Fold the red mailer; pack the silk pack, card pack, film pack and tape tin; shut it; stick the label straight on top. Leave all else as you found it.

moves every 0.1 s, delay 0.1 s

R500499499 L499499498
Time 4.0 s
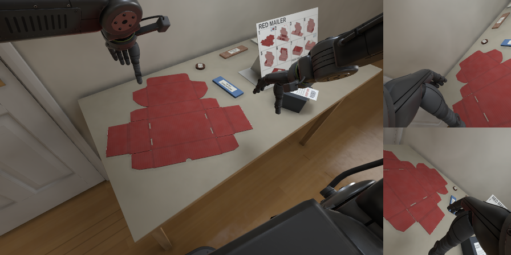C550 R553591354500600500458500591081t513490603i518589604m503590605r489590602l476588586e581492286 L460566355500600500542500409081t513510603i518411604m503410605r489410602l476412586e421513274

R499496498e499498502 L499496498
R499490498e499491502 L499490498e501491501
R499480498e498482501 L500480499e501483501
R500471498e494473501 L500471499e501476501
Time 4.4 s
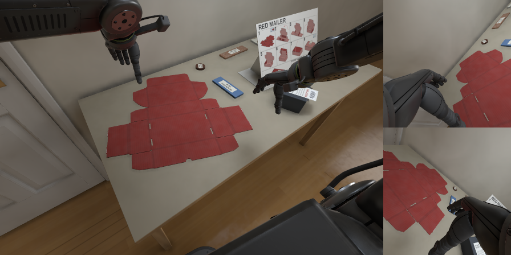C550 R552591353500600500458500591081t513490603i518589604m503590605r489590602l476588586e580491286 L460566354500600500542500409081t513510603i518411604m503410605r489410602l476412586e421513274

R500466499e493467500 L500466498e501472500
R500465499e495468500 L499466498e501471500
R499470499e499471502 L499470498e500472501
R499478499e507480504 L499479499e500476502
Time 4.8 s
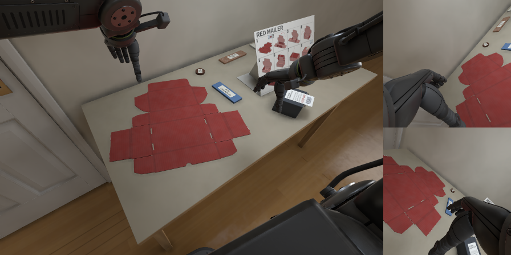C550 R553589354500600500458500591081t513490603i518589604m503590605r489590602l476588586e579490286 L460565354500600500542500409081t513510603i518411604m503410605r489410602l476412586e421513274

hold
R500495498
L500498498
hold
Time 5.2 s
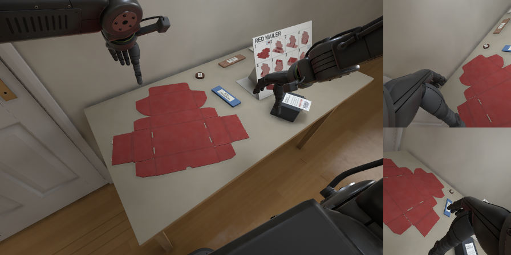C550 R553591354500600500458500591081t513490603i518589604m503590605r489590602l476588586e581492286 L460567355500600500542500409081t513510603i518411604m503410605r489410602l476412586e421514274

hold
hold
hold
B501497500
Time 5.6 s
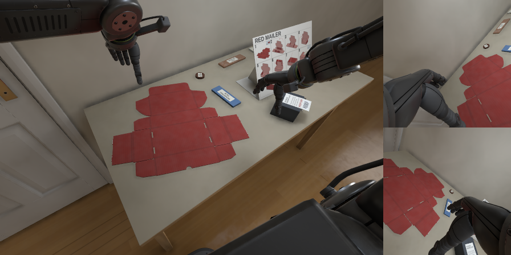C550 R553591353500600500458500591081t513490603i518589604m503590605r489590602l476588586e581492286 L460567354500600500542500409081t513510603i518411604m503410605r489410602l476412586e421513274

B504489500
B508477499
B511465499
R504502503 B514456498
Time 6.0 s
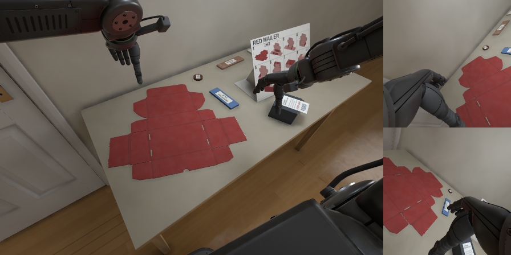C550 R553591354500600500458500591081t513490603i518589604m503590605r489590602l476588586e582492288 L460566355500600500542500409081t513510603i518411604m503410605r489410602l476412586e423514276

L505500502 B517449498
B518445498
B518445498
B517448498
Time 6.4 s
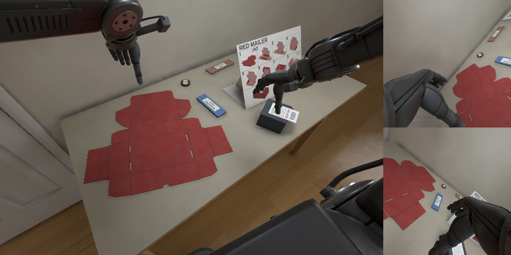C550 R552591354500600500458500591081t513490603i518589604m503590605r489590602l476588586e580492286 L460567354500600499542500409081t513510603i518411604m503410605r489410602l476412586e421513274

B516454499
B513462499
B509473499
B504485499
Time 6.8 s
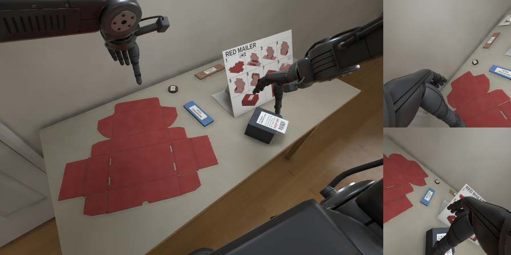C551 R552591353500600499458500591081t513490603i518589604m503590605r489590602l476588586e579491285 L459567354500600499542500409081t513510603i518411604m503410605r489410602l476412586e419513272

hold
hold
hold
hold
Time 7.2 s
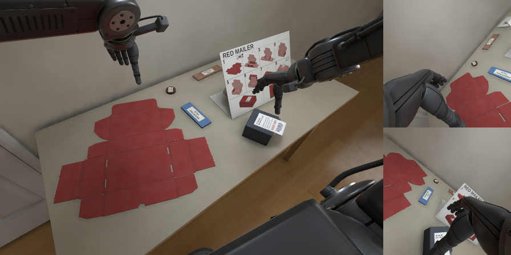C550 R552591353500600500458500591081t513490603i518589604m503590605r489590602l476588586e581492287 L459566354500600500542500409081t513510603i518411604m503410605r489410602l476412586e421513274

hold
hold
hold
hold
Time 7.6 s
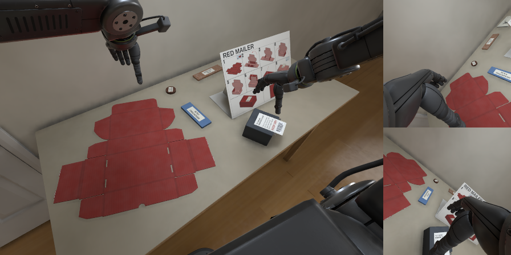C550 R552591353500600500458500591081t513490603i518589604m503590605r489590602l476588586e580492286 L460567354500600499542500409081t513510603i518411604m503410605r489410602l476412586e421513274

hold
hold
hold
hold
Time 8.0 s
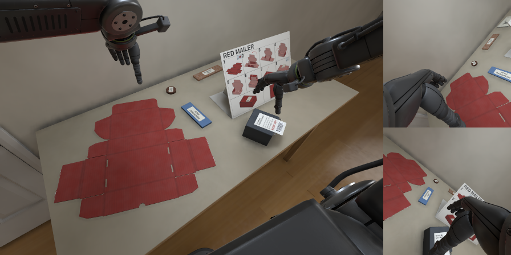C550 R553591354500600500458500591081t513490603i518589604m503590605r489590602l476588586e581492286 L460567355500600500542500409081t513510603i518411604m503410605r489410602l476412586e421513274

Li499500500m500506500r500501500
Li498500500m500528495r500517501l501507503
Li496500500m501547477r501544489l503531505
Li496500500m502542464r502552464l506551488
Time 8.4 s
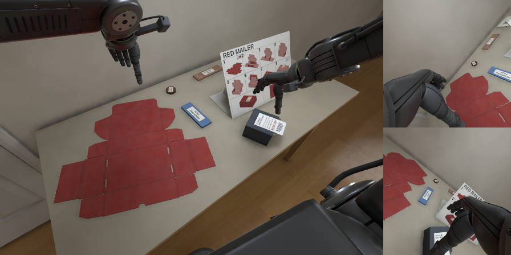C550 R553591354500600500458500591081t513490603i518589604m503590605r489590602l476588586e581492286 L460567354500600500542500409072t513510603i515411604m503441598r490432602l478424590e421513274

Lm502522468r502535457l505545464
Lm501506482r501512469l505521461
Lm500503493r501501489l500502477
Lm500501495l500499494
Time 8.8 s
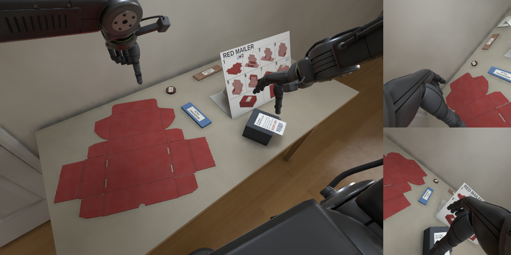C550 R553591354500600500458500591081t513490603i518589604m503590605r489590602l476588586e581492286 L460567354500600500542500409060t513511603i513412604m505463566r492467559l482467552e421513274

Lr500500498l500500498
Ri499500500m500494500r500499500 Lr500499496
Ri497500500m500472495r500483501l501493503 Lr500500498
Ri496500500m501453477r501456489l503469505 Lr500500499
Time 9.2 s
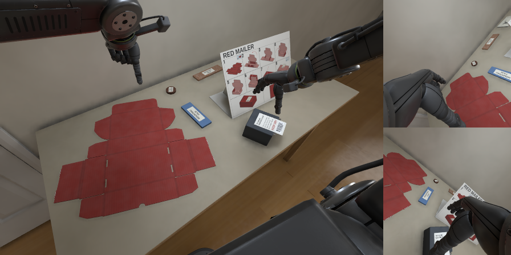C550 R553591354500600500458500591081t513490603i517589604m503579605r489585603l477586587e581492286 L460567354500600500542500409060t513511603i513412604m505464562r492466556l482467550e421513274

Ri496500500m502458464r502448464l506449488
Rm502478467r502466456l505455464 Lr500500499
Rm501493482r501488469l504479461
Rm500497493l500498477
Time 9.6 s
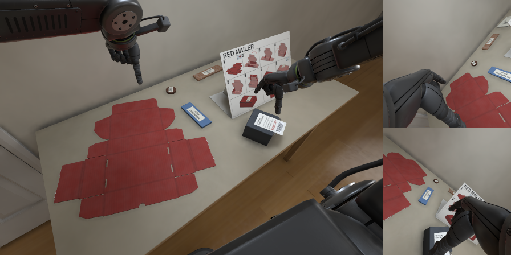C550 R553591354500600500458500591061t513489603i513589604m505537567r492534561l483531558e581492286 L460567354500600500542500409060t513511603i513412604m505464562r492466556l482467550e421513274

Rm500499496r500500498l500501495
Rr500500498l500500498
R499501498m500501498
R499505497500499500500
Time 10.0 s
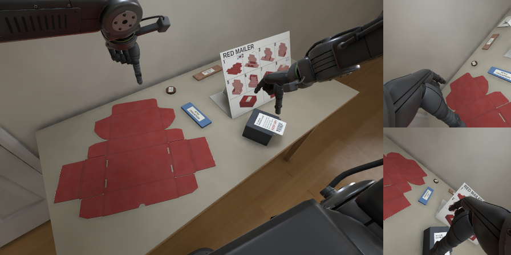C550 R553591354500600500458500591061t513489603i513589604m505536563r491533557l482533551e581492286 L460567354500600500542500409060t513511603i513412604m505464562r492467556l482467550e421513274

R498512495500497500500r500500499
R497521493500495500500
R495530490500493499500r500501499e534533511
R491538487500491499500e541544513
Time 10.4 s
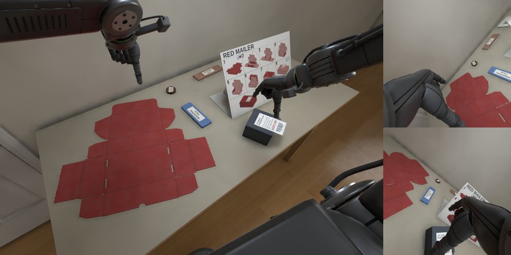C550 R552597352500600500455500589061t513489603i513589604m505537562r491533556l482533550e587497288 L460567354500600500542500409060t513511603i513412604m505464562r492467556l482467550e421513274

R485544483500488499500e546556513
R478548478499486500500e546568513
R470550473499484500500e545579512
R463550468498481500500e539589511
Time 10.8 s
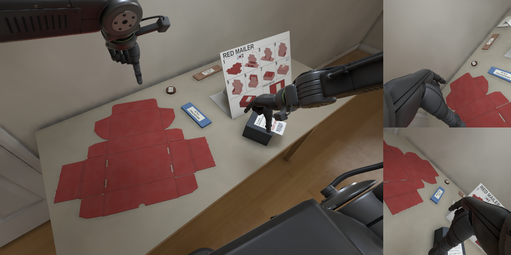C550 R546611346501600499443501582061t513489603i513589604m505537562r492534556l482533550e601516292 L460566354500600500542500409060t513511603i513412604m505464562r492467556l482467550e421513274

R455548465499479500500e532598509
R447543461499477501500e522605506
R442537458499475502500
R438528457500473503500
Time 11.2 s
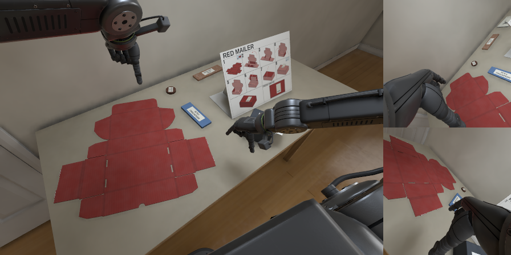C550 R532626335501600498425502566061t513489603i513589604m505537562r492534556l482533550e610547295 L459566354500600500542500409060t513511603i513412604m505464562r492467556l482467550e421513274

R437520456501473504500
R438512458502473505500e481596493
R441505460503474505500e474587492
R447499464504476506500e471575490
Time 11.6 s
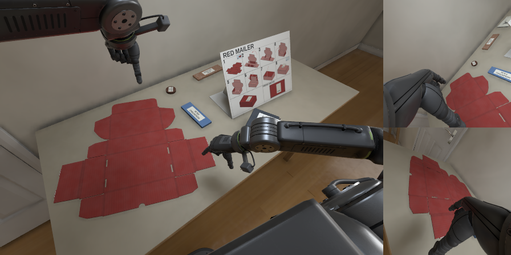C550 R513631323497600499409498542061t513489603i513589604m505537562r492534556l482533550e606578293 L459566354500600500542500409060t513511603i513412604m505464562r492467556l482467550e421513274

R454495469504479506500e470563491
R462493474503482505500e472550492
R471493480503486504500e477537494
R480494486502491503500e483525495
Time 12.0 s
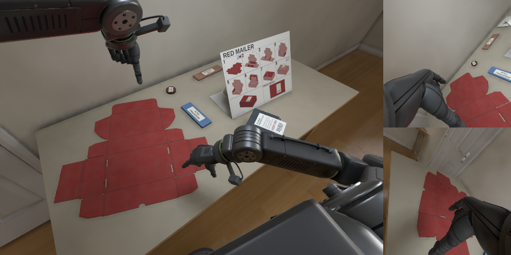C550 R499630314491600501403491521061t513489603i513589604m505537562r492534556l482533550e598595290 L460567355500600500542500409060t513511603i513412604m505464562r492467556l482467550e421513274

hold
hold
R498499497500499501500
hold
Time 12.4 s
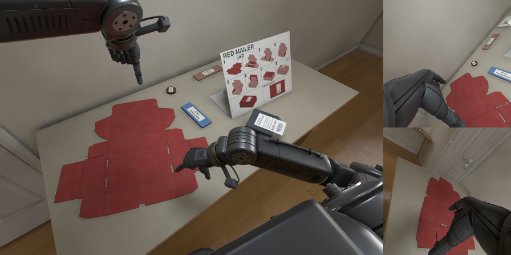C550 R497629312490599502402490518061t513489603i513589604m505537562r492534556l482533550e595599289 L460567355500600500542500409060t513511603i513412604m505464562r492467556l482467550e421513274

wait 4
R499499498
hold
hold
hold
R500502500t500502501i500494502 L491511490501508500500t500498501i500502501
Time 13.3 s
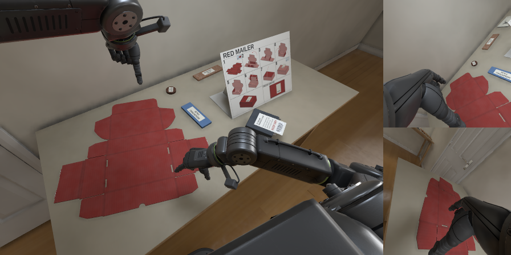C550 R497629312490599502402489518061t513489603i513589604m505537562r492534556l482533550e595599289 L460567355500600500542500409060t513511603i513412604m505464562r492467556l482467550e421513274

R501505502t500507501i500489497 L483523482502516500500t500493501i500507500
R501507504t500510499i500485491 L476533475502522499500t500490499i500512494
R500508504t500512494i500488487 L473537472502525499500t500488494i500512489
R500509505i500492490 L473538471502526499500i500510487
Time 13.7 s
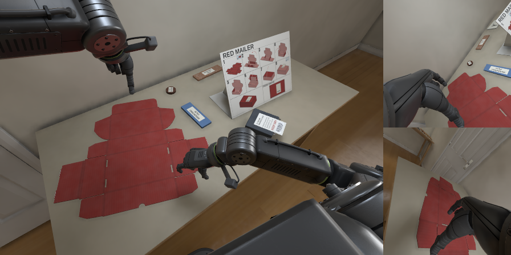C550 R498631314490599501402489518038t514504602i513570594m505537562r492534556l482533550e596599289 L453576348500600502520502402038t514496602i513428597m505464562r492467556l482467550e409517269

R501509505i500497495 L473538471502526499500i500503494e453522474
R502509505i500498498 L474539470502527499500i500503497e456523473
R502509504t499496489 L473538470502527499500t499504489
R501509504t499500488 L473539470502526499500t499500488
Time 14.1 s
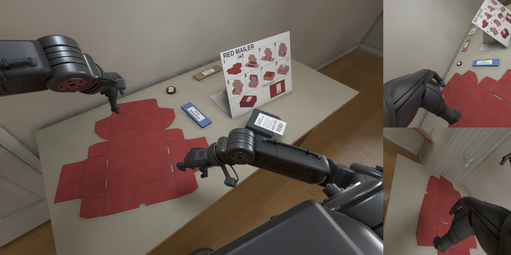C550 R498634315489599501402489518034t513506599i513568591m505537562r492534556l482533550e596599289 L446587340501600504495504400034t513494599i513432592m505464562r492467556l482467550e395523261

R500509504 L473539471502526499500
R501509505t500504495 L473539471502526499500t500496495
R501508505t500503499i500499500 L473539472502526499500t500497499i500502499
R502508505t500505500i501494499m500500499r500500498l501500499 L473538472502526499500t500495500i501506498m500500499r500500499l500500499
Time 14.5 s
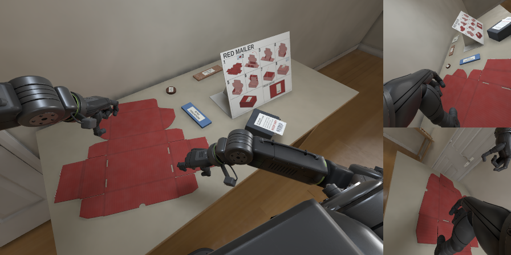C550 R498637317490599502402489518030t513510591i513567591m505537562r492534556l482533550e596599289 L438599332503600505467506406030t513491591i513433591m505464562r492467556l482467550e384532252

R502509505t499500500i500499500m501500500r500500499l501500500 L473538472502526499500t499500500i500501500m501500500r499500500l500499500
R501509505t500500499i500502501m500500501r500500501 L473539472502526500500t500500499i500498501
R501509505m500500501r500500501 L473539472503526500500m500500501
R501509505i500502500 L473540471502525500500
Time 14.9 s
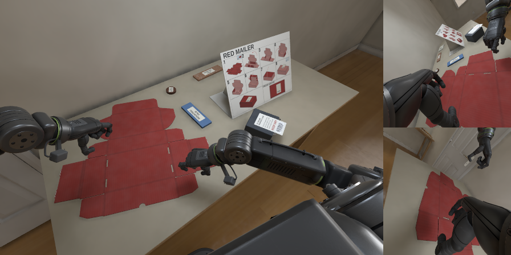C550 R499640319490599501402489518029t513511591i513567592m505537563r492534556l483532550e595600289 L430612323506600506443508419028t513489591i513433592m506464562r491466555l482467550e378541243

R501509505 L472541470502523499500r501500500l500501500
R502509505 L470543468502519499500
R502508505 L468546467502515500500
R502508505 L466549465e493531469
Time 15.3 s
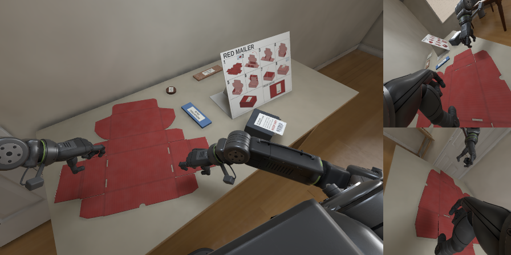C550 R499643321490599502402489518029t513511591i513568591m505537563r492534556l483533550e595600289 L421625314508599506426510433029t513489591i513433592m505464563r492466555l482468550e374555234

R502509505501500500500 L465552463e495526470
R501509505 L464553462500502500500
R501508504 L465551463
R501506503 L474538472
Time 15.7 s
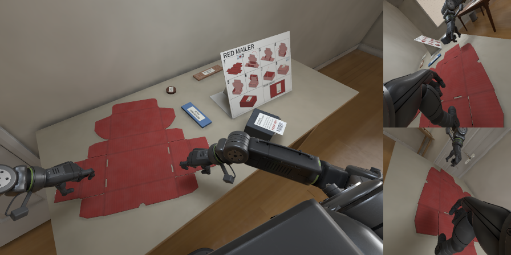C550 R499645323490599502402489518029t513511591i513568591m505537563r492534556l483533550e595601289 L410641303509599507424511436029t513489591i513433592m505464563r492466555l482468550e373563224

hold
hold
L499502497
hold
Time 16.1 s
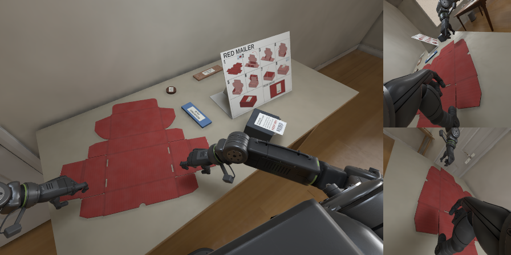C550 R500646323490599502402489518029t513511591i513568591m505537563r492534556l483533550e594601289 L406646299508599507424511436029t513489591i513433592m505464563r492466555l482468550e373566222

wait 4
L501499499
hold
L501499499
hold
hold
hold
Le502512495
Le503519490
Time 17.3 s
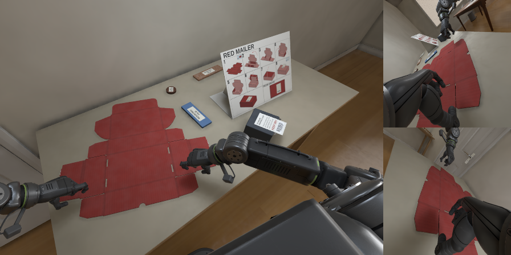C550 R500646323490599502402489518029t513511591i513568591m505537563r492534556l483533550e594601289 L406646299508599506424510436029t513489591i513433592m505464563r492466555l482468550e373566221

Le505525486
R501499499 Le506527486
Le507527486
Le509529487
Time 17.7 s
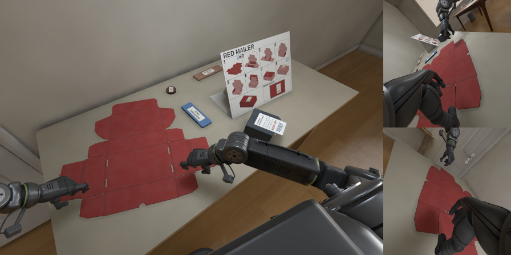C550 R500647323490599502402489518029t513511591i513568591m505537563r492534556l483533550e595601289 L406646299508599506423511437029t513489591i513433592m505464563r492466555l482468550e374574217

R501500500 Le510530487
Le512532488
Le515534489
L500499499e517535490
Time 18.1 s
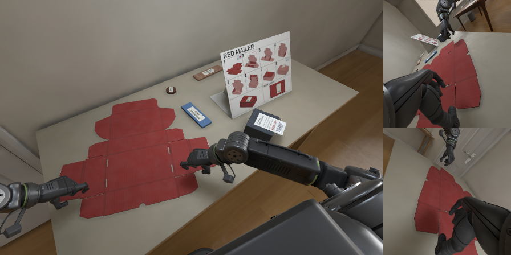C550 R500647323490599502402489518029t513511591i513568591m505537563r492534556l483533550e595601289 L406646299509599506423511437029t513489591i513433592m505464563r492466555l482468550e378584213

Le520537491
L500500499500500501500e524540493
L499500499e522534495
hold
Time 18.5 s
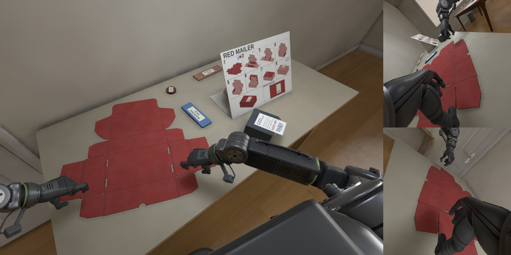C550 R500647323490599502402489518029t513511591i513568591m505537563r492534556l483533550e595601289 L407646299508599506423511437029t513489591i513433592m505464563r492466555l482468550e384595210

hold
hold
hold
hold
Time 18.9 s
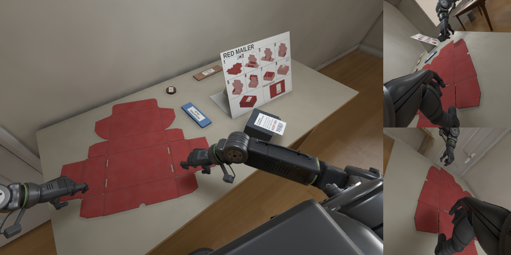C550 R500647323490599502402489518029t513511591i513568591m505537563r492534556l483533550e594601289 L406646299508599506423510437029t513489591i513433592m505464563r492466555l482468550e386598210

R498518498 L501518499
R495535497 L502535500501500500500
R494542496 L503543500
R494537496 L504538500
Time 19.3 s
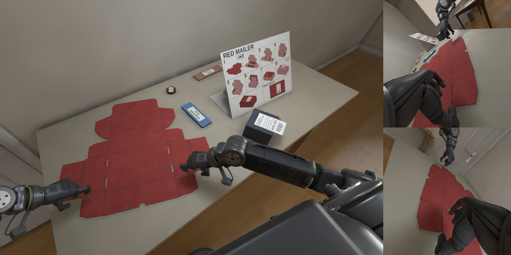C550 R499654323490599502402489518029t513511591i513568591m505537563r492534556l483533550e592604287 L406654299508599507423511437029t513489591i513433592m505464563r492466555l482468550e388601211

R496524497500500499500 L504525499
L503513499500500500500
hold
Rt501500500 Lt501500500
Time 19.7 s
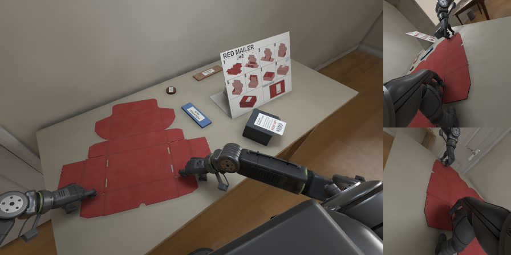C550 R497660323491600502402490518029t512511591i513568591m505537563r492534556l483533550e590607287 L407660300508599507423511437028t512489591i513433592m505464563r492466555l482468550e390603213

hold
hold
R496504499t502500500 L505503501
R492503498 L509503502t502500500
R489503497 L512503503
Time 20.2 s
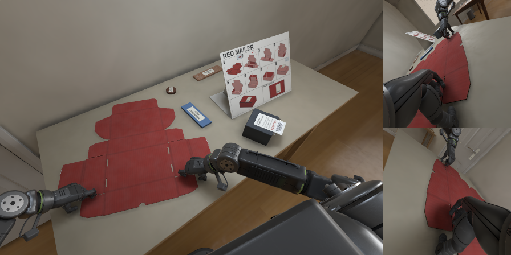C550 R497660323491600502402491518028t512511590i513568591m505537563r492534556l483533550e589607287 L407660300507599507423510437028t512489591i513433592m505464563r492466555l482468550e390603213

R489502496 L512502502
R492500497 L510498500
R496497498t503500500 L508494497500499499500t502500500
R500496498499499501500 L512494492500497499500
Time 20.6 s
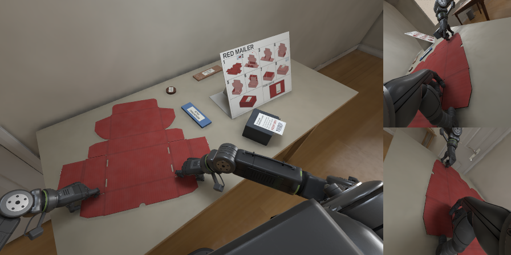C550 R495659322491600502402491518031t511509591i513568591m505537563r492534556l483533550e588608287 L410659300507600506423510437030t511491591i513433592m505464563r492466555l482468550e391604212

R504495498500498502500 L518495485501495499500t504497499
R509495498500495501500t504503499 L523496480501493499500t505496498
R513496498500494501500 L526498477500492499500t505495498
R515497498500492501500t505505498 L528498477500492499500
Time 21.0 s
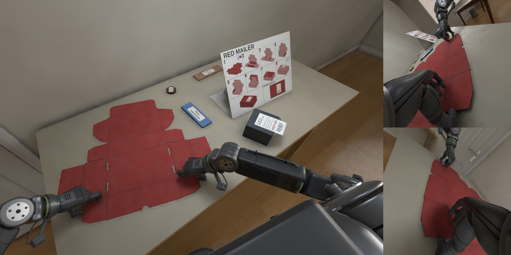C550 R497658322491600502401491513032t511508592i513568591m505537563r492534556l483533550e590605288 L415658295507599507427510432031t511492592i513433592m505464563r492466555l482468550e390602205

R516498499499492501500t505506497 L528499478500492499500t505494497
R517499499499491501500 L529499478500492499500
R516498499499491501500t505507496 L528498479500492499500t505494497
R510494498t504506496 L523494485t505494496
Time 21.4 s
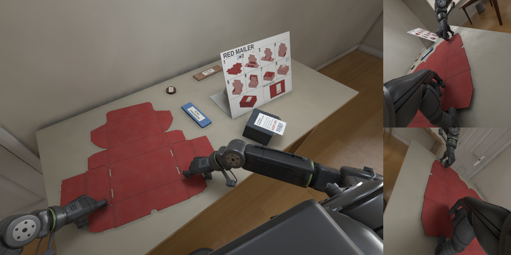C550 R503658322490600500401490504030t513510592i513568591m505537563r492534556l483533550e594600290 L422658288507599508433510427030t512490592i513433592m505464563r492466555l482468550e391601198

R503489497500496500500t504506496 L517489492
R497484496 L512484498
R494482495 L510482501t505494496
R494486495 L509486502
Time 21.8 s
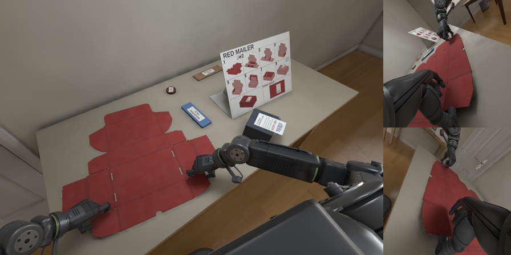C550 R504655322491600500400491500029t512511591i513568591m505537563r492534556l483533550e596597292 L425654286506599508434510425029t512490591i513433592m505464563r492466555l482468550e390600196

R495491496t504505496 L508491501t505494496
Lt505495496
hold
L506501501
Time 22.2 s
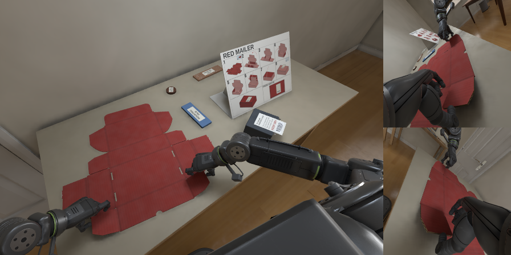C550 R504652322491600500400491500027t513512590i513568591m505537563r492534556l483533550e596597292 L426652287506600508434510425027t512488590i513433592m505464563r492466555l482468550e389599197

hold
R495500497 L507500501
R491492495t505502498 L511493503t506497497
R485483492 L517484506
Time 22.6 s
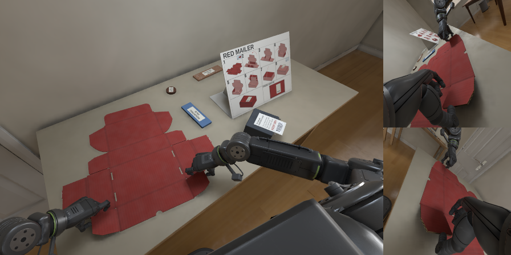C550 R504651322491600500400491500027t513512590i513568591m505537563r492534556l483533550e596597293 L426651287506600508434510425027t512488590i513433592m505464563r492466555l482468550e389599197

R476478489 L525478511
R469477486t504502498 L532478514t506498497
R462482484 L538483517
R458489483t504501498 L542490519
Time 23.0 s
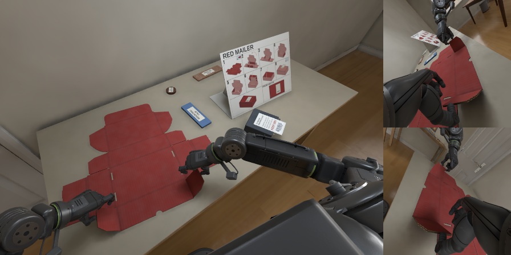C550 R496643319491600500400491500025t514514589i513568591m505537563r492534556l483533550e591600295 L433643291506600507434510425022t515483588i513433592m505464563r492466555l482468550e390602202

R456498482t503499499 L543498520501499499500t504504500
R456506481499501502500t502496500 L543505520501499498500t502506501
R459515482498501505500t500494501 L540513518503499496500t501508501
R464518483497501509500t499495500 L537517516504499492500t500506500
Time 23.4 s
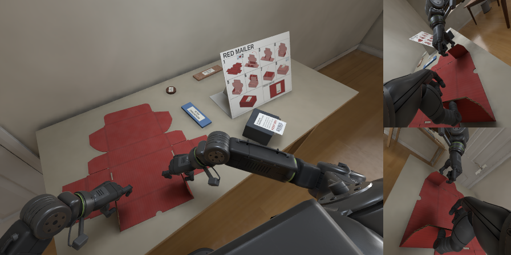C550 R483644313490599499401490501026t517514590i513568591m505537563r492534556l483533550e581608294 L447644296508599508435511425026t518487590i513433592m505464563r492466555l482468550e398610209

R473523485495500514500t498496500 L530522511506500488500t499505499
R480526488494500517500t497497499 L522526507508500484500t498504499
R487527492493500517500t497497499e499509484 L514527505508500484500t497503499
R492526496494501514500 L508527503507499486500t497502499
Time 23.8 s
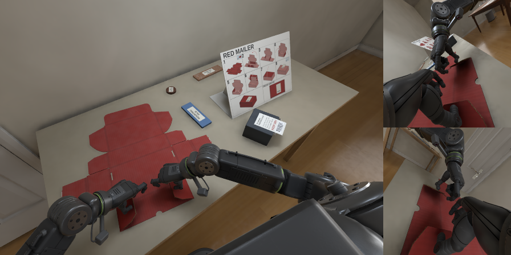C550 R475651309475597493403475501029t514511591i513568591m505537563r492534556l483533550e578613290 L455651300522596514438525426030t516490591i513433592m505464563r492466555l482468550e403615209

R496519498496501510500t498498499 L504519502505499490500t497501498
Rt499499499 Lt497501498
R500505499 L500504500t498501498
L500504500
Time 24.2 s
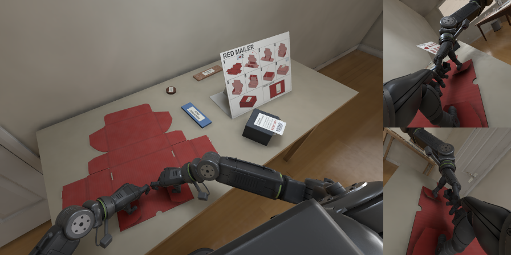C550 R473655309467594490406467503029t512510590i513568591m505537563r492534556l483533550e578614289 L456655301530594519441534427029t513490591i513433592m505464563r492466555l482468550e403615208

Rt500499499 Lt499501499
hold
R501501501500500500500 L499501500500500501500
R506484504502500496500t501499499 L493483499498500504500
R512464510503500492500 L484464498497500508500
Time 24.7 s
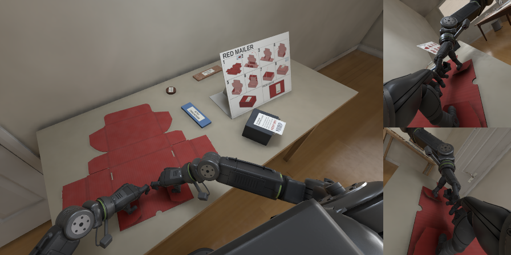C550 R474655309467594490405468503029t512511590i513568591m505537563r492534556l483533550e578614289 L456655301529594518441533427028t512489590i513433592m505464563r492466555l482468550e403615208

R518449520505500489500 L472449499495500511500
R523448529506500488500 L463448502495500512500t501500499
R523460543505500488500t500499500 L453460511495500512500t501500500
R522475555505500490500t501500500 L445475521495500510500t501500500
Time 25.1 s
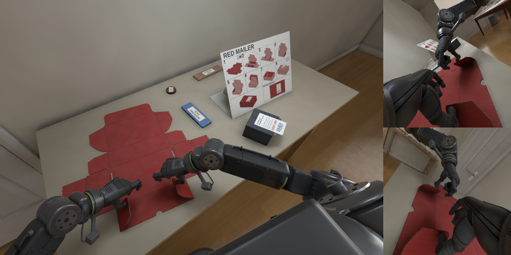C550 R479642315478597495402478502029t513511590i513568591m505537563r492534556l483533550e581607296 L447641301519597514437523425029t512489590i513433592m505464563r492466555l482468550e395609210

R519490565504500491500t501500500 L439490529496500509500
R516500569503500493500t500501500 L437500535497500507500e490488527
R513507571502500494500 L438507538498500505500e496493531
R509512572502500496500 L440512541499500504500
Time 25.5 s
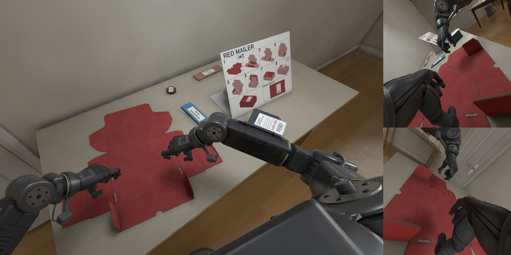C550 R485639335487599498401487501029t513511591i513568591m505537563r492534556l483533550e578602304 L428638309510599509436513425029t513489591i513433592m505464563r492466555l482468550e391604218

R505517572 L443517544
R503522572t500499500 L445521546
R500524572 L447524548
R500524568 L450524546
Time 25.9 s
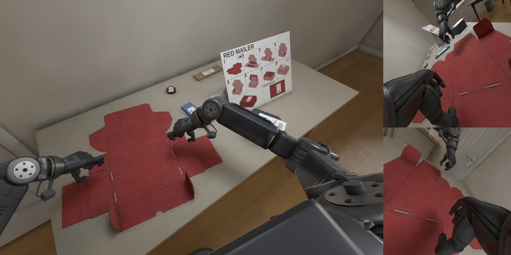C550 R487644358490599499401490501029t513511591i513568591m505537563r492534556l483533550e567601311 L410644323508599508435511425029t513489591i513433592m505464563r492466555l482468550e393603232

R499517549 L464518533
L480510518
R500504509
hold
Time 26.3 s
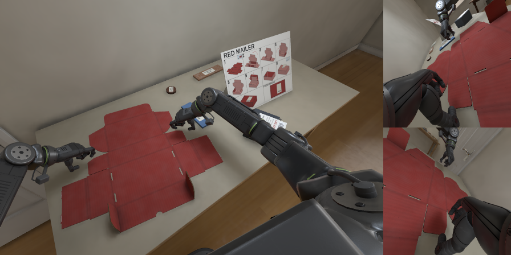C550 R487649372490599499401490501029t513511591i513568591m505537563r492534556l483533550e558600315 L399649332508599508435511425029t513489591i513433592m505464563r492466555l482468550e396601241

hold
hold
R498514500 L501515502
R496527499 L502528503499499501500
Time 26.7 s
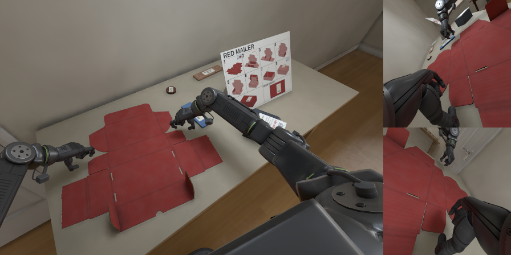C550 R487650373490599500401490501029t513511591i513568591m505537563r492534556l483533550e557600316 L399649333507599508435511425029t513489591i513433592m505464563r492466555l482468550e396601242

R495533498 L504534502
R494529497 L505530502
R493518496 L507519502
R492509494 L509509503
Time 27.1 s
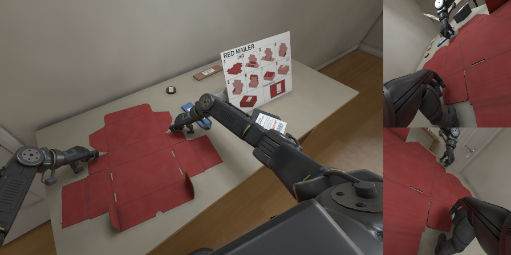C550 R485659373490599500401490501029t513511590i513568591m505537563r492534556l483533550e552602315 L400659334507599508436510424029t513489590i513433592m505464563r492466555l482468550e400603245

R491504494 L510504503
R489503494t501500500 L511503504t501500500
R491499496 L509499504
R494495497 L506495502t502500500
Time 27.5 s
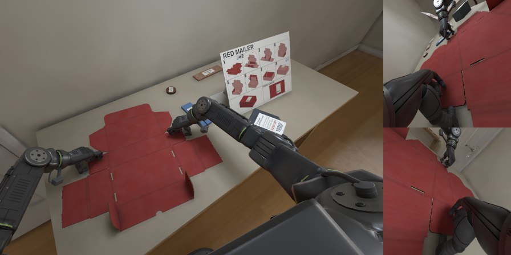C550 R482660373490600501400490501029t512510590i513568591m505537563r492534556l483533550e550603316 L402660336506600507436509424029t512490590i513433592m505464563r492466555l482468550e401603247

R495490497 L505490502
R496485497t503503499 L505485501t503497500
R496480496 L506480501t504496499
R495479495t504505498 L507479500t504495498
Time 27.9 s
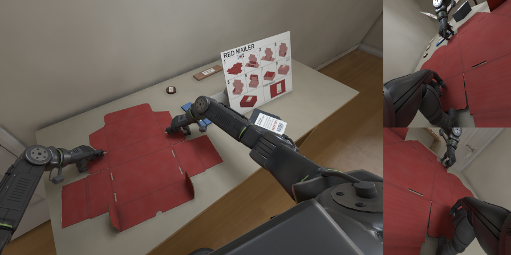C550 R482657371490600500400490501032t511508592i513568591m505537563r492534556l483533550e552602315 L403657336506600507436509424031t511492592i513433592m505464563r492466555l482468550e400603245

R495484496 L506484501
Rt505505498 L505491501t504494498
Lt505495497
Rt505505498 Lt505495497
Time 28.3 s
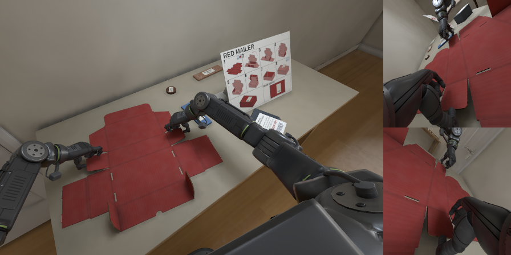C550 R481653371490600500400490500030t512510591i513568591m505537563r492534556l483533550e553601316 L403653336506600507436509424030t512491591i513433592m505464563r492466555l482468550e399602245

hold
Lt504495498
Rt505505497 Lt504496498
R495498496 L507498502t504496498
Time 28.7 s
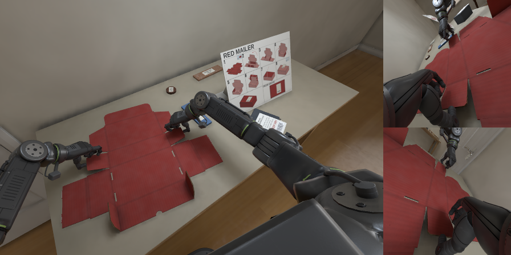C550 R481652372491600500400491500029t512511591i513568591m505537563r492534556l483533550e553601316 L403652336506600507436509424028t513489591i513433592m505464563r492466555l482468550e399602245

R489489494500501501500 L512490504
R482481491 L518482507
R473477488 L526477511
R466478486 L533478515
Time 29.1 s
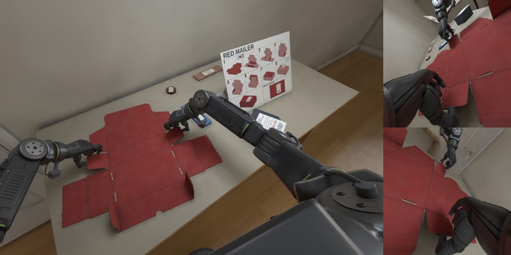C550 R479648371490600501400490501028t513512590i513568591m505537563r492534556l483533550e553600317 L405648338505600507435509424028t512489590i513433592m505464563r492466555l482468550e398601246

R460484484 L539484519
R457492483t504501499 L542492521
R456501482t502498500 L543501521501500499500
R457509482499500502500t500496501 L542509520501500498500t501503501
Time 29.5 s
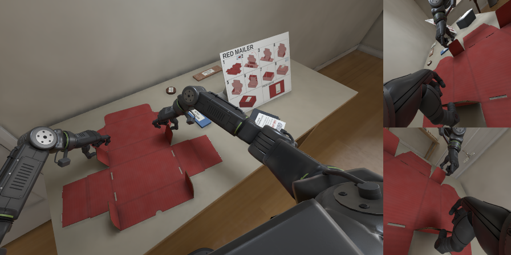C550 R467642367490600501400490501023t517517588i513568591m505537563r492534556l483533550e546600318 L416642344506600507436509424023t516483588i513433592m505464563r492466555l482468550e401601252

R460517482498500505500t499495501 L539517518503500495500t499504501
R466518483497500510500t498496501 L536518514505500491500t499504501
R475522485495500514500t498496500 L529522509507500487500t498503500
R482526489493500517500t498497500 L521526506508500484500t498503500
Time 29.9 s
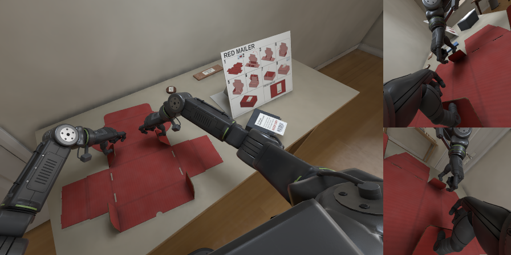C550 R456647360485599498401485501028t515512590i513568591m505537563r492534556l483533550e540604314 L428647348512599510436515425027t516487590i513433592m505464563r492466555l482468550e409604254

R488528493493501516500t498498500 L513528504508499484500t498502500
R492526496494501514500 L508526502506499487500
R496517497 L504518500504499492500
Rt499500499 Lt499501500
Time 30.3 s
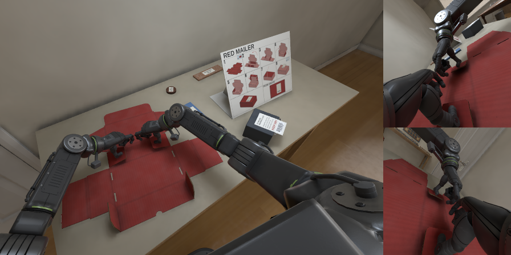C550 R451655358469595490405469503030t513510591i513568591m505537563r492534556l483533550e535607310 L433655350527595517440530426029t513489590i513433592m505464563r492466555l482468550e414607255

L501505499501500498500
R499505499
hold
hold
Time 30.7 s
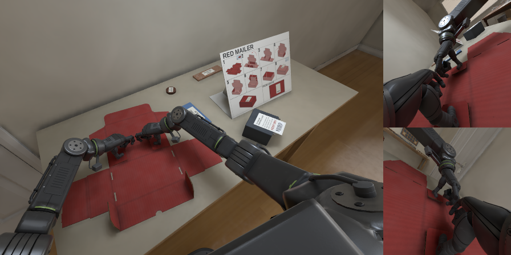C550 R450655359467594490406467504029t512511590i513568591m505537563r492534556l483533550e534607311 L432655351529594518441533426028t512489590i513433592m505464563r492466555l482468550e414607257

Rt501499500
R501499500500500499500 L499499499500500501500t501502500
R507481502502500496500 L493481496498500505500
R517462502504500492500t502499500 L487462489497500508500e471492485
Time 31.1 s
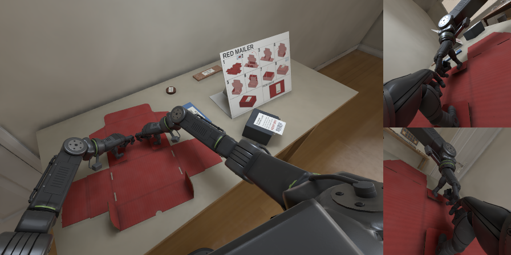C550 R451654359469594490405469504029t513511591i513568591m505537563r492534556l483533550e535607311 L432655350527595517440531426029t513490591i513433592m505464563r492466555l482468550e414607255

R529447500506500489500 L480447478496500511500
R542448495506500488500e549484513 L476449466495500512500t500500499
R553462493505500489500t500501500 L470462456495500511500t500499500
R562478493503499491500t499501500 L465478450495501509500
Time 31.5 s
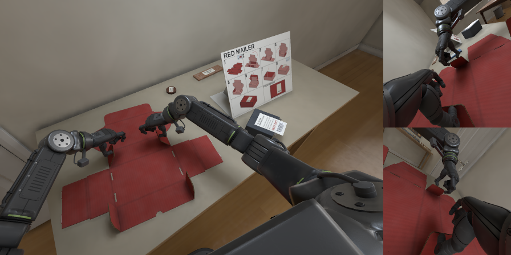C550 R462640359480598497402480502029t514510591i513568591m505537563r492534556l483533550e550604314 L425640342516598513437520425029t513490591i513433592m505464563r492466555l482468550e402604246

R568493493502499492500 L460492445496501507500
R571501493502499494500 L457501442496501506500
R573508493502498494500 L455508441497501505500
R574513495 L455513441498503504500
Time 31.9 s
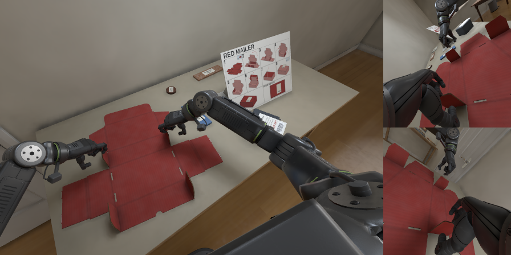C550 R484639357487599500401487501029t513511591i513568591m505537563r492534556l483533550e568601311 L412639325509599510436513424029t513489591i513433592m505464563r492466555l482468550e392602231

R573518496501496497500 L454518443498504503500
R572523498500495498500 L453523445499505501500
R572527499500494498500 L453527446499506501500
R565526500500494499500 L457526451499506500500
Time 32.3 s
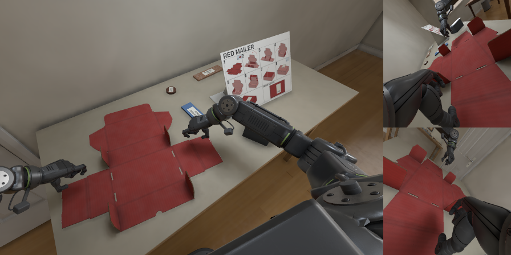C550 R506646357489599500401489496029t513511591i513568591m505537563r492534556l483533550e582599305 L398646308507599508432511427029t513489591i513433592m505464563r492466555l482468550e387600216

R546518499500495499500 L470518466
hold
L493504492
L498501497
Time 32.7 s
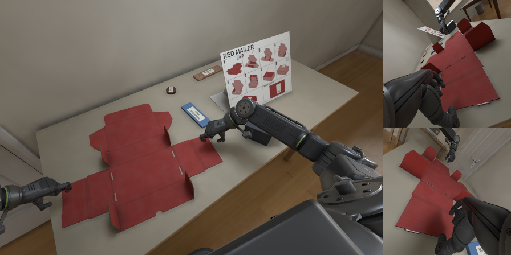C550 R517650357490599500401490492029t513511591i513568591m505537563r492534556l483533550e587597303 L390650300507599507430510430029t513489591i513433592m505464563r492466555l482468550e386598211

hold
hold
R500513499 L502513499500501500500
R499526499 L503526500
R498532499 L504532501
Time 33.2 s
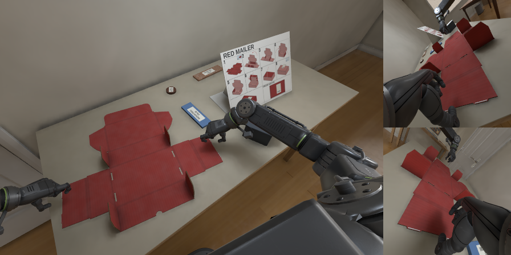C550 R517652357490599499401490492029t513511591i513568591m505537563r492534556l483533550e586599302 L390652299507599507429510430029t513489591i513433592m505464563r492466555l482468550e387599212

R496528498 L504527501
R494518497500500500500 L507518502
R492509495 L509509502
R491503494 L510503503
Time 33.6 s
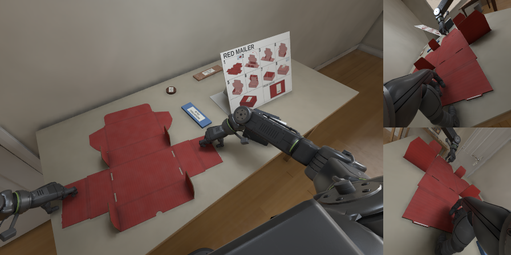C550 R516660357490599499401490492028t513511591i513568591m505537563r492534556l483533550e583601302 L392660300508599507429510430029t513489591i513433592m505464563r492466555l482468550e389602214

R490502494 L510502504
R492498496 L508498504t501500500
R495494497 L505494502
R496489498t502501500 L505489501
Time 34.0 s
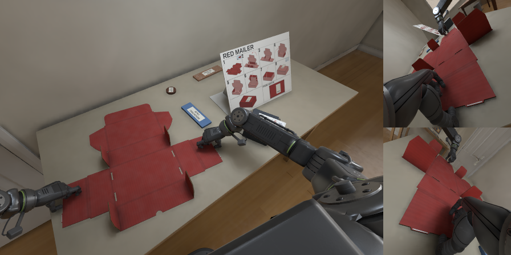C550 R514660356490600499401490492030t511510591i513568591m505537563r492534556l483533550e582602302 L394660301507600507429510430030t512491591i513433592m505464563r492466555l482468550e390603214

R497484497 L504484501t502497499
R496480497t503503498 L505480501t502496498
R496479496 L506479501t503495498
R495484496t503504498 L506484501
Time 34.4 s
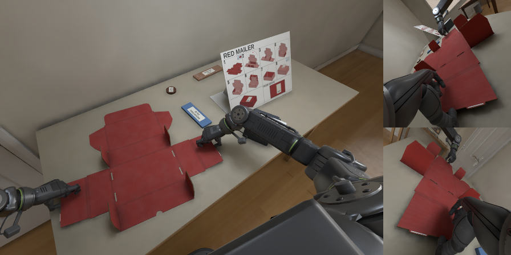C550 R513655356490600499401490492031t512508592i513568591m505537563r492534556l483533550e584600302 L394655301507600507429510431031t511492592i513433592m505464563r492466555l482468550e388601213

R496490497t503505498 L505490501t503495498
Rt503505497 Lt503495498
Lt503495497
hold
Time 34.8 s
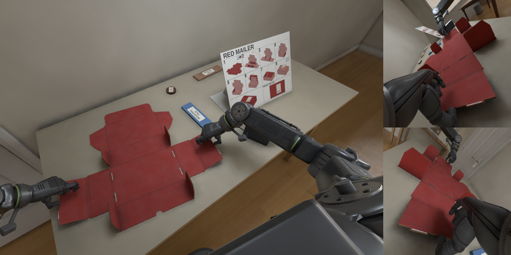C550 R513652355490600499401490492030t512510591i513568591m505537563r492534556l483533550e584599303 L395652302507600507429510431029t512490591i513433592m505464563r492466555l482468550e388600213

Rt503504498
hold
L504500501t503496498
R493494496 L508494502
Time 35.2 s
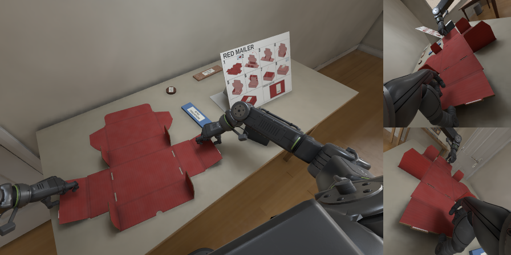C550 R513652356490600499401490492029t513511590i513568591m505537563r492534556l483533550e584599303 L395652302507600507429510431028t512489590i513433592m505464563r492466555l482468550e388600213

R489486494 L512486504
R483479491 L518480507t503497498
R481479490e501495505 L520479508
R493489496498501504500 L507489502502500496500
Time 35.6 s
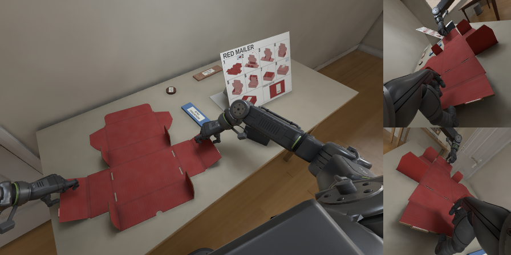C550 R510647355490600500401490492028t513512590i513568591m505537563r492534556l483533550e585598304 L397647303507600507429509431027t513488590i513433592m505464563r492466555l482468550e387599214

R511504504496501508500 L489504494504500492500
R524520510494501512500 L477520489505500488500
R527530511494501515500t501499499 L474530487507499486500t502501500
R519531506496500512500t499497501 L483532490506499489500t499504501
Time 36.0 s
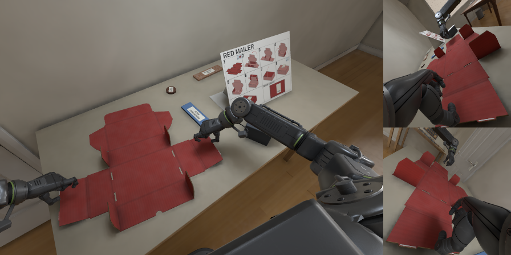C550 R513648355483598495402482493025t515515589i513568591m505537563r492534556l483533550e585599302 L395648302515598510429518431024t515485589i513433592m505464563r492466555l482468550e388601212

R506529501t498496501 L494529496504499493500t498504501
R494518496499500503500 L507519502
R486506493 L514506506
R482493491 L519492507500500501500t499501500
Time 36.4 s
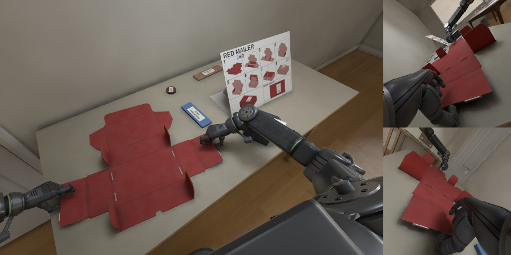C550 R514656356474596492404474494028t514511590i513568591m505537563r492534556l483533550e582603301 L393657301523596514432527432028t514489590i513433592m505464563r492466555l482468550e391604214

R480482490501500498500 L521481508499500502500
R482472491502500497500 L519472507499500503500e491490498
R482465491502500496500t500501500 L519465507498500504500t500499500
R481460491502500495500 L519461507498500505500
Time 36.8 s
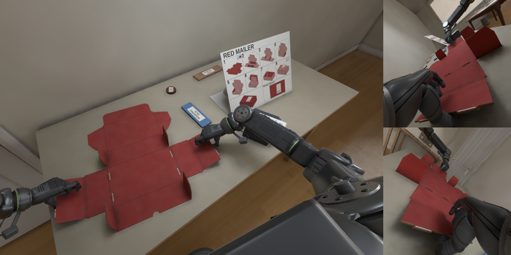C550 R508650353477597493403476493029t513511591i513568591m505537563r492534556l483533550e583601301 L400650304520597513431524431029t513489591i513433592m505464563r492466555l482468550e389602213

R479458490503500494500 L522459508497500506500
R473459486503500494500 L527459511497500507500
R468461484503500493500 L533461513497500507500
R462464482503500493500 L539464516497500507500
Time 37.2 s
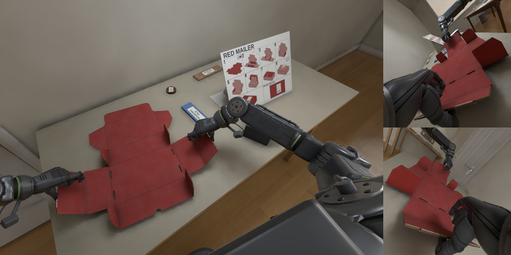C550 R502639351483598496402483493029t512511591i513568591m505537563r492534556l483533550e584597305 L406639306514598510430517431029t512489591i513433592m505464563r492466555l482468550e386598215

R457468480503500494500 L544468518497500506500
R453474478502500496500 L549474520t501499500
R450480477t501501499 L551480521
R449487476 L552487522500500501500
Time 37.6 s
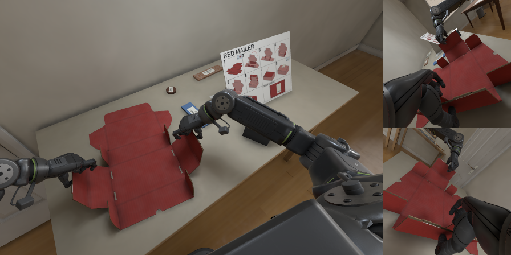C550 R489630345489599499401489492029t513511591i513568591m505537563r492534556l483533550e577598310 L419630312508599507429510430028t513489591i513433592m505464563r492466555l482468550e387599223

R452493477 L549493520
R477495489 L524495510t501498499
R507494503 L493494497r499501499
R534493515500501501500t503502499 L467493485t502497499
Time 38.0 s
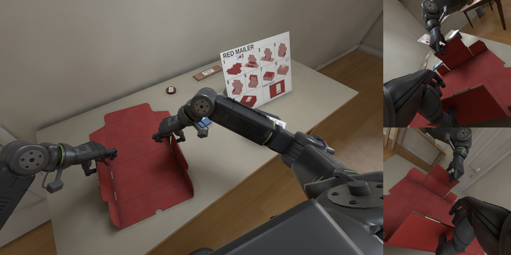C550 R477626339490600499401490491030t512510591i513568591m505537563r491535557l483533550e570599312 L431626318506600506428509431030t512490591i513433592m505464563r492465556l482468550e390600231

R548492520r500499498 L453492478t502497499r500501499
R553492521 L448492475t502498499
R553494521r500500499 L448493475
R540496517 L460495481
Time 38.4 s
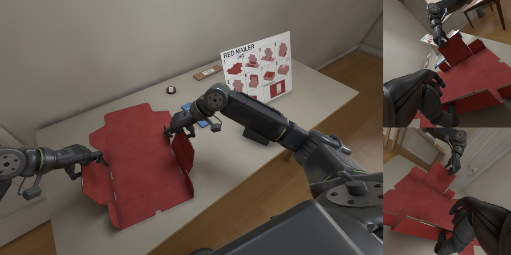C550 R491624345489599499401489492028t514512590i513568591m505537563r492534555l483532550e581594310 L417624311507599507429510431026t514487590i513433592m505464563r492467555l482468550e385595221

R524498510t499499500r500500501 Lt499501500
L490499495t499502501
R504499501
hold
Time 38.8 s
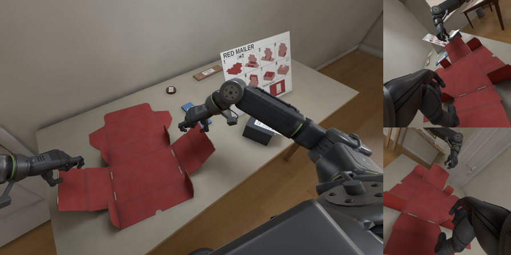C550 R498624349489599499401489492028t514512590i513568591m505537563r492534556l483532550e584592309 L410623308507599507429510431027t513488590i513433592m505464563r492467555l482468550e383593217

hold
hold
Rt500498503i500502504m500500502
Rt501494509i500508510m499503516r500497508l500500502
Rt500487512i502516512m498521535r499508532l500500519
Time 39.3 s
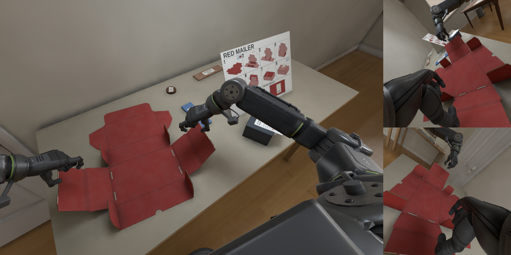C550 R499623349489599499401489492033t514509594i513572597m505536568r492532558l482532551e584592309 L409623308507599507429510430028t513489591i513433592m505464563r492467555l482468550e383593217

Rt498482509i503517507m498541537r497531544l497517537
Rt499485504i504509503m499548524r498554535l494546534
Rt501492501m500529507r499544514l493550517
Rt500497500i502501500m500516500r500527500l496536498
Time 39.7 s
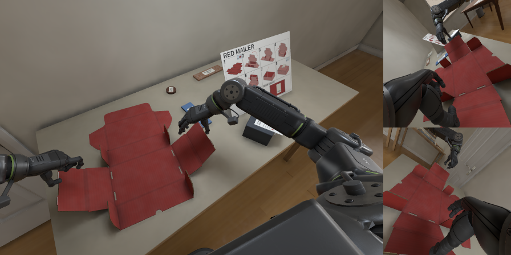C550 R499623349489599499401489492081t513490603i517588604m503583606r489578604l477571592e584592309 L409623308507599507429510430028t513489591i513433592m505464563r492467555l482468550e383593217

Rr500512498l500516494
R498499498r500506499 L503500499
R484499493500498499500i500501500 L519502496500494500500
R466498486500496498500 L539505492500486500500
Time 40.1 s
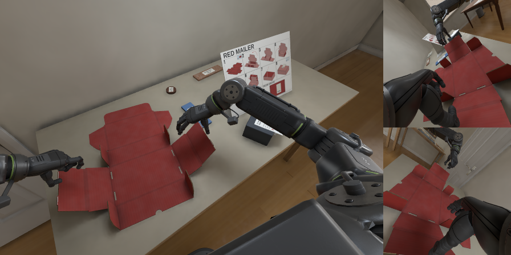C550 R497623348490599499401490492081t513490603i518589604m503590605r489590602l477587586e583593309 L411624308507600507430510430028t513489591i513433592m505464563r492467555l482468550e383593217

R451497480500494497500l500501500e464506519 L556507489500480500500
R443496476501493497500e459501523 L564508487501477500500
R441496476501493497500e455500523 L563509485501477500500
R441498476501493497500e454495524 L559511483501476499500
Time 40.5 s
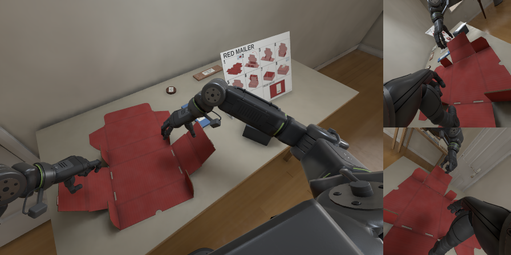C550 R482623342493600499401493485081t513489603i518589604m503590605r489590602l477588586e572594315 L428627305504600508447509416028t513489591i513433592m505464563r492467555l482468550e387599214

R443504477501494497500e453498520 L551515481501476499500
R446511477501494497500e453502514 L545518480501475499500
R451522479501495497500 L539521478501476500500
R457532481501496497500 L534523477501476500500
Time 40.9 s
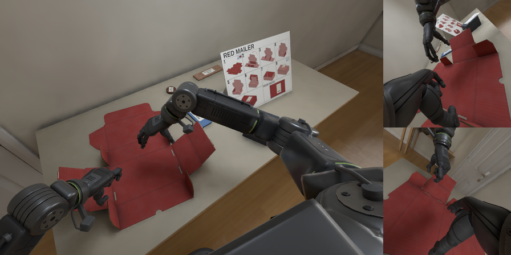C550 R463627335498600499402498478081t513489603i518589604m503590605r489590602l477588586e557594320 L444633298502600509473510404028t513489591i513433592m505464563r492467555l482468550e396609211

R464542484501497498500 L531526475501477500500
R471549487501497498500 L528530475501479500500
R480555490 L525537473500484500500
R489557494 L522542473500489501500
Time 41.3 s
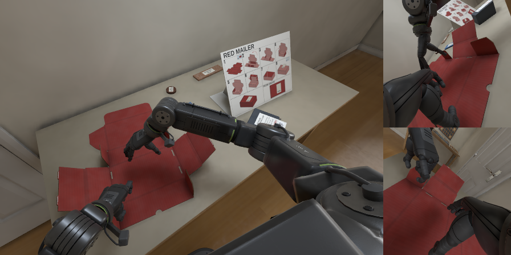C550 R454639331500600499403500475081t513489603i518589604m503590605r489590602l477588586e547599318 L452641292501599510493510401028t513489591i513433592m505464563r492467555l482468550e409618203

R495545496 L515534478500493501500
R499528498 L509521486
L504509493
hold
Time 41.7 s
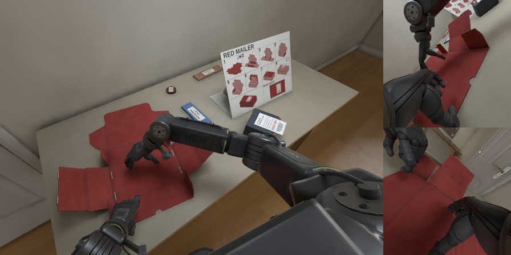C550 R453651331500600500403500475081t513489603i518589604m503590605r489590602l477588586e545603315 L456650287500599510499510401028t513489591i513433592m505464563r492467555l482468550e414619196

hold
hold
R501506499 L500513502
R501513499 L499526504
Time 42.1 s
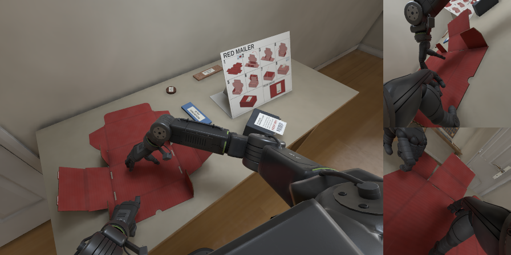C550 R453651331500600500403500475081t513489603i518589604m503590605r489590602l477588586e545603315 L456651287500599510499510401028t513489591i513433592m505464563r492467555l482468550e415619196

R501519499 L499531505
R500520499 L498527505
R501516499 L497517507
L496509510
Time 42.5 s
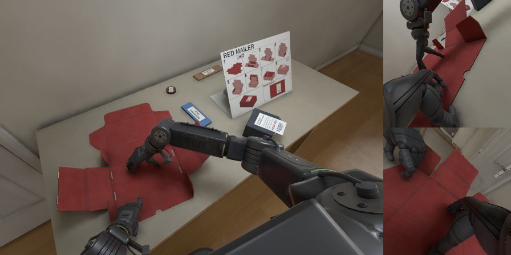C550 R453656331499600500403499475081t513489603i518589604m503589605r489590602l477588586e544605314 L455659289500599510499510401028t513489591i513433592m505464563r492467555l482468550e416620196

L494504513t499500500
Rm501500501 L493503514
L494499510500500499500
R500507499t501500500m502500502 L496494507500500499500
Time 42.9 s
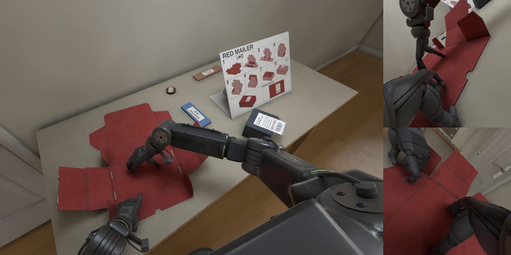C550 R452657331498600500403498475081t512490603i518589604m502590604r489590602l477588586e543605314 L453659292500600510499510400030t515490591i513433592m505464563r492467555l482468550e415621200

L497489505499500499500
Rm502500502 L497483505498500499500t496497499
Rm502498502 L497477506497500498500t496496498
L496474509497500498500
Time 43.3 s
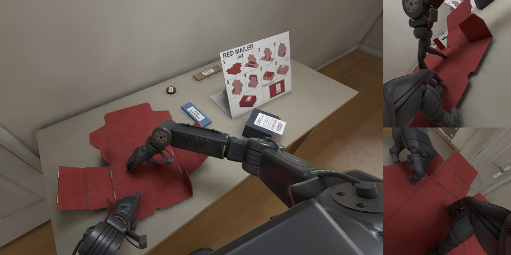C550 R452656331497600500403498475081t512489603i518589604m503591605r489590602l477588586e544605314 L453655293501600508499508400031t514492592i513433592m505464563r492467555l482468550e414620202

Rt502501500m502498502 L494471514496500498500t496495497
R501507499500499497500 L491471519495500498500
Rm502497502 L489472525495500498500t497494497
L487476530494500498500t497494497
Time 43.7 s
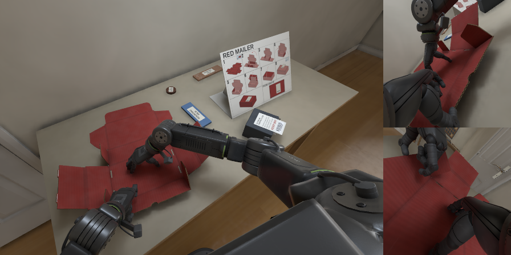C550 R452656331497600500403498475081t513489603i518589604m503592605r489590602l477588586e544605314 L451647297504600503500503400030t513490591i513433592m505464563r492467555l482468550e412620209

Rm503495502 L486481533494500497500t497495497
L485486532496501498500e487491537
Rm503494502 L488481518503503500500e478486519
Rt502501500 L490473502510505503500t499497498e473483498
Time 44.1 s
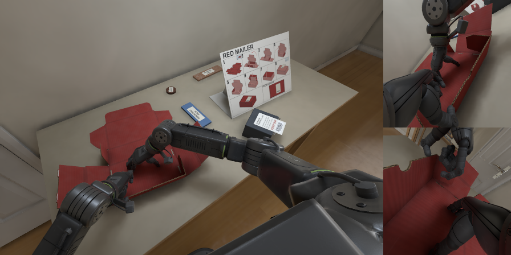C550 R452656331497600500403497475081t513489603i518589604m503592605r489590602l477588586e544605314 L447642305505600499499499400026t511487590i513433592m505464563r492467555l482468550e409619220

Rt501502500m503493502 L485463493514510504500
L480459491514515503500t501502500
Rt500504501m502492503 L482468495510513502500t502504501
Rm502492503
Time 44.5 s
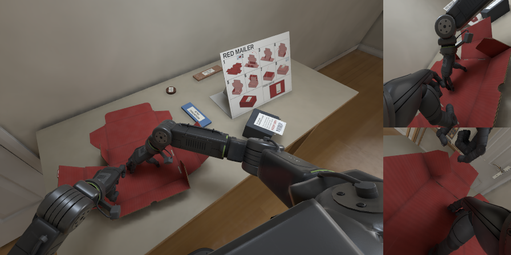C550 R452657331497600500403498475081t514490603i518589604m504592605r489590602l477588586e544605313 L442631304502599512487512402026t512486590i513433592m505464563r492467555l482468550e399612215

Rt500505501m502491503 Lt501503501
hold
Rt500504501
Rt500503500m502490502
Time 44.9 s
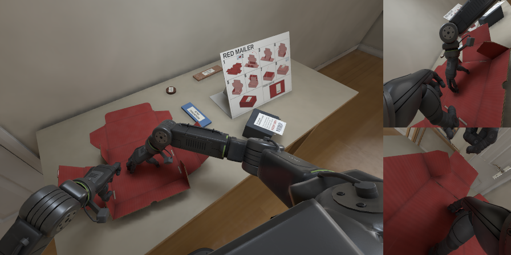C550 R452656331497600500403498475081t514492603i518589604m503591605r489590602l477588586e544605313 L441629304503599514484514402028t513489591i513433592m505464563r492467555l482468550e397610214

hold
hold
Rm502490502
Rt499502501m502489502 L499501500
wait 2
Rm502489502
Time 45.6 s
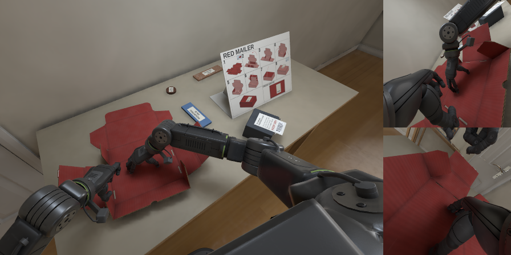C550 R452656331498600500403498475081t513491603i518589604m503591605r489590602l477588586e544605313 L441629304503599514484514402028t513489591i513433592m505464563r492467555l482468550e397610214

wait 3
Rm502489502 Lt501502504i500496505m500500505
Lt502508511i502489512m499495521
Lt501515512i504483512m499475537
Rm502488502 Lt499518508i505487507m500456535
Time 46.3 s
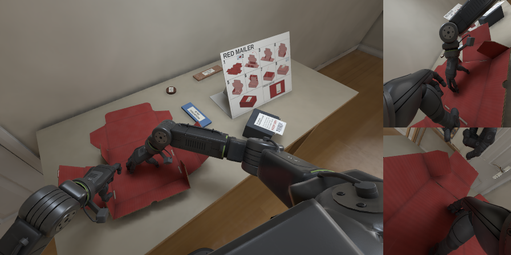C550 R452656331498600500403498475081t513491603i518589604m503590605r489590602l477588586e544605313 L441629304503599514484514402046t514498601i515420604m504458586r492467555l482468550e397610214

Lt501512503i505494502m501457519
Lt499506499i503497499m501470504
Rt499503500 Lm501486499
hold
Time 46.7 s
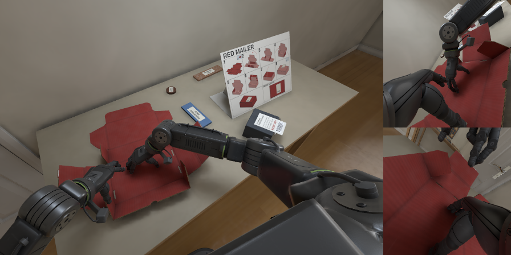C550 R452656331498600500403498475081t513491603i518589604m503590605r489590602l477588586e544605313 L441629304503599514484514402081t513510603i519414605m505413605r492467555l482468550e397610214

Lt499501500m500498500
Rt499502500m502487502 L497499504500504501500t500489502i500503500m500507501
L490497513500511503500t500483502i500509500m500513501
L482494521499518505500t500485501i501508499m500512500
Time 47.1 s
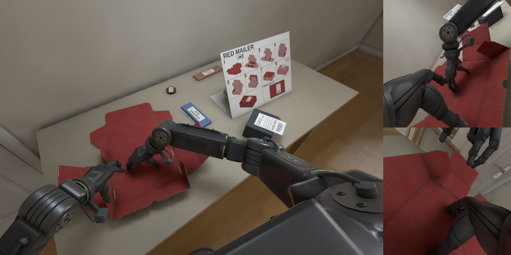C550 R452656331498600500403498475081t513492603i518589604m503591605r489590602l477588586e544605313 L440629305502599514480514403070t513501605i519420607m505418606r492467555l482468550e396609215

L477493526499522505500t500490500i501505499m500511500
L476492528499524505500t500490500i500507499m500512500
Rm502486502 L475492529500524505500t500488500i500511500m500512500
L476493529501524506500t500489500i500511500m500512500
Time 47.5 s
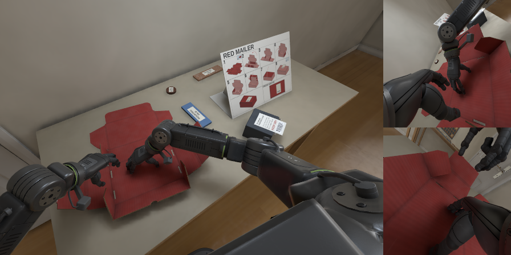C550 R452656331498600500403498475081t513492603i518589604m503590605r489590602l477588586e544605313 L433627313499599512456511411043t513487605i520430606m505433606r492467555l482468550e390602223

L476495529501524506500t500491500i500512500m500506500
Rm503486503 L478497529502524507500t500496500i500506500m500506500
L479499529503524507500t500497500i500506500m500504500
L479501530504523508500t500493498i500504499m500505499
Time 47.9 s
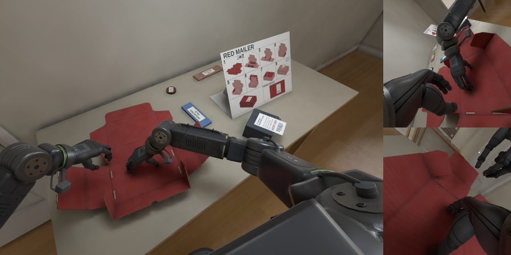C550 R452656331497600500403498475081t513492603i518589604m503590605r489590602l477588586e544605313 L425626322496599514434508425025t513479605i520441606m505442606r492467555l482468550e388597231

L479503530504523508500t500499500i500502500m500502500
L480505530504523508500t500501500
L480506531504522508500
L480511532504520507500
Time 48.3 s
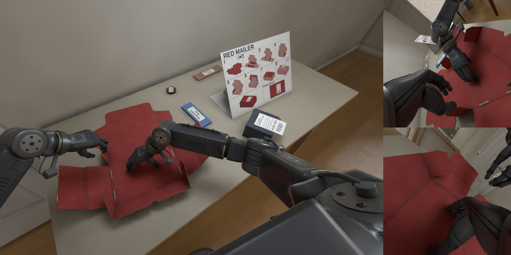C550 R452656331497600500403497475081t513492603i518589604m503590605r489590602l477588586e544605313 L417628333492598520416504447022t513478605i520443606m505444606r492467555l482468550e389594240

Rm502485502 L480517534503517507500
L483518530503512505500
L490513520
L496507510501503502500
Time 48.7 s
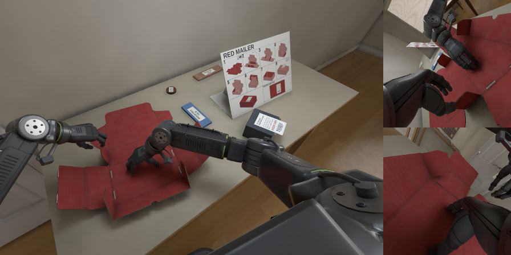C550 R452656331497600500403497475081t513492603i518589604m503590605r489590602l477588586e544605313 L413632341490597523409501458022t513478605i520443606m505444606r492467555l482468550e394593250

L499502503
hold
hold
hold
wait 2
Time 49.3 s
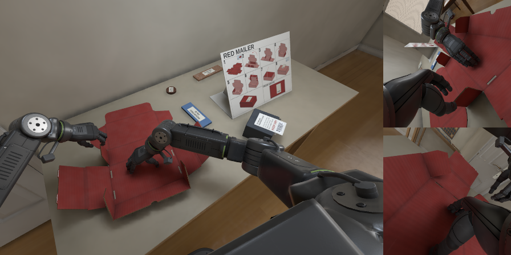C550 R452656331497600500403497475081t513492603i518589604m503590605r489590602l477588586e544605313 L412633342489597524409500458022t513478605i520443606m505444606r492467555l482468550e394593251

L500511502500501500500
L501523504
L501532506
Rm502485502 L502534506
L501525504500501501500
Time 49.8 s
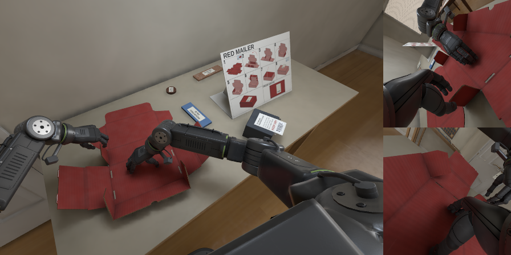C550 R452656331497600500403497475081t513492603i518589604m503590605r489590602l477588586e544605313 L412640343490597523409500459022t513478605i520443606m505444606r492467555l482468550e397595253

hold
hold
L501502500t500497500i500504500m500504500
Rm502484502 Lt500495500i500506500m500506500
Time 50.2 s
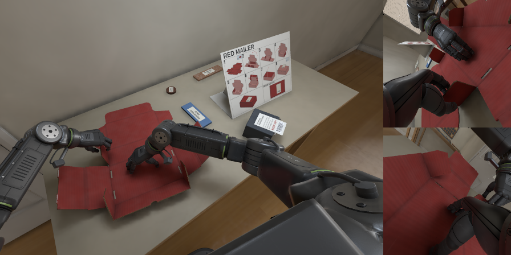C550 R452656331497600500403497475081t513492603i518589604m503590605r489590602l477588586e544605313 L412645344489597524408500460022t513478605i520443606m505444606r492467555l482468550e399596254

Lt500495500i500506500m500506500
Lt500495500i500506500m500506500
Lt500495500i500506500m500506500
Lt500495500i500507500m500506500
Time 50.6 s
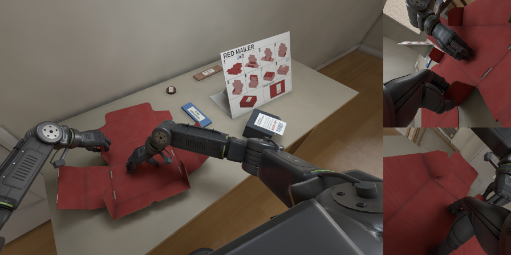C550 R452656331497600500403497475081t513492603i518589604m503590605r489590602l477588586e544605313 L412645344489597524408499460008t513472605i520451606m505452606r492467555l482468550e399596254

Lt500495499i500507499m500506499
Lt500495500
Lt500495499i499503499
Rm503484501 Lt501487495i498506498m499505497r500499498l501499498
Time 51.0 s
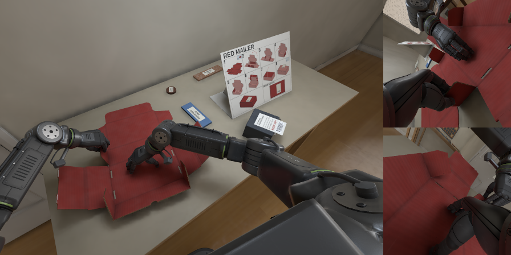C550 R452656331497600500403497475081t513492603i518589604m503590605r489590602l477588586e544605313 L412645344489597524408500460000t513469605i521456606m505456606r492467555l482468550e399596254

Lt502480491i497510496m499509495r500500497
Lt502479490i497511495m499510494l501500498
Rm502485502 Lt502479491i497512495m499511494r500500498l500500498
Lr500500498l500500498
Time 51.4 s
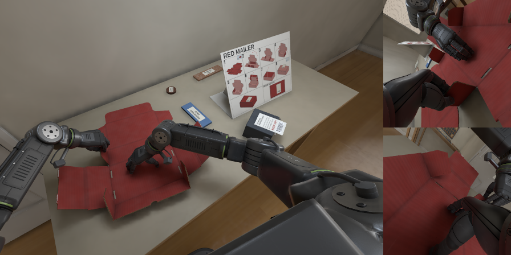C550 R452656331498600500403498475081t513492603i518589604m504589605r489590602l477588586e544605313 L412645344489597524408500460000t513467604i521457606m505457605r492467553l483467548e399596254

Rm501486502 Lr500500498l500500498
Li494510496m498509495r500500498l500500498
hold
Lr500500498l500499498
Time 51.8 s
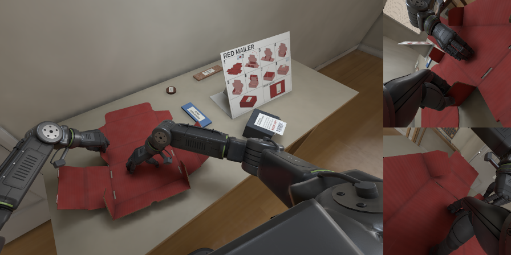C550 R452656331498600500403498475081t513492603i518589604m504589605r489590602l477588586e544605313 L412645344489597524408500460000t513468605i522458606m503458605r492467550l482467545e399596254

Rm501487503
L500499501
L500499500501500500500i497511495m503509495r500499499l500499499
L503494493504500501500
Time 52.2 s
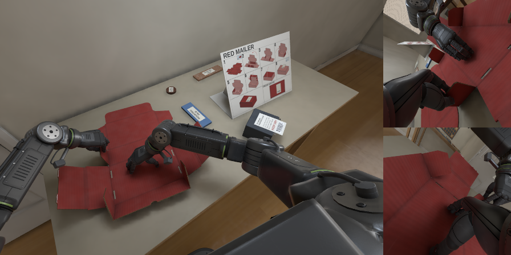C550 R452656331497600500403497475081t513492603i518589604m504589605r489590602l477588586e544605313 L412645344489597524408500460000t512468605i521458606m502458605r492466548l482466544e399596254

Rt500501500m501487502 L506490485508500503500
L510488477511500505500
Rm501488502 L512489472513500506500i493511495m499508496r499499499
Rm500488502 L514492470516500507500
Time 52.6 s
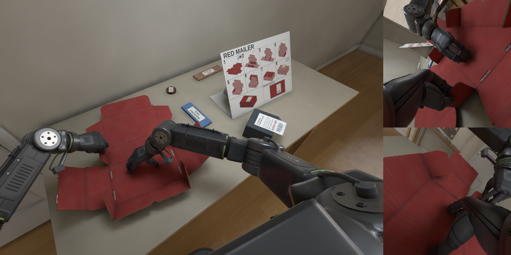C550 R452656330497600500403497475081t513492603i518589604m506588605r489590602l477588586e544605313 L414642339485593533409499460000t513468605i521457606m505458605r492465548l482465543e395598244

Rt500501501 L514495470518500507500
L515498469518500507500t504478490i500511495m501509495r500499500
Rm498490503 L515502469515501506500
L515506470510501504500
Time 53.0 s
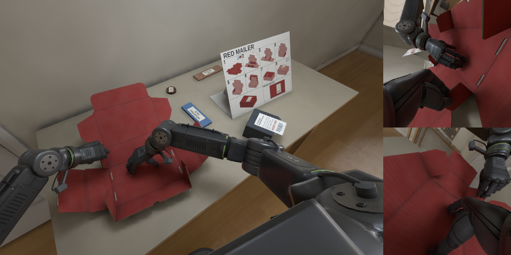C550 R452656330497600500403497474081t513492603i518589604m506588605r489590602l477588586e544605313 L418641332477584550409500459000t511468605i517458605m507458605r491464547l482465543e391601230

L514510471i500510496m498507496
Rm497491502 L513515473500500499500
Rm497491502 L512519476496500498500
Rm496492502 L510521481495500498500
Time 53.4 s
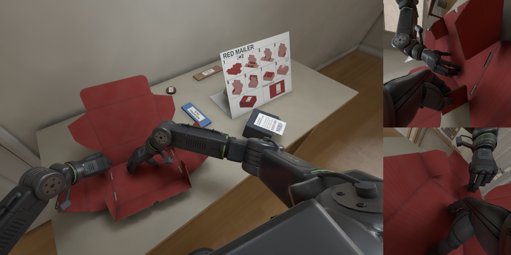C550 R452656331497600500403497474081t512493603i518589604m506588606r489590602l477588586e544606314 L421644324477581553409500460000t510467604i518457606m506457605r491464547l482465543e390603222

Rt501501500 L508522487
Rm496492501 L505517493
Rm496493501 L502512497
Rt502501500
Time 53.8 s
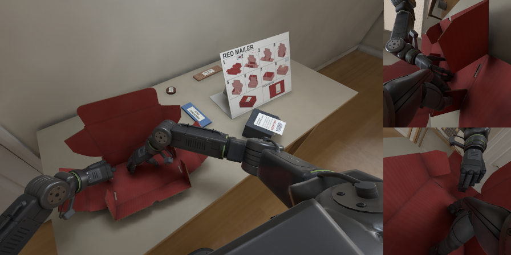C550 R452656331497600500404497474081t512493603i518589604m504588605r489590602l477588586e543606314 L423648321478583551408500460000t511467604i518457606m506457605r491464547l482465543e391604221

Rm496493502
Lt505479491i499512495m499509496
Rt503501501
R502508502m495493502
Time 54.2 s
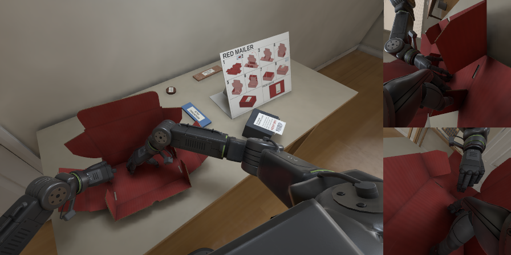C550 R452656331498600500404498474081t512493603i518589604m504589605r489590602l477588586e543605314 L423648321478583551408500460000t512467604i521457606m506457605r491464547l482465543e391604221

R502507502m495494502 Lt505477489m498510495
R503491499500505499500 Lt506468482i494516492m498514492
R505469496499510501500t502504502i500499501m497494501r500498500l500499501 Lt507467481
R506454490499515503500t500511501i500493501m500492499r500492500l500495503 Li494517491
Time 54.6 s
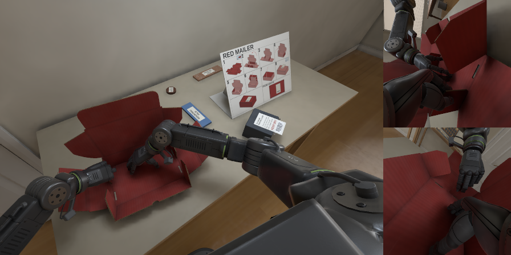C550 R453654330498600500403498477080t514494604i518589604m501584607r489589602l477588586e546605314 L424648320478583551408500460000t511467604i519457606m504457605r491464547l482465543e391604220

R507448484500517506500t498513501i500488501m503492499r500488500l500491504 L500504500499500500500
R508456477500520507500t499509499i500487500m502490499r500488500l500491504
R509466474500522508500t499507499i500489500m501488500r500488500l500492503
R509473471500523508500t500507499i500489500m500489500r500488500l500491502
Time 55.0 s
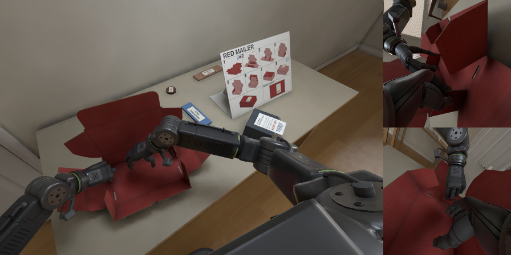C550 R455640324491600501400491497053t513507605i518573605m503572605r489575602l477577591e554606312 L424648320478583551408500460000t511467604i520457606m504457605r491464547l482465543e391604220

R509477470501524509500t500511499i500493500m500496499r500492500l500491501
R509480469501524509500t500501500i500499500m500499500r500499500l500497500
R507483468501524509500t500501500i500499500m500499500r500499500l500497500 L499505500
R505488466502524509500t501511498i500492499m500495499
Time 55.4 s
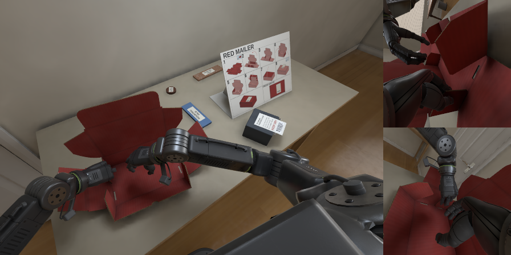C550 R457633315483598505404482522042t513513604i518568605m503567605r489568602l477570592e560611304 L424648320478583551408500460000t511467604i520457606m504457605r491464547l482465543e391604220

R501494465503524509500t500501500i500499500m500499500r500498500
R498500463504524509500t500497500i500501500
R495506462504524508500m500501501 L500505499
R493510460505524508500e487528437
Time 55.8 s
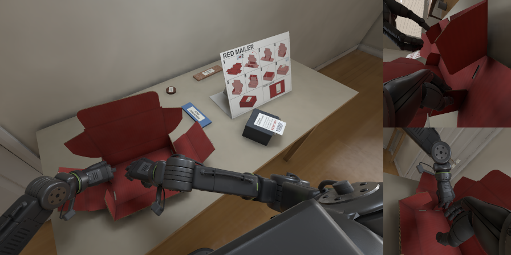C550 R457633305476596514415472544039t513514604i518566605m503566605r489566602l477568592e559621289 L424648320478583551408500460000t511467604i520457606m504457605r491464547l482465543e391604220

R492513459505524508500e485524433
R491514458506524508500e484520431
R491514458506524508500e484515431
R493511467505518506500
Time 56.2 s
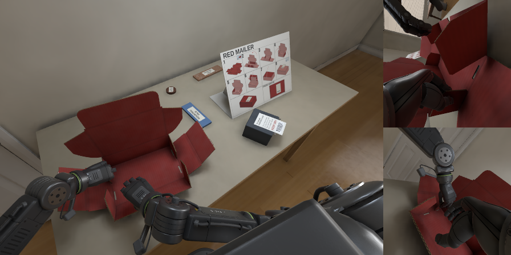C550 R454637293473593525432463563040t513513604i518566605m503565606r489566602l477568592e555628269 L424648320478583551408500460000t511467604i520457606m504457605r491464547l482465543e391604220

hold
R498502490
L500505500
R500500498500501500500
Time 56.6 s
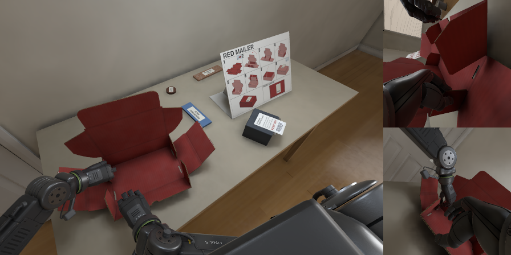C550 R453638288473591530439459568040t513513604i518566605m503565606r489566602l477568592e553629261 L424648320478583551408500460000t511467604i520457606m504457605r491464547l482465543e391604220

Lt509468481i495518490
hold
R501502500
R501516503500499500500
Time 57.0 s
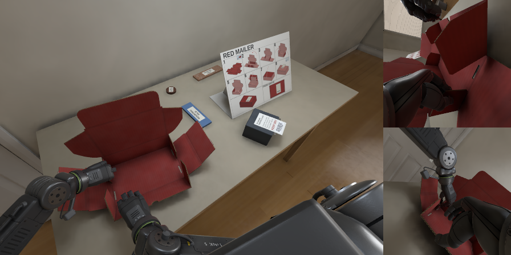C550 R453638288473591531439459568040t513513604i518566605m503565606r489566602l477568592e552629260 L424648320478583551408500460000t511467604i520457605m504457605r491464547l482465543e391604220

R501533506500498500500
R498533513
R494520521
R490502526499499499500
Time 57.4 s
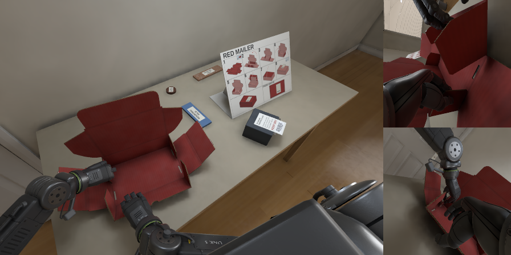C550 R453647291473591530438459567040t513513604i518566605m503565606r489566602l477568592e554628262 L424648320478583551408500460000t511467604i520457605m504457605r491464547l482465543e391604220

R488490528497499498500e483499523
R487484529495500496500e477499526
R487482529493500494500
R488485527493500494500t499502501 L500506499503500502500
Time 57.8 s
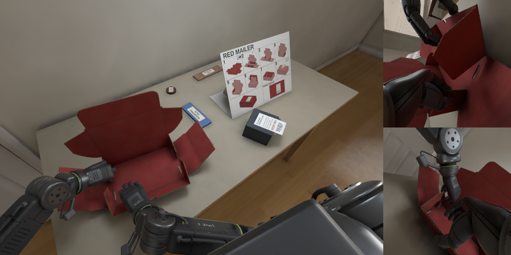C550 R449643299476593526437464569043t513511604i518566605m503565606r489566602l477568592e548628269 L424648320478583551408500460000t511467604i520457605m504457605r491464547l482465543e391604220

R489490523495499495500 L500506498508500504500
R490493520496500497500t499505500 L501507497513500506500
R491496518497500497500t499507500 L501507497515500507500
R494498514t499508500 L501506497512500506500
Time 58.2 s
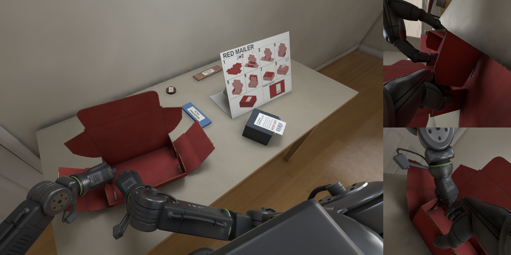C550 R446641306480596521435471570046t513508605i518566605m503565606r489566602l477568592e542627275 L424648320474575560408500460000t511467604i520457605m504457605r491464547l482465543e392605217

R496499509t499509499
Rt499510499
Rt499511499 L500505499
L500505499500500501500t510468481i495519490
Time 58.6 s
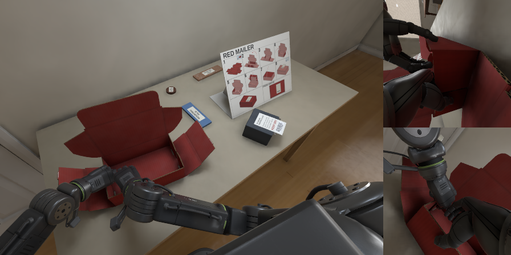C550 R445640308482596520435473571043t512510605i518566605m503565606r489566602l477568592e540627276 L424648320472570565408500460000t511467604i520457605m504457605r491464547l482465543e393606214

Rt500510499
Rt500510499
hold
L500506498503500502500
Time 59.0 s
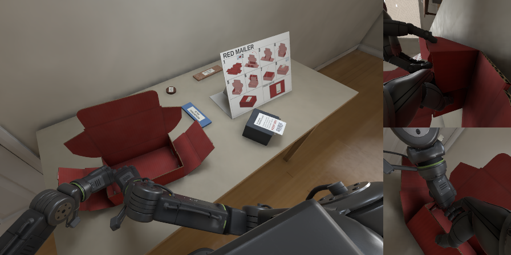C550 R445641308482596520435473571041t512512605i518566605m503565606r489566602l477568592e540627276 L424648320471570565408500460000t511467604i519457605m504457605r491464547l482465543e393606214

Rt501510499 L501506498507500504500
L501507498512500506500
L501507497514500507500
L501507497515500507500
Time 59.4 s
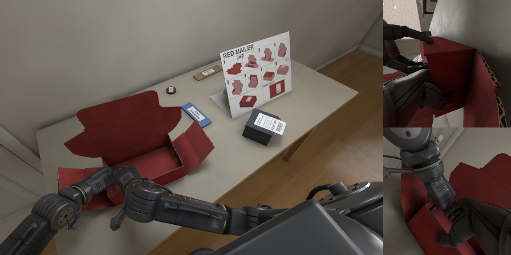C550 R445641308482596520435473571041t512513605i518566605m503565606r489566602l477568592e540627276 L424648320468561572408500460000t511467604i519457605m504457606r491464547l482465543e395608211

R501498500 L501508497515500507500
R507488497503497502500 L501507497511500506500
R514474493505493504500t501509499 Lt505469482i496517491m499516489
R520465503504488504500 L500508498
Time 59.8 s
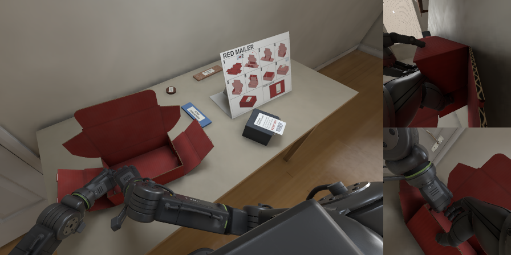C550 R446638307480596521433470569036t513517604i518566605m503565606r489566602l477568592e542627276 L424648320465552578408500460000t512467604i519457605m505457606r491464547l482465543e397610208

R523463518501484502500t500504499e529487539
R528467534499480499500t500490501i500505500m500506500r500506500l500506500
R534472543498478498500t500483501i500509500m500510500r500510500l500509499
R541477547498476498500t500484501
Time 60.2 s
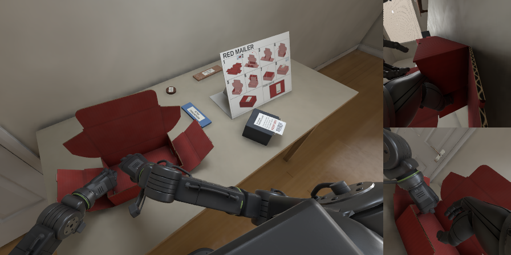C550 R454628315475595517422470555046t513512605i518571605m503571606r489572602l476574592e552622290 L424648320465552578409499460000t512467604i519457605m505458605r491464547l482465543e397610208

R548481548498475499500i500505500
R553484547498474500500
R556486547498474501500l500501500
R558487547498475501500
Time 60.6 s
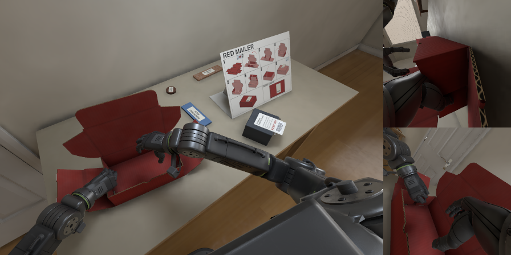C550 R468623329473596509409472531060t513503605i518576605m503575606r489576602l477577591e572607304 L424648320465553578409499460000t512467604i519457605m505458605r491464547l482465543e397610208

R558488547499476502500
R559490546501477503500
R560493544503479504500
R563499539507481506500
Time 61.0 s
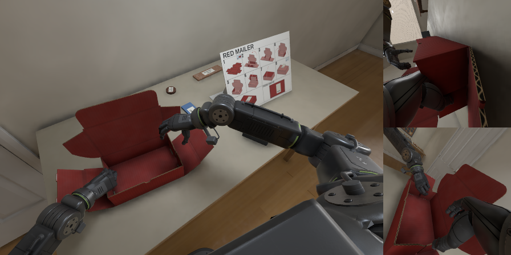C550 R486620343470595501405470507060t513503605i518576605m503575606r489576602l477577591e586591308 L424648320465553578409499460000t512467604i519457605m505458605r491464547l482465543e397610208

R565506533510484509500
R567513528514486511500
R568518525516488512500
R569521524518489513500
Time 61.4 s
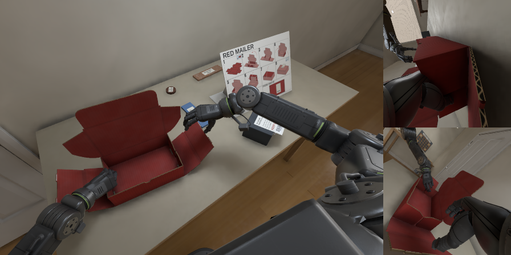C550 R506623353460591507409461487060t513503605i518576605m503575606r489576602l477577591e595588302 L424648320465553578409499460000t512467604i519457605m505458605r491464547l482465543e397610208

R568523522518490513500
R553518516515493510500
R533512509509496506500
hold
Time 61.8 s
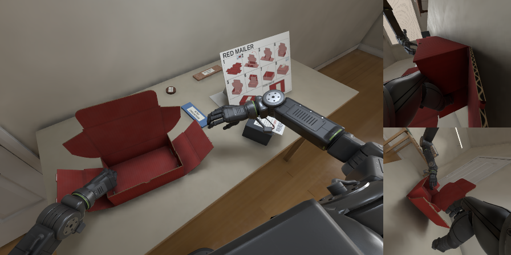C550 R523628359447583517416453472060t513503605i518576605m503575606r489576602l477577591e597591296 L423648320465552578408499460000t512467604i519457605m505458605r491464547l482465543e397610208

hold
hold
hold
R504522493499499503500
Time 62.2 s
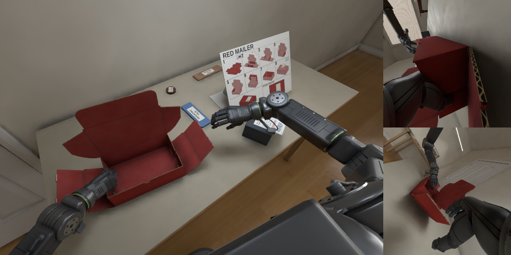C550 R524629360447583518417453471060t513503605i518576605m503575606r489576602l477577591e597591296 L424648320465552578409499460000t512467604i519457605m505458605r491464547l482465543e397610208

R507541487498498507500
R501552480497498510500
R490547477497498511500
R472531475497499509500
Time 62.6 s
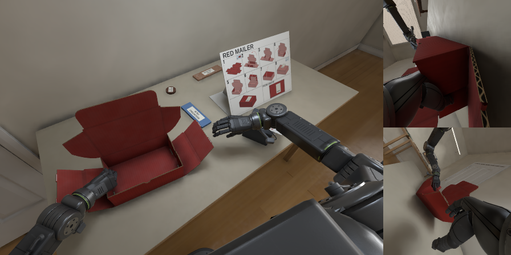C550 R525642355439578515422445471060t513503605i518576605m503575606r489576602l477577591e593599292 L424648320465552578409499460000t512467604i519457605m505458605r491464547l482465543e397610208

R457514474499499506500e488518491
R448497477501498502500
R446484480502498499500
R445476484502497500500
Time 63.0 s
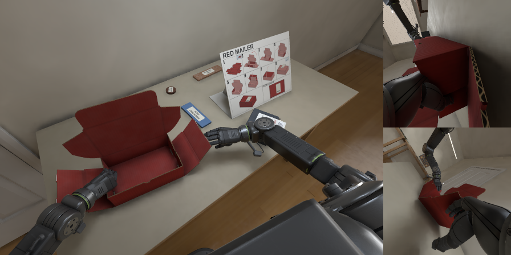C550 R511644348436575513425441470060t513503605i518576605m503575606r489576602l477577591e590604290 L424648320465552578409499460000t512467604i519457605m505458605r491464547l482465543e397610208

R445474486501497502500
R443477488501497505500
R442482488500498507500e475514509
R441492487499498508500e469518507
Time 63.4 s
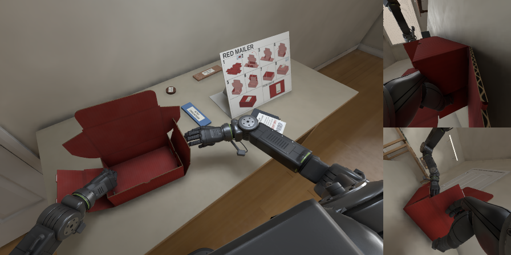C550 R494637344433573512428439467059t513503605i518574605m503575606r489576602l477577591e585607293 L424648320465552578409499460000t512467604i519457605m505458605r491464547l482465543e397610208

R444502485499498507500t500501500i500498500m500497500r500497500l500495501e468518505
R456507487502499499500t500503500i501496500m500495500r500495500l500493501e478510507
R471508490506499489500i501496500m500495500r500495500l500494500 L498508498504500502500
R484506494509500482500t499503500m500495500r500495500
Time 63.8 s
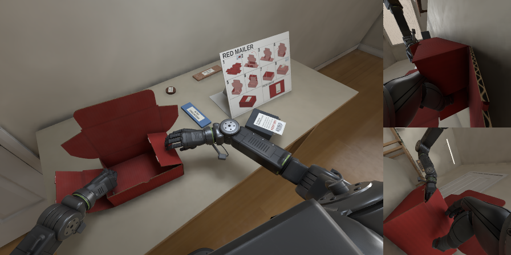C550 R479638340432572511429438465052t513505605i517569605m503571606r489572602l477570592e577610295 L424648320465551578409499459000t512467604i519457605m505458605r491464547l482465543e397610208

R491506496511500478500t499503500
R494506497511500477500t500503500 L499508498
R496506498512500477500t500503500
R497506498511500477500t500500499r500499500l500499500
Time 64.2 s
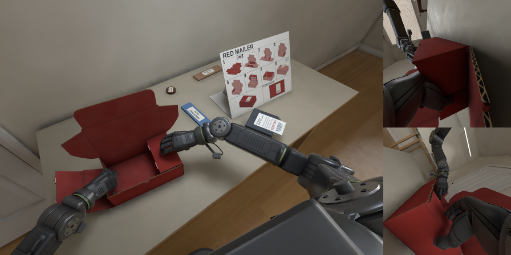C550 R478640340450584520417461459047t513508605i517568605m503568606r489569602l477570591e579604302 L424648320465551578409499459000t512467604i519457605m505458605r491464547l482465543e398611207

R497506499511500477500t500505500i500496500m500497500r500494500l500494500
R498507500511500478500t500506500m500497499
R498508501511500480500
R498511503510501483500t500506499i500494499m500497499r500498500
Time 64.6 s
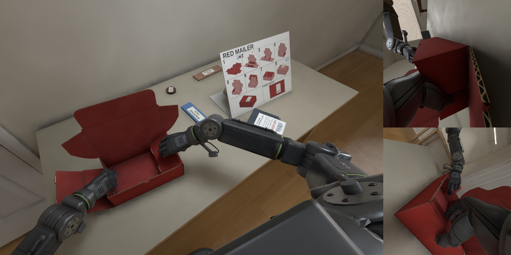C550 R478642340470590531411486456039t513514605i517566605m503565605r489563602l477564591e577600308 L424648320465552578409499459000t512467604i519457605m505458605r491464547l482465543e398611207

R499513506509501487500i500494500m500497500r500496500l500496500
R500515507507501491500t500505499i500494500m500496500r500495500l500495500
R501516507505500496500i500494500m500496500r500495500l500495500
R502516506504500499500t500503500m500496500r500496500l500496500
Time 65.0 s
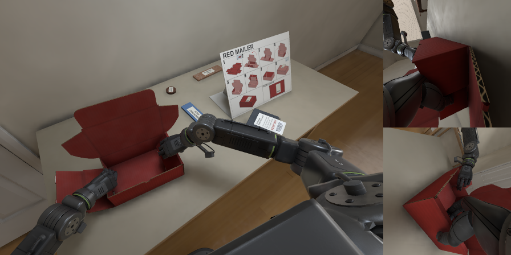C550 R478646342481590538410500456030t513519604i517562605m503561605r489558602l477559591e574601309 L424648320465552578409499459000t512467604i519457605m505458605r491464547l482465543e398611208

R502515506503500500500t500503500i500495500m500497500r500496500l500497500
R501514505503500501500t500503500i500495500m500497500r500497500l500497500
R501512504503500501500t500504499i500494499m500497500r500497500l500497500
R501509503t500506499i500494499m500496500l500497500
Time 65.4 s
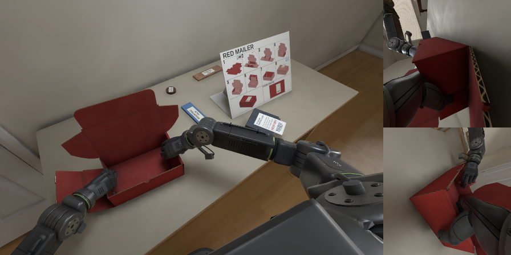C550 R479651344480589541410500456022t513522603i517557605m503557605r489554602l476556591e574602308 L424648320465552578409499459000t512467604i519457605m505458605r491464547l482465543e398611207

R502505502t500506499i500494499m500496500l500497500
R502502501t501506499i500494499m500496499r500498499
R503500501t501507499i500493499m500496500l500497500
R503499501t501507498i500493498m500496499
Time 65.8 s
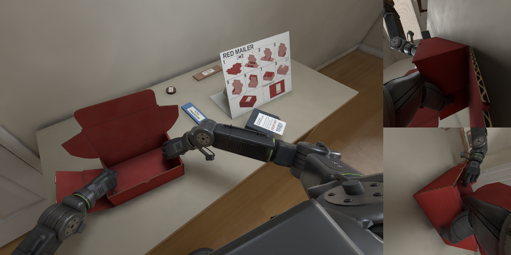C550 R479652344480588542410500456013t513528603i517554605m503554605r489553602l476552591e574602308 L424648320465552578409499459000t512467604i519457605m505458605r491464547l482465543e398611207

Rt501508498i500492498m500495499l501497500
R502500501t500509497i500490497m500493498r501498500
R502501501t500509497i500490497l500499500
R501503501t500510496i500490497m501494498r500498499
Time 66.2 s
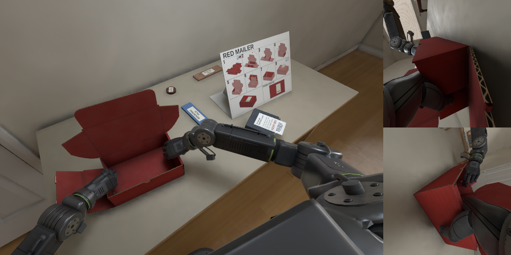C550 R480652344480588542410500456007t513531602i518550604m503551605r490552602l477550592e574602308 L424648320465552578409499459000t512467604i519457605m505458605r491464547l482465543e398611207

R501504501t501511496m501494498r500498499l500499500
R500506501t501511496i499491497l500498500
R500507500t501513495i499490497m500494498r500499500
Rt502514495l501497499
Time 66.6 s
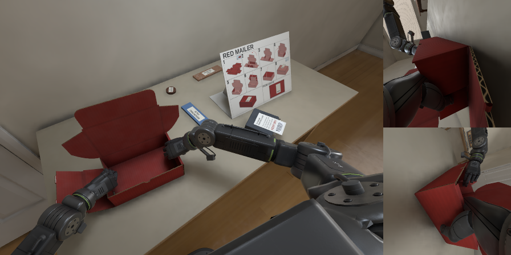C550 R480653345479588542410500456005t513532602i517549604m504549604r490551601l476550592e574602308 L424648320465551578409499459000t512467604i519457605m505458605r491464547l482465543e398611208

R501507501t502515494i500489497m500494498
Rt503517493i500489496m500493498r500499500
Rt503518492i499488495r500498500
Rt503520491i499487495m500492497
hold
Rt504522490i500486494r500497499
hold
Lt505471485i496516493m498514491
R500509502t503516494i498489496m501493498r501498500 L499506499t504476489i497513494m499511493
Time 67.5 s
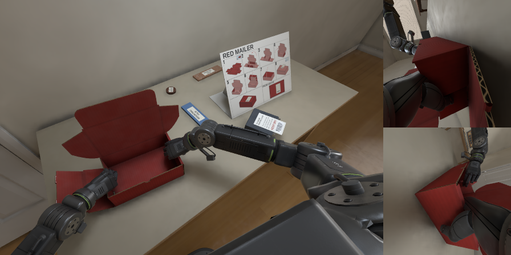C550 R480653345479588542410500456004t512532602i518548604m503549605r489550602l476549591e574602308 L424648320464551578409499459000t512467604i520457606m505458605r491464547l482465543e398611208

R500512503t503513495i498491497m501494498r501499500l501499500 L499504499t503480491i497511495m499510494
R500514503t502511496i499492497m501495498r500499500l501500500 L499503499t503482493i496509496m499508495
R500516503t502509497i500493498m501496499 L499502499t502483493i496508497m501507496
R501517503t502508498i501494498 Lt502485494i498508497m502506496
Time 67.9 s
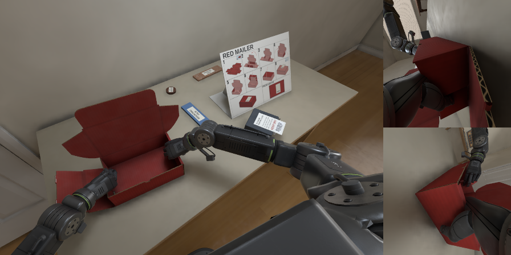C550 R479654345480588542410500456005t512531603i517548605m504548605r490549602l477549591e574603308 L424648320464551578409499459000t512468604i520457606m504458605r491464547l482465543e398611208

R501518503t502507498i500495498m500497499 L499502500t502486495i498508497m501506497
R501519503 Lt501487495i498507497
R502520503t502507498i500496499
R502520503 Lt500487496i498506498m501506497
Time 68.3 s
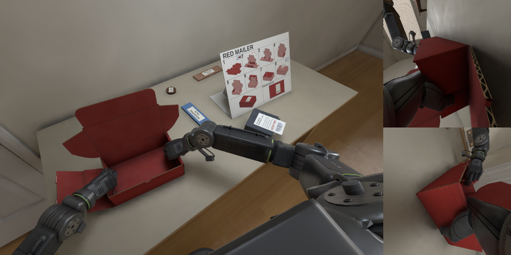C550 R479655345480589541410501456006t512530603i517547604m503548604r489549602l477549591e573603309 L424648321464550579409499459000t513469605i521457606m504458606r491464547l482465543e398611208

R502520503t502507498 Lt500488496
hold
R500502503500500500500 L500501503500500500500
hold
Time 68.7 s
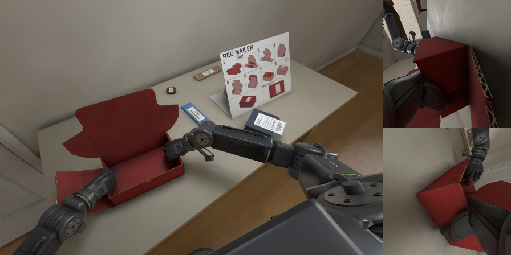C550 R479655345482590541410501457006t511529603i518547605m503548604r489549602l477549591e573603309 L424648321464550579409499459000t513469605i521457606m506458606r491464547l482465543e399612208

hold
R500502502 L500501501
Li498504498m498506496
hold
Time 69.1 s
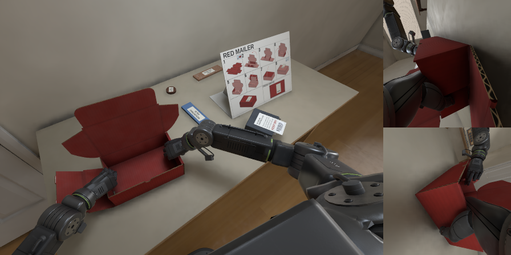C550 R479654345482589541410501457006t512529603i518547605m503548605r489549602l477549591e573603308 L424647320464550578409499458000t513469605i521457606m506458605r491464547l482465543e399611207

R502506501501499502500
R503509502502499503500 Lm499505497
R504507502502499503500
R503505502502499503500t501508498
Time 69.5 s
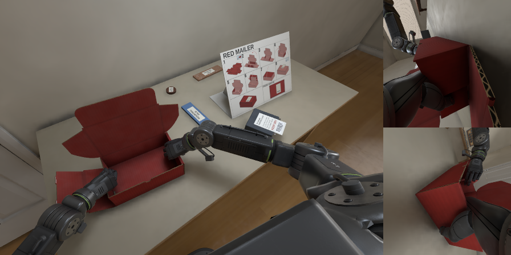C550 R479654345480589542410500457006t512529603i518547605m503548605r489549602l477549591e574603308 L424648320464550578409499458000t512468605i520457606m504458605r491464547l482465543e399612207

R503508502
R503512502
R503516501
R502519501
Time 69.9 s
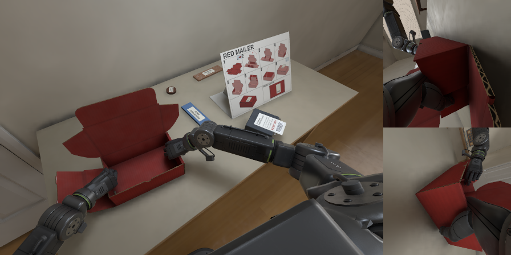C550 R480655346480589542410500457006t512529604i518547605m503548605r489549602l477549591e574603308 L424648321463550578409499458000t512468605i520457606m504457605r491464547l482465543e400612208

R503521501
R503522502 Lt499489496
R503522502
R500502502500500500500 L500501503500500500500
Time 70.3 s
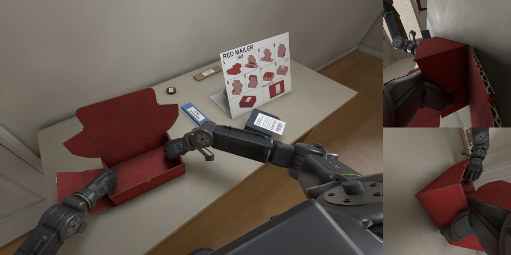C550 R479655346481589541410500457006t511529604i518546604m503547604r489549602l477549591e573603309 L424648321463550578409499458000t512468605i520457606m504457605r491464547l482465543e400612209

hold
R500502503
hold
hold
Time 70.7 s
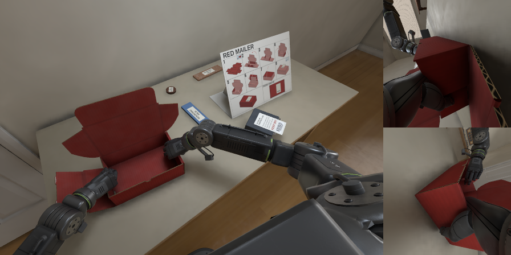C550 R479654345482590541409501458006t511529604i518547605m503548604r489549602l477549591e573603308 L424647320463551578409499458000t512468605i520457606m504457605r491464547l482465543e400612207

R501503500502499500500 Lt499491497i499504499
R501504500503499499500t502515494i499493497m500495498r500499500 Lt500496499i500502500m500502499
R502505500504498498500t504524489i499488495m501493497r500497499 Lt500501500i500500499m500499500
R502506500505498498500t504525488i499487494m501492497 Lt500501500i500498500m500499500
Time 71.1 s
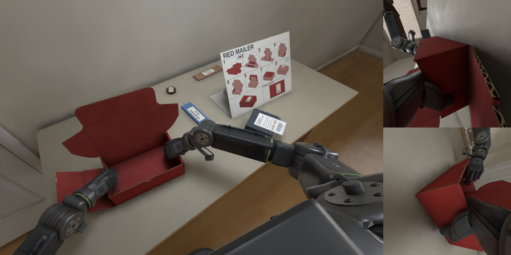C550 R479654345483589542410503457005t512530603i517547605m503548605r489549602l477549591e573603308 L424648320463551578409499458000t512469605i521456606m504457606r491464547l482465543e400612207

Ri499486494r501497499 Lt500501500i500497500m500498500
Rt503524489m500491497 L501499499499500500500t500498500i500499500m500501500
Rm500491496 L502489494493499496500t500500499i501496500m500499500
Ri501485494 L503477488487498493500t500506499i502488499m500492500r500500501l500500501
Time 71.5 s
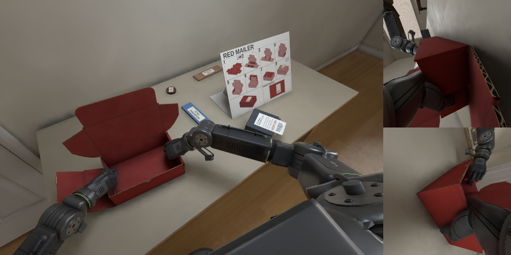C550 R480655345484588544410505456004t511530603i515547604m504547605r490548602l477549591e573603308 L424647320463553577410499457002t512471605i520457606m504456605r491464547l482465543e400612207

L501467486482497489500t500513499i502479499m500485500
L499464486480497487500t501516500i499480498m500483500r500502505l501502504
L495464490479497486500t501517500i499483499m501482500r500501503l500501503
L492465492479497485500t500516500i499485500m501482500l501502503
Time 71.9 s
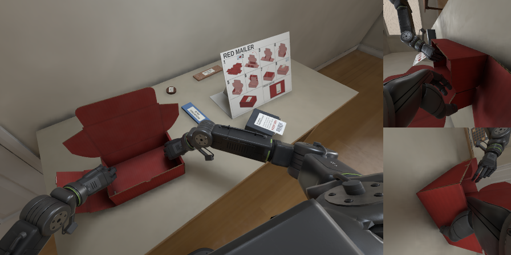C550 R480654345483588544410505456004t512530603i520546605m504547605r490548602l477549591e573603308 L424636315470573561411502454044t513490605i520433605m505434606r492466551l482466547e394606209

L489467493480498484500t500510500m501487500r500500502l501501502
L485469492481498484500l501501502
L478474488485498483500
L470480484489499482500r500500502l500500501
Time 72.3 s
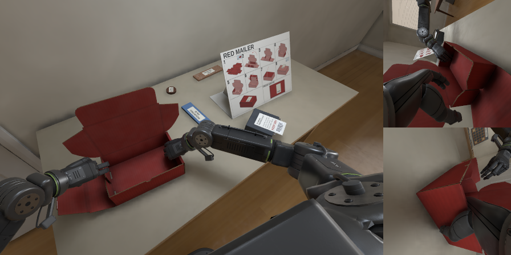C550 R480654345483588544410505456004t512530603i520546605m504547605r490548602l477549591e573603308 L420629312481586547413507451060t513497605i520425605m505425605r492466553l482468549e387599212

L458489479495499481500l500500501e486476474
L448497474500500480500r500500502e491479464
L441502469504499480500e497485460
L436505467506499480500
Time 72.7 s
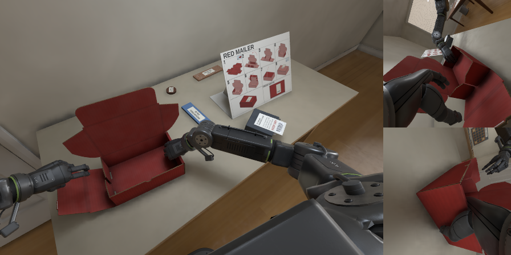C550 R480655345483588544410505456004t512530603i520546605m504547605r490548602l477549591e573603308 L406627304499590544416523451060t513497605i520425605m505424605r492466555l482468550e383592202

L434507466508498480500
L436507467508498481500
L453505475507499486500
hold
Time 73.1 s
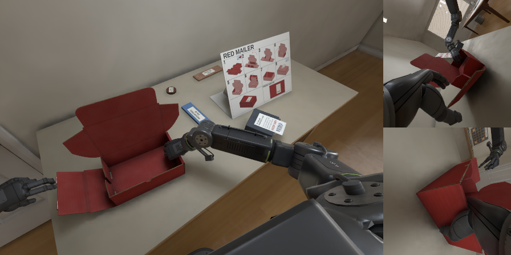C550 R480655346483588544410505456004t512530603i520546605m504547605r490548602l477549591e573603308 L387629295516584551424544452060t513497605i520425605m505424605r492466555l482468550e386593195

L490502494
hold
hold
hold
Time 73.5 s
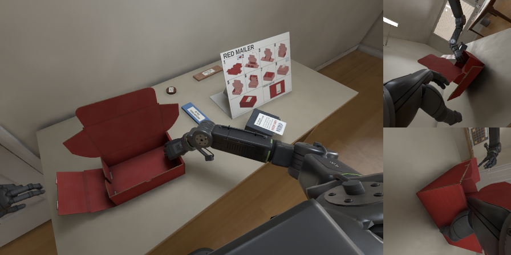C550 R480655346483588544410505456004t512530603i520546605m504547605r490548602l477549591e573603308 L385629293519583553425547453060t513497605i520425605m505424605r492466555l482468550e386594194

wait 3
L502500501
hold
hold
L502499500
L502499500
hold
hold
Li499499501
Rt502524489i497485493 Lt500503500i499496501m500498500r500500503l500500501
Lt500508500i498494500m499493500r499499521l501502512
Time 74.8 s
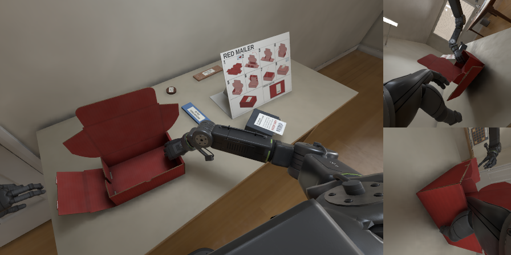C550 R480655346483588544410505456004t512530603i520546605m504547605r490548602l477549591e573603308 L385629293519583553425547453061t513497605i520423606m505424605r492466555l482468550e386594195

Lt500511499i498490499m498489500r497478543l499492532
Rt502525488i493485492m500492496r500499500 Lt500510499i498493500m498489500r497453542l495466539
Li499494499r499451523l493444521
Ll494455503
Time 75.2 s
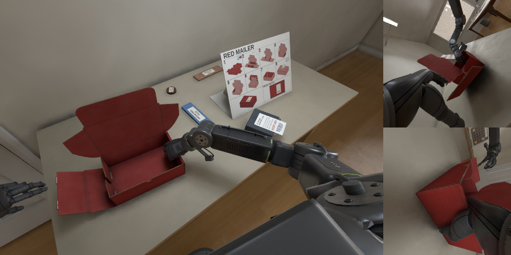C550 R480655345483588544410505456004t512530603i519546605m504546605r490547602l477549591e573603308 L385629293519583553425547453081t512509604i518413605m503412606r489435603l479448590e386594195

Ri499486493r500498499 Lr501484498l499480496
Ll501494498
L500511499501499498500t500491501i500506501m500505500r500504499l501507503
Ri497485493 L497531496503498495500i500512501m500511500r500511500l501506503
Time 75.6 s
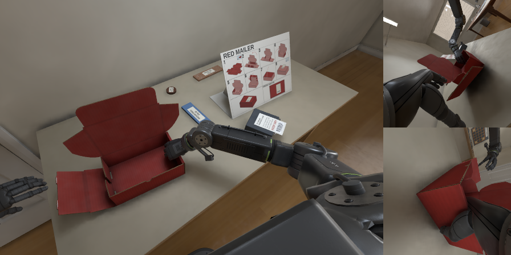C550 R480655345484588544410505456004t511530603i520546605m503546605r490547602l477549591e573603308 L385629293519583553425547453081t513510603i517412605m503411606r490411602l476415587e387594195

L497547494504498492500t500492501i500511500m500511500r500511500l500506503e518527509
L500554495505497491500t500494500m500504500r500505500e521531513
Ri501486494m501491495 L511547501505498491500i500500499m500504500r500502500e522529514
L528533511505499492500t500495500i500501500m500502499e521526512
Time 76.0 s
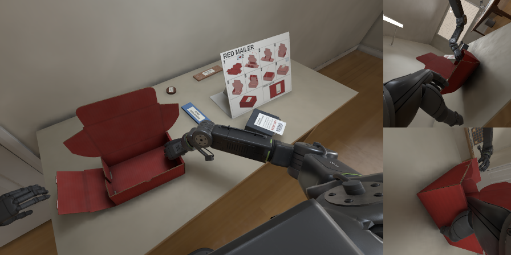C550 R480655345484588544410505456004t511530603i514546604m503546605r490547602l477549591e573603308 L384643292524579557430555454063t513499604i517425605m503422606r490423602l477422591e393603198

L540514519504500496500t500487500i500506500m500505499e517519507
L546497523502501500500t500499500i501500500m500501500e510510501
L547483524501501503500t500503500i500498500e503503499
L546475524
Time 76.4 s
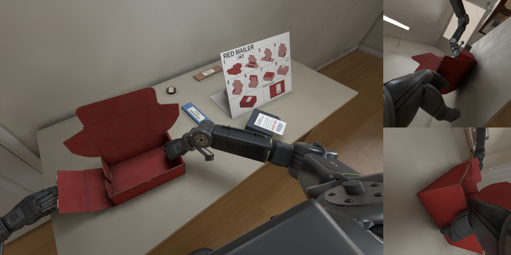C550 R480655345484588544410505456004t511530603i515546604m505546604r490547602l477549591e573603308 L395647297528575560433560456054t513493605i518427605m503425605r490423602l477422591e397608200

L545471524501502501500i500499500
L545471524503503499500
L546475525504503498500
L548481525505503496500m500499500
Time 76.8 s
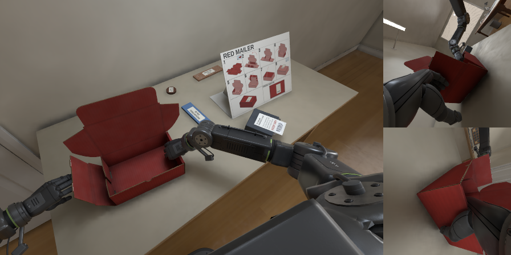C550 R480655345484588544410505456004t511530603i515546604m505546604r490547602l477549591e573603308 L409639305528575560431559458059t513497605i518425605m503425605r490423602l477422591e397608201

L549489526506502495500e513515518
L550499526506502494500i500498500
L543505523503501499500t500496500i500505500m500505500r500504500l500505501
L532507516497501507500i501504500
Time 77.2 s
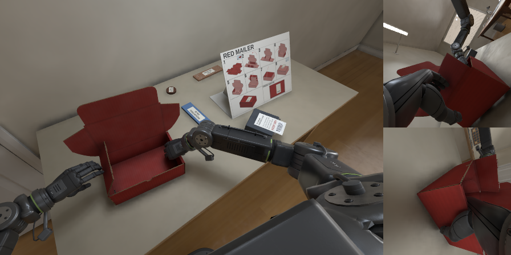C550 R480655345484588544410505456004t511530603i515546604m505546604r490547601l477549591e573603308 L423636313533570564433565463058t513497605i517428605m503424605r490424602l477423591e401613207

L520507510492501515500t500496500i501504500m500505500r500504500l500506500
L512506505490501520500t500496500m500504500r500505500
L507506503489500522500t500499500m500501500r500505500l500502500
Rr500499500 L505505502489500523500t500493500i500504500m500501500r500507500l500504500
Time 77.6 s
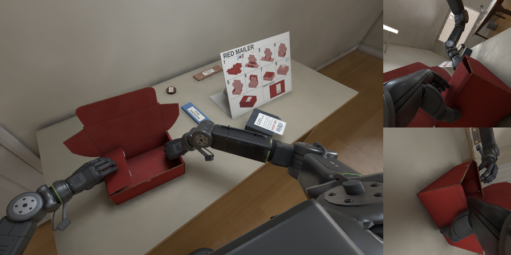C550 R480655345484588544410506456004t511530603i515546604m505546604r490547601l477549591e573603308 L430639317521580556423549459049t512492605i517432605m503431605r490431602l477430592e396609211

L504505502488500523500
L503506501488500523500t501492500i500505500m500502500r500505500l500504500
L502507502489500522500t501492499i500505499m500503499l500503500
L501508502490500521500i500506499r500503500l500503500
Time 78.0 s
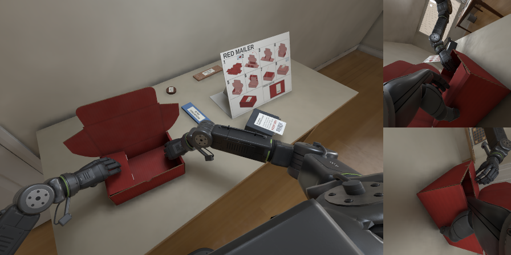C550 R480655345484588544410506456004t511530603i515546604m505546604r490547602l477549591e573603308 L430641316503588547415527455044t512489605i517433605m503432605r490436602l477434592e392604217

L499510503491499519500i500507500m500503500r500503500l500503500
L498512504493499517500t501494500
L496514505496499513500t501494500i500506500m500503500r500502500l500502500
L495515504499500508500t501494500i500506499m500503500r500503500l500503500
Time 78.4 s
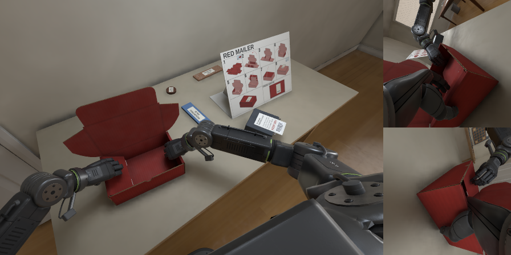C550 R480655345484588544410506456004t511530603i515546604m505546604r490547602l477549591e573603308 L429644317485591538412505453036t512485604i517437605m503435605r490440602l477438592e392605222

L494515503501500505500t501494499i500505499m500503500r500503500l500504500
L494516502502500503500t500494499i500505499m500503500r500503500
L495516502503500502500i500505500r500503500l500503500
Rt502525489i502485493 L496515502503500502500t500496500i500505500m500502500
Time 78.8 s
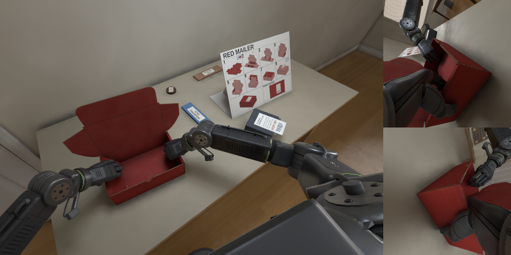C550 R480655345484588544410506456004t511530603i515546604m505546604r490547602l477549591e573603308 L427648318479590539412500453028t513480604i517441605m503439605r490443602l476442592e393606222

L497511502t500495500i500506500m500502500r500502500
L497507501t500494499i500507499m500503500r500502500l501502500
L497504500t500492498i500508498m500504499r500503500l501503500
L497502499t500491498i500510498m500504499l500503500
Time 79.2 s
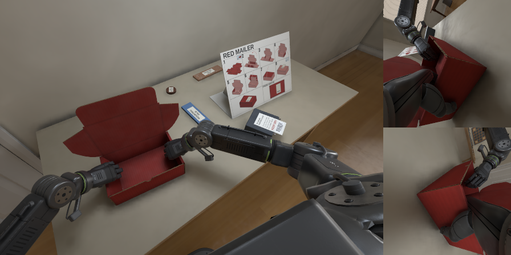C550 R480655345484588544410506456004t510529604i514546604m505546604r490547602l477549591e573603308 L426651318478589541412500453023t512477604i517442605m503442605r490445602l477444592e393606221

L496502499t501490498i500511498r500503499
L496501498i500512497m500503499r500504499
L496502498t501489497i500513497m500504499
L496503499r500504499
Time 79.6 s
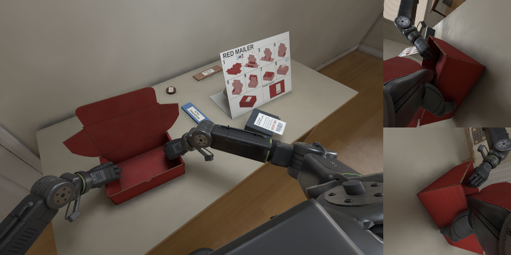C550 R479655345484588544410506456004t510530604i514546604m505546604r490547602l477549591e572603308 L426651318478588541412500453020t513475604i517442605m503443605r490446603l477446592e393606221

L497504499t500488496i500514496m500504499r500505498
L497506499t500487496i500515496
L497508499t500486496m500505499
L497510499t501485495i500516495
L497510499t501484495
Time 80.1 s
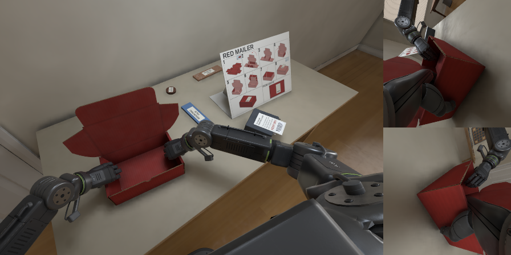C550 R479655345484588544410506456004t510530604i514546604m505546604r490547602l477549591e572603308 L425651318479588542412501453020t512475603i517442605m503443605r489446602l476446592e393606221

L496510499t503481493i500515496r501503499
L496510499
Lt503479492i500516496m501506498
Lt503478491i499517495
hold
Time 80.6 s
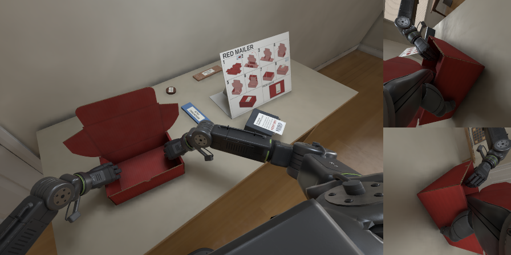C550 R479655346484588544410506456004t510530604i514546604m505546604r490547602l477549591e572603308 L425651318479588542412501453019t512474603i517442605m503443605r490445602l476446592e393606221

Lt504477490i500518494
Lt504476489i501519494m500508497
hold
L497508500t504474489i500520494
L496506500
L496503501
L496500501
L496499501
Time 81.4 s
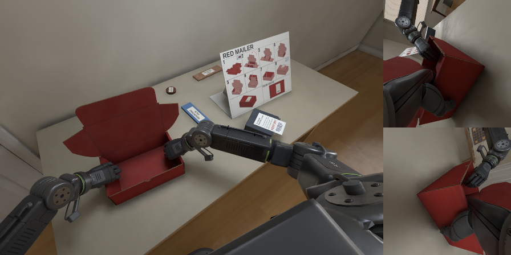C550 R479655345484588544410506456004t510530604i514546604m505546604r490547602l477549591e572603308 L425651318479588542412501453019t513474603i518442605m503443604r490445602l476446592e392606221

hold
L497501500
L498503500
L498505500
L498507500
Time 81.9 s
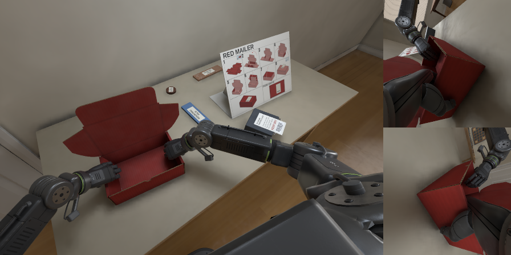C550 R480655345484588544410506456004t510530604i514546604m505546604r490547602l477549591e572603308 L425651318479588541412501453018t513473603i519442605m503443604r490445602l476446592e393606221

L497509500
L497510500
L497511500
hold
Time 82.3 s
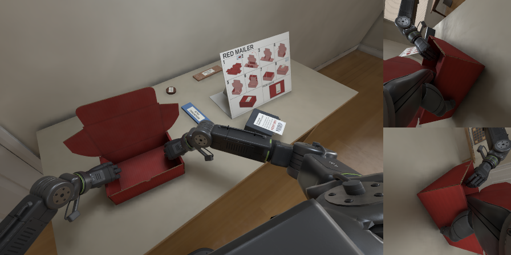C550 R479655346484588544410506456004t510530604i514546604m505546604r490547602l477549591e572603309 L425651319479588542412501453018t513473603i518442605m503443604r490445602l476446592e392606221

L497511500
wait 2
L497513500t503480492i499517495m501506498
L497515500t502485494i499514496m501505499r500503499
L497518500t502488496i499512497m501504499
L496519500t502490497i500511498m500503500r500502500
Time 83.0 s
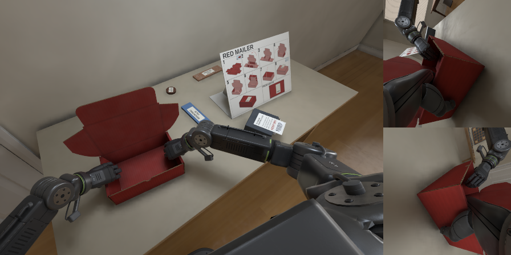C550 R479655346484588544410506456004t510530604i514546604m505546604r490547602l477549591e572603309 L425652319479588543412502453019t512474603i517442605m503443604r490446602l476446592e393606221

L496520500t502491498i500510498r500501500
L496519500t502492498m500503500
L496518499t502492498i500510498
L495517499t503492498
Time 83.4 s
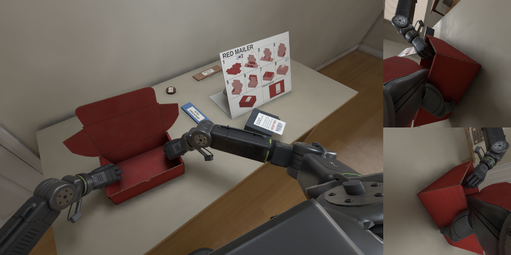C550 R479655346484588544410506456004t510530604i514546604m505546604r490547602l477549591e572603309 L425655319479588543412502453023t511476603i516440605m503441605r489444602l476446592e393607221

L495517499t503493498r500502499
L495517499t503493499
hold
Li501510499r501501500
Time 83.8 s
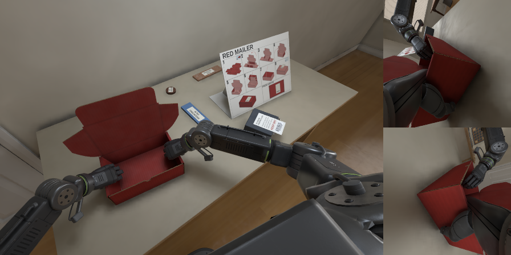C550 R479655346484588544410506456004t510530604i514546604m505546604r490547602l477549591e571603309 L425655319479589542412501453024t511477604i516440605m503441605r489444602l477446592e393607222

hold
Rt504525488m499492496r499499500
Li501510498r500501500
hold
Rm501494497r500498499 L495514499t503490497i500512497
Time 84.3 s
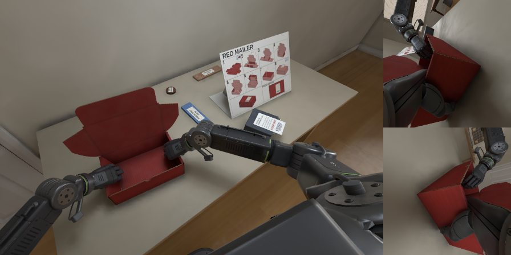C550 R479655346484589544410506456004t510530603i514546604m503546604r489547602l477549591e571603309 L425655319479589541412501453024t511477604i517439606m503441605r489443602l476446592e393607222

L495503499t504480493i500517495m501507498r500503499
L495492499t505471488i500522493m501510497r500504499
L495487499
L496486499
L497488499t503473487i500522493m500511497r501504499l500502500
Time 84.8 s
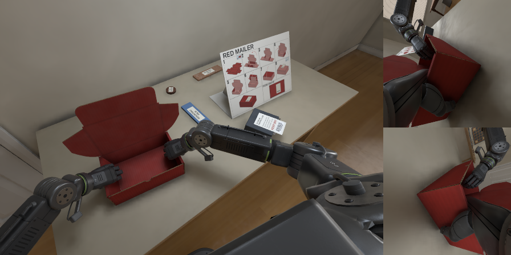C550 R480655345484589544410506456004t510530603i514546604m504547604r489547602l477549591e573603308 L425653318478589540412500453019t512474603i517442606m504443605r489444602l477446592e393606221

Rt503524489i502484492m500492497r500499500 Lt503472487i499522493m500511497r501504499l500503500
L498497499t503471486
Ri500485494 L498501499
Ri497492497m501493497r501498499 L498503499i500519493l501502500
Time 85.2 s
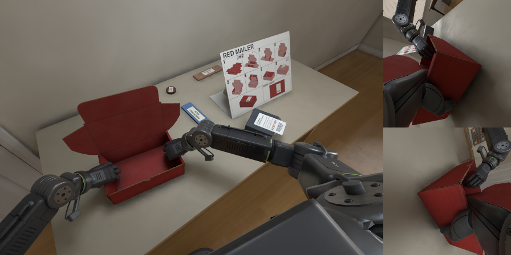C550 R479654345483588544410505456004t511530603i521546605m503547605r489547602l477549591e573603307 L425652318477589539412498452016t512474604i517445606m504445605r490446602l476449592e393606221

Ri497490496 L498504499
Ri500486493 L498504499
Ri499487494m500492496 L498504499
L499504499
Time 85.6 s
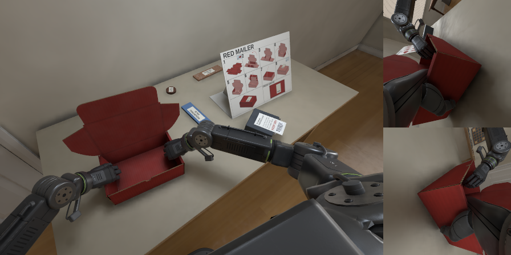C550 R480655345484588544410505456004t511531603i520547605m504547605r489548602l477549591e573603308 L425653318477589540412499452015t513473603i518445606m504446605r490446601l477449592e393606221

Ri498490496
Ri498489496
hold
hold
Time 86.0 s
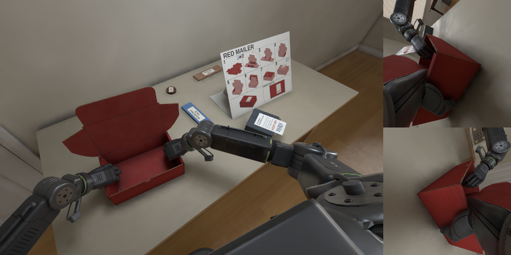C550 R480655345484588544410506457004t511530603i519547605m503547605r489548602l477549591e573603308 L425654318478589540412499452015t513473603i518445606m504446605r490446601l477449592e394606221

Ri498488495 L499502500t501475489i499517494m500507497l501501499
L499505500t501480492i499514495m500505498r500501500
L499507500t500484494i499512496m500504498
Ri499487494 L499508499t499486495i499511497m500504499r500500501l501499500
L499510499t499488496i499509497m500503499
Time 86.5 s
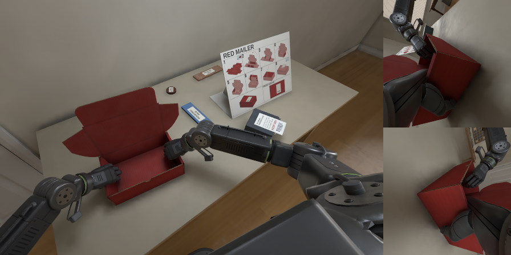C550 R479655345485588544410506457004t510530603i517547605m502547605r489548602l477549591e572603308 L425654319478589540412500452016t512474604i518445606m504446605r490446602l477450591e394606221

L499512499t499489497i499508498
L498514499t502490497i499509497r500502499l499499500
L498515500t502490497i500508498
L498516500t502491497
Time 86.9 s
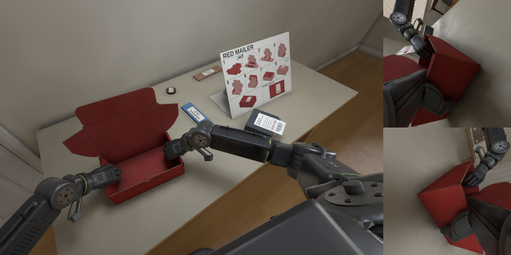C550 R479655346485588544410506457004t510530603i517547605m502547605r489548602l477549591e572603309 L425655319478589540412500452017t512475604i517446605m503446605r490447602l477448591e394607222

L498517499r500501500
Lt502491498m500502500
Lt502491498
hold
Li500507498
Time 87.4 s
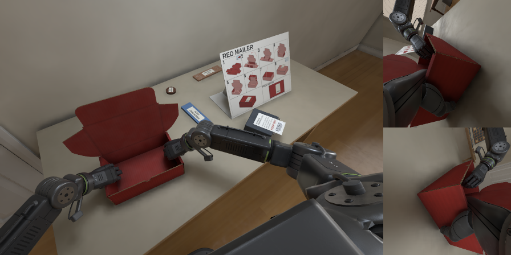C550 R479655346485588544410506457004t510530603i517547605m502547605r489548602l477549591e571603309 L425655319478589539412500452017t511476604i517446605m503446605r490447602l477448591e393607223

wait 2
L496503500t503483495i500511497m500504499r500502499
L496492500t504473489i499517494m500507497r500503499l500501500
L497488500t505470487i499519493m501508497r500504499
L497486500t505470486i500521492m501510496
Rt505525488i499486494r501497499 L498488500l500501500
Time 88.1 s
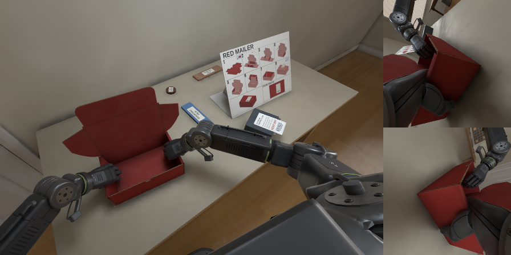C550 R480654345485588544410506457004t510530603i517547605m502547605r489548602l477549591e573603308 L425653318478589539412499452014t512473604i517447605m504447605r490448602l477449591e393606221

Lt504470485r500504499
L499497499m500507497
L499501499
L499503499
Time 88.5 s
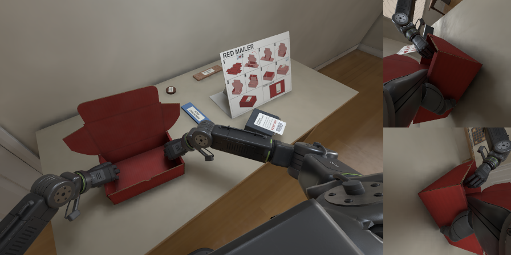C550 R480655345484588544410505456004t511531603i514547605m502547605r490547602l477549591e573603308 L425651318476589539412498452011t514473604i522449605m504449604r490449602l477450591e393606221

L499504499
L499504499
L499504499
L500504499t501471485r501504499l500501500
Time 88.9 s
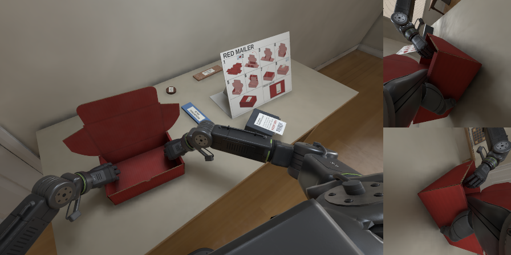C550 R480655345484588544410506456004t511530603i514547605m502547605r490547602l477549591e573603308 L425653318477589540412499452010t514472604i522449605m504449604r489449602l477450591e393606221

hold
hold
hold
hold
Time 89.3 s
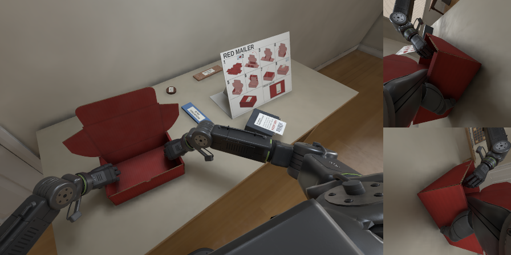C550 R480655345485588544410506456004t511530603i514547605m502547605r490547602l477549591e573603308 L425654318477589540412499452010t514472604i522450605m504449604r490450602l477451591e393606221

L500502500t500474487i495516493m500505498
Rt504525488i502485493r500497499 L500505500t499479491i495513495m500503499r500502499
L500507500t498483493i497511496m500502500
L500509500t499485495i499509497m500501500
L499511500t499487496i500507498r500501500
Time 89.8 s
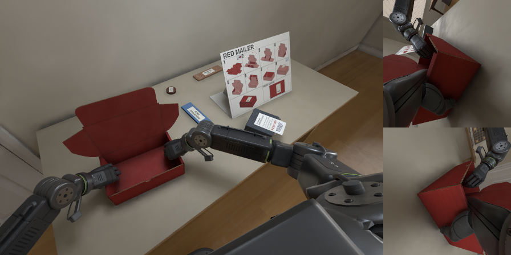C550 R480655345485588544410506457004t510530603i514546604m502547605r490547602l477549591e572603308 L425654319477589540412499452011t513473604i518450605m504449605r490450601l477451591e393606222

L499513499t499488496i499506498
L498514499t501489496i500506498r499500500
L498516500
L498516500t502490497
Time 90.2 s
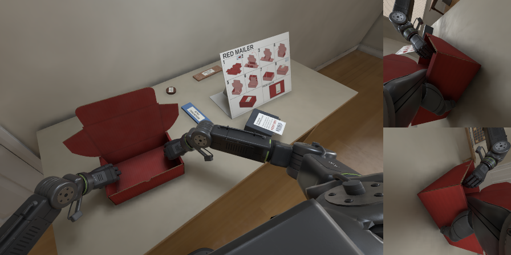C550 R479655346485588544410506457004t510530603i514546605m502547605r490547602l477549591e572603309 L425655319478589539412499452012t512474604i517450605m504449605r489450602l477451591e393607223

L498517500
Li500505499
Lt502490498
Rt503525488i503485493
hold
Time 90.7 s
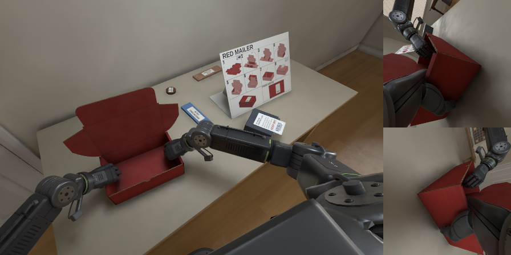C550 R479655346485588544410506457004t510530603i515546605m502547605r490547602l477549591e571603309 L425655319478590538412499452012t512474604i518450605m504449604r489450601l477451591e393607223

hold
Ri499488495 L497504499t503482494i499509497m500503499r501501500
L497493499t504472488i499514494m500506498r501502499
L497488500t505470485i499517493m500507497r501503499l501501500
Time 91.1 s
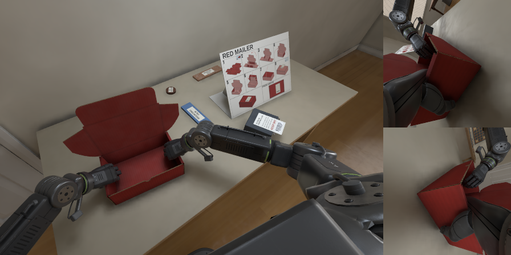C550 R479655345485588545410506457004t511530603i518547605m503547605r490547602l477549591e572603308 L425654318478590538412498452011t512473604i517450605m504449605r490450602l477451591e393606222

L498486500t505469485i499519492m500509497
Rt505525488i499486494r500497499 Lt504470485m500509496
Ll500501500
L499497499t503469484m500506497
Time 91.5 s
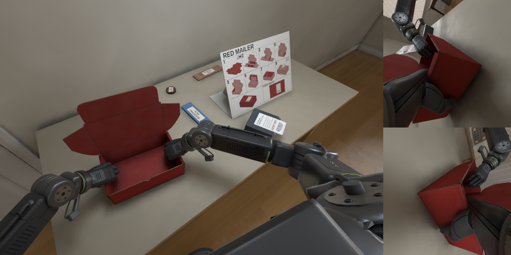C550 R480655345484588544410505456004t511530603i517547605m503547605r489547602l477549591e573603308 L425651318477589538412498452007t513472604i516453605m504452604r490451601l477451591e392605221

L499501499
L499503499
L499504500
L499504500
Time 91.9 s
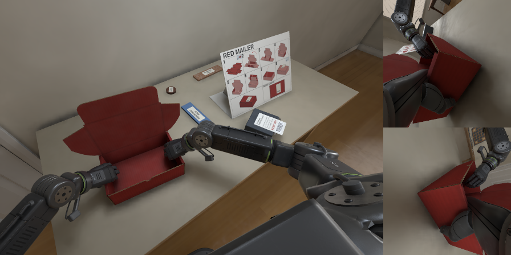C550 R480655345484588544410505456004t511530603i517547605m503547605r489547602l477549591e573603308 L425653318476589539412498452006t513471604i516453605m503452604r490451601l477452591e393606221

L500503500
L500503500
hold
Lt502470484l500501500
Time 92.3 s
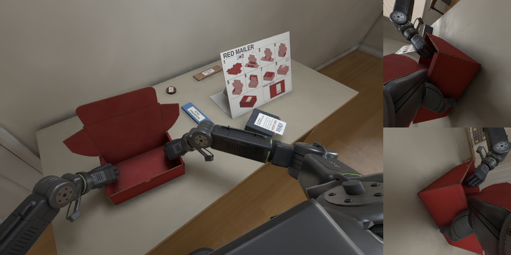C550 R480655345484588545410506456004t511530603i517546605m503547605r489547602l477549591e573603308 L425654318477589539412498452006t513471604i516453605m503452604r490451601l477452591e393606221

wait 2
L500502500t500476489i500512495m500504498
L500504500t499480491i501510496m500503498r500501500
Rt503525488r501496499 L500507500t499483493i501508497m500502499r499500500
L500509499t498485494i501507497
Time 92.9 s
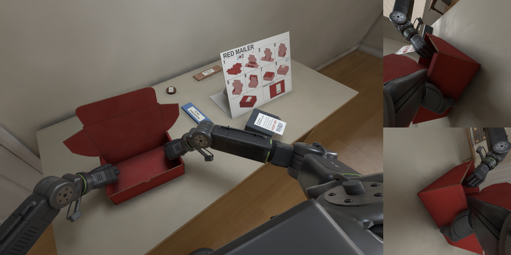C550 R480655345485588545410506457004t511530603i517546605m503547605r489547602l477549591e573603308 L425654318477589539412499452006t513472604i518453605m503452604r490452601l477452592e393606222

L500511499t498487495i500505498m500501500
L500513499t498488496i499504499
L499515499t502488496i499505498
L499516499t502488497
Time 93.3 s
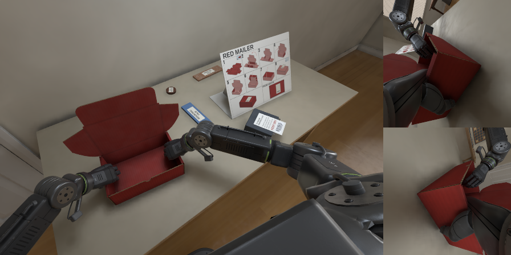C550 R479655346485588545410506457004t511530603i517546605m503547605r490547602l477549591e572603309 L425655319477589539412499452007t512473604i517453605m503452604r489451601l477453592e393606223

L499517499t502489497
L498517499i500504499
L498517499
hold
hold
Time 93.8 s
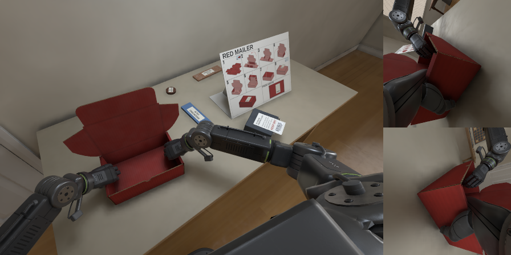C550 R479655346485588545410506457004t511530603i517546605m503547605r490547602l477549591e572603309 L424655319477590538413499451008t512473604i517454605m503452604r489451601l477453592e393606223

R500504504500498503500t501513495i500493497m501496498r500498499 L498512500t501495499i500502499
R500502506499497505500t500501500i500499500m500499500r500500501 L498507500t501500500i500500499
R499501508499496506500t500499500i500501500m500501500r500501500l500501500 L497501500t500501500i500499500m500499500r500499500l500499500
R499500509498496507500t500499500i500502500m500502500r500502500l500502500 L498497500t500501500i500498500m500498500r500498500l500498500
R500498508t499499500i500503500m500503500r500503499l500503500 L498495500t500502500i500498500m500497500r500497500l500497500
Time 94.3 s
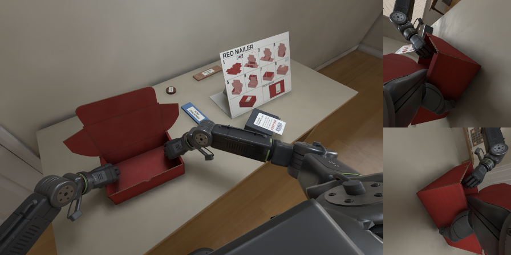C550 R479654346481588543411503455009t512527604i517548605m503548605r490548603l477550591e572603309 L425654319478590538412499452011t512475605i518451605m503451604r489451601l477452592e393606222

R502493505t499501499i500501500m500501500r500501500l500501500 L498491499t500500499i500501500m500499500r500499500l500499500
R504474500497499502500t500496499i500506500m500506500r500507500l500506500 L500473496500500498500t500505500i500494500m500494500r500495500l500494500
R506455495494501499500t501490500i500512500m500512500r500513500l500509501 L502453492496498496500t501510500i500486500m500489501r500491501l499487500
R509443493491504498500t501484501i500517500m500513500r500517500l499513501 L501442489493495494500t501515500i500480499m500486500r500486501l500482500
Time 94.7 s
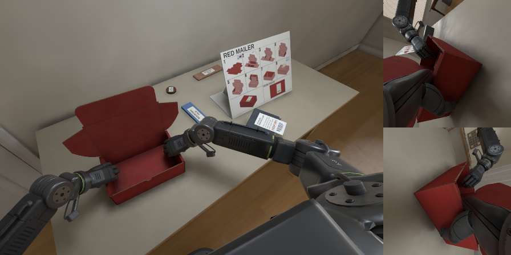C550 R480648346479589540411500454020t511523603i517555605m503555605r490555602l477556592e575600309 L425648317478590538413499452022t512479604i518444605m503444605r489445601l477444592e391604220

R514445493489508496500t501482501i500518500m500517500r500518500l499518500 L497444485491492493500t501517500i500481500m500485501r500483501l499480500
R519455497488513497500t501485500i500515500m501516500r500514500l500516499 L490455483491488492500t500513500i500487500m500485500r501487501l500486499
R524467501487517497500r500509499 L485467481490484492500r500489500
R528475504486519497500t500496500l501504499 L481475480490480491500t500503500l501498499
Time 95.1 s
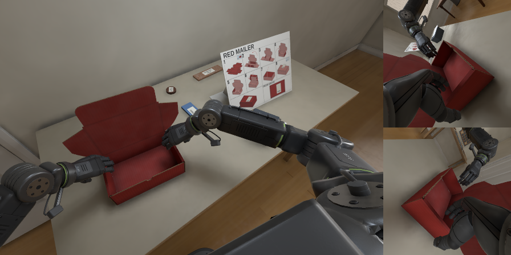C550 R485634345486594531407498465058t513504604i517574605m503574605r490575602l476576591e579594311 L423633312482595527418501442058t512496604i518425605m503426605r490427603l477426592e387598219

R530480505486521497500 L479480479490479491500r500497499l500497499
R530482506486521497500 L478482478490478491500
R529484506487521497500 L478484479490479492500
R521488504491515497500 L483488485492485494500
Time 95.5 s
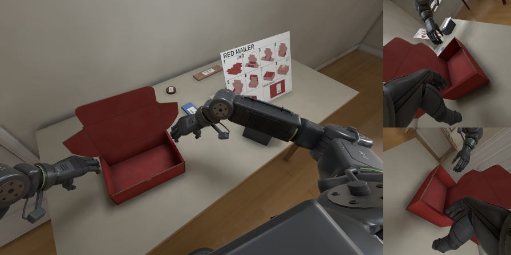C550 R495628347495598519401498487060t512503604i517575605m504576605r490576602l477577591e585589310 L416627305487598513434501425060t512497604i518424605m503425605r489424602l477423591e383594213

R513493502 L491493491
R506497501498504499500
L499499498
R501500499 L500499499500499500500
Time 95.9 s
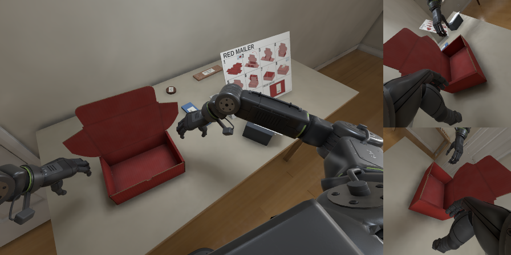C550 R498626347498599515400499495060t512503604i517575605m504576605r490576602l477577591e587587310 L414625303489599508440500420060t512497604i518424605m503425605r489424602l477423591e382592212

hold
L500500499
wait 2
L499500498
hold
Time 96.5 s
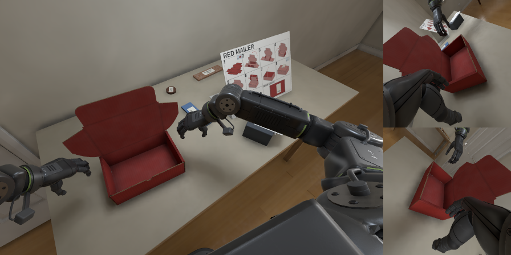C550 R498626347498599515400499495060t512503604i517575605m504576605r490576602l477577591e587587310 L414625303489599508440500420060t512497604i518424605m503425605r489424602l477423591e382592212

L499500498
hold
hold
hold
L508505505503507503500t500494500i500507500m500506500r500506500l500505501
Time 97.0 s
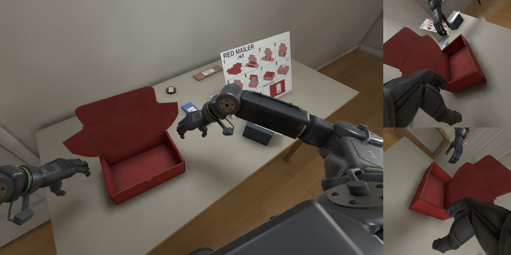C550 R498626347498599515400499495060t512503604i517575605m504576605r490576602l477577591e587587310 L413625303489599508440500420060t512497604i518424605m503425605r489424602l477423591e382592211

L515510512506513505500t500488500i500513500m500511500r500512500l500511501
L521514517509518507500t500488500i500513500m500512500r500512500l500512500
L523516520510520508500t500496500i500502500m500501500r500506500l500505499
L524516520510521509500t501486498i500506499m500503499r500503500l499502499
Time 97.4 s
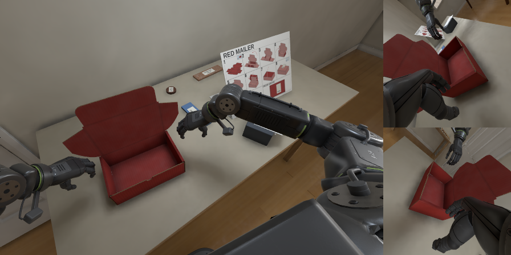C550 R498626347498599515400499495060t512503604i517575605m504576605r490576602l477577591e587587310 L418629308485597517428501430038t512486605i518437605m503435605r490436602l477436592e384595216

L523518520510520509500t500498500i500502500m500503500
L520521517510518508500t500494499i500505500m500503500l500501500
L515526515509514507500t501484496i500510498m500507499r500501500
L508533511509510506500t500502500i500499500m500501500
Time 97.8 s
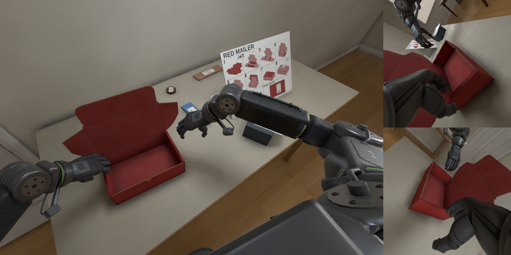C550 R498626347498599515400499495060t512503604i517575605m504576605r490576602l477577591e587587310 L424635314481593530416500446023t513476603i518443604m503439605r490437602l477436592e388600220

L503538509508506505500i500496501
L500541507507504504500
L498541505507503504500t500500501i500502501m500502501r500502500l500502500
L498530503i500505500m500504501r500505500l500505500
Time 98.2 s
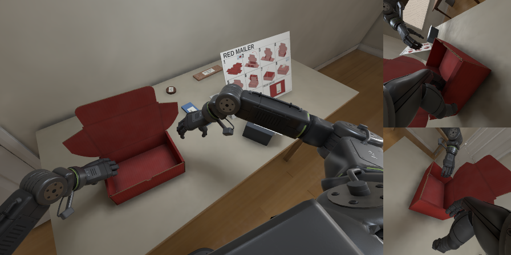C550 R498626347498599515400499495060t512503604i517575605m504576605r490576602l477577591e587587310 L425647317479590538413500451029t513481604i518439606m503439605r490438602l477437592e391604220

L499519501t500496500i500506499m500505500
Lt500496500i500506500m500506500r500505500l500505500
L500503499t500496500i500505500m500506500r500505500l500505500
L500502499t500496500i500504500m500505500r500505500l500505500
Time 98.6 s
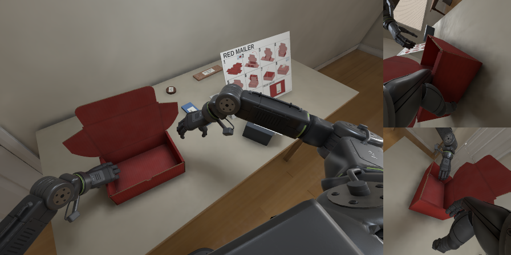C550 R498626347498599515400499495060t512503604i517575605m504576605r490576602l477577591e587587310 L424652318478588541412500452016t513476604i518448605m503447606r490446602l477444592e392605220

Lt500496500i500506500m500506500r500505500l500505500
L500502499t500496500i500505500m500506500r500505500l500505500
L500502499t500496500i500502500m500506500r500505500l500505500
L500503499t500499500i500502500m500501500r500506500l500506500
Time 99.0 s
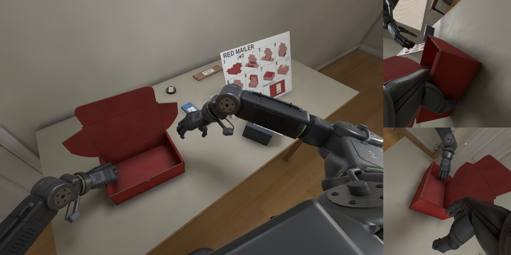C550 R498626347498599515400499495060t512503604i517575605m504576605r490576602l477577591e587587310 L424653318478588541412500452009t513473605i518451606m503452606r490451602l477450592e392605220

L500503499t501488496i499508497m501503498r500507500l500507500
L500503499t503475489i499514494m501507496r500503499
L499503499t504468483i499517492m501509495r501505498l500503499
L499503499r501506497l501503499
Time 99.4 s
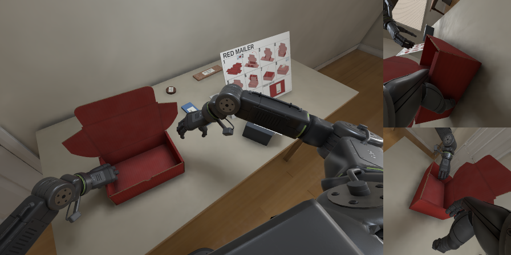C550 R498626347498599515400499495060t512503604i517575605m504576605r490576602l477577591e587587310 L424653318477588541412500452004t513471604i517454605m504454605r489454602l476455592e393605220

Li499516493m500508496r501505498
Lt505470484
hold
hold
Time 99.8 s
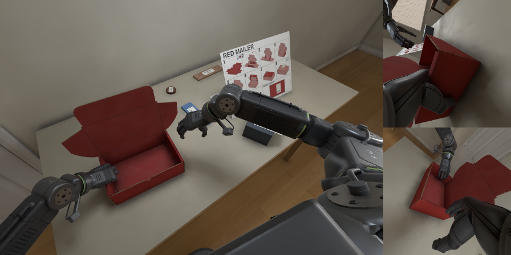C550 R498626347498599515400499495060t512503604i517575605m504576605r490576602l477577591e587587310 L424653318477588541412500452003t513471604i521455605m503454605r490454602l477455592e392605220

L500503498
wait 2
L500506498t503475488i495512494m501505498l501503499
L500508498t503479491i496510495m501504498r500504498
L500511498t503482493i497508496m500503499r500503498
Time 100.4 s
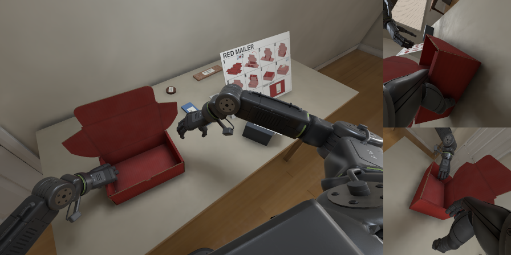C550 R498626347498599515400499495060t512503604i517575605m504576605r490576602l477577591e587587310 L424653318477588541412500452004t512471604i517455605m504454605r489454602l477455592e393606221

L499513499t503484494i500507497m500502499l502502499
L499516499t502486496m500503499r501502499l501501499
L499518499t502487496i500506498r501501500
L499519499t502487496
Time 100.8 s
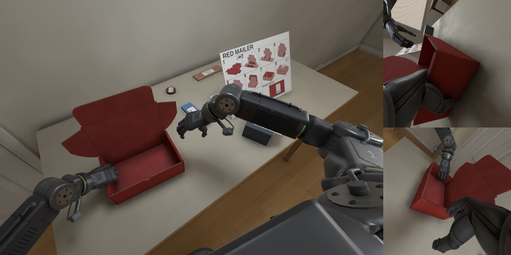C550 R498627348498599515400499495060t512503604i517575605m504576605r490576602l477577591e586587311 L424655319478589541412500452005t511472604i517455604m504455605r490454602l477455591e392606222

L499519499t503487496i500505498m500502499l501500500
L498519499t503488496
R498500501 L498519499t503488497i500504499
L498518499l500499500
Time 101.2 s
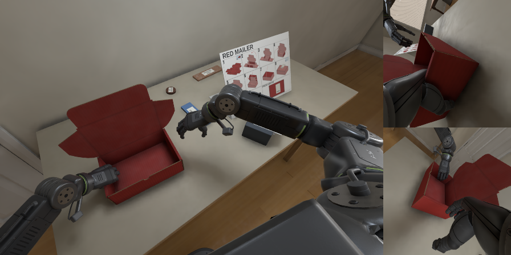C550 R497626348498599515400499495060t512503604i517575605m504576605r490576602l477577591e586587311 L424655319478589539413500451005t510473604i518456604m503455604r490455602l477455591e393606222

hold
hold
L498513499t504485495i500505498
L498508499t505476491i499509496m500504498r500502499
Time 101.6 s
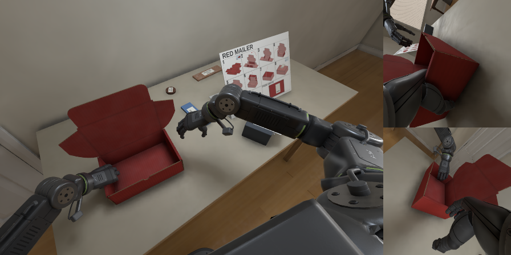C550 R497626348498599515400499495060t512503604i517575605m504576605r490576602l477577591e586587311 L424655319478589539413500451005t510473604i518456605m503455604r490455602l477454591e392606222

L498503499t506470487i499512494m500506497r500503499
L498500499t504477491i499510496m500504498r500502499
L499498500t501493498i500504499m500501500r500501500
L499497500t500502500i501500500m500499500r500499500
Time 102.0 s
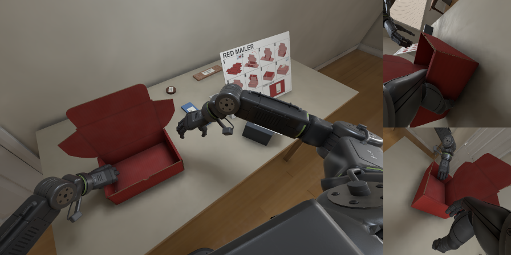C550 R498626348498599515400499495060t512503604i517575605m504576605r490576602l477577591e587587310 L424655318478589539412499452005t510472604i517455605m503455605r490455602l477454591e393606221

L499497500t499502500i501499500r500498500l500498500
L500496499t499502500m500498500r500497500l500497500
L500495498t500501500i500497500m501497500r500497500l500497500
L501490498
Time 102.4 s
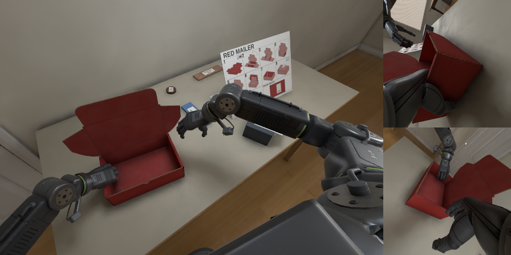C550 R498626347498599515400499495060t512503604i517575605m504576605r490576602l477577591e587587310 L424654318477589541412500452010t510476604i518454605m503453604r490452602l477452591e393606220

L502473496498499498500t501507499i500490500m500491500r500492500l500493500
L502454493494497497500t501511500i500485501m500486501r500487500l500488501
L500444489492495495500t502515500i500481500m500486501r500483500l500484501
L497445486490492494500t502516500i500481500m500485501r500482500l498479500
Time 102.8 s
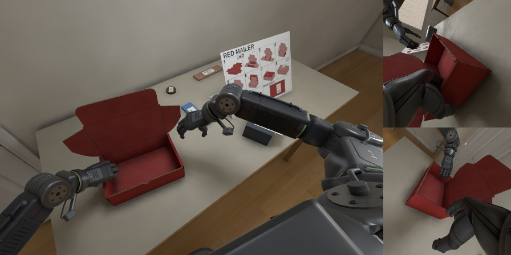C550 R498626347498599515400499495060t512503604i517575605m504576605r490576602l477577591e587587310 L425643316479591536413500450035t511486604i518438606m503439605r490439602l477440592e390602220

L491456483490487492500i500486500m500485500r500487501l500484499
L485467481490483491500t500506500r500490500
L480475480490480491500t500502500r500495500l501497499e491489486
L478480479490479491500
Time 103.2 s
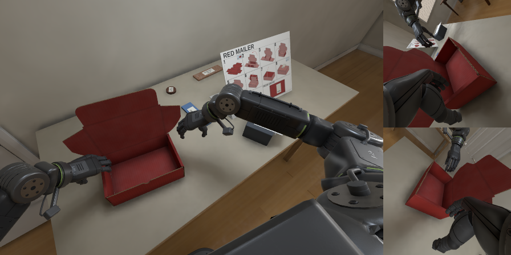C550 R498626347498599515400499495060t512503604i517575605m504576605r490576602l477577591e587587310 L421631311483596524422501437060t512497604i518425606m503425605r490424602l477424591e386597218

L477482478489478491500
L478483479490479492500
L484488484493485494500
hold
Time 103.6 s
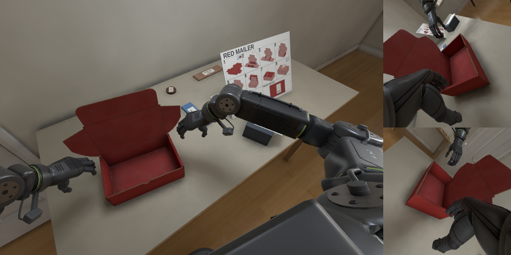C550 R498626347498599515400499495060t512503604i517575605m504576605r490576602l477577591e587587310 L415626304488599510438501421060t512497604i518425606m503425605r490424602l477423591e383594212

hold
L500499498499499499500
hold
hold
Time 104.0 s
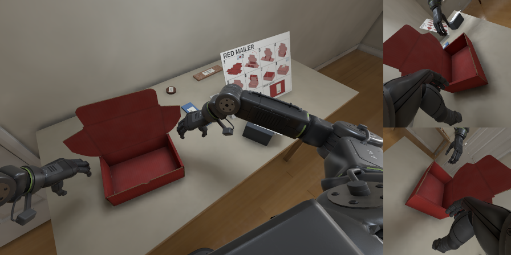C550 R498627347498599515400499495060t512503604i517575605m504576605r490576602l477577591e587587310 L414626303489599508441500420060t512497604i518425606m503425605r490424602l477423591e383593212

R511499507499507500500 L489498493501495499500t500502500i500497500m500497500r500497500l500497499
R521499515498515500500 L478498486502489499500t500507500i500493500m500493500r500493500l500494497
R530499522497521501500 L469497480503485498500t500506500
R533498525497523501500 L467497478504483498500m500496500
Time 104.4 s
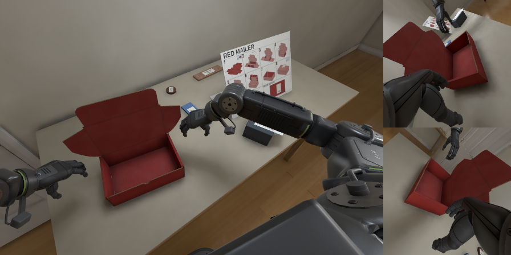C550 R503626351500599513400499506060t512503604i517575605m504576605r490576602l477577591e590585309 L409625300490599509448502415072t512503604i518418606m503419605r490418602l477420590e381590206

R534498526497524501500 L466497478504483497500
R535498527498525500500 L465497478504483497500
R535499527497525500500 L465497478504483497500
R535499526498525500500 L464497477504483498500
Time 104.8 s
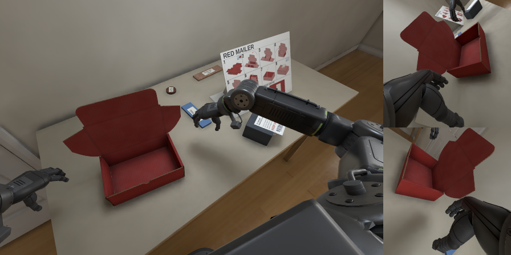C550 R513626360502600509405499532060t512503604i517575605m504576605r490576602l477577591e595582306 L398625294491599512465508407074t512504604i518418606m503418605r490417602l477420590e379581194

R535498526497525500500 L465497477504482498500
R535499526497525500500 L464497477504482498500
R535498527497525501500 L464497478504482498500
R535499527498525501500 L467496480504484498500
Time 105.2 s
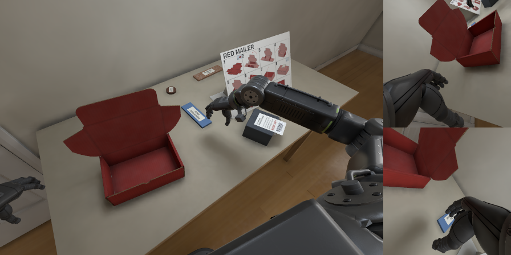C550 R524626368503600505417500556060t512503604i517575605m504576605r490576602l477577591e598579305 L386624287491599514485513402074t512504604i518418606m503418605r490417602l477420590e376562187

R535498527498525500500 L469496480504484497500
R535499526498525500500 L469496478504484496500
R535498526497525500500 L467496476504483496500
R535498525497525500500 L465496475504483497500
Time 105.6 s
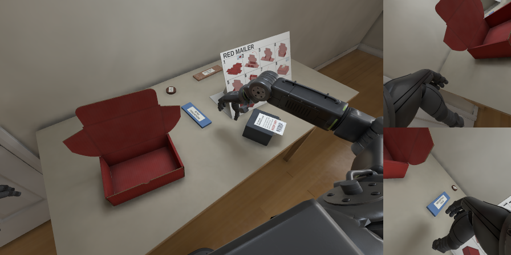C550 R534626376503600501435502576060t512503604i517575605m504576605r490576602l477577591e599577304 L376623281491598517502517402074t512504604i518418606m503418605r490417602l477420590e376543187

R535498526497524500500 L465497475504482497500
R535498526498525500500 L465497476504482497500
R535499527498525500500 L465498477504482497500
R535498527498525500500 L465498477504483497500
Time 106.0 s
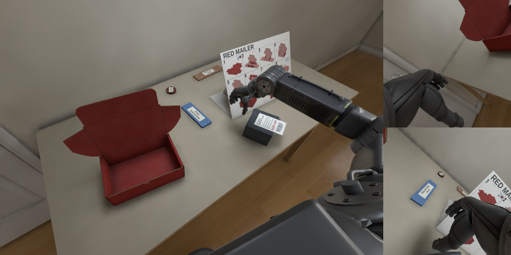C550 R545625385503600497458504591060t512503604i517575605m504576605r490576602l477577591e599577305 L365622274491598520521521405074t512504604i518418606m503418605r490417602l477420590e379541182

R535498527497525500500 L465498477504483497500
R534498524497523500500 L467498478503483498500
R525499518498517500500 L476498483502487499500
hold
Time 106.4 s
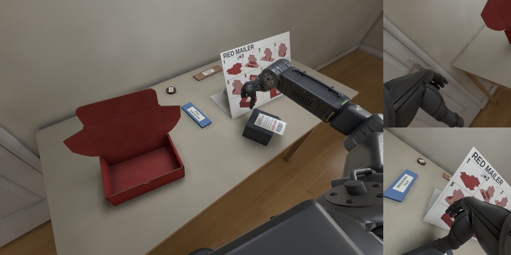C550 R555625393501600493481507598060t512503604i517575605m504576605r490576602l477577591e596578307 L355621267490597522538524411074t512504604i518418606m503418605r490417602l477420590e381540178

hold
hold
hold
hold
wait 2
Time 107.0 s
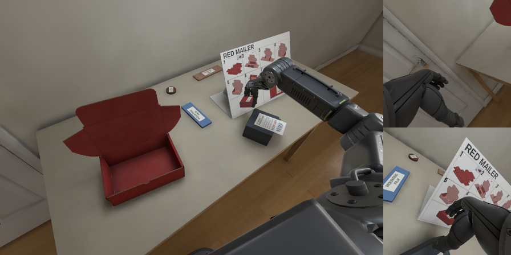C550 R557625394501600493485507599060t512503604i517575605m504576605r490576602l477577591e595579308 L354621266489597522540524412074t512504604i518418606m503418605r490417602l477420590e381540177

R501499499
L501499499
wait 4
B500497499
B500491498
B499484496
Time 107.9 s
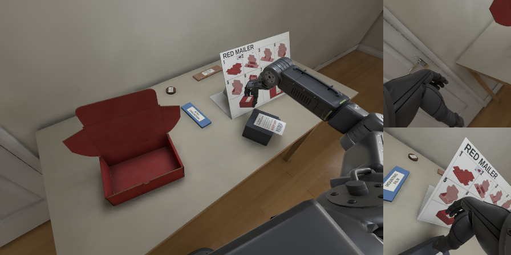C550 R557625394501600493485507599060t512503604i517575605m504576605r490576602l477577591e597579308 L354621266490597522540524412074t512504604i518418606m503418605r490417602l477420590e382540178

L503498501500500500500 B499477494
B499471492
L503498500 B499465491
B498459489
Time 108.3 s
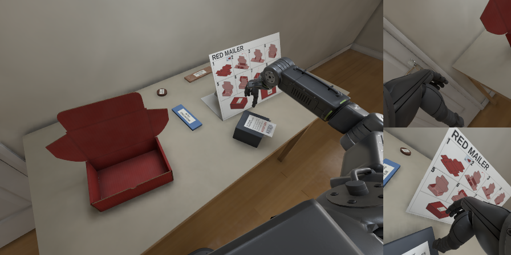C550 R557625394501600493485507599060t512503604i517575605m504576605r490576602l477577591e596579308 L354621267490597522540524412074t512504604i518418606m503418605r490417602l477420590e382540177

B498453488
B498449487
B498444486
B497440484
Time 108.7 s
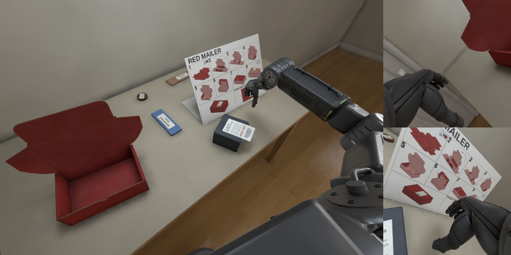C550 R557625394501600493485507599060t512503604i517575605m504576605r490576602l477577591e593579307 L354621266490597522540524412074t512504604i518418606m503418605r490417602l477420590e379540175

B497436483
B497433482
B497431482
B496429482
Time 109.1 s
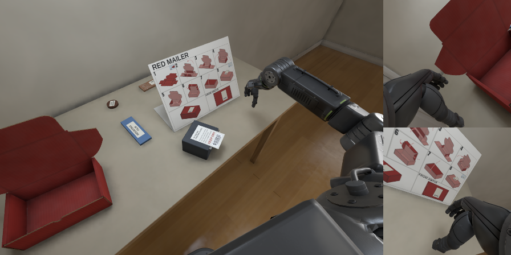C550 R557625394501600493485507599060t512503604i517575605m504576605r490576602l477577591e596579308 L354621266490597522540524412074t512504604i518418606m503418605r490417602l477420590e381540177

B496428481
B497427481
B497427481
B497427481
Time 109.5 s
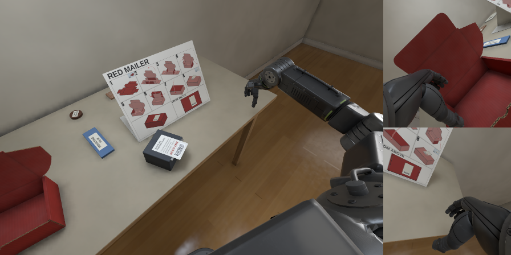C550 R557625394501600493485507599060t512503604i517575605m504576605r490576602l477577591e596579308 L354621266490597522540524412074t512504604i518418606m503418605r490417602l477420590e381540177

B496429481
B497431482
B497434483
B497437484
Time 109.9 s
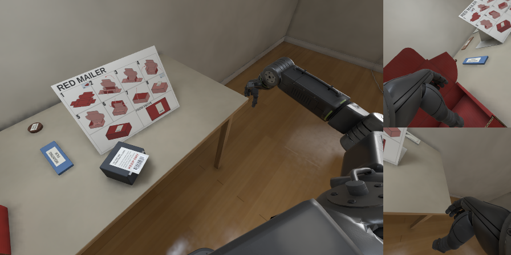C550 R557625394501600493485507599060t512503604i517575605m504576605r490576602l477577591e595579308 L354621266489597522540524412074t512504604i518418606m503418605r490417602l477420590e381540177

B497440484
B497444485
B498449487
B498454488
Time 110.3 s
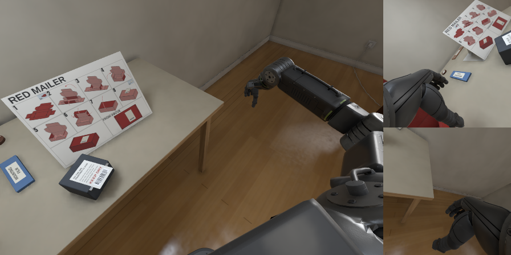C550 R556625394501600493485507599060t512503604i517575605m504576605r490576602l477577591e595579307 L354621266489597522540524412074t512504604i518418606m503418605r490417602l477420590e380540177

B499460489
B499466491
B499472493
B499478495
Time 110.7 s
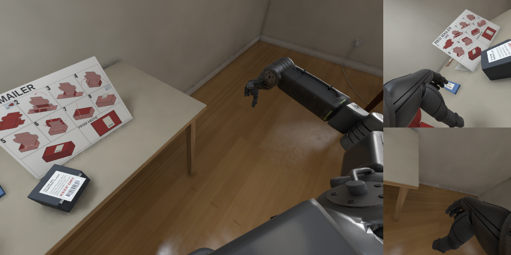C550 R556625394501600493485507599060t512503604i517575605m504576605r490576602l477577591e595579307 L354621266489597522540524412074t512504604i518418606m503418605r490417602l477420590e381540177

B499485496
B500492498
B501499498
B503507495
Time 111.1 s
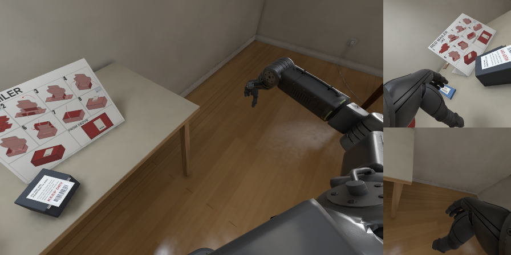C550 R556625394501600493485507599060t512503604i517575605m504576605r490576602l477577591e595579308 L353621266489597522540524412074t512504604i518418606m503418605r490417602l477420590e380540177

B507516489
B511526483
B515534477
B518542472
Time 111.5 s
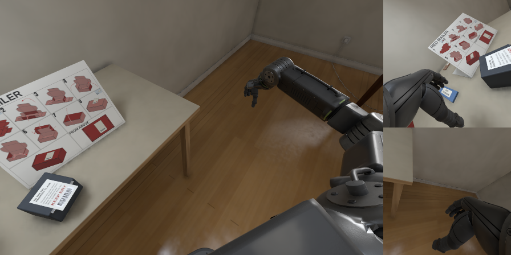C550 R556625394501600493485507599060t512503604i517575605m504576605r490576602l477577591e594579308 L353621266489597522540524412074t512504604i518418606m503418605r490417602l477420590e380540177

B521549468
B524554464
B527558460
B529562458
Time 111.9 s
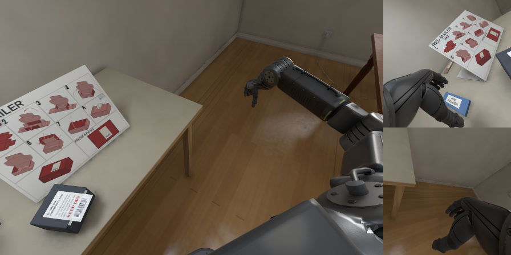C550 R556625394501600493485507599060t512503604i517575605m504576605r490576602l477577591e595579308 L354621267489597522540524412074t512504604i518418606m503418605r490417602l477420590e381540178

B529564456
B530564456
B529564457
B528562459
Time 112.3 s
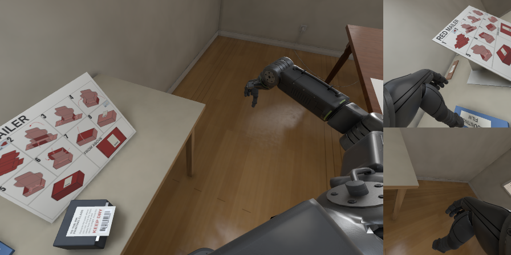C550 R557625394501600493485507599060t512503604i517575605m504576605r490576602l477577591e596579308 L354621267490597522540524412074t512504604i518418606m503418605r490417602l477420590e381540178

B526558460
B525553463
B522547468
B518541473
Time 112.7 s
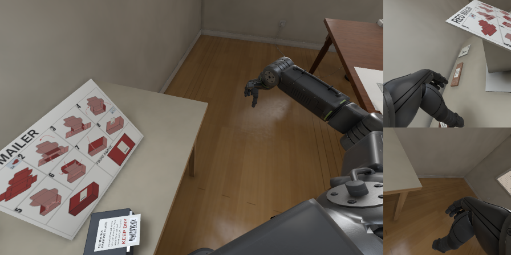C550 R557625394501600493485507599060t512503604i517575605m504576605r490576602l477577591e596579308 L354621267490597522540524412074t512504604i518418606m503418605r490417602l477420590e382540177

B514533478
B510525483
B507515489
hold
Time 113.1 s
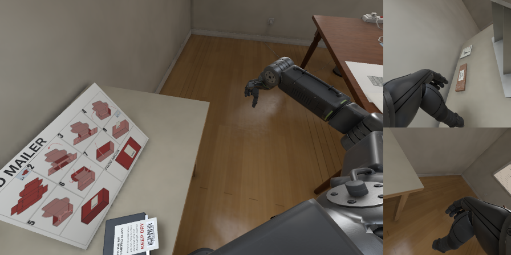C550 R557625394501600493485507599060t512503604i517575605m504576605r490576602l477577591e597579308 L354621266490597522540524412074t512504604i518418606m503418605r490417602l477420590e382540177

hold
hold
hold
hold
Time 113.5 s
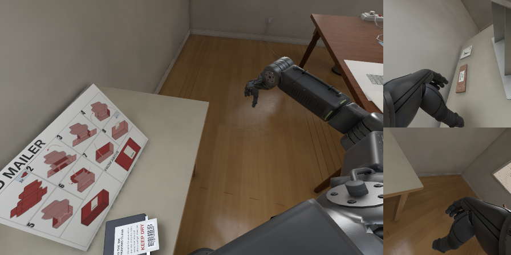C550 R556625394501600493485507599060t512503604i517575605m504576605r490576602l477577591e595579308 L354621266489597522540524412074t512504604i518418606m503418605r490417602l477420590e381540177

hold
hold
hold
L501499499
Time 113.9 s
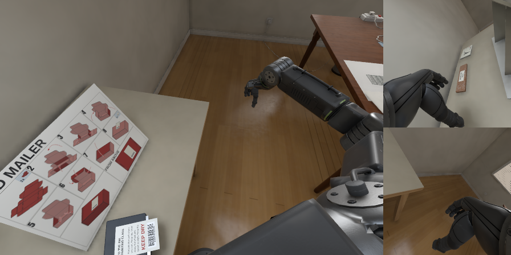C550 R557625394501600493485507599060t512503604i517575605m504576605r490576602l477577591e596579308 L354621266490597522540524412074t512504604i518418606m503418605r490417602l477420590e381540177

hold
hold
L495506511500493497500
L491511523501485495500
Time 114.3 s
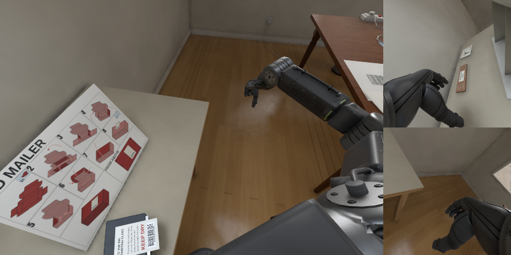C550 R557625394501600493485507599060t512503604i517575605m504576605r490576602l477577591e596579308 L353621267490597522542524412074t512504604i518418606m503418605r490417602l477420590e381541178

L487516532501479493500
L485519536501476492500
L485519537501475491500
L485519537501475491500
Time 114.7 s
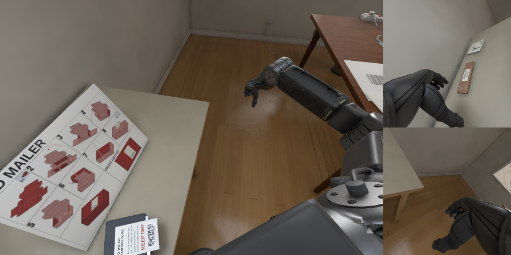C550 R557625394501600493485507599060t512503604i517575605m504576605r490576602l477577591e596579308 L349627277493598521563520425074t512504604i518418606m503418605r490417602l477420590e376552185

L485519538501475491500
L485519538501475491500
L485519538501475491500
L485519538501475491500
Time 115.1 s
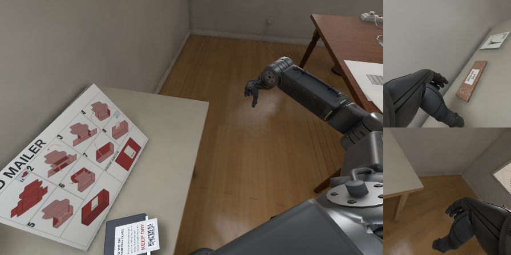C550 R557625394501600493485507599060t512503604i517575605m504576605r490576602l477577591e596579308 L344633289498598520582513444074t512504604i518418606m503418605r490417602l477420590e375567196

L485519538501475491500
L485519538501475492500
L485519538501475492500
L486518536501476492500
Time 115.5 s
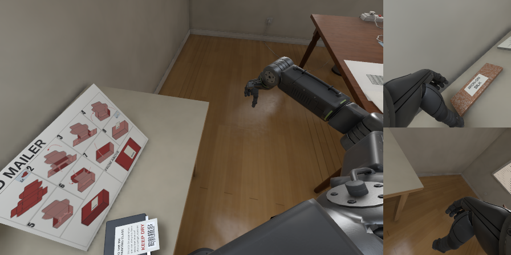C550 R557625394501600493485507599060t512503604i517575605m504576605r490576602l477577591e596579307 L339639301502598521595505468074t512504604i518418606m503418605r490417602l477420590e376580211

L491513527501482494500
hold
hold
hold
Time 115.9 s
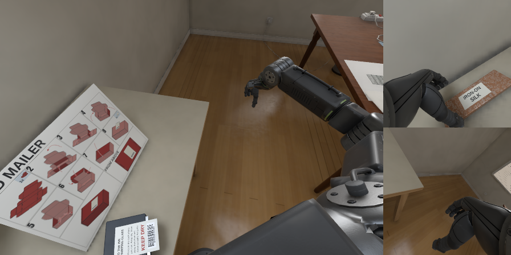C550 R557625394501600493485507599060t512503604i517575605m504576605r490576602l477577591e596578307 L337643307504597522598500482074t512504604i518418606m503418605r490417602l477420590e379585221

hold
hold
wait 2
L499517504499500501500e504505513
L498533507498500501500
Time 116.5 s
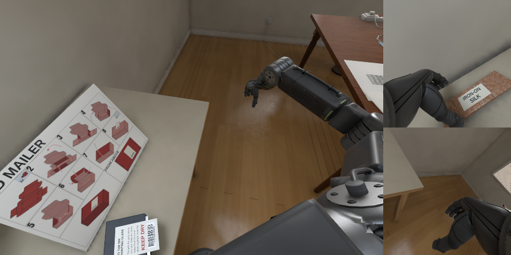C550 R557625394501600493485507599060t512503604i517575605m504576605r490576602l477577591e596578307 L336643308504597522599500483074t512504604i518418606m503418605r490417602l477420590e379585222

L498541508
L499537505
L500525501
L501513499
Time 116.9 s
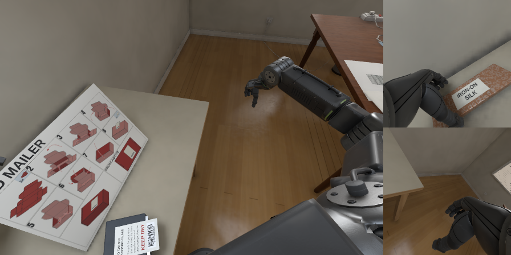C550 R557625394501600493485507599060t512503604i517575605m504576605r490576602l477577591e596578307 L336654310503598521599500483074t512504604i518418606m503418605r490417602l477420590e382589228

hold
Lt500497500i500502500m500503500r500502500l500504502
L500500499499500500500t500491500i500507500m500508500r500508500l500509502
Lt500488500i500511500m500512500r500511500l500512502
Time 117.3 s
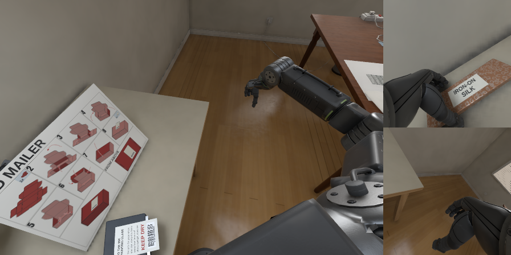C550 R557625394501600493485507599060t512503604i517575605m504576605r490576602l477577591e596578307 L336656310503598521599500483070t513502604i518419606m503419605r490418602l477422591e383590229

Lt500488500i500510500m500512500r500511500l500506500
Lt500489500i500510500m500512500r500511500l499504500
Lt500495500i499501500m499500500r500504500l499500500
Lt501480498i499506499m500502499r500501500l500499500
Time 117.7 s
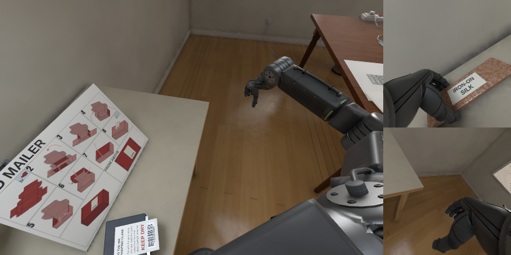C550 R557625394501600493485507599060t512503604i517575605m504576605r490576602l477577591e596578307 L336656310503598520599500483052t513494605i518430606m504430605r490430603l477431592e383590229

Lt502467494i499512499m500505499r500503499
Lt502464492i500516498m500508499
Lt501465490i500520497m500511498l500503500
Li500521497m500512498r501505500l500502500
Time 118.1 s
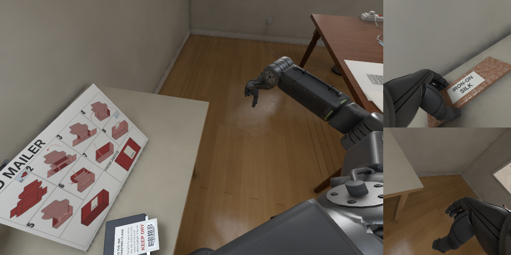C550 R557625394501600493485507599060t512503604i517575605m504576605r490576602l477577591e596578307 L336656310503598520599500483049t514490605i517428605m503428605r489429602l477431592e383590229

Lr501506500l500502500
Ll500503500
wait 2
L501490499t499465490
L501480499
L500471499
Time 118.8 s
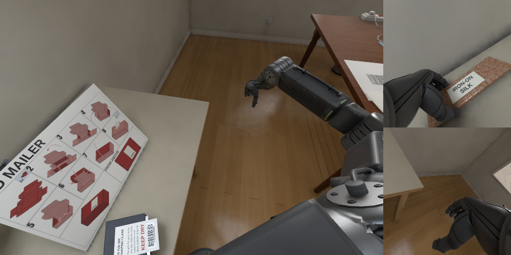C550 R557625394501600493485507599060t512503604i517575605m504576605r490576602l477577591e596578307 L336654310503598520599500483049t513491604i517429605m503429605r490429602l477432591e382589228

L501470499
L500477499
L501486500
hold
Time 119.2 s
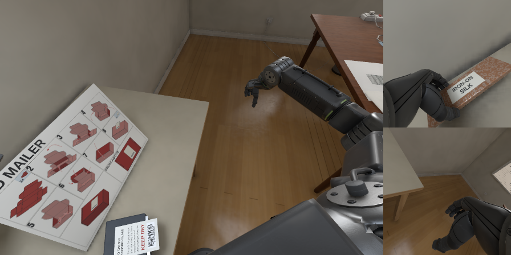C550 R557625394501600493485507599060t512503604i517575605m504576605r490576602l477577591e596578307 L336647310503598520599500483049t513491604i517429605m503429605r490429602l477432591e380586226

hold
hold
hold
L498488481501507500500
L496478462501513500500
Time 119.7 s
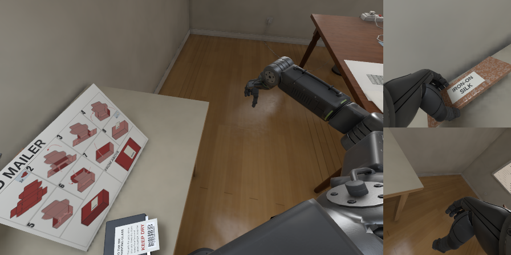C550 R557625394501600493485507599060t512503604i517575605m504576605r490576602l477577591e596578307 L336646310503598520599500483049t513491604i517429605m503429605r490429602l477432591e380586225

L494469447501518500500
L495467439500519500500
L500471438500515499500
L506478438499509498500
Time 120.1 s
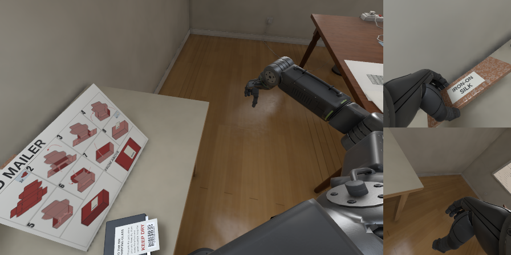C550 R557625394501600493485507599060t512503604i517575605m504576605r490576602l477577591e596578307 L334638295506598520594501466049t513491604i517429605m503429605r490429602l477433591e375575205

L515489438499500497500
L522498437499492496500t499465490m501512498l499500500
L529506437499486496500
L531510439498483496500
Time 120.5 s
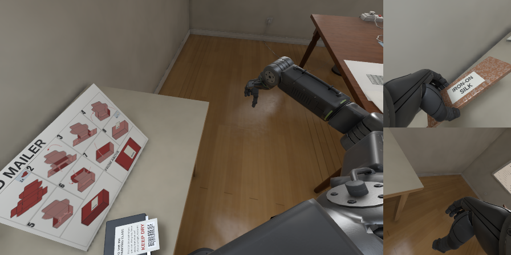C550 R557625394501600493485507599060t512503604i517575605m504576605r490576602l477577591e596578307 L339634276508598519594499466049t512491604i517429605m503429605r490429603l477432591e375561190

L525508455499486496500
L515505473
hold
hold
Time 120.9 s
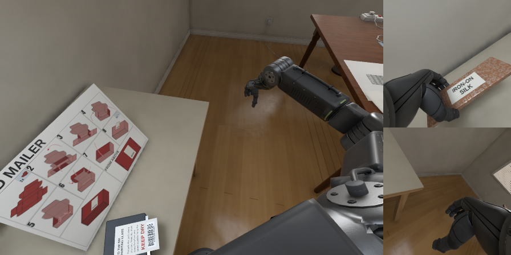C550 R557625394501600493485507599060t512503604i517575605m504576605r490576602l477577591e595579308 L346637263509598520598496480049t511491604i518429605m503429605r490428603l477432591e376553186

hold
L501500498499500500500t502465491r500506499
hold
hold
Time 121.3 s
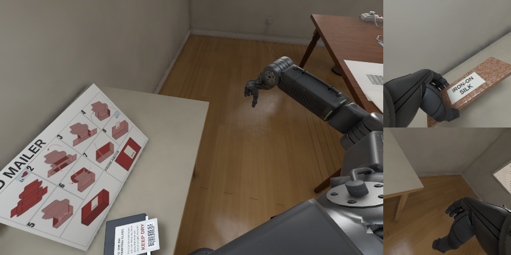C550 R557625394501600493485507599060t512503604i517575605m504576605r490576602l477577591e596579308 L346637263509598519598495480049t511491604i518429605m503429605r489428602l477432591e376553186

hold
hold
B502496504
B505489512
B508481522
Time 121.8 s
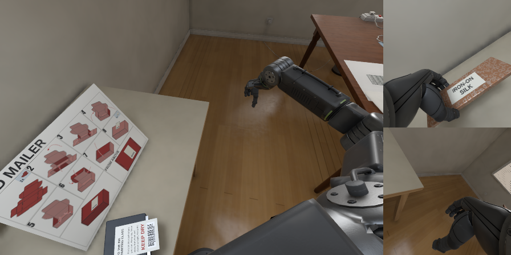C550 R557624394501600493485507599060t512503604i517575605m504576605r490576602l477577591e596579310 L346637263509598519598495480049t511491604i518429605m503429605r489429602l477432591e378553187

B512474531
Lt503465490i500519497 B515467539
B519461546
B522455553
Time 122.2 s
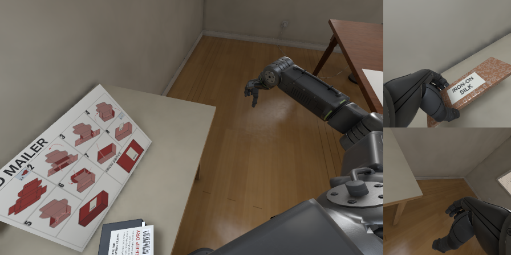C550 R557625394501600493485507599060t512503604i517575605m504576605r490576602l477577591e596579312 L346637263509598519598495480049t512491604i518429605m503429605r489429602l477432591e379554186

B525449560
B527445565
B529441570
B531438573
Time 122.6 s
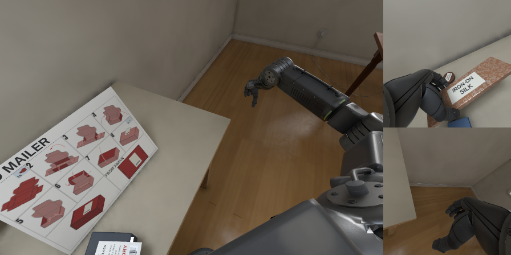C550 R557625394501600493485507599060t512503604i517575605m504576605r490576602l477577591e595579313 L346637263509598519598495480049t512491604i518429605m503429605r489429602l477432591e379554186

B533436576
B533436577
B533435578
B533436577
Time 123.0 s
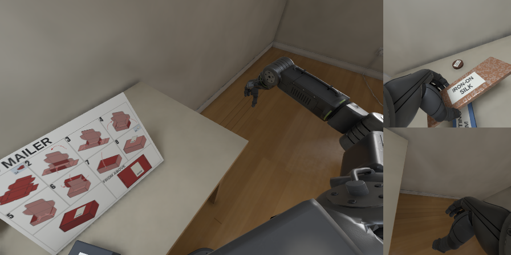C550 R556625394501600493485508599060t512503604i517575605m504576605r490576602l477577591e595579313 L346637263509598519598495480049t512491604i518429605m503429605r489429602l477432591e379554185

B532437575
L500499499 B530440571
B528443567
B526447563
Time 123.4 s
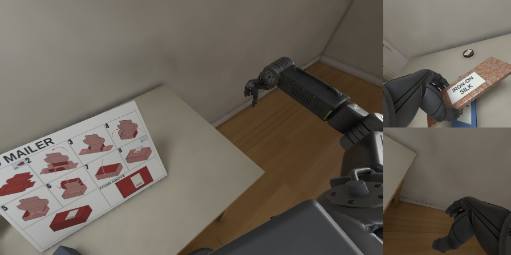C550 R556625394501600492485508599060t512503604i517575605m504576605r490576602l477577591e595579312 L346637263509598519598495480049t512491604i518429605m503429605r489429602l477432591e379553185

Lt503465490 B524452557
B521458550
B517464542
B514471535
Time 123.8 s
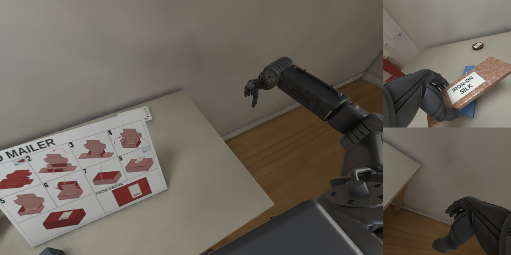C550 R556625394501600492485508599060t512503604i517575605m504576605r490576602l477577591e595578307 L346637262509598518598495480049t513491604i518429605m503429605r489429602l477432591e376553185

B510478526
B506485517
B503493508
B501498508
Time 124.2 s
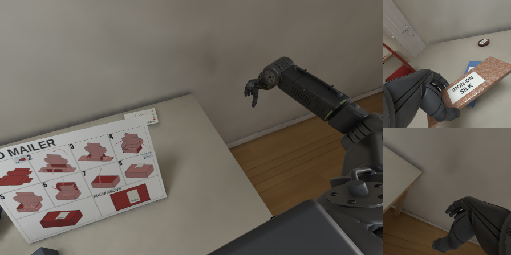C550 R557625394501600492485508599060t512503604i517575605m504576605r490576602l477577591e595578307 L346637262509598519598495480049t513491604i518429605m503429605r489429602l477432591e376553185

B501500517
B502501531
B503501545
B504500557
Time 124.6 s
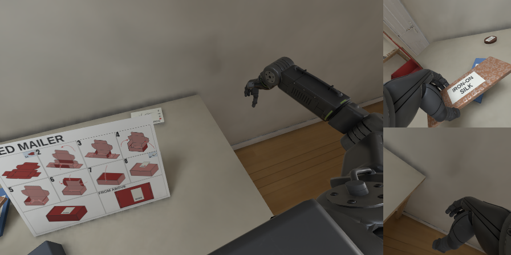C550 R557625394501600493485507599060t512503604i517575605m504576605r490576602l477577591e594579310 L346637263509598519598495480049t513491604i518429605m503429605r489429602l477432591e376553184

L500500499501500500500 B504500566
B505500572
B505500575
B505500576
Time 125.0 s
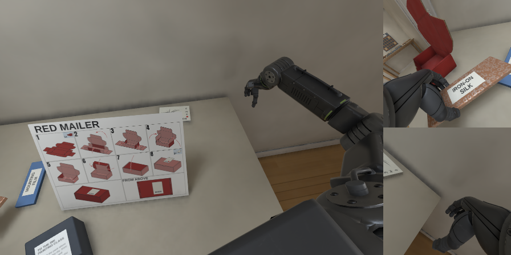C550 R557625394501600493485507599060t512503604i517575605m504576605r490576602l477577591e593579310 L346637263509598519598495480049t513491604i518429605m503429605r489429602l477432591e377553182

B504500573
B504500567
B504500558
B503500547
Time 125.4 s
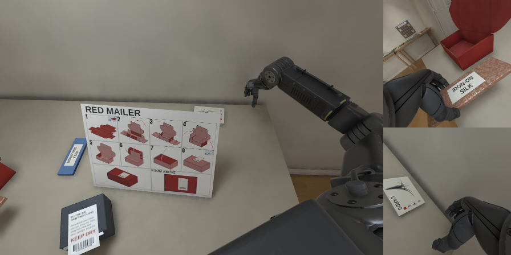C550 R557625394501600493485507599060t512503604i517575605m504576605r490576602l477577591e594579310 L346637263509598519598495480049t513491604i518429605m503429605r489429602l477432591e377553184

B502500534
B501500519
hold
hold
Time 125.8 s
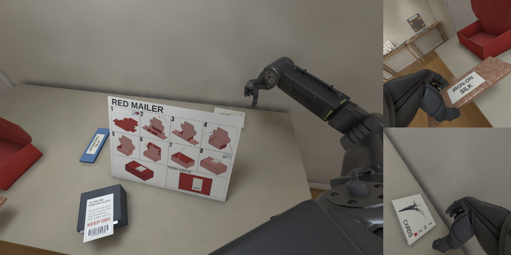C550 R557625394501600493485507599060t512503604i517575605m504576605r490576602l477577591e596579308 L346637263509598519598495480049t513491604i518429605m503429605r489429602l477432591e376553186

hold
hold
hold
hold
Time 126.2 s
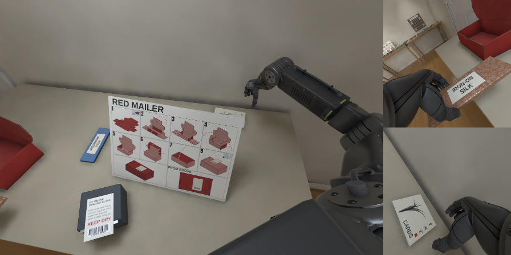C550 R557625394501600493485507599060t512503604i517575605m504576605r490576602l477577591e596579308 L346637263509598519598495480049t513491604i518429605m503429605r489429602l477432591e376553186

Rt500497500i501505499m500502500
Rt500486498i501516495m500511498r500506500l500502499
Rt500475493i500527490m500523494r500514498l499509496
Rt500472487i500526487m500529488r500525492l498520487
Rt499480488i500519489r500525489l497525481
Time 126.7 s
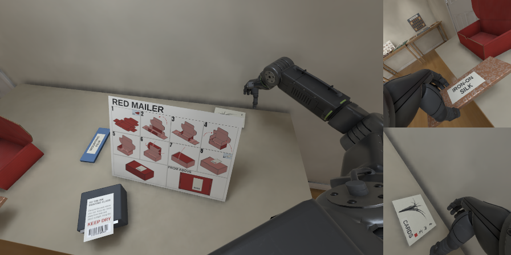C550 R557625394501600493485507599081t512484601i518597599m504593601r490586601l476582589e596579308 L346637263509598519598495480049t513491604i518429605m503429605r489429602l477432591e376553186

Rt500489490m500512492r500517491l499518485 Lt501465490
Rm500506496r500509494
Rm500503498r500505496l500504496
R499501499500501500500t501502502i500496503m500498502r500497502l501498503
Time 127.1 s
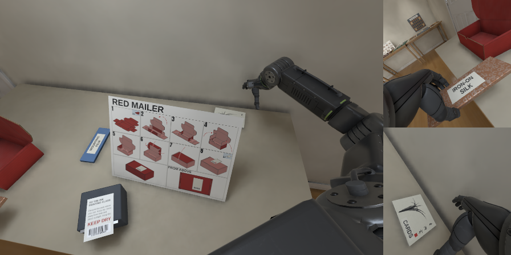C550 R557625394501600493485507599081t512469589i518610590m504610591r489608590l475603572e596579308 L346637263509598519598495480049t513491604i518429605m503429605r489429602l477432591e376553186

R490509502502507500500t500505504i500493505m500495504r500495504
R479520505503514500500t500504504m500495504
R469528508505520500500t500504503m500496503
R465533510506523499500
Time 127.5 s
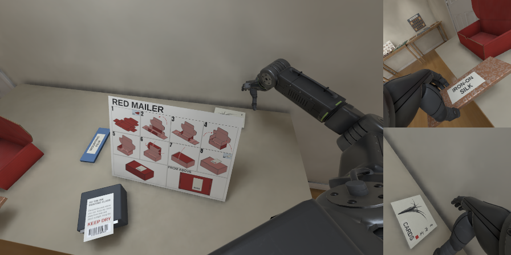C550 R553628395500600494493506600081t513473593i518604594m504606595r489605593l476601575e591583309 L346637263509598519598495480049t513491604i518429605m503429605r489429602l477432591e376553186

R464536510506523499500i500501500m499500500
R466539509506521499500t500501501i500498502m500499501
R473545507505517500500t500499500i500499501
R481551504504512500500t500502501i500497501
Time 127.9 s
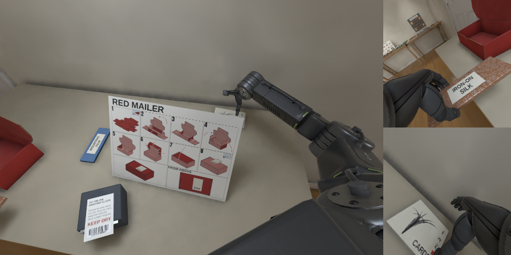C550 R543640398500600499517501599081t513475595i518603596m503604596r489604593l476601575e580593312 L346637263509598519598495480049t513491604i518429605m503429605r489429602l477432591e376553186

R489549502t500501500i500500499
R495544500502504499500
R498530499
Rt500499500i500501500
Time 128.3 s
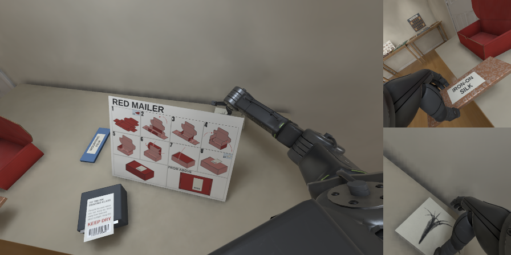C550 R539655399500600502525498597081t513476595i518602595m503603597r489604593l476601575e572599312 L346637263509598519598495480049t513491604i518429605m503429605r489429602l477432591e376553186

R501506499500500500500
Rm500498502r500498502l500499502
Rt500504503i500494504m500492505r500492505l501494506
Rt500511507i500488508m500488508r500487508l501489509
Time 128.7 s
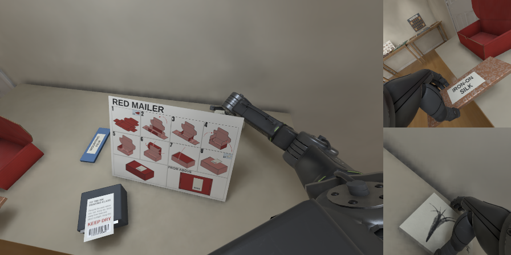C550 R539657399501600502525498597081t513475595i518603595m503602598r490603594l476600576e572599312 L346637263509598519598495480049t513491604i518429605m503429605r489429602l477432591e376553186

Rt500511506i500488507m500487506r500487507l500489508
Rt500508504i500488506m500489503r500489504l500491506
Rt500501500i500497501m500499500r500499500l500496503
Rt499506501i500496501m500499500
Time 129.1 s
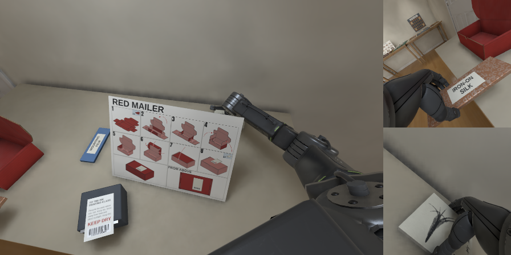C550 R539657399501600502525498597081t513481599i518592603m503591604r489591601l476587586e572599312 L346637263509598519598495480049t513491604i518429605m503429605r489429602l477432591e376553186

Rt499515504i499492502m500497500r500497501
Rt500518505i499490503m500494501r500499500 Lt500465490l501501500
Ri500488504m500491502
Rt499518504i500485505m500489502r501498501l500497501
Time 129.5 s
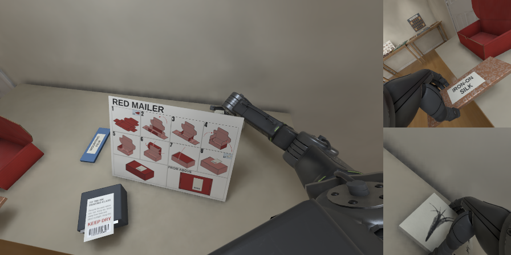C550 R539657399501600502525498597081t514485601i518593602m503592604r489592601l476586587e572599312 L346637263509598519598495480049t512491604i518429605m503429605r489429602l477432591e376553186

Rt498518504i500484505
hold
Rt497517504r500496501
Lt502465490l499500501
L503498501500501500500
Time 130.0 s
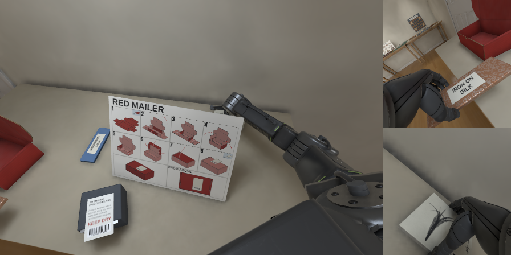C550 R539657399501600502525498597081t513484601i518593603m503591604r490592601l476583588e572599312 L346637263509598519598495480049t512491604i518429605m503429605r489429602l477432591e376553186

R500494499 L516494509501506501500l499502500
R501487499 L532490520502512502500l500501500
R503481499 L546486529502517502500
R507477499t498519504i500486505m501491502r500498501 L553484534502520503500
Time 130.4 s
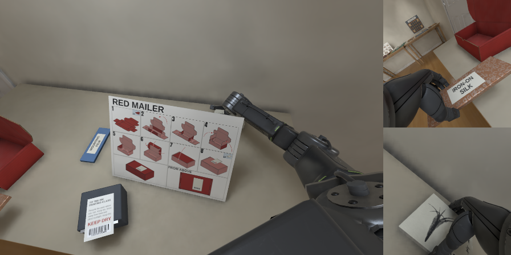C550 R539655399501600502525498597081t513484601i518592603m503591605r489592601l476583588e573598312 L351636266509598519596496473049t512491604i518429605m503429605r489429602l477433592e376554186

R513476497500499500500 L555483535502521503500
R519475496500498500500 L555482536503521503500
R524474496500497500500m500489501r500496501e526484496 L556483536503522502500
R527474495500497500500e527482495 L556482536503522502500
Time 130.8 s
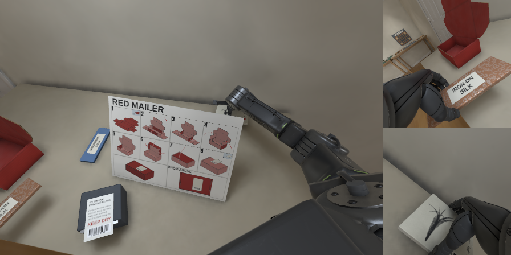C550 R543648399501600502524498597081t513485601i518593603m504592605r489593601l476583588e579595311 L368631277510598519588500453049t512491604i518429605m503429605r489429602l477433592e376559189

R527474495500497500500e527481494 L556483536503522502500
R527474494500497500500 L555482536503521502500
R526473493500497500500 L555483536503521502500
R525472492 L555483535503521503500
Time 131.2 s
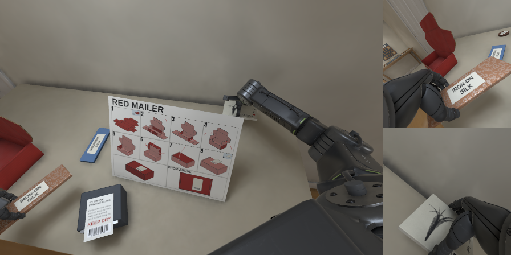C550 R551640397501600503521497598081t513485602i518593603m503592605r489592601l476583588e587589309 L385626289512597519575504434049t512491604i518429605m503429605r489429602l477433592e375568195

R523471491500498500500t497517503r501496501 L555483535503522503500
R521469490 L555483535503522503500t503465490l498501500
R520469489499498500500 L555482536503522502500e505528543
R519469489 L553483535503521502500
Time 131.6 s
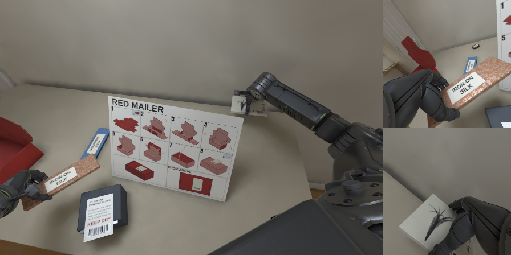C550 R558632395501600503519497598081t513486602i518593603m503592605r490593601l476583588e595583306 L402621300513597518557508418049t512491604i518429605m503429605r489429602l477433592e376578206

R514477491 L540487526502516502500
L524492514
R503493497 L511496505l500499500
hold
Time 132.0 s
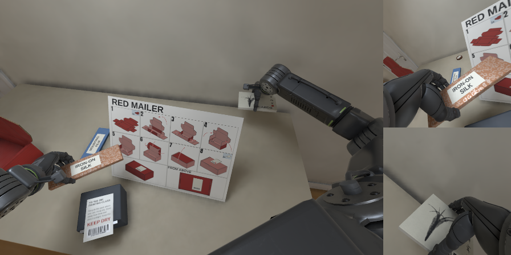C550 R562625393501600502518498598081t513486602i518593603m503592605r490593601l476583588e598578304 L413617308514597518543510410049t513491604i518429605m503429605r489429602l476433592e377582215

hold
Ll499501500
hold
Rt496516503m501488502r500495502
L499499498
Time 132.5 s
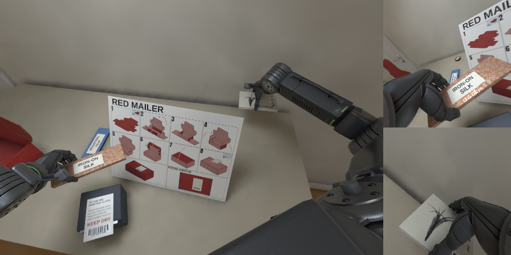C550 R562625393501600502518498598081t513486602i518593603m504592605r490593601l476583588e598578304 L414617309514597518543510410049t513491604i518429605m503429605r489429602l476433592e377583215

L498499498
Rr500494502
hold
hold
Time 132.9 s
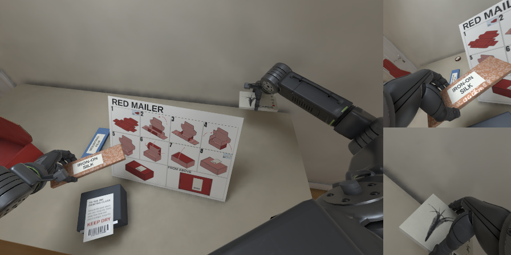C550 R562625393501600502518498598081t512485602i518593603m504592605r490592601l476583588e598578304 L414617309514597518543510410049t513491604i518429605m503429605r489429602l476433592e377582215

Rt498516503r500493502 Ll500499500
B499504496
B496511489
B493520480
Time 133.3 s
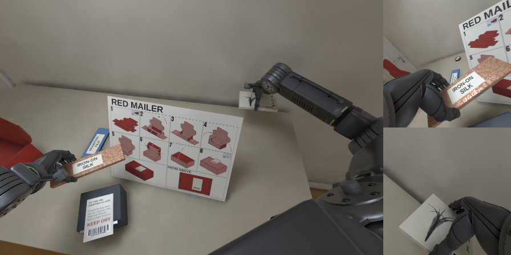C551 R562625392500600501518499598081t512485602i518593603m504592605r490592601l476583588e598578303 L413617308514597518543510410049t513491604i518429605m503429605r489429602l477432591e376582214

R498496496501500500500 Lt501465490l500501500 B491529471
B489537463
B487545455
R499499499 B486551448
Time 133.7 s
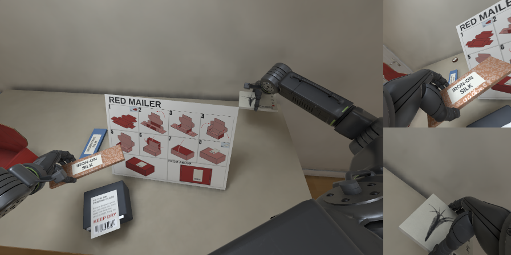C550 R562625392500600502518498598081t513485602i518593603m504592605r490592601l476583588e598578304 L413617308514597518543510410049t513491604i518429605m503429605r489429602l477433591e376582214

B485557442
B483562438
B482566435
B482568432
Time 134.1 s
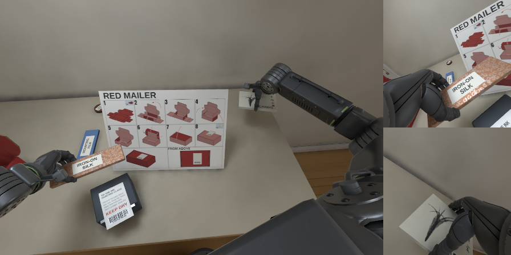C550 R562625393500600502518498598081t513485602i518593603m504592605r490592601l476583588e598578304 L413617309514597518543510410049t513491604i518429605m503429605r489429602l477433591e376582214

B482569431
B482569431
Rt499515503i499485505 B482567432
L500500499 B482565434
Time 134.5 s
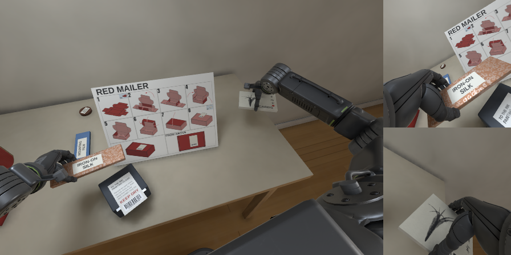C550 R562625393500600502518498598081t513485602i518593603m504592605r490592601l476583588e598579305 L413617309514597518543510410049t513491604i518429605m503429605r489429602l477433591e377582215

B483562438
B484557443
B486551448
Rt496516503m500490501 B487544455
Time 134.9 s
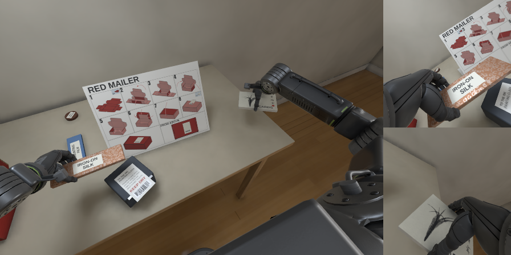C550 R562624393500600502518498598081t514485601i518592603m504591605r489591602l476583588e599579305 L414617309514597518543510410049t513491604i518429605m503429605r489429602l477433591e377583216

Ll499500500 B489537463
B491529471
B494520479
B497511488
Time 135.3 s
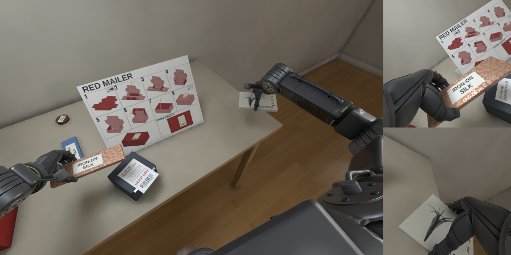C550 R562624393501600502518498598081t513485601i518592603m503591605r489591602l476583588e599579305 L414617309514597518543510410049t512491604i518429605m503429605r489429602l477433591e378583216

B499505496
B498506500
B497513501
B495522500
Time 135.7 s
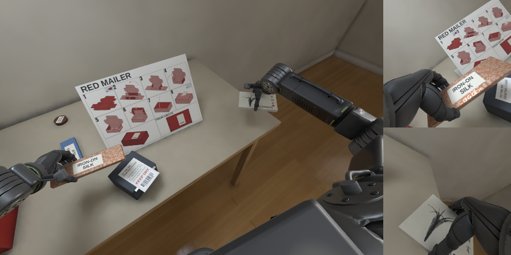C551 R561626392500600502518498598081t513485601i518592603m503591605r489591602l476583588e597578303 L413617308514597518543510410049t512491604i518429605m503429605r489429602l477433591e376582213

Rt495516503m501490501r501494502 B493529500
B492536500
B490543500
B489550500
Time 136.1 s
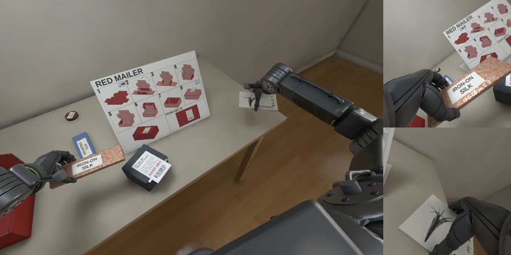C550 R562625392500600502518498598081t512485601i518592603m504591605r490592602l476583588e598578304 L413617308514597518543510410049t512491604i518429605m503429605r489429602l477433591e377582214

B488555500
B487559500
B485563500
B484567500
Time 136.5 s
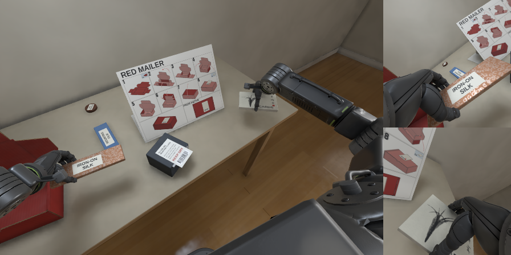C550 R562625392500600502518498598081t512485601i518592603m504591605r490592602l476583588e598578304 L413617308514597518543510410049t512491604i518429605m503429605r489429602l477433591e377582214

Rt498516503i499487504r500493502 B484570500
B484571500
B484571500
B484571500
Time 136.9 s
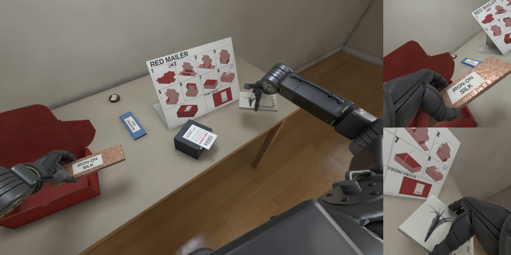C550 R562625393500600502518498598081t512485601i518592603m504591605r489592602l476583588e599578304 L414617309514597518543510410049t512491604i518429605m503429605r489429602l477433591e377582215

B484571500
B484569500
B485566500
B486562500
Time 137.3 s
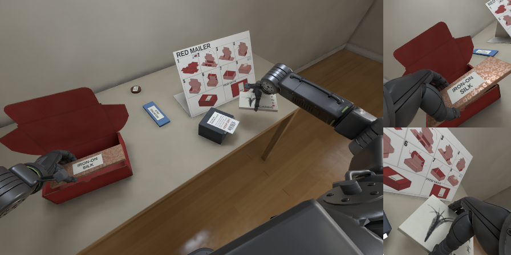C550 R562625393500600502518498598081t512485601i518592603m504591605r489592602l476583588e599578304 L414617309514597518543510410049t512491604i518429605m503429605r489429602l477433591e377582215

B487558500
B488553500
B489547500
B491541500
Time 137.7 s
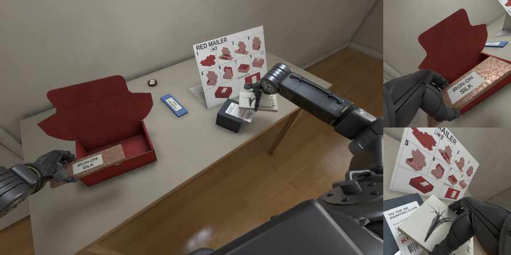C550 R562624393501600502518498598081t512485601i518592603m504591605r489592602l476583588e599578304 L414617309514597518543510410049t512491604i518429605m503429605r489429602l477433591e378582215

B492534500
B494527499
B496519500
B497511500
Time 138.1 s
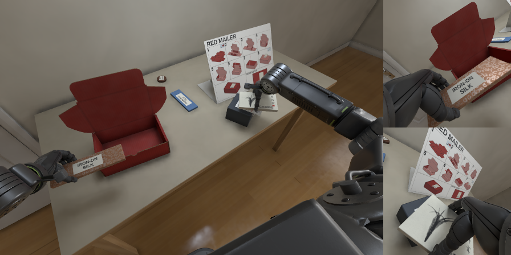C550 R562624393501600502518498598081t513485601i518592603m504591605r489592602l476583588e599578305 L414617309514597518543510410049t512491604i518429605m503429605r489429602l477433591e378583215

hold
hold
hold
hold
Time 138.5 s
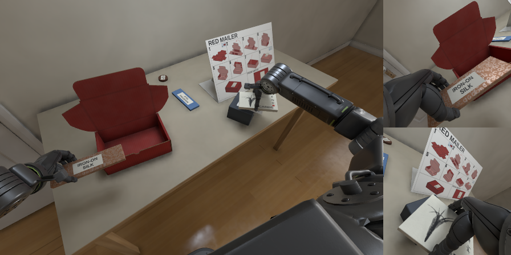C550 R562625393500600502518498598081t513485601i518592603m504591605r489592602l476583588e598578304 L414617309514597518543510410049t512491604i518429605m503429605r489429602l477433591e377582215

hold
R484499495501495500500 L509506518501500500500
R469500493502490500500 L519512539502500500500
R457501491503486500500 L528517557502500501500
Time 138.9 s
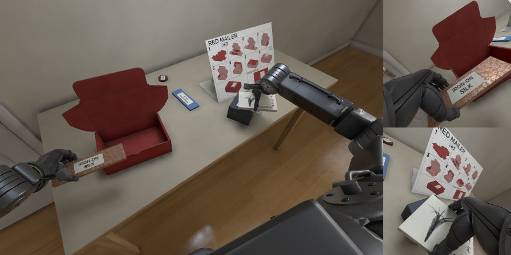C550 R557625392500600503512497599081t513485601i518592603m503591605r489592602l476583588e598579305 L417619316514597519543511410049t512491604i518429605m503429605r489429602l477433591e379586220

R452502491504484501500 L531519565503500501500
R450501490504484501500 L533519566
R449500489504484501500 L533519565503500501500e538520561
R449500489504484501500 L530521562501500500500e539513557
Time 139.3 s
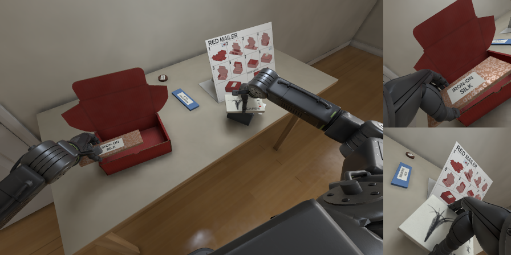C550 R544626389499600507497493600081t513485601i518592603m503591605r489592602l476583588e595583305 L425625333513597520543513410049t512491604i518429605m503429605r489429602l477433591e389595238

R449501489504483501500 L525525557499500499500e538508552
R449501490504483501500 L515534546495500497500
R449501490504483500500 L507545533491500495500
R449500489504484500500 L501555520491500495500
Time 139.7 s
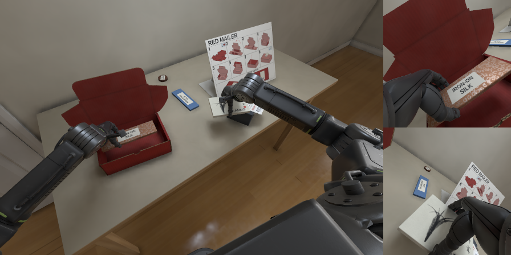C550 R528626386497599511479489597081t512485601i518592603m503591605r489592602l476583588e590587307 L431635349516598515543507410049t512491604i518429605m503429605r489429602l477433591e399597252

R449500489504484501500 L499561510493500496500
R449500489504484501500 L499555504r501506500l501500500
R452500489503484501500 L499542500
R464500492503488500500 L500526499
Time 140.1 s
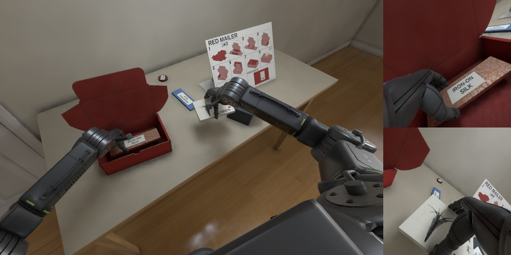C550 R512627383495599514463485592081t513485601i518592603m503591605r489592602l476583588e583592310 L431652352519598509542500409049t512491604i518429605m504429605r490429602l477433591e406601255

R479499495
hold
hold
R499499498500500501500
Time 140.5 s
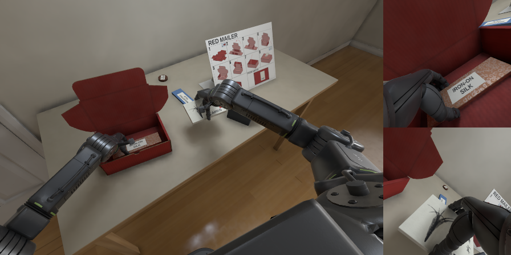C550 R507627383494599515458484589081t513485601i518592603m503591605r489592602l476583588e581593310 L431655352519598509543500410049t512491604i518429605m504429605r490429602l478432591e407602255

hold
hold
Lt501473494i500515498m500509498r500504500l499501500
Lt500491499i500505500m500503500r500501500l499500500
Lt500501500i500499500m500499500r500499500l500499500
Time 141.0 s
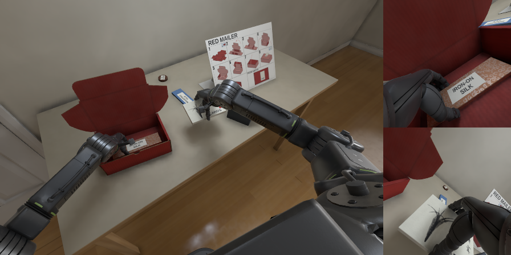C550 R507627382493599515458484589081t513485601i518592603m503591605r489592602l476583588e581593310 L431655352519598509543500410051t512492604i518429605m504428605r490428602l477433591e407602255

Lt500501500i500498500m500499500r500499500l500498500
Lt500501500i500498500m500498500r500498500l500497500
Lt500501500i500498500m500498500r500497500l500497500
Lt500505500i500495500m500495500r500495500l500493500
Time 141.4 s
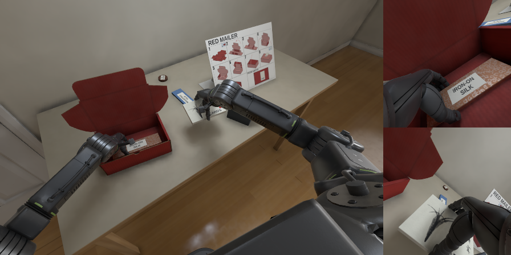C550 R507627382493599515458484589081t513485601i518592603m503591605r489592602l476583588e581593310 L431655352519598509543500410056t512495604i518426605m504426605r490426602l478430591e407602255

Lt501510500i500491500m500490500r500490500l499488498
Lt501507500i500494500m500492500r500493500l500492498
Lt500503500i499498500m500494500r500498500l500496499
Lt500499500i499502500m500499500r500502500
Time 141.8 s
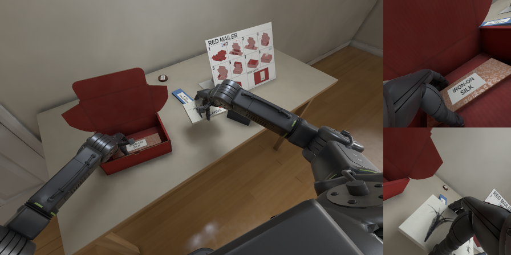C550 R507627382493599515458484589081t513485601i518592603m503591605r489592602l476583588e581593310 L431655352519598509543500410072t513503604i518419606m503417605r490418603l477419589e407602255

Lm500501500
Li500501500l499500500
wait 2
L500478498501500500500e492492501
L500457497502500501500e485486501
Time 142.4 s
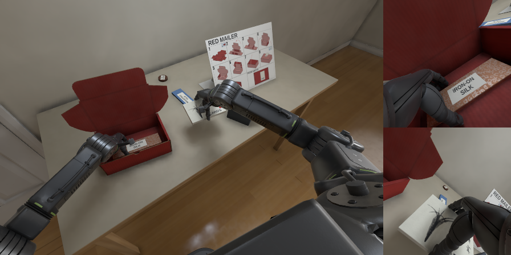C550 R507627382493599515458484589081t513485601i518592603m503591605r489592602l476583588e581593310 L431654352519598509543500410070t513502604i517421606m503418605r490420603l477421590e407602255

L498441495m500501500
R497499497 L494438492503501502500m500502500
R481499490 L484449486502504503500m500502500
R463501481501500500500 L472463480503506504500
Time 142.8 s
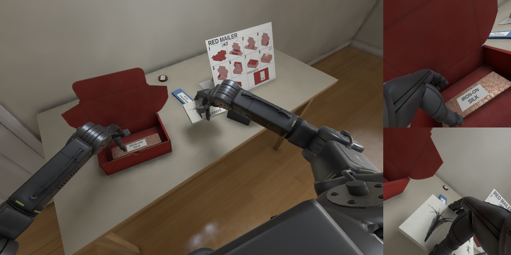C550 R506627382493599515458484589081t512485601i518592603m503591605r489592602l476583588e580593310 L429637350517598512542504409069t513501604i517421606m503420605r490420603l477421590e400597254

R448501473502500500500e468518506 L461477474502509505500
R440501470503500501500 L454485471502510506500
R438501468 L451489469502511506500
R438502468502500501500 L451490468502511506500e468480461
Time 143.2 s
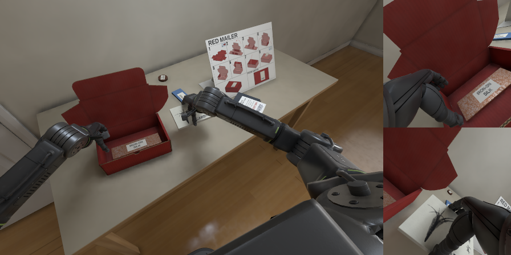C550 R489628374492598517458482589081t513485601i518592603m503591605r489592602l476583588e570599312 L417631342512598513532508406069t513501604i517421606m503420605r490420603l477421590e390592244

R438502469502500501500 L451491468502511506500e470478460
R438502469502499501500 L451491468502511506500
R437502470502499501500 L450491468502511506500
R437503471 L450491468503511506500
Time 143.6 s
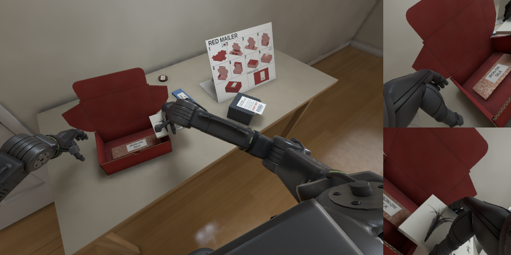C550 R470629365492598519458480588081t513485601i518592603m503591605r489592602l476583588e555605312 L401628333508599514520512403069t513501604i517421606m503420605r490420603l477421590e381586231

R437503472 L451491468503510506500
R437503473e442504496 L452491469503510506500
R439504475500500500500e443500495 L456491471502509506500
R444505478498500499500e445497495 L460492474502509505500
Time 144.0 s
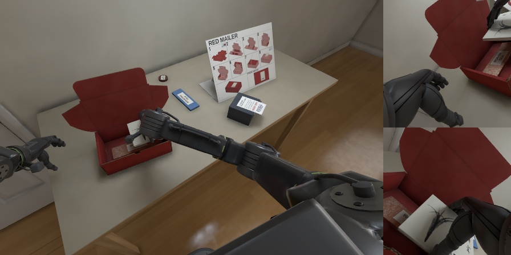C550 R450631356492598519458479588081t513485601i518592603m503591605r489592602l476583588e537607310 L386626323503599516508516402069t513501604i517421606m503420605r490420603l477421590e376579219

R456510487494500498500e453494496 L469494480501507504500
R470517497490500496500 L478495485501505503500
R483527504488500495500 L488497491
R492536506489500495500
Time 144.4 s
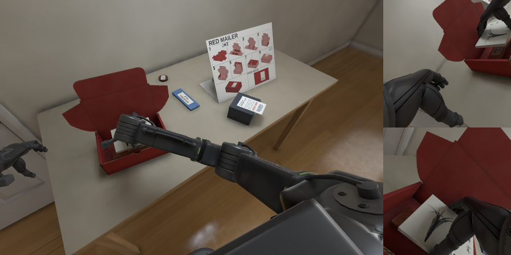C550 R439636354496599511457488590081t513485601i518592603m503591605r489592602l476583588e524605309 L378624318500598518501518402069t513501604i517421606m503420605r490420603l477421590e375574214

R497542505491500497500 L499499498
R500544503494500498500
R501538501
R503529501
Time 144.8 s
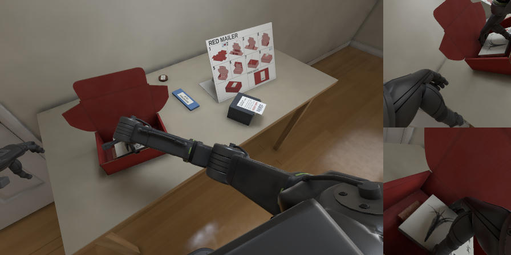C550 R437649355499600503457497590081t513485601i518592603m503591605r489592602l476583588e520606307 L377624318500598518501518402069t513501604i517421606m503420605r490420603l477421590e375574213

R503517500
R502508500500500500500
hold
hold
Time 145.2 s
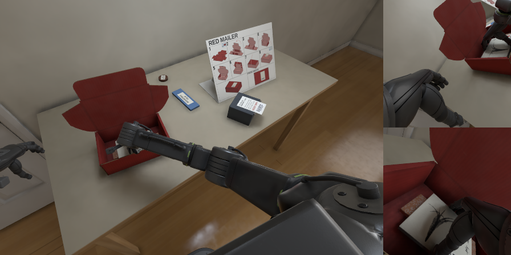C550 R437653355499600502457498590081t513485601i517593603m503591605r489591602l476583588e520606306 L377624318500598518501518402069t513501604i517421606m503420605r490420603l477421590e375574213

Rt499516503i501486504m500489501r500495501
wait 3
L502499500
hold
L503499501
hold
L502499500
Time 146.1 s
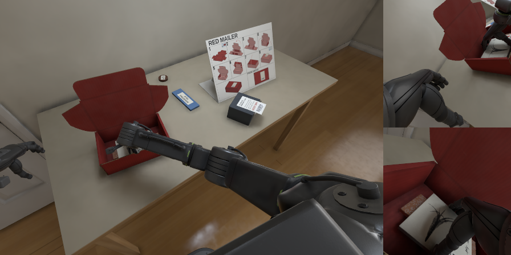C550 R437653355499600502457498590081t513485601i518593603m503591605r489591602l476583588e519606306 L377624318500598518501518402069t513501604i517421606m503420605r490420603l477421590e375574214

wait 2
Rt498508502i500493503m500495501r500497501
Rt500499500i500501500m500499500r500499500
Rm500501499r500501499l500501499
Rt500499499i500502499m500501499r500502499l500502499
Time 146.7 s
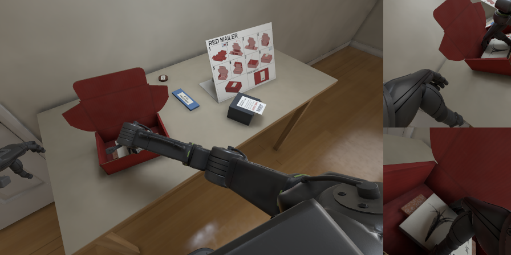C550 R437653355499600502457498590081t513482600i518594602m503593605r489592601l476583588e519606306 L377624318500598518501518402069t513501604i517421606m503420605r490420603l477421590e375574213

Rt500498499i500502499m500502499r500502499l500503498
Rt500498498i500503498m500503498r500503499l500504498
Rt499495496i500509494m500507495r500507495l500509494
Rt498497498i500506495
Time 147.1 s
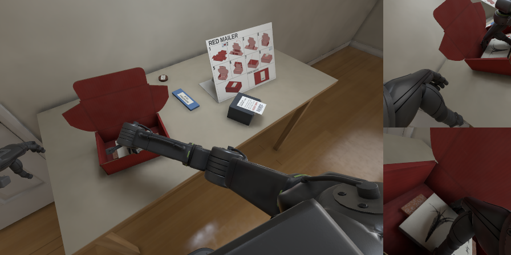C550 R437653355499600502457498590081t513479598i518596601m503597602r489597599l476589584e520606306 L377624318500598518501518402069t513501604i517421606m503420605r490420603l477421590e375574213

Rt500499499i500506494m500503497l500506496
Rt501501500i500503497
Rt501502500i500500499l500502499
Ri500498501l500502499
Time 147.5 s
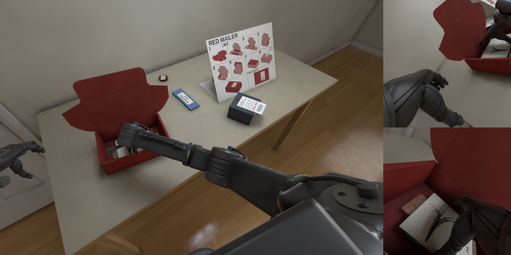C550 R437653355499600502457498590081t513479597i518601598m503600599r489601596l476596580e520606306 L377624318500598518501518402069t513501604i517421606m503420605r490420603l477421590e375574213

Rr501499501
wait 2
R502476498501500501500
R504455498502500501500e508493511
R511443499503497501500e517489518
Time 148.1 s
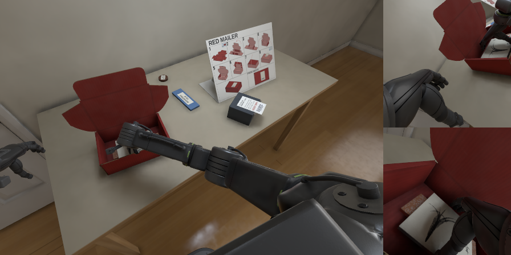C550 R438650355499600503457497590081t513480597i518599598m503600599r490600597l476596579e521606307 L377624318500598518501518402069t513501604i517421606m503420605r490420603l477421590e375574213

R520446501504493500500e528485525
R536461506504487499500e545487526
R550475510504482499500t500501502i500497502m500498502r500497502l500497502e560489523
R562486513503478498500t500507505i500492505m500493505r500491505l500492506
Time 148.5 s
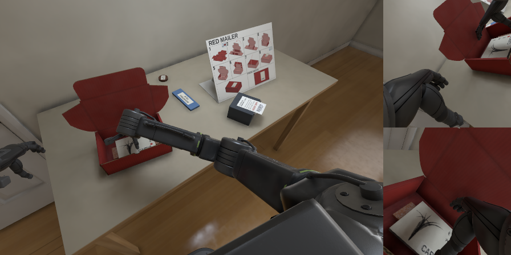C550 R444635356498600507450493586081t513480597i518599598m503600599r490600597l476596580e533602315 L377624318500598518501518402069t513501604i517421606m503420605r490420603l477421590e375574213

R567490514503475498500t500511506i500488506m500488506r500487505l500490507
R569492515504474497500t500510504i500487505m500487504r500488503l500493504
R570493515504474497500t500509503i500489503m500488502r500490501l500496502
R570493516504474497500t500505501m500494500l500499500
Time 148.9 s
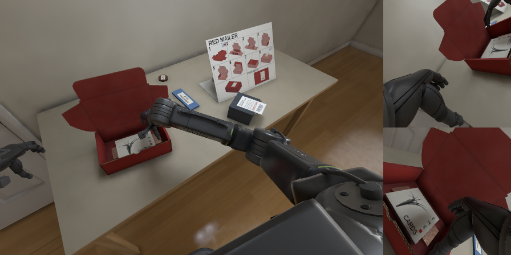C550 R463632361498599511429491570081t513490603i518585605m503586605r490586602l477585587e555598318 L377624318500598518501518402069t513501604i517421606m503420605r490420603l477421590e374574213

R570494516504475498500t500507501m500496500l500497502
R570494516504475498500t500499500m501500500
R570494516504475498500t500509502i500493500m500496500
R570493516504474498500t500503500i501500500m500499500l500503499
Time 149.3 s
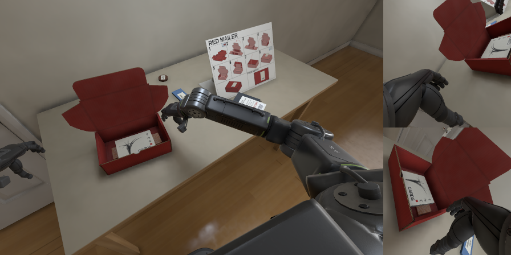C550 R484630366498599515413491548074t512494605i518581606m504582605r490582602l476582589e576590316 L377624318500598518501518402069t513501604i517421606m503420605r490420603l477421590e374574213

R570493516504474498500t500512501i500497500m500497500l500499500
R570492517504475498500t500497499i500503500m500501500l500499500
R570493517504475498500t500497499
R570493517504475498500t500495499
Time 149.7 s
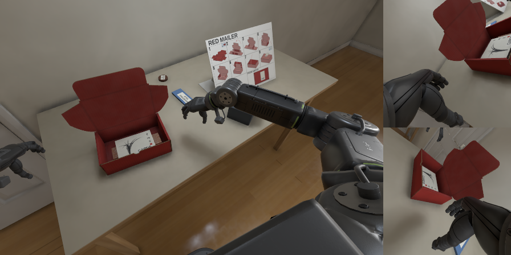C550 R505629371496598518403492522066t512501605i518579606m503580605r490582602l477579590e589581313 L377624318500598518501518402069t513501604i517421606m503420605r490420603l477421590e374574213

R567493516504476498500
R549494511503482499500
R529496506502489500500
hold
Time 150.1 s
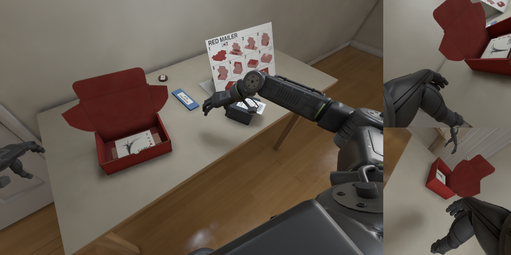C550 R523627376493598520400493499070t512498605i518580606m503580605r490582602l477579590e593577310 L377624318500598518501518402069t513501604i517421606m503420605r490420603l477421590e374574213

hold
L500499499
hold
hold
Rt500499500i500501500m500501500r500498500
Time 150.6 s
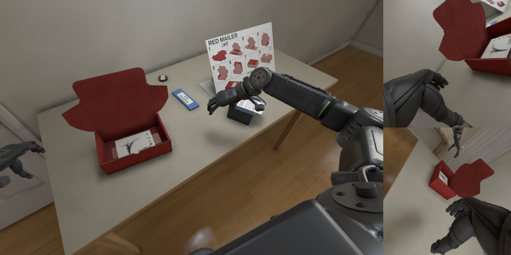C550 R525627376492598521400493496070t512498605i518580606m503580605r490582602l477579590e593577310 L377624318500598517501517402069t513501604i517421606m503420605r490420603l477421590e374574213

Rt500496500i501504500m501503501r499485498l500498501
Rt500494499i502507499m501506500r500462485l503473500
Rt500493499i502507499m502507500r502457465l506455483
Rm501506500r503471461l505461462
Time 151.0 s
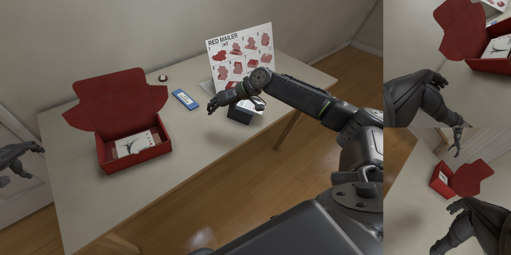C550 R525627376492598521400493496081t512492604i520588605m505586606r490543585l480549589e593577310 L377624318500598517501517402069t513501604i517421606m503420605r490420603l477421590e374574213

Rl502485463
Rl500499478
Rr500500497l500501494
Rr500500496l500500497 B500499501
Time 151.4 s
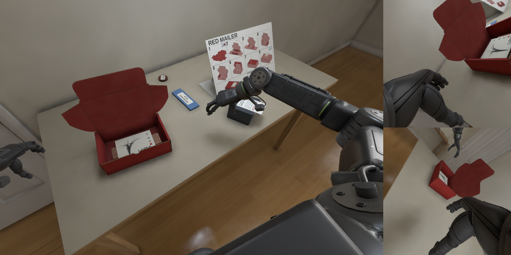C550 R525627376492598521400493496081t512490603i520588605m505590606r492533559l482532552e593577310 L377624318500598517501517402069t513501604i517421606m503420605r490420603l477421590e374574213

Rr500501496 B503493507
Rr500500498 B509482520
Rr500500499 B516469534
B522458545
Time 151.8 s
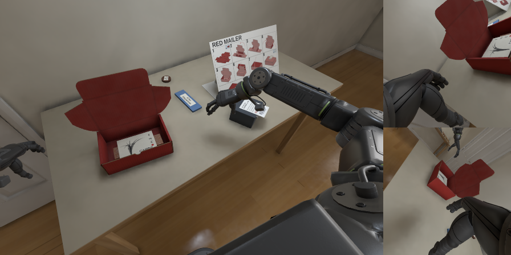C550 R526626377492597521400493496081t512490603i520588605m505590606r492533556l482533550e594577312 L377624319500598518501518402069t513501604i517421606m503420605r490420603l477421590e375574215

B527451554
B529447559
B529446560
B528449556
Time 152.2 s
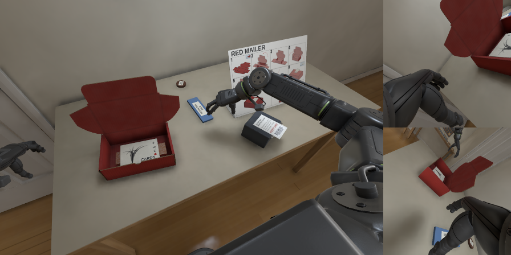C550 R525627377492598521400493496081t512490603i520588605m505590606r492533556l482533550e593577310 L377624318500598517501517402069t513501604i517421606m503420605r490420603l477421590e374574213

B524455550
B519464539
B512476526
B506489512
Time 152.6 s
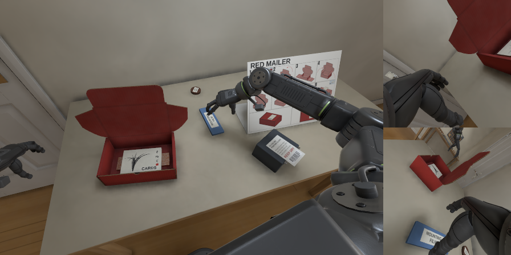C551 R525627376492598520400493496081t512490603i520588605m505590606r492533556l482533550e592577309 L376624317500599517501517401069t513501604i517421606m503420605r490420603l477421590e373574212

hold
hold
hold
hold
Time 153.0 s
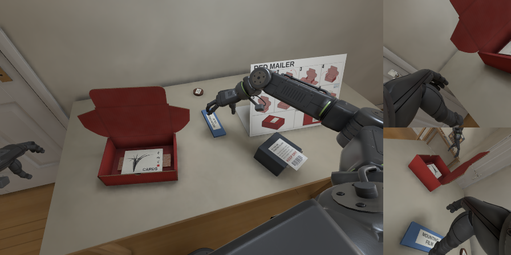C550 R526626377492597521400493496081t512490603i520588605m505590606r492533556l482533550e594577311 L377624318500598518501518402069t513501604i517421606m503420605r490420603l477421590e375574214

hold
hold
hold
hold
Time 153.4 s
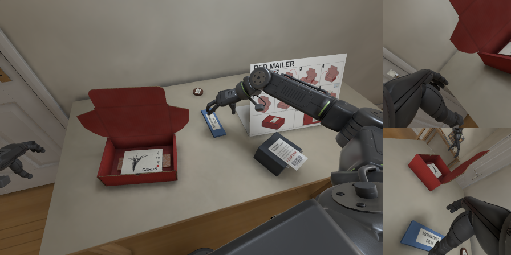C550 R525627376492598521400493496081t512490603i520588605m505590606r492533556l482533550e593577310 L377624318500598517501517402069t513501604i517421606m503420605r490420603l477421590e374574213

R499513501502493498500t500505501i500496500m500495499
R499528504503486497500
R499541506504481496500m500496500
R499546507505480495500t500505501i500502499m500500501
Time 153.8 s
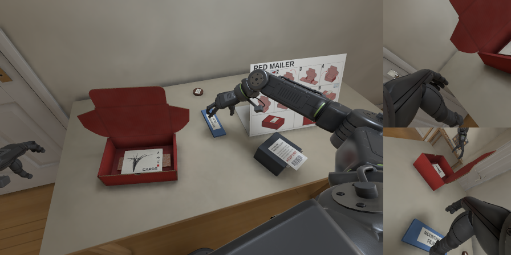C550 R525633378492597522401495485076t512494604i519581607m505585605r492533556l482533550e589581312 L377624318500598517501517402069t513501604i517421606m503420605r490420603l477421590e374574213

R499551505504483496500t500510502i500501500m500497501r500500498l500500498
R499553502503488497500t500499500i500503499m500499500r500501500l501500500
R499549500t500497499
R500541499t500495499r500500501l500500501
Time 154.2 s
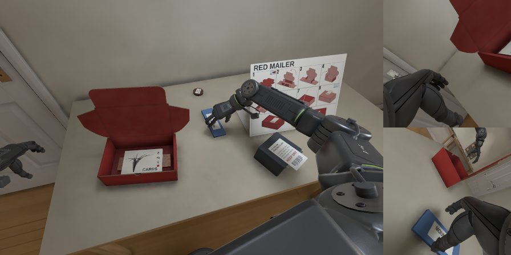C550 R525649379491597524405499470073t512497605i519581607m505583606r492534555l483533550e581588314 L377624318500598517501517402069t513501604i517421606m503420605r490420603l477421590e374574213

R500527499
hold
hold
Rt500503500i501505499m500498500
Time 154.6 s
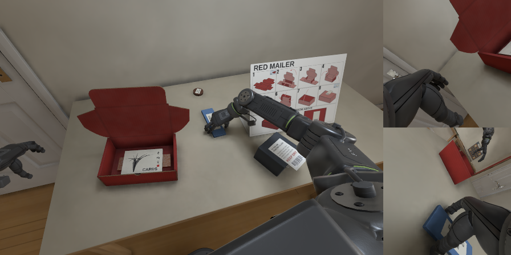C550 R525656379492597524405500469075t512495604i519580607m505584606r492534556l482533550e578591314 L377624318500598517501517402069t513501604i517421606m503420605r490420603l477421590e374574213

Rt500509500i501499499m500492500
Rt500512500i501495499m500489500
Rt500511500m500489500
R501500499t500511500m500488500
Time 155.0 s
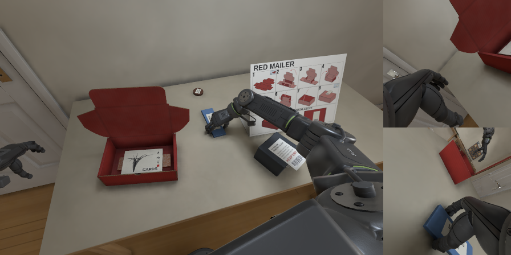C550 R524656379492597524405500469058t512506605i520578606m505574606r492534556l482533550e578591314 L377624318500598518501518402069t513501604i517421606m503420605r490420603l477421590e374574213

Rt500499500i500492499m500500499
Ri500490500
Ri500489500
Rt500507500i500499500m500496500
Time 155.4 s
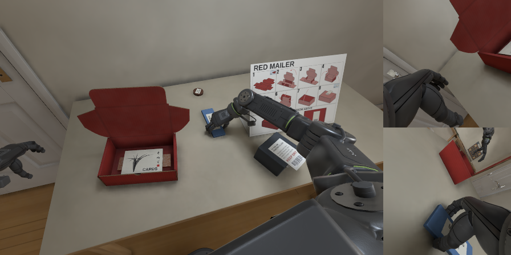C550 R524656379492597524405499469057t512504605i520572606m505574605r492534556l482533550e578591314 L377624318500598518501518402069t513501604i517421606m503420605r490420603l477421590e374574213

Rt501521498i500495500m500491499r500500498l500500498
Rt502532495i499490500m500486498
Rt503533493i499487499m500484497r500500497l501500498
Rt502533493i499484499m500482497l501501498
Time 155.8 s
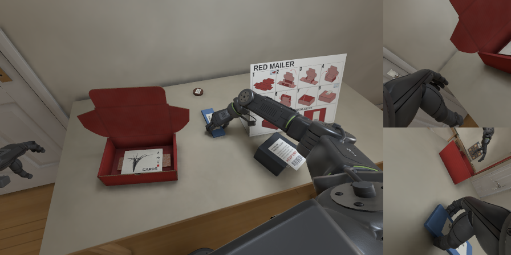C550 R525656379492597524405499469052t513508605i520573605m505573605r492534553l483533548e578591314 L377624318500598518501518402069t513501604i517421606m503420605r490420603l477421590e374574213

Rm500482496r500500498
Rr500500498l500500498
Rr500500498l500500498
hold
Rr500500498l500500498
hold
R500498499
R500488497r499501498l500501499
R499475493500502500500
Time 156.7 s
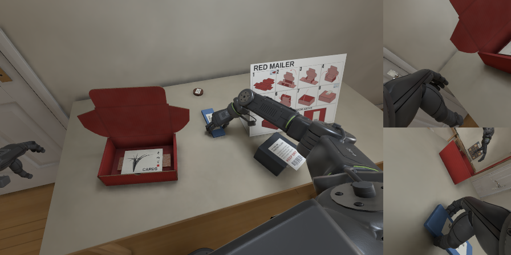C550 R525656379492597524405500469052t513508605i520573606m505572605r492533549l482533544e578591314 L377624318500598517501517402069t513501604i517421606m503420605r490420603l477421590e374574213

R497463480500507502500e533480489
R494457465500512504500
R492455451500516505500
R490454442499519507500
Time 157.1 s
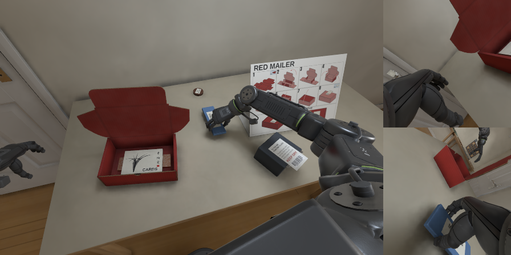C550 R524646373493596526403499477052t512508605i520573606m506572605r491534548l482534543e591584309 L377624318500598517501517402069t513501604i517421606m503420605r490420603l477421590e374574213

R489453438499520507500
R488455439498519508500
R490467453498513506500
R493480471
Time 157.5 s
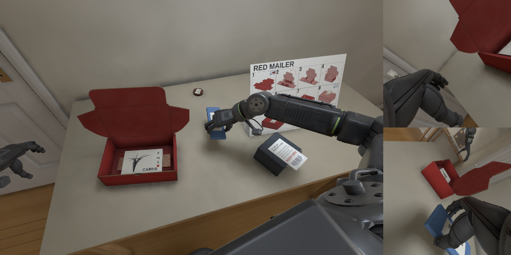C550 R521632356492596527400493498052t512508605i520573606m506572605r491534548l482534543e604571301 L377624318500598518501518402069t513501604i517421606m503420605r490420603l477421590e374574213

R497491487499503503500
hold
hold
hold
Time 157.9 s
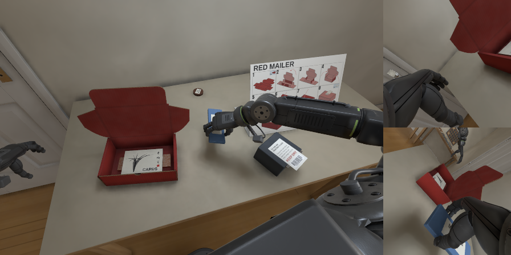C550 R520629351491596526401490502052t512508605i520573606m506572605r491534548l482534543e605568300 L377624318500598517501517402069t513501604i517421606m503420605r490420603l477421590e374574213

hold
B498505496
B495514490
B492525483
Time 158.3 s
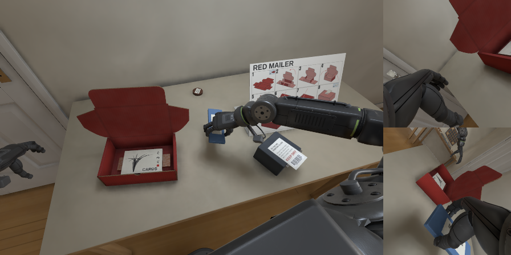C551 R519629351490596526401489502052t512508605i520573606m506572605r491534548l482534543e604568299 L377624317500599517501517401069t513501604i517421606m503420605r490420603l477421590e373574212

B490535476
B487544469
B485551464
B483557460
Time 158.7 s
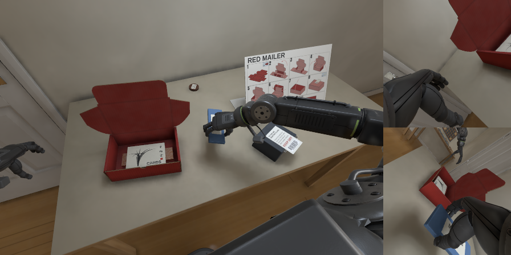C550 R519628351490596526401489502052t512508605i520573606m506572605r491534548l482534543e605568300 L377624318500598517501517402069t513501604i517421606m503420605r490420603l477421590e374574213

B482562457
B481565454
B481567453
B481566454
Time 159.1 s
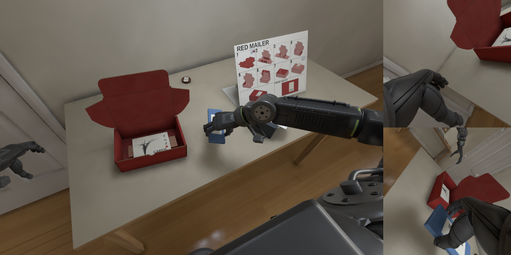C550 R519628351490596526401489502052t512508605i520573606m506572605r491534548l482534543e605568300 L377624318500598518501518402069t513501604i517421606m503420605r490420603l477421590e374574214

Rt503533492m499482496r500501499l500501499 B482564456
R500500500 B483560458
B485555462
B486547467
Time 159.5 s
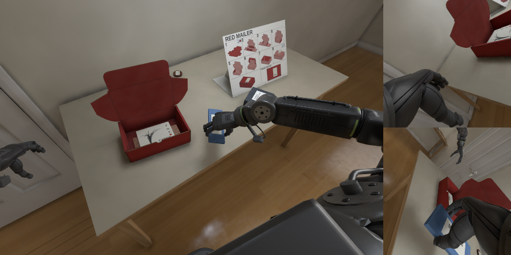C550 R520628351490596526401489502052t513508605i520573606m505572605r491535547l482535542e606569301 L377624318500598518501518402069t513501604i517421606m503420605r490420603l477421590e375574214

B488539473
B491529479
B494520486
B497509493
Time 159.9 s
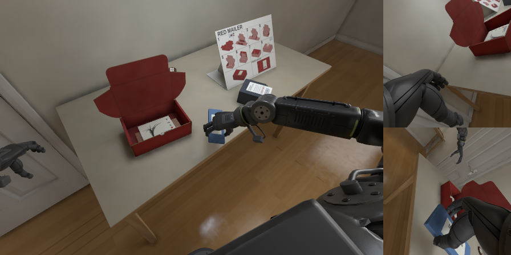C550 R520628352490596526401489502052t513508605i520573606m505572605r492535547l482535542e606569302 L377624318500598518501518402069t513501604i517421606m503420605r490420603l477421590e375574215

hold
hold
hold
hold
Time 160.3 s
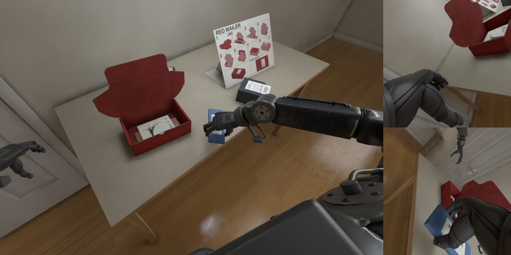C550 R519629351490596526401489502052t513508605i520573606m505572605r492535547l482535542e605568300 L377624318500598517501517402069t513501604i517421606m503420605r490420603l477421590e374574213

hold
hold
hold
Rt501532492r500501500
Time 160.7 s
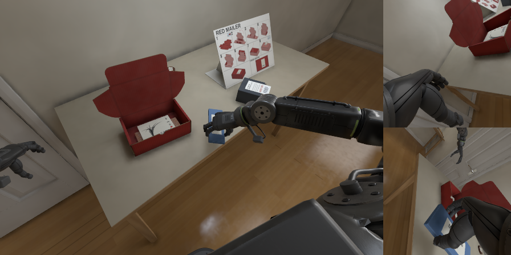C550 R520629351490596526401489502052t513508605i520573606m505572605r492535547l482535542e605568300 L377624318500598517501517402069t513501604i517421606m503420605r490420603l477421590e374574213

hold
hold
R481499503500508500500
R462500508501515501500
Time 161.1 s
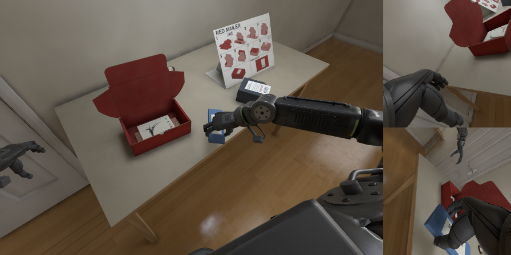C550 R519629351491596526401489504052t513508604i520573606m505572605r492536547l482535542e605569301 L377624318500598518501518402069t513501604i517421606m503420605r490420603l477421590e374574214

R445499512501522501500
R438498515502525502500
R435497515502527502500
R435496516503527503500
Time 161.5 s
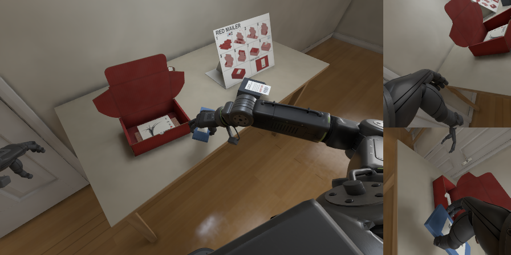C550 R501629355496596528404489526052t513508604i520573606m505573605r492536547l482535542e593584307 L377624318500598517501517402069t513501604i517421606m503420605r490420603l477421590e374574213

R435496515502527503500
R435497515502527502500
R435497514502527502500
R434498514502527502500
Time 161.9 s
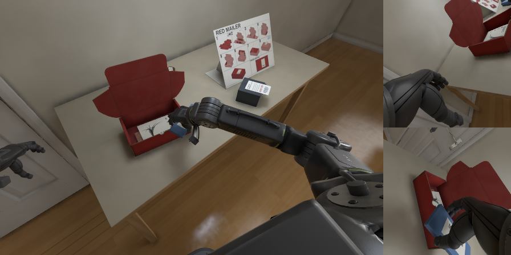C550 R482629360503596529416487552052t513508604i520573606m505573605r492536547l482535542e571599312 L377624318500598517501517402069t513501604i517421606m503420605r490420603l477421590e374574213

R434498514502526502500
R435498514502526502500
R437500514502525501500
R441504514500524499500
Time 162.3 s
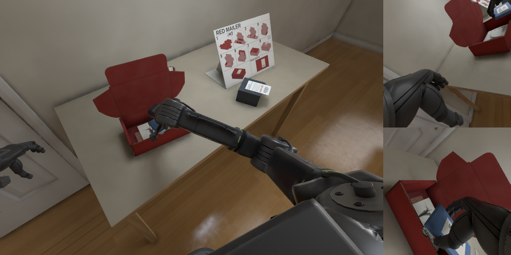C550 R462629365509596528434485573052t513508604i520573606m505573605r492536547l482535542e545605313 L377624318500598517501517402069t513501604i517421606m503420605r490420603l477421590e375574213

R452514516496520495500
R464525517493515492500
R478540514492509491500
R488550509493505492500
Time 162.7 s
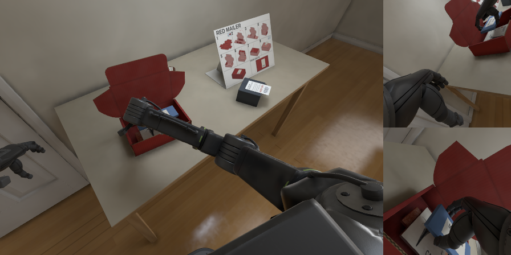C550 R449635370520596520448493585052t513508604i520573606m505573605r492536547l482535542e523601313 L377624318500598517501517402069t513501604i517421606m503420605r490420603l477421590e375574213

R495548504495502494500
R499538501t500525496i500488499m500486497
R501523500t500508500i500496500m500495500
Rt500499500i500501500m500501500
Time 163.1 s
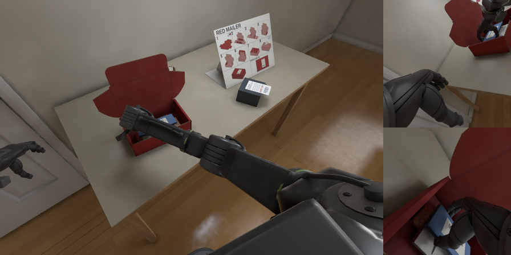C550 R448648372525596515449500586053t512507605i520573605m505573605r492536547l482535542e516600310 L377624318500598518501518402069t513501604i517421606m503420605r490420603l477421590e375574213

Ri500502500
Rt500499500i500502500m500502500
Rt500499500i500503500m500502500
Rt500494499i500506500m500506500r500499501l500499501
Rt500491499i500510500m500508500l501498502
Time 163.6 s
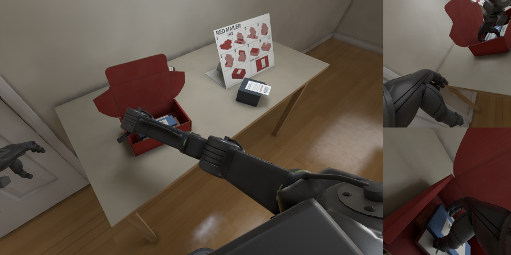C550 R448649372525596515449500586059t512504604i520575606m505576605r492536547l482535542e516601310 L377624318500598518501518402069t513501604i517421606m503420605r490420603l477421590e375574213

Rt500493500i500510500m500505500r500499505l500499503
Rt500497500i500509498m500501500r500499504l501498504
R501499499i500502500l500499505
Rt500501500i500499500r500499503
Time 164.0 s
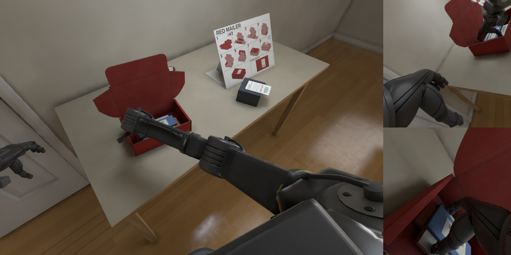C550 R448650372525596515449500586075t512497604i520587605m505581605r492534551l482533546e516601310 L377624318500598518501518402069t513501604i517421606m503420605r490420603l477421590e375574213

hold
Ri500498500l500500501
Ri500497500r500500502
Ri500496500
Ri500497500l501500501
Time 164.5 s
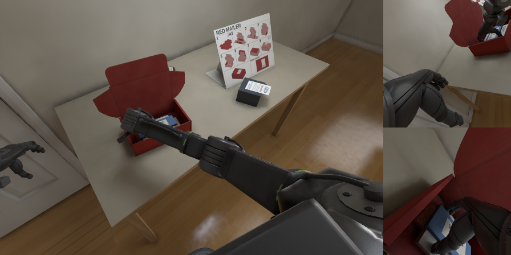C550 R448650372525596515449500586071t512498604i520581605m505581605r492533555l482533550e516601310 L377624318500598518501518402069t513501604i517421606m503420605r490420603l477421590e375574213

Ri500498500
Ri500498500
hold
Ri501499500
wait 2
R503478498501500502500
R505459498502500504500e516497510
R512447499502500506500
R523450502501500506500t500499500i500502500m500502500e533494517
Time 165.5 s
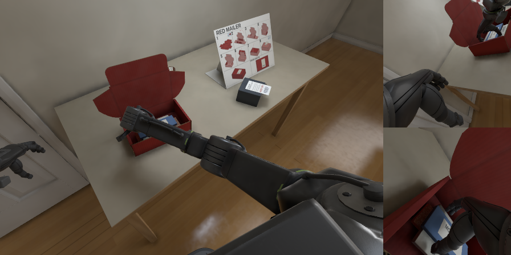C550 R448643371523596516449497586071t512498604i520580605m505581605r492533555l482533550e520601312 L377624318500598518501518402069t513501604i517421606m503420605r490420603l477421590e375574213

R539463507500501506500e546492521
R552476512499502506500e556493519
R562487516499502506500
R567492518498502506500
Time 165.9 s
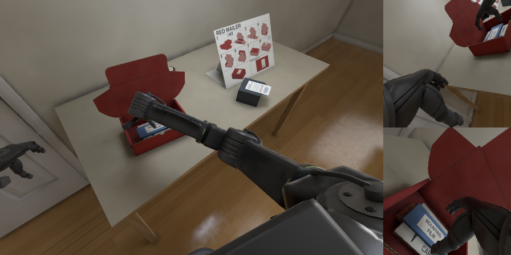C550 R459632374517597517451493587073t512497604i520582605m505583605r492533555l482533550e536599318 L377624318500598518501518402069t513501604i517421606m503420605r490420603l477421590e375574213

R570493518498502506500
R570494518498502506500
R570494519498502506500
R570494519498502506500
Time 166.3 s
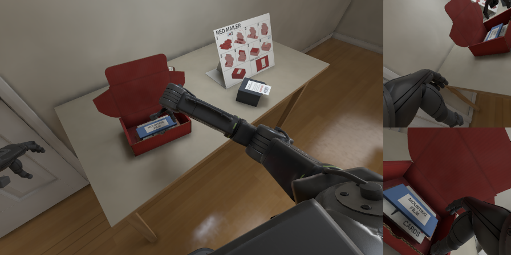C550 R479630380510598515453492588073t512497604i520582605m505583605r492533555l482533550e555599317 L377624318500598518501518402069t513501604i517421606m503420605r490420603l477421590e375574213

R570495519498502506500
R570495519498502507500e552485491
R569494519498502507500e548486489
R569494519498503507500e544486488
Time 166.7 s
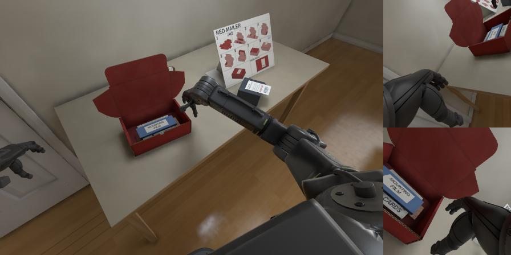C550 R500629386504599512455491589073t512497604i520582605m505583605r492533555l482533550e572596314 L377624318500598518501518402069t513501604i517421606m503420605r490420603l477421590e374574213

R569494518498503506500
R566494517499502506500
R549495513499502504500
hold
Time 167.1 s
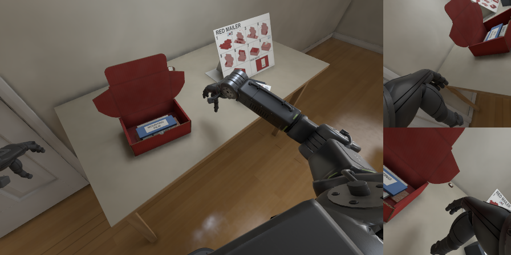C550 R521627392497599510458490590073t512497604i520582605m505583605r492533555l482533550e584591310 L377624318500598518501518402069t513501604i517421606m503420605r490420603l477421590e374574213

hold
R504499500500500500500
hold
hold
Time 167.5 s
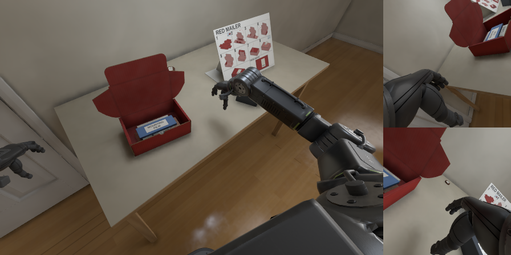C550 R526626394496599510459490591073t512497604i520582605m505583605r492533555l482533550e585590310 L377624318500598517501517402069t513501604i517421606m503420605r490420603l477421590e374574213

R500499499
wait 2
R499500499
R499500499
hold
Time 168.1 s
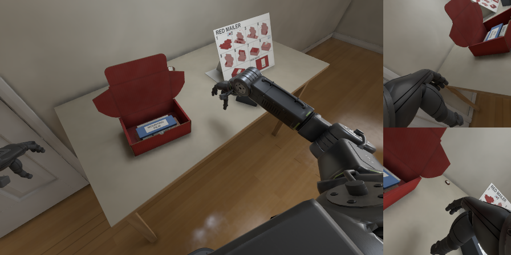C550 R525626394496599510459490590073t512497604i520582605m505583605r492533555l482533550e585590310 L377624318500598517501517402069t513501604i517421606m503420605r490420603l477421590e374574213

R499499499
hold
R500499499
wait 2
B501498501
B505493505
B511486512
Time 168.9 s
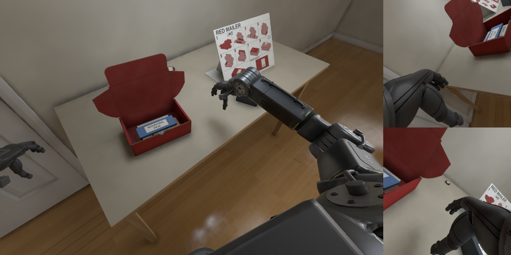C550 R525626394496599510459489590073t512497604i520582605m505583605r492533555l482533550e585590312 L377624318500598518501518402069t513501604i517421606m503420605r490420603l477421590e375574214

B518478518
B524471523
B529465528
B533459533
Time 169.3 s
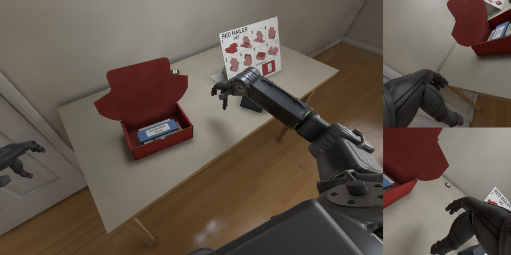C550 R525626394496599510459489590073t512497604i520582605m505583605r492533555l482533550e585590314 L377624318500598518501518402069t513501604i517421606m503420605r490420603l477421590e376574215

B538454537
B541451541
B544448543
B545446544
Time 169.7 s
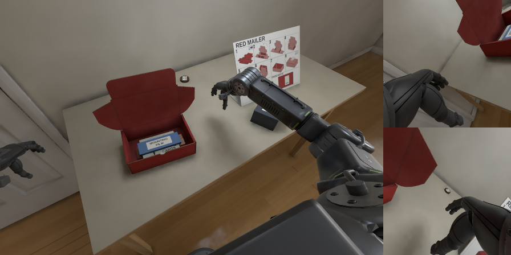C550 R525626394496599510459490590073t512497604i520582605m505583605r492533555l482533550e584590315 L377624318500598518501518402069t513501604i517421606m503420605r490420603l477421590e376574215

B546446544
B545446544
B544447544
B542450542
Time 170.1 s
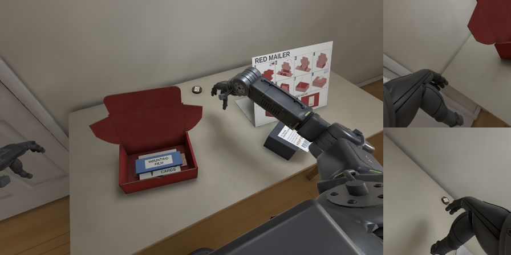C550 R525627394496599509459490590073t512497604i520582605m505583605r492533555l482533550e584590315 L377624318500598517501517402069t513501604i517421606m503420605r490420603l477421590e376574214

B540453538
B536457534
B531463531
B525469526
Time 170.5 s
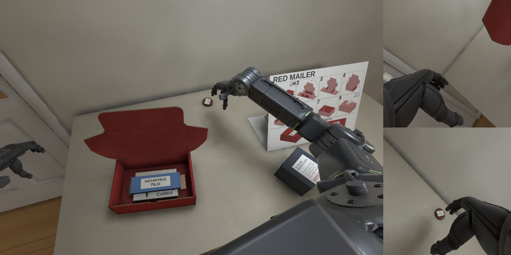C550 R525627393496599509459490590073t512497604i520582605m505583605r492533555l482533550e584590312 L377624318500598517501517402069t513501604i517421606m503420605r490420603l477421590e375574213

B520475520
B514483514
B508491508
hold
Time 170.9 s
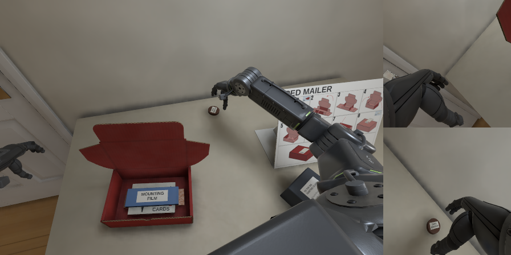C551 R525627393496599509459490590073t512497604i520582605m505583605r492533555l482533550e584590310 L377624317500598517501517402069t513501604i517421606m503420605r490420603l477421590e374574212

hold
hold
hold
hold
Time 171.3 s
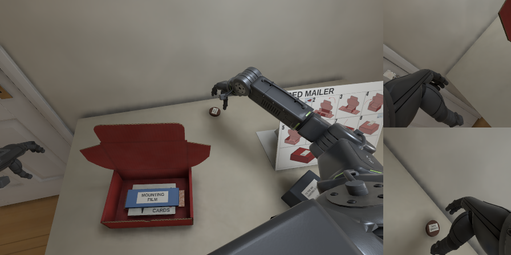C550 R525626394496599510459489590073t512497604i520582605m505583605r492533555l482533550e585590311 L377624318500598518501518402069t513501604i517421606m503420605r490420603l477421590e374574214

R500515514497506499500
R499530527495511498500
R498543537493515498500
R497550539493516498500
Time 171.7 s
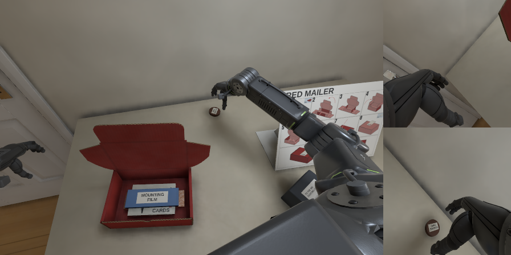C550 R525631398497600506464493593073t512497604i520582605m505583605r492533555l482533550e577593314 L377624318500598518501518402069t513501604i517421606m503420605r490420603l477421590e374574213

R498553531494513498500
R498555520496509498500
R499549510
R500540503
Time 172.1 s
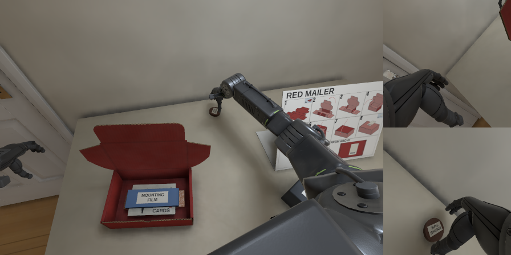C550 R524648408499600499477500597073t512497604i520582605m505583605r492533555l482533550e562595318 L377624318500598517501517402069t513501604i517421606m503420605r490420603l477421590e374574213

R501526500501501499500
R501514499
hold
Rt501505500i499497500m500497500
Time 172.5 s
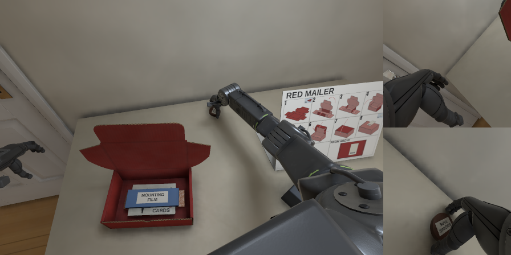C550 R524656408500600500478500598073t512497604i520582605m505583605r492533555l482533550e559597318 L377624318500598517501517402069t513501604i517421606m503420605r490420603l477421590e374574213

Rt501510500i499491500m500492500
Rt500514500i500487500m500488500
Rt500514500i500488500m500488500
Rt500506500i500493500m500488500
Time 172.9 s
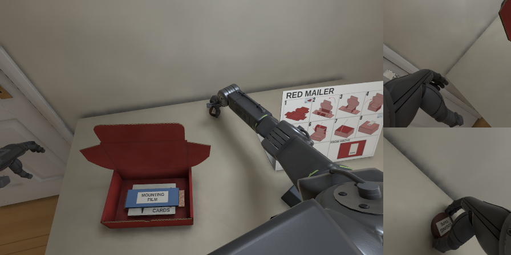C550 R524656409500600500478500598053t513508604i520572605m505575605r492533555l482533550e559597318 L377624318500598518501518402069t513501604i517421606m503420605r490420603l477421590e374574213

Rt501505500i500497500m500500501
Rt501514499i499494500m500498500r500501498l500500498
Rt502523497i499490499m500494499r500500497
Rt502525496i499488499m500492499
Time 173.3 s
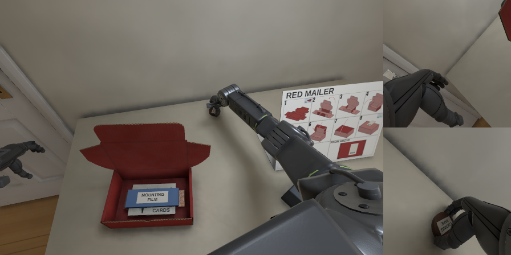C550 R524656409500600500478500598049t513510604i520571605m505572605r492534554l482533549e559597318 L377624318500598518501518402069t513501604i517421606m503420605r490420603l477421590e374574213

Ri499486498m500490498r500500498l501500498
Rr500500498
Rr500500498l501500498
Rr500500498l500500498
hold
Rt502524495r500500498l500500498
R501498498
R500486496
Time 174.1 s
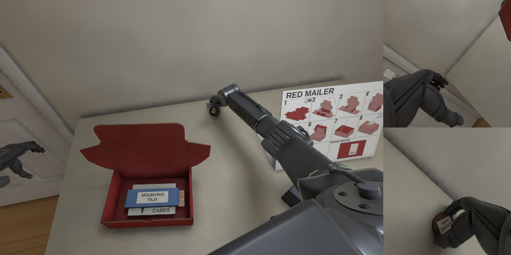C550 R524656409500600500478500598048t513510605i520570605m505572605r492533549l482533545e559597318 L377624318500598518501518402069t513501604i517421606m503420605r490420603l477421590e374574213

R498471492
R493457481501498500500r499501499l500501499
R490449468501497500500
R486447457502495501500
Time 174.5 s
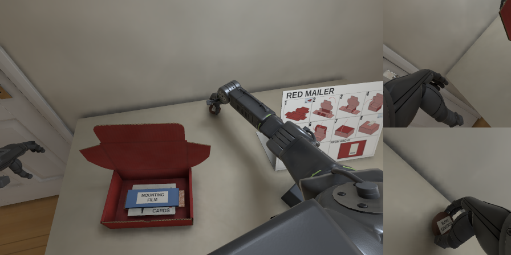C550 R523648405500600500478500597048t513510604i520570605m505572605r492534548l482533544e566596316 L377624318500598517501517402069t513501604i517421606m503420605r490420603l477421590e374574213

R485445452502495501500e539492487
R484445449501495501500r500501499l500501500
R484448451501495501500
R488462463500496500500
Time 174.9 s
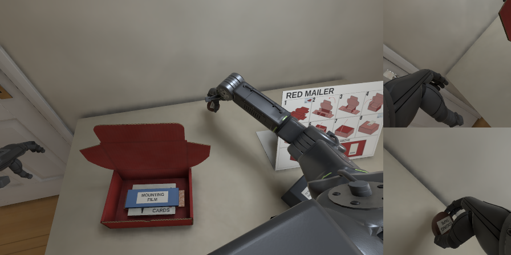C550 R518631392499600503473496596048t513510604i520570605m505572605r491535547l482534543e578594312 L377624318500598518501518402069t513501604i517421606m503420605r490420603l477421590e374574213

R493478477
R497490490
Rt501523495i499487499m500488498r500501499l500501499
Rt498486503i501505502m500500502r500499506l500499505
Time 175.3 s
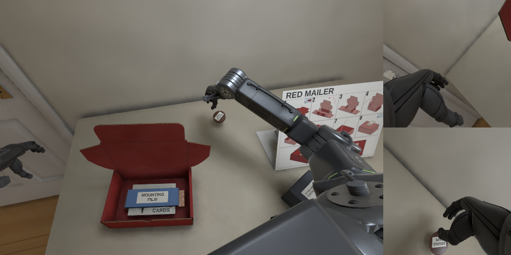C550 R516624385500600504470496595017t515531601i519558604m505563603r491535547l482535543e580593312 L377624318500598518501517402069t513501604i517421606m503420605r490420603l477421590e374574213

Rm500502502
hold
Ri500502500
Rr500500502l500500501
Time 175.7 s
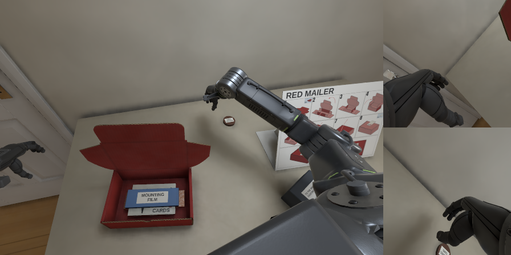C550 R516624384499600503470497595035t512516604i520564606m505563605r492534553l482534548e580593312 L377624318500598518501518402069t513501604i517421606m503420605r490420603l477421590e374574213

R505502501500502500500t500497500i500503500m500503500
R515510504500508500500t500492500i500508500m500509500r500500502
R527518508499515500500t500487500i500513500m500513500l501500501
R534523511499519500500t500484500i500516500m500516500
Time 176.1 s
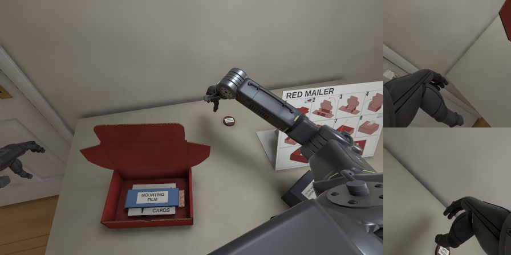C550 R519626386500600503476497597051t512508604i520572606m505572605r492534555l482534549e581593311 L377624318500598518501518402069t513501604i517421606m503420605r490420603l477421590e374574213

R538526512498521500500m500511500
R539526512499522500500l500499501
R539527512499522500500
R539526512499522500500
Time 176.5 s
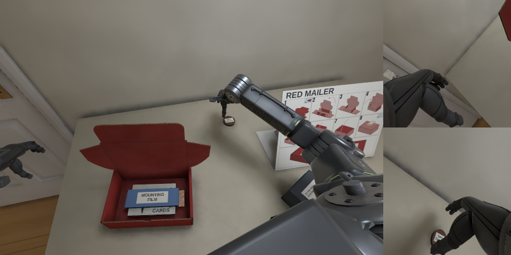C550 R531634390500600501499499600074t512496604i520583606m505583605r492534556l482533550e582595309 L377624318500598517501517402069t513501604i517421606m503420605r490420603l477421590e374574213

R534524510499519500500
R524516507499513499500
hold
hold
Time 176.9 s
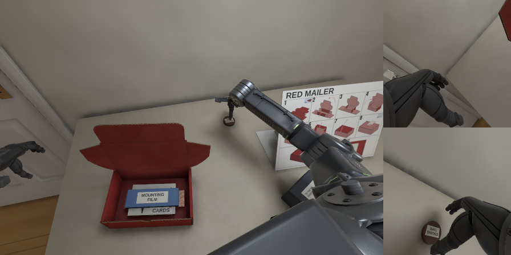C550 R539641393500600500516500599074t512496604i520583606m505583605r492534556l482533550e581597308 L377624318500598517501517402069t513501604i517421606m503420605r490420603l477421590e374574213

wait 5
R501499499
hold
hold
R500519500
R500538500501500501500
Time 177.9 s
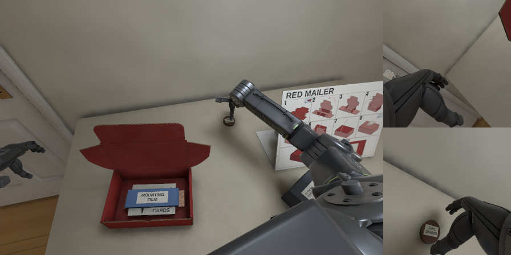C550 R540641393500600500516500599074t512496604i520583606m505583605r492534556l482533550e581597308 L377624318500598517501517402069t513501604i517421606m503420605r490420603l477421590e374574213

R499547500
R500542499
R500528499
hold
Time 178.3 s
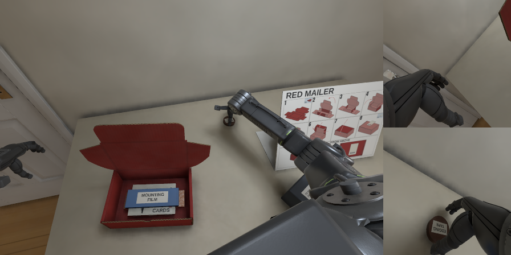C550 R540654393500600500516500599074t512496604i520583606m505583605r492534556l482533550e577601306 L377624318500598517501517402069t513501604i517421606m503420605r490420603l477421590e374574213

hold
Rt501503500i500498500m500497500
Rt501509500i500493500m500492500
Rt500512500i500490500m500488500
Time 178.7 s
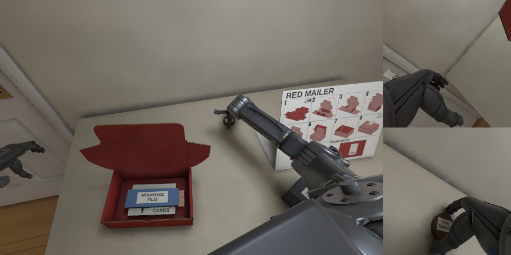C550 R540656393500600500516500599071t513498604i520581606m505581605r492534556l482533550e577602306 L377624318500598518501518402069t513501604i517421606m503420605r490420603l477421590e374574213

Rt500512500i500490500m500488500
Rt500511500i500490500m500489500
Rt499500500i500494500m500499500
Rt500508500i499500500m500496499r500500499l500500499
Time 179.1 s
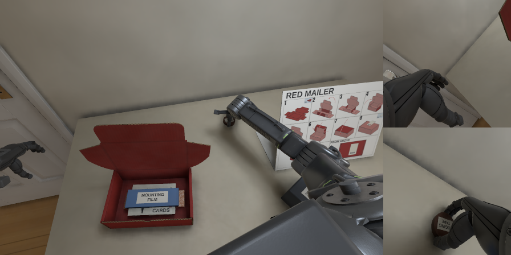C550 R540656393500600501516499599050t513508605i520570606m505571606r492534556l482533550e577602306 L377624318500598518501518402069t513501604i517421606m503420605r490420603l477421590e374574213

Rt501518498i499497500m500493498r500500497l501500498
Rt502525496i499494499m500489498
Ri499492499l501500498
Rt501523496i499489499m500486497r500500498l501500498
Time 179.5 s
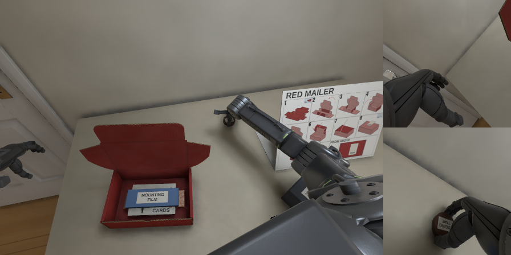C550 R540656393500600501516500599049t513510605i520571606m505571605r492534553l483533548e577602306 L377624318500598517501517402069t513501604i517421606m503420605r490420603l477421590e374574213

Rr500500498
Rr500500498l500500498
hold
Rr500500498l500500498
R500497499
R500488499
R498477498500499500500r500501498l500501499
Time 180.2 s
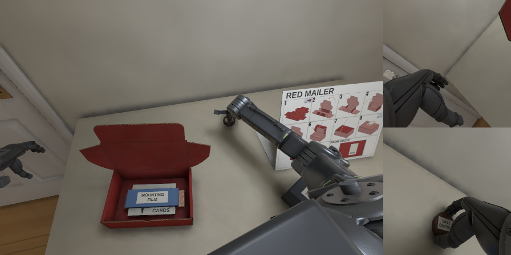C550 R540656393500600500516500599048t513510605i520570606m505571605r492534550l482533545e577602306 L377624318500598517501517402069t513501604i517421606m503420605r490420603l477421590e374574213

R490467495500494500500e510489504
R480461491501488500500e511487505
R471458488501483500500
R466456486501480500500
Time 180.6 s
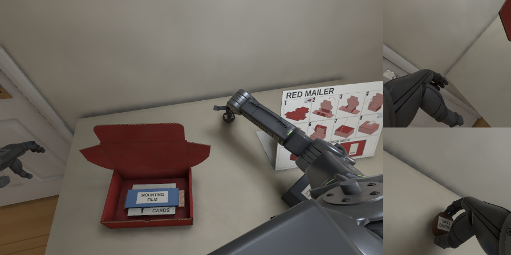C550 R536647392500600501509499600048t513510605i520570606m505571605r492534548l482534544e580598307 L377624318500598517501517402069t513501604i517421606m503420605r490420603l477421590e374574213

R462455485501478500500
R461455484501478500500
R460455484502477501500i500490499r500501499l500501499
R463458485502478501500
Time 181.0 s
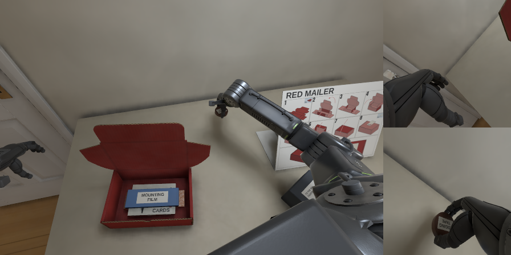C550 R525633387500600502487498599048t513510605i520570606m505571605r492535548l482534544e581595309 L377624318500598517501517402069t513501604i517421606m503420605r490420603l477421590e374574213

R473468488501484501500
hold
hold
R498496499500498500500
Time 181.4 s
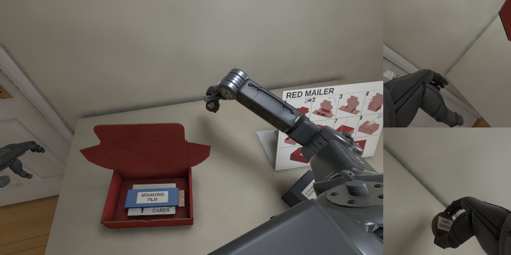C550 R517624384499600504471496596048t513510605i521570605m506571605r492535547l482535543e581593311 L377624318500598517501517402069t513501604i517421606m503420605r490420603l477421590e374574213

hold
R500499499
hold
B495504495
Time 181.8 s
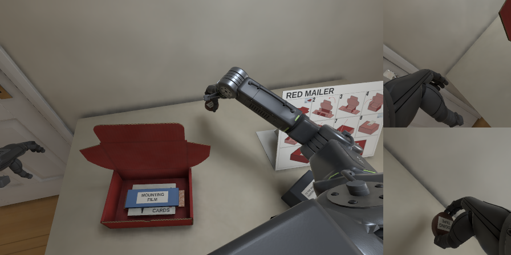C550 R516624384499600503470496595048t513510605i521570605m506571605r492535547l482535543e581593311 L377624318500598517501517402069t513501604i517421606m503420605r490420603l477421590e374574213

B487512486
B478521476
B470528468
B462535460
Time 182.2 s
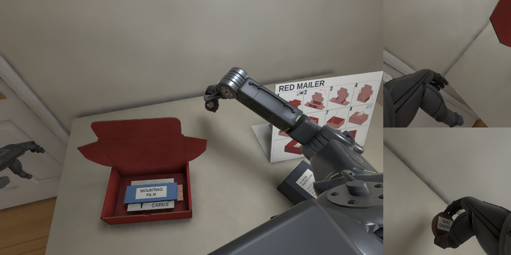C551 R516624383499600503470496595048t513510605i521570605m506571605r492535547l482535543e581592310 L377624317500598517501517402069t513501604i517421606m503420605r490420603l477421590e374574211

B457540454
B454544450
B453545449
B453545449
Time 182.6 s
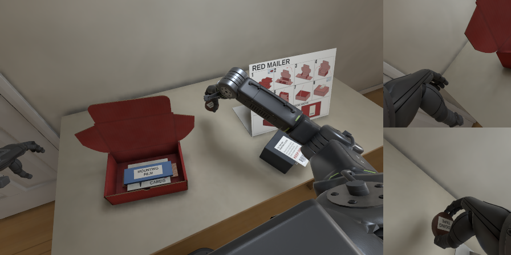C550 R516624384499600503470496595048t513510605i521570605m506571605r492535547l482535543e580593311 L377624318500598518501518402069t513501604i517421606m503420605r490420603l477421590e374574213

B455543451
B458540455
B464534461
B471527469
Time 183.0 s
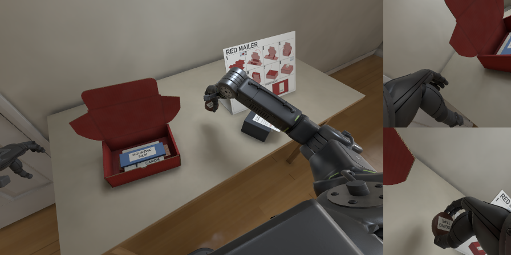C550 R516623385499600504470496595048t513510605i521570605m506571605r492535547l482535543e580593312 L377624318500598518501518402069t513501604i517421606m503420605r490420603l477421590e374574215

B479518478
B489510488
hold
hold
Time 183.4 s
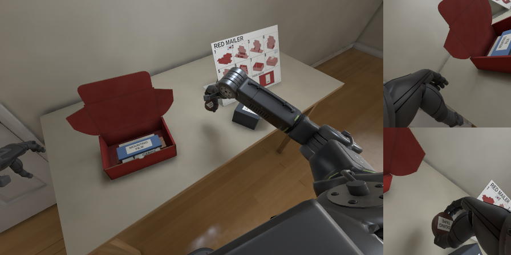C550 R516623385499600504470496595048t513510605i521570605m506571605r492535547l482535543e580593312 L377624319500598518501518402069t513501604i517421606m503420605r490420603l477421590e374574215

hold
hold
hold
hold
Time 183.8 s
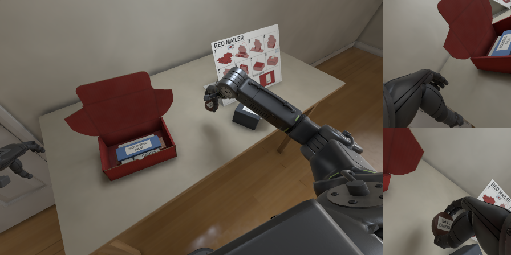C550 R516623384499600504470496595048t513510605i521570605m506571605r492535547l482535543e581593311 L377624318500598518501518402069t513501604i517421606m503420605r490420603l477421590e374574213

hold
hold
hold
hold
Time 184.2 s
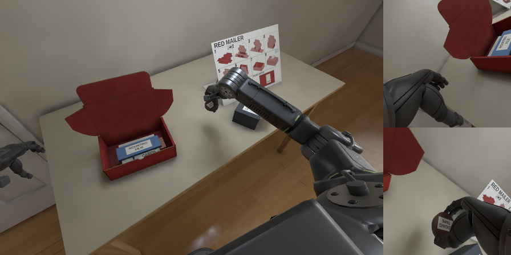C550 R516624384499600503470496595048t513510605i521570605m506571605r492535547l482535543e581593311 L377624318500598517501517402069t513501604i517421606m503420605r490420603l477421590e374574213

hold
R482501489501494501500
R463503480502489501500
R447504471502484502500
R440504468503482502500
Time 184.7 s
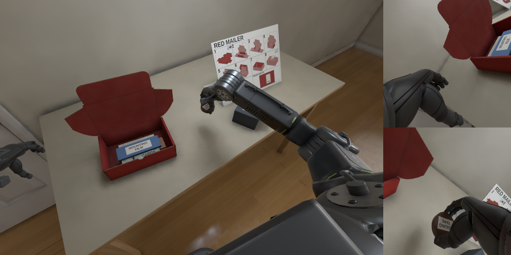C550 R508624380498600505462495592048t513510605i521570605m506571605r492535547l482535543e578595311 L377624318500598517501517402069t513501604i517421606m503420605r490420603l477421590e374574213

R438505467503481503500
R438505466503481503500
R439505467503481503500
R438505466503481503500
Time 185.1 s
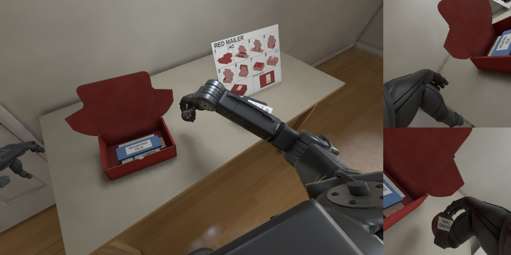C550 R488626370494600507444491583048t513510605i521570605m506571605r492535547l482535543e570600312 L377624318500598517501517402069t513501604i517421606m503420605r490420603l477421590e374574213

R438505466503481503500
R438505466503481502500t502524495r499501500
R439504467502481503500
R439504467502481503500
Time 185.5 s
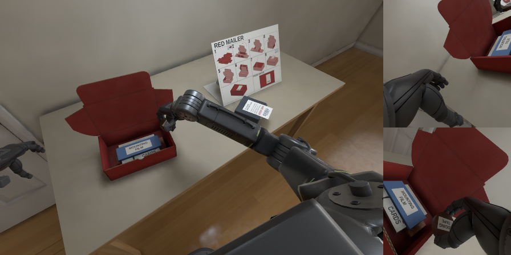C550 R469628359490599508429487569048t513510605i521570605m506571605r491536547l482535543e559604313 L377624318500598517501517402069t513501604i517421606m503420605r490420603l477421590e374574213

R440506468502482502500e461504504
R443507471502483501500
R452513480499486497500
R463520490496490493500
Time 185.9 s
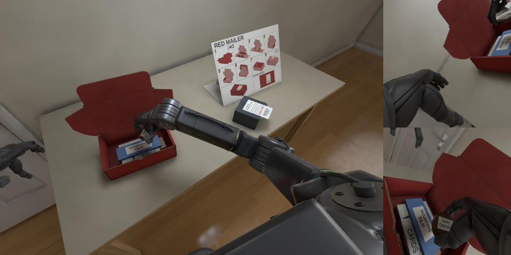C550 R451630350488599508417486555048t513510604i521570605m506571605r491536547l482535543e547604314 L377624318500598517501517402069t513501604i517421606m503420605r490420603l477421590e375574213

R476531498494494490500
R486539503494497490500
R494538504495499493500
R498531503t501518497i499492499m499489498
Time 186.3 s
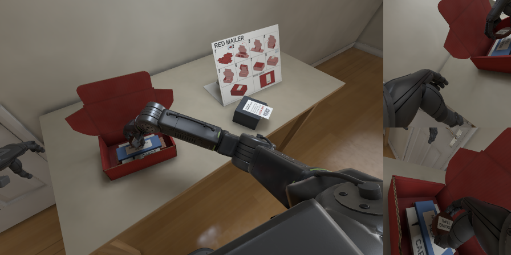C550 R445641350498600501414498551048t513510604i521570605m506571605r491536547l482535543e537604314 L377624318500598517501517402069t513501604i517421606m503420605r490420603l477421590e375574213

R501519501499500498500t500506500i500497500m500496500
Rt500499500i500501500m500501500
R501503499t500499500i500502500
Rt500499500i500502500m500502500
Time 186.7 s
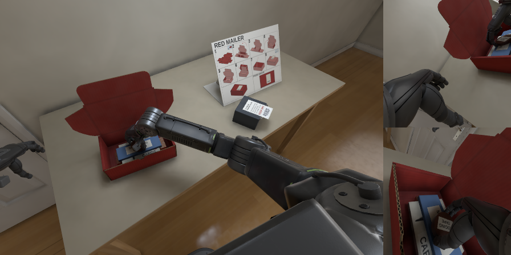C550 R444646350500600500414500551052t513508605i521572605m506573605r491536547l482535543e535604313 L377624318500598518501518402069t513501604i517421606m503420605r490420603l477421590e375574213

Rt500499500i500502500m500502500
Rt500494500i500505500m500506500r500499501l500500501
Rt500492500i500507500m500507500r500500503l501498502
Ri499504500m500504500r500498505l500499504
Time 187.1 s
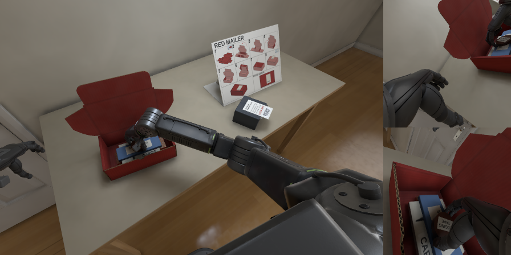C550 R444646350500600500414500551063t513502605i521577605m506578605r491535548l482534544e535604313 L377624318500598518501518402069t513501604i517421606m503420605r490420603l477421590e375574213

Rt500497500r500499503l500499503
Rm500499500
Rr500500502l500500501
Rl501500501
Rl501500501
Rr500500502l501500501
Rl500500501
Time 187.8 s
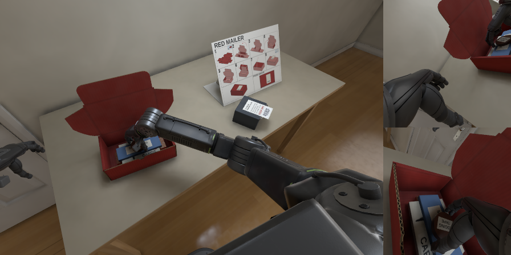C550 R444646350500600500414500551067t513499605i520578605m506579605r491534555l482533549e535604313 L377624318500598518501518402069t513501604i517421606m503420605r490420603l477421590e375574213

Rl500500501
Rl500500501
Rl500500501
Li500499500
Lt500502500i501497500m500499500r500507499l500499500
Rl501500501 Lt500505500i502494500m501495500r500526493l502515503
Lt500508499i502494499m501492500r501542474l505539493
Lt500507499i501494499m502492500r502536461l505546471
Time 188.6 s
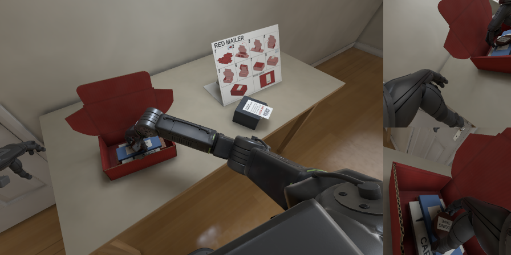C550 R444646350500600500414500551067t513499605i520578605m506579605r491534555l482533550e535604313 L377624318500598518501518402080t513507604i519414605m504415605r490448593l479440592e375574213

Lm501495500r501518463l503527461
Lr501504482l500506470
Ll500499488
Lr500500498l500500495
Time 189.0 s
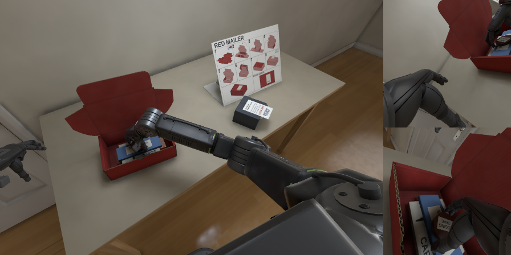C550 R444646350500600500414500551067t513499605i520578605m506579605r491534555l482533550e535604313 L377624318500598518501518402081t513511603i519412605m505410605r492466559l482467553e375574213

R503488499500500501500 L503497503500499498500t500495502i500506501m500505500r500500497
R505467499501500503500 L505492508500497494500t500489502i500511501m500511500r500500497
R514453503499503505500 L507488513500496491500t500489501i501510500m500511500
R527452510496506508500 L508485517500495488500t500488500m500511500
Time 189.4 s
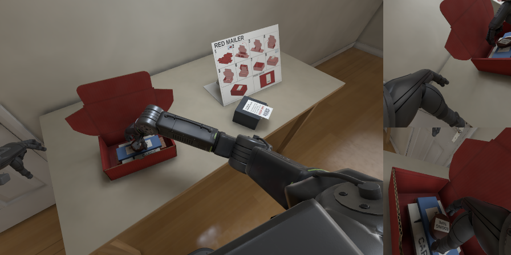C550 R445639351498600500414498551067t513499605i520578605m506579605r491534555l482533550e538603314 L378623320504598517504517402067t513501605i519424606m505420605r492466556l482468550e375574215

R542460519492510511500 L509484518500494487500t500491500i500506499m500512500
R553468526489513513500 L509484519500493487500t500490500i500510500m500512500
R560473530487515514500t500505500i500495500m500495500 L510484519500493487500t500489500i500511500m500512500
R563475532486516514500t500511500i500489500m500489500 L509484518500494487500t500490500i500510500m500505500
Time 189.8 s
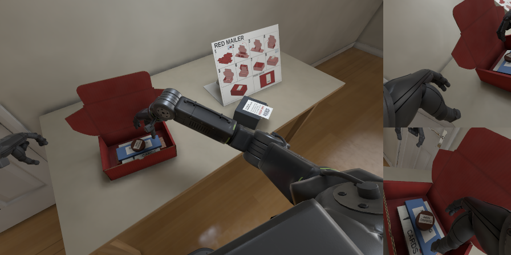C550 R459628357485598492422493562064t513500605i520577605m506577605r491534555l482533550e550602315 L381618326517597518513516402042t513489605i520434606m505435606r492466556l482468550e375575220

R565477533486516514500t499511500i500488500m500488500 L509484518500494487500t500497500m500505500
R565477533486516514500t499511500i500489500m500488500 L509484518500494487500t500497500
R565478533486517514500t500510500i500495500m500495500e544488494 L509484518500494487500t500497499i500503499m500503499
R565478532486517514500t500503500i500495500m500495500 L509484518500494487500t501489498i500505499m500506498r500500498l501499498
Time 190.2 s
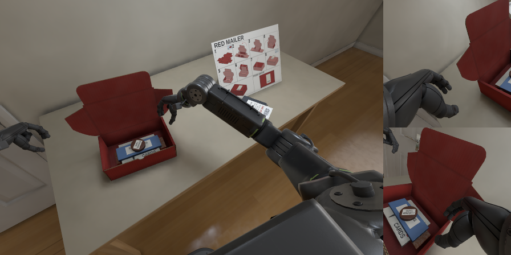C550 R478621367468593481435493575037t512514605i520564605m506563605r491534555l482533550e565600314 L384613332530594519521513403031t513483605i520440605m505439605r492466556l482468550e376576225

R563478532486516514500t500503500 L509484518500494487500t500499500i500499500m501500500r500499500l501500500
R559478531486516514500 L509484518500493487500m500498501r500500501
R549477530487514513500t501510498i500495499m499495498r500500499l500500499 L508485518500493487500m500497501r500500501l500500501
R535477528489513512500t500502500i500499500m500499500r500499500l500500499 L509486518500493487500i500499500
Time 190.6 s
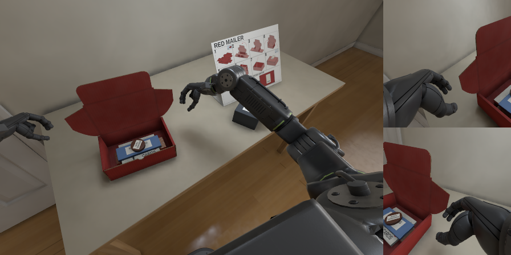C550 R495614377451583474450497586029t513519604i520560605m505560605r491534555l482533550e575596312 L386608337541589521530509405029t513481605i520439605m505440605r492466556l482468550e377577231

R512476526492510509500i500501500m500501500l500499500 L508485518500494487500
R486475523495507506500r500500501l500500501 L508485518500494487500
R463474520497504503500 L508485517500494487500
R447473518t500499500 L508486517500494487500
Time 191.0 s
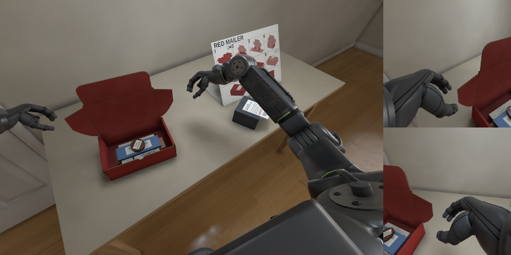C550 R494606385442577473458500591029t513519605i520560605m505560605r491534555l482533550e571593316 L389604343552582524537504407030t513482605i520439605m505439605r492466556l482467550e379577236

R449477514 L507487514500495489500
R464484508 L505491509500496493500
hold
hold
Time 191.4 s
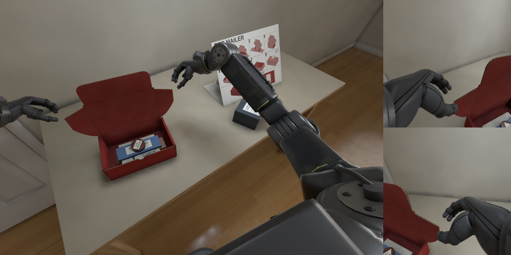C550 R482601389442577473458501591030t513518605i520561605m505561605r491534556l482533550e560591321 L391601347558577527541500409030t513482605i520439605m505439605r492466556l482467550e381577239

hold
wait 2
R500499499
hold
L500500498
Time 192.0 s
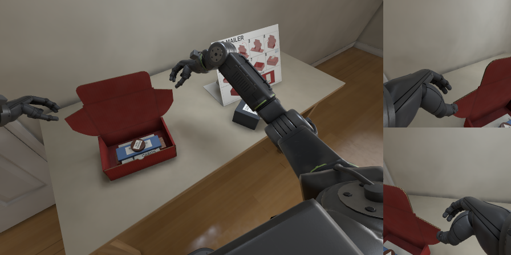C550 R481600389442577473458500591030t513518605i520561605m505561605r491534556l482533550e560590322 L391600347558577527542500409030t513482605i520439605m505439605r492466556l482467550e380577239

hold
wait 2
R492510496 L508509503
R484520492 L516519506500499499500
R476529489500501501500 L522528509
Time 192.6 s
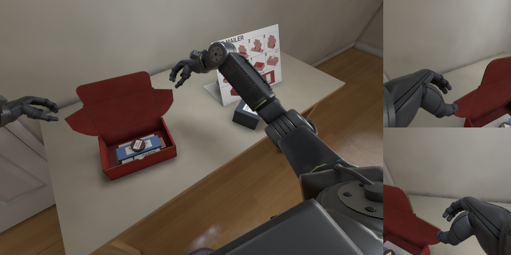C550 R480602389442577473458500591030t513518605i520561605m505561605r491534556l482533550e559592321 L392602348558577527542500409030t513482605i520439605m505439605r492466556l482467550e381578240

R475530488 L524530510
R481523490 L518522507500499500500
L511513504
hold
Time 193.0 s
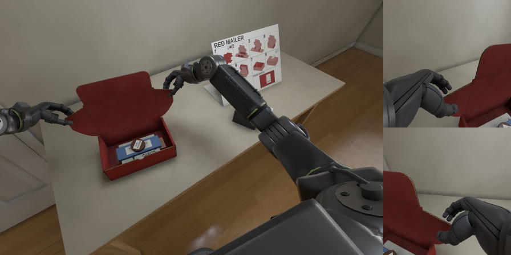C550 R473610385441576473459500591030t513518605i520561605m505561605r491534556l482533550e556596319 L398610351559576527543500410030t513482605i520439605m505439605r492466556l482467550e383582242

R499501498t500504500i500498500m500498500 Lt500496500i500503500m500503500
Rt500506500i500495500m500495500 Lt500494500i500505500m500505500
Lt500494500m500505500
Rt500505500i500495500m500495500 Lt500495500i500505500m500505500
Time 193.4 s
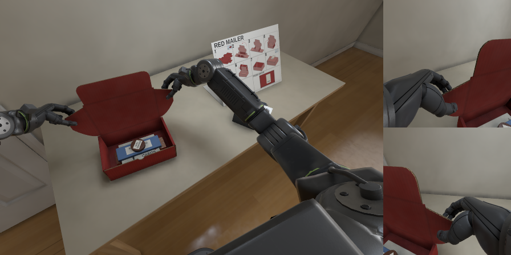C550 R472611385441576474459500591023t513522605i520557605m505557605r491534556l482533551e555596319 L399611351558576528543500410022t513478605i520443605m505443605r492466556l482467550e384582242

Rt500504500i500495500m500495500 Lt500496500i500505500m500505500
Rt500505500i500495500m500495500 Lt500495500i500505500m500505500
Rt500505500i500495500m500495500 Lt500495500i500505500m500506500
Rt500505500i500495500m500495500 Lt500495500i500505500m500506500
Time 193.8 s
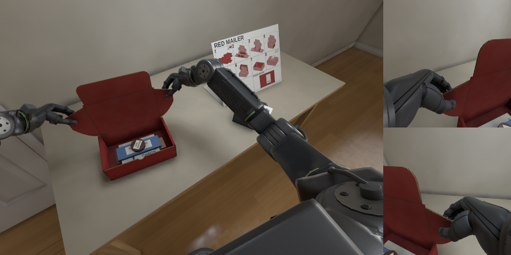C550 R472611385441576474459500591011t513528605i520551605m505551605r491534556l482533551e555596319 L399611351558576528543500410011t513472605i520449605m505449606r492466556l482467550e384582242

Rt500505500i500495500m500495500 Lt500495500i500505500m500506500
Rt500505500i500495500m500495500 Lt500495500i500505500m500506500
Rt500505500i500494500m500495500 Lt500494500i500506500
Rt500506498i499497499m500498499 Lt500493497i499503498m500504497
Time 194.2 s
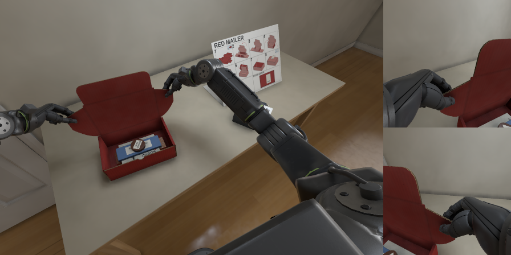C550 R472611385441576474459500591001t513532605i520546606m505546606r491534556l482533551e555596319 L399611351558576528543500410001t513468605i520454606m506455606r492466556l482467550e384582242

Rt502519491i498492495m499493495r500500498l501500498 Lt502480491i498508496m499509494r500500498l500500498
Rt504530483i496486492m499487491 Lt504469482i496513492m498514490
Rt505532481i496485491m499486491r500500497l501500498 L501499499t505468481i497514492m498516490r500500497l501500498
Rt505530482i498483491m500485491l501500498 Li498516492l501499498
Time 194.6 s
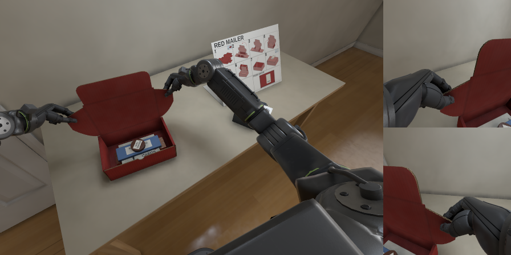C550 R472611385441576474459500591000t512535604i516545605m503545604r491534554l482533549e555596319 L399611351558576528543500410000t513465604i516455605m506455605r492466554l482467548e384582242

Rt505529483r500500498 Lr500500498
Ri495484492r500500498l500500498 Lr500500498l500500498
R501499499r500500498l500500498 Lt504470483r500500498l500500498
hold
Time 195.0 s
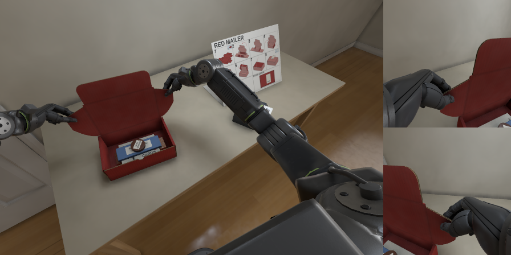C550 R473611385441576474459500591000t513535604i521545605m505545604r492534551l482533546e556596319 L399611351558576528543500410000t513465604i519455605m505456605r492466551l482467546e384582242

Rr500500498l500500498 Lt503470482i497515493r500500498l500500498
hold
R501499498500501500500 L501499498500499500500r500500498l500499498
R501499497500508500500m499486492r500501498l500501499 L501499497500492500500
R502499495500516500500 L502500495500484500500
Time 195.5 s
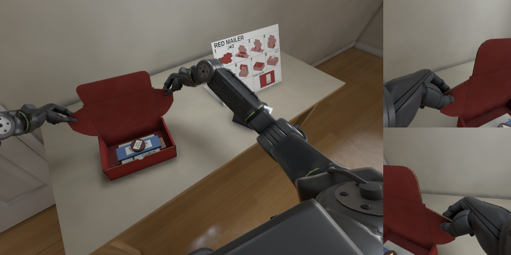C550 R473611385441576474460500591000t513535604i521545605m505545604r492534549l482533544e556596319 L399611351558576528543500410000t513465604i517455605m505456605r492466549l482466543e383582242

R503498494500522500500 L503499494500478500500i499516492m498517490r500499499e496500491
R503498493500525500500 L504499493500475500500
R502498493500526500500 L504499493500474500500t503470483i498515493l500499500
R501498493500527501500 L504499494500474500500i497513494r499499499
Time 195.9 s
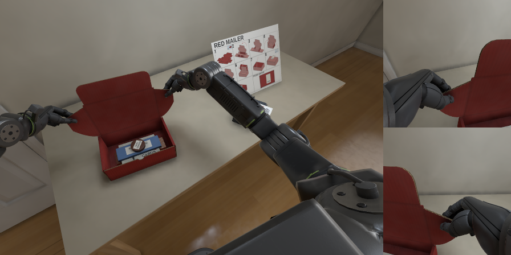C550 R473611384437577488481500598000t513535604i521544605m507546605r492535548l482534544e558600316 L399611350550577540562500422000t513465604i520456605m506455606r492466548l482465543e382583239

R501499492500527501500 L505499494500473500500
R501499492501527501500m497483490r500501499l500501499 L506499494501473500500i495510495m497519488r500499499
R501499489501527500500 L508499493501473500500
R500499485500527500500m497481489 L511499491501474500500
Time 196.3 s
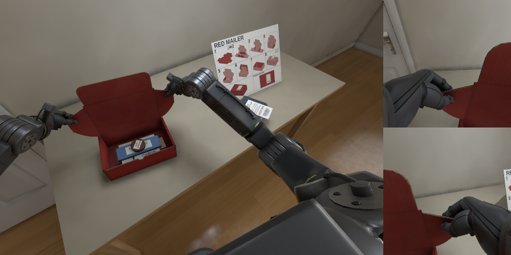C550 R473611383436576506509500600000t511536603i521543605m506548606r492535547l482535543e555605312 L400611349537577552582500442000t511465604i519457605m506454606r492465547l482465543e385588239

R498499478500524500500 L517500488500477500500t507471483i498512494m497521487r500499500
R495499473500519500500t506522489i496490495m499484491 L523500487500482499500t506477488i499510495m498516490
R493499474500512500500t503507498i499497499m499494498 L524499488500488499500t503492497i501504498m499506497r499500500
R492499478t502498501i500501500m500499500e492506495 L522499491t502502501i502500500m500501500r500501500
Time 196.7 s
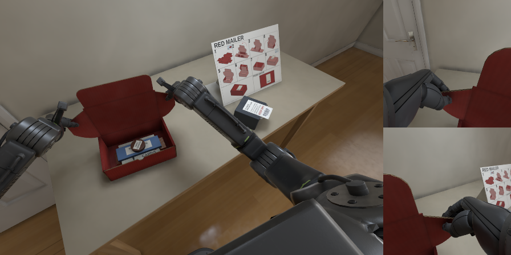C550 R474611378440577522534499594000t508538603i521543605m504549607r492535547l482535543e550610307 L404611346523577560593500463000t507463603i515455605m506452607r492464547l482465543e388592241

R491500482t503497501m501500500 L519499494t502504501i501501500m500500499
R491499485t502496501i500500499m501500499e500498502 L517500496i501501499m500499499
R488499482500498501500t501496500i500500499m500500499e516478520 L520501495t501503500i500501499m500499499
R486499479t501493500i500504499m500503498r500499501l500500501e528455538 L523501495t501506501i500498499m500495500r500500501l500501501e505501506
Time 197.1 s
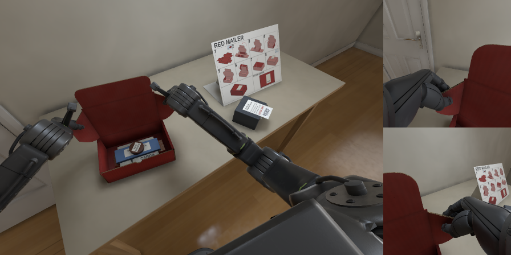C550 R471611372440576525538500593003t510534604i522546605m505552607r492536547l482535543e550609308 L409611344521576561595500467003t509466603i518451606m506450606r492465547l482465543e390594242

R486501478499499500500t502487500i500511500m500509498r500499504e529440547 L526501496t502512501i501489500m500491500r500501502l500500502e502495510
R488503480t502483501i499516501m500514498r500499503l500499503e518439544 L528500500500501500500t502516501i502484500m500487499r500501506l500501503e497482516
R487504484498499499500t501483501i499516501m500515499r500499505l501498505e505455531 L528500503500502500500t502517500i502483500m500486499l501502505e497482518
R484503487498496499500i499511500m500508500e495474518 L525500506500504500500i501490500r500501505e501487517
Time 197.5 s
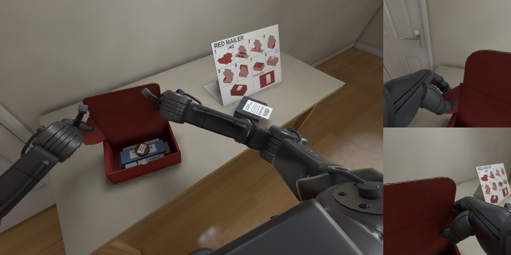C550 R466611366439576525537499593029t512519604i521559605m505563605r492534550l481534545e557593321 L417611343522576561594500467028t511480605i519440605m506439606r492466551l482466546e390590246

R480501490499492499500m500504500r500500504l500500503e490488509 L523500510500508500500r500501507l500500501e504494514
R479501493499489499500i499503500r500500502l500500501e492494505 L519501511500511500500r500501507l500500502e503496509
R497497495499486499500r500500502l500500501e511492502 L504498499500514499500i501502500r499499506
R516494496500484499500t501505500i499500500m500501500l501500502e532487499 L491493484500516499500t500495501i502502501m500501500r500499501
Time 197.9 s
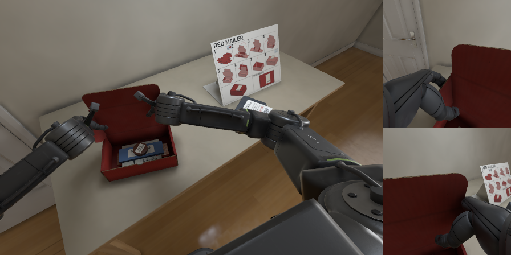C550 R461611364438576520530500595045t512511605i520568605m505570605r492534555l482533549e556589323 L422611346525577559592501460050t512488604i518422604m506430605r492467558l482467549e389588249

R530486499500482499500i500499500 L479486476500518499500t501495500i501506501m500502500r500500497
R535479502501481499500t500505500i501500500l500500501 L474479475500520500500t501491499i500506501m499503499r500500496l500500499
R534473506501480498500i500498500m500498500 L473475478500521501500t501492498i500505500m499505499l500500498
R529471509501480497500t501513497i499493499m500492499r500500498l500500498 L474475484500521501500t500494499i500504500r500500498
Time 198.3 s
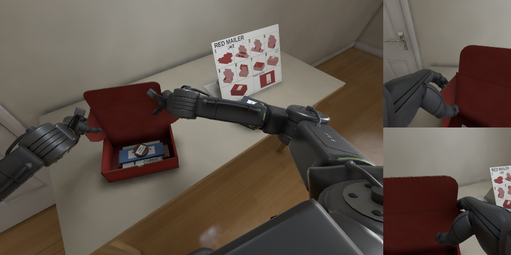C550 R469607363436576508512500599041t513516605i520568605m505571605r492534556l482533550e571583322 L417607339536577553583500444039t513481604i520427606m505433605r492466556l482467549e381582236

R519470515502481493500t500501500i500498500m500498500r499500500l500500499 L474480491500520503500t500502500i500501500m500499500
R508467519503483489500i500495500m500496500 L474487497500518505500t499514502i500495500m500491501l500500501
R500466522505485484500m500496501r500500501l500500501 L475494502500517507500t499521501i500492500m500487501r500500501
R495465524506487482500t500498500 L476498504500517508500t500517500
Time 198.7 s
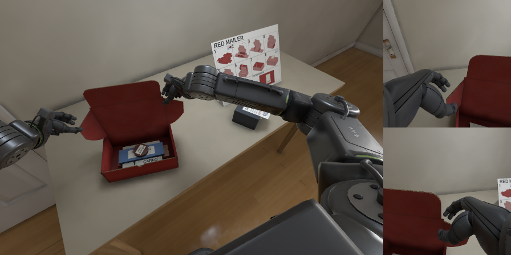C550 R475597369444582497490497599032t512518605i520562605m505564605r491534555l482533550e574574324 L409601337544579543567503426052t512490605i520425606m505427606r492466555l482467549e376575230

R492466524507487481500t500502499i500499500m500499500 L476500505500517508500i500496500
R489466523507487480500t501514497i500494499m500495498r500500499l500500499 L477500506500517509500l501500501
R480469518507487481500t500499500i500500501m500498500r500501500l501500500 L477500506500516509500
R468471512506487483500t500496501i500501501r500500501 L477500506500516509500
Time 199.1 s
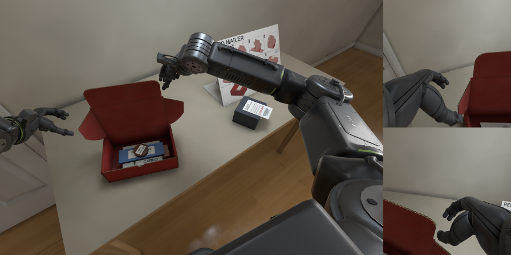C550 R473588375460592496477494597022t513525603i520558605m505560604r492534555l482533550e564566330 L402602338544583535554507416065t513499604i520421606m505422606r492466556l482467550e376572230

R453475504505487485500m500501501r500500501l500500501e443469515 L477500506501516509500
R442478498505487487500i500501500e437465512 L477501506501516509500
R435479495505487488500e431465507 L477501506501516510500
R435481493505487489500 L479501506500516509500
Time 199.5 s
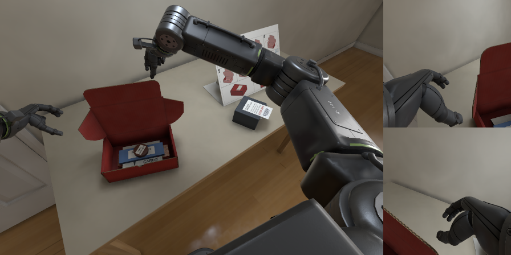C550 R459581377476597496462494592029t513519604i520560606m505560605r492534556l482533550e546557334 L395602340541587528537512408065t513499604i520421606m505422606r492466556l482467550e376570231

R452485494503491492500 L485500504500512507500
R472491495
L498499500
R498499498501499500500
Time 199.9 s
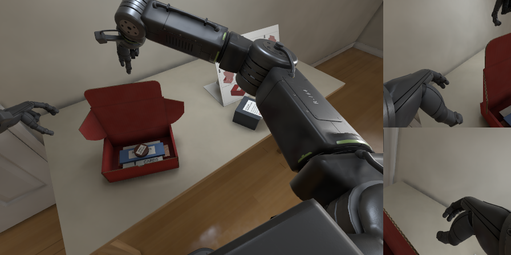C550 R445577376485599497453495588030t513518604i520561606m505560605r492534556l482533550e534552333 L390603341539589523525514404065t513499604i520421606m505422606r492466556l482467550e377570233

hold
hold
R509496488502504501500e513492501
R519494475503508501500e525483502
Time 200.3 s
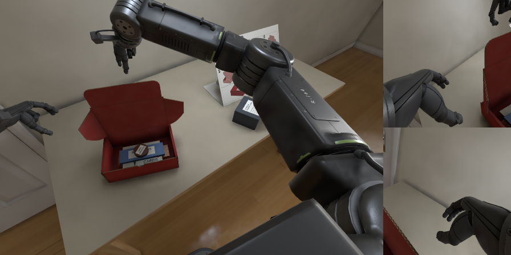C550 R444577376485599498453495588030t513518604i520561606m505560605r492534556l482533550e534552333 L390603341538590523525514404065t513500604i520421606m505422606r492466556l482467550e376570233

R530496461505512502500e538474501
R536502455505514502500e539471499
R530505464503512502500e529477498
R519505478
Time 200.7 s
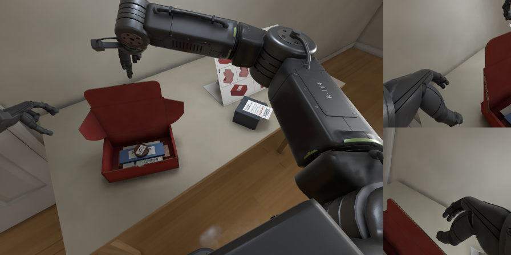C550 R452576365483598506464488592030t513518604i520561606m505561605r492534556l482533550e545544333 L390603341538590523525514404065t513500604i520421606m505422606r492466556l482467550e376569233

hold
hold
hold
hold
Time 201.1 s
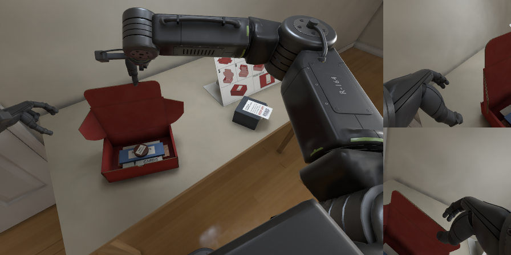C550 R455577362483598507468488594030t513518604i520561606m505561605r492534556l482533550e547542333 L390603341538590523525514404065t513500604i520421606m505422606r492466556l482467550e376570234

R522495506499499506500e528499497 L506506490499501503500
R542494514497498513500e553506493 L511513481498503506500e496497488
R557499522496498518500e572515488 L516519473497505508500e495498483
R562507527495497520500e575523483 L519521469496506509500
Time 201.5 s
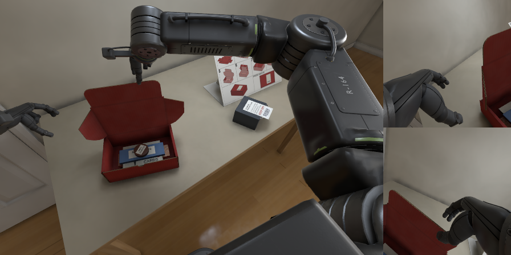C550 R462576364476597505468487594030t513518604i520561606m505561605r492534556l482533550e560543332 L392605338536591521523513404065t513500604i520421606m505422606r492466556l482467550e376569230

R561517531495498521500e569528479 L519522468496506509500
R559525534495498521500e561527476 L518523468495505509500
R557530534495498520500 L517523468495505509500
R557531535496498520500 L517523468495505509500
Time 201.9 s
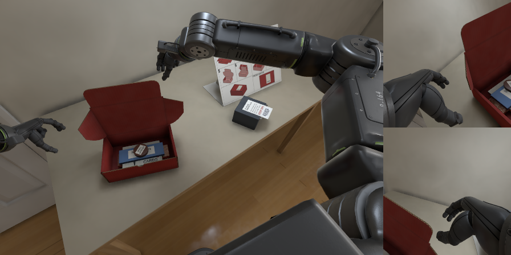C550 R478581374455589498468486594030t513518604i520561606m505561605r492534556l482533550e579551325 L396612329527595515516511402065t513500604i520421606m505422606r492466556l482467550e374569224

R557531535496498520500 L518523468496506509500
R555530534497498519500 L517522470496506508500
R541521526498499515500 L512516477497504506500
R525512516
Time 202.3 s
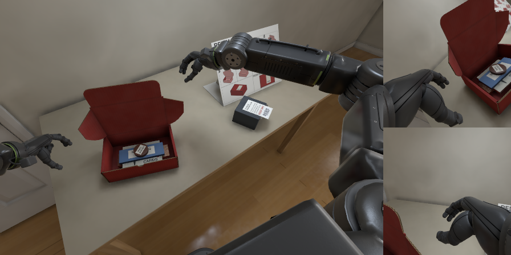C550 R495591385438578492468485594030t513518604i520561606m505561605r492534556l482533550e589557319 L401620319519598510509508401065t513500604i520421606m505422606r492466556l482467550e373570219

R511504507500501504500
L501501497
hold
hold
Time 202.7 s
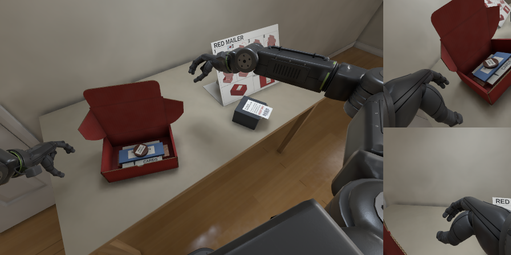C550 R499593388434574492470483594030t513518604i520561606m505561605r492534556l482533550e590558318 L403621317517598508508507401065t513500604i520421606m505422606r492466556l482467550e373570219

hold
hold
hold
R499499498
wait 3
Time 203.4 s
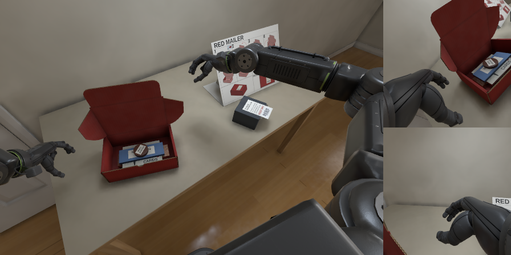C550 R499593388434574492470483594030t513518604i520561606m505561605r492534556l482533550e590558318 L403621317517598508508507401065t513500604i520421606m505422606r492466556l482467550e373570219

B499501499
B495508491
B489522477
B483536463
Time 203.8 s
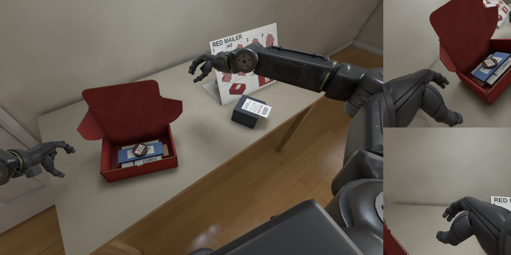C551 R498593387433574491470484594030t513518604i520561606m505561605r492534556l482533550e589558316 L402621316517598508508506401065t513500604i520421606m505422606r492466556l482467550e372570217

B479544455
B478543455
B482535463
B489522477
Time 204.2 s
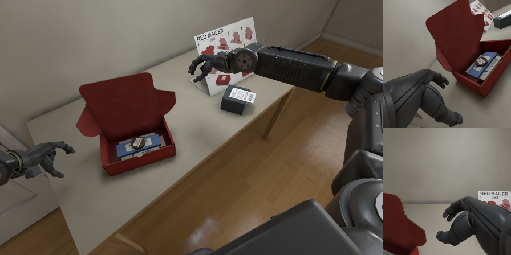C550 R499592388434575492470483594030t513518604i520561606m505561605r492534556l482533550e591558320 L403621318517598509508507401065t513500604i520421606m505422606r492466556l482467550e374570221

hold
hold
hold
hold
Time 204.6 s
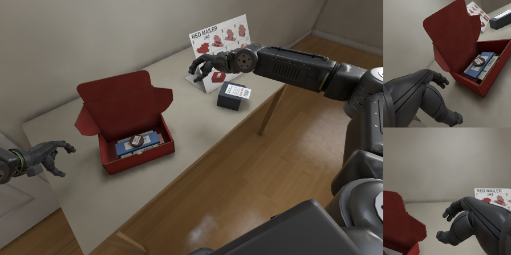C551 R498593387434574492470484594030t513518604i520561606m505561605r492534556l482533550e589558317 L403621317517598508508507401065t513500604i520421606m505422606r492466556l482467550e373570218

hold
hold
hold
hold
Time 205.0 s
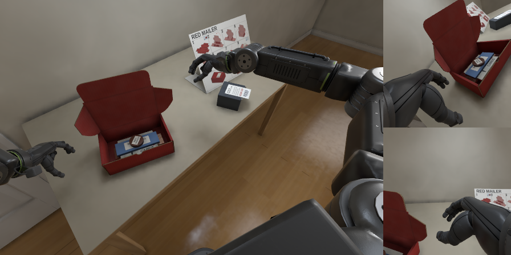C550 R499592388434574492470483594030t513518604i520561606m505561605r492534556l482533550e590558319 L403621317517598508508507401065t513500604i520421606m505422606r492466556l482467550e373570219

hold
hold
hold
hold
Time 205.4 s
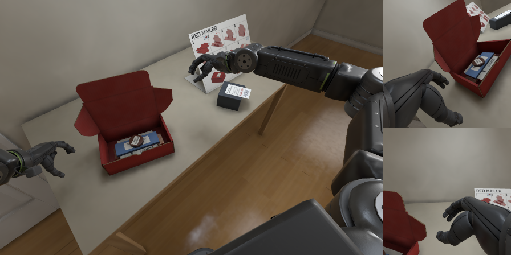C550 R499593387434574492470483594030t513518604i520561606m505561605r492534556l482533550e590558318 L403621317517598508508507401065t513500604i520421606m505422606r492466556l482467550e373570219

hold
hold
R482508500498500499500 L513510504
R464517501496499498500 L525520510
R450524501495499498500 L535529514500501500500
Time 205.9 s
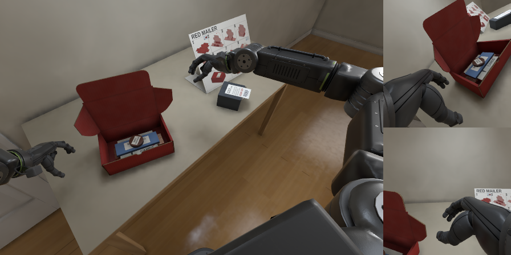C550 R496594388434575491469484594030t513518604i520561606m505561605r492534556l482533550e587559321 L404623318517598508508507401065t513500604i520421606m505422606r492466556l482467550e374572221

R447528501495499498500 L536532516
R453529499 L530530511
R461529497498500499500 L521525507
R468529495 L512522502
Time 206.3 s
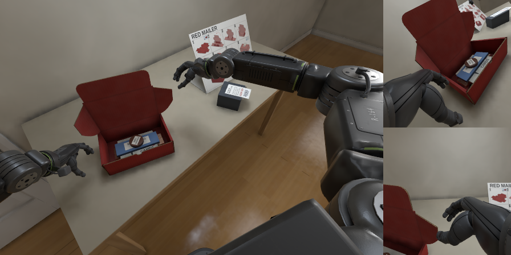C550 R481602388436575486468490594030t513518604i520561606m505561605r492534556l482533550e575563326 L414632322517598508507506400065t513500604i520421606m505422606r492466556l482467550e377579227

R472528494 L506519500
R480521495e481508506 L503514499
hold
hold
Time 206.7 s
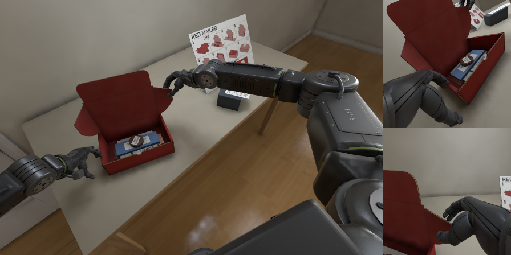C550 R473611387436576486468491594030t513518604i520561606m505561605r492534556l482533550e569566328 L416637323517598508507507401065t513500604i520421606m505422606r492466556l482467550e379581229

Rt500503500i500496500m500497500
Rt500505500i500494500m500495500
R500500500t500505500i500494500m500495500 Li500502500
Rt500505500i500493500m500495500
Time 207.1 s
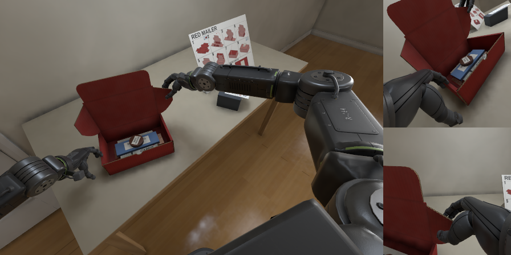C550 R472611387436575486468490594022t513522605i520556606m505557605r492534556l482533550e568566329 L416638323517598509507508401066t513500604i520420605m505422606r492466556l482467550e378582229

Rt500504500i500494500m500495500 Li500502500
Rt500504500i500493500m500495500
Rt500504500i500493499m500495500 Li499503500
Rt500505500i500493499m500495500
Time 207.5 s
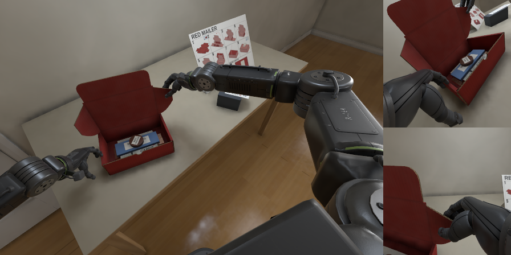C550 R472611387436576486468490594011t513527605i520549606m505551605r492534556l482533550e568566329 L416638323517598509507508401066t513500604i520420605m505422606r492466556l482467550e378582229

Rt500505500i500499499m500495500
Rt500505500m500495500 Li499503501
Rt500505500m500495500
hold
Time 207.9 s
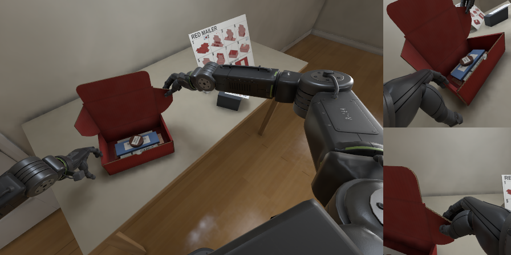C550 R472611387436576486468490594002t513532605i520547605m505545606r492534556l482533550e568566329 L416638323517598509507508401066t513500604i520421605m505422606r492466556l482467550e378582229

Rt501512495i499494498m499494496r500500499l500500499
Rt503523488i497488495m499489492r500500497l500500498 Li500504501
Rt504531481i496485493m499484489l501500498
Rt504530482r500500497l501500498
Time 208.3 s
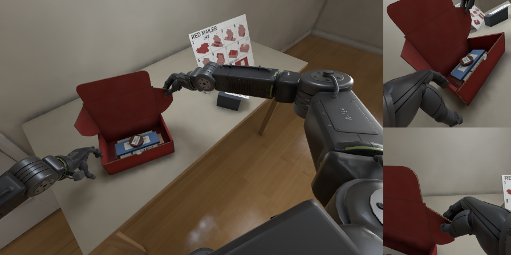C550 R472611387436576486468490594000t513535604i518545604m506544605r492534554l482533549e568566329 L416637323517598509507508401066t513500604i520421605m505422606r492466556l482467550e378582229

Rt504529483i499485493l501500498
Rr500500498
Rr500500498l500500498
hold
Rt504529484i502484493r500500498l500500498 Li499505500
hold
Rr500501498l500501498
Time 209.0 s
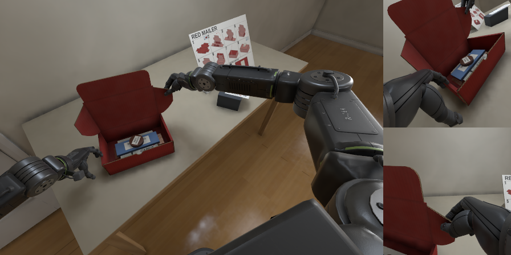C550 R472611387436575486468490594000t512535604i516545605m504544605r492534549l482534544e568566329 L416638323517598510507508401066t513500604i520421605m505422606r492466556l482467550e379582229

R501500499
Li499505501
R501500499500501499500
R501501498499507499500t503529483r499501499l500501499
R501501497497514500500
R501500497497520500500
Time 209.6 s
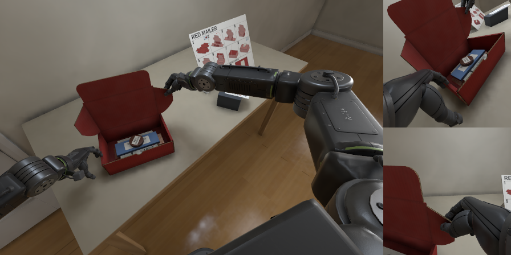C550 R472611387436576488471491595000t512535604i516545605m504544605r492535548l482535543e569566329 L416638323517598510507508401066t513500604i520421605m505422606r492466556l482467550e379582229

R501500497497523501500
R500500497498524501500
R500500496498525502500
R500500495499525502500 Li500506501
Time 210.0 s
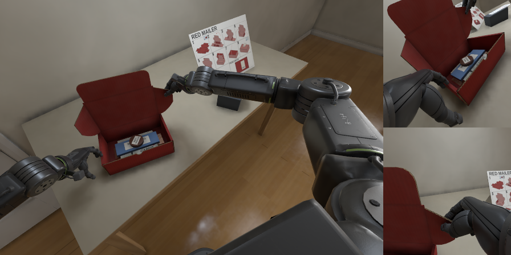C550 R472611386434575500494494600000t511535604i516544604m504545605r491535547l482535543e569572328 L416638323517598510507508401066t513500604i520421605m505422606r492466556l482467550e379582229

R501500493499525502500e489513500
R500501491499525501500
R499501488500525501500t504529484i500487493m499482489r500501499
R497501483500521501500 L501503499
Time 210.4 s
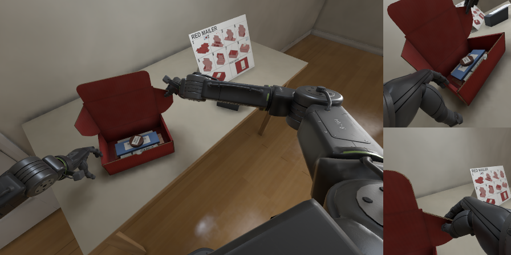C550 R472611384435575517520495598000t510535603i516543604m505546606r491535547l482535543e566576327 L416638323517598510507508401065t513500604i520421605m505422606r492466556l482467550e379582229

R494500478500517502500t505528484i499489495m499481488
R493500481i496496498m498480487
hold
Rt506527485i496493497
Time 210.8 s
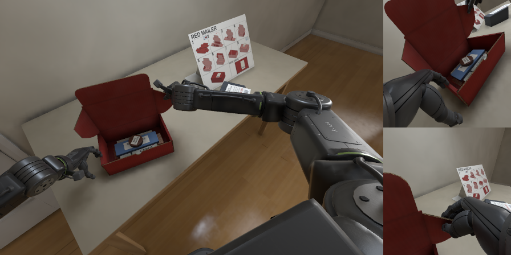C550 R471611379438573528537496593000t510536603i520544605m505546606r491536547l482535543e563579327 L416637323517598510508508401065t513500604i519422606m505422606r492466556l482467550e378582229

Ri497489495
hold
Li500504500
R497500497t504521490i497491496m499485491
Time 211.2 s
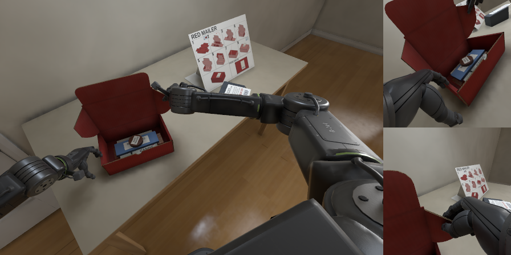C550 R471611379438573529538496592000t511536603i520544605m505546606r491536547l482535543e562579327 L416637323517598510508508401065t513500604i519422606m505422606r492466556l482467550e378582229

R496500495t501507498i499497499m500494498
R495500492500498500500t500499500i500501500m500501500
R494501490i501501500 Li501504501
R493501488501498500500t500499500i500501500m500502500
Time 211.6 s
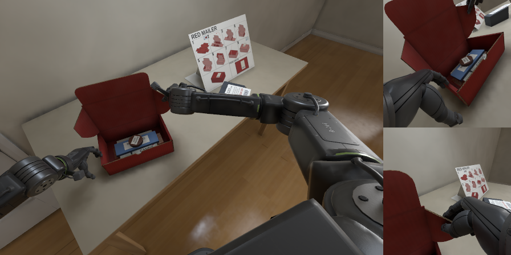C550 R471611378438573528537496593000t511534604i520547605m505548606r491536547l482535543e562579327 L416638323517598509508508401065t513500604i519422605m505422606r492466556l482467550e378582229

R490501484500498500500t500498499i500501499m500502499
R487501481499498499500t500494500i500504499m500505499r500499501l500499501
R482500480497499499500t501488501i500510499m500511499e485501503
R478500481497499499500t502483501i500515499m500515499r500500504l500498504e481501504 Li501503500
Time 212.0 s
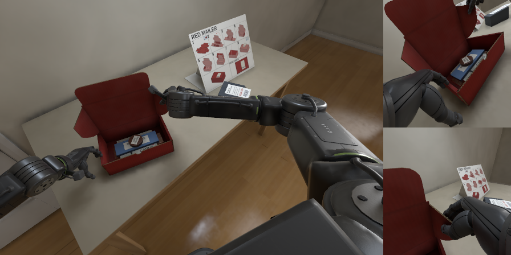C550 R468612374438574528536495593010t511531603i521554605m505552605r491535547l482535543e561580327 L416637323517598510508508401065t513500604i520422606m505422606r492466556l482467550e378582229

R476499484497497499500t502483501i499517498m500514500r500499503e479499505
R475498487497495498500i497512498r500499506
R475498490498492499500l501500504
R478498493498489499500r500500504
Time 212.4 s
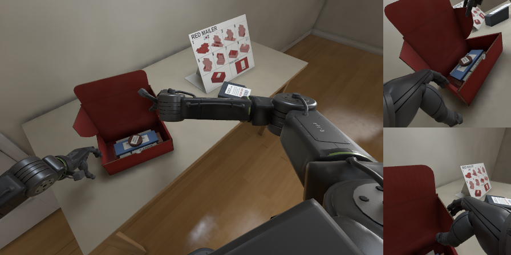C550 R462611370439575524534498594047t513513605i519576603m505568605r492534553l482533547e555580328 L416638323517598510508508401065t513500604i520422605m505422606r492466556l482467550e379582229

R497495496498486499500t500499500i499496501l501500501
R519490499498484499500t500505500i501496502m500497500r500500501l500500501
R533483502499482499500t500505500i502495502m500495500
R536478505499481500500i503496501m500495500 Li500502501
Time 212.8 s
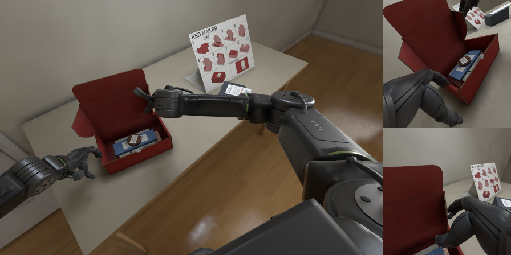C550 R461610368437577513520499598046t513514605i518577604m505567605r492534555l482533550e562577328 L416638323517598510508508401065t513500604i520422605m505422606r492466556l482467550e379582229

R533474508499480499500t500503500i502497501m500495500e541471495
R527472511500480498500i501496501m500499500
R518470515502482494500t500508498i500494500m500497499r500500499l500500499
R508468519504484489500t501509498i499493500m500496499r500500498l500500498
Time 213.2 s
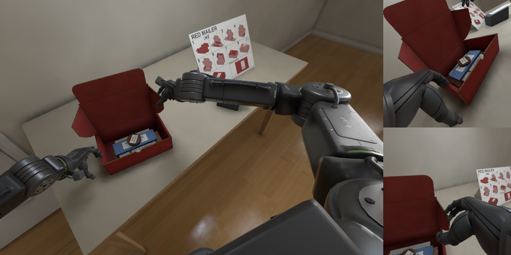C550 R471603371437578500499500600038t513517605i520572606m505562605r492534555l482533550e572569327 L416638323517598510508508401065t513500604i520422606m505422606r492466556l482467550e378582229

R500467522505486485500t500499500i500499500m500498500r500500501l501500500
R495467524506487482500i500496500m500500501r500500501
R492467524507487481500i500495500l500500501 Li501502500
R489467523507488481500i500495500
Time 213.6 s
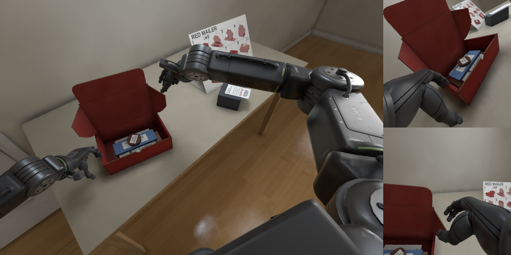C550 R471593377450587495483496599032t513519604i520567605m505560605r492534555l483533550e567561330 L416638323517598510508508401065t513500604i520422606m505422606r492466556l482467550e379582229

R481469516507487482500i500495500 Li501501500
R471471508507487483500t501511498i500495499m500494498r500500499l500500499
R458475498507487485500t500500501i500498500m501500500r500499500l501500500e450477509 Le501501503
R446478489507487487500t500498500m500502500r500500501e442478507
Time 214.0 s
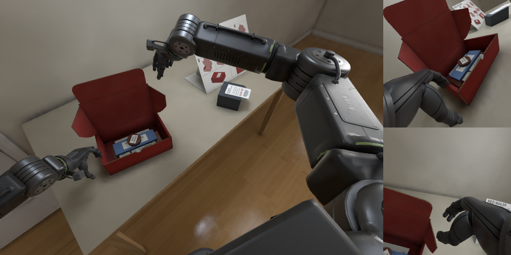C550 R466584382468595496469493595023t513523604i520560605m505558605r492534555l482533549e555553333 L416638323517598510508508401065t513500604i520422605m505422606r492466556l482467550e379582229

R439480483507487488500m500503501r500500501l500500501e439479503
R439481481507487489500
R455486485505490492500t500499500 Li501501501
R474492491
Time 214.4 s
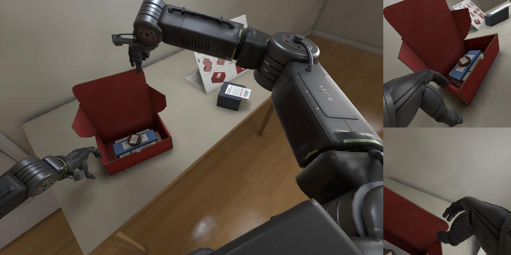C550 R448578378482598500454492589030t513519604i520561605m505561605r492534556l482533550e537548334 L416638323517598510508508401065t513500604i520422605m505422606r492466556l482467550e379582229

hold
Li500501500
hold
hold
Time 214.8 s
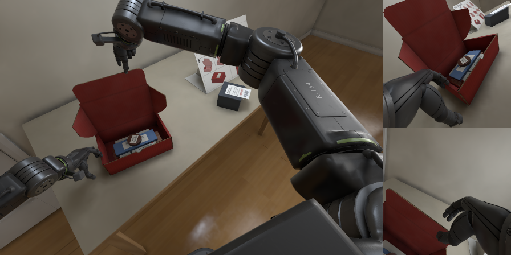C550 R444577376484599501451492587030t513518604i520561605m505561605r492534556l482533550e534547334 L416638323517598510508508401065t513500604i520422606m505422606r492466556l482467550e379582229

hold
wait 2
R502501501 Li500501500
Li500501500
Li500501500
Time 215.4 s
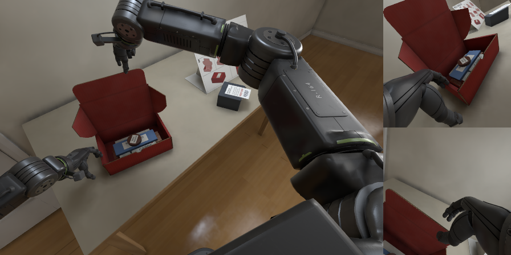C550 R444577377484599501451491587030t513518604i520561605m505561605r492534556l482533550e535547334 L416638323517598510508508401065t513500604i520422605m505422606r492466556l482467550e379582229

Li500501500
Li500500501
Li500500501
hold
R499505500501499499500
R497516499501498496500 Li500500499
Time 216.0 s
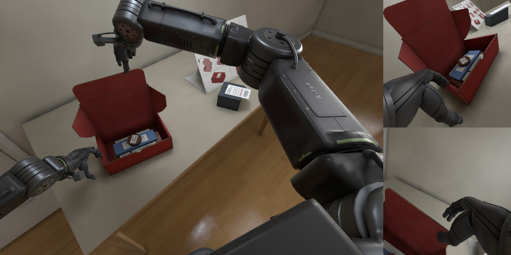C550 R444577377484599501451491587030t513518604i520561605m505561605r492534556l482533550e534547334 L416638323517598510507508401065t513500604i520422606m505422606r492466556l482467550e379582229

R494527499502496493500
R492533499503495492500
R493530498503496493500
R495520498502497495500 Li501500500
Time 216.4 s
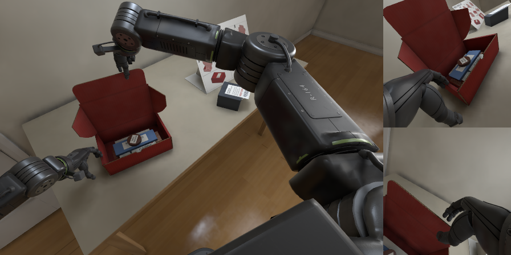C550 R442585376491600502447493585030t513518604i520561605m505561605r492534556l482533550e531550333 L416638323517598509507508401065t513500604i520421605m505422606r492466556l482467550e379582229

hold
hold
Rt500504500i500495500m500495500 Li500500501
hold
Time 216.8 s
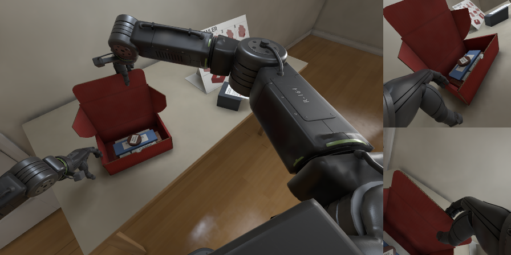C550 R441589376494600504446494584030t513518604i520561605m505560605r492534556l482533550e530551333 L416638323517598509507508401065t513500604i520421605m505422606r492466556l482467550e379582229

Rt500504500i500495500m500494500
Rt500504500i500495500m500494500
Ri500495500m500494500
Rt500503500i500494500m500494500
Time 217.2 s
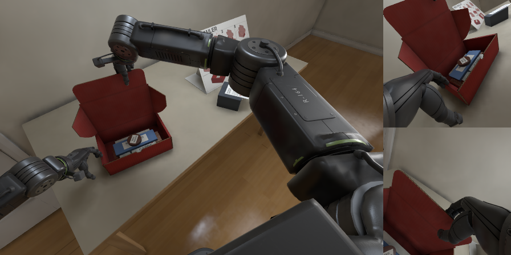C550 R441589376494600504446494584017t513523604i520554606m505553606r492534556l482533550e529551333 L416638323517598510507508401065t513500604i520421605m505422606r492466556l482467550e379582229

Rt500503501i500494500m500494500
Rt500504500i500494499m500494499
Rt500505500i500494500m500494500
Rt500506500i500495500m500495500
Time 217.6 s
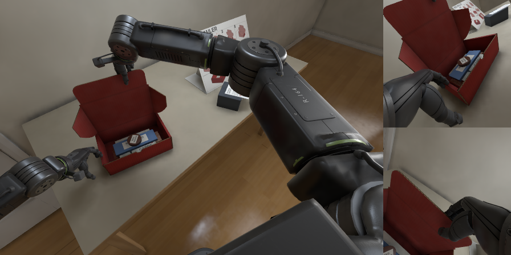C550 R441589376494600504446494584006t513527605i520547605m505546605r492534556l482533550e529551333 L416638323517598510507508401065t513500604i520421605m505422606r492466556l482467550e379582229

Rt500505500i500496500
Li501500500
Rt501512495i498493497m499493496r500500499l500500499
Rt502524488i496487494m498487492r500500497l501500498
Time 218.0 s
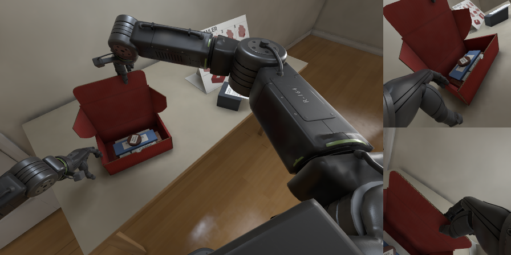C550 R441589376494600504446494584000t513531605i520543606m505543606r492534556l482533550e529551333 L416638323517598510507508401065t513500604i520421605m505422606r492466556l482467550e379582229

Rt504532482i495483491m498483489
Rm498484490r500500497l501500498
Rl501500498
Rr500500498
Rr500500498l500500498
R502500500 Li500501500
Rr500500498l500500498
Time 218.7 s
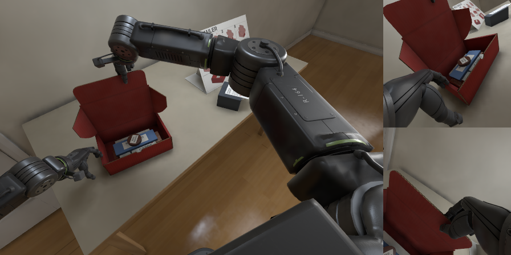C550 R441589376494600504446493584000t513532604i520542605m505541605r492534550l482533545e530551333 L416638323517598510507508401065t513500604i520421605m505422606r492466556l482467550e379582229

hold
Rr500501498l500501498
hold
R502500499503500502500 Li500500501
R504501497510500505500
R505502494515501508500r500501499l500501499e520504503 Li499500500
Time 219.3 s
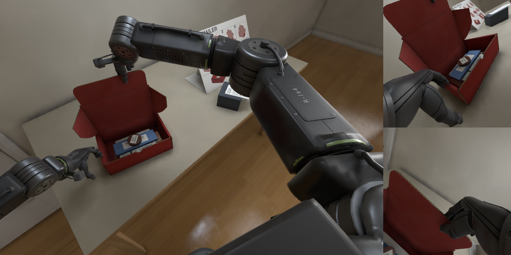C550 R441589376491599509446488583000t513532604i520542605m505541605r492534548l482534543e531552333 L416638323517598510507508401066t513500604i520421606m505422606r492466556l482467550e379582229

R506502492519501509500 Li499501500
R506503491520500510500
R506505491521500511500
R507506490521500512500
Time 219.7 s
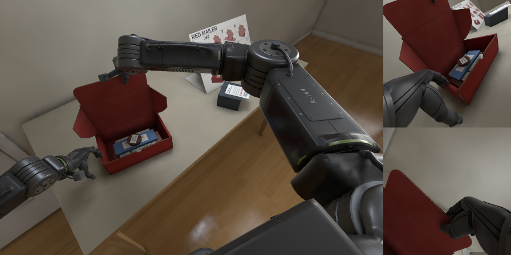C550 R442589374482595527449467579000t513533604i520543605m505542606r492535547l482535543e538554334 L416638323517598509507508401066t513500604i520420605m505422606r492466556l482467550e379582229

R507508490521500513500
R507509489521500513500 Li500503500
R507511490520500513500t503529484i495482491m498483488r499501499e515527497
R507513489520500513500e513528496
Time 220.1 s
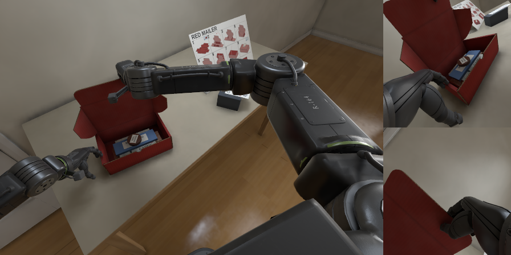C550 R444590372470583548455444569000t513534603i520544606m505542606r492536547l482535543e544561334 L416638323517598509507508401066t513500604i520420605m505422606r492466556l482467550e379582229

R508516489520500513500
R508519488518499512500 Li499504501
R508523488515499510500
R508525488t502515493i497490496m499491495
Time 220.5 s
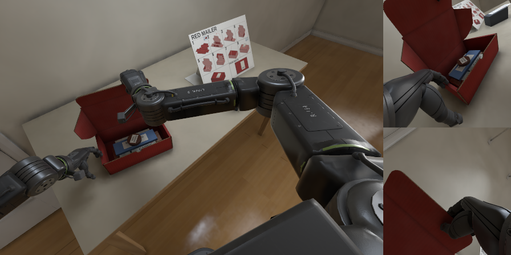C550 R446592369460567562463426556000t513535603i520544606m505544606r491536547l482535542e547570333 L416638324517598509507508401066t513500604i519419605m505422606r492466556l482467550e378582230

R507525488t500499500i500499500m500499500 Li500505501
R506523488t500497501i500500499m500499500 Li500506501
R506520488499500499500t500496501i500500499m500498499
R506519487498500499500t500496500i499501499m499499498
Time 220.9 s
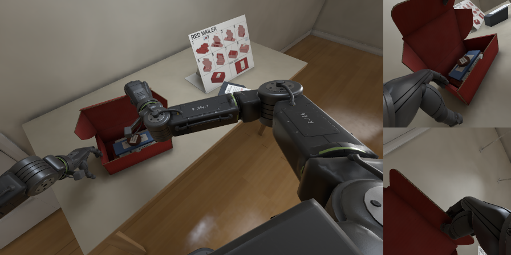C550 R448597364458563565465423553002t513533603i521548606m506547607r491536546l482535542e549575331 L416638324517598509507508401066t513500604i520421605m505422606r492466556l482467550e378582230

R506521488496500498500t500497500i499500499m499500498e502505498 Li500505500
R505525491495500497500t500491500i499507499m499508498r500500503l500498502 Li500505500
R503528496494500496500t499486501i499513499m500514498r500499504l500498504
R501527501495500496500t499485501i499516498m500518498r500498508 Li500506501
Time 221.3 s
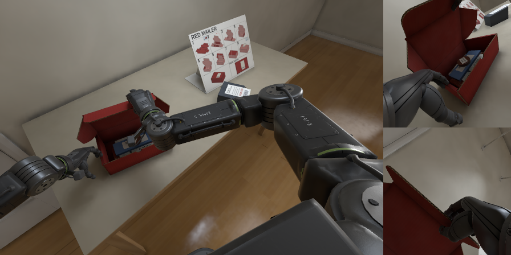C550 R449603361459567562464425556020t513524604i520557606m505556605r491536548l482533544e550576331 L416638324517598509507508401065t513500604i520421605m505422606r492466556l482467550e379582229

R499527504495500497500t500491501i498514498m500514499l501500505
R496527509m500508499r501497508
R494527514t500499500m500501500r501499507l501500503
R495518512495500497500i500496500m500494501 L497494498499498500500
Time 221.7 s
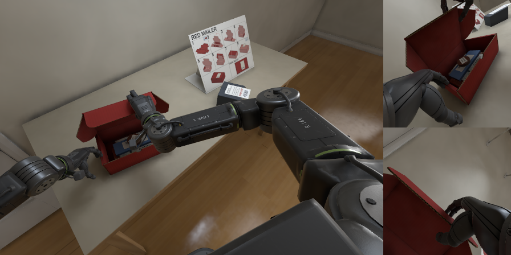C550 R448608363460568561463427557051t513515605i519577603m505580602r492533558l482533549e548579331 L416638324517598509507508401066t513500604i520421605m505422606r492466556l482467550e378582231

R500499503490500493500i499489501r500500503l500500501e499486505 L491480494499494500500
R502482498484500490500t500489500i500495501m500492502r499500499 L481465493499492500500
R502469498481500487500t500485500i499500502m500495502r499500496 L469456494499493500500i500499500
R502465504480499487500r500500498e501456511 L461453498i500496499
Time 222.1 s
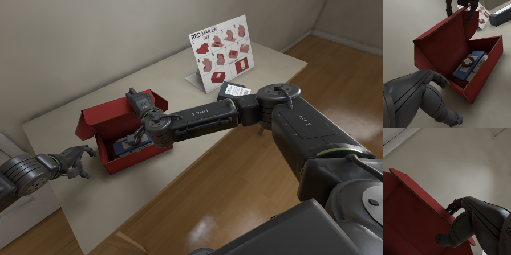C550 R449605362466577553458437565059t513507605i519578604m505578604r491534558l482533550e549573331 L412630321517598510514507401063t513500604i520426606m505422606r492466556l482467550e377578226

R505464510480497489500i500502501m500500501r500500498 L456451504500497500500i500495499e490471491
R509471518481493492500i501499501m500501501r500500498 L457452512501498498500e493475498
R515480528482490495500i501499500 L459455521503497496500e496479506
R520489536483487498500i501499500 L464461530504495492500
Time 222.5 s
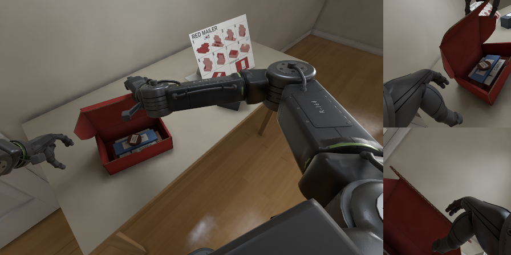C550 R451597366473590534448456573066t513500604i519579605m505579606r492534555l482533550e552561333 L398615324518598510517507402065t513500604i520421605m505422606r492466556l482467550e374570224

R523494541483485499500 L469466538506494489500
R526497542484484501500 L476473542508494488500
R527499540485484501500r500500501 L482478543509495488500
R529502538487484502500 L489485539509499490500
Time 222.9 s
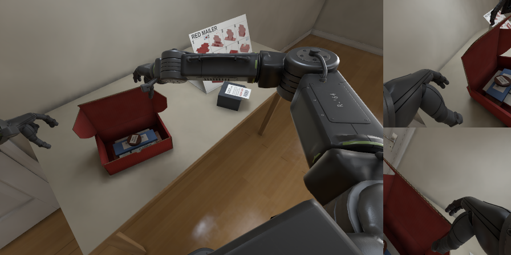C550 R458597378471595513435471570066t513500604i520578605m505579606r492534555l482533550e558554332 L390606336529594518524511404065t513500604i520421605m505422606r492466556l482467550e375568230

R531504535488483502500 L496491532508505494500
R530508532489482503500 L503496525508511499500
R528512528491481504500 L508501519507517503500
R522517523493480505500 L511503515507520505500
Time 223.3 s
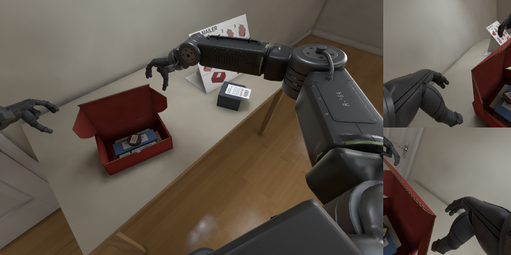C550 R467599388469595495423478561066t513500604i520578605m505579606r492534556l482533550e559556332 L389604345535591523516518403065t513500604i520421605m505422606r492466556l482467550e378571238

R516522518495479506500 L512505513506522507500
R509521512497482506500 L511505510505519506500
L508503506
R502507501 L505501502502507502500
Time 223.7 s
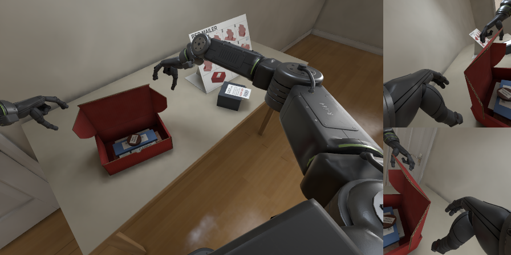C550 R471605393466593484414476546066t513500604i520578605m505579606r492534556l482533550e552565332 L392606349533592520494524403065t513500604i520421605m505422606r492466556l482467550e381573243

R501502498500498501500
R501500498500499500500
L501499499
hold
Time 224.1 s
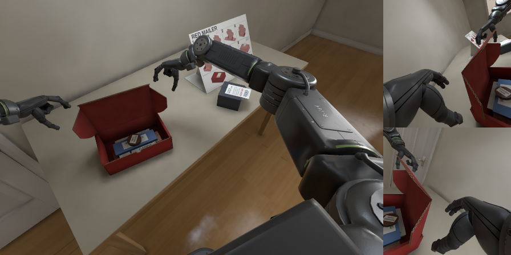C550 R471606393465592483414476544066t513500604i520578605m505579606r492534556l482533550e551566332 L393606349533592520491524403065t513500604i520421605m505422606r492466556l482467550e381574244

hold
hold
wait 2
R500499497
R500498497
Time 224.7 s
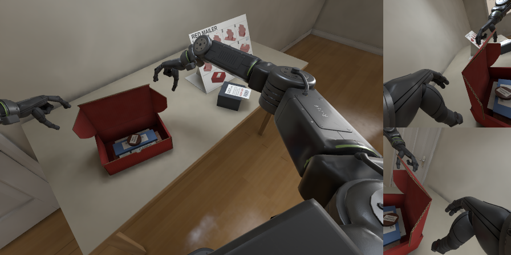C550 R471606393466592483413476544066t513500604i520578605m505579606r492534556l482533550e550566332 L393606349533592520491524403065t513500604i520421605m505422606r492466556l482467550e381574244

hold
hold
R501499498
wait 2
R493502487499493502500 L514502499501507499500
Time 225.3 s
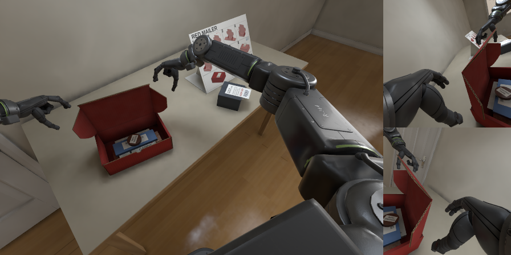C550 R471606393466592483413476544066t513500604i520578605m505579606r492534556l482533550e551566332 L393606349533592520491524403065t513500604i520421605m505422606r492466556l482467550e381574244

R484504475499486504500 L528504501502513498500
R473505466499483504500 L542505505502516498500
R467505462499485504500 L548505508502515498500e514508521
R468504461499490503500 L549504507501511498500e512505517
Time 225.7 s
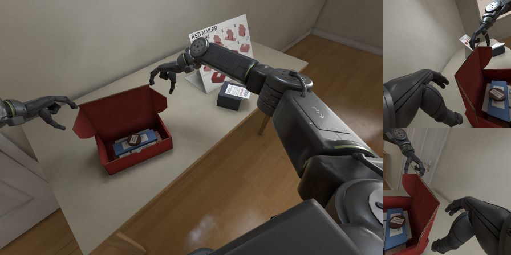C550 R465607386465591478409474533066t513500604i520578605m505579606r492534556l482533550e548569332 L401607350537591517480526405065t513500604i520421605m505422606r492466556l482467550e384576248

R473504461499494502500 L546505502e507504510
R487507462e514502498 L538507491
R501510463e524502497 L531510480
R510515465e528505495 L523514472
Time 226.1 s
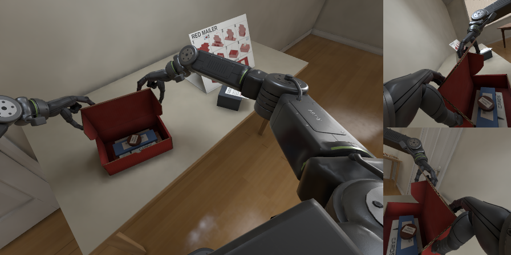C550 R458609374465590475408472527068t512498604i519579605m505579606r492534556l482533550e552570331 L414609350539591515474527407067t512501604i520421605m505422606r492466556l482467550e384577247

R514519467 L519519470t501498501
R515524471t501503501 L516524471
R515527474t502503501 L514527473i500501501
R515530476t502503501i500498501 L512530475
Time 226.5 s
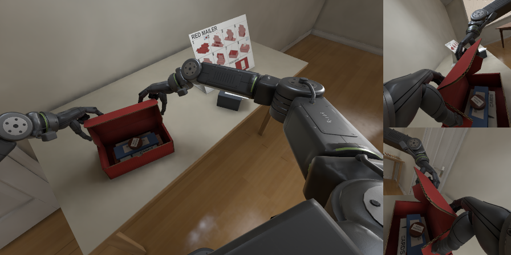C550 R462615365465590475408472527068t512499604i520580605m505579606r492534556l482533550e560573329 L420615342539591516474527407067t512501604i520420605m505422606r492466556l482467550e382580241

R514530479 L510529477t502498501
R510522484i500497501 L508522483i500502500
R506513490t501504501m500498500r500500499 Lt501493501i500504501m500503500r500500499l500500499
Rt501507501i499494501m500496500r500500498l500500498 L502505495t501492501m500504500r500500498l500500498
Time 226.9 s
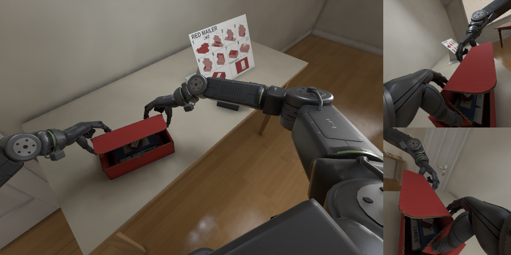C550 R466623359465590475408472527067t512500605i520581605m505579606r492534556l482533550e565576327 L423623336540591515474527407067t512501605i520419605m505422606r492466556l482467550e381583236

Lt501493500r500500497
Rr500500498l500500498 Li499505500l500500498
Rr500501498
R501499500500500499500t501504500l500500499 Lt502496500i499505500m500503499r500499499
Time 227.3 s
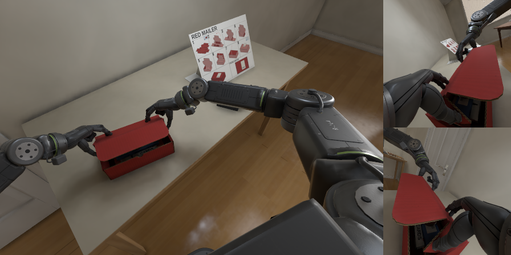C550 R466624359465590474408472527063t512503605i520579606m505577606r492534553l482533548e565577327 L423624335540591515474527407061t511497605i520421606m505424606r492466553l482467547e381583236

R506493504501502497500 Lt502495500r500499499
R513483511503506495500r500500499 Lm500503500r500499498l500500499
R518476512505510491500t501503500i500496500l501500499 Lt502495500i500505500m500503500l500499498
R519472509506514488500t500495499i500502499m500504499r500500501l501500501e516457505 Lt501497500i500504500r500500498
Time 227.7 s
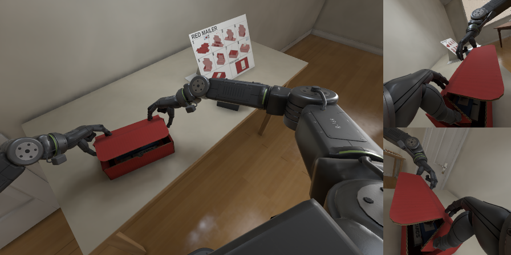C550 R469621361468592478408475531057t512506605i519575606m505575606r492534552l482533547e567572327 L423624335540590515474527407059t512496605i520422605m505425605r492465551l482466546e381583235

R517472504507517486500t500494499 Lt501499500i500503500m500502500
R513472500508518486500m500503500r500500502 Lt501500500i500502500m500501500
R507472495509519487500r500500502l500500502 Lt501500500i500501500r500500501l500501501
R499472491509520488500 Lt501500500r500500502l500501502
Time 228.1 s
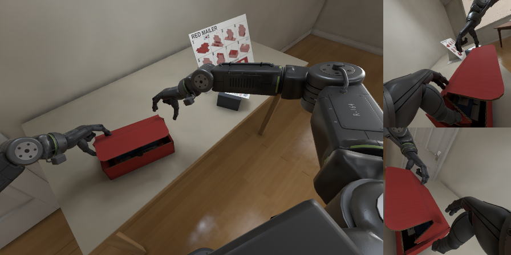C550 R474612363479597491412486545066t512500604i519578605m505579605r492534554l482533549e571558329 L423624335540591515474527407061t512497605i520422605m505425605r492466550l482466545e381583236

R488474485509520489500 Lt501500500
R476479480509520491500r500500501 Lt501500500m501500500r500500502l501500502
R464486475508519494500e462491512 Lt501500500
R456493470507518497500t500502500i500499500m500499500
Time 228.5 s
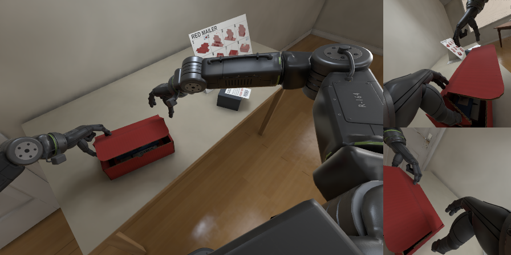C550 R469606358490599503422490562066t512500604i519578605m505579605r492534555l482533550e565552331 L423624335540591515474527407062t512498604i520422605m505425605r492466553l482467548e381583236

R460498472505514499500t500503500 L498500498500495499500t501500500r500500501l500500501
R471503478504510501500t501512501i500494501m500495500r500500499l500500499 L494499495499487498500m499500500
R485505486t500501500i500498500m500497500r500499500l500499500 L491498493498480497500
R495507491l500500501 L489497492498476496500i500501500
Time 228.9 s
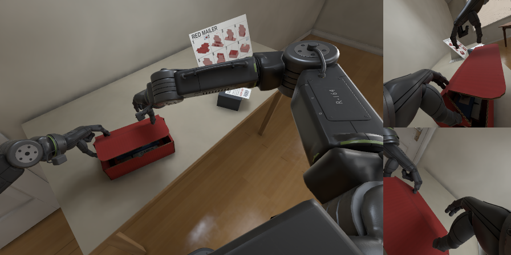C550 R459606351491599509430487571055t513507605i519574606m505575605r492534555l482533549e555553333 L422624335539590518484526405062t512498604i520422605m505425605r492466554l482467549e381582233

R500508493r500500501l500500501 L489498492498475496500m500499500r500500501l500500501
R502508495501500501500 L489499492497474496500t500502500i500499500m501497500
R502508496 L490500493497474497500m501496500
R502508496501500501500 L492502495496474497500r500501501
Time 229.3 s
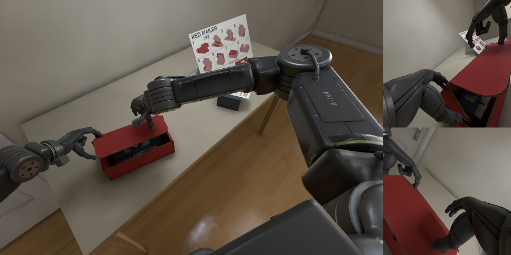C550 R458609349490599510431486571060t512503604i519576605m505575605r492534556l482533550e554555333 L417624332536589526514523404066t512500604i520421605m506421605r492466555l482467550e380584228

R502508496501500501500 L493503496496473498500m500499500
R503509495501500501500 L493504497496473498500m500501500
R503509496 L494507498495475498500
R503509495501500501500 L495510499492477497500
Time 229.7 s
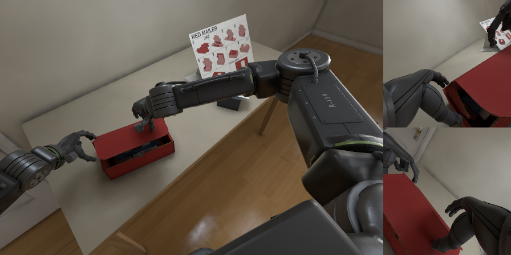C550 R459612348489599511431485571060t512503604i519576605m505575605r492534556l482533550e554557333 L415625332531590531538518409067t512500604i520421605m506421605r492467556l482467550e382590226

R502509496 L498518501488483495500
R502509496501500501500 L500526502484488492500
R502509496502500501500 L502530503485494492500
R502509496502500502500t501501500i500499500 L503530502
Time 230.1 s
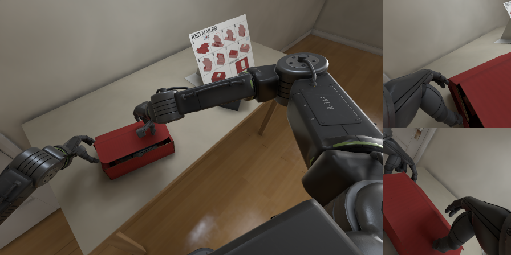C550 R459614347488599512431484571060t512503604i519576605m505575605r492534556l482533550e555559333 L414632332534591523552502415066t512500604i520421605m506421605r492467556l482467550e385593231

R503511496506500505500 L503523501494499497500e505504509
R503512497510500510500e509518496
R502514497515500514500
R502516498518500517500t501503501i500499500m500499500
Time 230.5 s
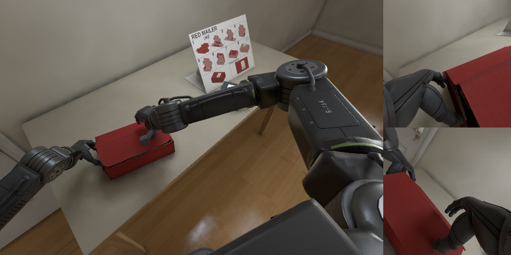C550 R459617347481596520433472569061t512502604i519575605m505575605r492534556l482533550e557564333 L415637333536591519553497415066t513500604i521420605m506421605r492467556l482467550e386594233

R501518498519500519500t500506501i500498500m500498500r500500499l500500499
R500517499519500519500t501512500i500495500m500496499r500500498l500500498 L501505500i499501500
R500517499520500519500t501520499i500492500m500493499r500500497l501500498 Li498501501
R499517500520500519500t501502500i501502500m500501500r500500499l501500500
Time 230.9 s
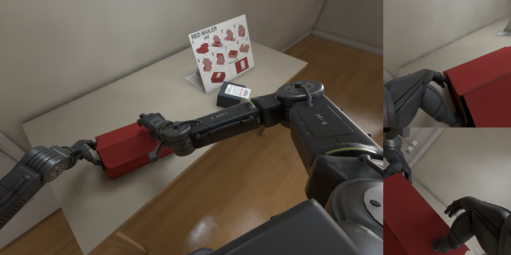C550 R459622347464585538441448561049t512509604i519570605m505571605r492534554l482533549e561576329 L415637333536591519553497415067t513500604i521420605m506421605r492467556l482467550e386594233

R499514499516499516500t501496500i501504500r500500502l500500501 Li498502501
Rt502491500r500500502 L501505499499500500500i498505501
Rt502495500i500501500l500500501 Li497505501
hold
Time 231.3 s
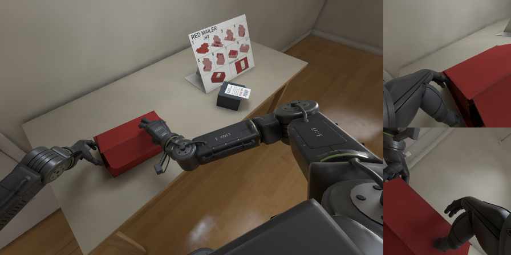C550 R458625347453574548448432553058t512503604i520573605m505574605r492534555l482533550e562584325 L414637333535591520553498415068t512500604i521419605m506421605r492467556l482467550e386594233

Li497506500
Rt502500500 Li497507500
hold
Rt502502500 L502504499498498499500i497508501
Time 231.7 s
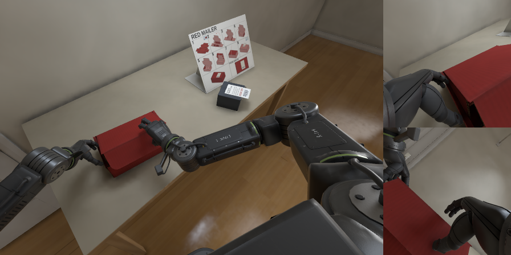C550 R459625347452573548449432552059t512502604i520573605m505574605r492534555l482533550e563585325 L415637333535591520553499415068t512500604i521419605m506421605r492467556l482467550e386594233

L503503499497495499500i496508501
Rt502503501 L504503499497492498500
L504503500497491498500i496509501
Rt503504501 L503504499498492499500
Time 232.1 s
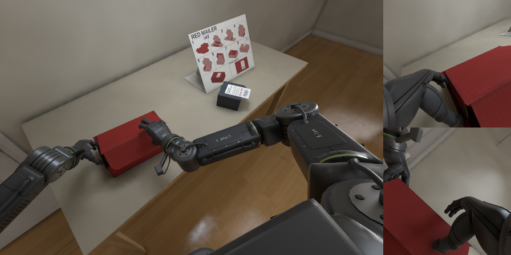C550 R459625347452573548449432553059t512502604i520573605m505574605r492534555l482533550e563585324 L415637334535591522559497419068t512500604i520419605m506421605r492467556l482467550e387595233

Rt502503500m500499500 L503506498500494501500i497510501
R498501501498500498500t501502500i500499500e496495503 L503507498501496502500
R497502501494500494500t500509500i499495500m500495500r500500499l500500499e494490506 Lt502499500i497509501
R496503503491500491500t501518499i499491500m500491499r500500497l500500498
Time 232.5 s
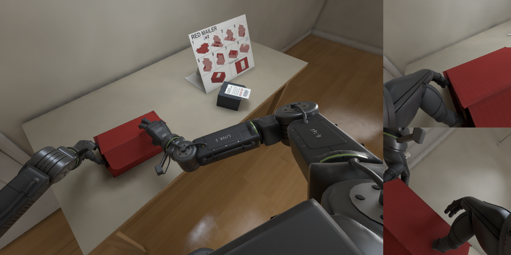C550 R458626348454575547447434554056t512503604i520572605m505572605r492534555l482533550e562584325 L415637334532591524563498422064t513500604i518426606m506421605r492467556l482467550e388597234

R496504504489500489500t502521499i499490500m500491499l501500498
R497503504t501500500i500502500m500502500r500500499l501500500 Li500502500
R497502503497499498500t501492500i501506500r500500502l500500502 Li500501500
R498501503502499503500t500490500r500500502l500500501
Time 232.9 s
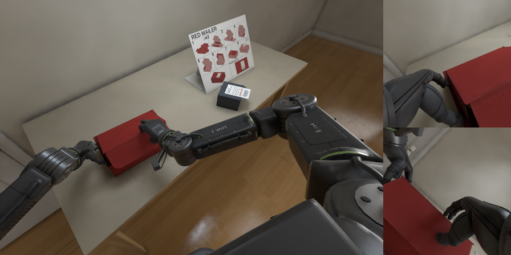C550 R458627348461583540442444559046t513511604i519569605m505569605r492534554l483533549e560580328 L416637334532591525563500423064t513500604i518426606m506421605r492467556l482467550e388597234

R498501503505500505500i501500500m500500501l500500501 Lt499500501i500500501
R499499504506500506500i500499500m500499500r500500501 Li500499501
R498499504505500505500t500501500 Li501498500
R498498504504500504500t500503500 Lt498500500i501497500
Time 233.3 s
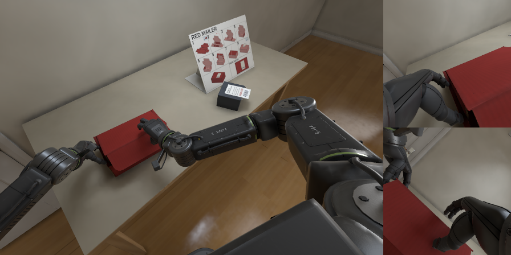C550 R457626349457579544445438556054t513503604i520570605m505569605r492534555l482533550e560583327 L416637334532591525563499423063t514499605i519426606m506421605r492467556l482467550e388597234

R498497504504500504500t500502500i500499500m500499500 Li501496500
R497497504504500504500t500507500i500497500m500498500
R497497503t501507500 Li500497499
R497497503503500503500t501507500e497500501 Lt500501499
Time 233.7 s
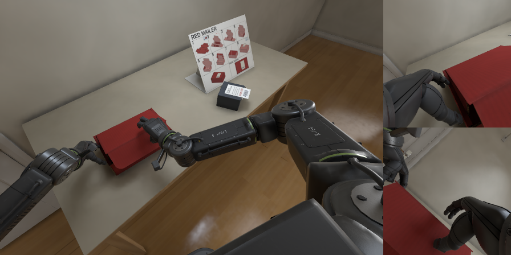C550 R456625350454576546447435554048t512507604i520567605m505568605r492534555l482533550e560584326 L416638334531591526564500423066t512500605i521421606m506421605r492467556l482467550e388597234

R497497503503500503500t501507501i500497500m500497500
R498498503504500504500t502516499i499492499m500492499r500500498l500500498 Lt501500500i499500500
R498499502504500504500t502527495i499486498m500487497 Li498501500
R498500501505500504500t500501500i500501500m500501500r500500499l500500499
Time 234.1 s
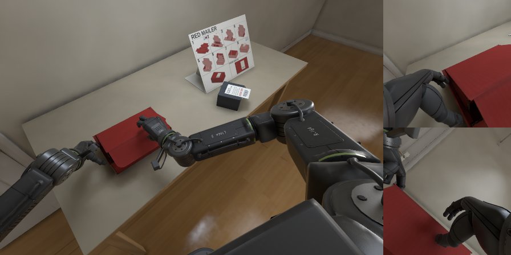C550 R455624351451572549449431552025t513522603i519559605m505559604r492534554l482533549e560584326 L416638334531591526563500423067t513500604i521420605m506421605r492467556l482467550e389597234

R499500501504500504500t499491501r500500502l500500501
R499501501t499483503r500500502 Li497502501
Rt499487501l500500501 Li497503501
Rt500491500i500501500
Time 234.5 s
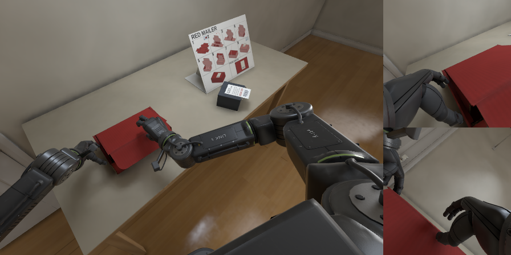C550 R455624351449569551451428549039t513513605i520564605m505565605r492534556l482533550e560586325 L416638334531591526563500423067t513500605i521420605m506421605r492467556l482467550e389597233

Rt500494500
R500500500 L500500500500500500500i497504501
hold
Rt500499500
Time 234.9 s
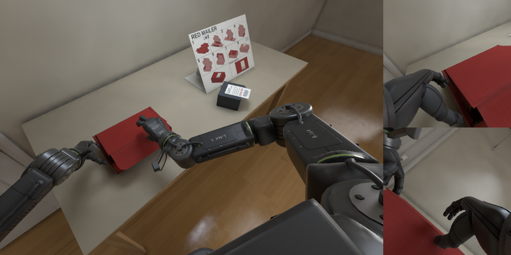C550 R455624351449569551452428549043t513509605i520565605m505565605r492534556l482533550e560586325 L416637334531591526563501423066t513500605i519421606m506421605r492467556l482467550e389597233

hold
Rt500501500 Li499503500
Rt499502500
R500500498 L501501497
R501500496t499503500 L501501496 B503499500
R501500494t500503500 L502501493 B505499500
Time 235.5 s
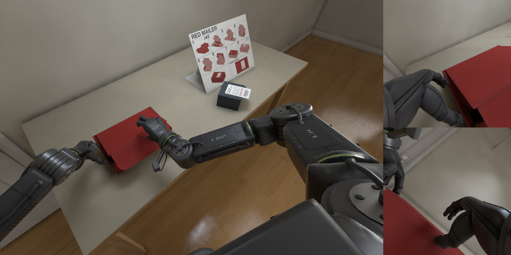C550 R455624351449569551452428549042t512511605i520565605m505565605r492534556l482533550e560586325 L416637333531591526563501423066t513500605i519422606m506421605r492467556l482467550e389597233

R502500492t500504500 L502500492i500502500 B507498500
R502500490 L503501489 B509498500
R502500487 L504501486i501501500 B511497500
R503500485 L504501484i501500500 B513497500
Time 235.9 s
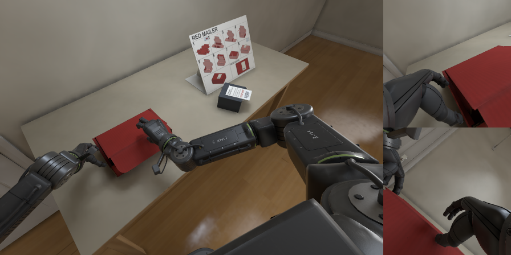C550 R456624348449569551451428549039t512514605i520565605m505565605r492534556l482533550e561586324 L417637330531591526564501423065t513500605i519424605m506421605r492467556l482467550e388597231

R503500482 L504501481i501499500 B514497500
R504501480 L505501480 B515497500
R504501479e501504498 L504501479i501498500 B515496500
R504501479 L505501478 B515496500
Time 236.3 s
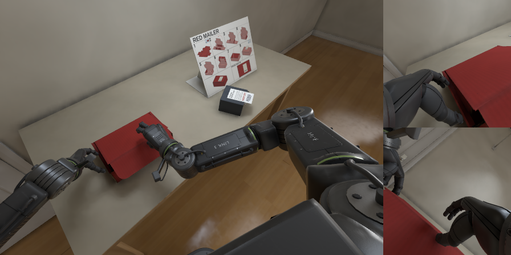C550 R457624342449569551451428549038t512514605i520565605m505565605r492534556l482533550e562588323 L418637324531591527564501423065t513500605i520424605m506421605r492467556l482467550e387597226

R504501479 L505501478i500497500 B516496500
R504500478 L505501478 B516496500
R504500479 L504501480 B515496500
R504500480t500499499 L504501480i500499499 B513497500
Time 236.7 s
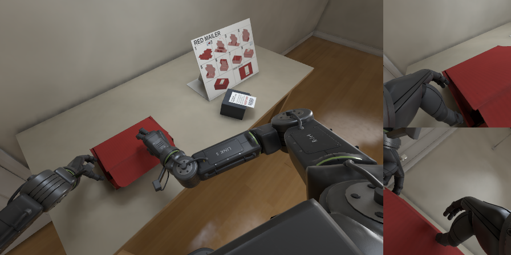C550 R458624335449569551452428549037t513515605i520565605m505565605r492534556l482533550e562589322 L419637318531591527564501423066t513500605i520422606m506421605r492467556l482467550e385597220

R503500482 L504501482i500498499 B512497500
R503500483 L504500483 B511498500
R503500486t500498500e498502499 L504500485 B509498500
R502500488 L503500488 B507498500
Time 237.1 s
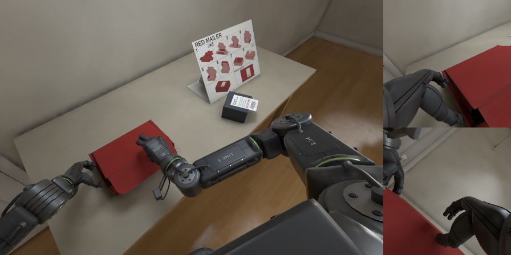C550 R459624330449569551452428549038t512515604i520565605m505565605r492534556l482533550e562591321 L420637312531591526563501423066t513500605i520420605m506421605r492467556l482467550e385596216

R502500491 L503500490i500500501 B505499500
R502500493t501498501 Li499501501 B503499500
Li499502501
Li499503500
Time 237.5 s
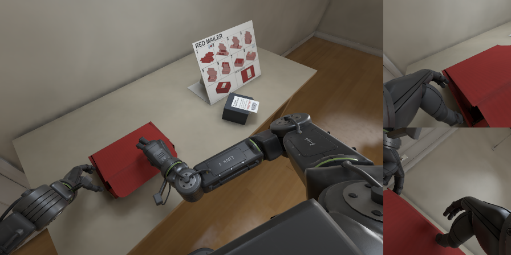C550 R460624328449569551452428549039t513513604i520565605m505565605r492534556l482533550e562591321 L421637310531591526563500423067t513500605i520419605m506421605r492467556l482467550e384595214

Li500504500
L500500499
Li500503501
Li500503501
hold
L501500499
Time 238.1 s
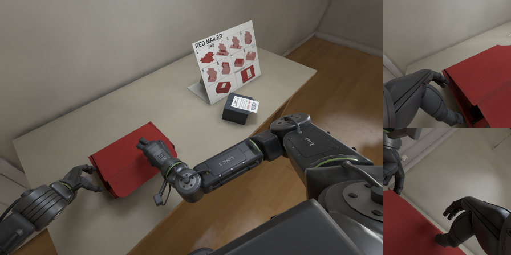C550 R460624328449569551452428549039t513513605i520565605m505565605r492534556l482533550e562591321 L421637310531591526563500423065t513500605i520422605m506421605r492467556l482467550e384595214

Rt499500500 Li499503500
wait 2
R503498493500497500500t500495500i500506500m500506500 L501498500499501499500
R506496487499494499500t500488500i500511500m500511500 L501496500498502498500
R508495482499491498500t500484499i500514500m500514500 L502495501497502497500
R509496479499491498500t500487499i500510500 L502494501496503497500i500501500
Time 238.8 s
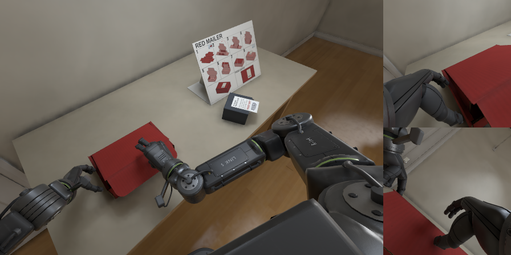C550 R461623325447570548449428547060t513503605i520575605m505575605r492534556l482533550e564591321 L421637310533591524562498422065t513500605i519424606m506421605r492467556l482467550e384594215

R510507475499493499500 L502495501497504498500i501498500
R510519473t500498500e505510492 L501497501498505499500
R507529480500498500500t500501501e500514491 L501498501500505500500
R502531490e495513493 L501500501500505500500
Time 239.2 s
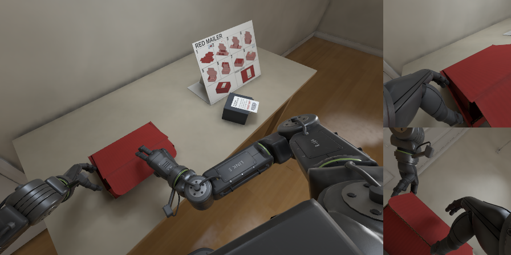C550 R464627317445571545445429545071t512496604i520580605m505580605r492534556l482533550e567592319 L421636311536591520559495419066t513500605i520422606m506421605r492467556l482467550e383593216

R496524501 L501501500
R492516509t500501500 L501503500
R488508513m501500501 L501504500
R488503514 L501504500
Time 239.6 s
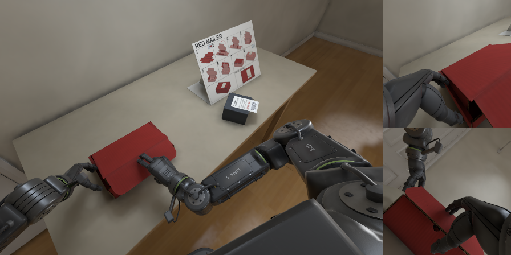C550 R462634319445570545445429544070t513498605i520580605m505581605r492534556l482533550e564595318 L421636311536591519556495417066t513500605i520421605m506421605r492467556l482467550e383593216

R491492510
R494481506m500500501 Li499501500
R496472504e500487509 L501503499
R497468503e500484510
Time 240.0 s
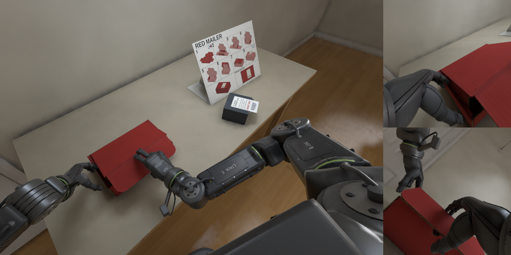C550 R459630321445571545445429544070t513498605i520580605m506580606r492534556l482533550e563593320 L421637311536591520556496417067t513500605i521420605m506421605r492467556l482467550e383593216

R497466504e499483511
R496466505 Li498503500
R495467506m500500499
R496468506499500499500 L499501499499501500500t500498500i498505500m500503500
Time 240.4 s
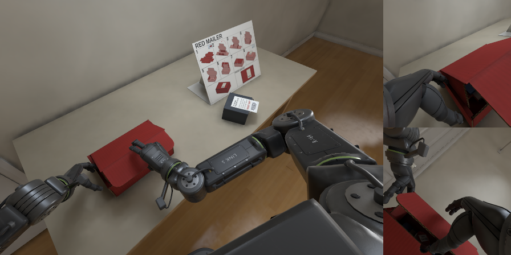C550 R458619323445571544445429544070t513498605i520580605m506580606r492534556l482533550e563588323 L421637311536591520556496417067t513500605i521420605m506421605r492467556l482467550e383593216

R500474499497500496500 L488492500499504501500t500496500i499508501m500505500
R506480492494500493500t500502500i500498500m500498500 L475481502499509502500t500496500m500505500
R508486489492500490500t500506500i500497500m500497500r500500499e499481509 L465475510500514504500t500496500i499507500m500505500
R507489489491500489500t500515501i500493501m500492500r500500498l500500498 L461474519501519505500t500496500i500504500m500505500
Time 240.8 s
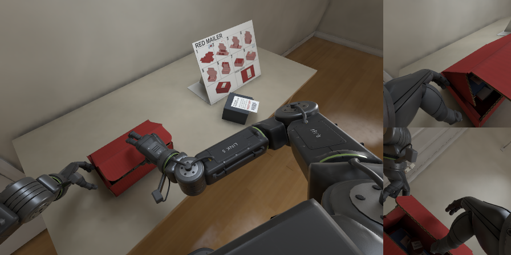C550 R459612322449576541441435548066t513500605i520579605m505579605r492534555l482533550e563583325 L416633312536592517550496413056t513496605i520428605m506427605r492467556l482467550e380588215

R505491493490500488500t500499500i501500500m500500501r499500500l500500501 L464478527501522506500t500496500i500505500m500505500
R502492497490500488500t500496499i500502499m500502500r500500501l500500501 L470483533501524506500t500496500i500505500m500505500
R500493499490499488500t500493499i500503499r500500501 L480488536501525506500t500496500i500505500m500505500
R499494500491499489500 L490494538501525505500t500496500i500505500m500505500
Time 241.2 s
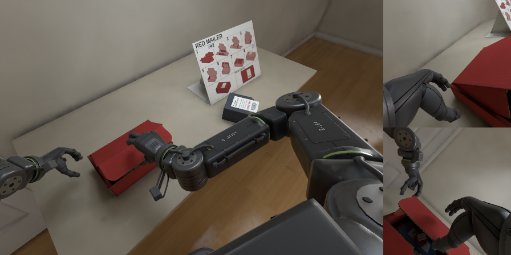C550 R460610320460586532433448554065t513501604i520578605m506578605r492534555l482533550e561577328 L406628321533594508527499404045t513491605i520434605m506433605r492467556l482467550e378583221

R500495500493500492500 L499497539501525505500t500496500i500505500m500505500
R500496500496500494500 L505501539501525504500t500496500i500505500m500505500
L509503539501525504500t500496500i500505500m500505500
R501499499499500498500 L511505539501525504500t500496500i500505500m500505500
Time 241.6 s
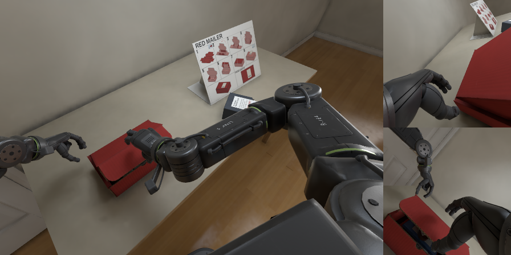C550 R460609320467590527430457556066t513500604i520578605m506579605r492534555l482533550e559574329 L405628333530595500500500400034t513486605i520440605m506440605r492467556l482467550e382584235

R501499499 L513507538501526504500t500495500i500505500m500505500
L515509535501526504500t500495500i500505500m500505500
L519514532501525503500t500495500i500505500m500505500
L522518528501524502500t500495500i500505500m500505500
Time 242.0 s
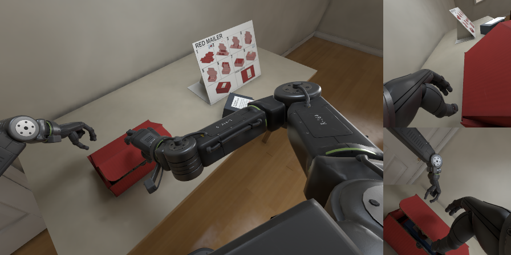C550 R460609320467591527429458557066t513500604i520578605m506579605r492534555l482533550e559574329 L409631344526596492473500404022t513481605i520446605m506446605r492467556l482467550e390585251

L524526523501521501500t500495500i500505500m500505500
L525529516501518501500t500495500i500505500m500505500
L523525505t500495500i500503500
L520516496501506501500t500494500
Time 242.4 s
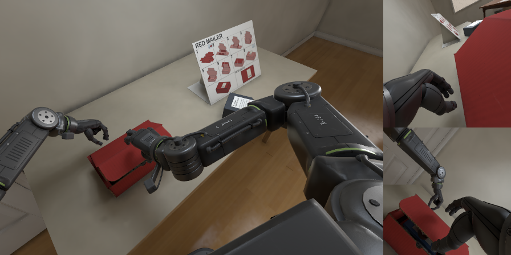C550 R460609320467591527429458557066t513500604i520578605m506579605r492534555l482533550e559574329 L416639350524596487454500411010t513475605i520452606m506452605r492467556l482467550e400586263

L513508492t500494500
Lt500493498i500503499m499503499r500500499
Lt500498500i500501500m499500500r500499500
L501500498i500499500m500499500
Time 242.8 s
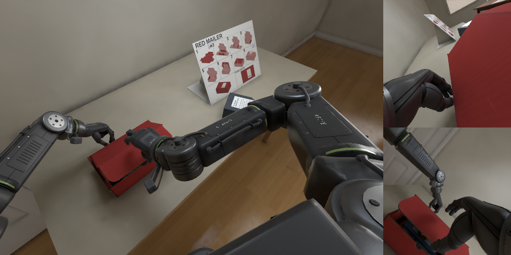C550 R460609320467591527429458557066t513500604i520578605m506579605r492534555l482533550e559574329 L419641349523597488452500412002t513468604i520454605m505454605r492466555l482467550e400588261

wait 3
Lr500501500
hold
R500500500
hold
hold
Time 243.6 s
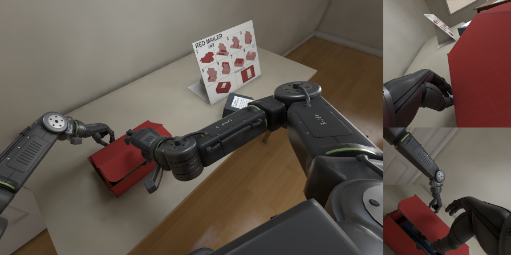C550 R460609320467591527429458557066t513500604i520578605m506579605r492534555l482533550e559574329 L419641349523597488452500412004t513469605i520452605m505452605r492467556l482467550e400588261

hold
R489500499498499498500t500501500i500498500
R478501500497499497500t500506500i500496500m500497500l501500499
R469502500496498495500t500502500i500499500m500498500l501500500e466494507
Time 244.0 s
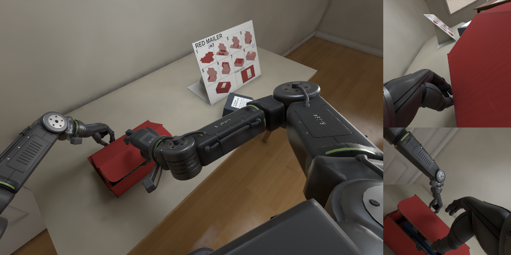C550 R456610320469592525428460557061t513503604i520576605m505577605r492534555l482533550e556574330 L419641349523597488452500412004t513469605i520452605m505452605r492467556l482467550e400588261

R467503501496498495500e464493506 Li501499501
R475508501497498496500
R485514501
R493518501500500500500
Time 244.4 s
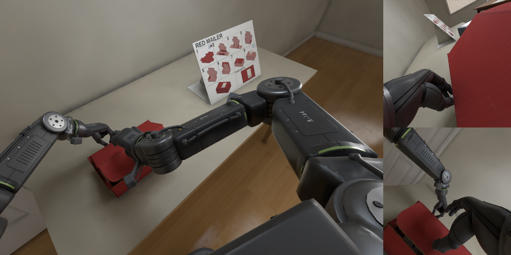C550 R449612321473594521425465557062t513503604i520577605m505577605r492534555l483533550e547573331 L419641349523597488452500412005t513469605i521452606m505452605r492467556l482467550e400588261

R497520502502500503500 Li500501499
R498517502503500505500
R498515502505500506500
R498512502505500506500
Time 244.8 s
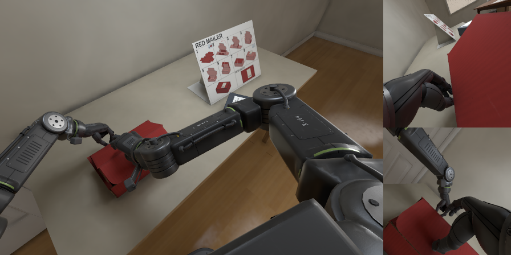C550 R448617321469592523427461556064t512501604i520577605m505577605r492534555l483533550e547577330 L419641349523597488452500412005t513469605i520452605m505452605r492467556l482467550e400588261

R498510502505500507500
R498509503506500508500 Li499501500
R497509503507500508500t501503501
R497509504507500509500t501504501
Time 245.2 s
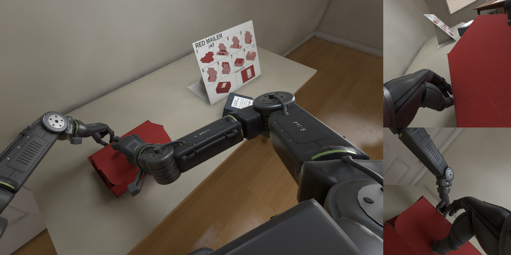C550 R446621323462588529430452553066t513499604i520577605m505577605r492534555l483533550e548582328 L419641349523597488452500412004t513469605i520452605m505452605r492467556l482467550e400588261

R497508504507500509500t501505501e503512494
Rt501506500e502508496
Rt500507500
R499501501502500502500
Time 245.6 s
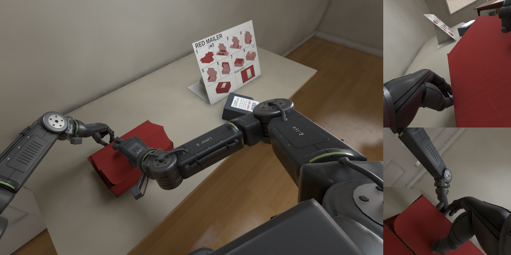C550 R446622324456584533434445551065t513499604i520577605m505577605r492534555l483533550e549585326 L419641349523597488452500412004t513469605i519452605m505452605r492467556l482467550e400588261

Rt500507501 Li501501500
Rt500507501
Rt500508501
hold
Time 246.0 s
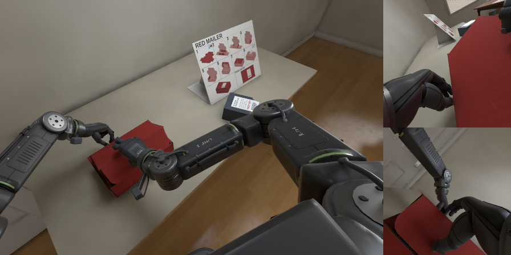C550 R446622324456583534434444550064t513500604i520577605m505577605r492534555l483533550e550585326 L419641349523597488452500412004t513469605i520452606m505452605r492467556l482467550e400588261

hold
Rt500508501 Li500501499
R499501500502500503500t500505500i500498500m500499500
R498505501505501507500t500511501i500494501m500495500r500500499l500500499
R497507501508501510500t500520499i499490500m500491499r500500497l500500498
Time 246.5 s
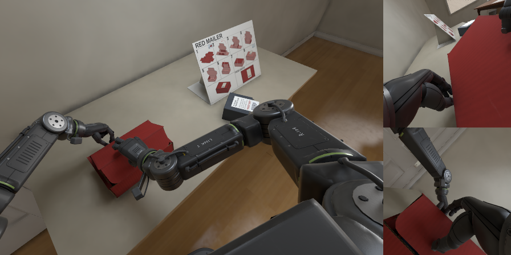C550 R445622324455582534435443550062t513501604i520576605m505576605r492534555l483533550e550586326 L419641349523597488452500412004t513469605i520452605m505452605r492467556l482467550e400588261

R496507501509501511500t502532496i499485499m500486498
R496506502509500511500t502534493i499485498m499486497r500500497l501500498
R497506502509500511500t500495500i501502500m500503501r500500502l500500502
R498506501507500509500t499489501i501502501m500503502r500500502l500500502 Li500501500
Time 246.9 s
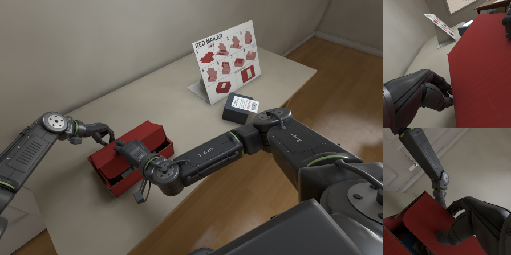C550 R444624325447574542442432545029t513523603i519564605m505564603r492533552l483533548e551592322 L419641349523597488452500412004t513469605i520452605m505452605r492467556l482467550e400588261

R500506499505500506500t499486501
R500506499503500504500t500493500r500500502
R500506499t500496500m500499500
R501506498t500504500i500498499m500498499
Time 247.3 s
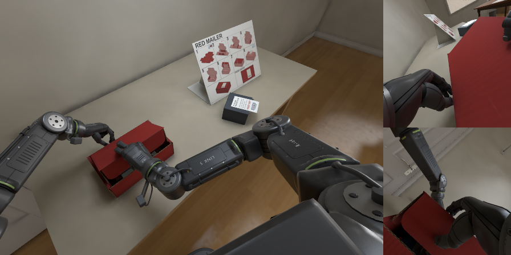C550 R444626325442568545447426541047t513508604i520567606m505567606r492533555l482533550e551595321 L419641349523597488452500412004t513469605i520452605m505452605r492467556l482467550e400588261

R501505498499500499500t500512499i499495499m500496499r500501500l500500499
R502505497498500498500r500501499
R502505497498500497500r500501498l500500498e499496503
R503505496496500496500t500509500i500498500m500498500
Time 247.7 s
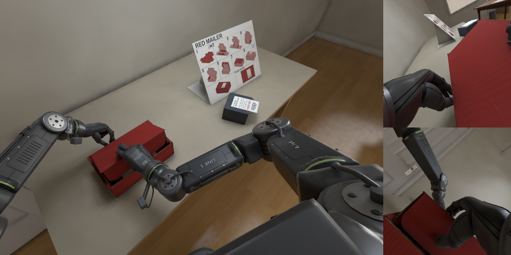C550 R445627324443569545446427542040t513512604i519564605m505564605r492534554l482533549e551595320 L419641349523597488452500412004t513469605i520452605m505452605r492467556l482467550e400588261

R504505495495500493500i500496500
R505504495494500493500m500497500
R504503496l500501500
Rt500506499
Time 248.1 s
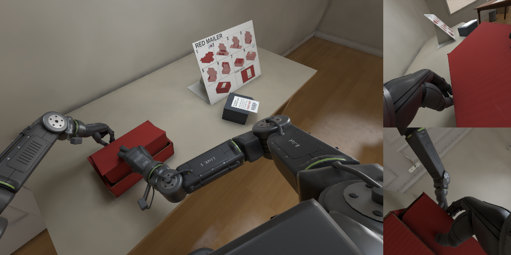C550 R446629323447574541442433546039t513514605i520565605m505565605r492534553l482533548e551594321 L419641349523597488452500412004t513469605i520453605m505452605r492467556l482467550e400588261

Rm500496499
Rr500500499
Rl500500499
hold
R503501496497500496500t500503500i500497500m500498500 L496493499500498500500
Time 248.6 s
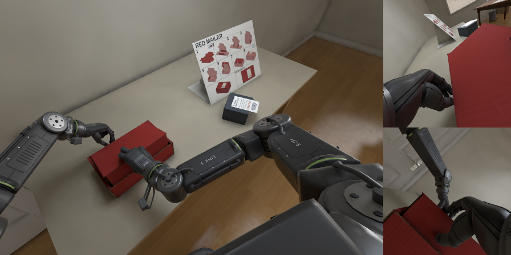C550 R446630322448575540441434546039t513514604i520565605m505565605r492534552l482534547e552593321 L419641349523597488452500412004t513469605i520453605m505452605r492467556l482467550e400588261

R507503492493500490500t500499500i500501500m500500501r500500501l500500501 L488482499500494500500
R510505489488500485500m500501500 L482473495501490499500t500505499i500494500m500495500e480488487
R511507487485500481500t500497500i500502500m500501500 L479469488501486499500t500511499i500488500m500489500e472489476
R510508488484500480500t500497500i500501500m500501499 L479470481501484498500t500512500i500487500m500488500
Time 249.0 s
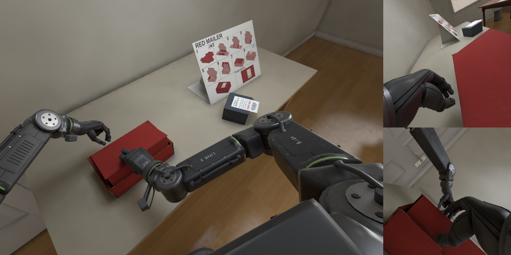C550 R449631320458585532433447553042t513513604i520568606m505568606r492534553l482534548e551591323 L415635348524597490460501408014t513473604i520448605m505447605r492467556l482467550e395586257

R508509490483499479500t500496500i500502500m500501499e489478513 L480471476501483497500i500492500
R506512493483499479500t500495500i500504500m500503499r500500501l500500501 L481472474501482497500m500497500
R504515495483500479500i500504499m500503499 L481472473501482497500
R503514497486500482500r500499502l501499501 L485477477501485497500
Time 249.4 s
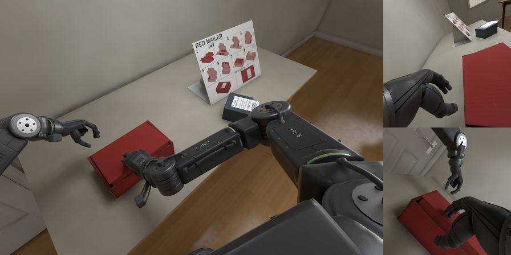C550 R452636317478596516424473559052t513508604i520572605m505573605r492534554l482534549e547585327 L408627341528596497478503402030t513482605i520440605m505439605r492467556l482467550e386583245

R501509498491500488500l501499501 L490485485
R501504499i500499500m500498500 L496492492
Rm500497501
hold
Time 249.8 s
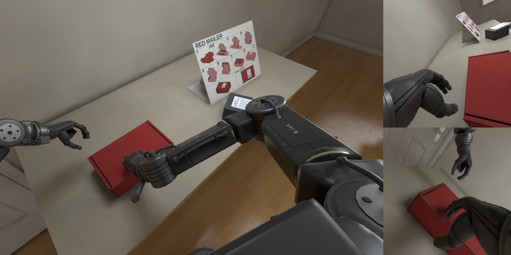C550 R452638317489599509422486561054t513507604i520572605m505575605r492533555l482533550e545583328 L406623337530596500486504401030t513482605i520440605m505439605r492467556l482467550e383582240

Rm500496501
Rm500495500
R503491502 L498499497500500502500t500505500i500495500m500495500
R506476506501502501500 L494498493500500504500
R512466516503504503500t500505500i500494500m500496500e515481507 L490497490500501507500
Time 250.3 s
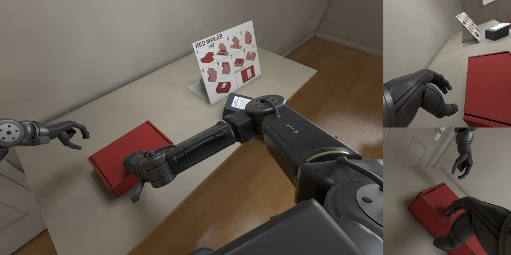C550 R453637317489599509422486561052t513507604i520572605m505570605r492533555l482533550e545582328 L406623337529596499486504401035t513484605i520437605m505437605r492467556l482467550e382582239

R521468529506507506500m500495500e527481505 L487497487500501508500
R530476541509510508500t500505500i500494500m500495500 L486497486500502508500
R536483549511512510500t500504500i500495500m500495500 L485497485500502508500
R539486553511513510500t500504500 L486497485500502509500
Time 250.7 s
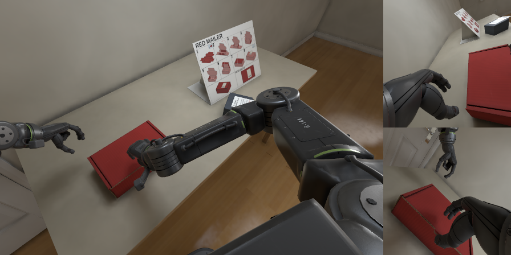C550 R458628326484597516428477565041t513512604i520565605m505565605r492533555l482533550e555577329 L401622333521598499485503401039t513487605i520435605m505434605r492467556l482467550e380580236

R539488553511514510500i500499500 L486497485500501509500
R539488554512514510500t501514497i499494499m500493498r500501499l500501499e541495490 L486497485500501509500
R539489554512514510500t500502500i500499500m500499500r499500500l500500501e537495489 L485497485500501508500
R534491545510511509500t500498501m500502501l500500501 L488497488500502507500
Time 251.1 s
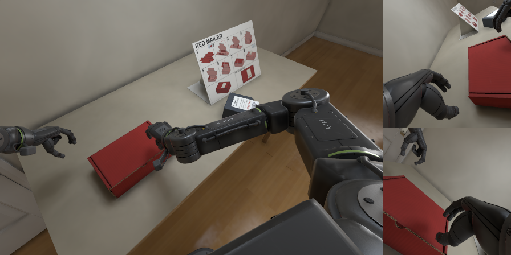C550 R469624344477593530441462571026t513521603i519560604m505559604r492534555l482533549e569576326 L396622329512599499483501401039t513487605i520435605m505434605r492467556l482467550e378578232

R523494529507507506500t499494501m500504501r500500501 L492497492
L497498496
L499499498500500501500
hold
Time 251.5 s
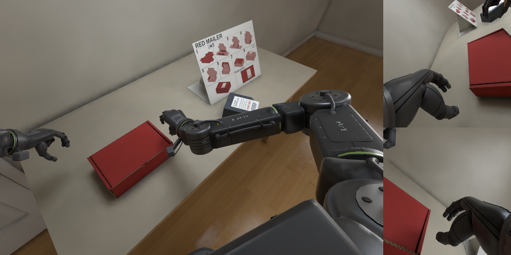C550 R476622354473588538450453573034t513516604i520562605m505563605r492534555l482533550e574575324 L393621326507600499482500402039t513487605i520435605m505434605r492467556l482467550e377577230

hold
hold
B500499501
B498495502
B496489505
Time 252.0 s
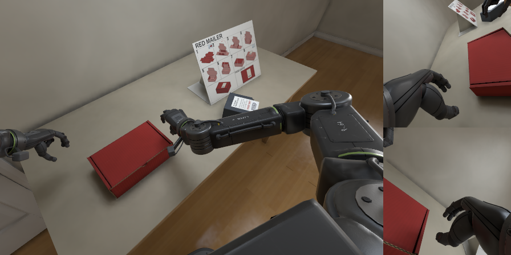C550 R477622354473588539450453573034t512516604i520562605m505563605r492534556l482533550e575575324 L393621326507600499482500402039t513487605i520435605m505434605r492467556l482467550e378577230

B495483508
B493477511
B491472513
B490466515
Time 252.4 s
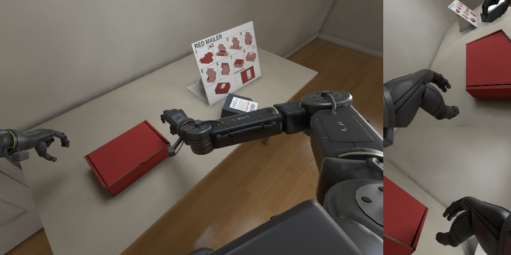C550 R477622354473588539450453573034t512516604i520562605m505563605r492534556l482533550e575575324 L394621326507600499482500402039t513487605i520435605m505434605r492467556l482467550e378577230

B489461518
B487456521
B485452523
B484447524
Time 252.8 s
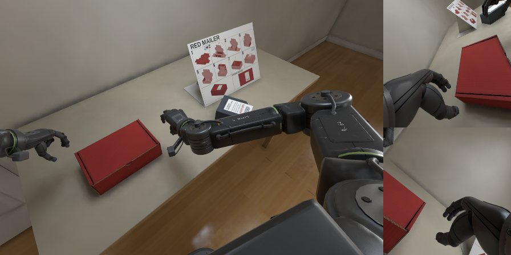C550 R477622354473588539450453573034t512516604i520562605m505563605r492534556l482533550e576575325 L393621326507600499482500402039t513487605i520435605m505434605r492467556l482467550e380577229

B483443526
B483439528
B482436530
B481434531
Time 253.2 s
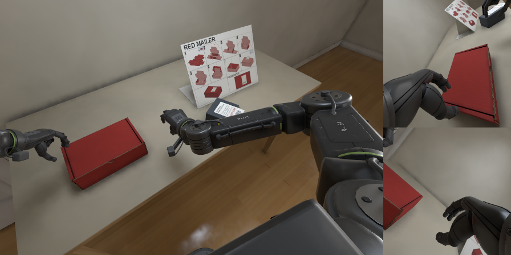C550 R477622354473588539450453573034t512516604i520562605m505563605r492534556l482533550e577576326 L393621326507600499482500402039t513487605i520435605m505434605r492467556l482467550e381577229

B480432532
B480430532
B480428533
B479427533
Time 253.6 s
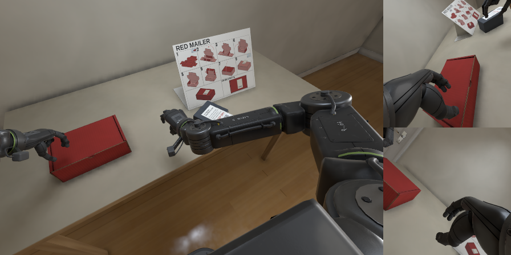C550 R476622354473588539450453573034t512516604i520562605m505563605r492534556l482533550e577576326 L393621326507600499482500402039t513487605i520435605m505434605r492467556l482467550e381577229

B479427534
B479427534
B480428534
B480429533
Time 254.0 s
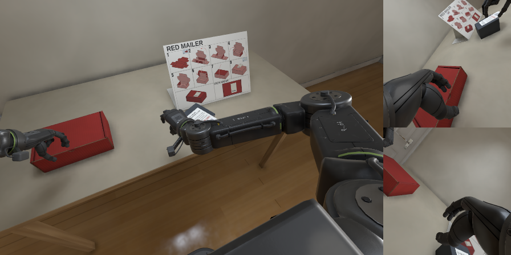C550 R476622354473588539450453573034t512516604i520562605m505563605r492534556l482533550e576576326 L393621326507600499482500402039t513487605i520435605m505434605r492467556l482467550e381577229

B480430532
B480432531
B481436530
B482439528
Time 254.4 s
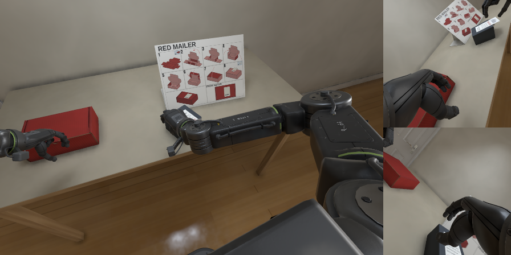C550 R476622354473588539450453573034t512516604i520562605m505563605r492534556l482533550e573575324 L393621326507600499482500402039t513487605i520435605m505434605r492467556l482467550e377577230

B483442527
B484445525
B486450523
B487454521
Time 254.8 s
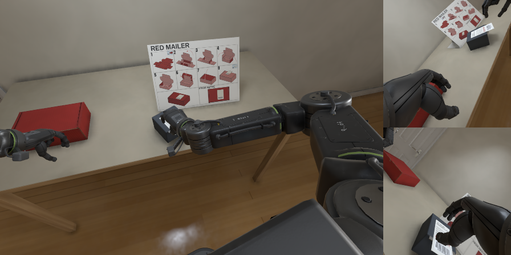C550 R476622354473588539450453573034t512516604i520562605m505563605r492534556l482533550e575576325 L393621326507600499482500402039t513487605i520435605m505434605r492467556l482467550e379577229

B488459519
B489464517
R499499499 B491470514
B492475512
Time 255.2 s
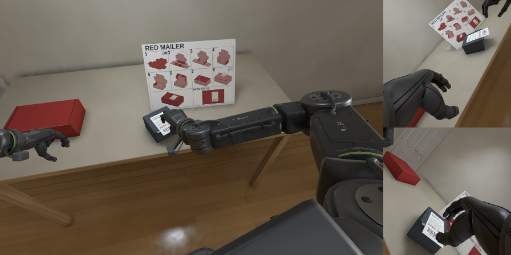C550 R476622354473588539450453573034t512516604i520562605m505563605r492534556l482533550e574575324 L393621326507600499482500402039t513487605i520435605m505434605r492467556l482467550e378577230

B494481509
B496487506
B498493503
hold
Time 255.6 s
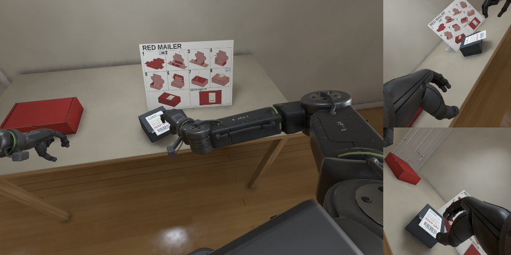C550 R476622354473588539450453573034t512516604i520562605m505563605r492534556l482533550e573575324 L393621326507600499482500402039t513487605i520435605m505434605r492467556l482467550e377577230

hold
hold
hold
hold
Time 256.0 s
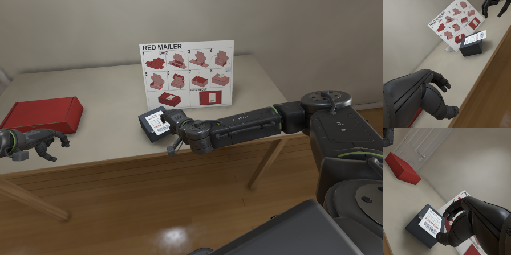C550 R476622354473588539450453573034t512516604i520562605m505563605r492534556l482533550e574575324 L393621326507600499482500402039t513487605i520435605m505434605r492467556l482467550e377577230

R500509502506500504500t500501500m500499500
R497519505512500509500t500505499i500499500m500498499l500500499
R496527507518500512500t500501500m500499500l500500499
R495530507520500514500l501500500
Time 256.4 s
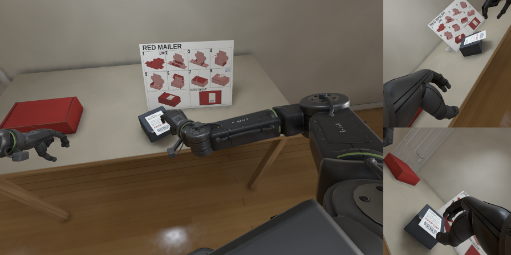C550 R476625355469584545452446569031t513518604i520561605m505562605r492534556l482533550e573581322 L393621326507600499482500402039t513487605i520435605m505434605r492467556l482467550e377577230

R495531507521500514500l500500501e487537487
R495531507520500513500i500501500e483534488
R492527510516500511500
R489520514511500508500
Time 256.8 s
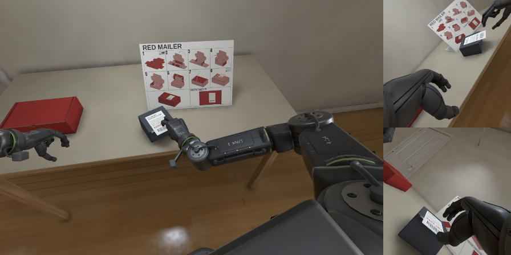C550 R473634359459567561462426556032t512517604i520561605m505562605r492534556l482533550e569591318 L393621326507600499482500402039t513487605i520435605m505434605r492467556l482467550e377577230

R486513519507500505500
R485508521t500502500i500498500m500497500
Rt500505500i500496500m500495500
R495500508m500495500
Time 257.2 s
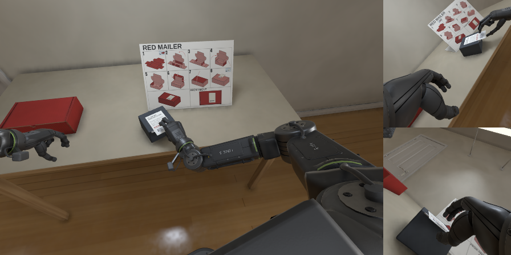C550 R469638365455560566466420550030t512518604i520561605m505560605r492534556l482533551e563595318 L393621326507600499482500402039t513487605i520435605m505434605r492467556l482467550e377577230

R499497502t500504500i500496500m500495500
R501496499t500504500i500496500m500495500
R502496498m500495500
R502496497t500504500i500496500m500495500
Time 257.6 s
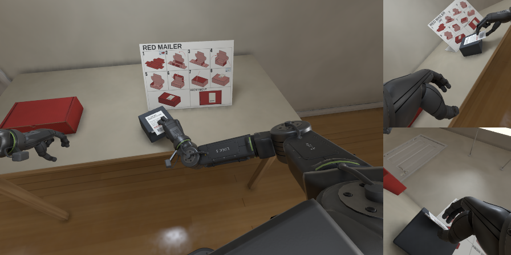C550 R468638366455560566466420550019t513524604i520556605m505554605r492534556l482533551e563595318 L393621326507600499482500402039t513487605i520435605m505434605r492467556l482467550e377577230

R502496497t500504500i500496500m500495500
R502496497t500504500i500496500m500495500
R502496497t500504500i500496500m500495500
R502496497t500504500i500496500m500495500
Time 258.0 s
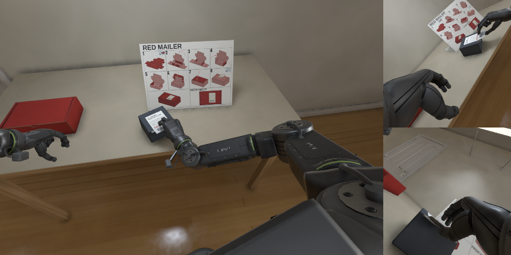C550 R469637365455560566466420550009t513528604i520551605m505547606r492534556l482533551e564595318 L393621326507600499482500402039t513487605i520435605m505434605r492467556l482467550e377577230

R502495497t500504500i500496500m500495500
R503496497t500504500i500496500
R502496498t500504500i500496500
Rt500505500i500496500
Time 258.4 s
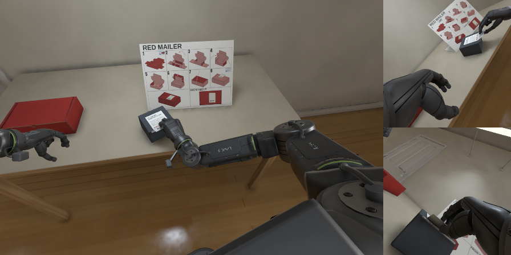C550 R469636365455560566466420550001t513532605i520546605m505543606r492534556l482533551e564594318 L393621326507600499482500402039t513487605i520435605m505434605r492467556l482467550e377577230

Rt500503499i500499500m500497498
Rt500508497i499498499m499494497r500500499l500500498
Rt501514494i498496497m499491495r500500497l501500498
Rt501515493i499495497m499491495
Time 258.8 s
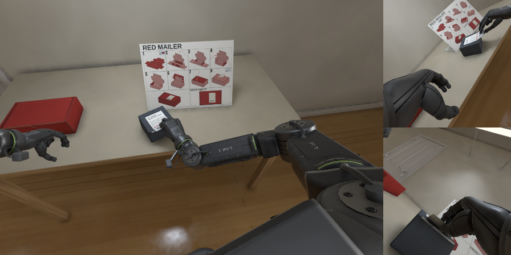C550 R469635365455560566466420550000t513533605i520544605m505544606r492534555l482533550e565594318 L393621326507600499482500402039t513487605i520435605m505434605r492467556l482467550e377577230

R502498499t501515494i499495498m499490495r500500498l501500498
R502488498r500500498
R503475497t501513495r500500498l500500498e508487506
R505463495i499495498r500500498l500500498e513482507
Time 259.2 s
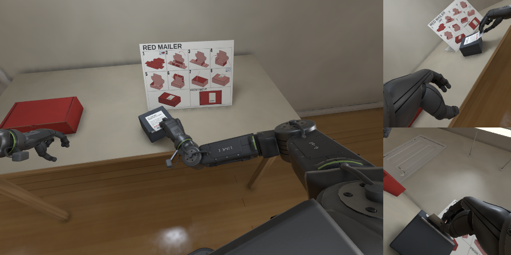C550 R469634364455560566466420550000t512535604i519544605m504542606r492534552l483533547e566593319 L393621326507600499482500402039t513487605i520435605m505434605r492467556l482467550e377577230

R505456492i499494497r500500498e515479507
R504453488r500500498l500501498e515479506
R499452483500499500500
R485460481500498500500r500501498l500501498
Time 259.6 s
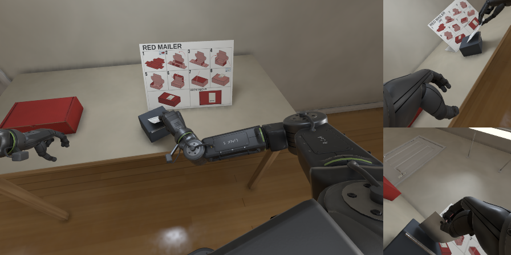C550 R470621362455560566466420550000t513535604i520544604m504542606r492534550l482533545e570587321 L393621326507600499482500402039t513487605i520435605m505434605r492467556l482467550e377577230

R468471481500497500500
R450483483500496500500e459506511
R438491484500496500500e446509510
R432496485500496500500r499501499l500501499e438510508
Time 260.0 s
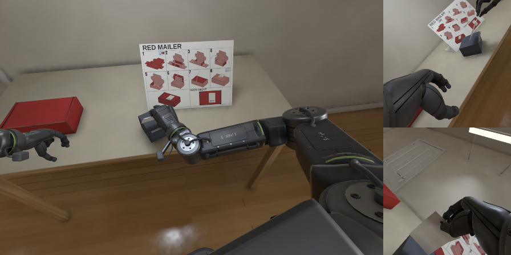C550 R460612357453560565465420549000t513535604i520544604m504542606r492535548l482534543e561587324 L393621326507600499482500402039t513487605i520435605m505434605r492467556l482467550e377577230

R429497484500496500500e435510504
R429498484500496500500e433508500
R432498484500496500500e436507496
R450498488e453504495
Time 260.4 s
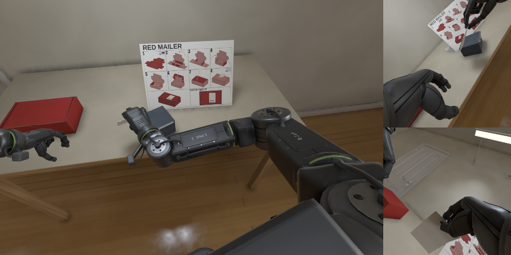C550 R439612352451560563463420548000t513535604i520544604m504542606r491535547l482535543e541590324 L393621326507600499482500402039t513487605i520435605m505434605r492467556l482467550e377577230

hold
R489499497
hold
R500499499500499501500
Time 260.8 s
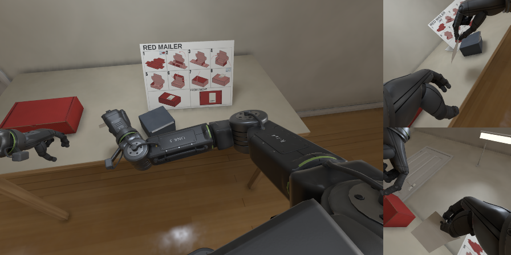C550 R429611350450560562462420547000t513535604i520544604m504542606r491535547l482535543e534591323 L393621326507600499482500402039t513487605i520435605m505434605r492467556l482467550e378577230

hold
hold
hold
B501503499
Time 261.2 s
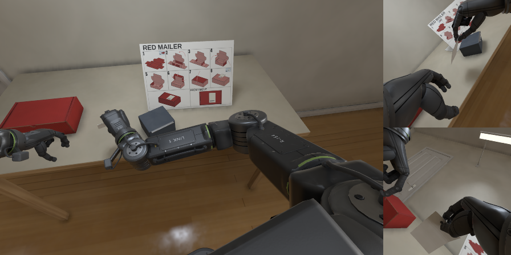C550 R428611350449560561462420546000t513535604i520544604m504542606r491535547l482535543e534591323 L393621326507600499482500402039t513487605i520435605m505434605r492467556l482467550e377577230

Rt500512495r500501500 B502508496
B504515493
B506521490
B509527487
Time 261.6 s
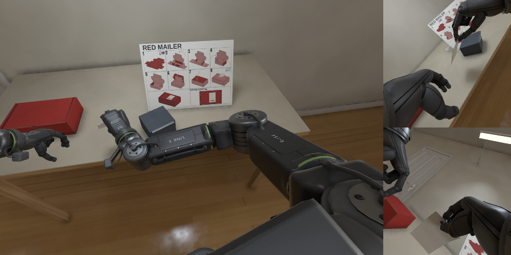C550 R428611350449560561462420546000t512535604i520544604m504542606r491536547l482535543e532591323 L393621326507600499482500402039t513487605i520435605m505434605r492467556l482467550e375577230

B510533484
B512539482
B513544479
B515548477
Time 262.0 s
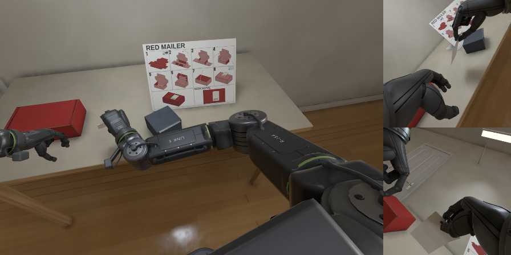C550 R428611350449560561462420546000t512535604i520544604m504542606r491536547l482535543e532591322 L393621326507600499482500402039t513487605i520435605m505434605r492467556l482467550e374577231

B516552475
B518556474
B519560472
B520563470
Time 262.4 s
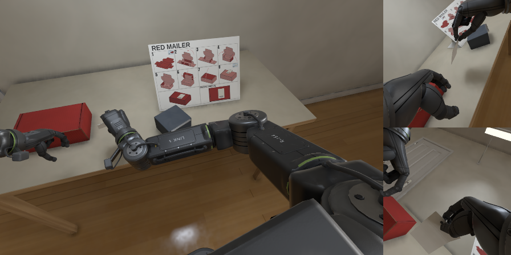C550 R428611350449560561462420546000t512535604i520544604m504542606r491536547l482535543e531591322 L393621326507600499482500402039t513487605i520435605m505434605r492467556l482467550e374577231

B520565469
B521566468
B522567468
B522568468
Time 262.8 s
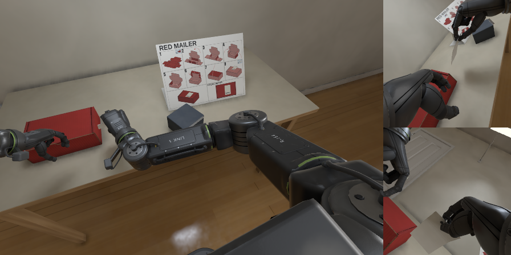C550 R428611350449560561462420546000t512535604i520544604m504542606r491536547l482535543e532591323 L393621326507600499482500402039t513487605i520435605m505434605r492467556l482467550e374577231

B522569467
B522568467
B521567468
Rt499512495i498493497 B520565469
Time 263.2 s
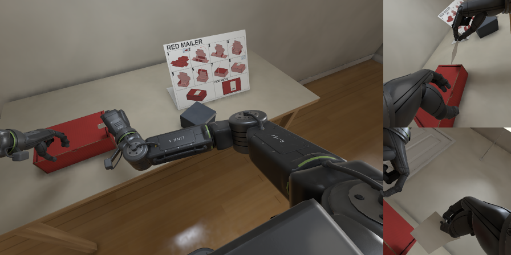C550 R428611350449560561462420546000t512535604i520544604m504542606r491536547l482535543e532591322 L393621326507600499482500402039t513487605i520435605m505434605r492467556l482467550e374577231

B520563470
B519560472
B518557473
B517553475
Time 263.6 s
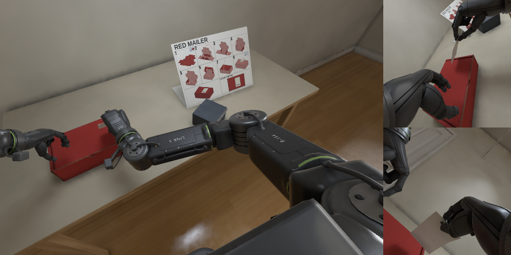C550 R428611350449560561462420546000t512535604i519544604m504542606r491536547l482535543e533591322 L394621326507600499482500402039t513487605i520435605m505434605r492467556l482467550e375577231

B515549477
B513544479
B512539481
B511534484
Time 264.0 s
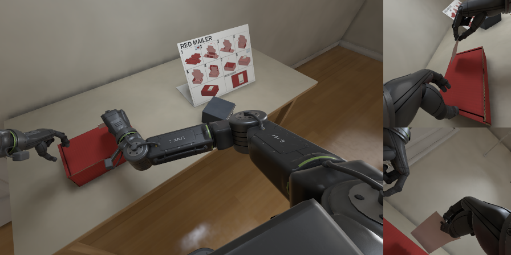C550 R429611350449560561462420546000t512535604i519544604m504542606r491536547l482535543e534591323 L394621326507600499482500402039t513487605i520435605m505434605r492467556l482467550e376577231

B509529487
B506522489
B504516492
B503510495
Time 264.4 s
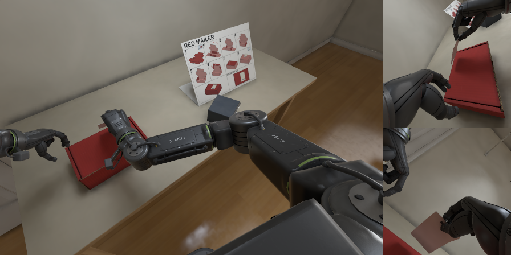C550 R429612350449560561462420546000t512535604i519544604m504542606r491536547l482535543e535591323 L394621326507600499482500402039t513487605i520435605m505434605r492467556l482467550e378577230

hold
hold
hold
hold
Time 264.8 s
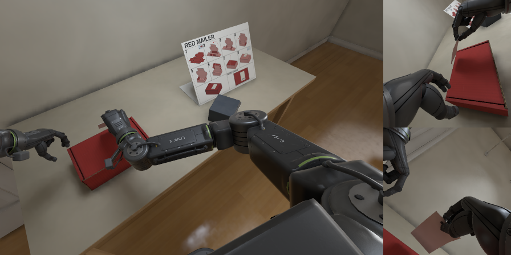C550 R429611350449560561462420546000t512535604i519544604m504542606r491536547l482535543e534591323 L394621326507600499482500402039t513487605i520435605m505434605r492467556l482467550e378577230

hold
hold
hold
hold
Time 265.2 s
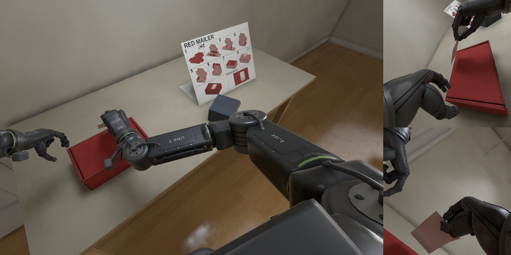C550 R428611350449560561462420546000t512535604i519544604m504542606r491536547l482535543e534591323 L393621326507600499482500402039t513487605i520435605m505434605r492467556l482467550e378577230

R498507494503495496500 L499499497
R494514489506491492500 L497499494
R493520488507490492500 L498500495499501501500
R495521491505493494500t498512496m500491495 L503501499497502501500
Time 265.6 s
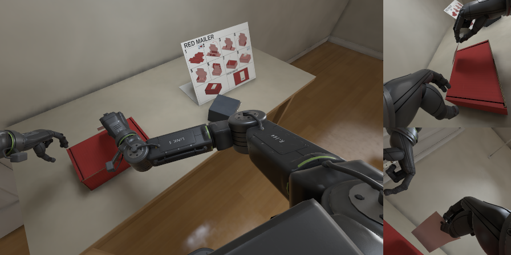C550 R427615347448560561454420540000t512535604i519544604m504542606r491536547l482535543e534591323 L392621325507600499482500402039t513487605i520435605m505434605r492467556l482467550e377577229

R501521491 L512503507493506502500
R507519489 L521505515490509503500
R511520488t500513495i499494498m503490494e505508495 L531507524488512504500
R512521487e505509495 L539510530487514504500
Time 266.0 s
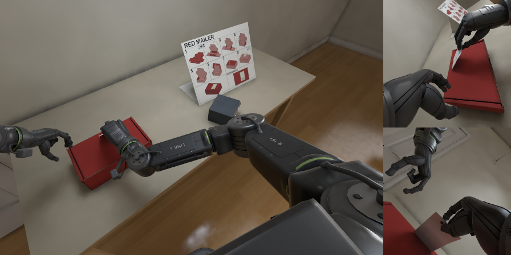C550 R427621344448560560451421537000t511534604i519544604m502541605r491536547l482535543e535594321 L397623329504599490474491404039t513487605i520435605m505434605r492467556l482467550e380577237

R511522489 L544513536489512504500
R509523489 L545516540492509503500
R508524491i499493497m502491495 L542518541495505502500
R506522492 L538520538
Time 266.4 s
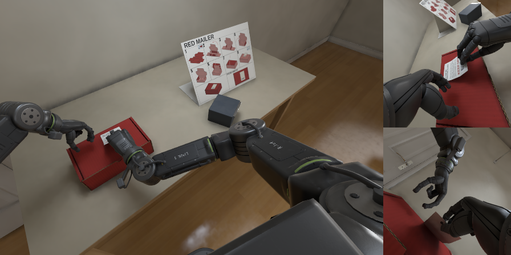C550 R430629341448560560451421537000t511534604i519544605m502541605r491536547l482535543e536597319 L411629342499598478464479409039t513487605i520435605m505434605r492467556l482467550e390579255

R505517494 L530521530
Rt499510496i499495498 L522522522
Rt500503499i500498500m501497499 L513517512
Rt500499500i500501500m500501500
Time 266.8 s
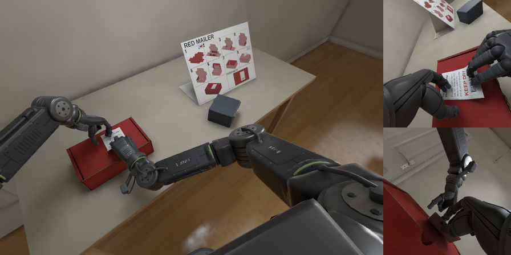C550 R431633340448560560451421537000t511533604i519544605m502541605r491536547l482535543e536599317 L417634348499597477464478409039t513487605i520435605m505434605r492467556l482467550e398581264

Rt500499500i500502500m499502500
Rt500499500i500503500m499502500 Lm500498501
Rt500498500i500503500m499503500 Lm500497501
Rt500494500i500506500m500508500r500499502l500499502 Li500498501
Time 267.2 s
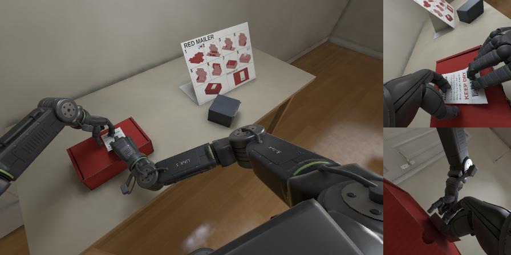C550 R431633340448560560451421537001t511532605i519546605m501543605r491536547l482535543e536599318 L418635349499598478464479409038t513487605i520436605m505437604r492467556l482467550e399581265

Rt501493500i501505500m501508500r500498503l500499503 Lm500496502
Rt501494500m503506500r500498506l501498503
Rt501496500m503503500l501499504 Lm500495502
Rr500500503l500500503 Li501497500
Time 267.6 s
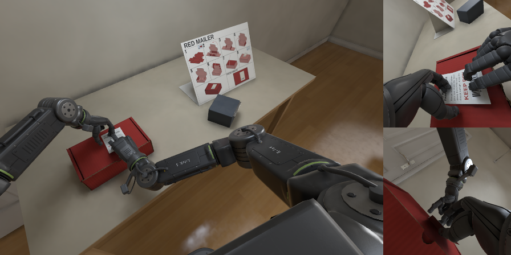C550 R431633340448560560451421537014t512525605i520551605m503551605r492534553l482533546e536599318 L418635349499598478464479409038t513487605i520436606m505437605r492467556l482467550e399581265

Rt501499500m502501500r500500502l500500503 Li501496500m501494502
Ri500501501r500500502
Rt501500500 Lm501493502
Rt501501500l500500501 Li500497500
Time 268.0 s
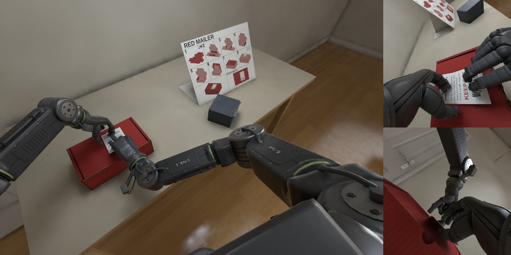C550 R431633340448560560451421537016t513524604i520552606m505552605r492534555l482533549e536599318 L418635349499598478464479409039t513487605i520434605m505437605r492467556l482467550e399581265

L501502499m500492502
Rt500502500 Lm500492501
hold
Rt499501500 Lm500491501
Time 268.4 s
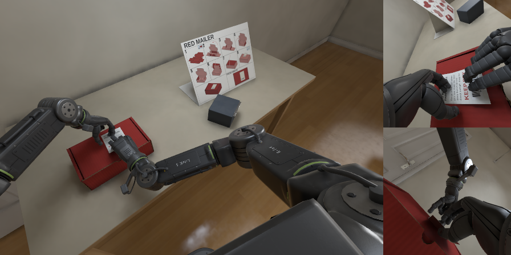C550 R431633340448560560451421537014t513526604i520552606m505552605r492534555l482533550e536599318 L418635350499598478464479409040t513487605i520434605m505436605r492467556l482467550e399581265

hold
R501500501
L500502499m501492502
hold
Li500499500
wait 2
R500497500
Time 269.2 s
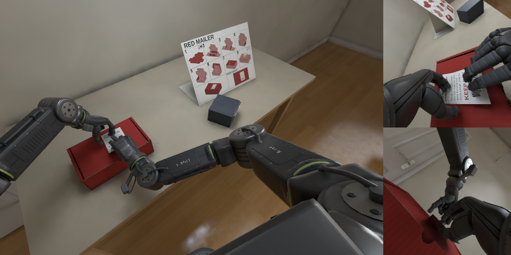C550 R431633340448560560451421537014t513526604i520552606m505552605r492534555l482533550e536599318 L418635350499598478464479409040t513487605i520434605m505435605r492467556l482467550e399581265

R501496499 Lm500491502
R505496495
R510497489e507499502
R513499485 Lm500491503
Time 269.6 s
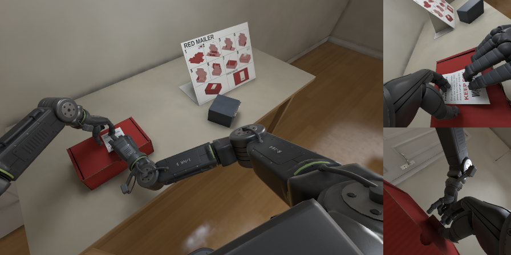C550 R432632339448560560451421537014t512526604i520552606m505552605r492534555l482533550e537599318 L418635350499598478464479409040t513487605i520434605m505435605r492467556l482467550e399581265

R515498481t500498500i500502500m500503500 Li499500500
R521490475t500492500i500508500m500508500 Li500501500
R525481471m500508500
R521481476e517497502 Lm501490502
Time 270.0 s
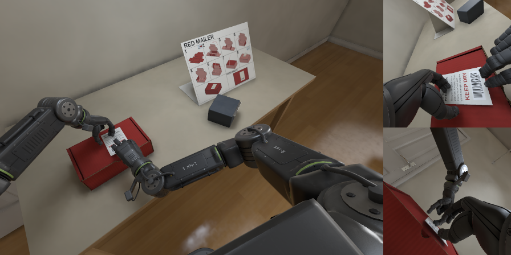C550 R438629332448560560451421537026t512520605i520559606m505559605r492534555l482533550e542599318 L418634350499598479464480409040t513487605i520434605m505435605r492467556l482467550e399581265

R513488485
hold
Lm501490502
hold
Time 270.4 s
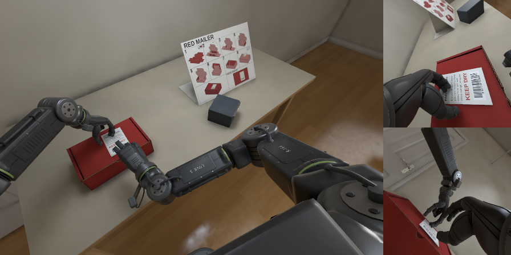C550 R441627329448560560451421537030t512518604i520560606m505561605r492534555l482533550e544599319 L417635350499598479464480409040t513487605i520434605m506435605r492467556l482467550e399581265

Lm500489502
hold
L500503498500499500500
L500503498500497500500m500489501
L500503498499496500500
L500502498499496500500
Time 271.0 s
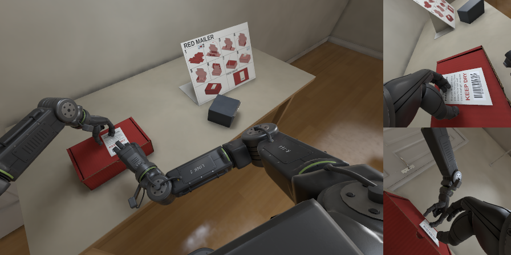C550 R441627329448560560451421537030t512518604i520560606m505561605r492534555l482533550e544599319 L417635350499598479465480408040t513487605i520434605m505435605r492467556l482467550e399582265

L499502498499496500500
L499502498499496500500
hold
L499502498500498500500
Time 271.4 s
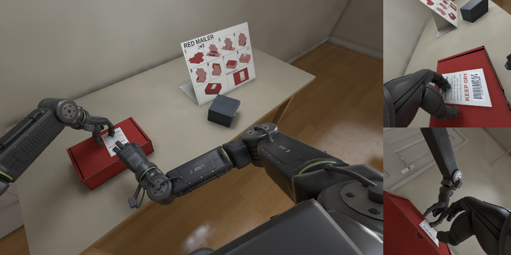C550 R441627329448560560451421537030t512518604i520560606m505561605r492534555l482533550e544599319 L417635349500598478469479407041t513487605i520434605m506433605r492467556l482467550e398582264

Lm500491502
hold
Lm500492502
hold
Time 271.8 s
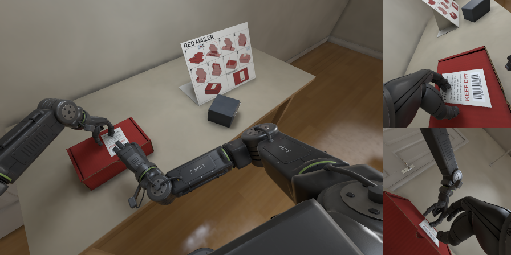C550 R441627329448560560451421537030t512518604i520560606m505561605r492534555l482533550e544599319 L417635349500598479470480407041t513487605i520434605m506432605r492467556l482467550e398582264

R503499500t500498500i500502500m500502500 L501502498499500500500m499493502
R516494500497500500500t500492500i500508500m500507500 L504498496499504500500
R531489499494501499500t500487500i500513500m500513500e534499498 L509493492499508500500m499494502
R543485499491502499500t500484500i500516500m500516500 L514494486m500495502e493497494
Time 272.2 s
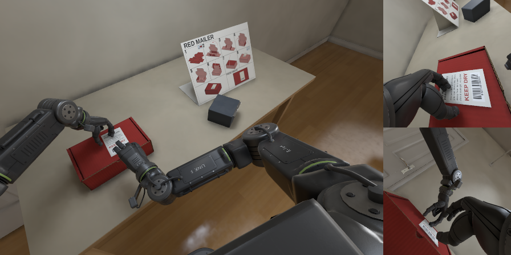C550 R443626329448561560451422538039t512514605i520565606m505565605r492534555l482533550e549598319 L418634349500598479468480407042t513487605i520434605m505431606r492467556l482467550e398582264

R549483499491502499500t500482500i500517500m500517500 L517496481
R547482499491502500500t500483499i500513499m500516500 L515502482500502500500m500503500
R542485498492502499500i500509498 L511507486m500506498
R532488499494502499500 L509503487m500506498
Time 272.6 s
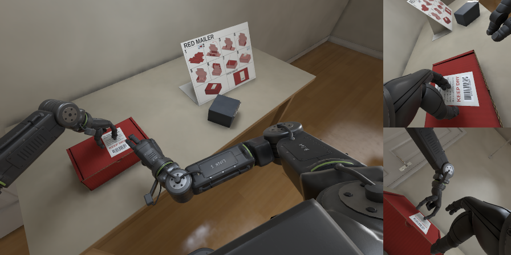C550 R457621328450567554451426546081t512493604i520585606m506586606r492534555l482533550e563595318 L422634344498598478463479409043t513487605i520434605m505429607r492467556l482467550e395582260

R523492500495502499500 L511496486
R514495500497501500500 L515493481m500502500
Ri500503499 L517496478
L515503481
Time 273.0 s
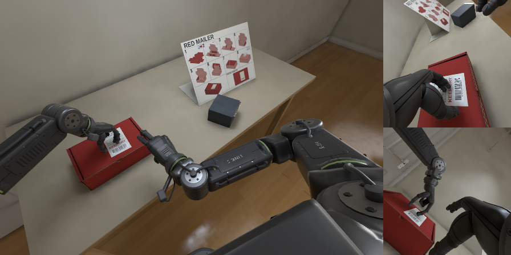C550 R464619328451571551451429551081t512490603i520586605m506589606r492534555l482533550e569592317 L426633339498598478463479409040t513487605i520434605m505434606r492467556l482467550e393583257

L510509487
L505510493
hold
hold
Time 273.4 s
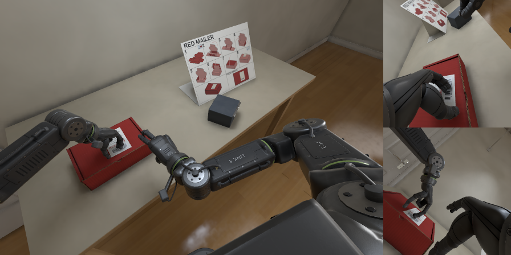C550 R465619328451571551451429551081t512490603i520589605m506589606r492534555l482533550e569592318 L429635336499598479463480409039t513487605i520434605m505435605r492467556l482467550e392584255

Lm501499500
hold
Lm501498501
hold
Lm500497501
hold
R500499498
Lm501496501
hold
R500500499 Lm501496502
hold
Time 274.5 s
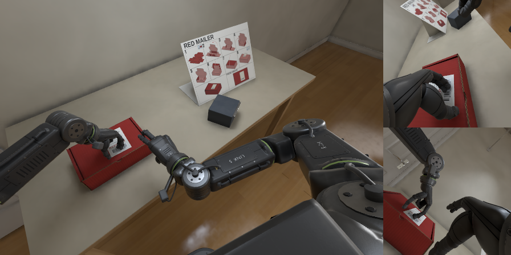C550 R465619328451571551451429551081t512490603i520589605m506589606r492534555l482533550e569592318 L429635336499598479463480409039t513487605i520434605m506436605r492467556l482467550e392584255

Lm500495502
hold
L498494495t500506500i500495500m500489501
L495479489500498500500t500511500i500489500m500481501
L487469480502496499500t500516500i500485500m500474499
L477467468505493499500t500517499i500486500m500481498
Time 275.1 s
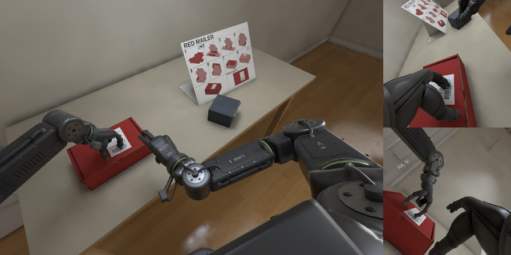C550 R465619328451571551451429551081t512490603i520589605m506589606r492534555l482533550e569592317 L428631333499598479465480409064t513497605i520424606m505417606r492467556l482467550e389583252

L468472457507490498500t500513498i500487499m500492499
L462476451508488498500m500499501
L460479448508488498500t500503499m500502501
L460480447508488498500e473478430
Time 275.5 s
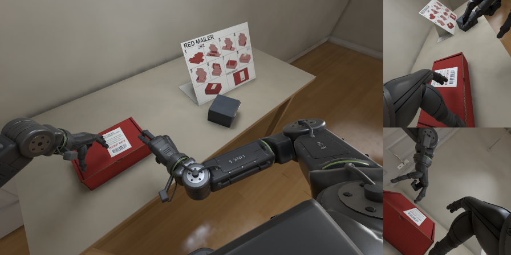C550 R465619328451571551451429551081t512490603i520589605m506589606r492534555l482533550e569592318 L418623320503599488475489404081t512510603i520411604m505409605r492467556l482467550e379579235

L460481447508488498500
L460480447508487497500
L466483455507489498500
L478488470
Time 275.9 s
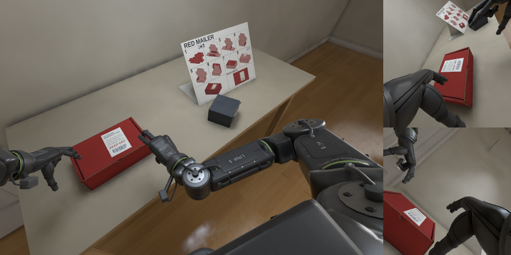C550 R465619328451571551451429551081t512490603i520589605m506589606r492534555l482533550e569592318 L406617305506600498488499401081t512510603i520411604m505410605r492467556l482467550e374571213

hold
hold
hold
hold
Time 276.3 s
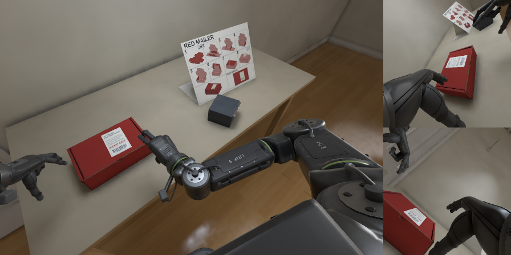C550 R465619328451571551451429551081t512490603i520589605m506589606r492534555l482533550e569592318 L403616301506600500491500400081t512510603i520411604m505410605r492467556l482467550e373568207

hold
hold
hold
hold
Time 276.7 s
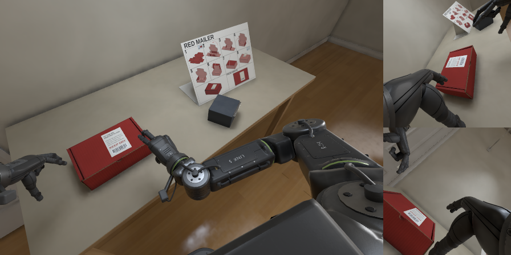C550 R465619328451571551451429551081t512490603i520589605m506589606r492534555l482533550e569592318 L403616301506600499491500400081t512510603i520411604m505410605r492467556l482467550e373568208

hold
hold
hold
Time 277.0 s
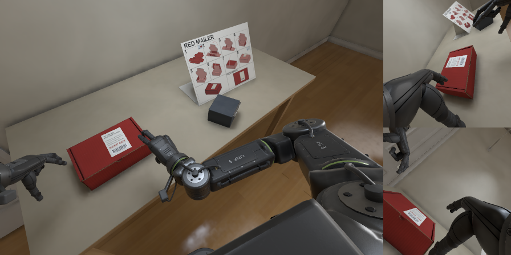C550 R465619328451571551451429551081t512490603i520589605m506589606r492534555l482533550e569592318 L403616301506600499491500400081t512510603i520411604m505410605r492467556l482467550e373568207

hold
hold
hold
hold
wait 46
done
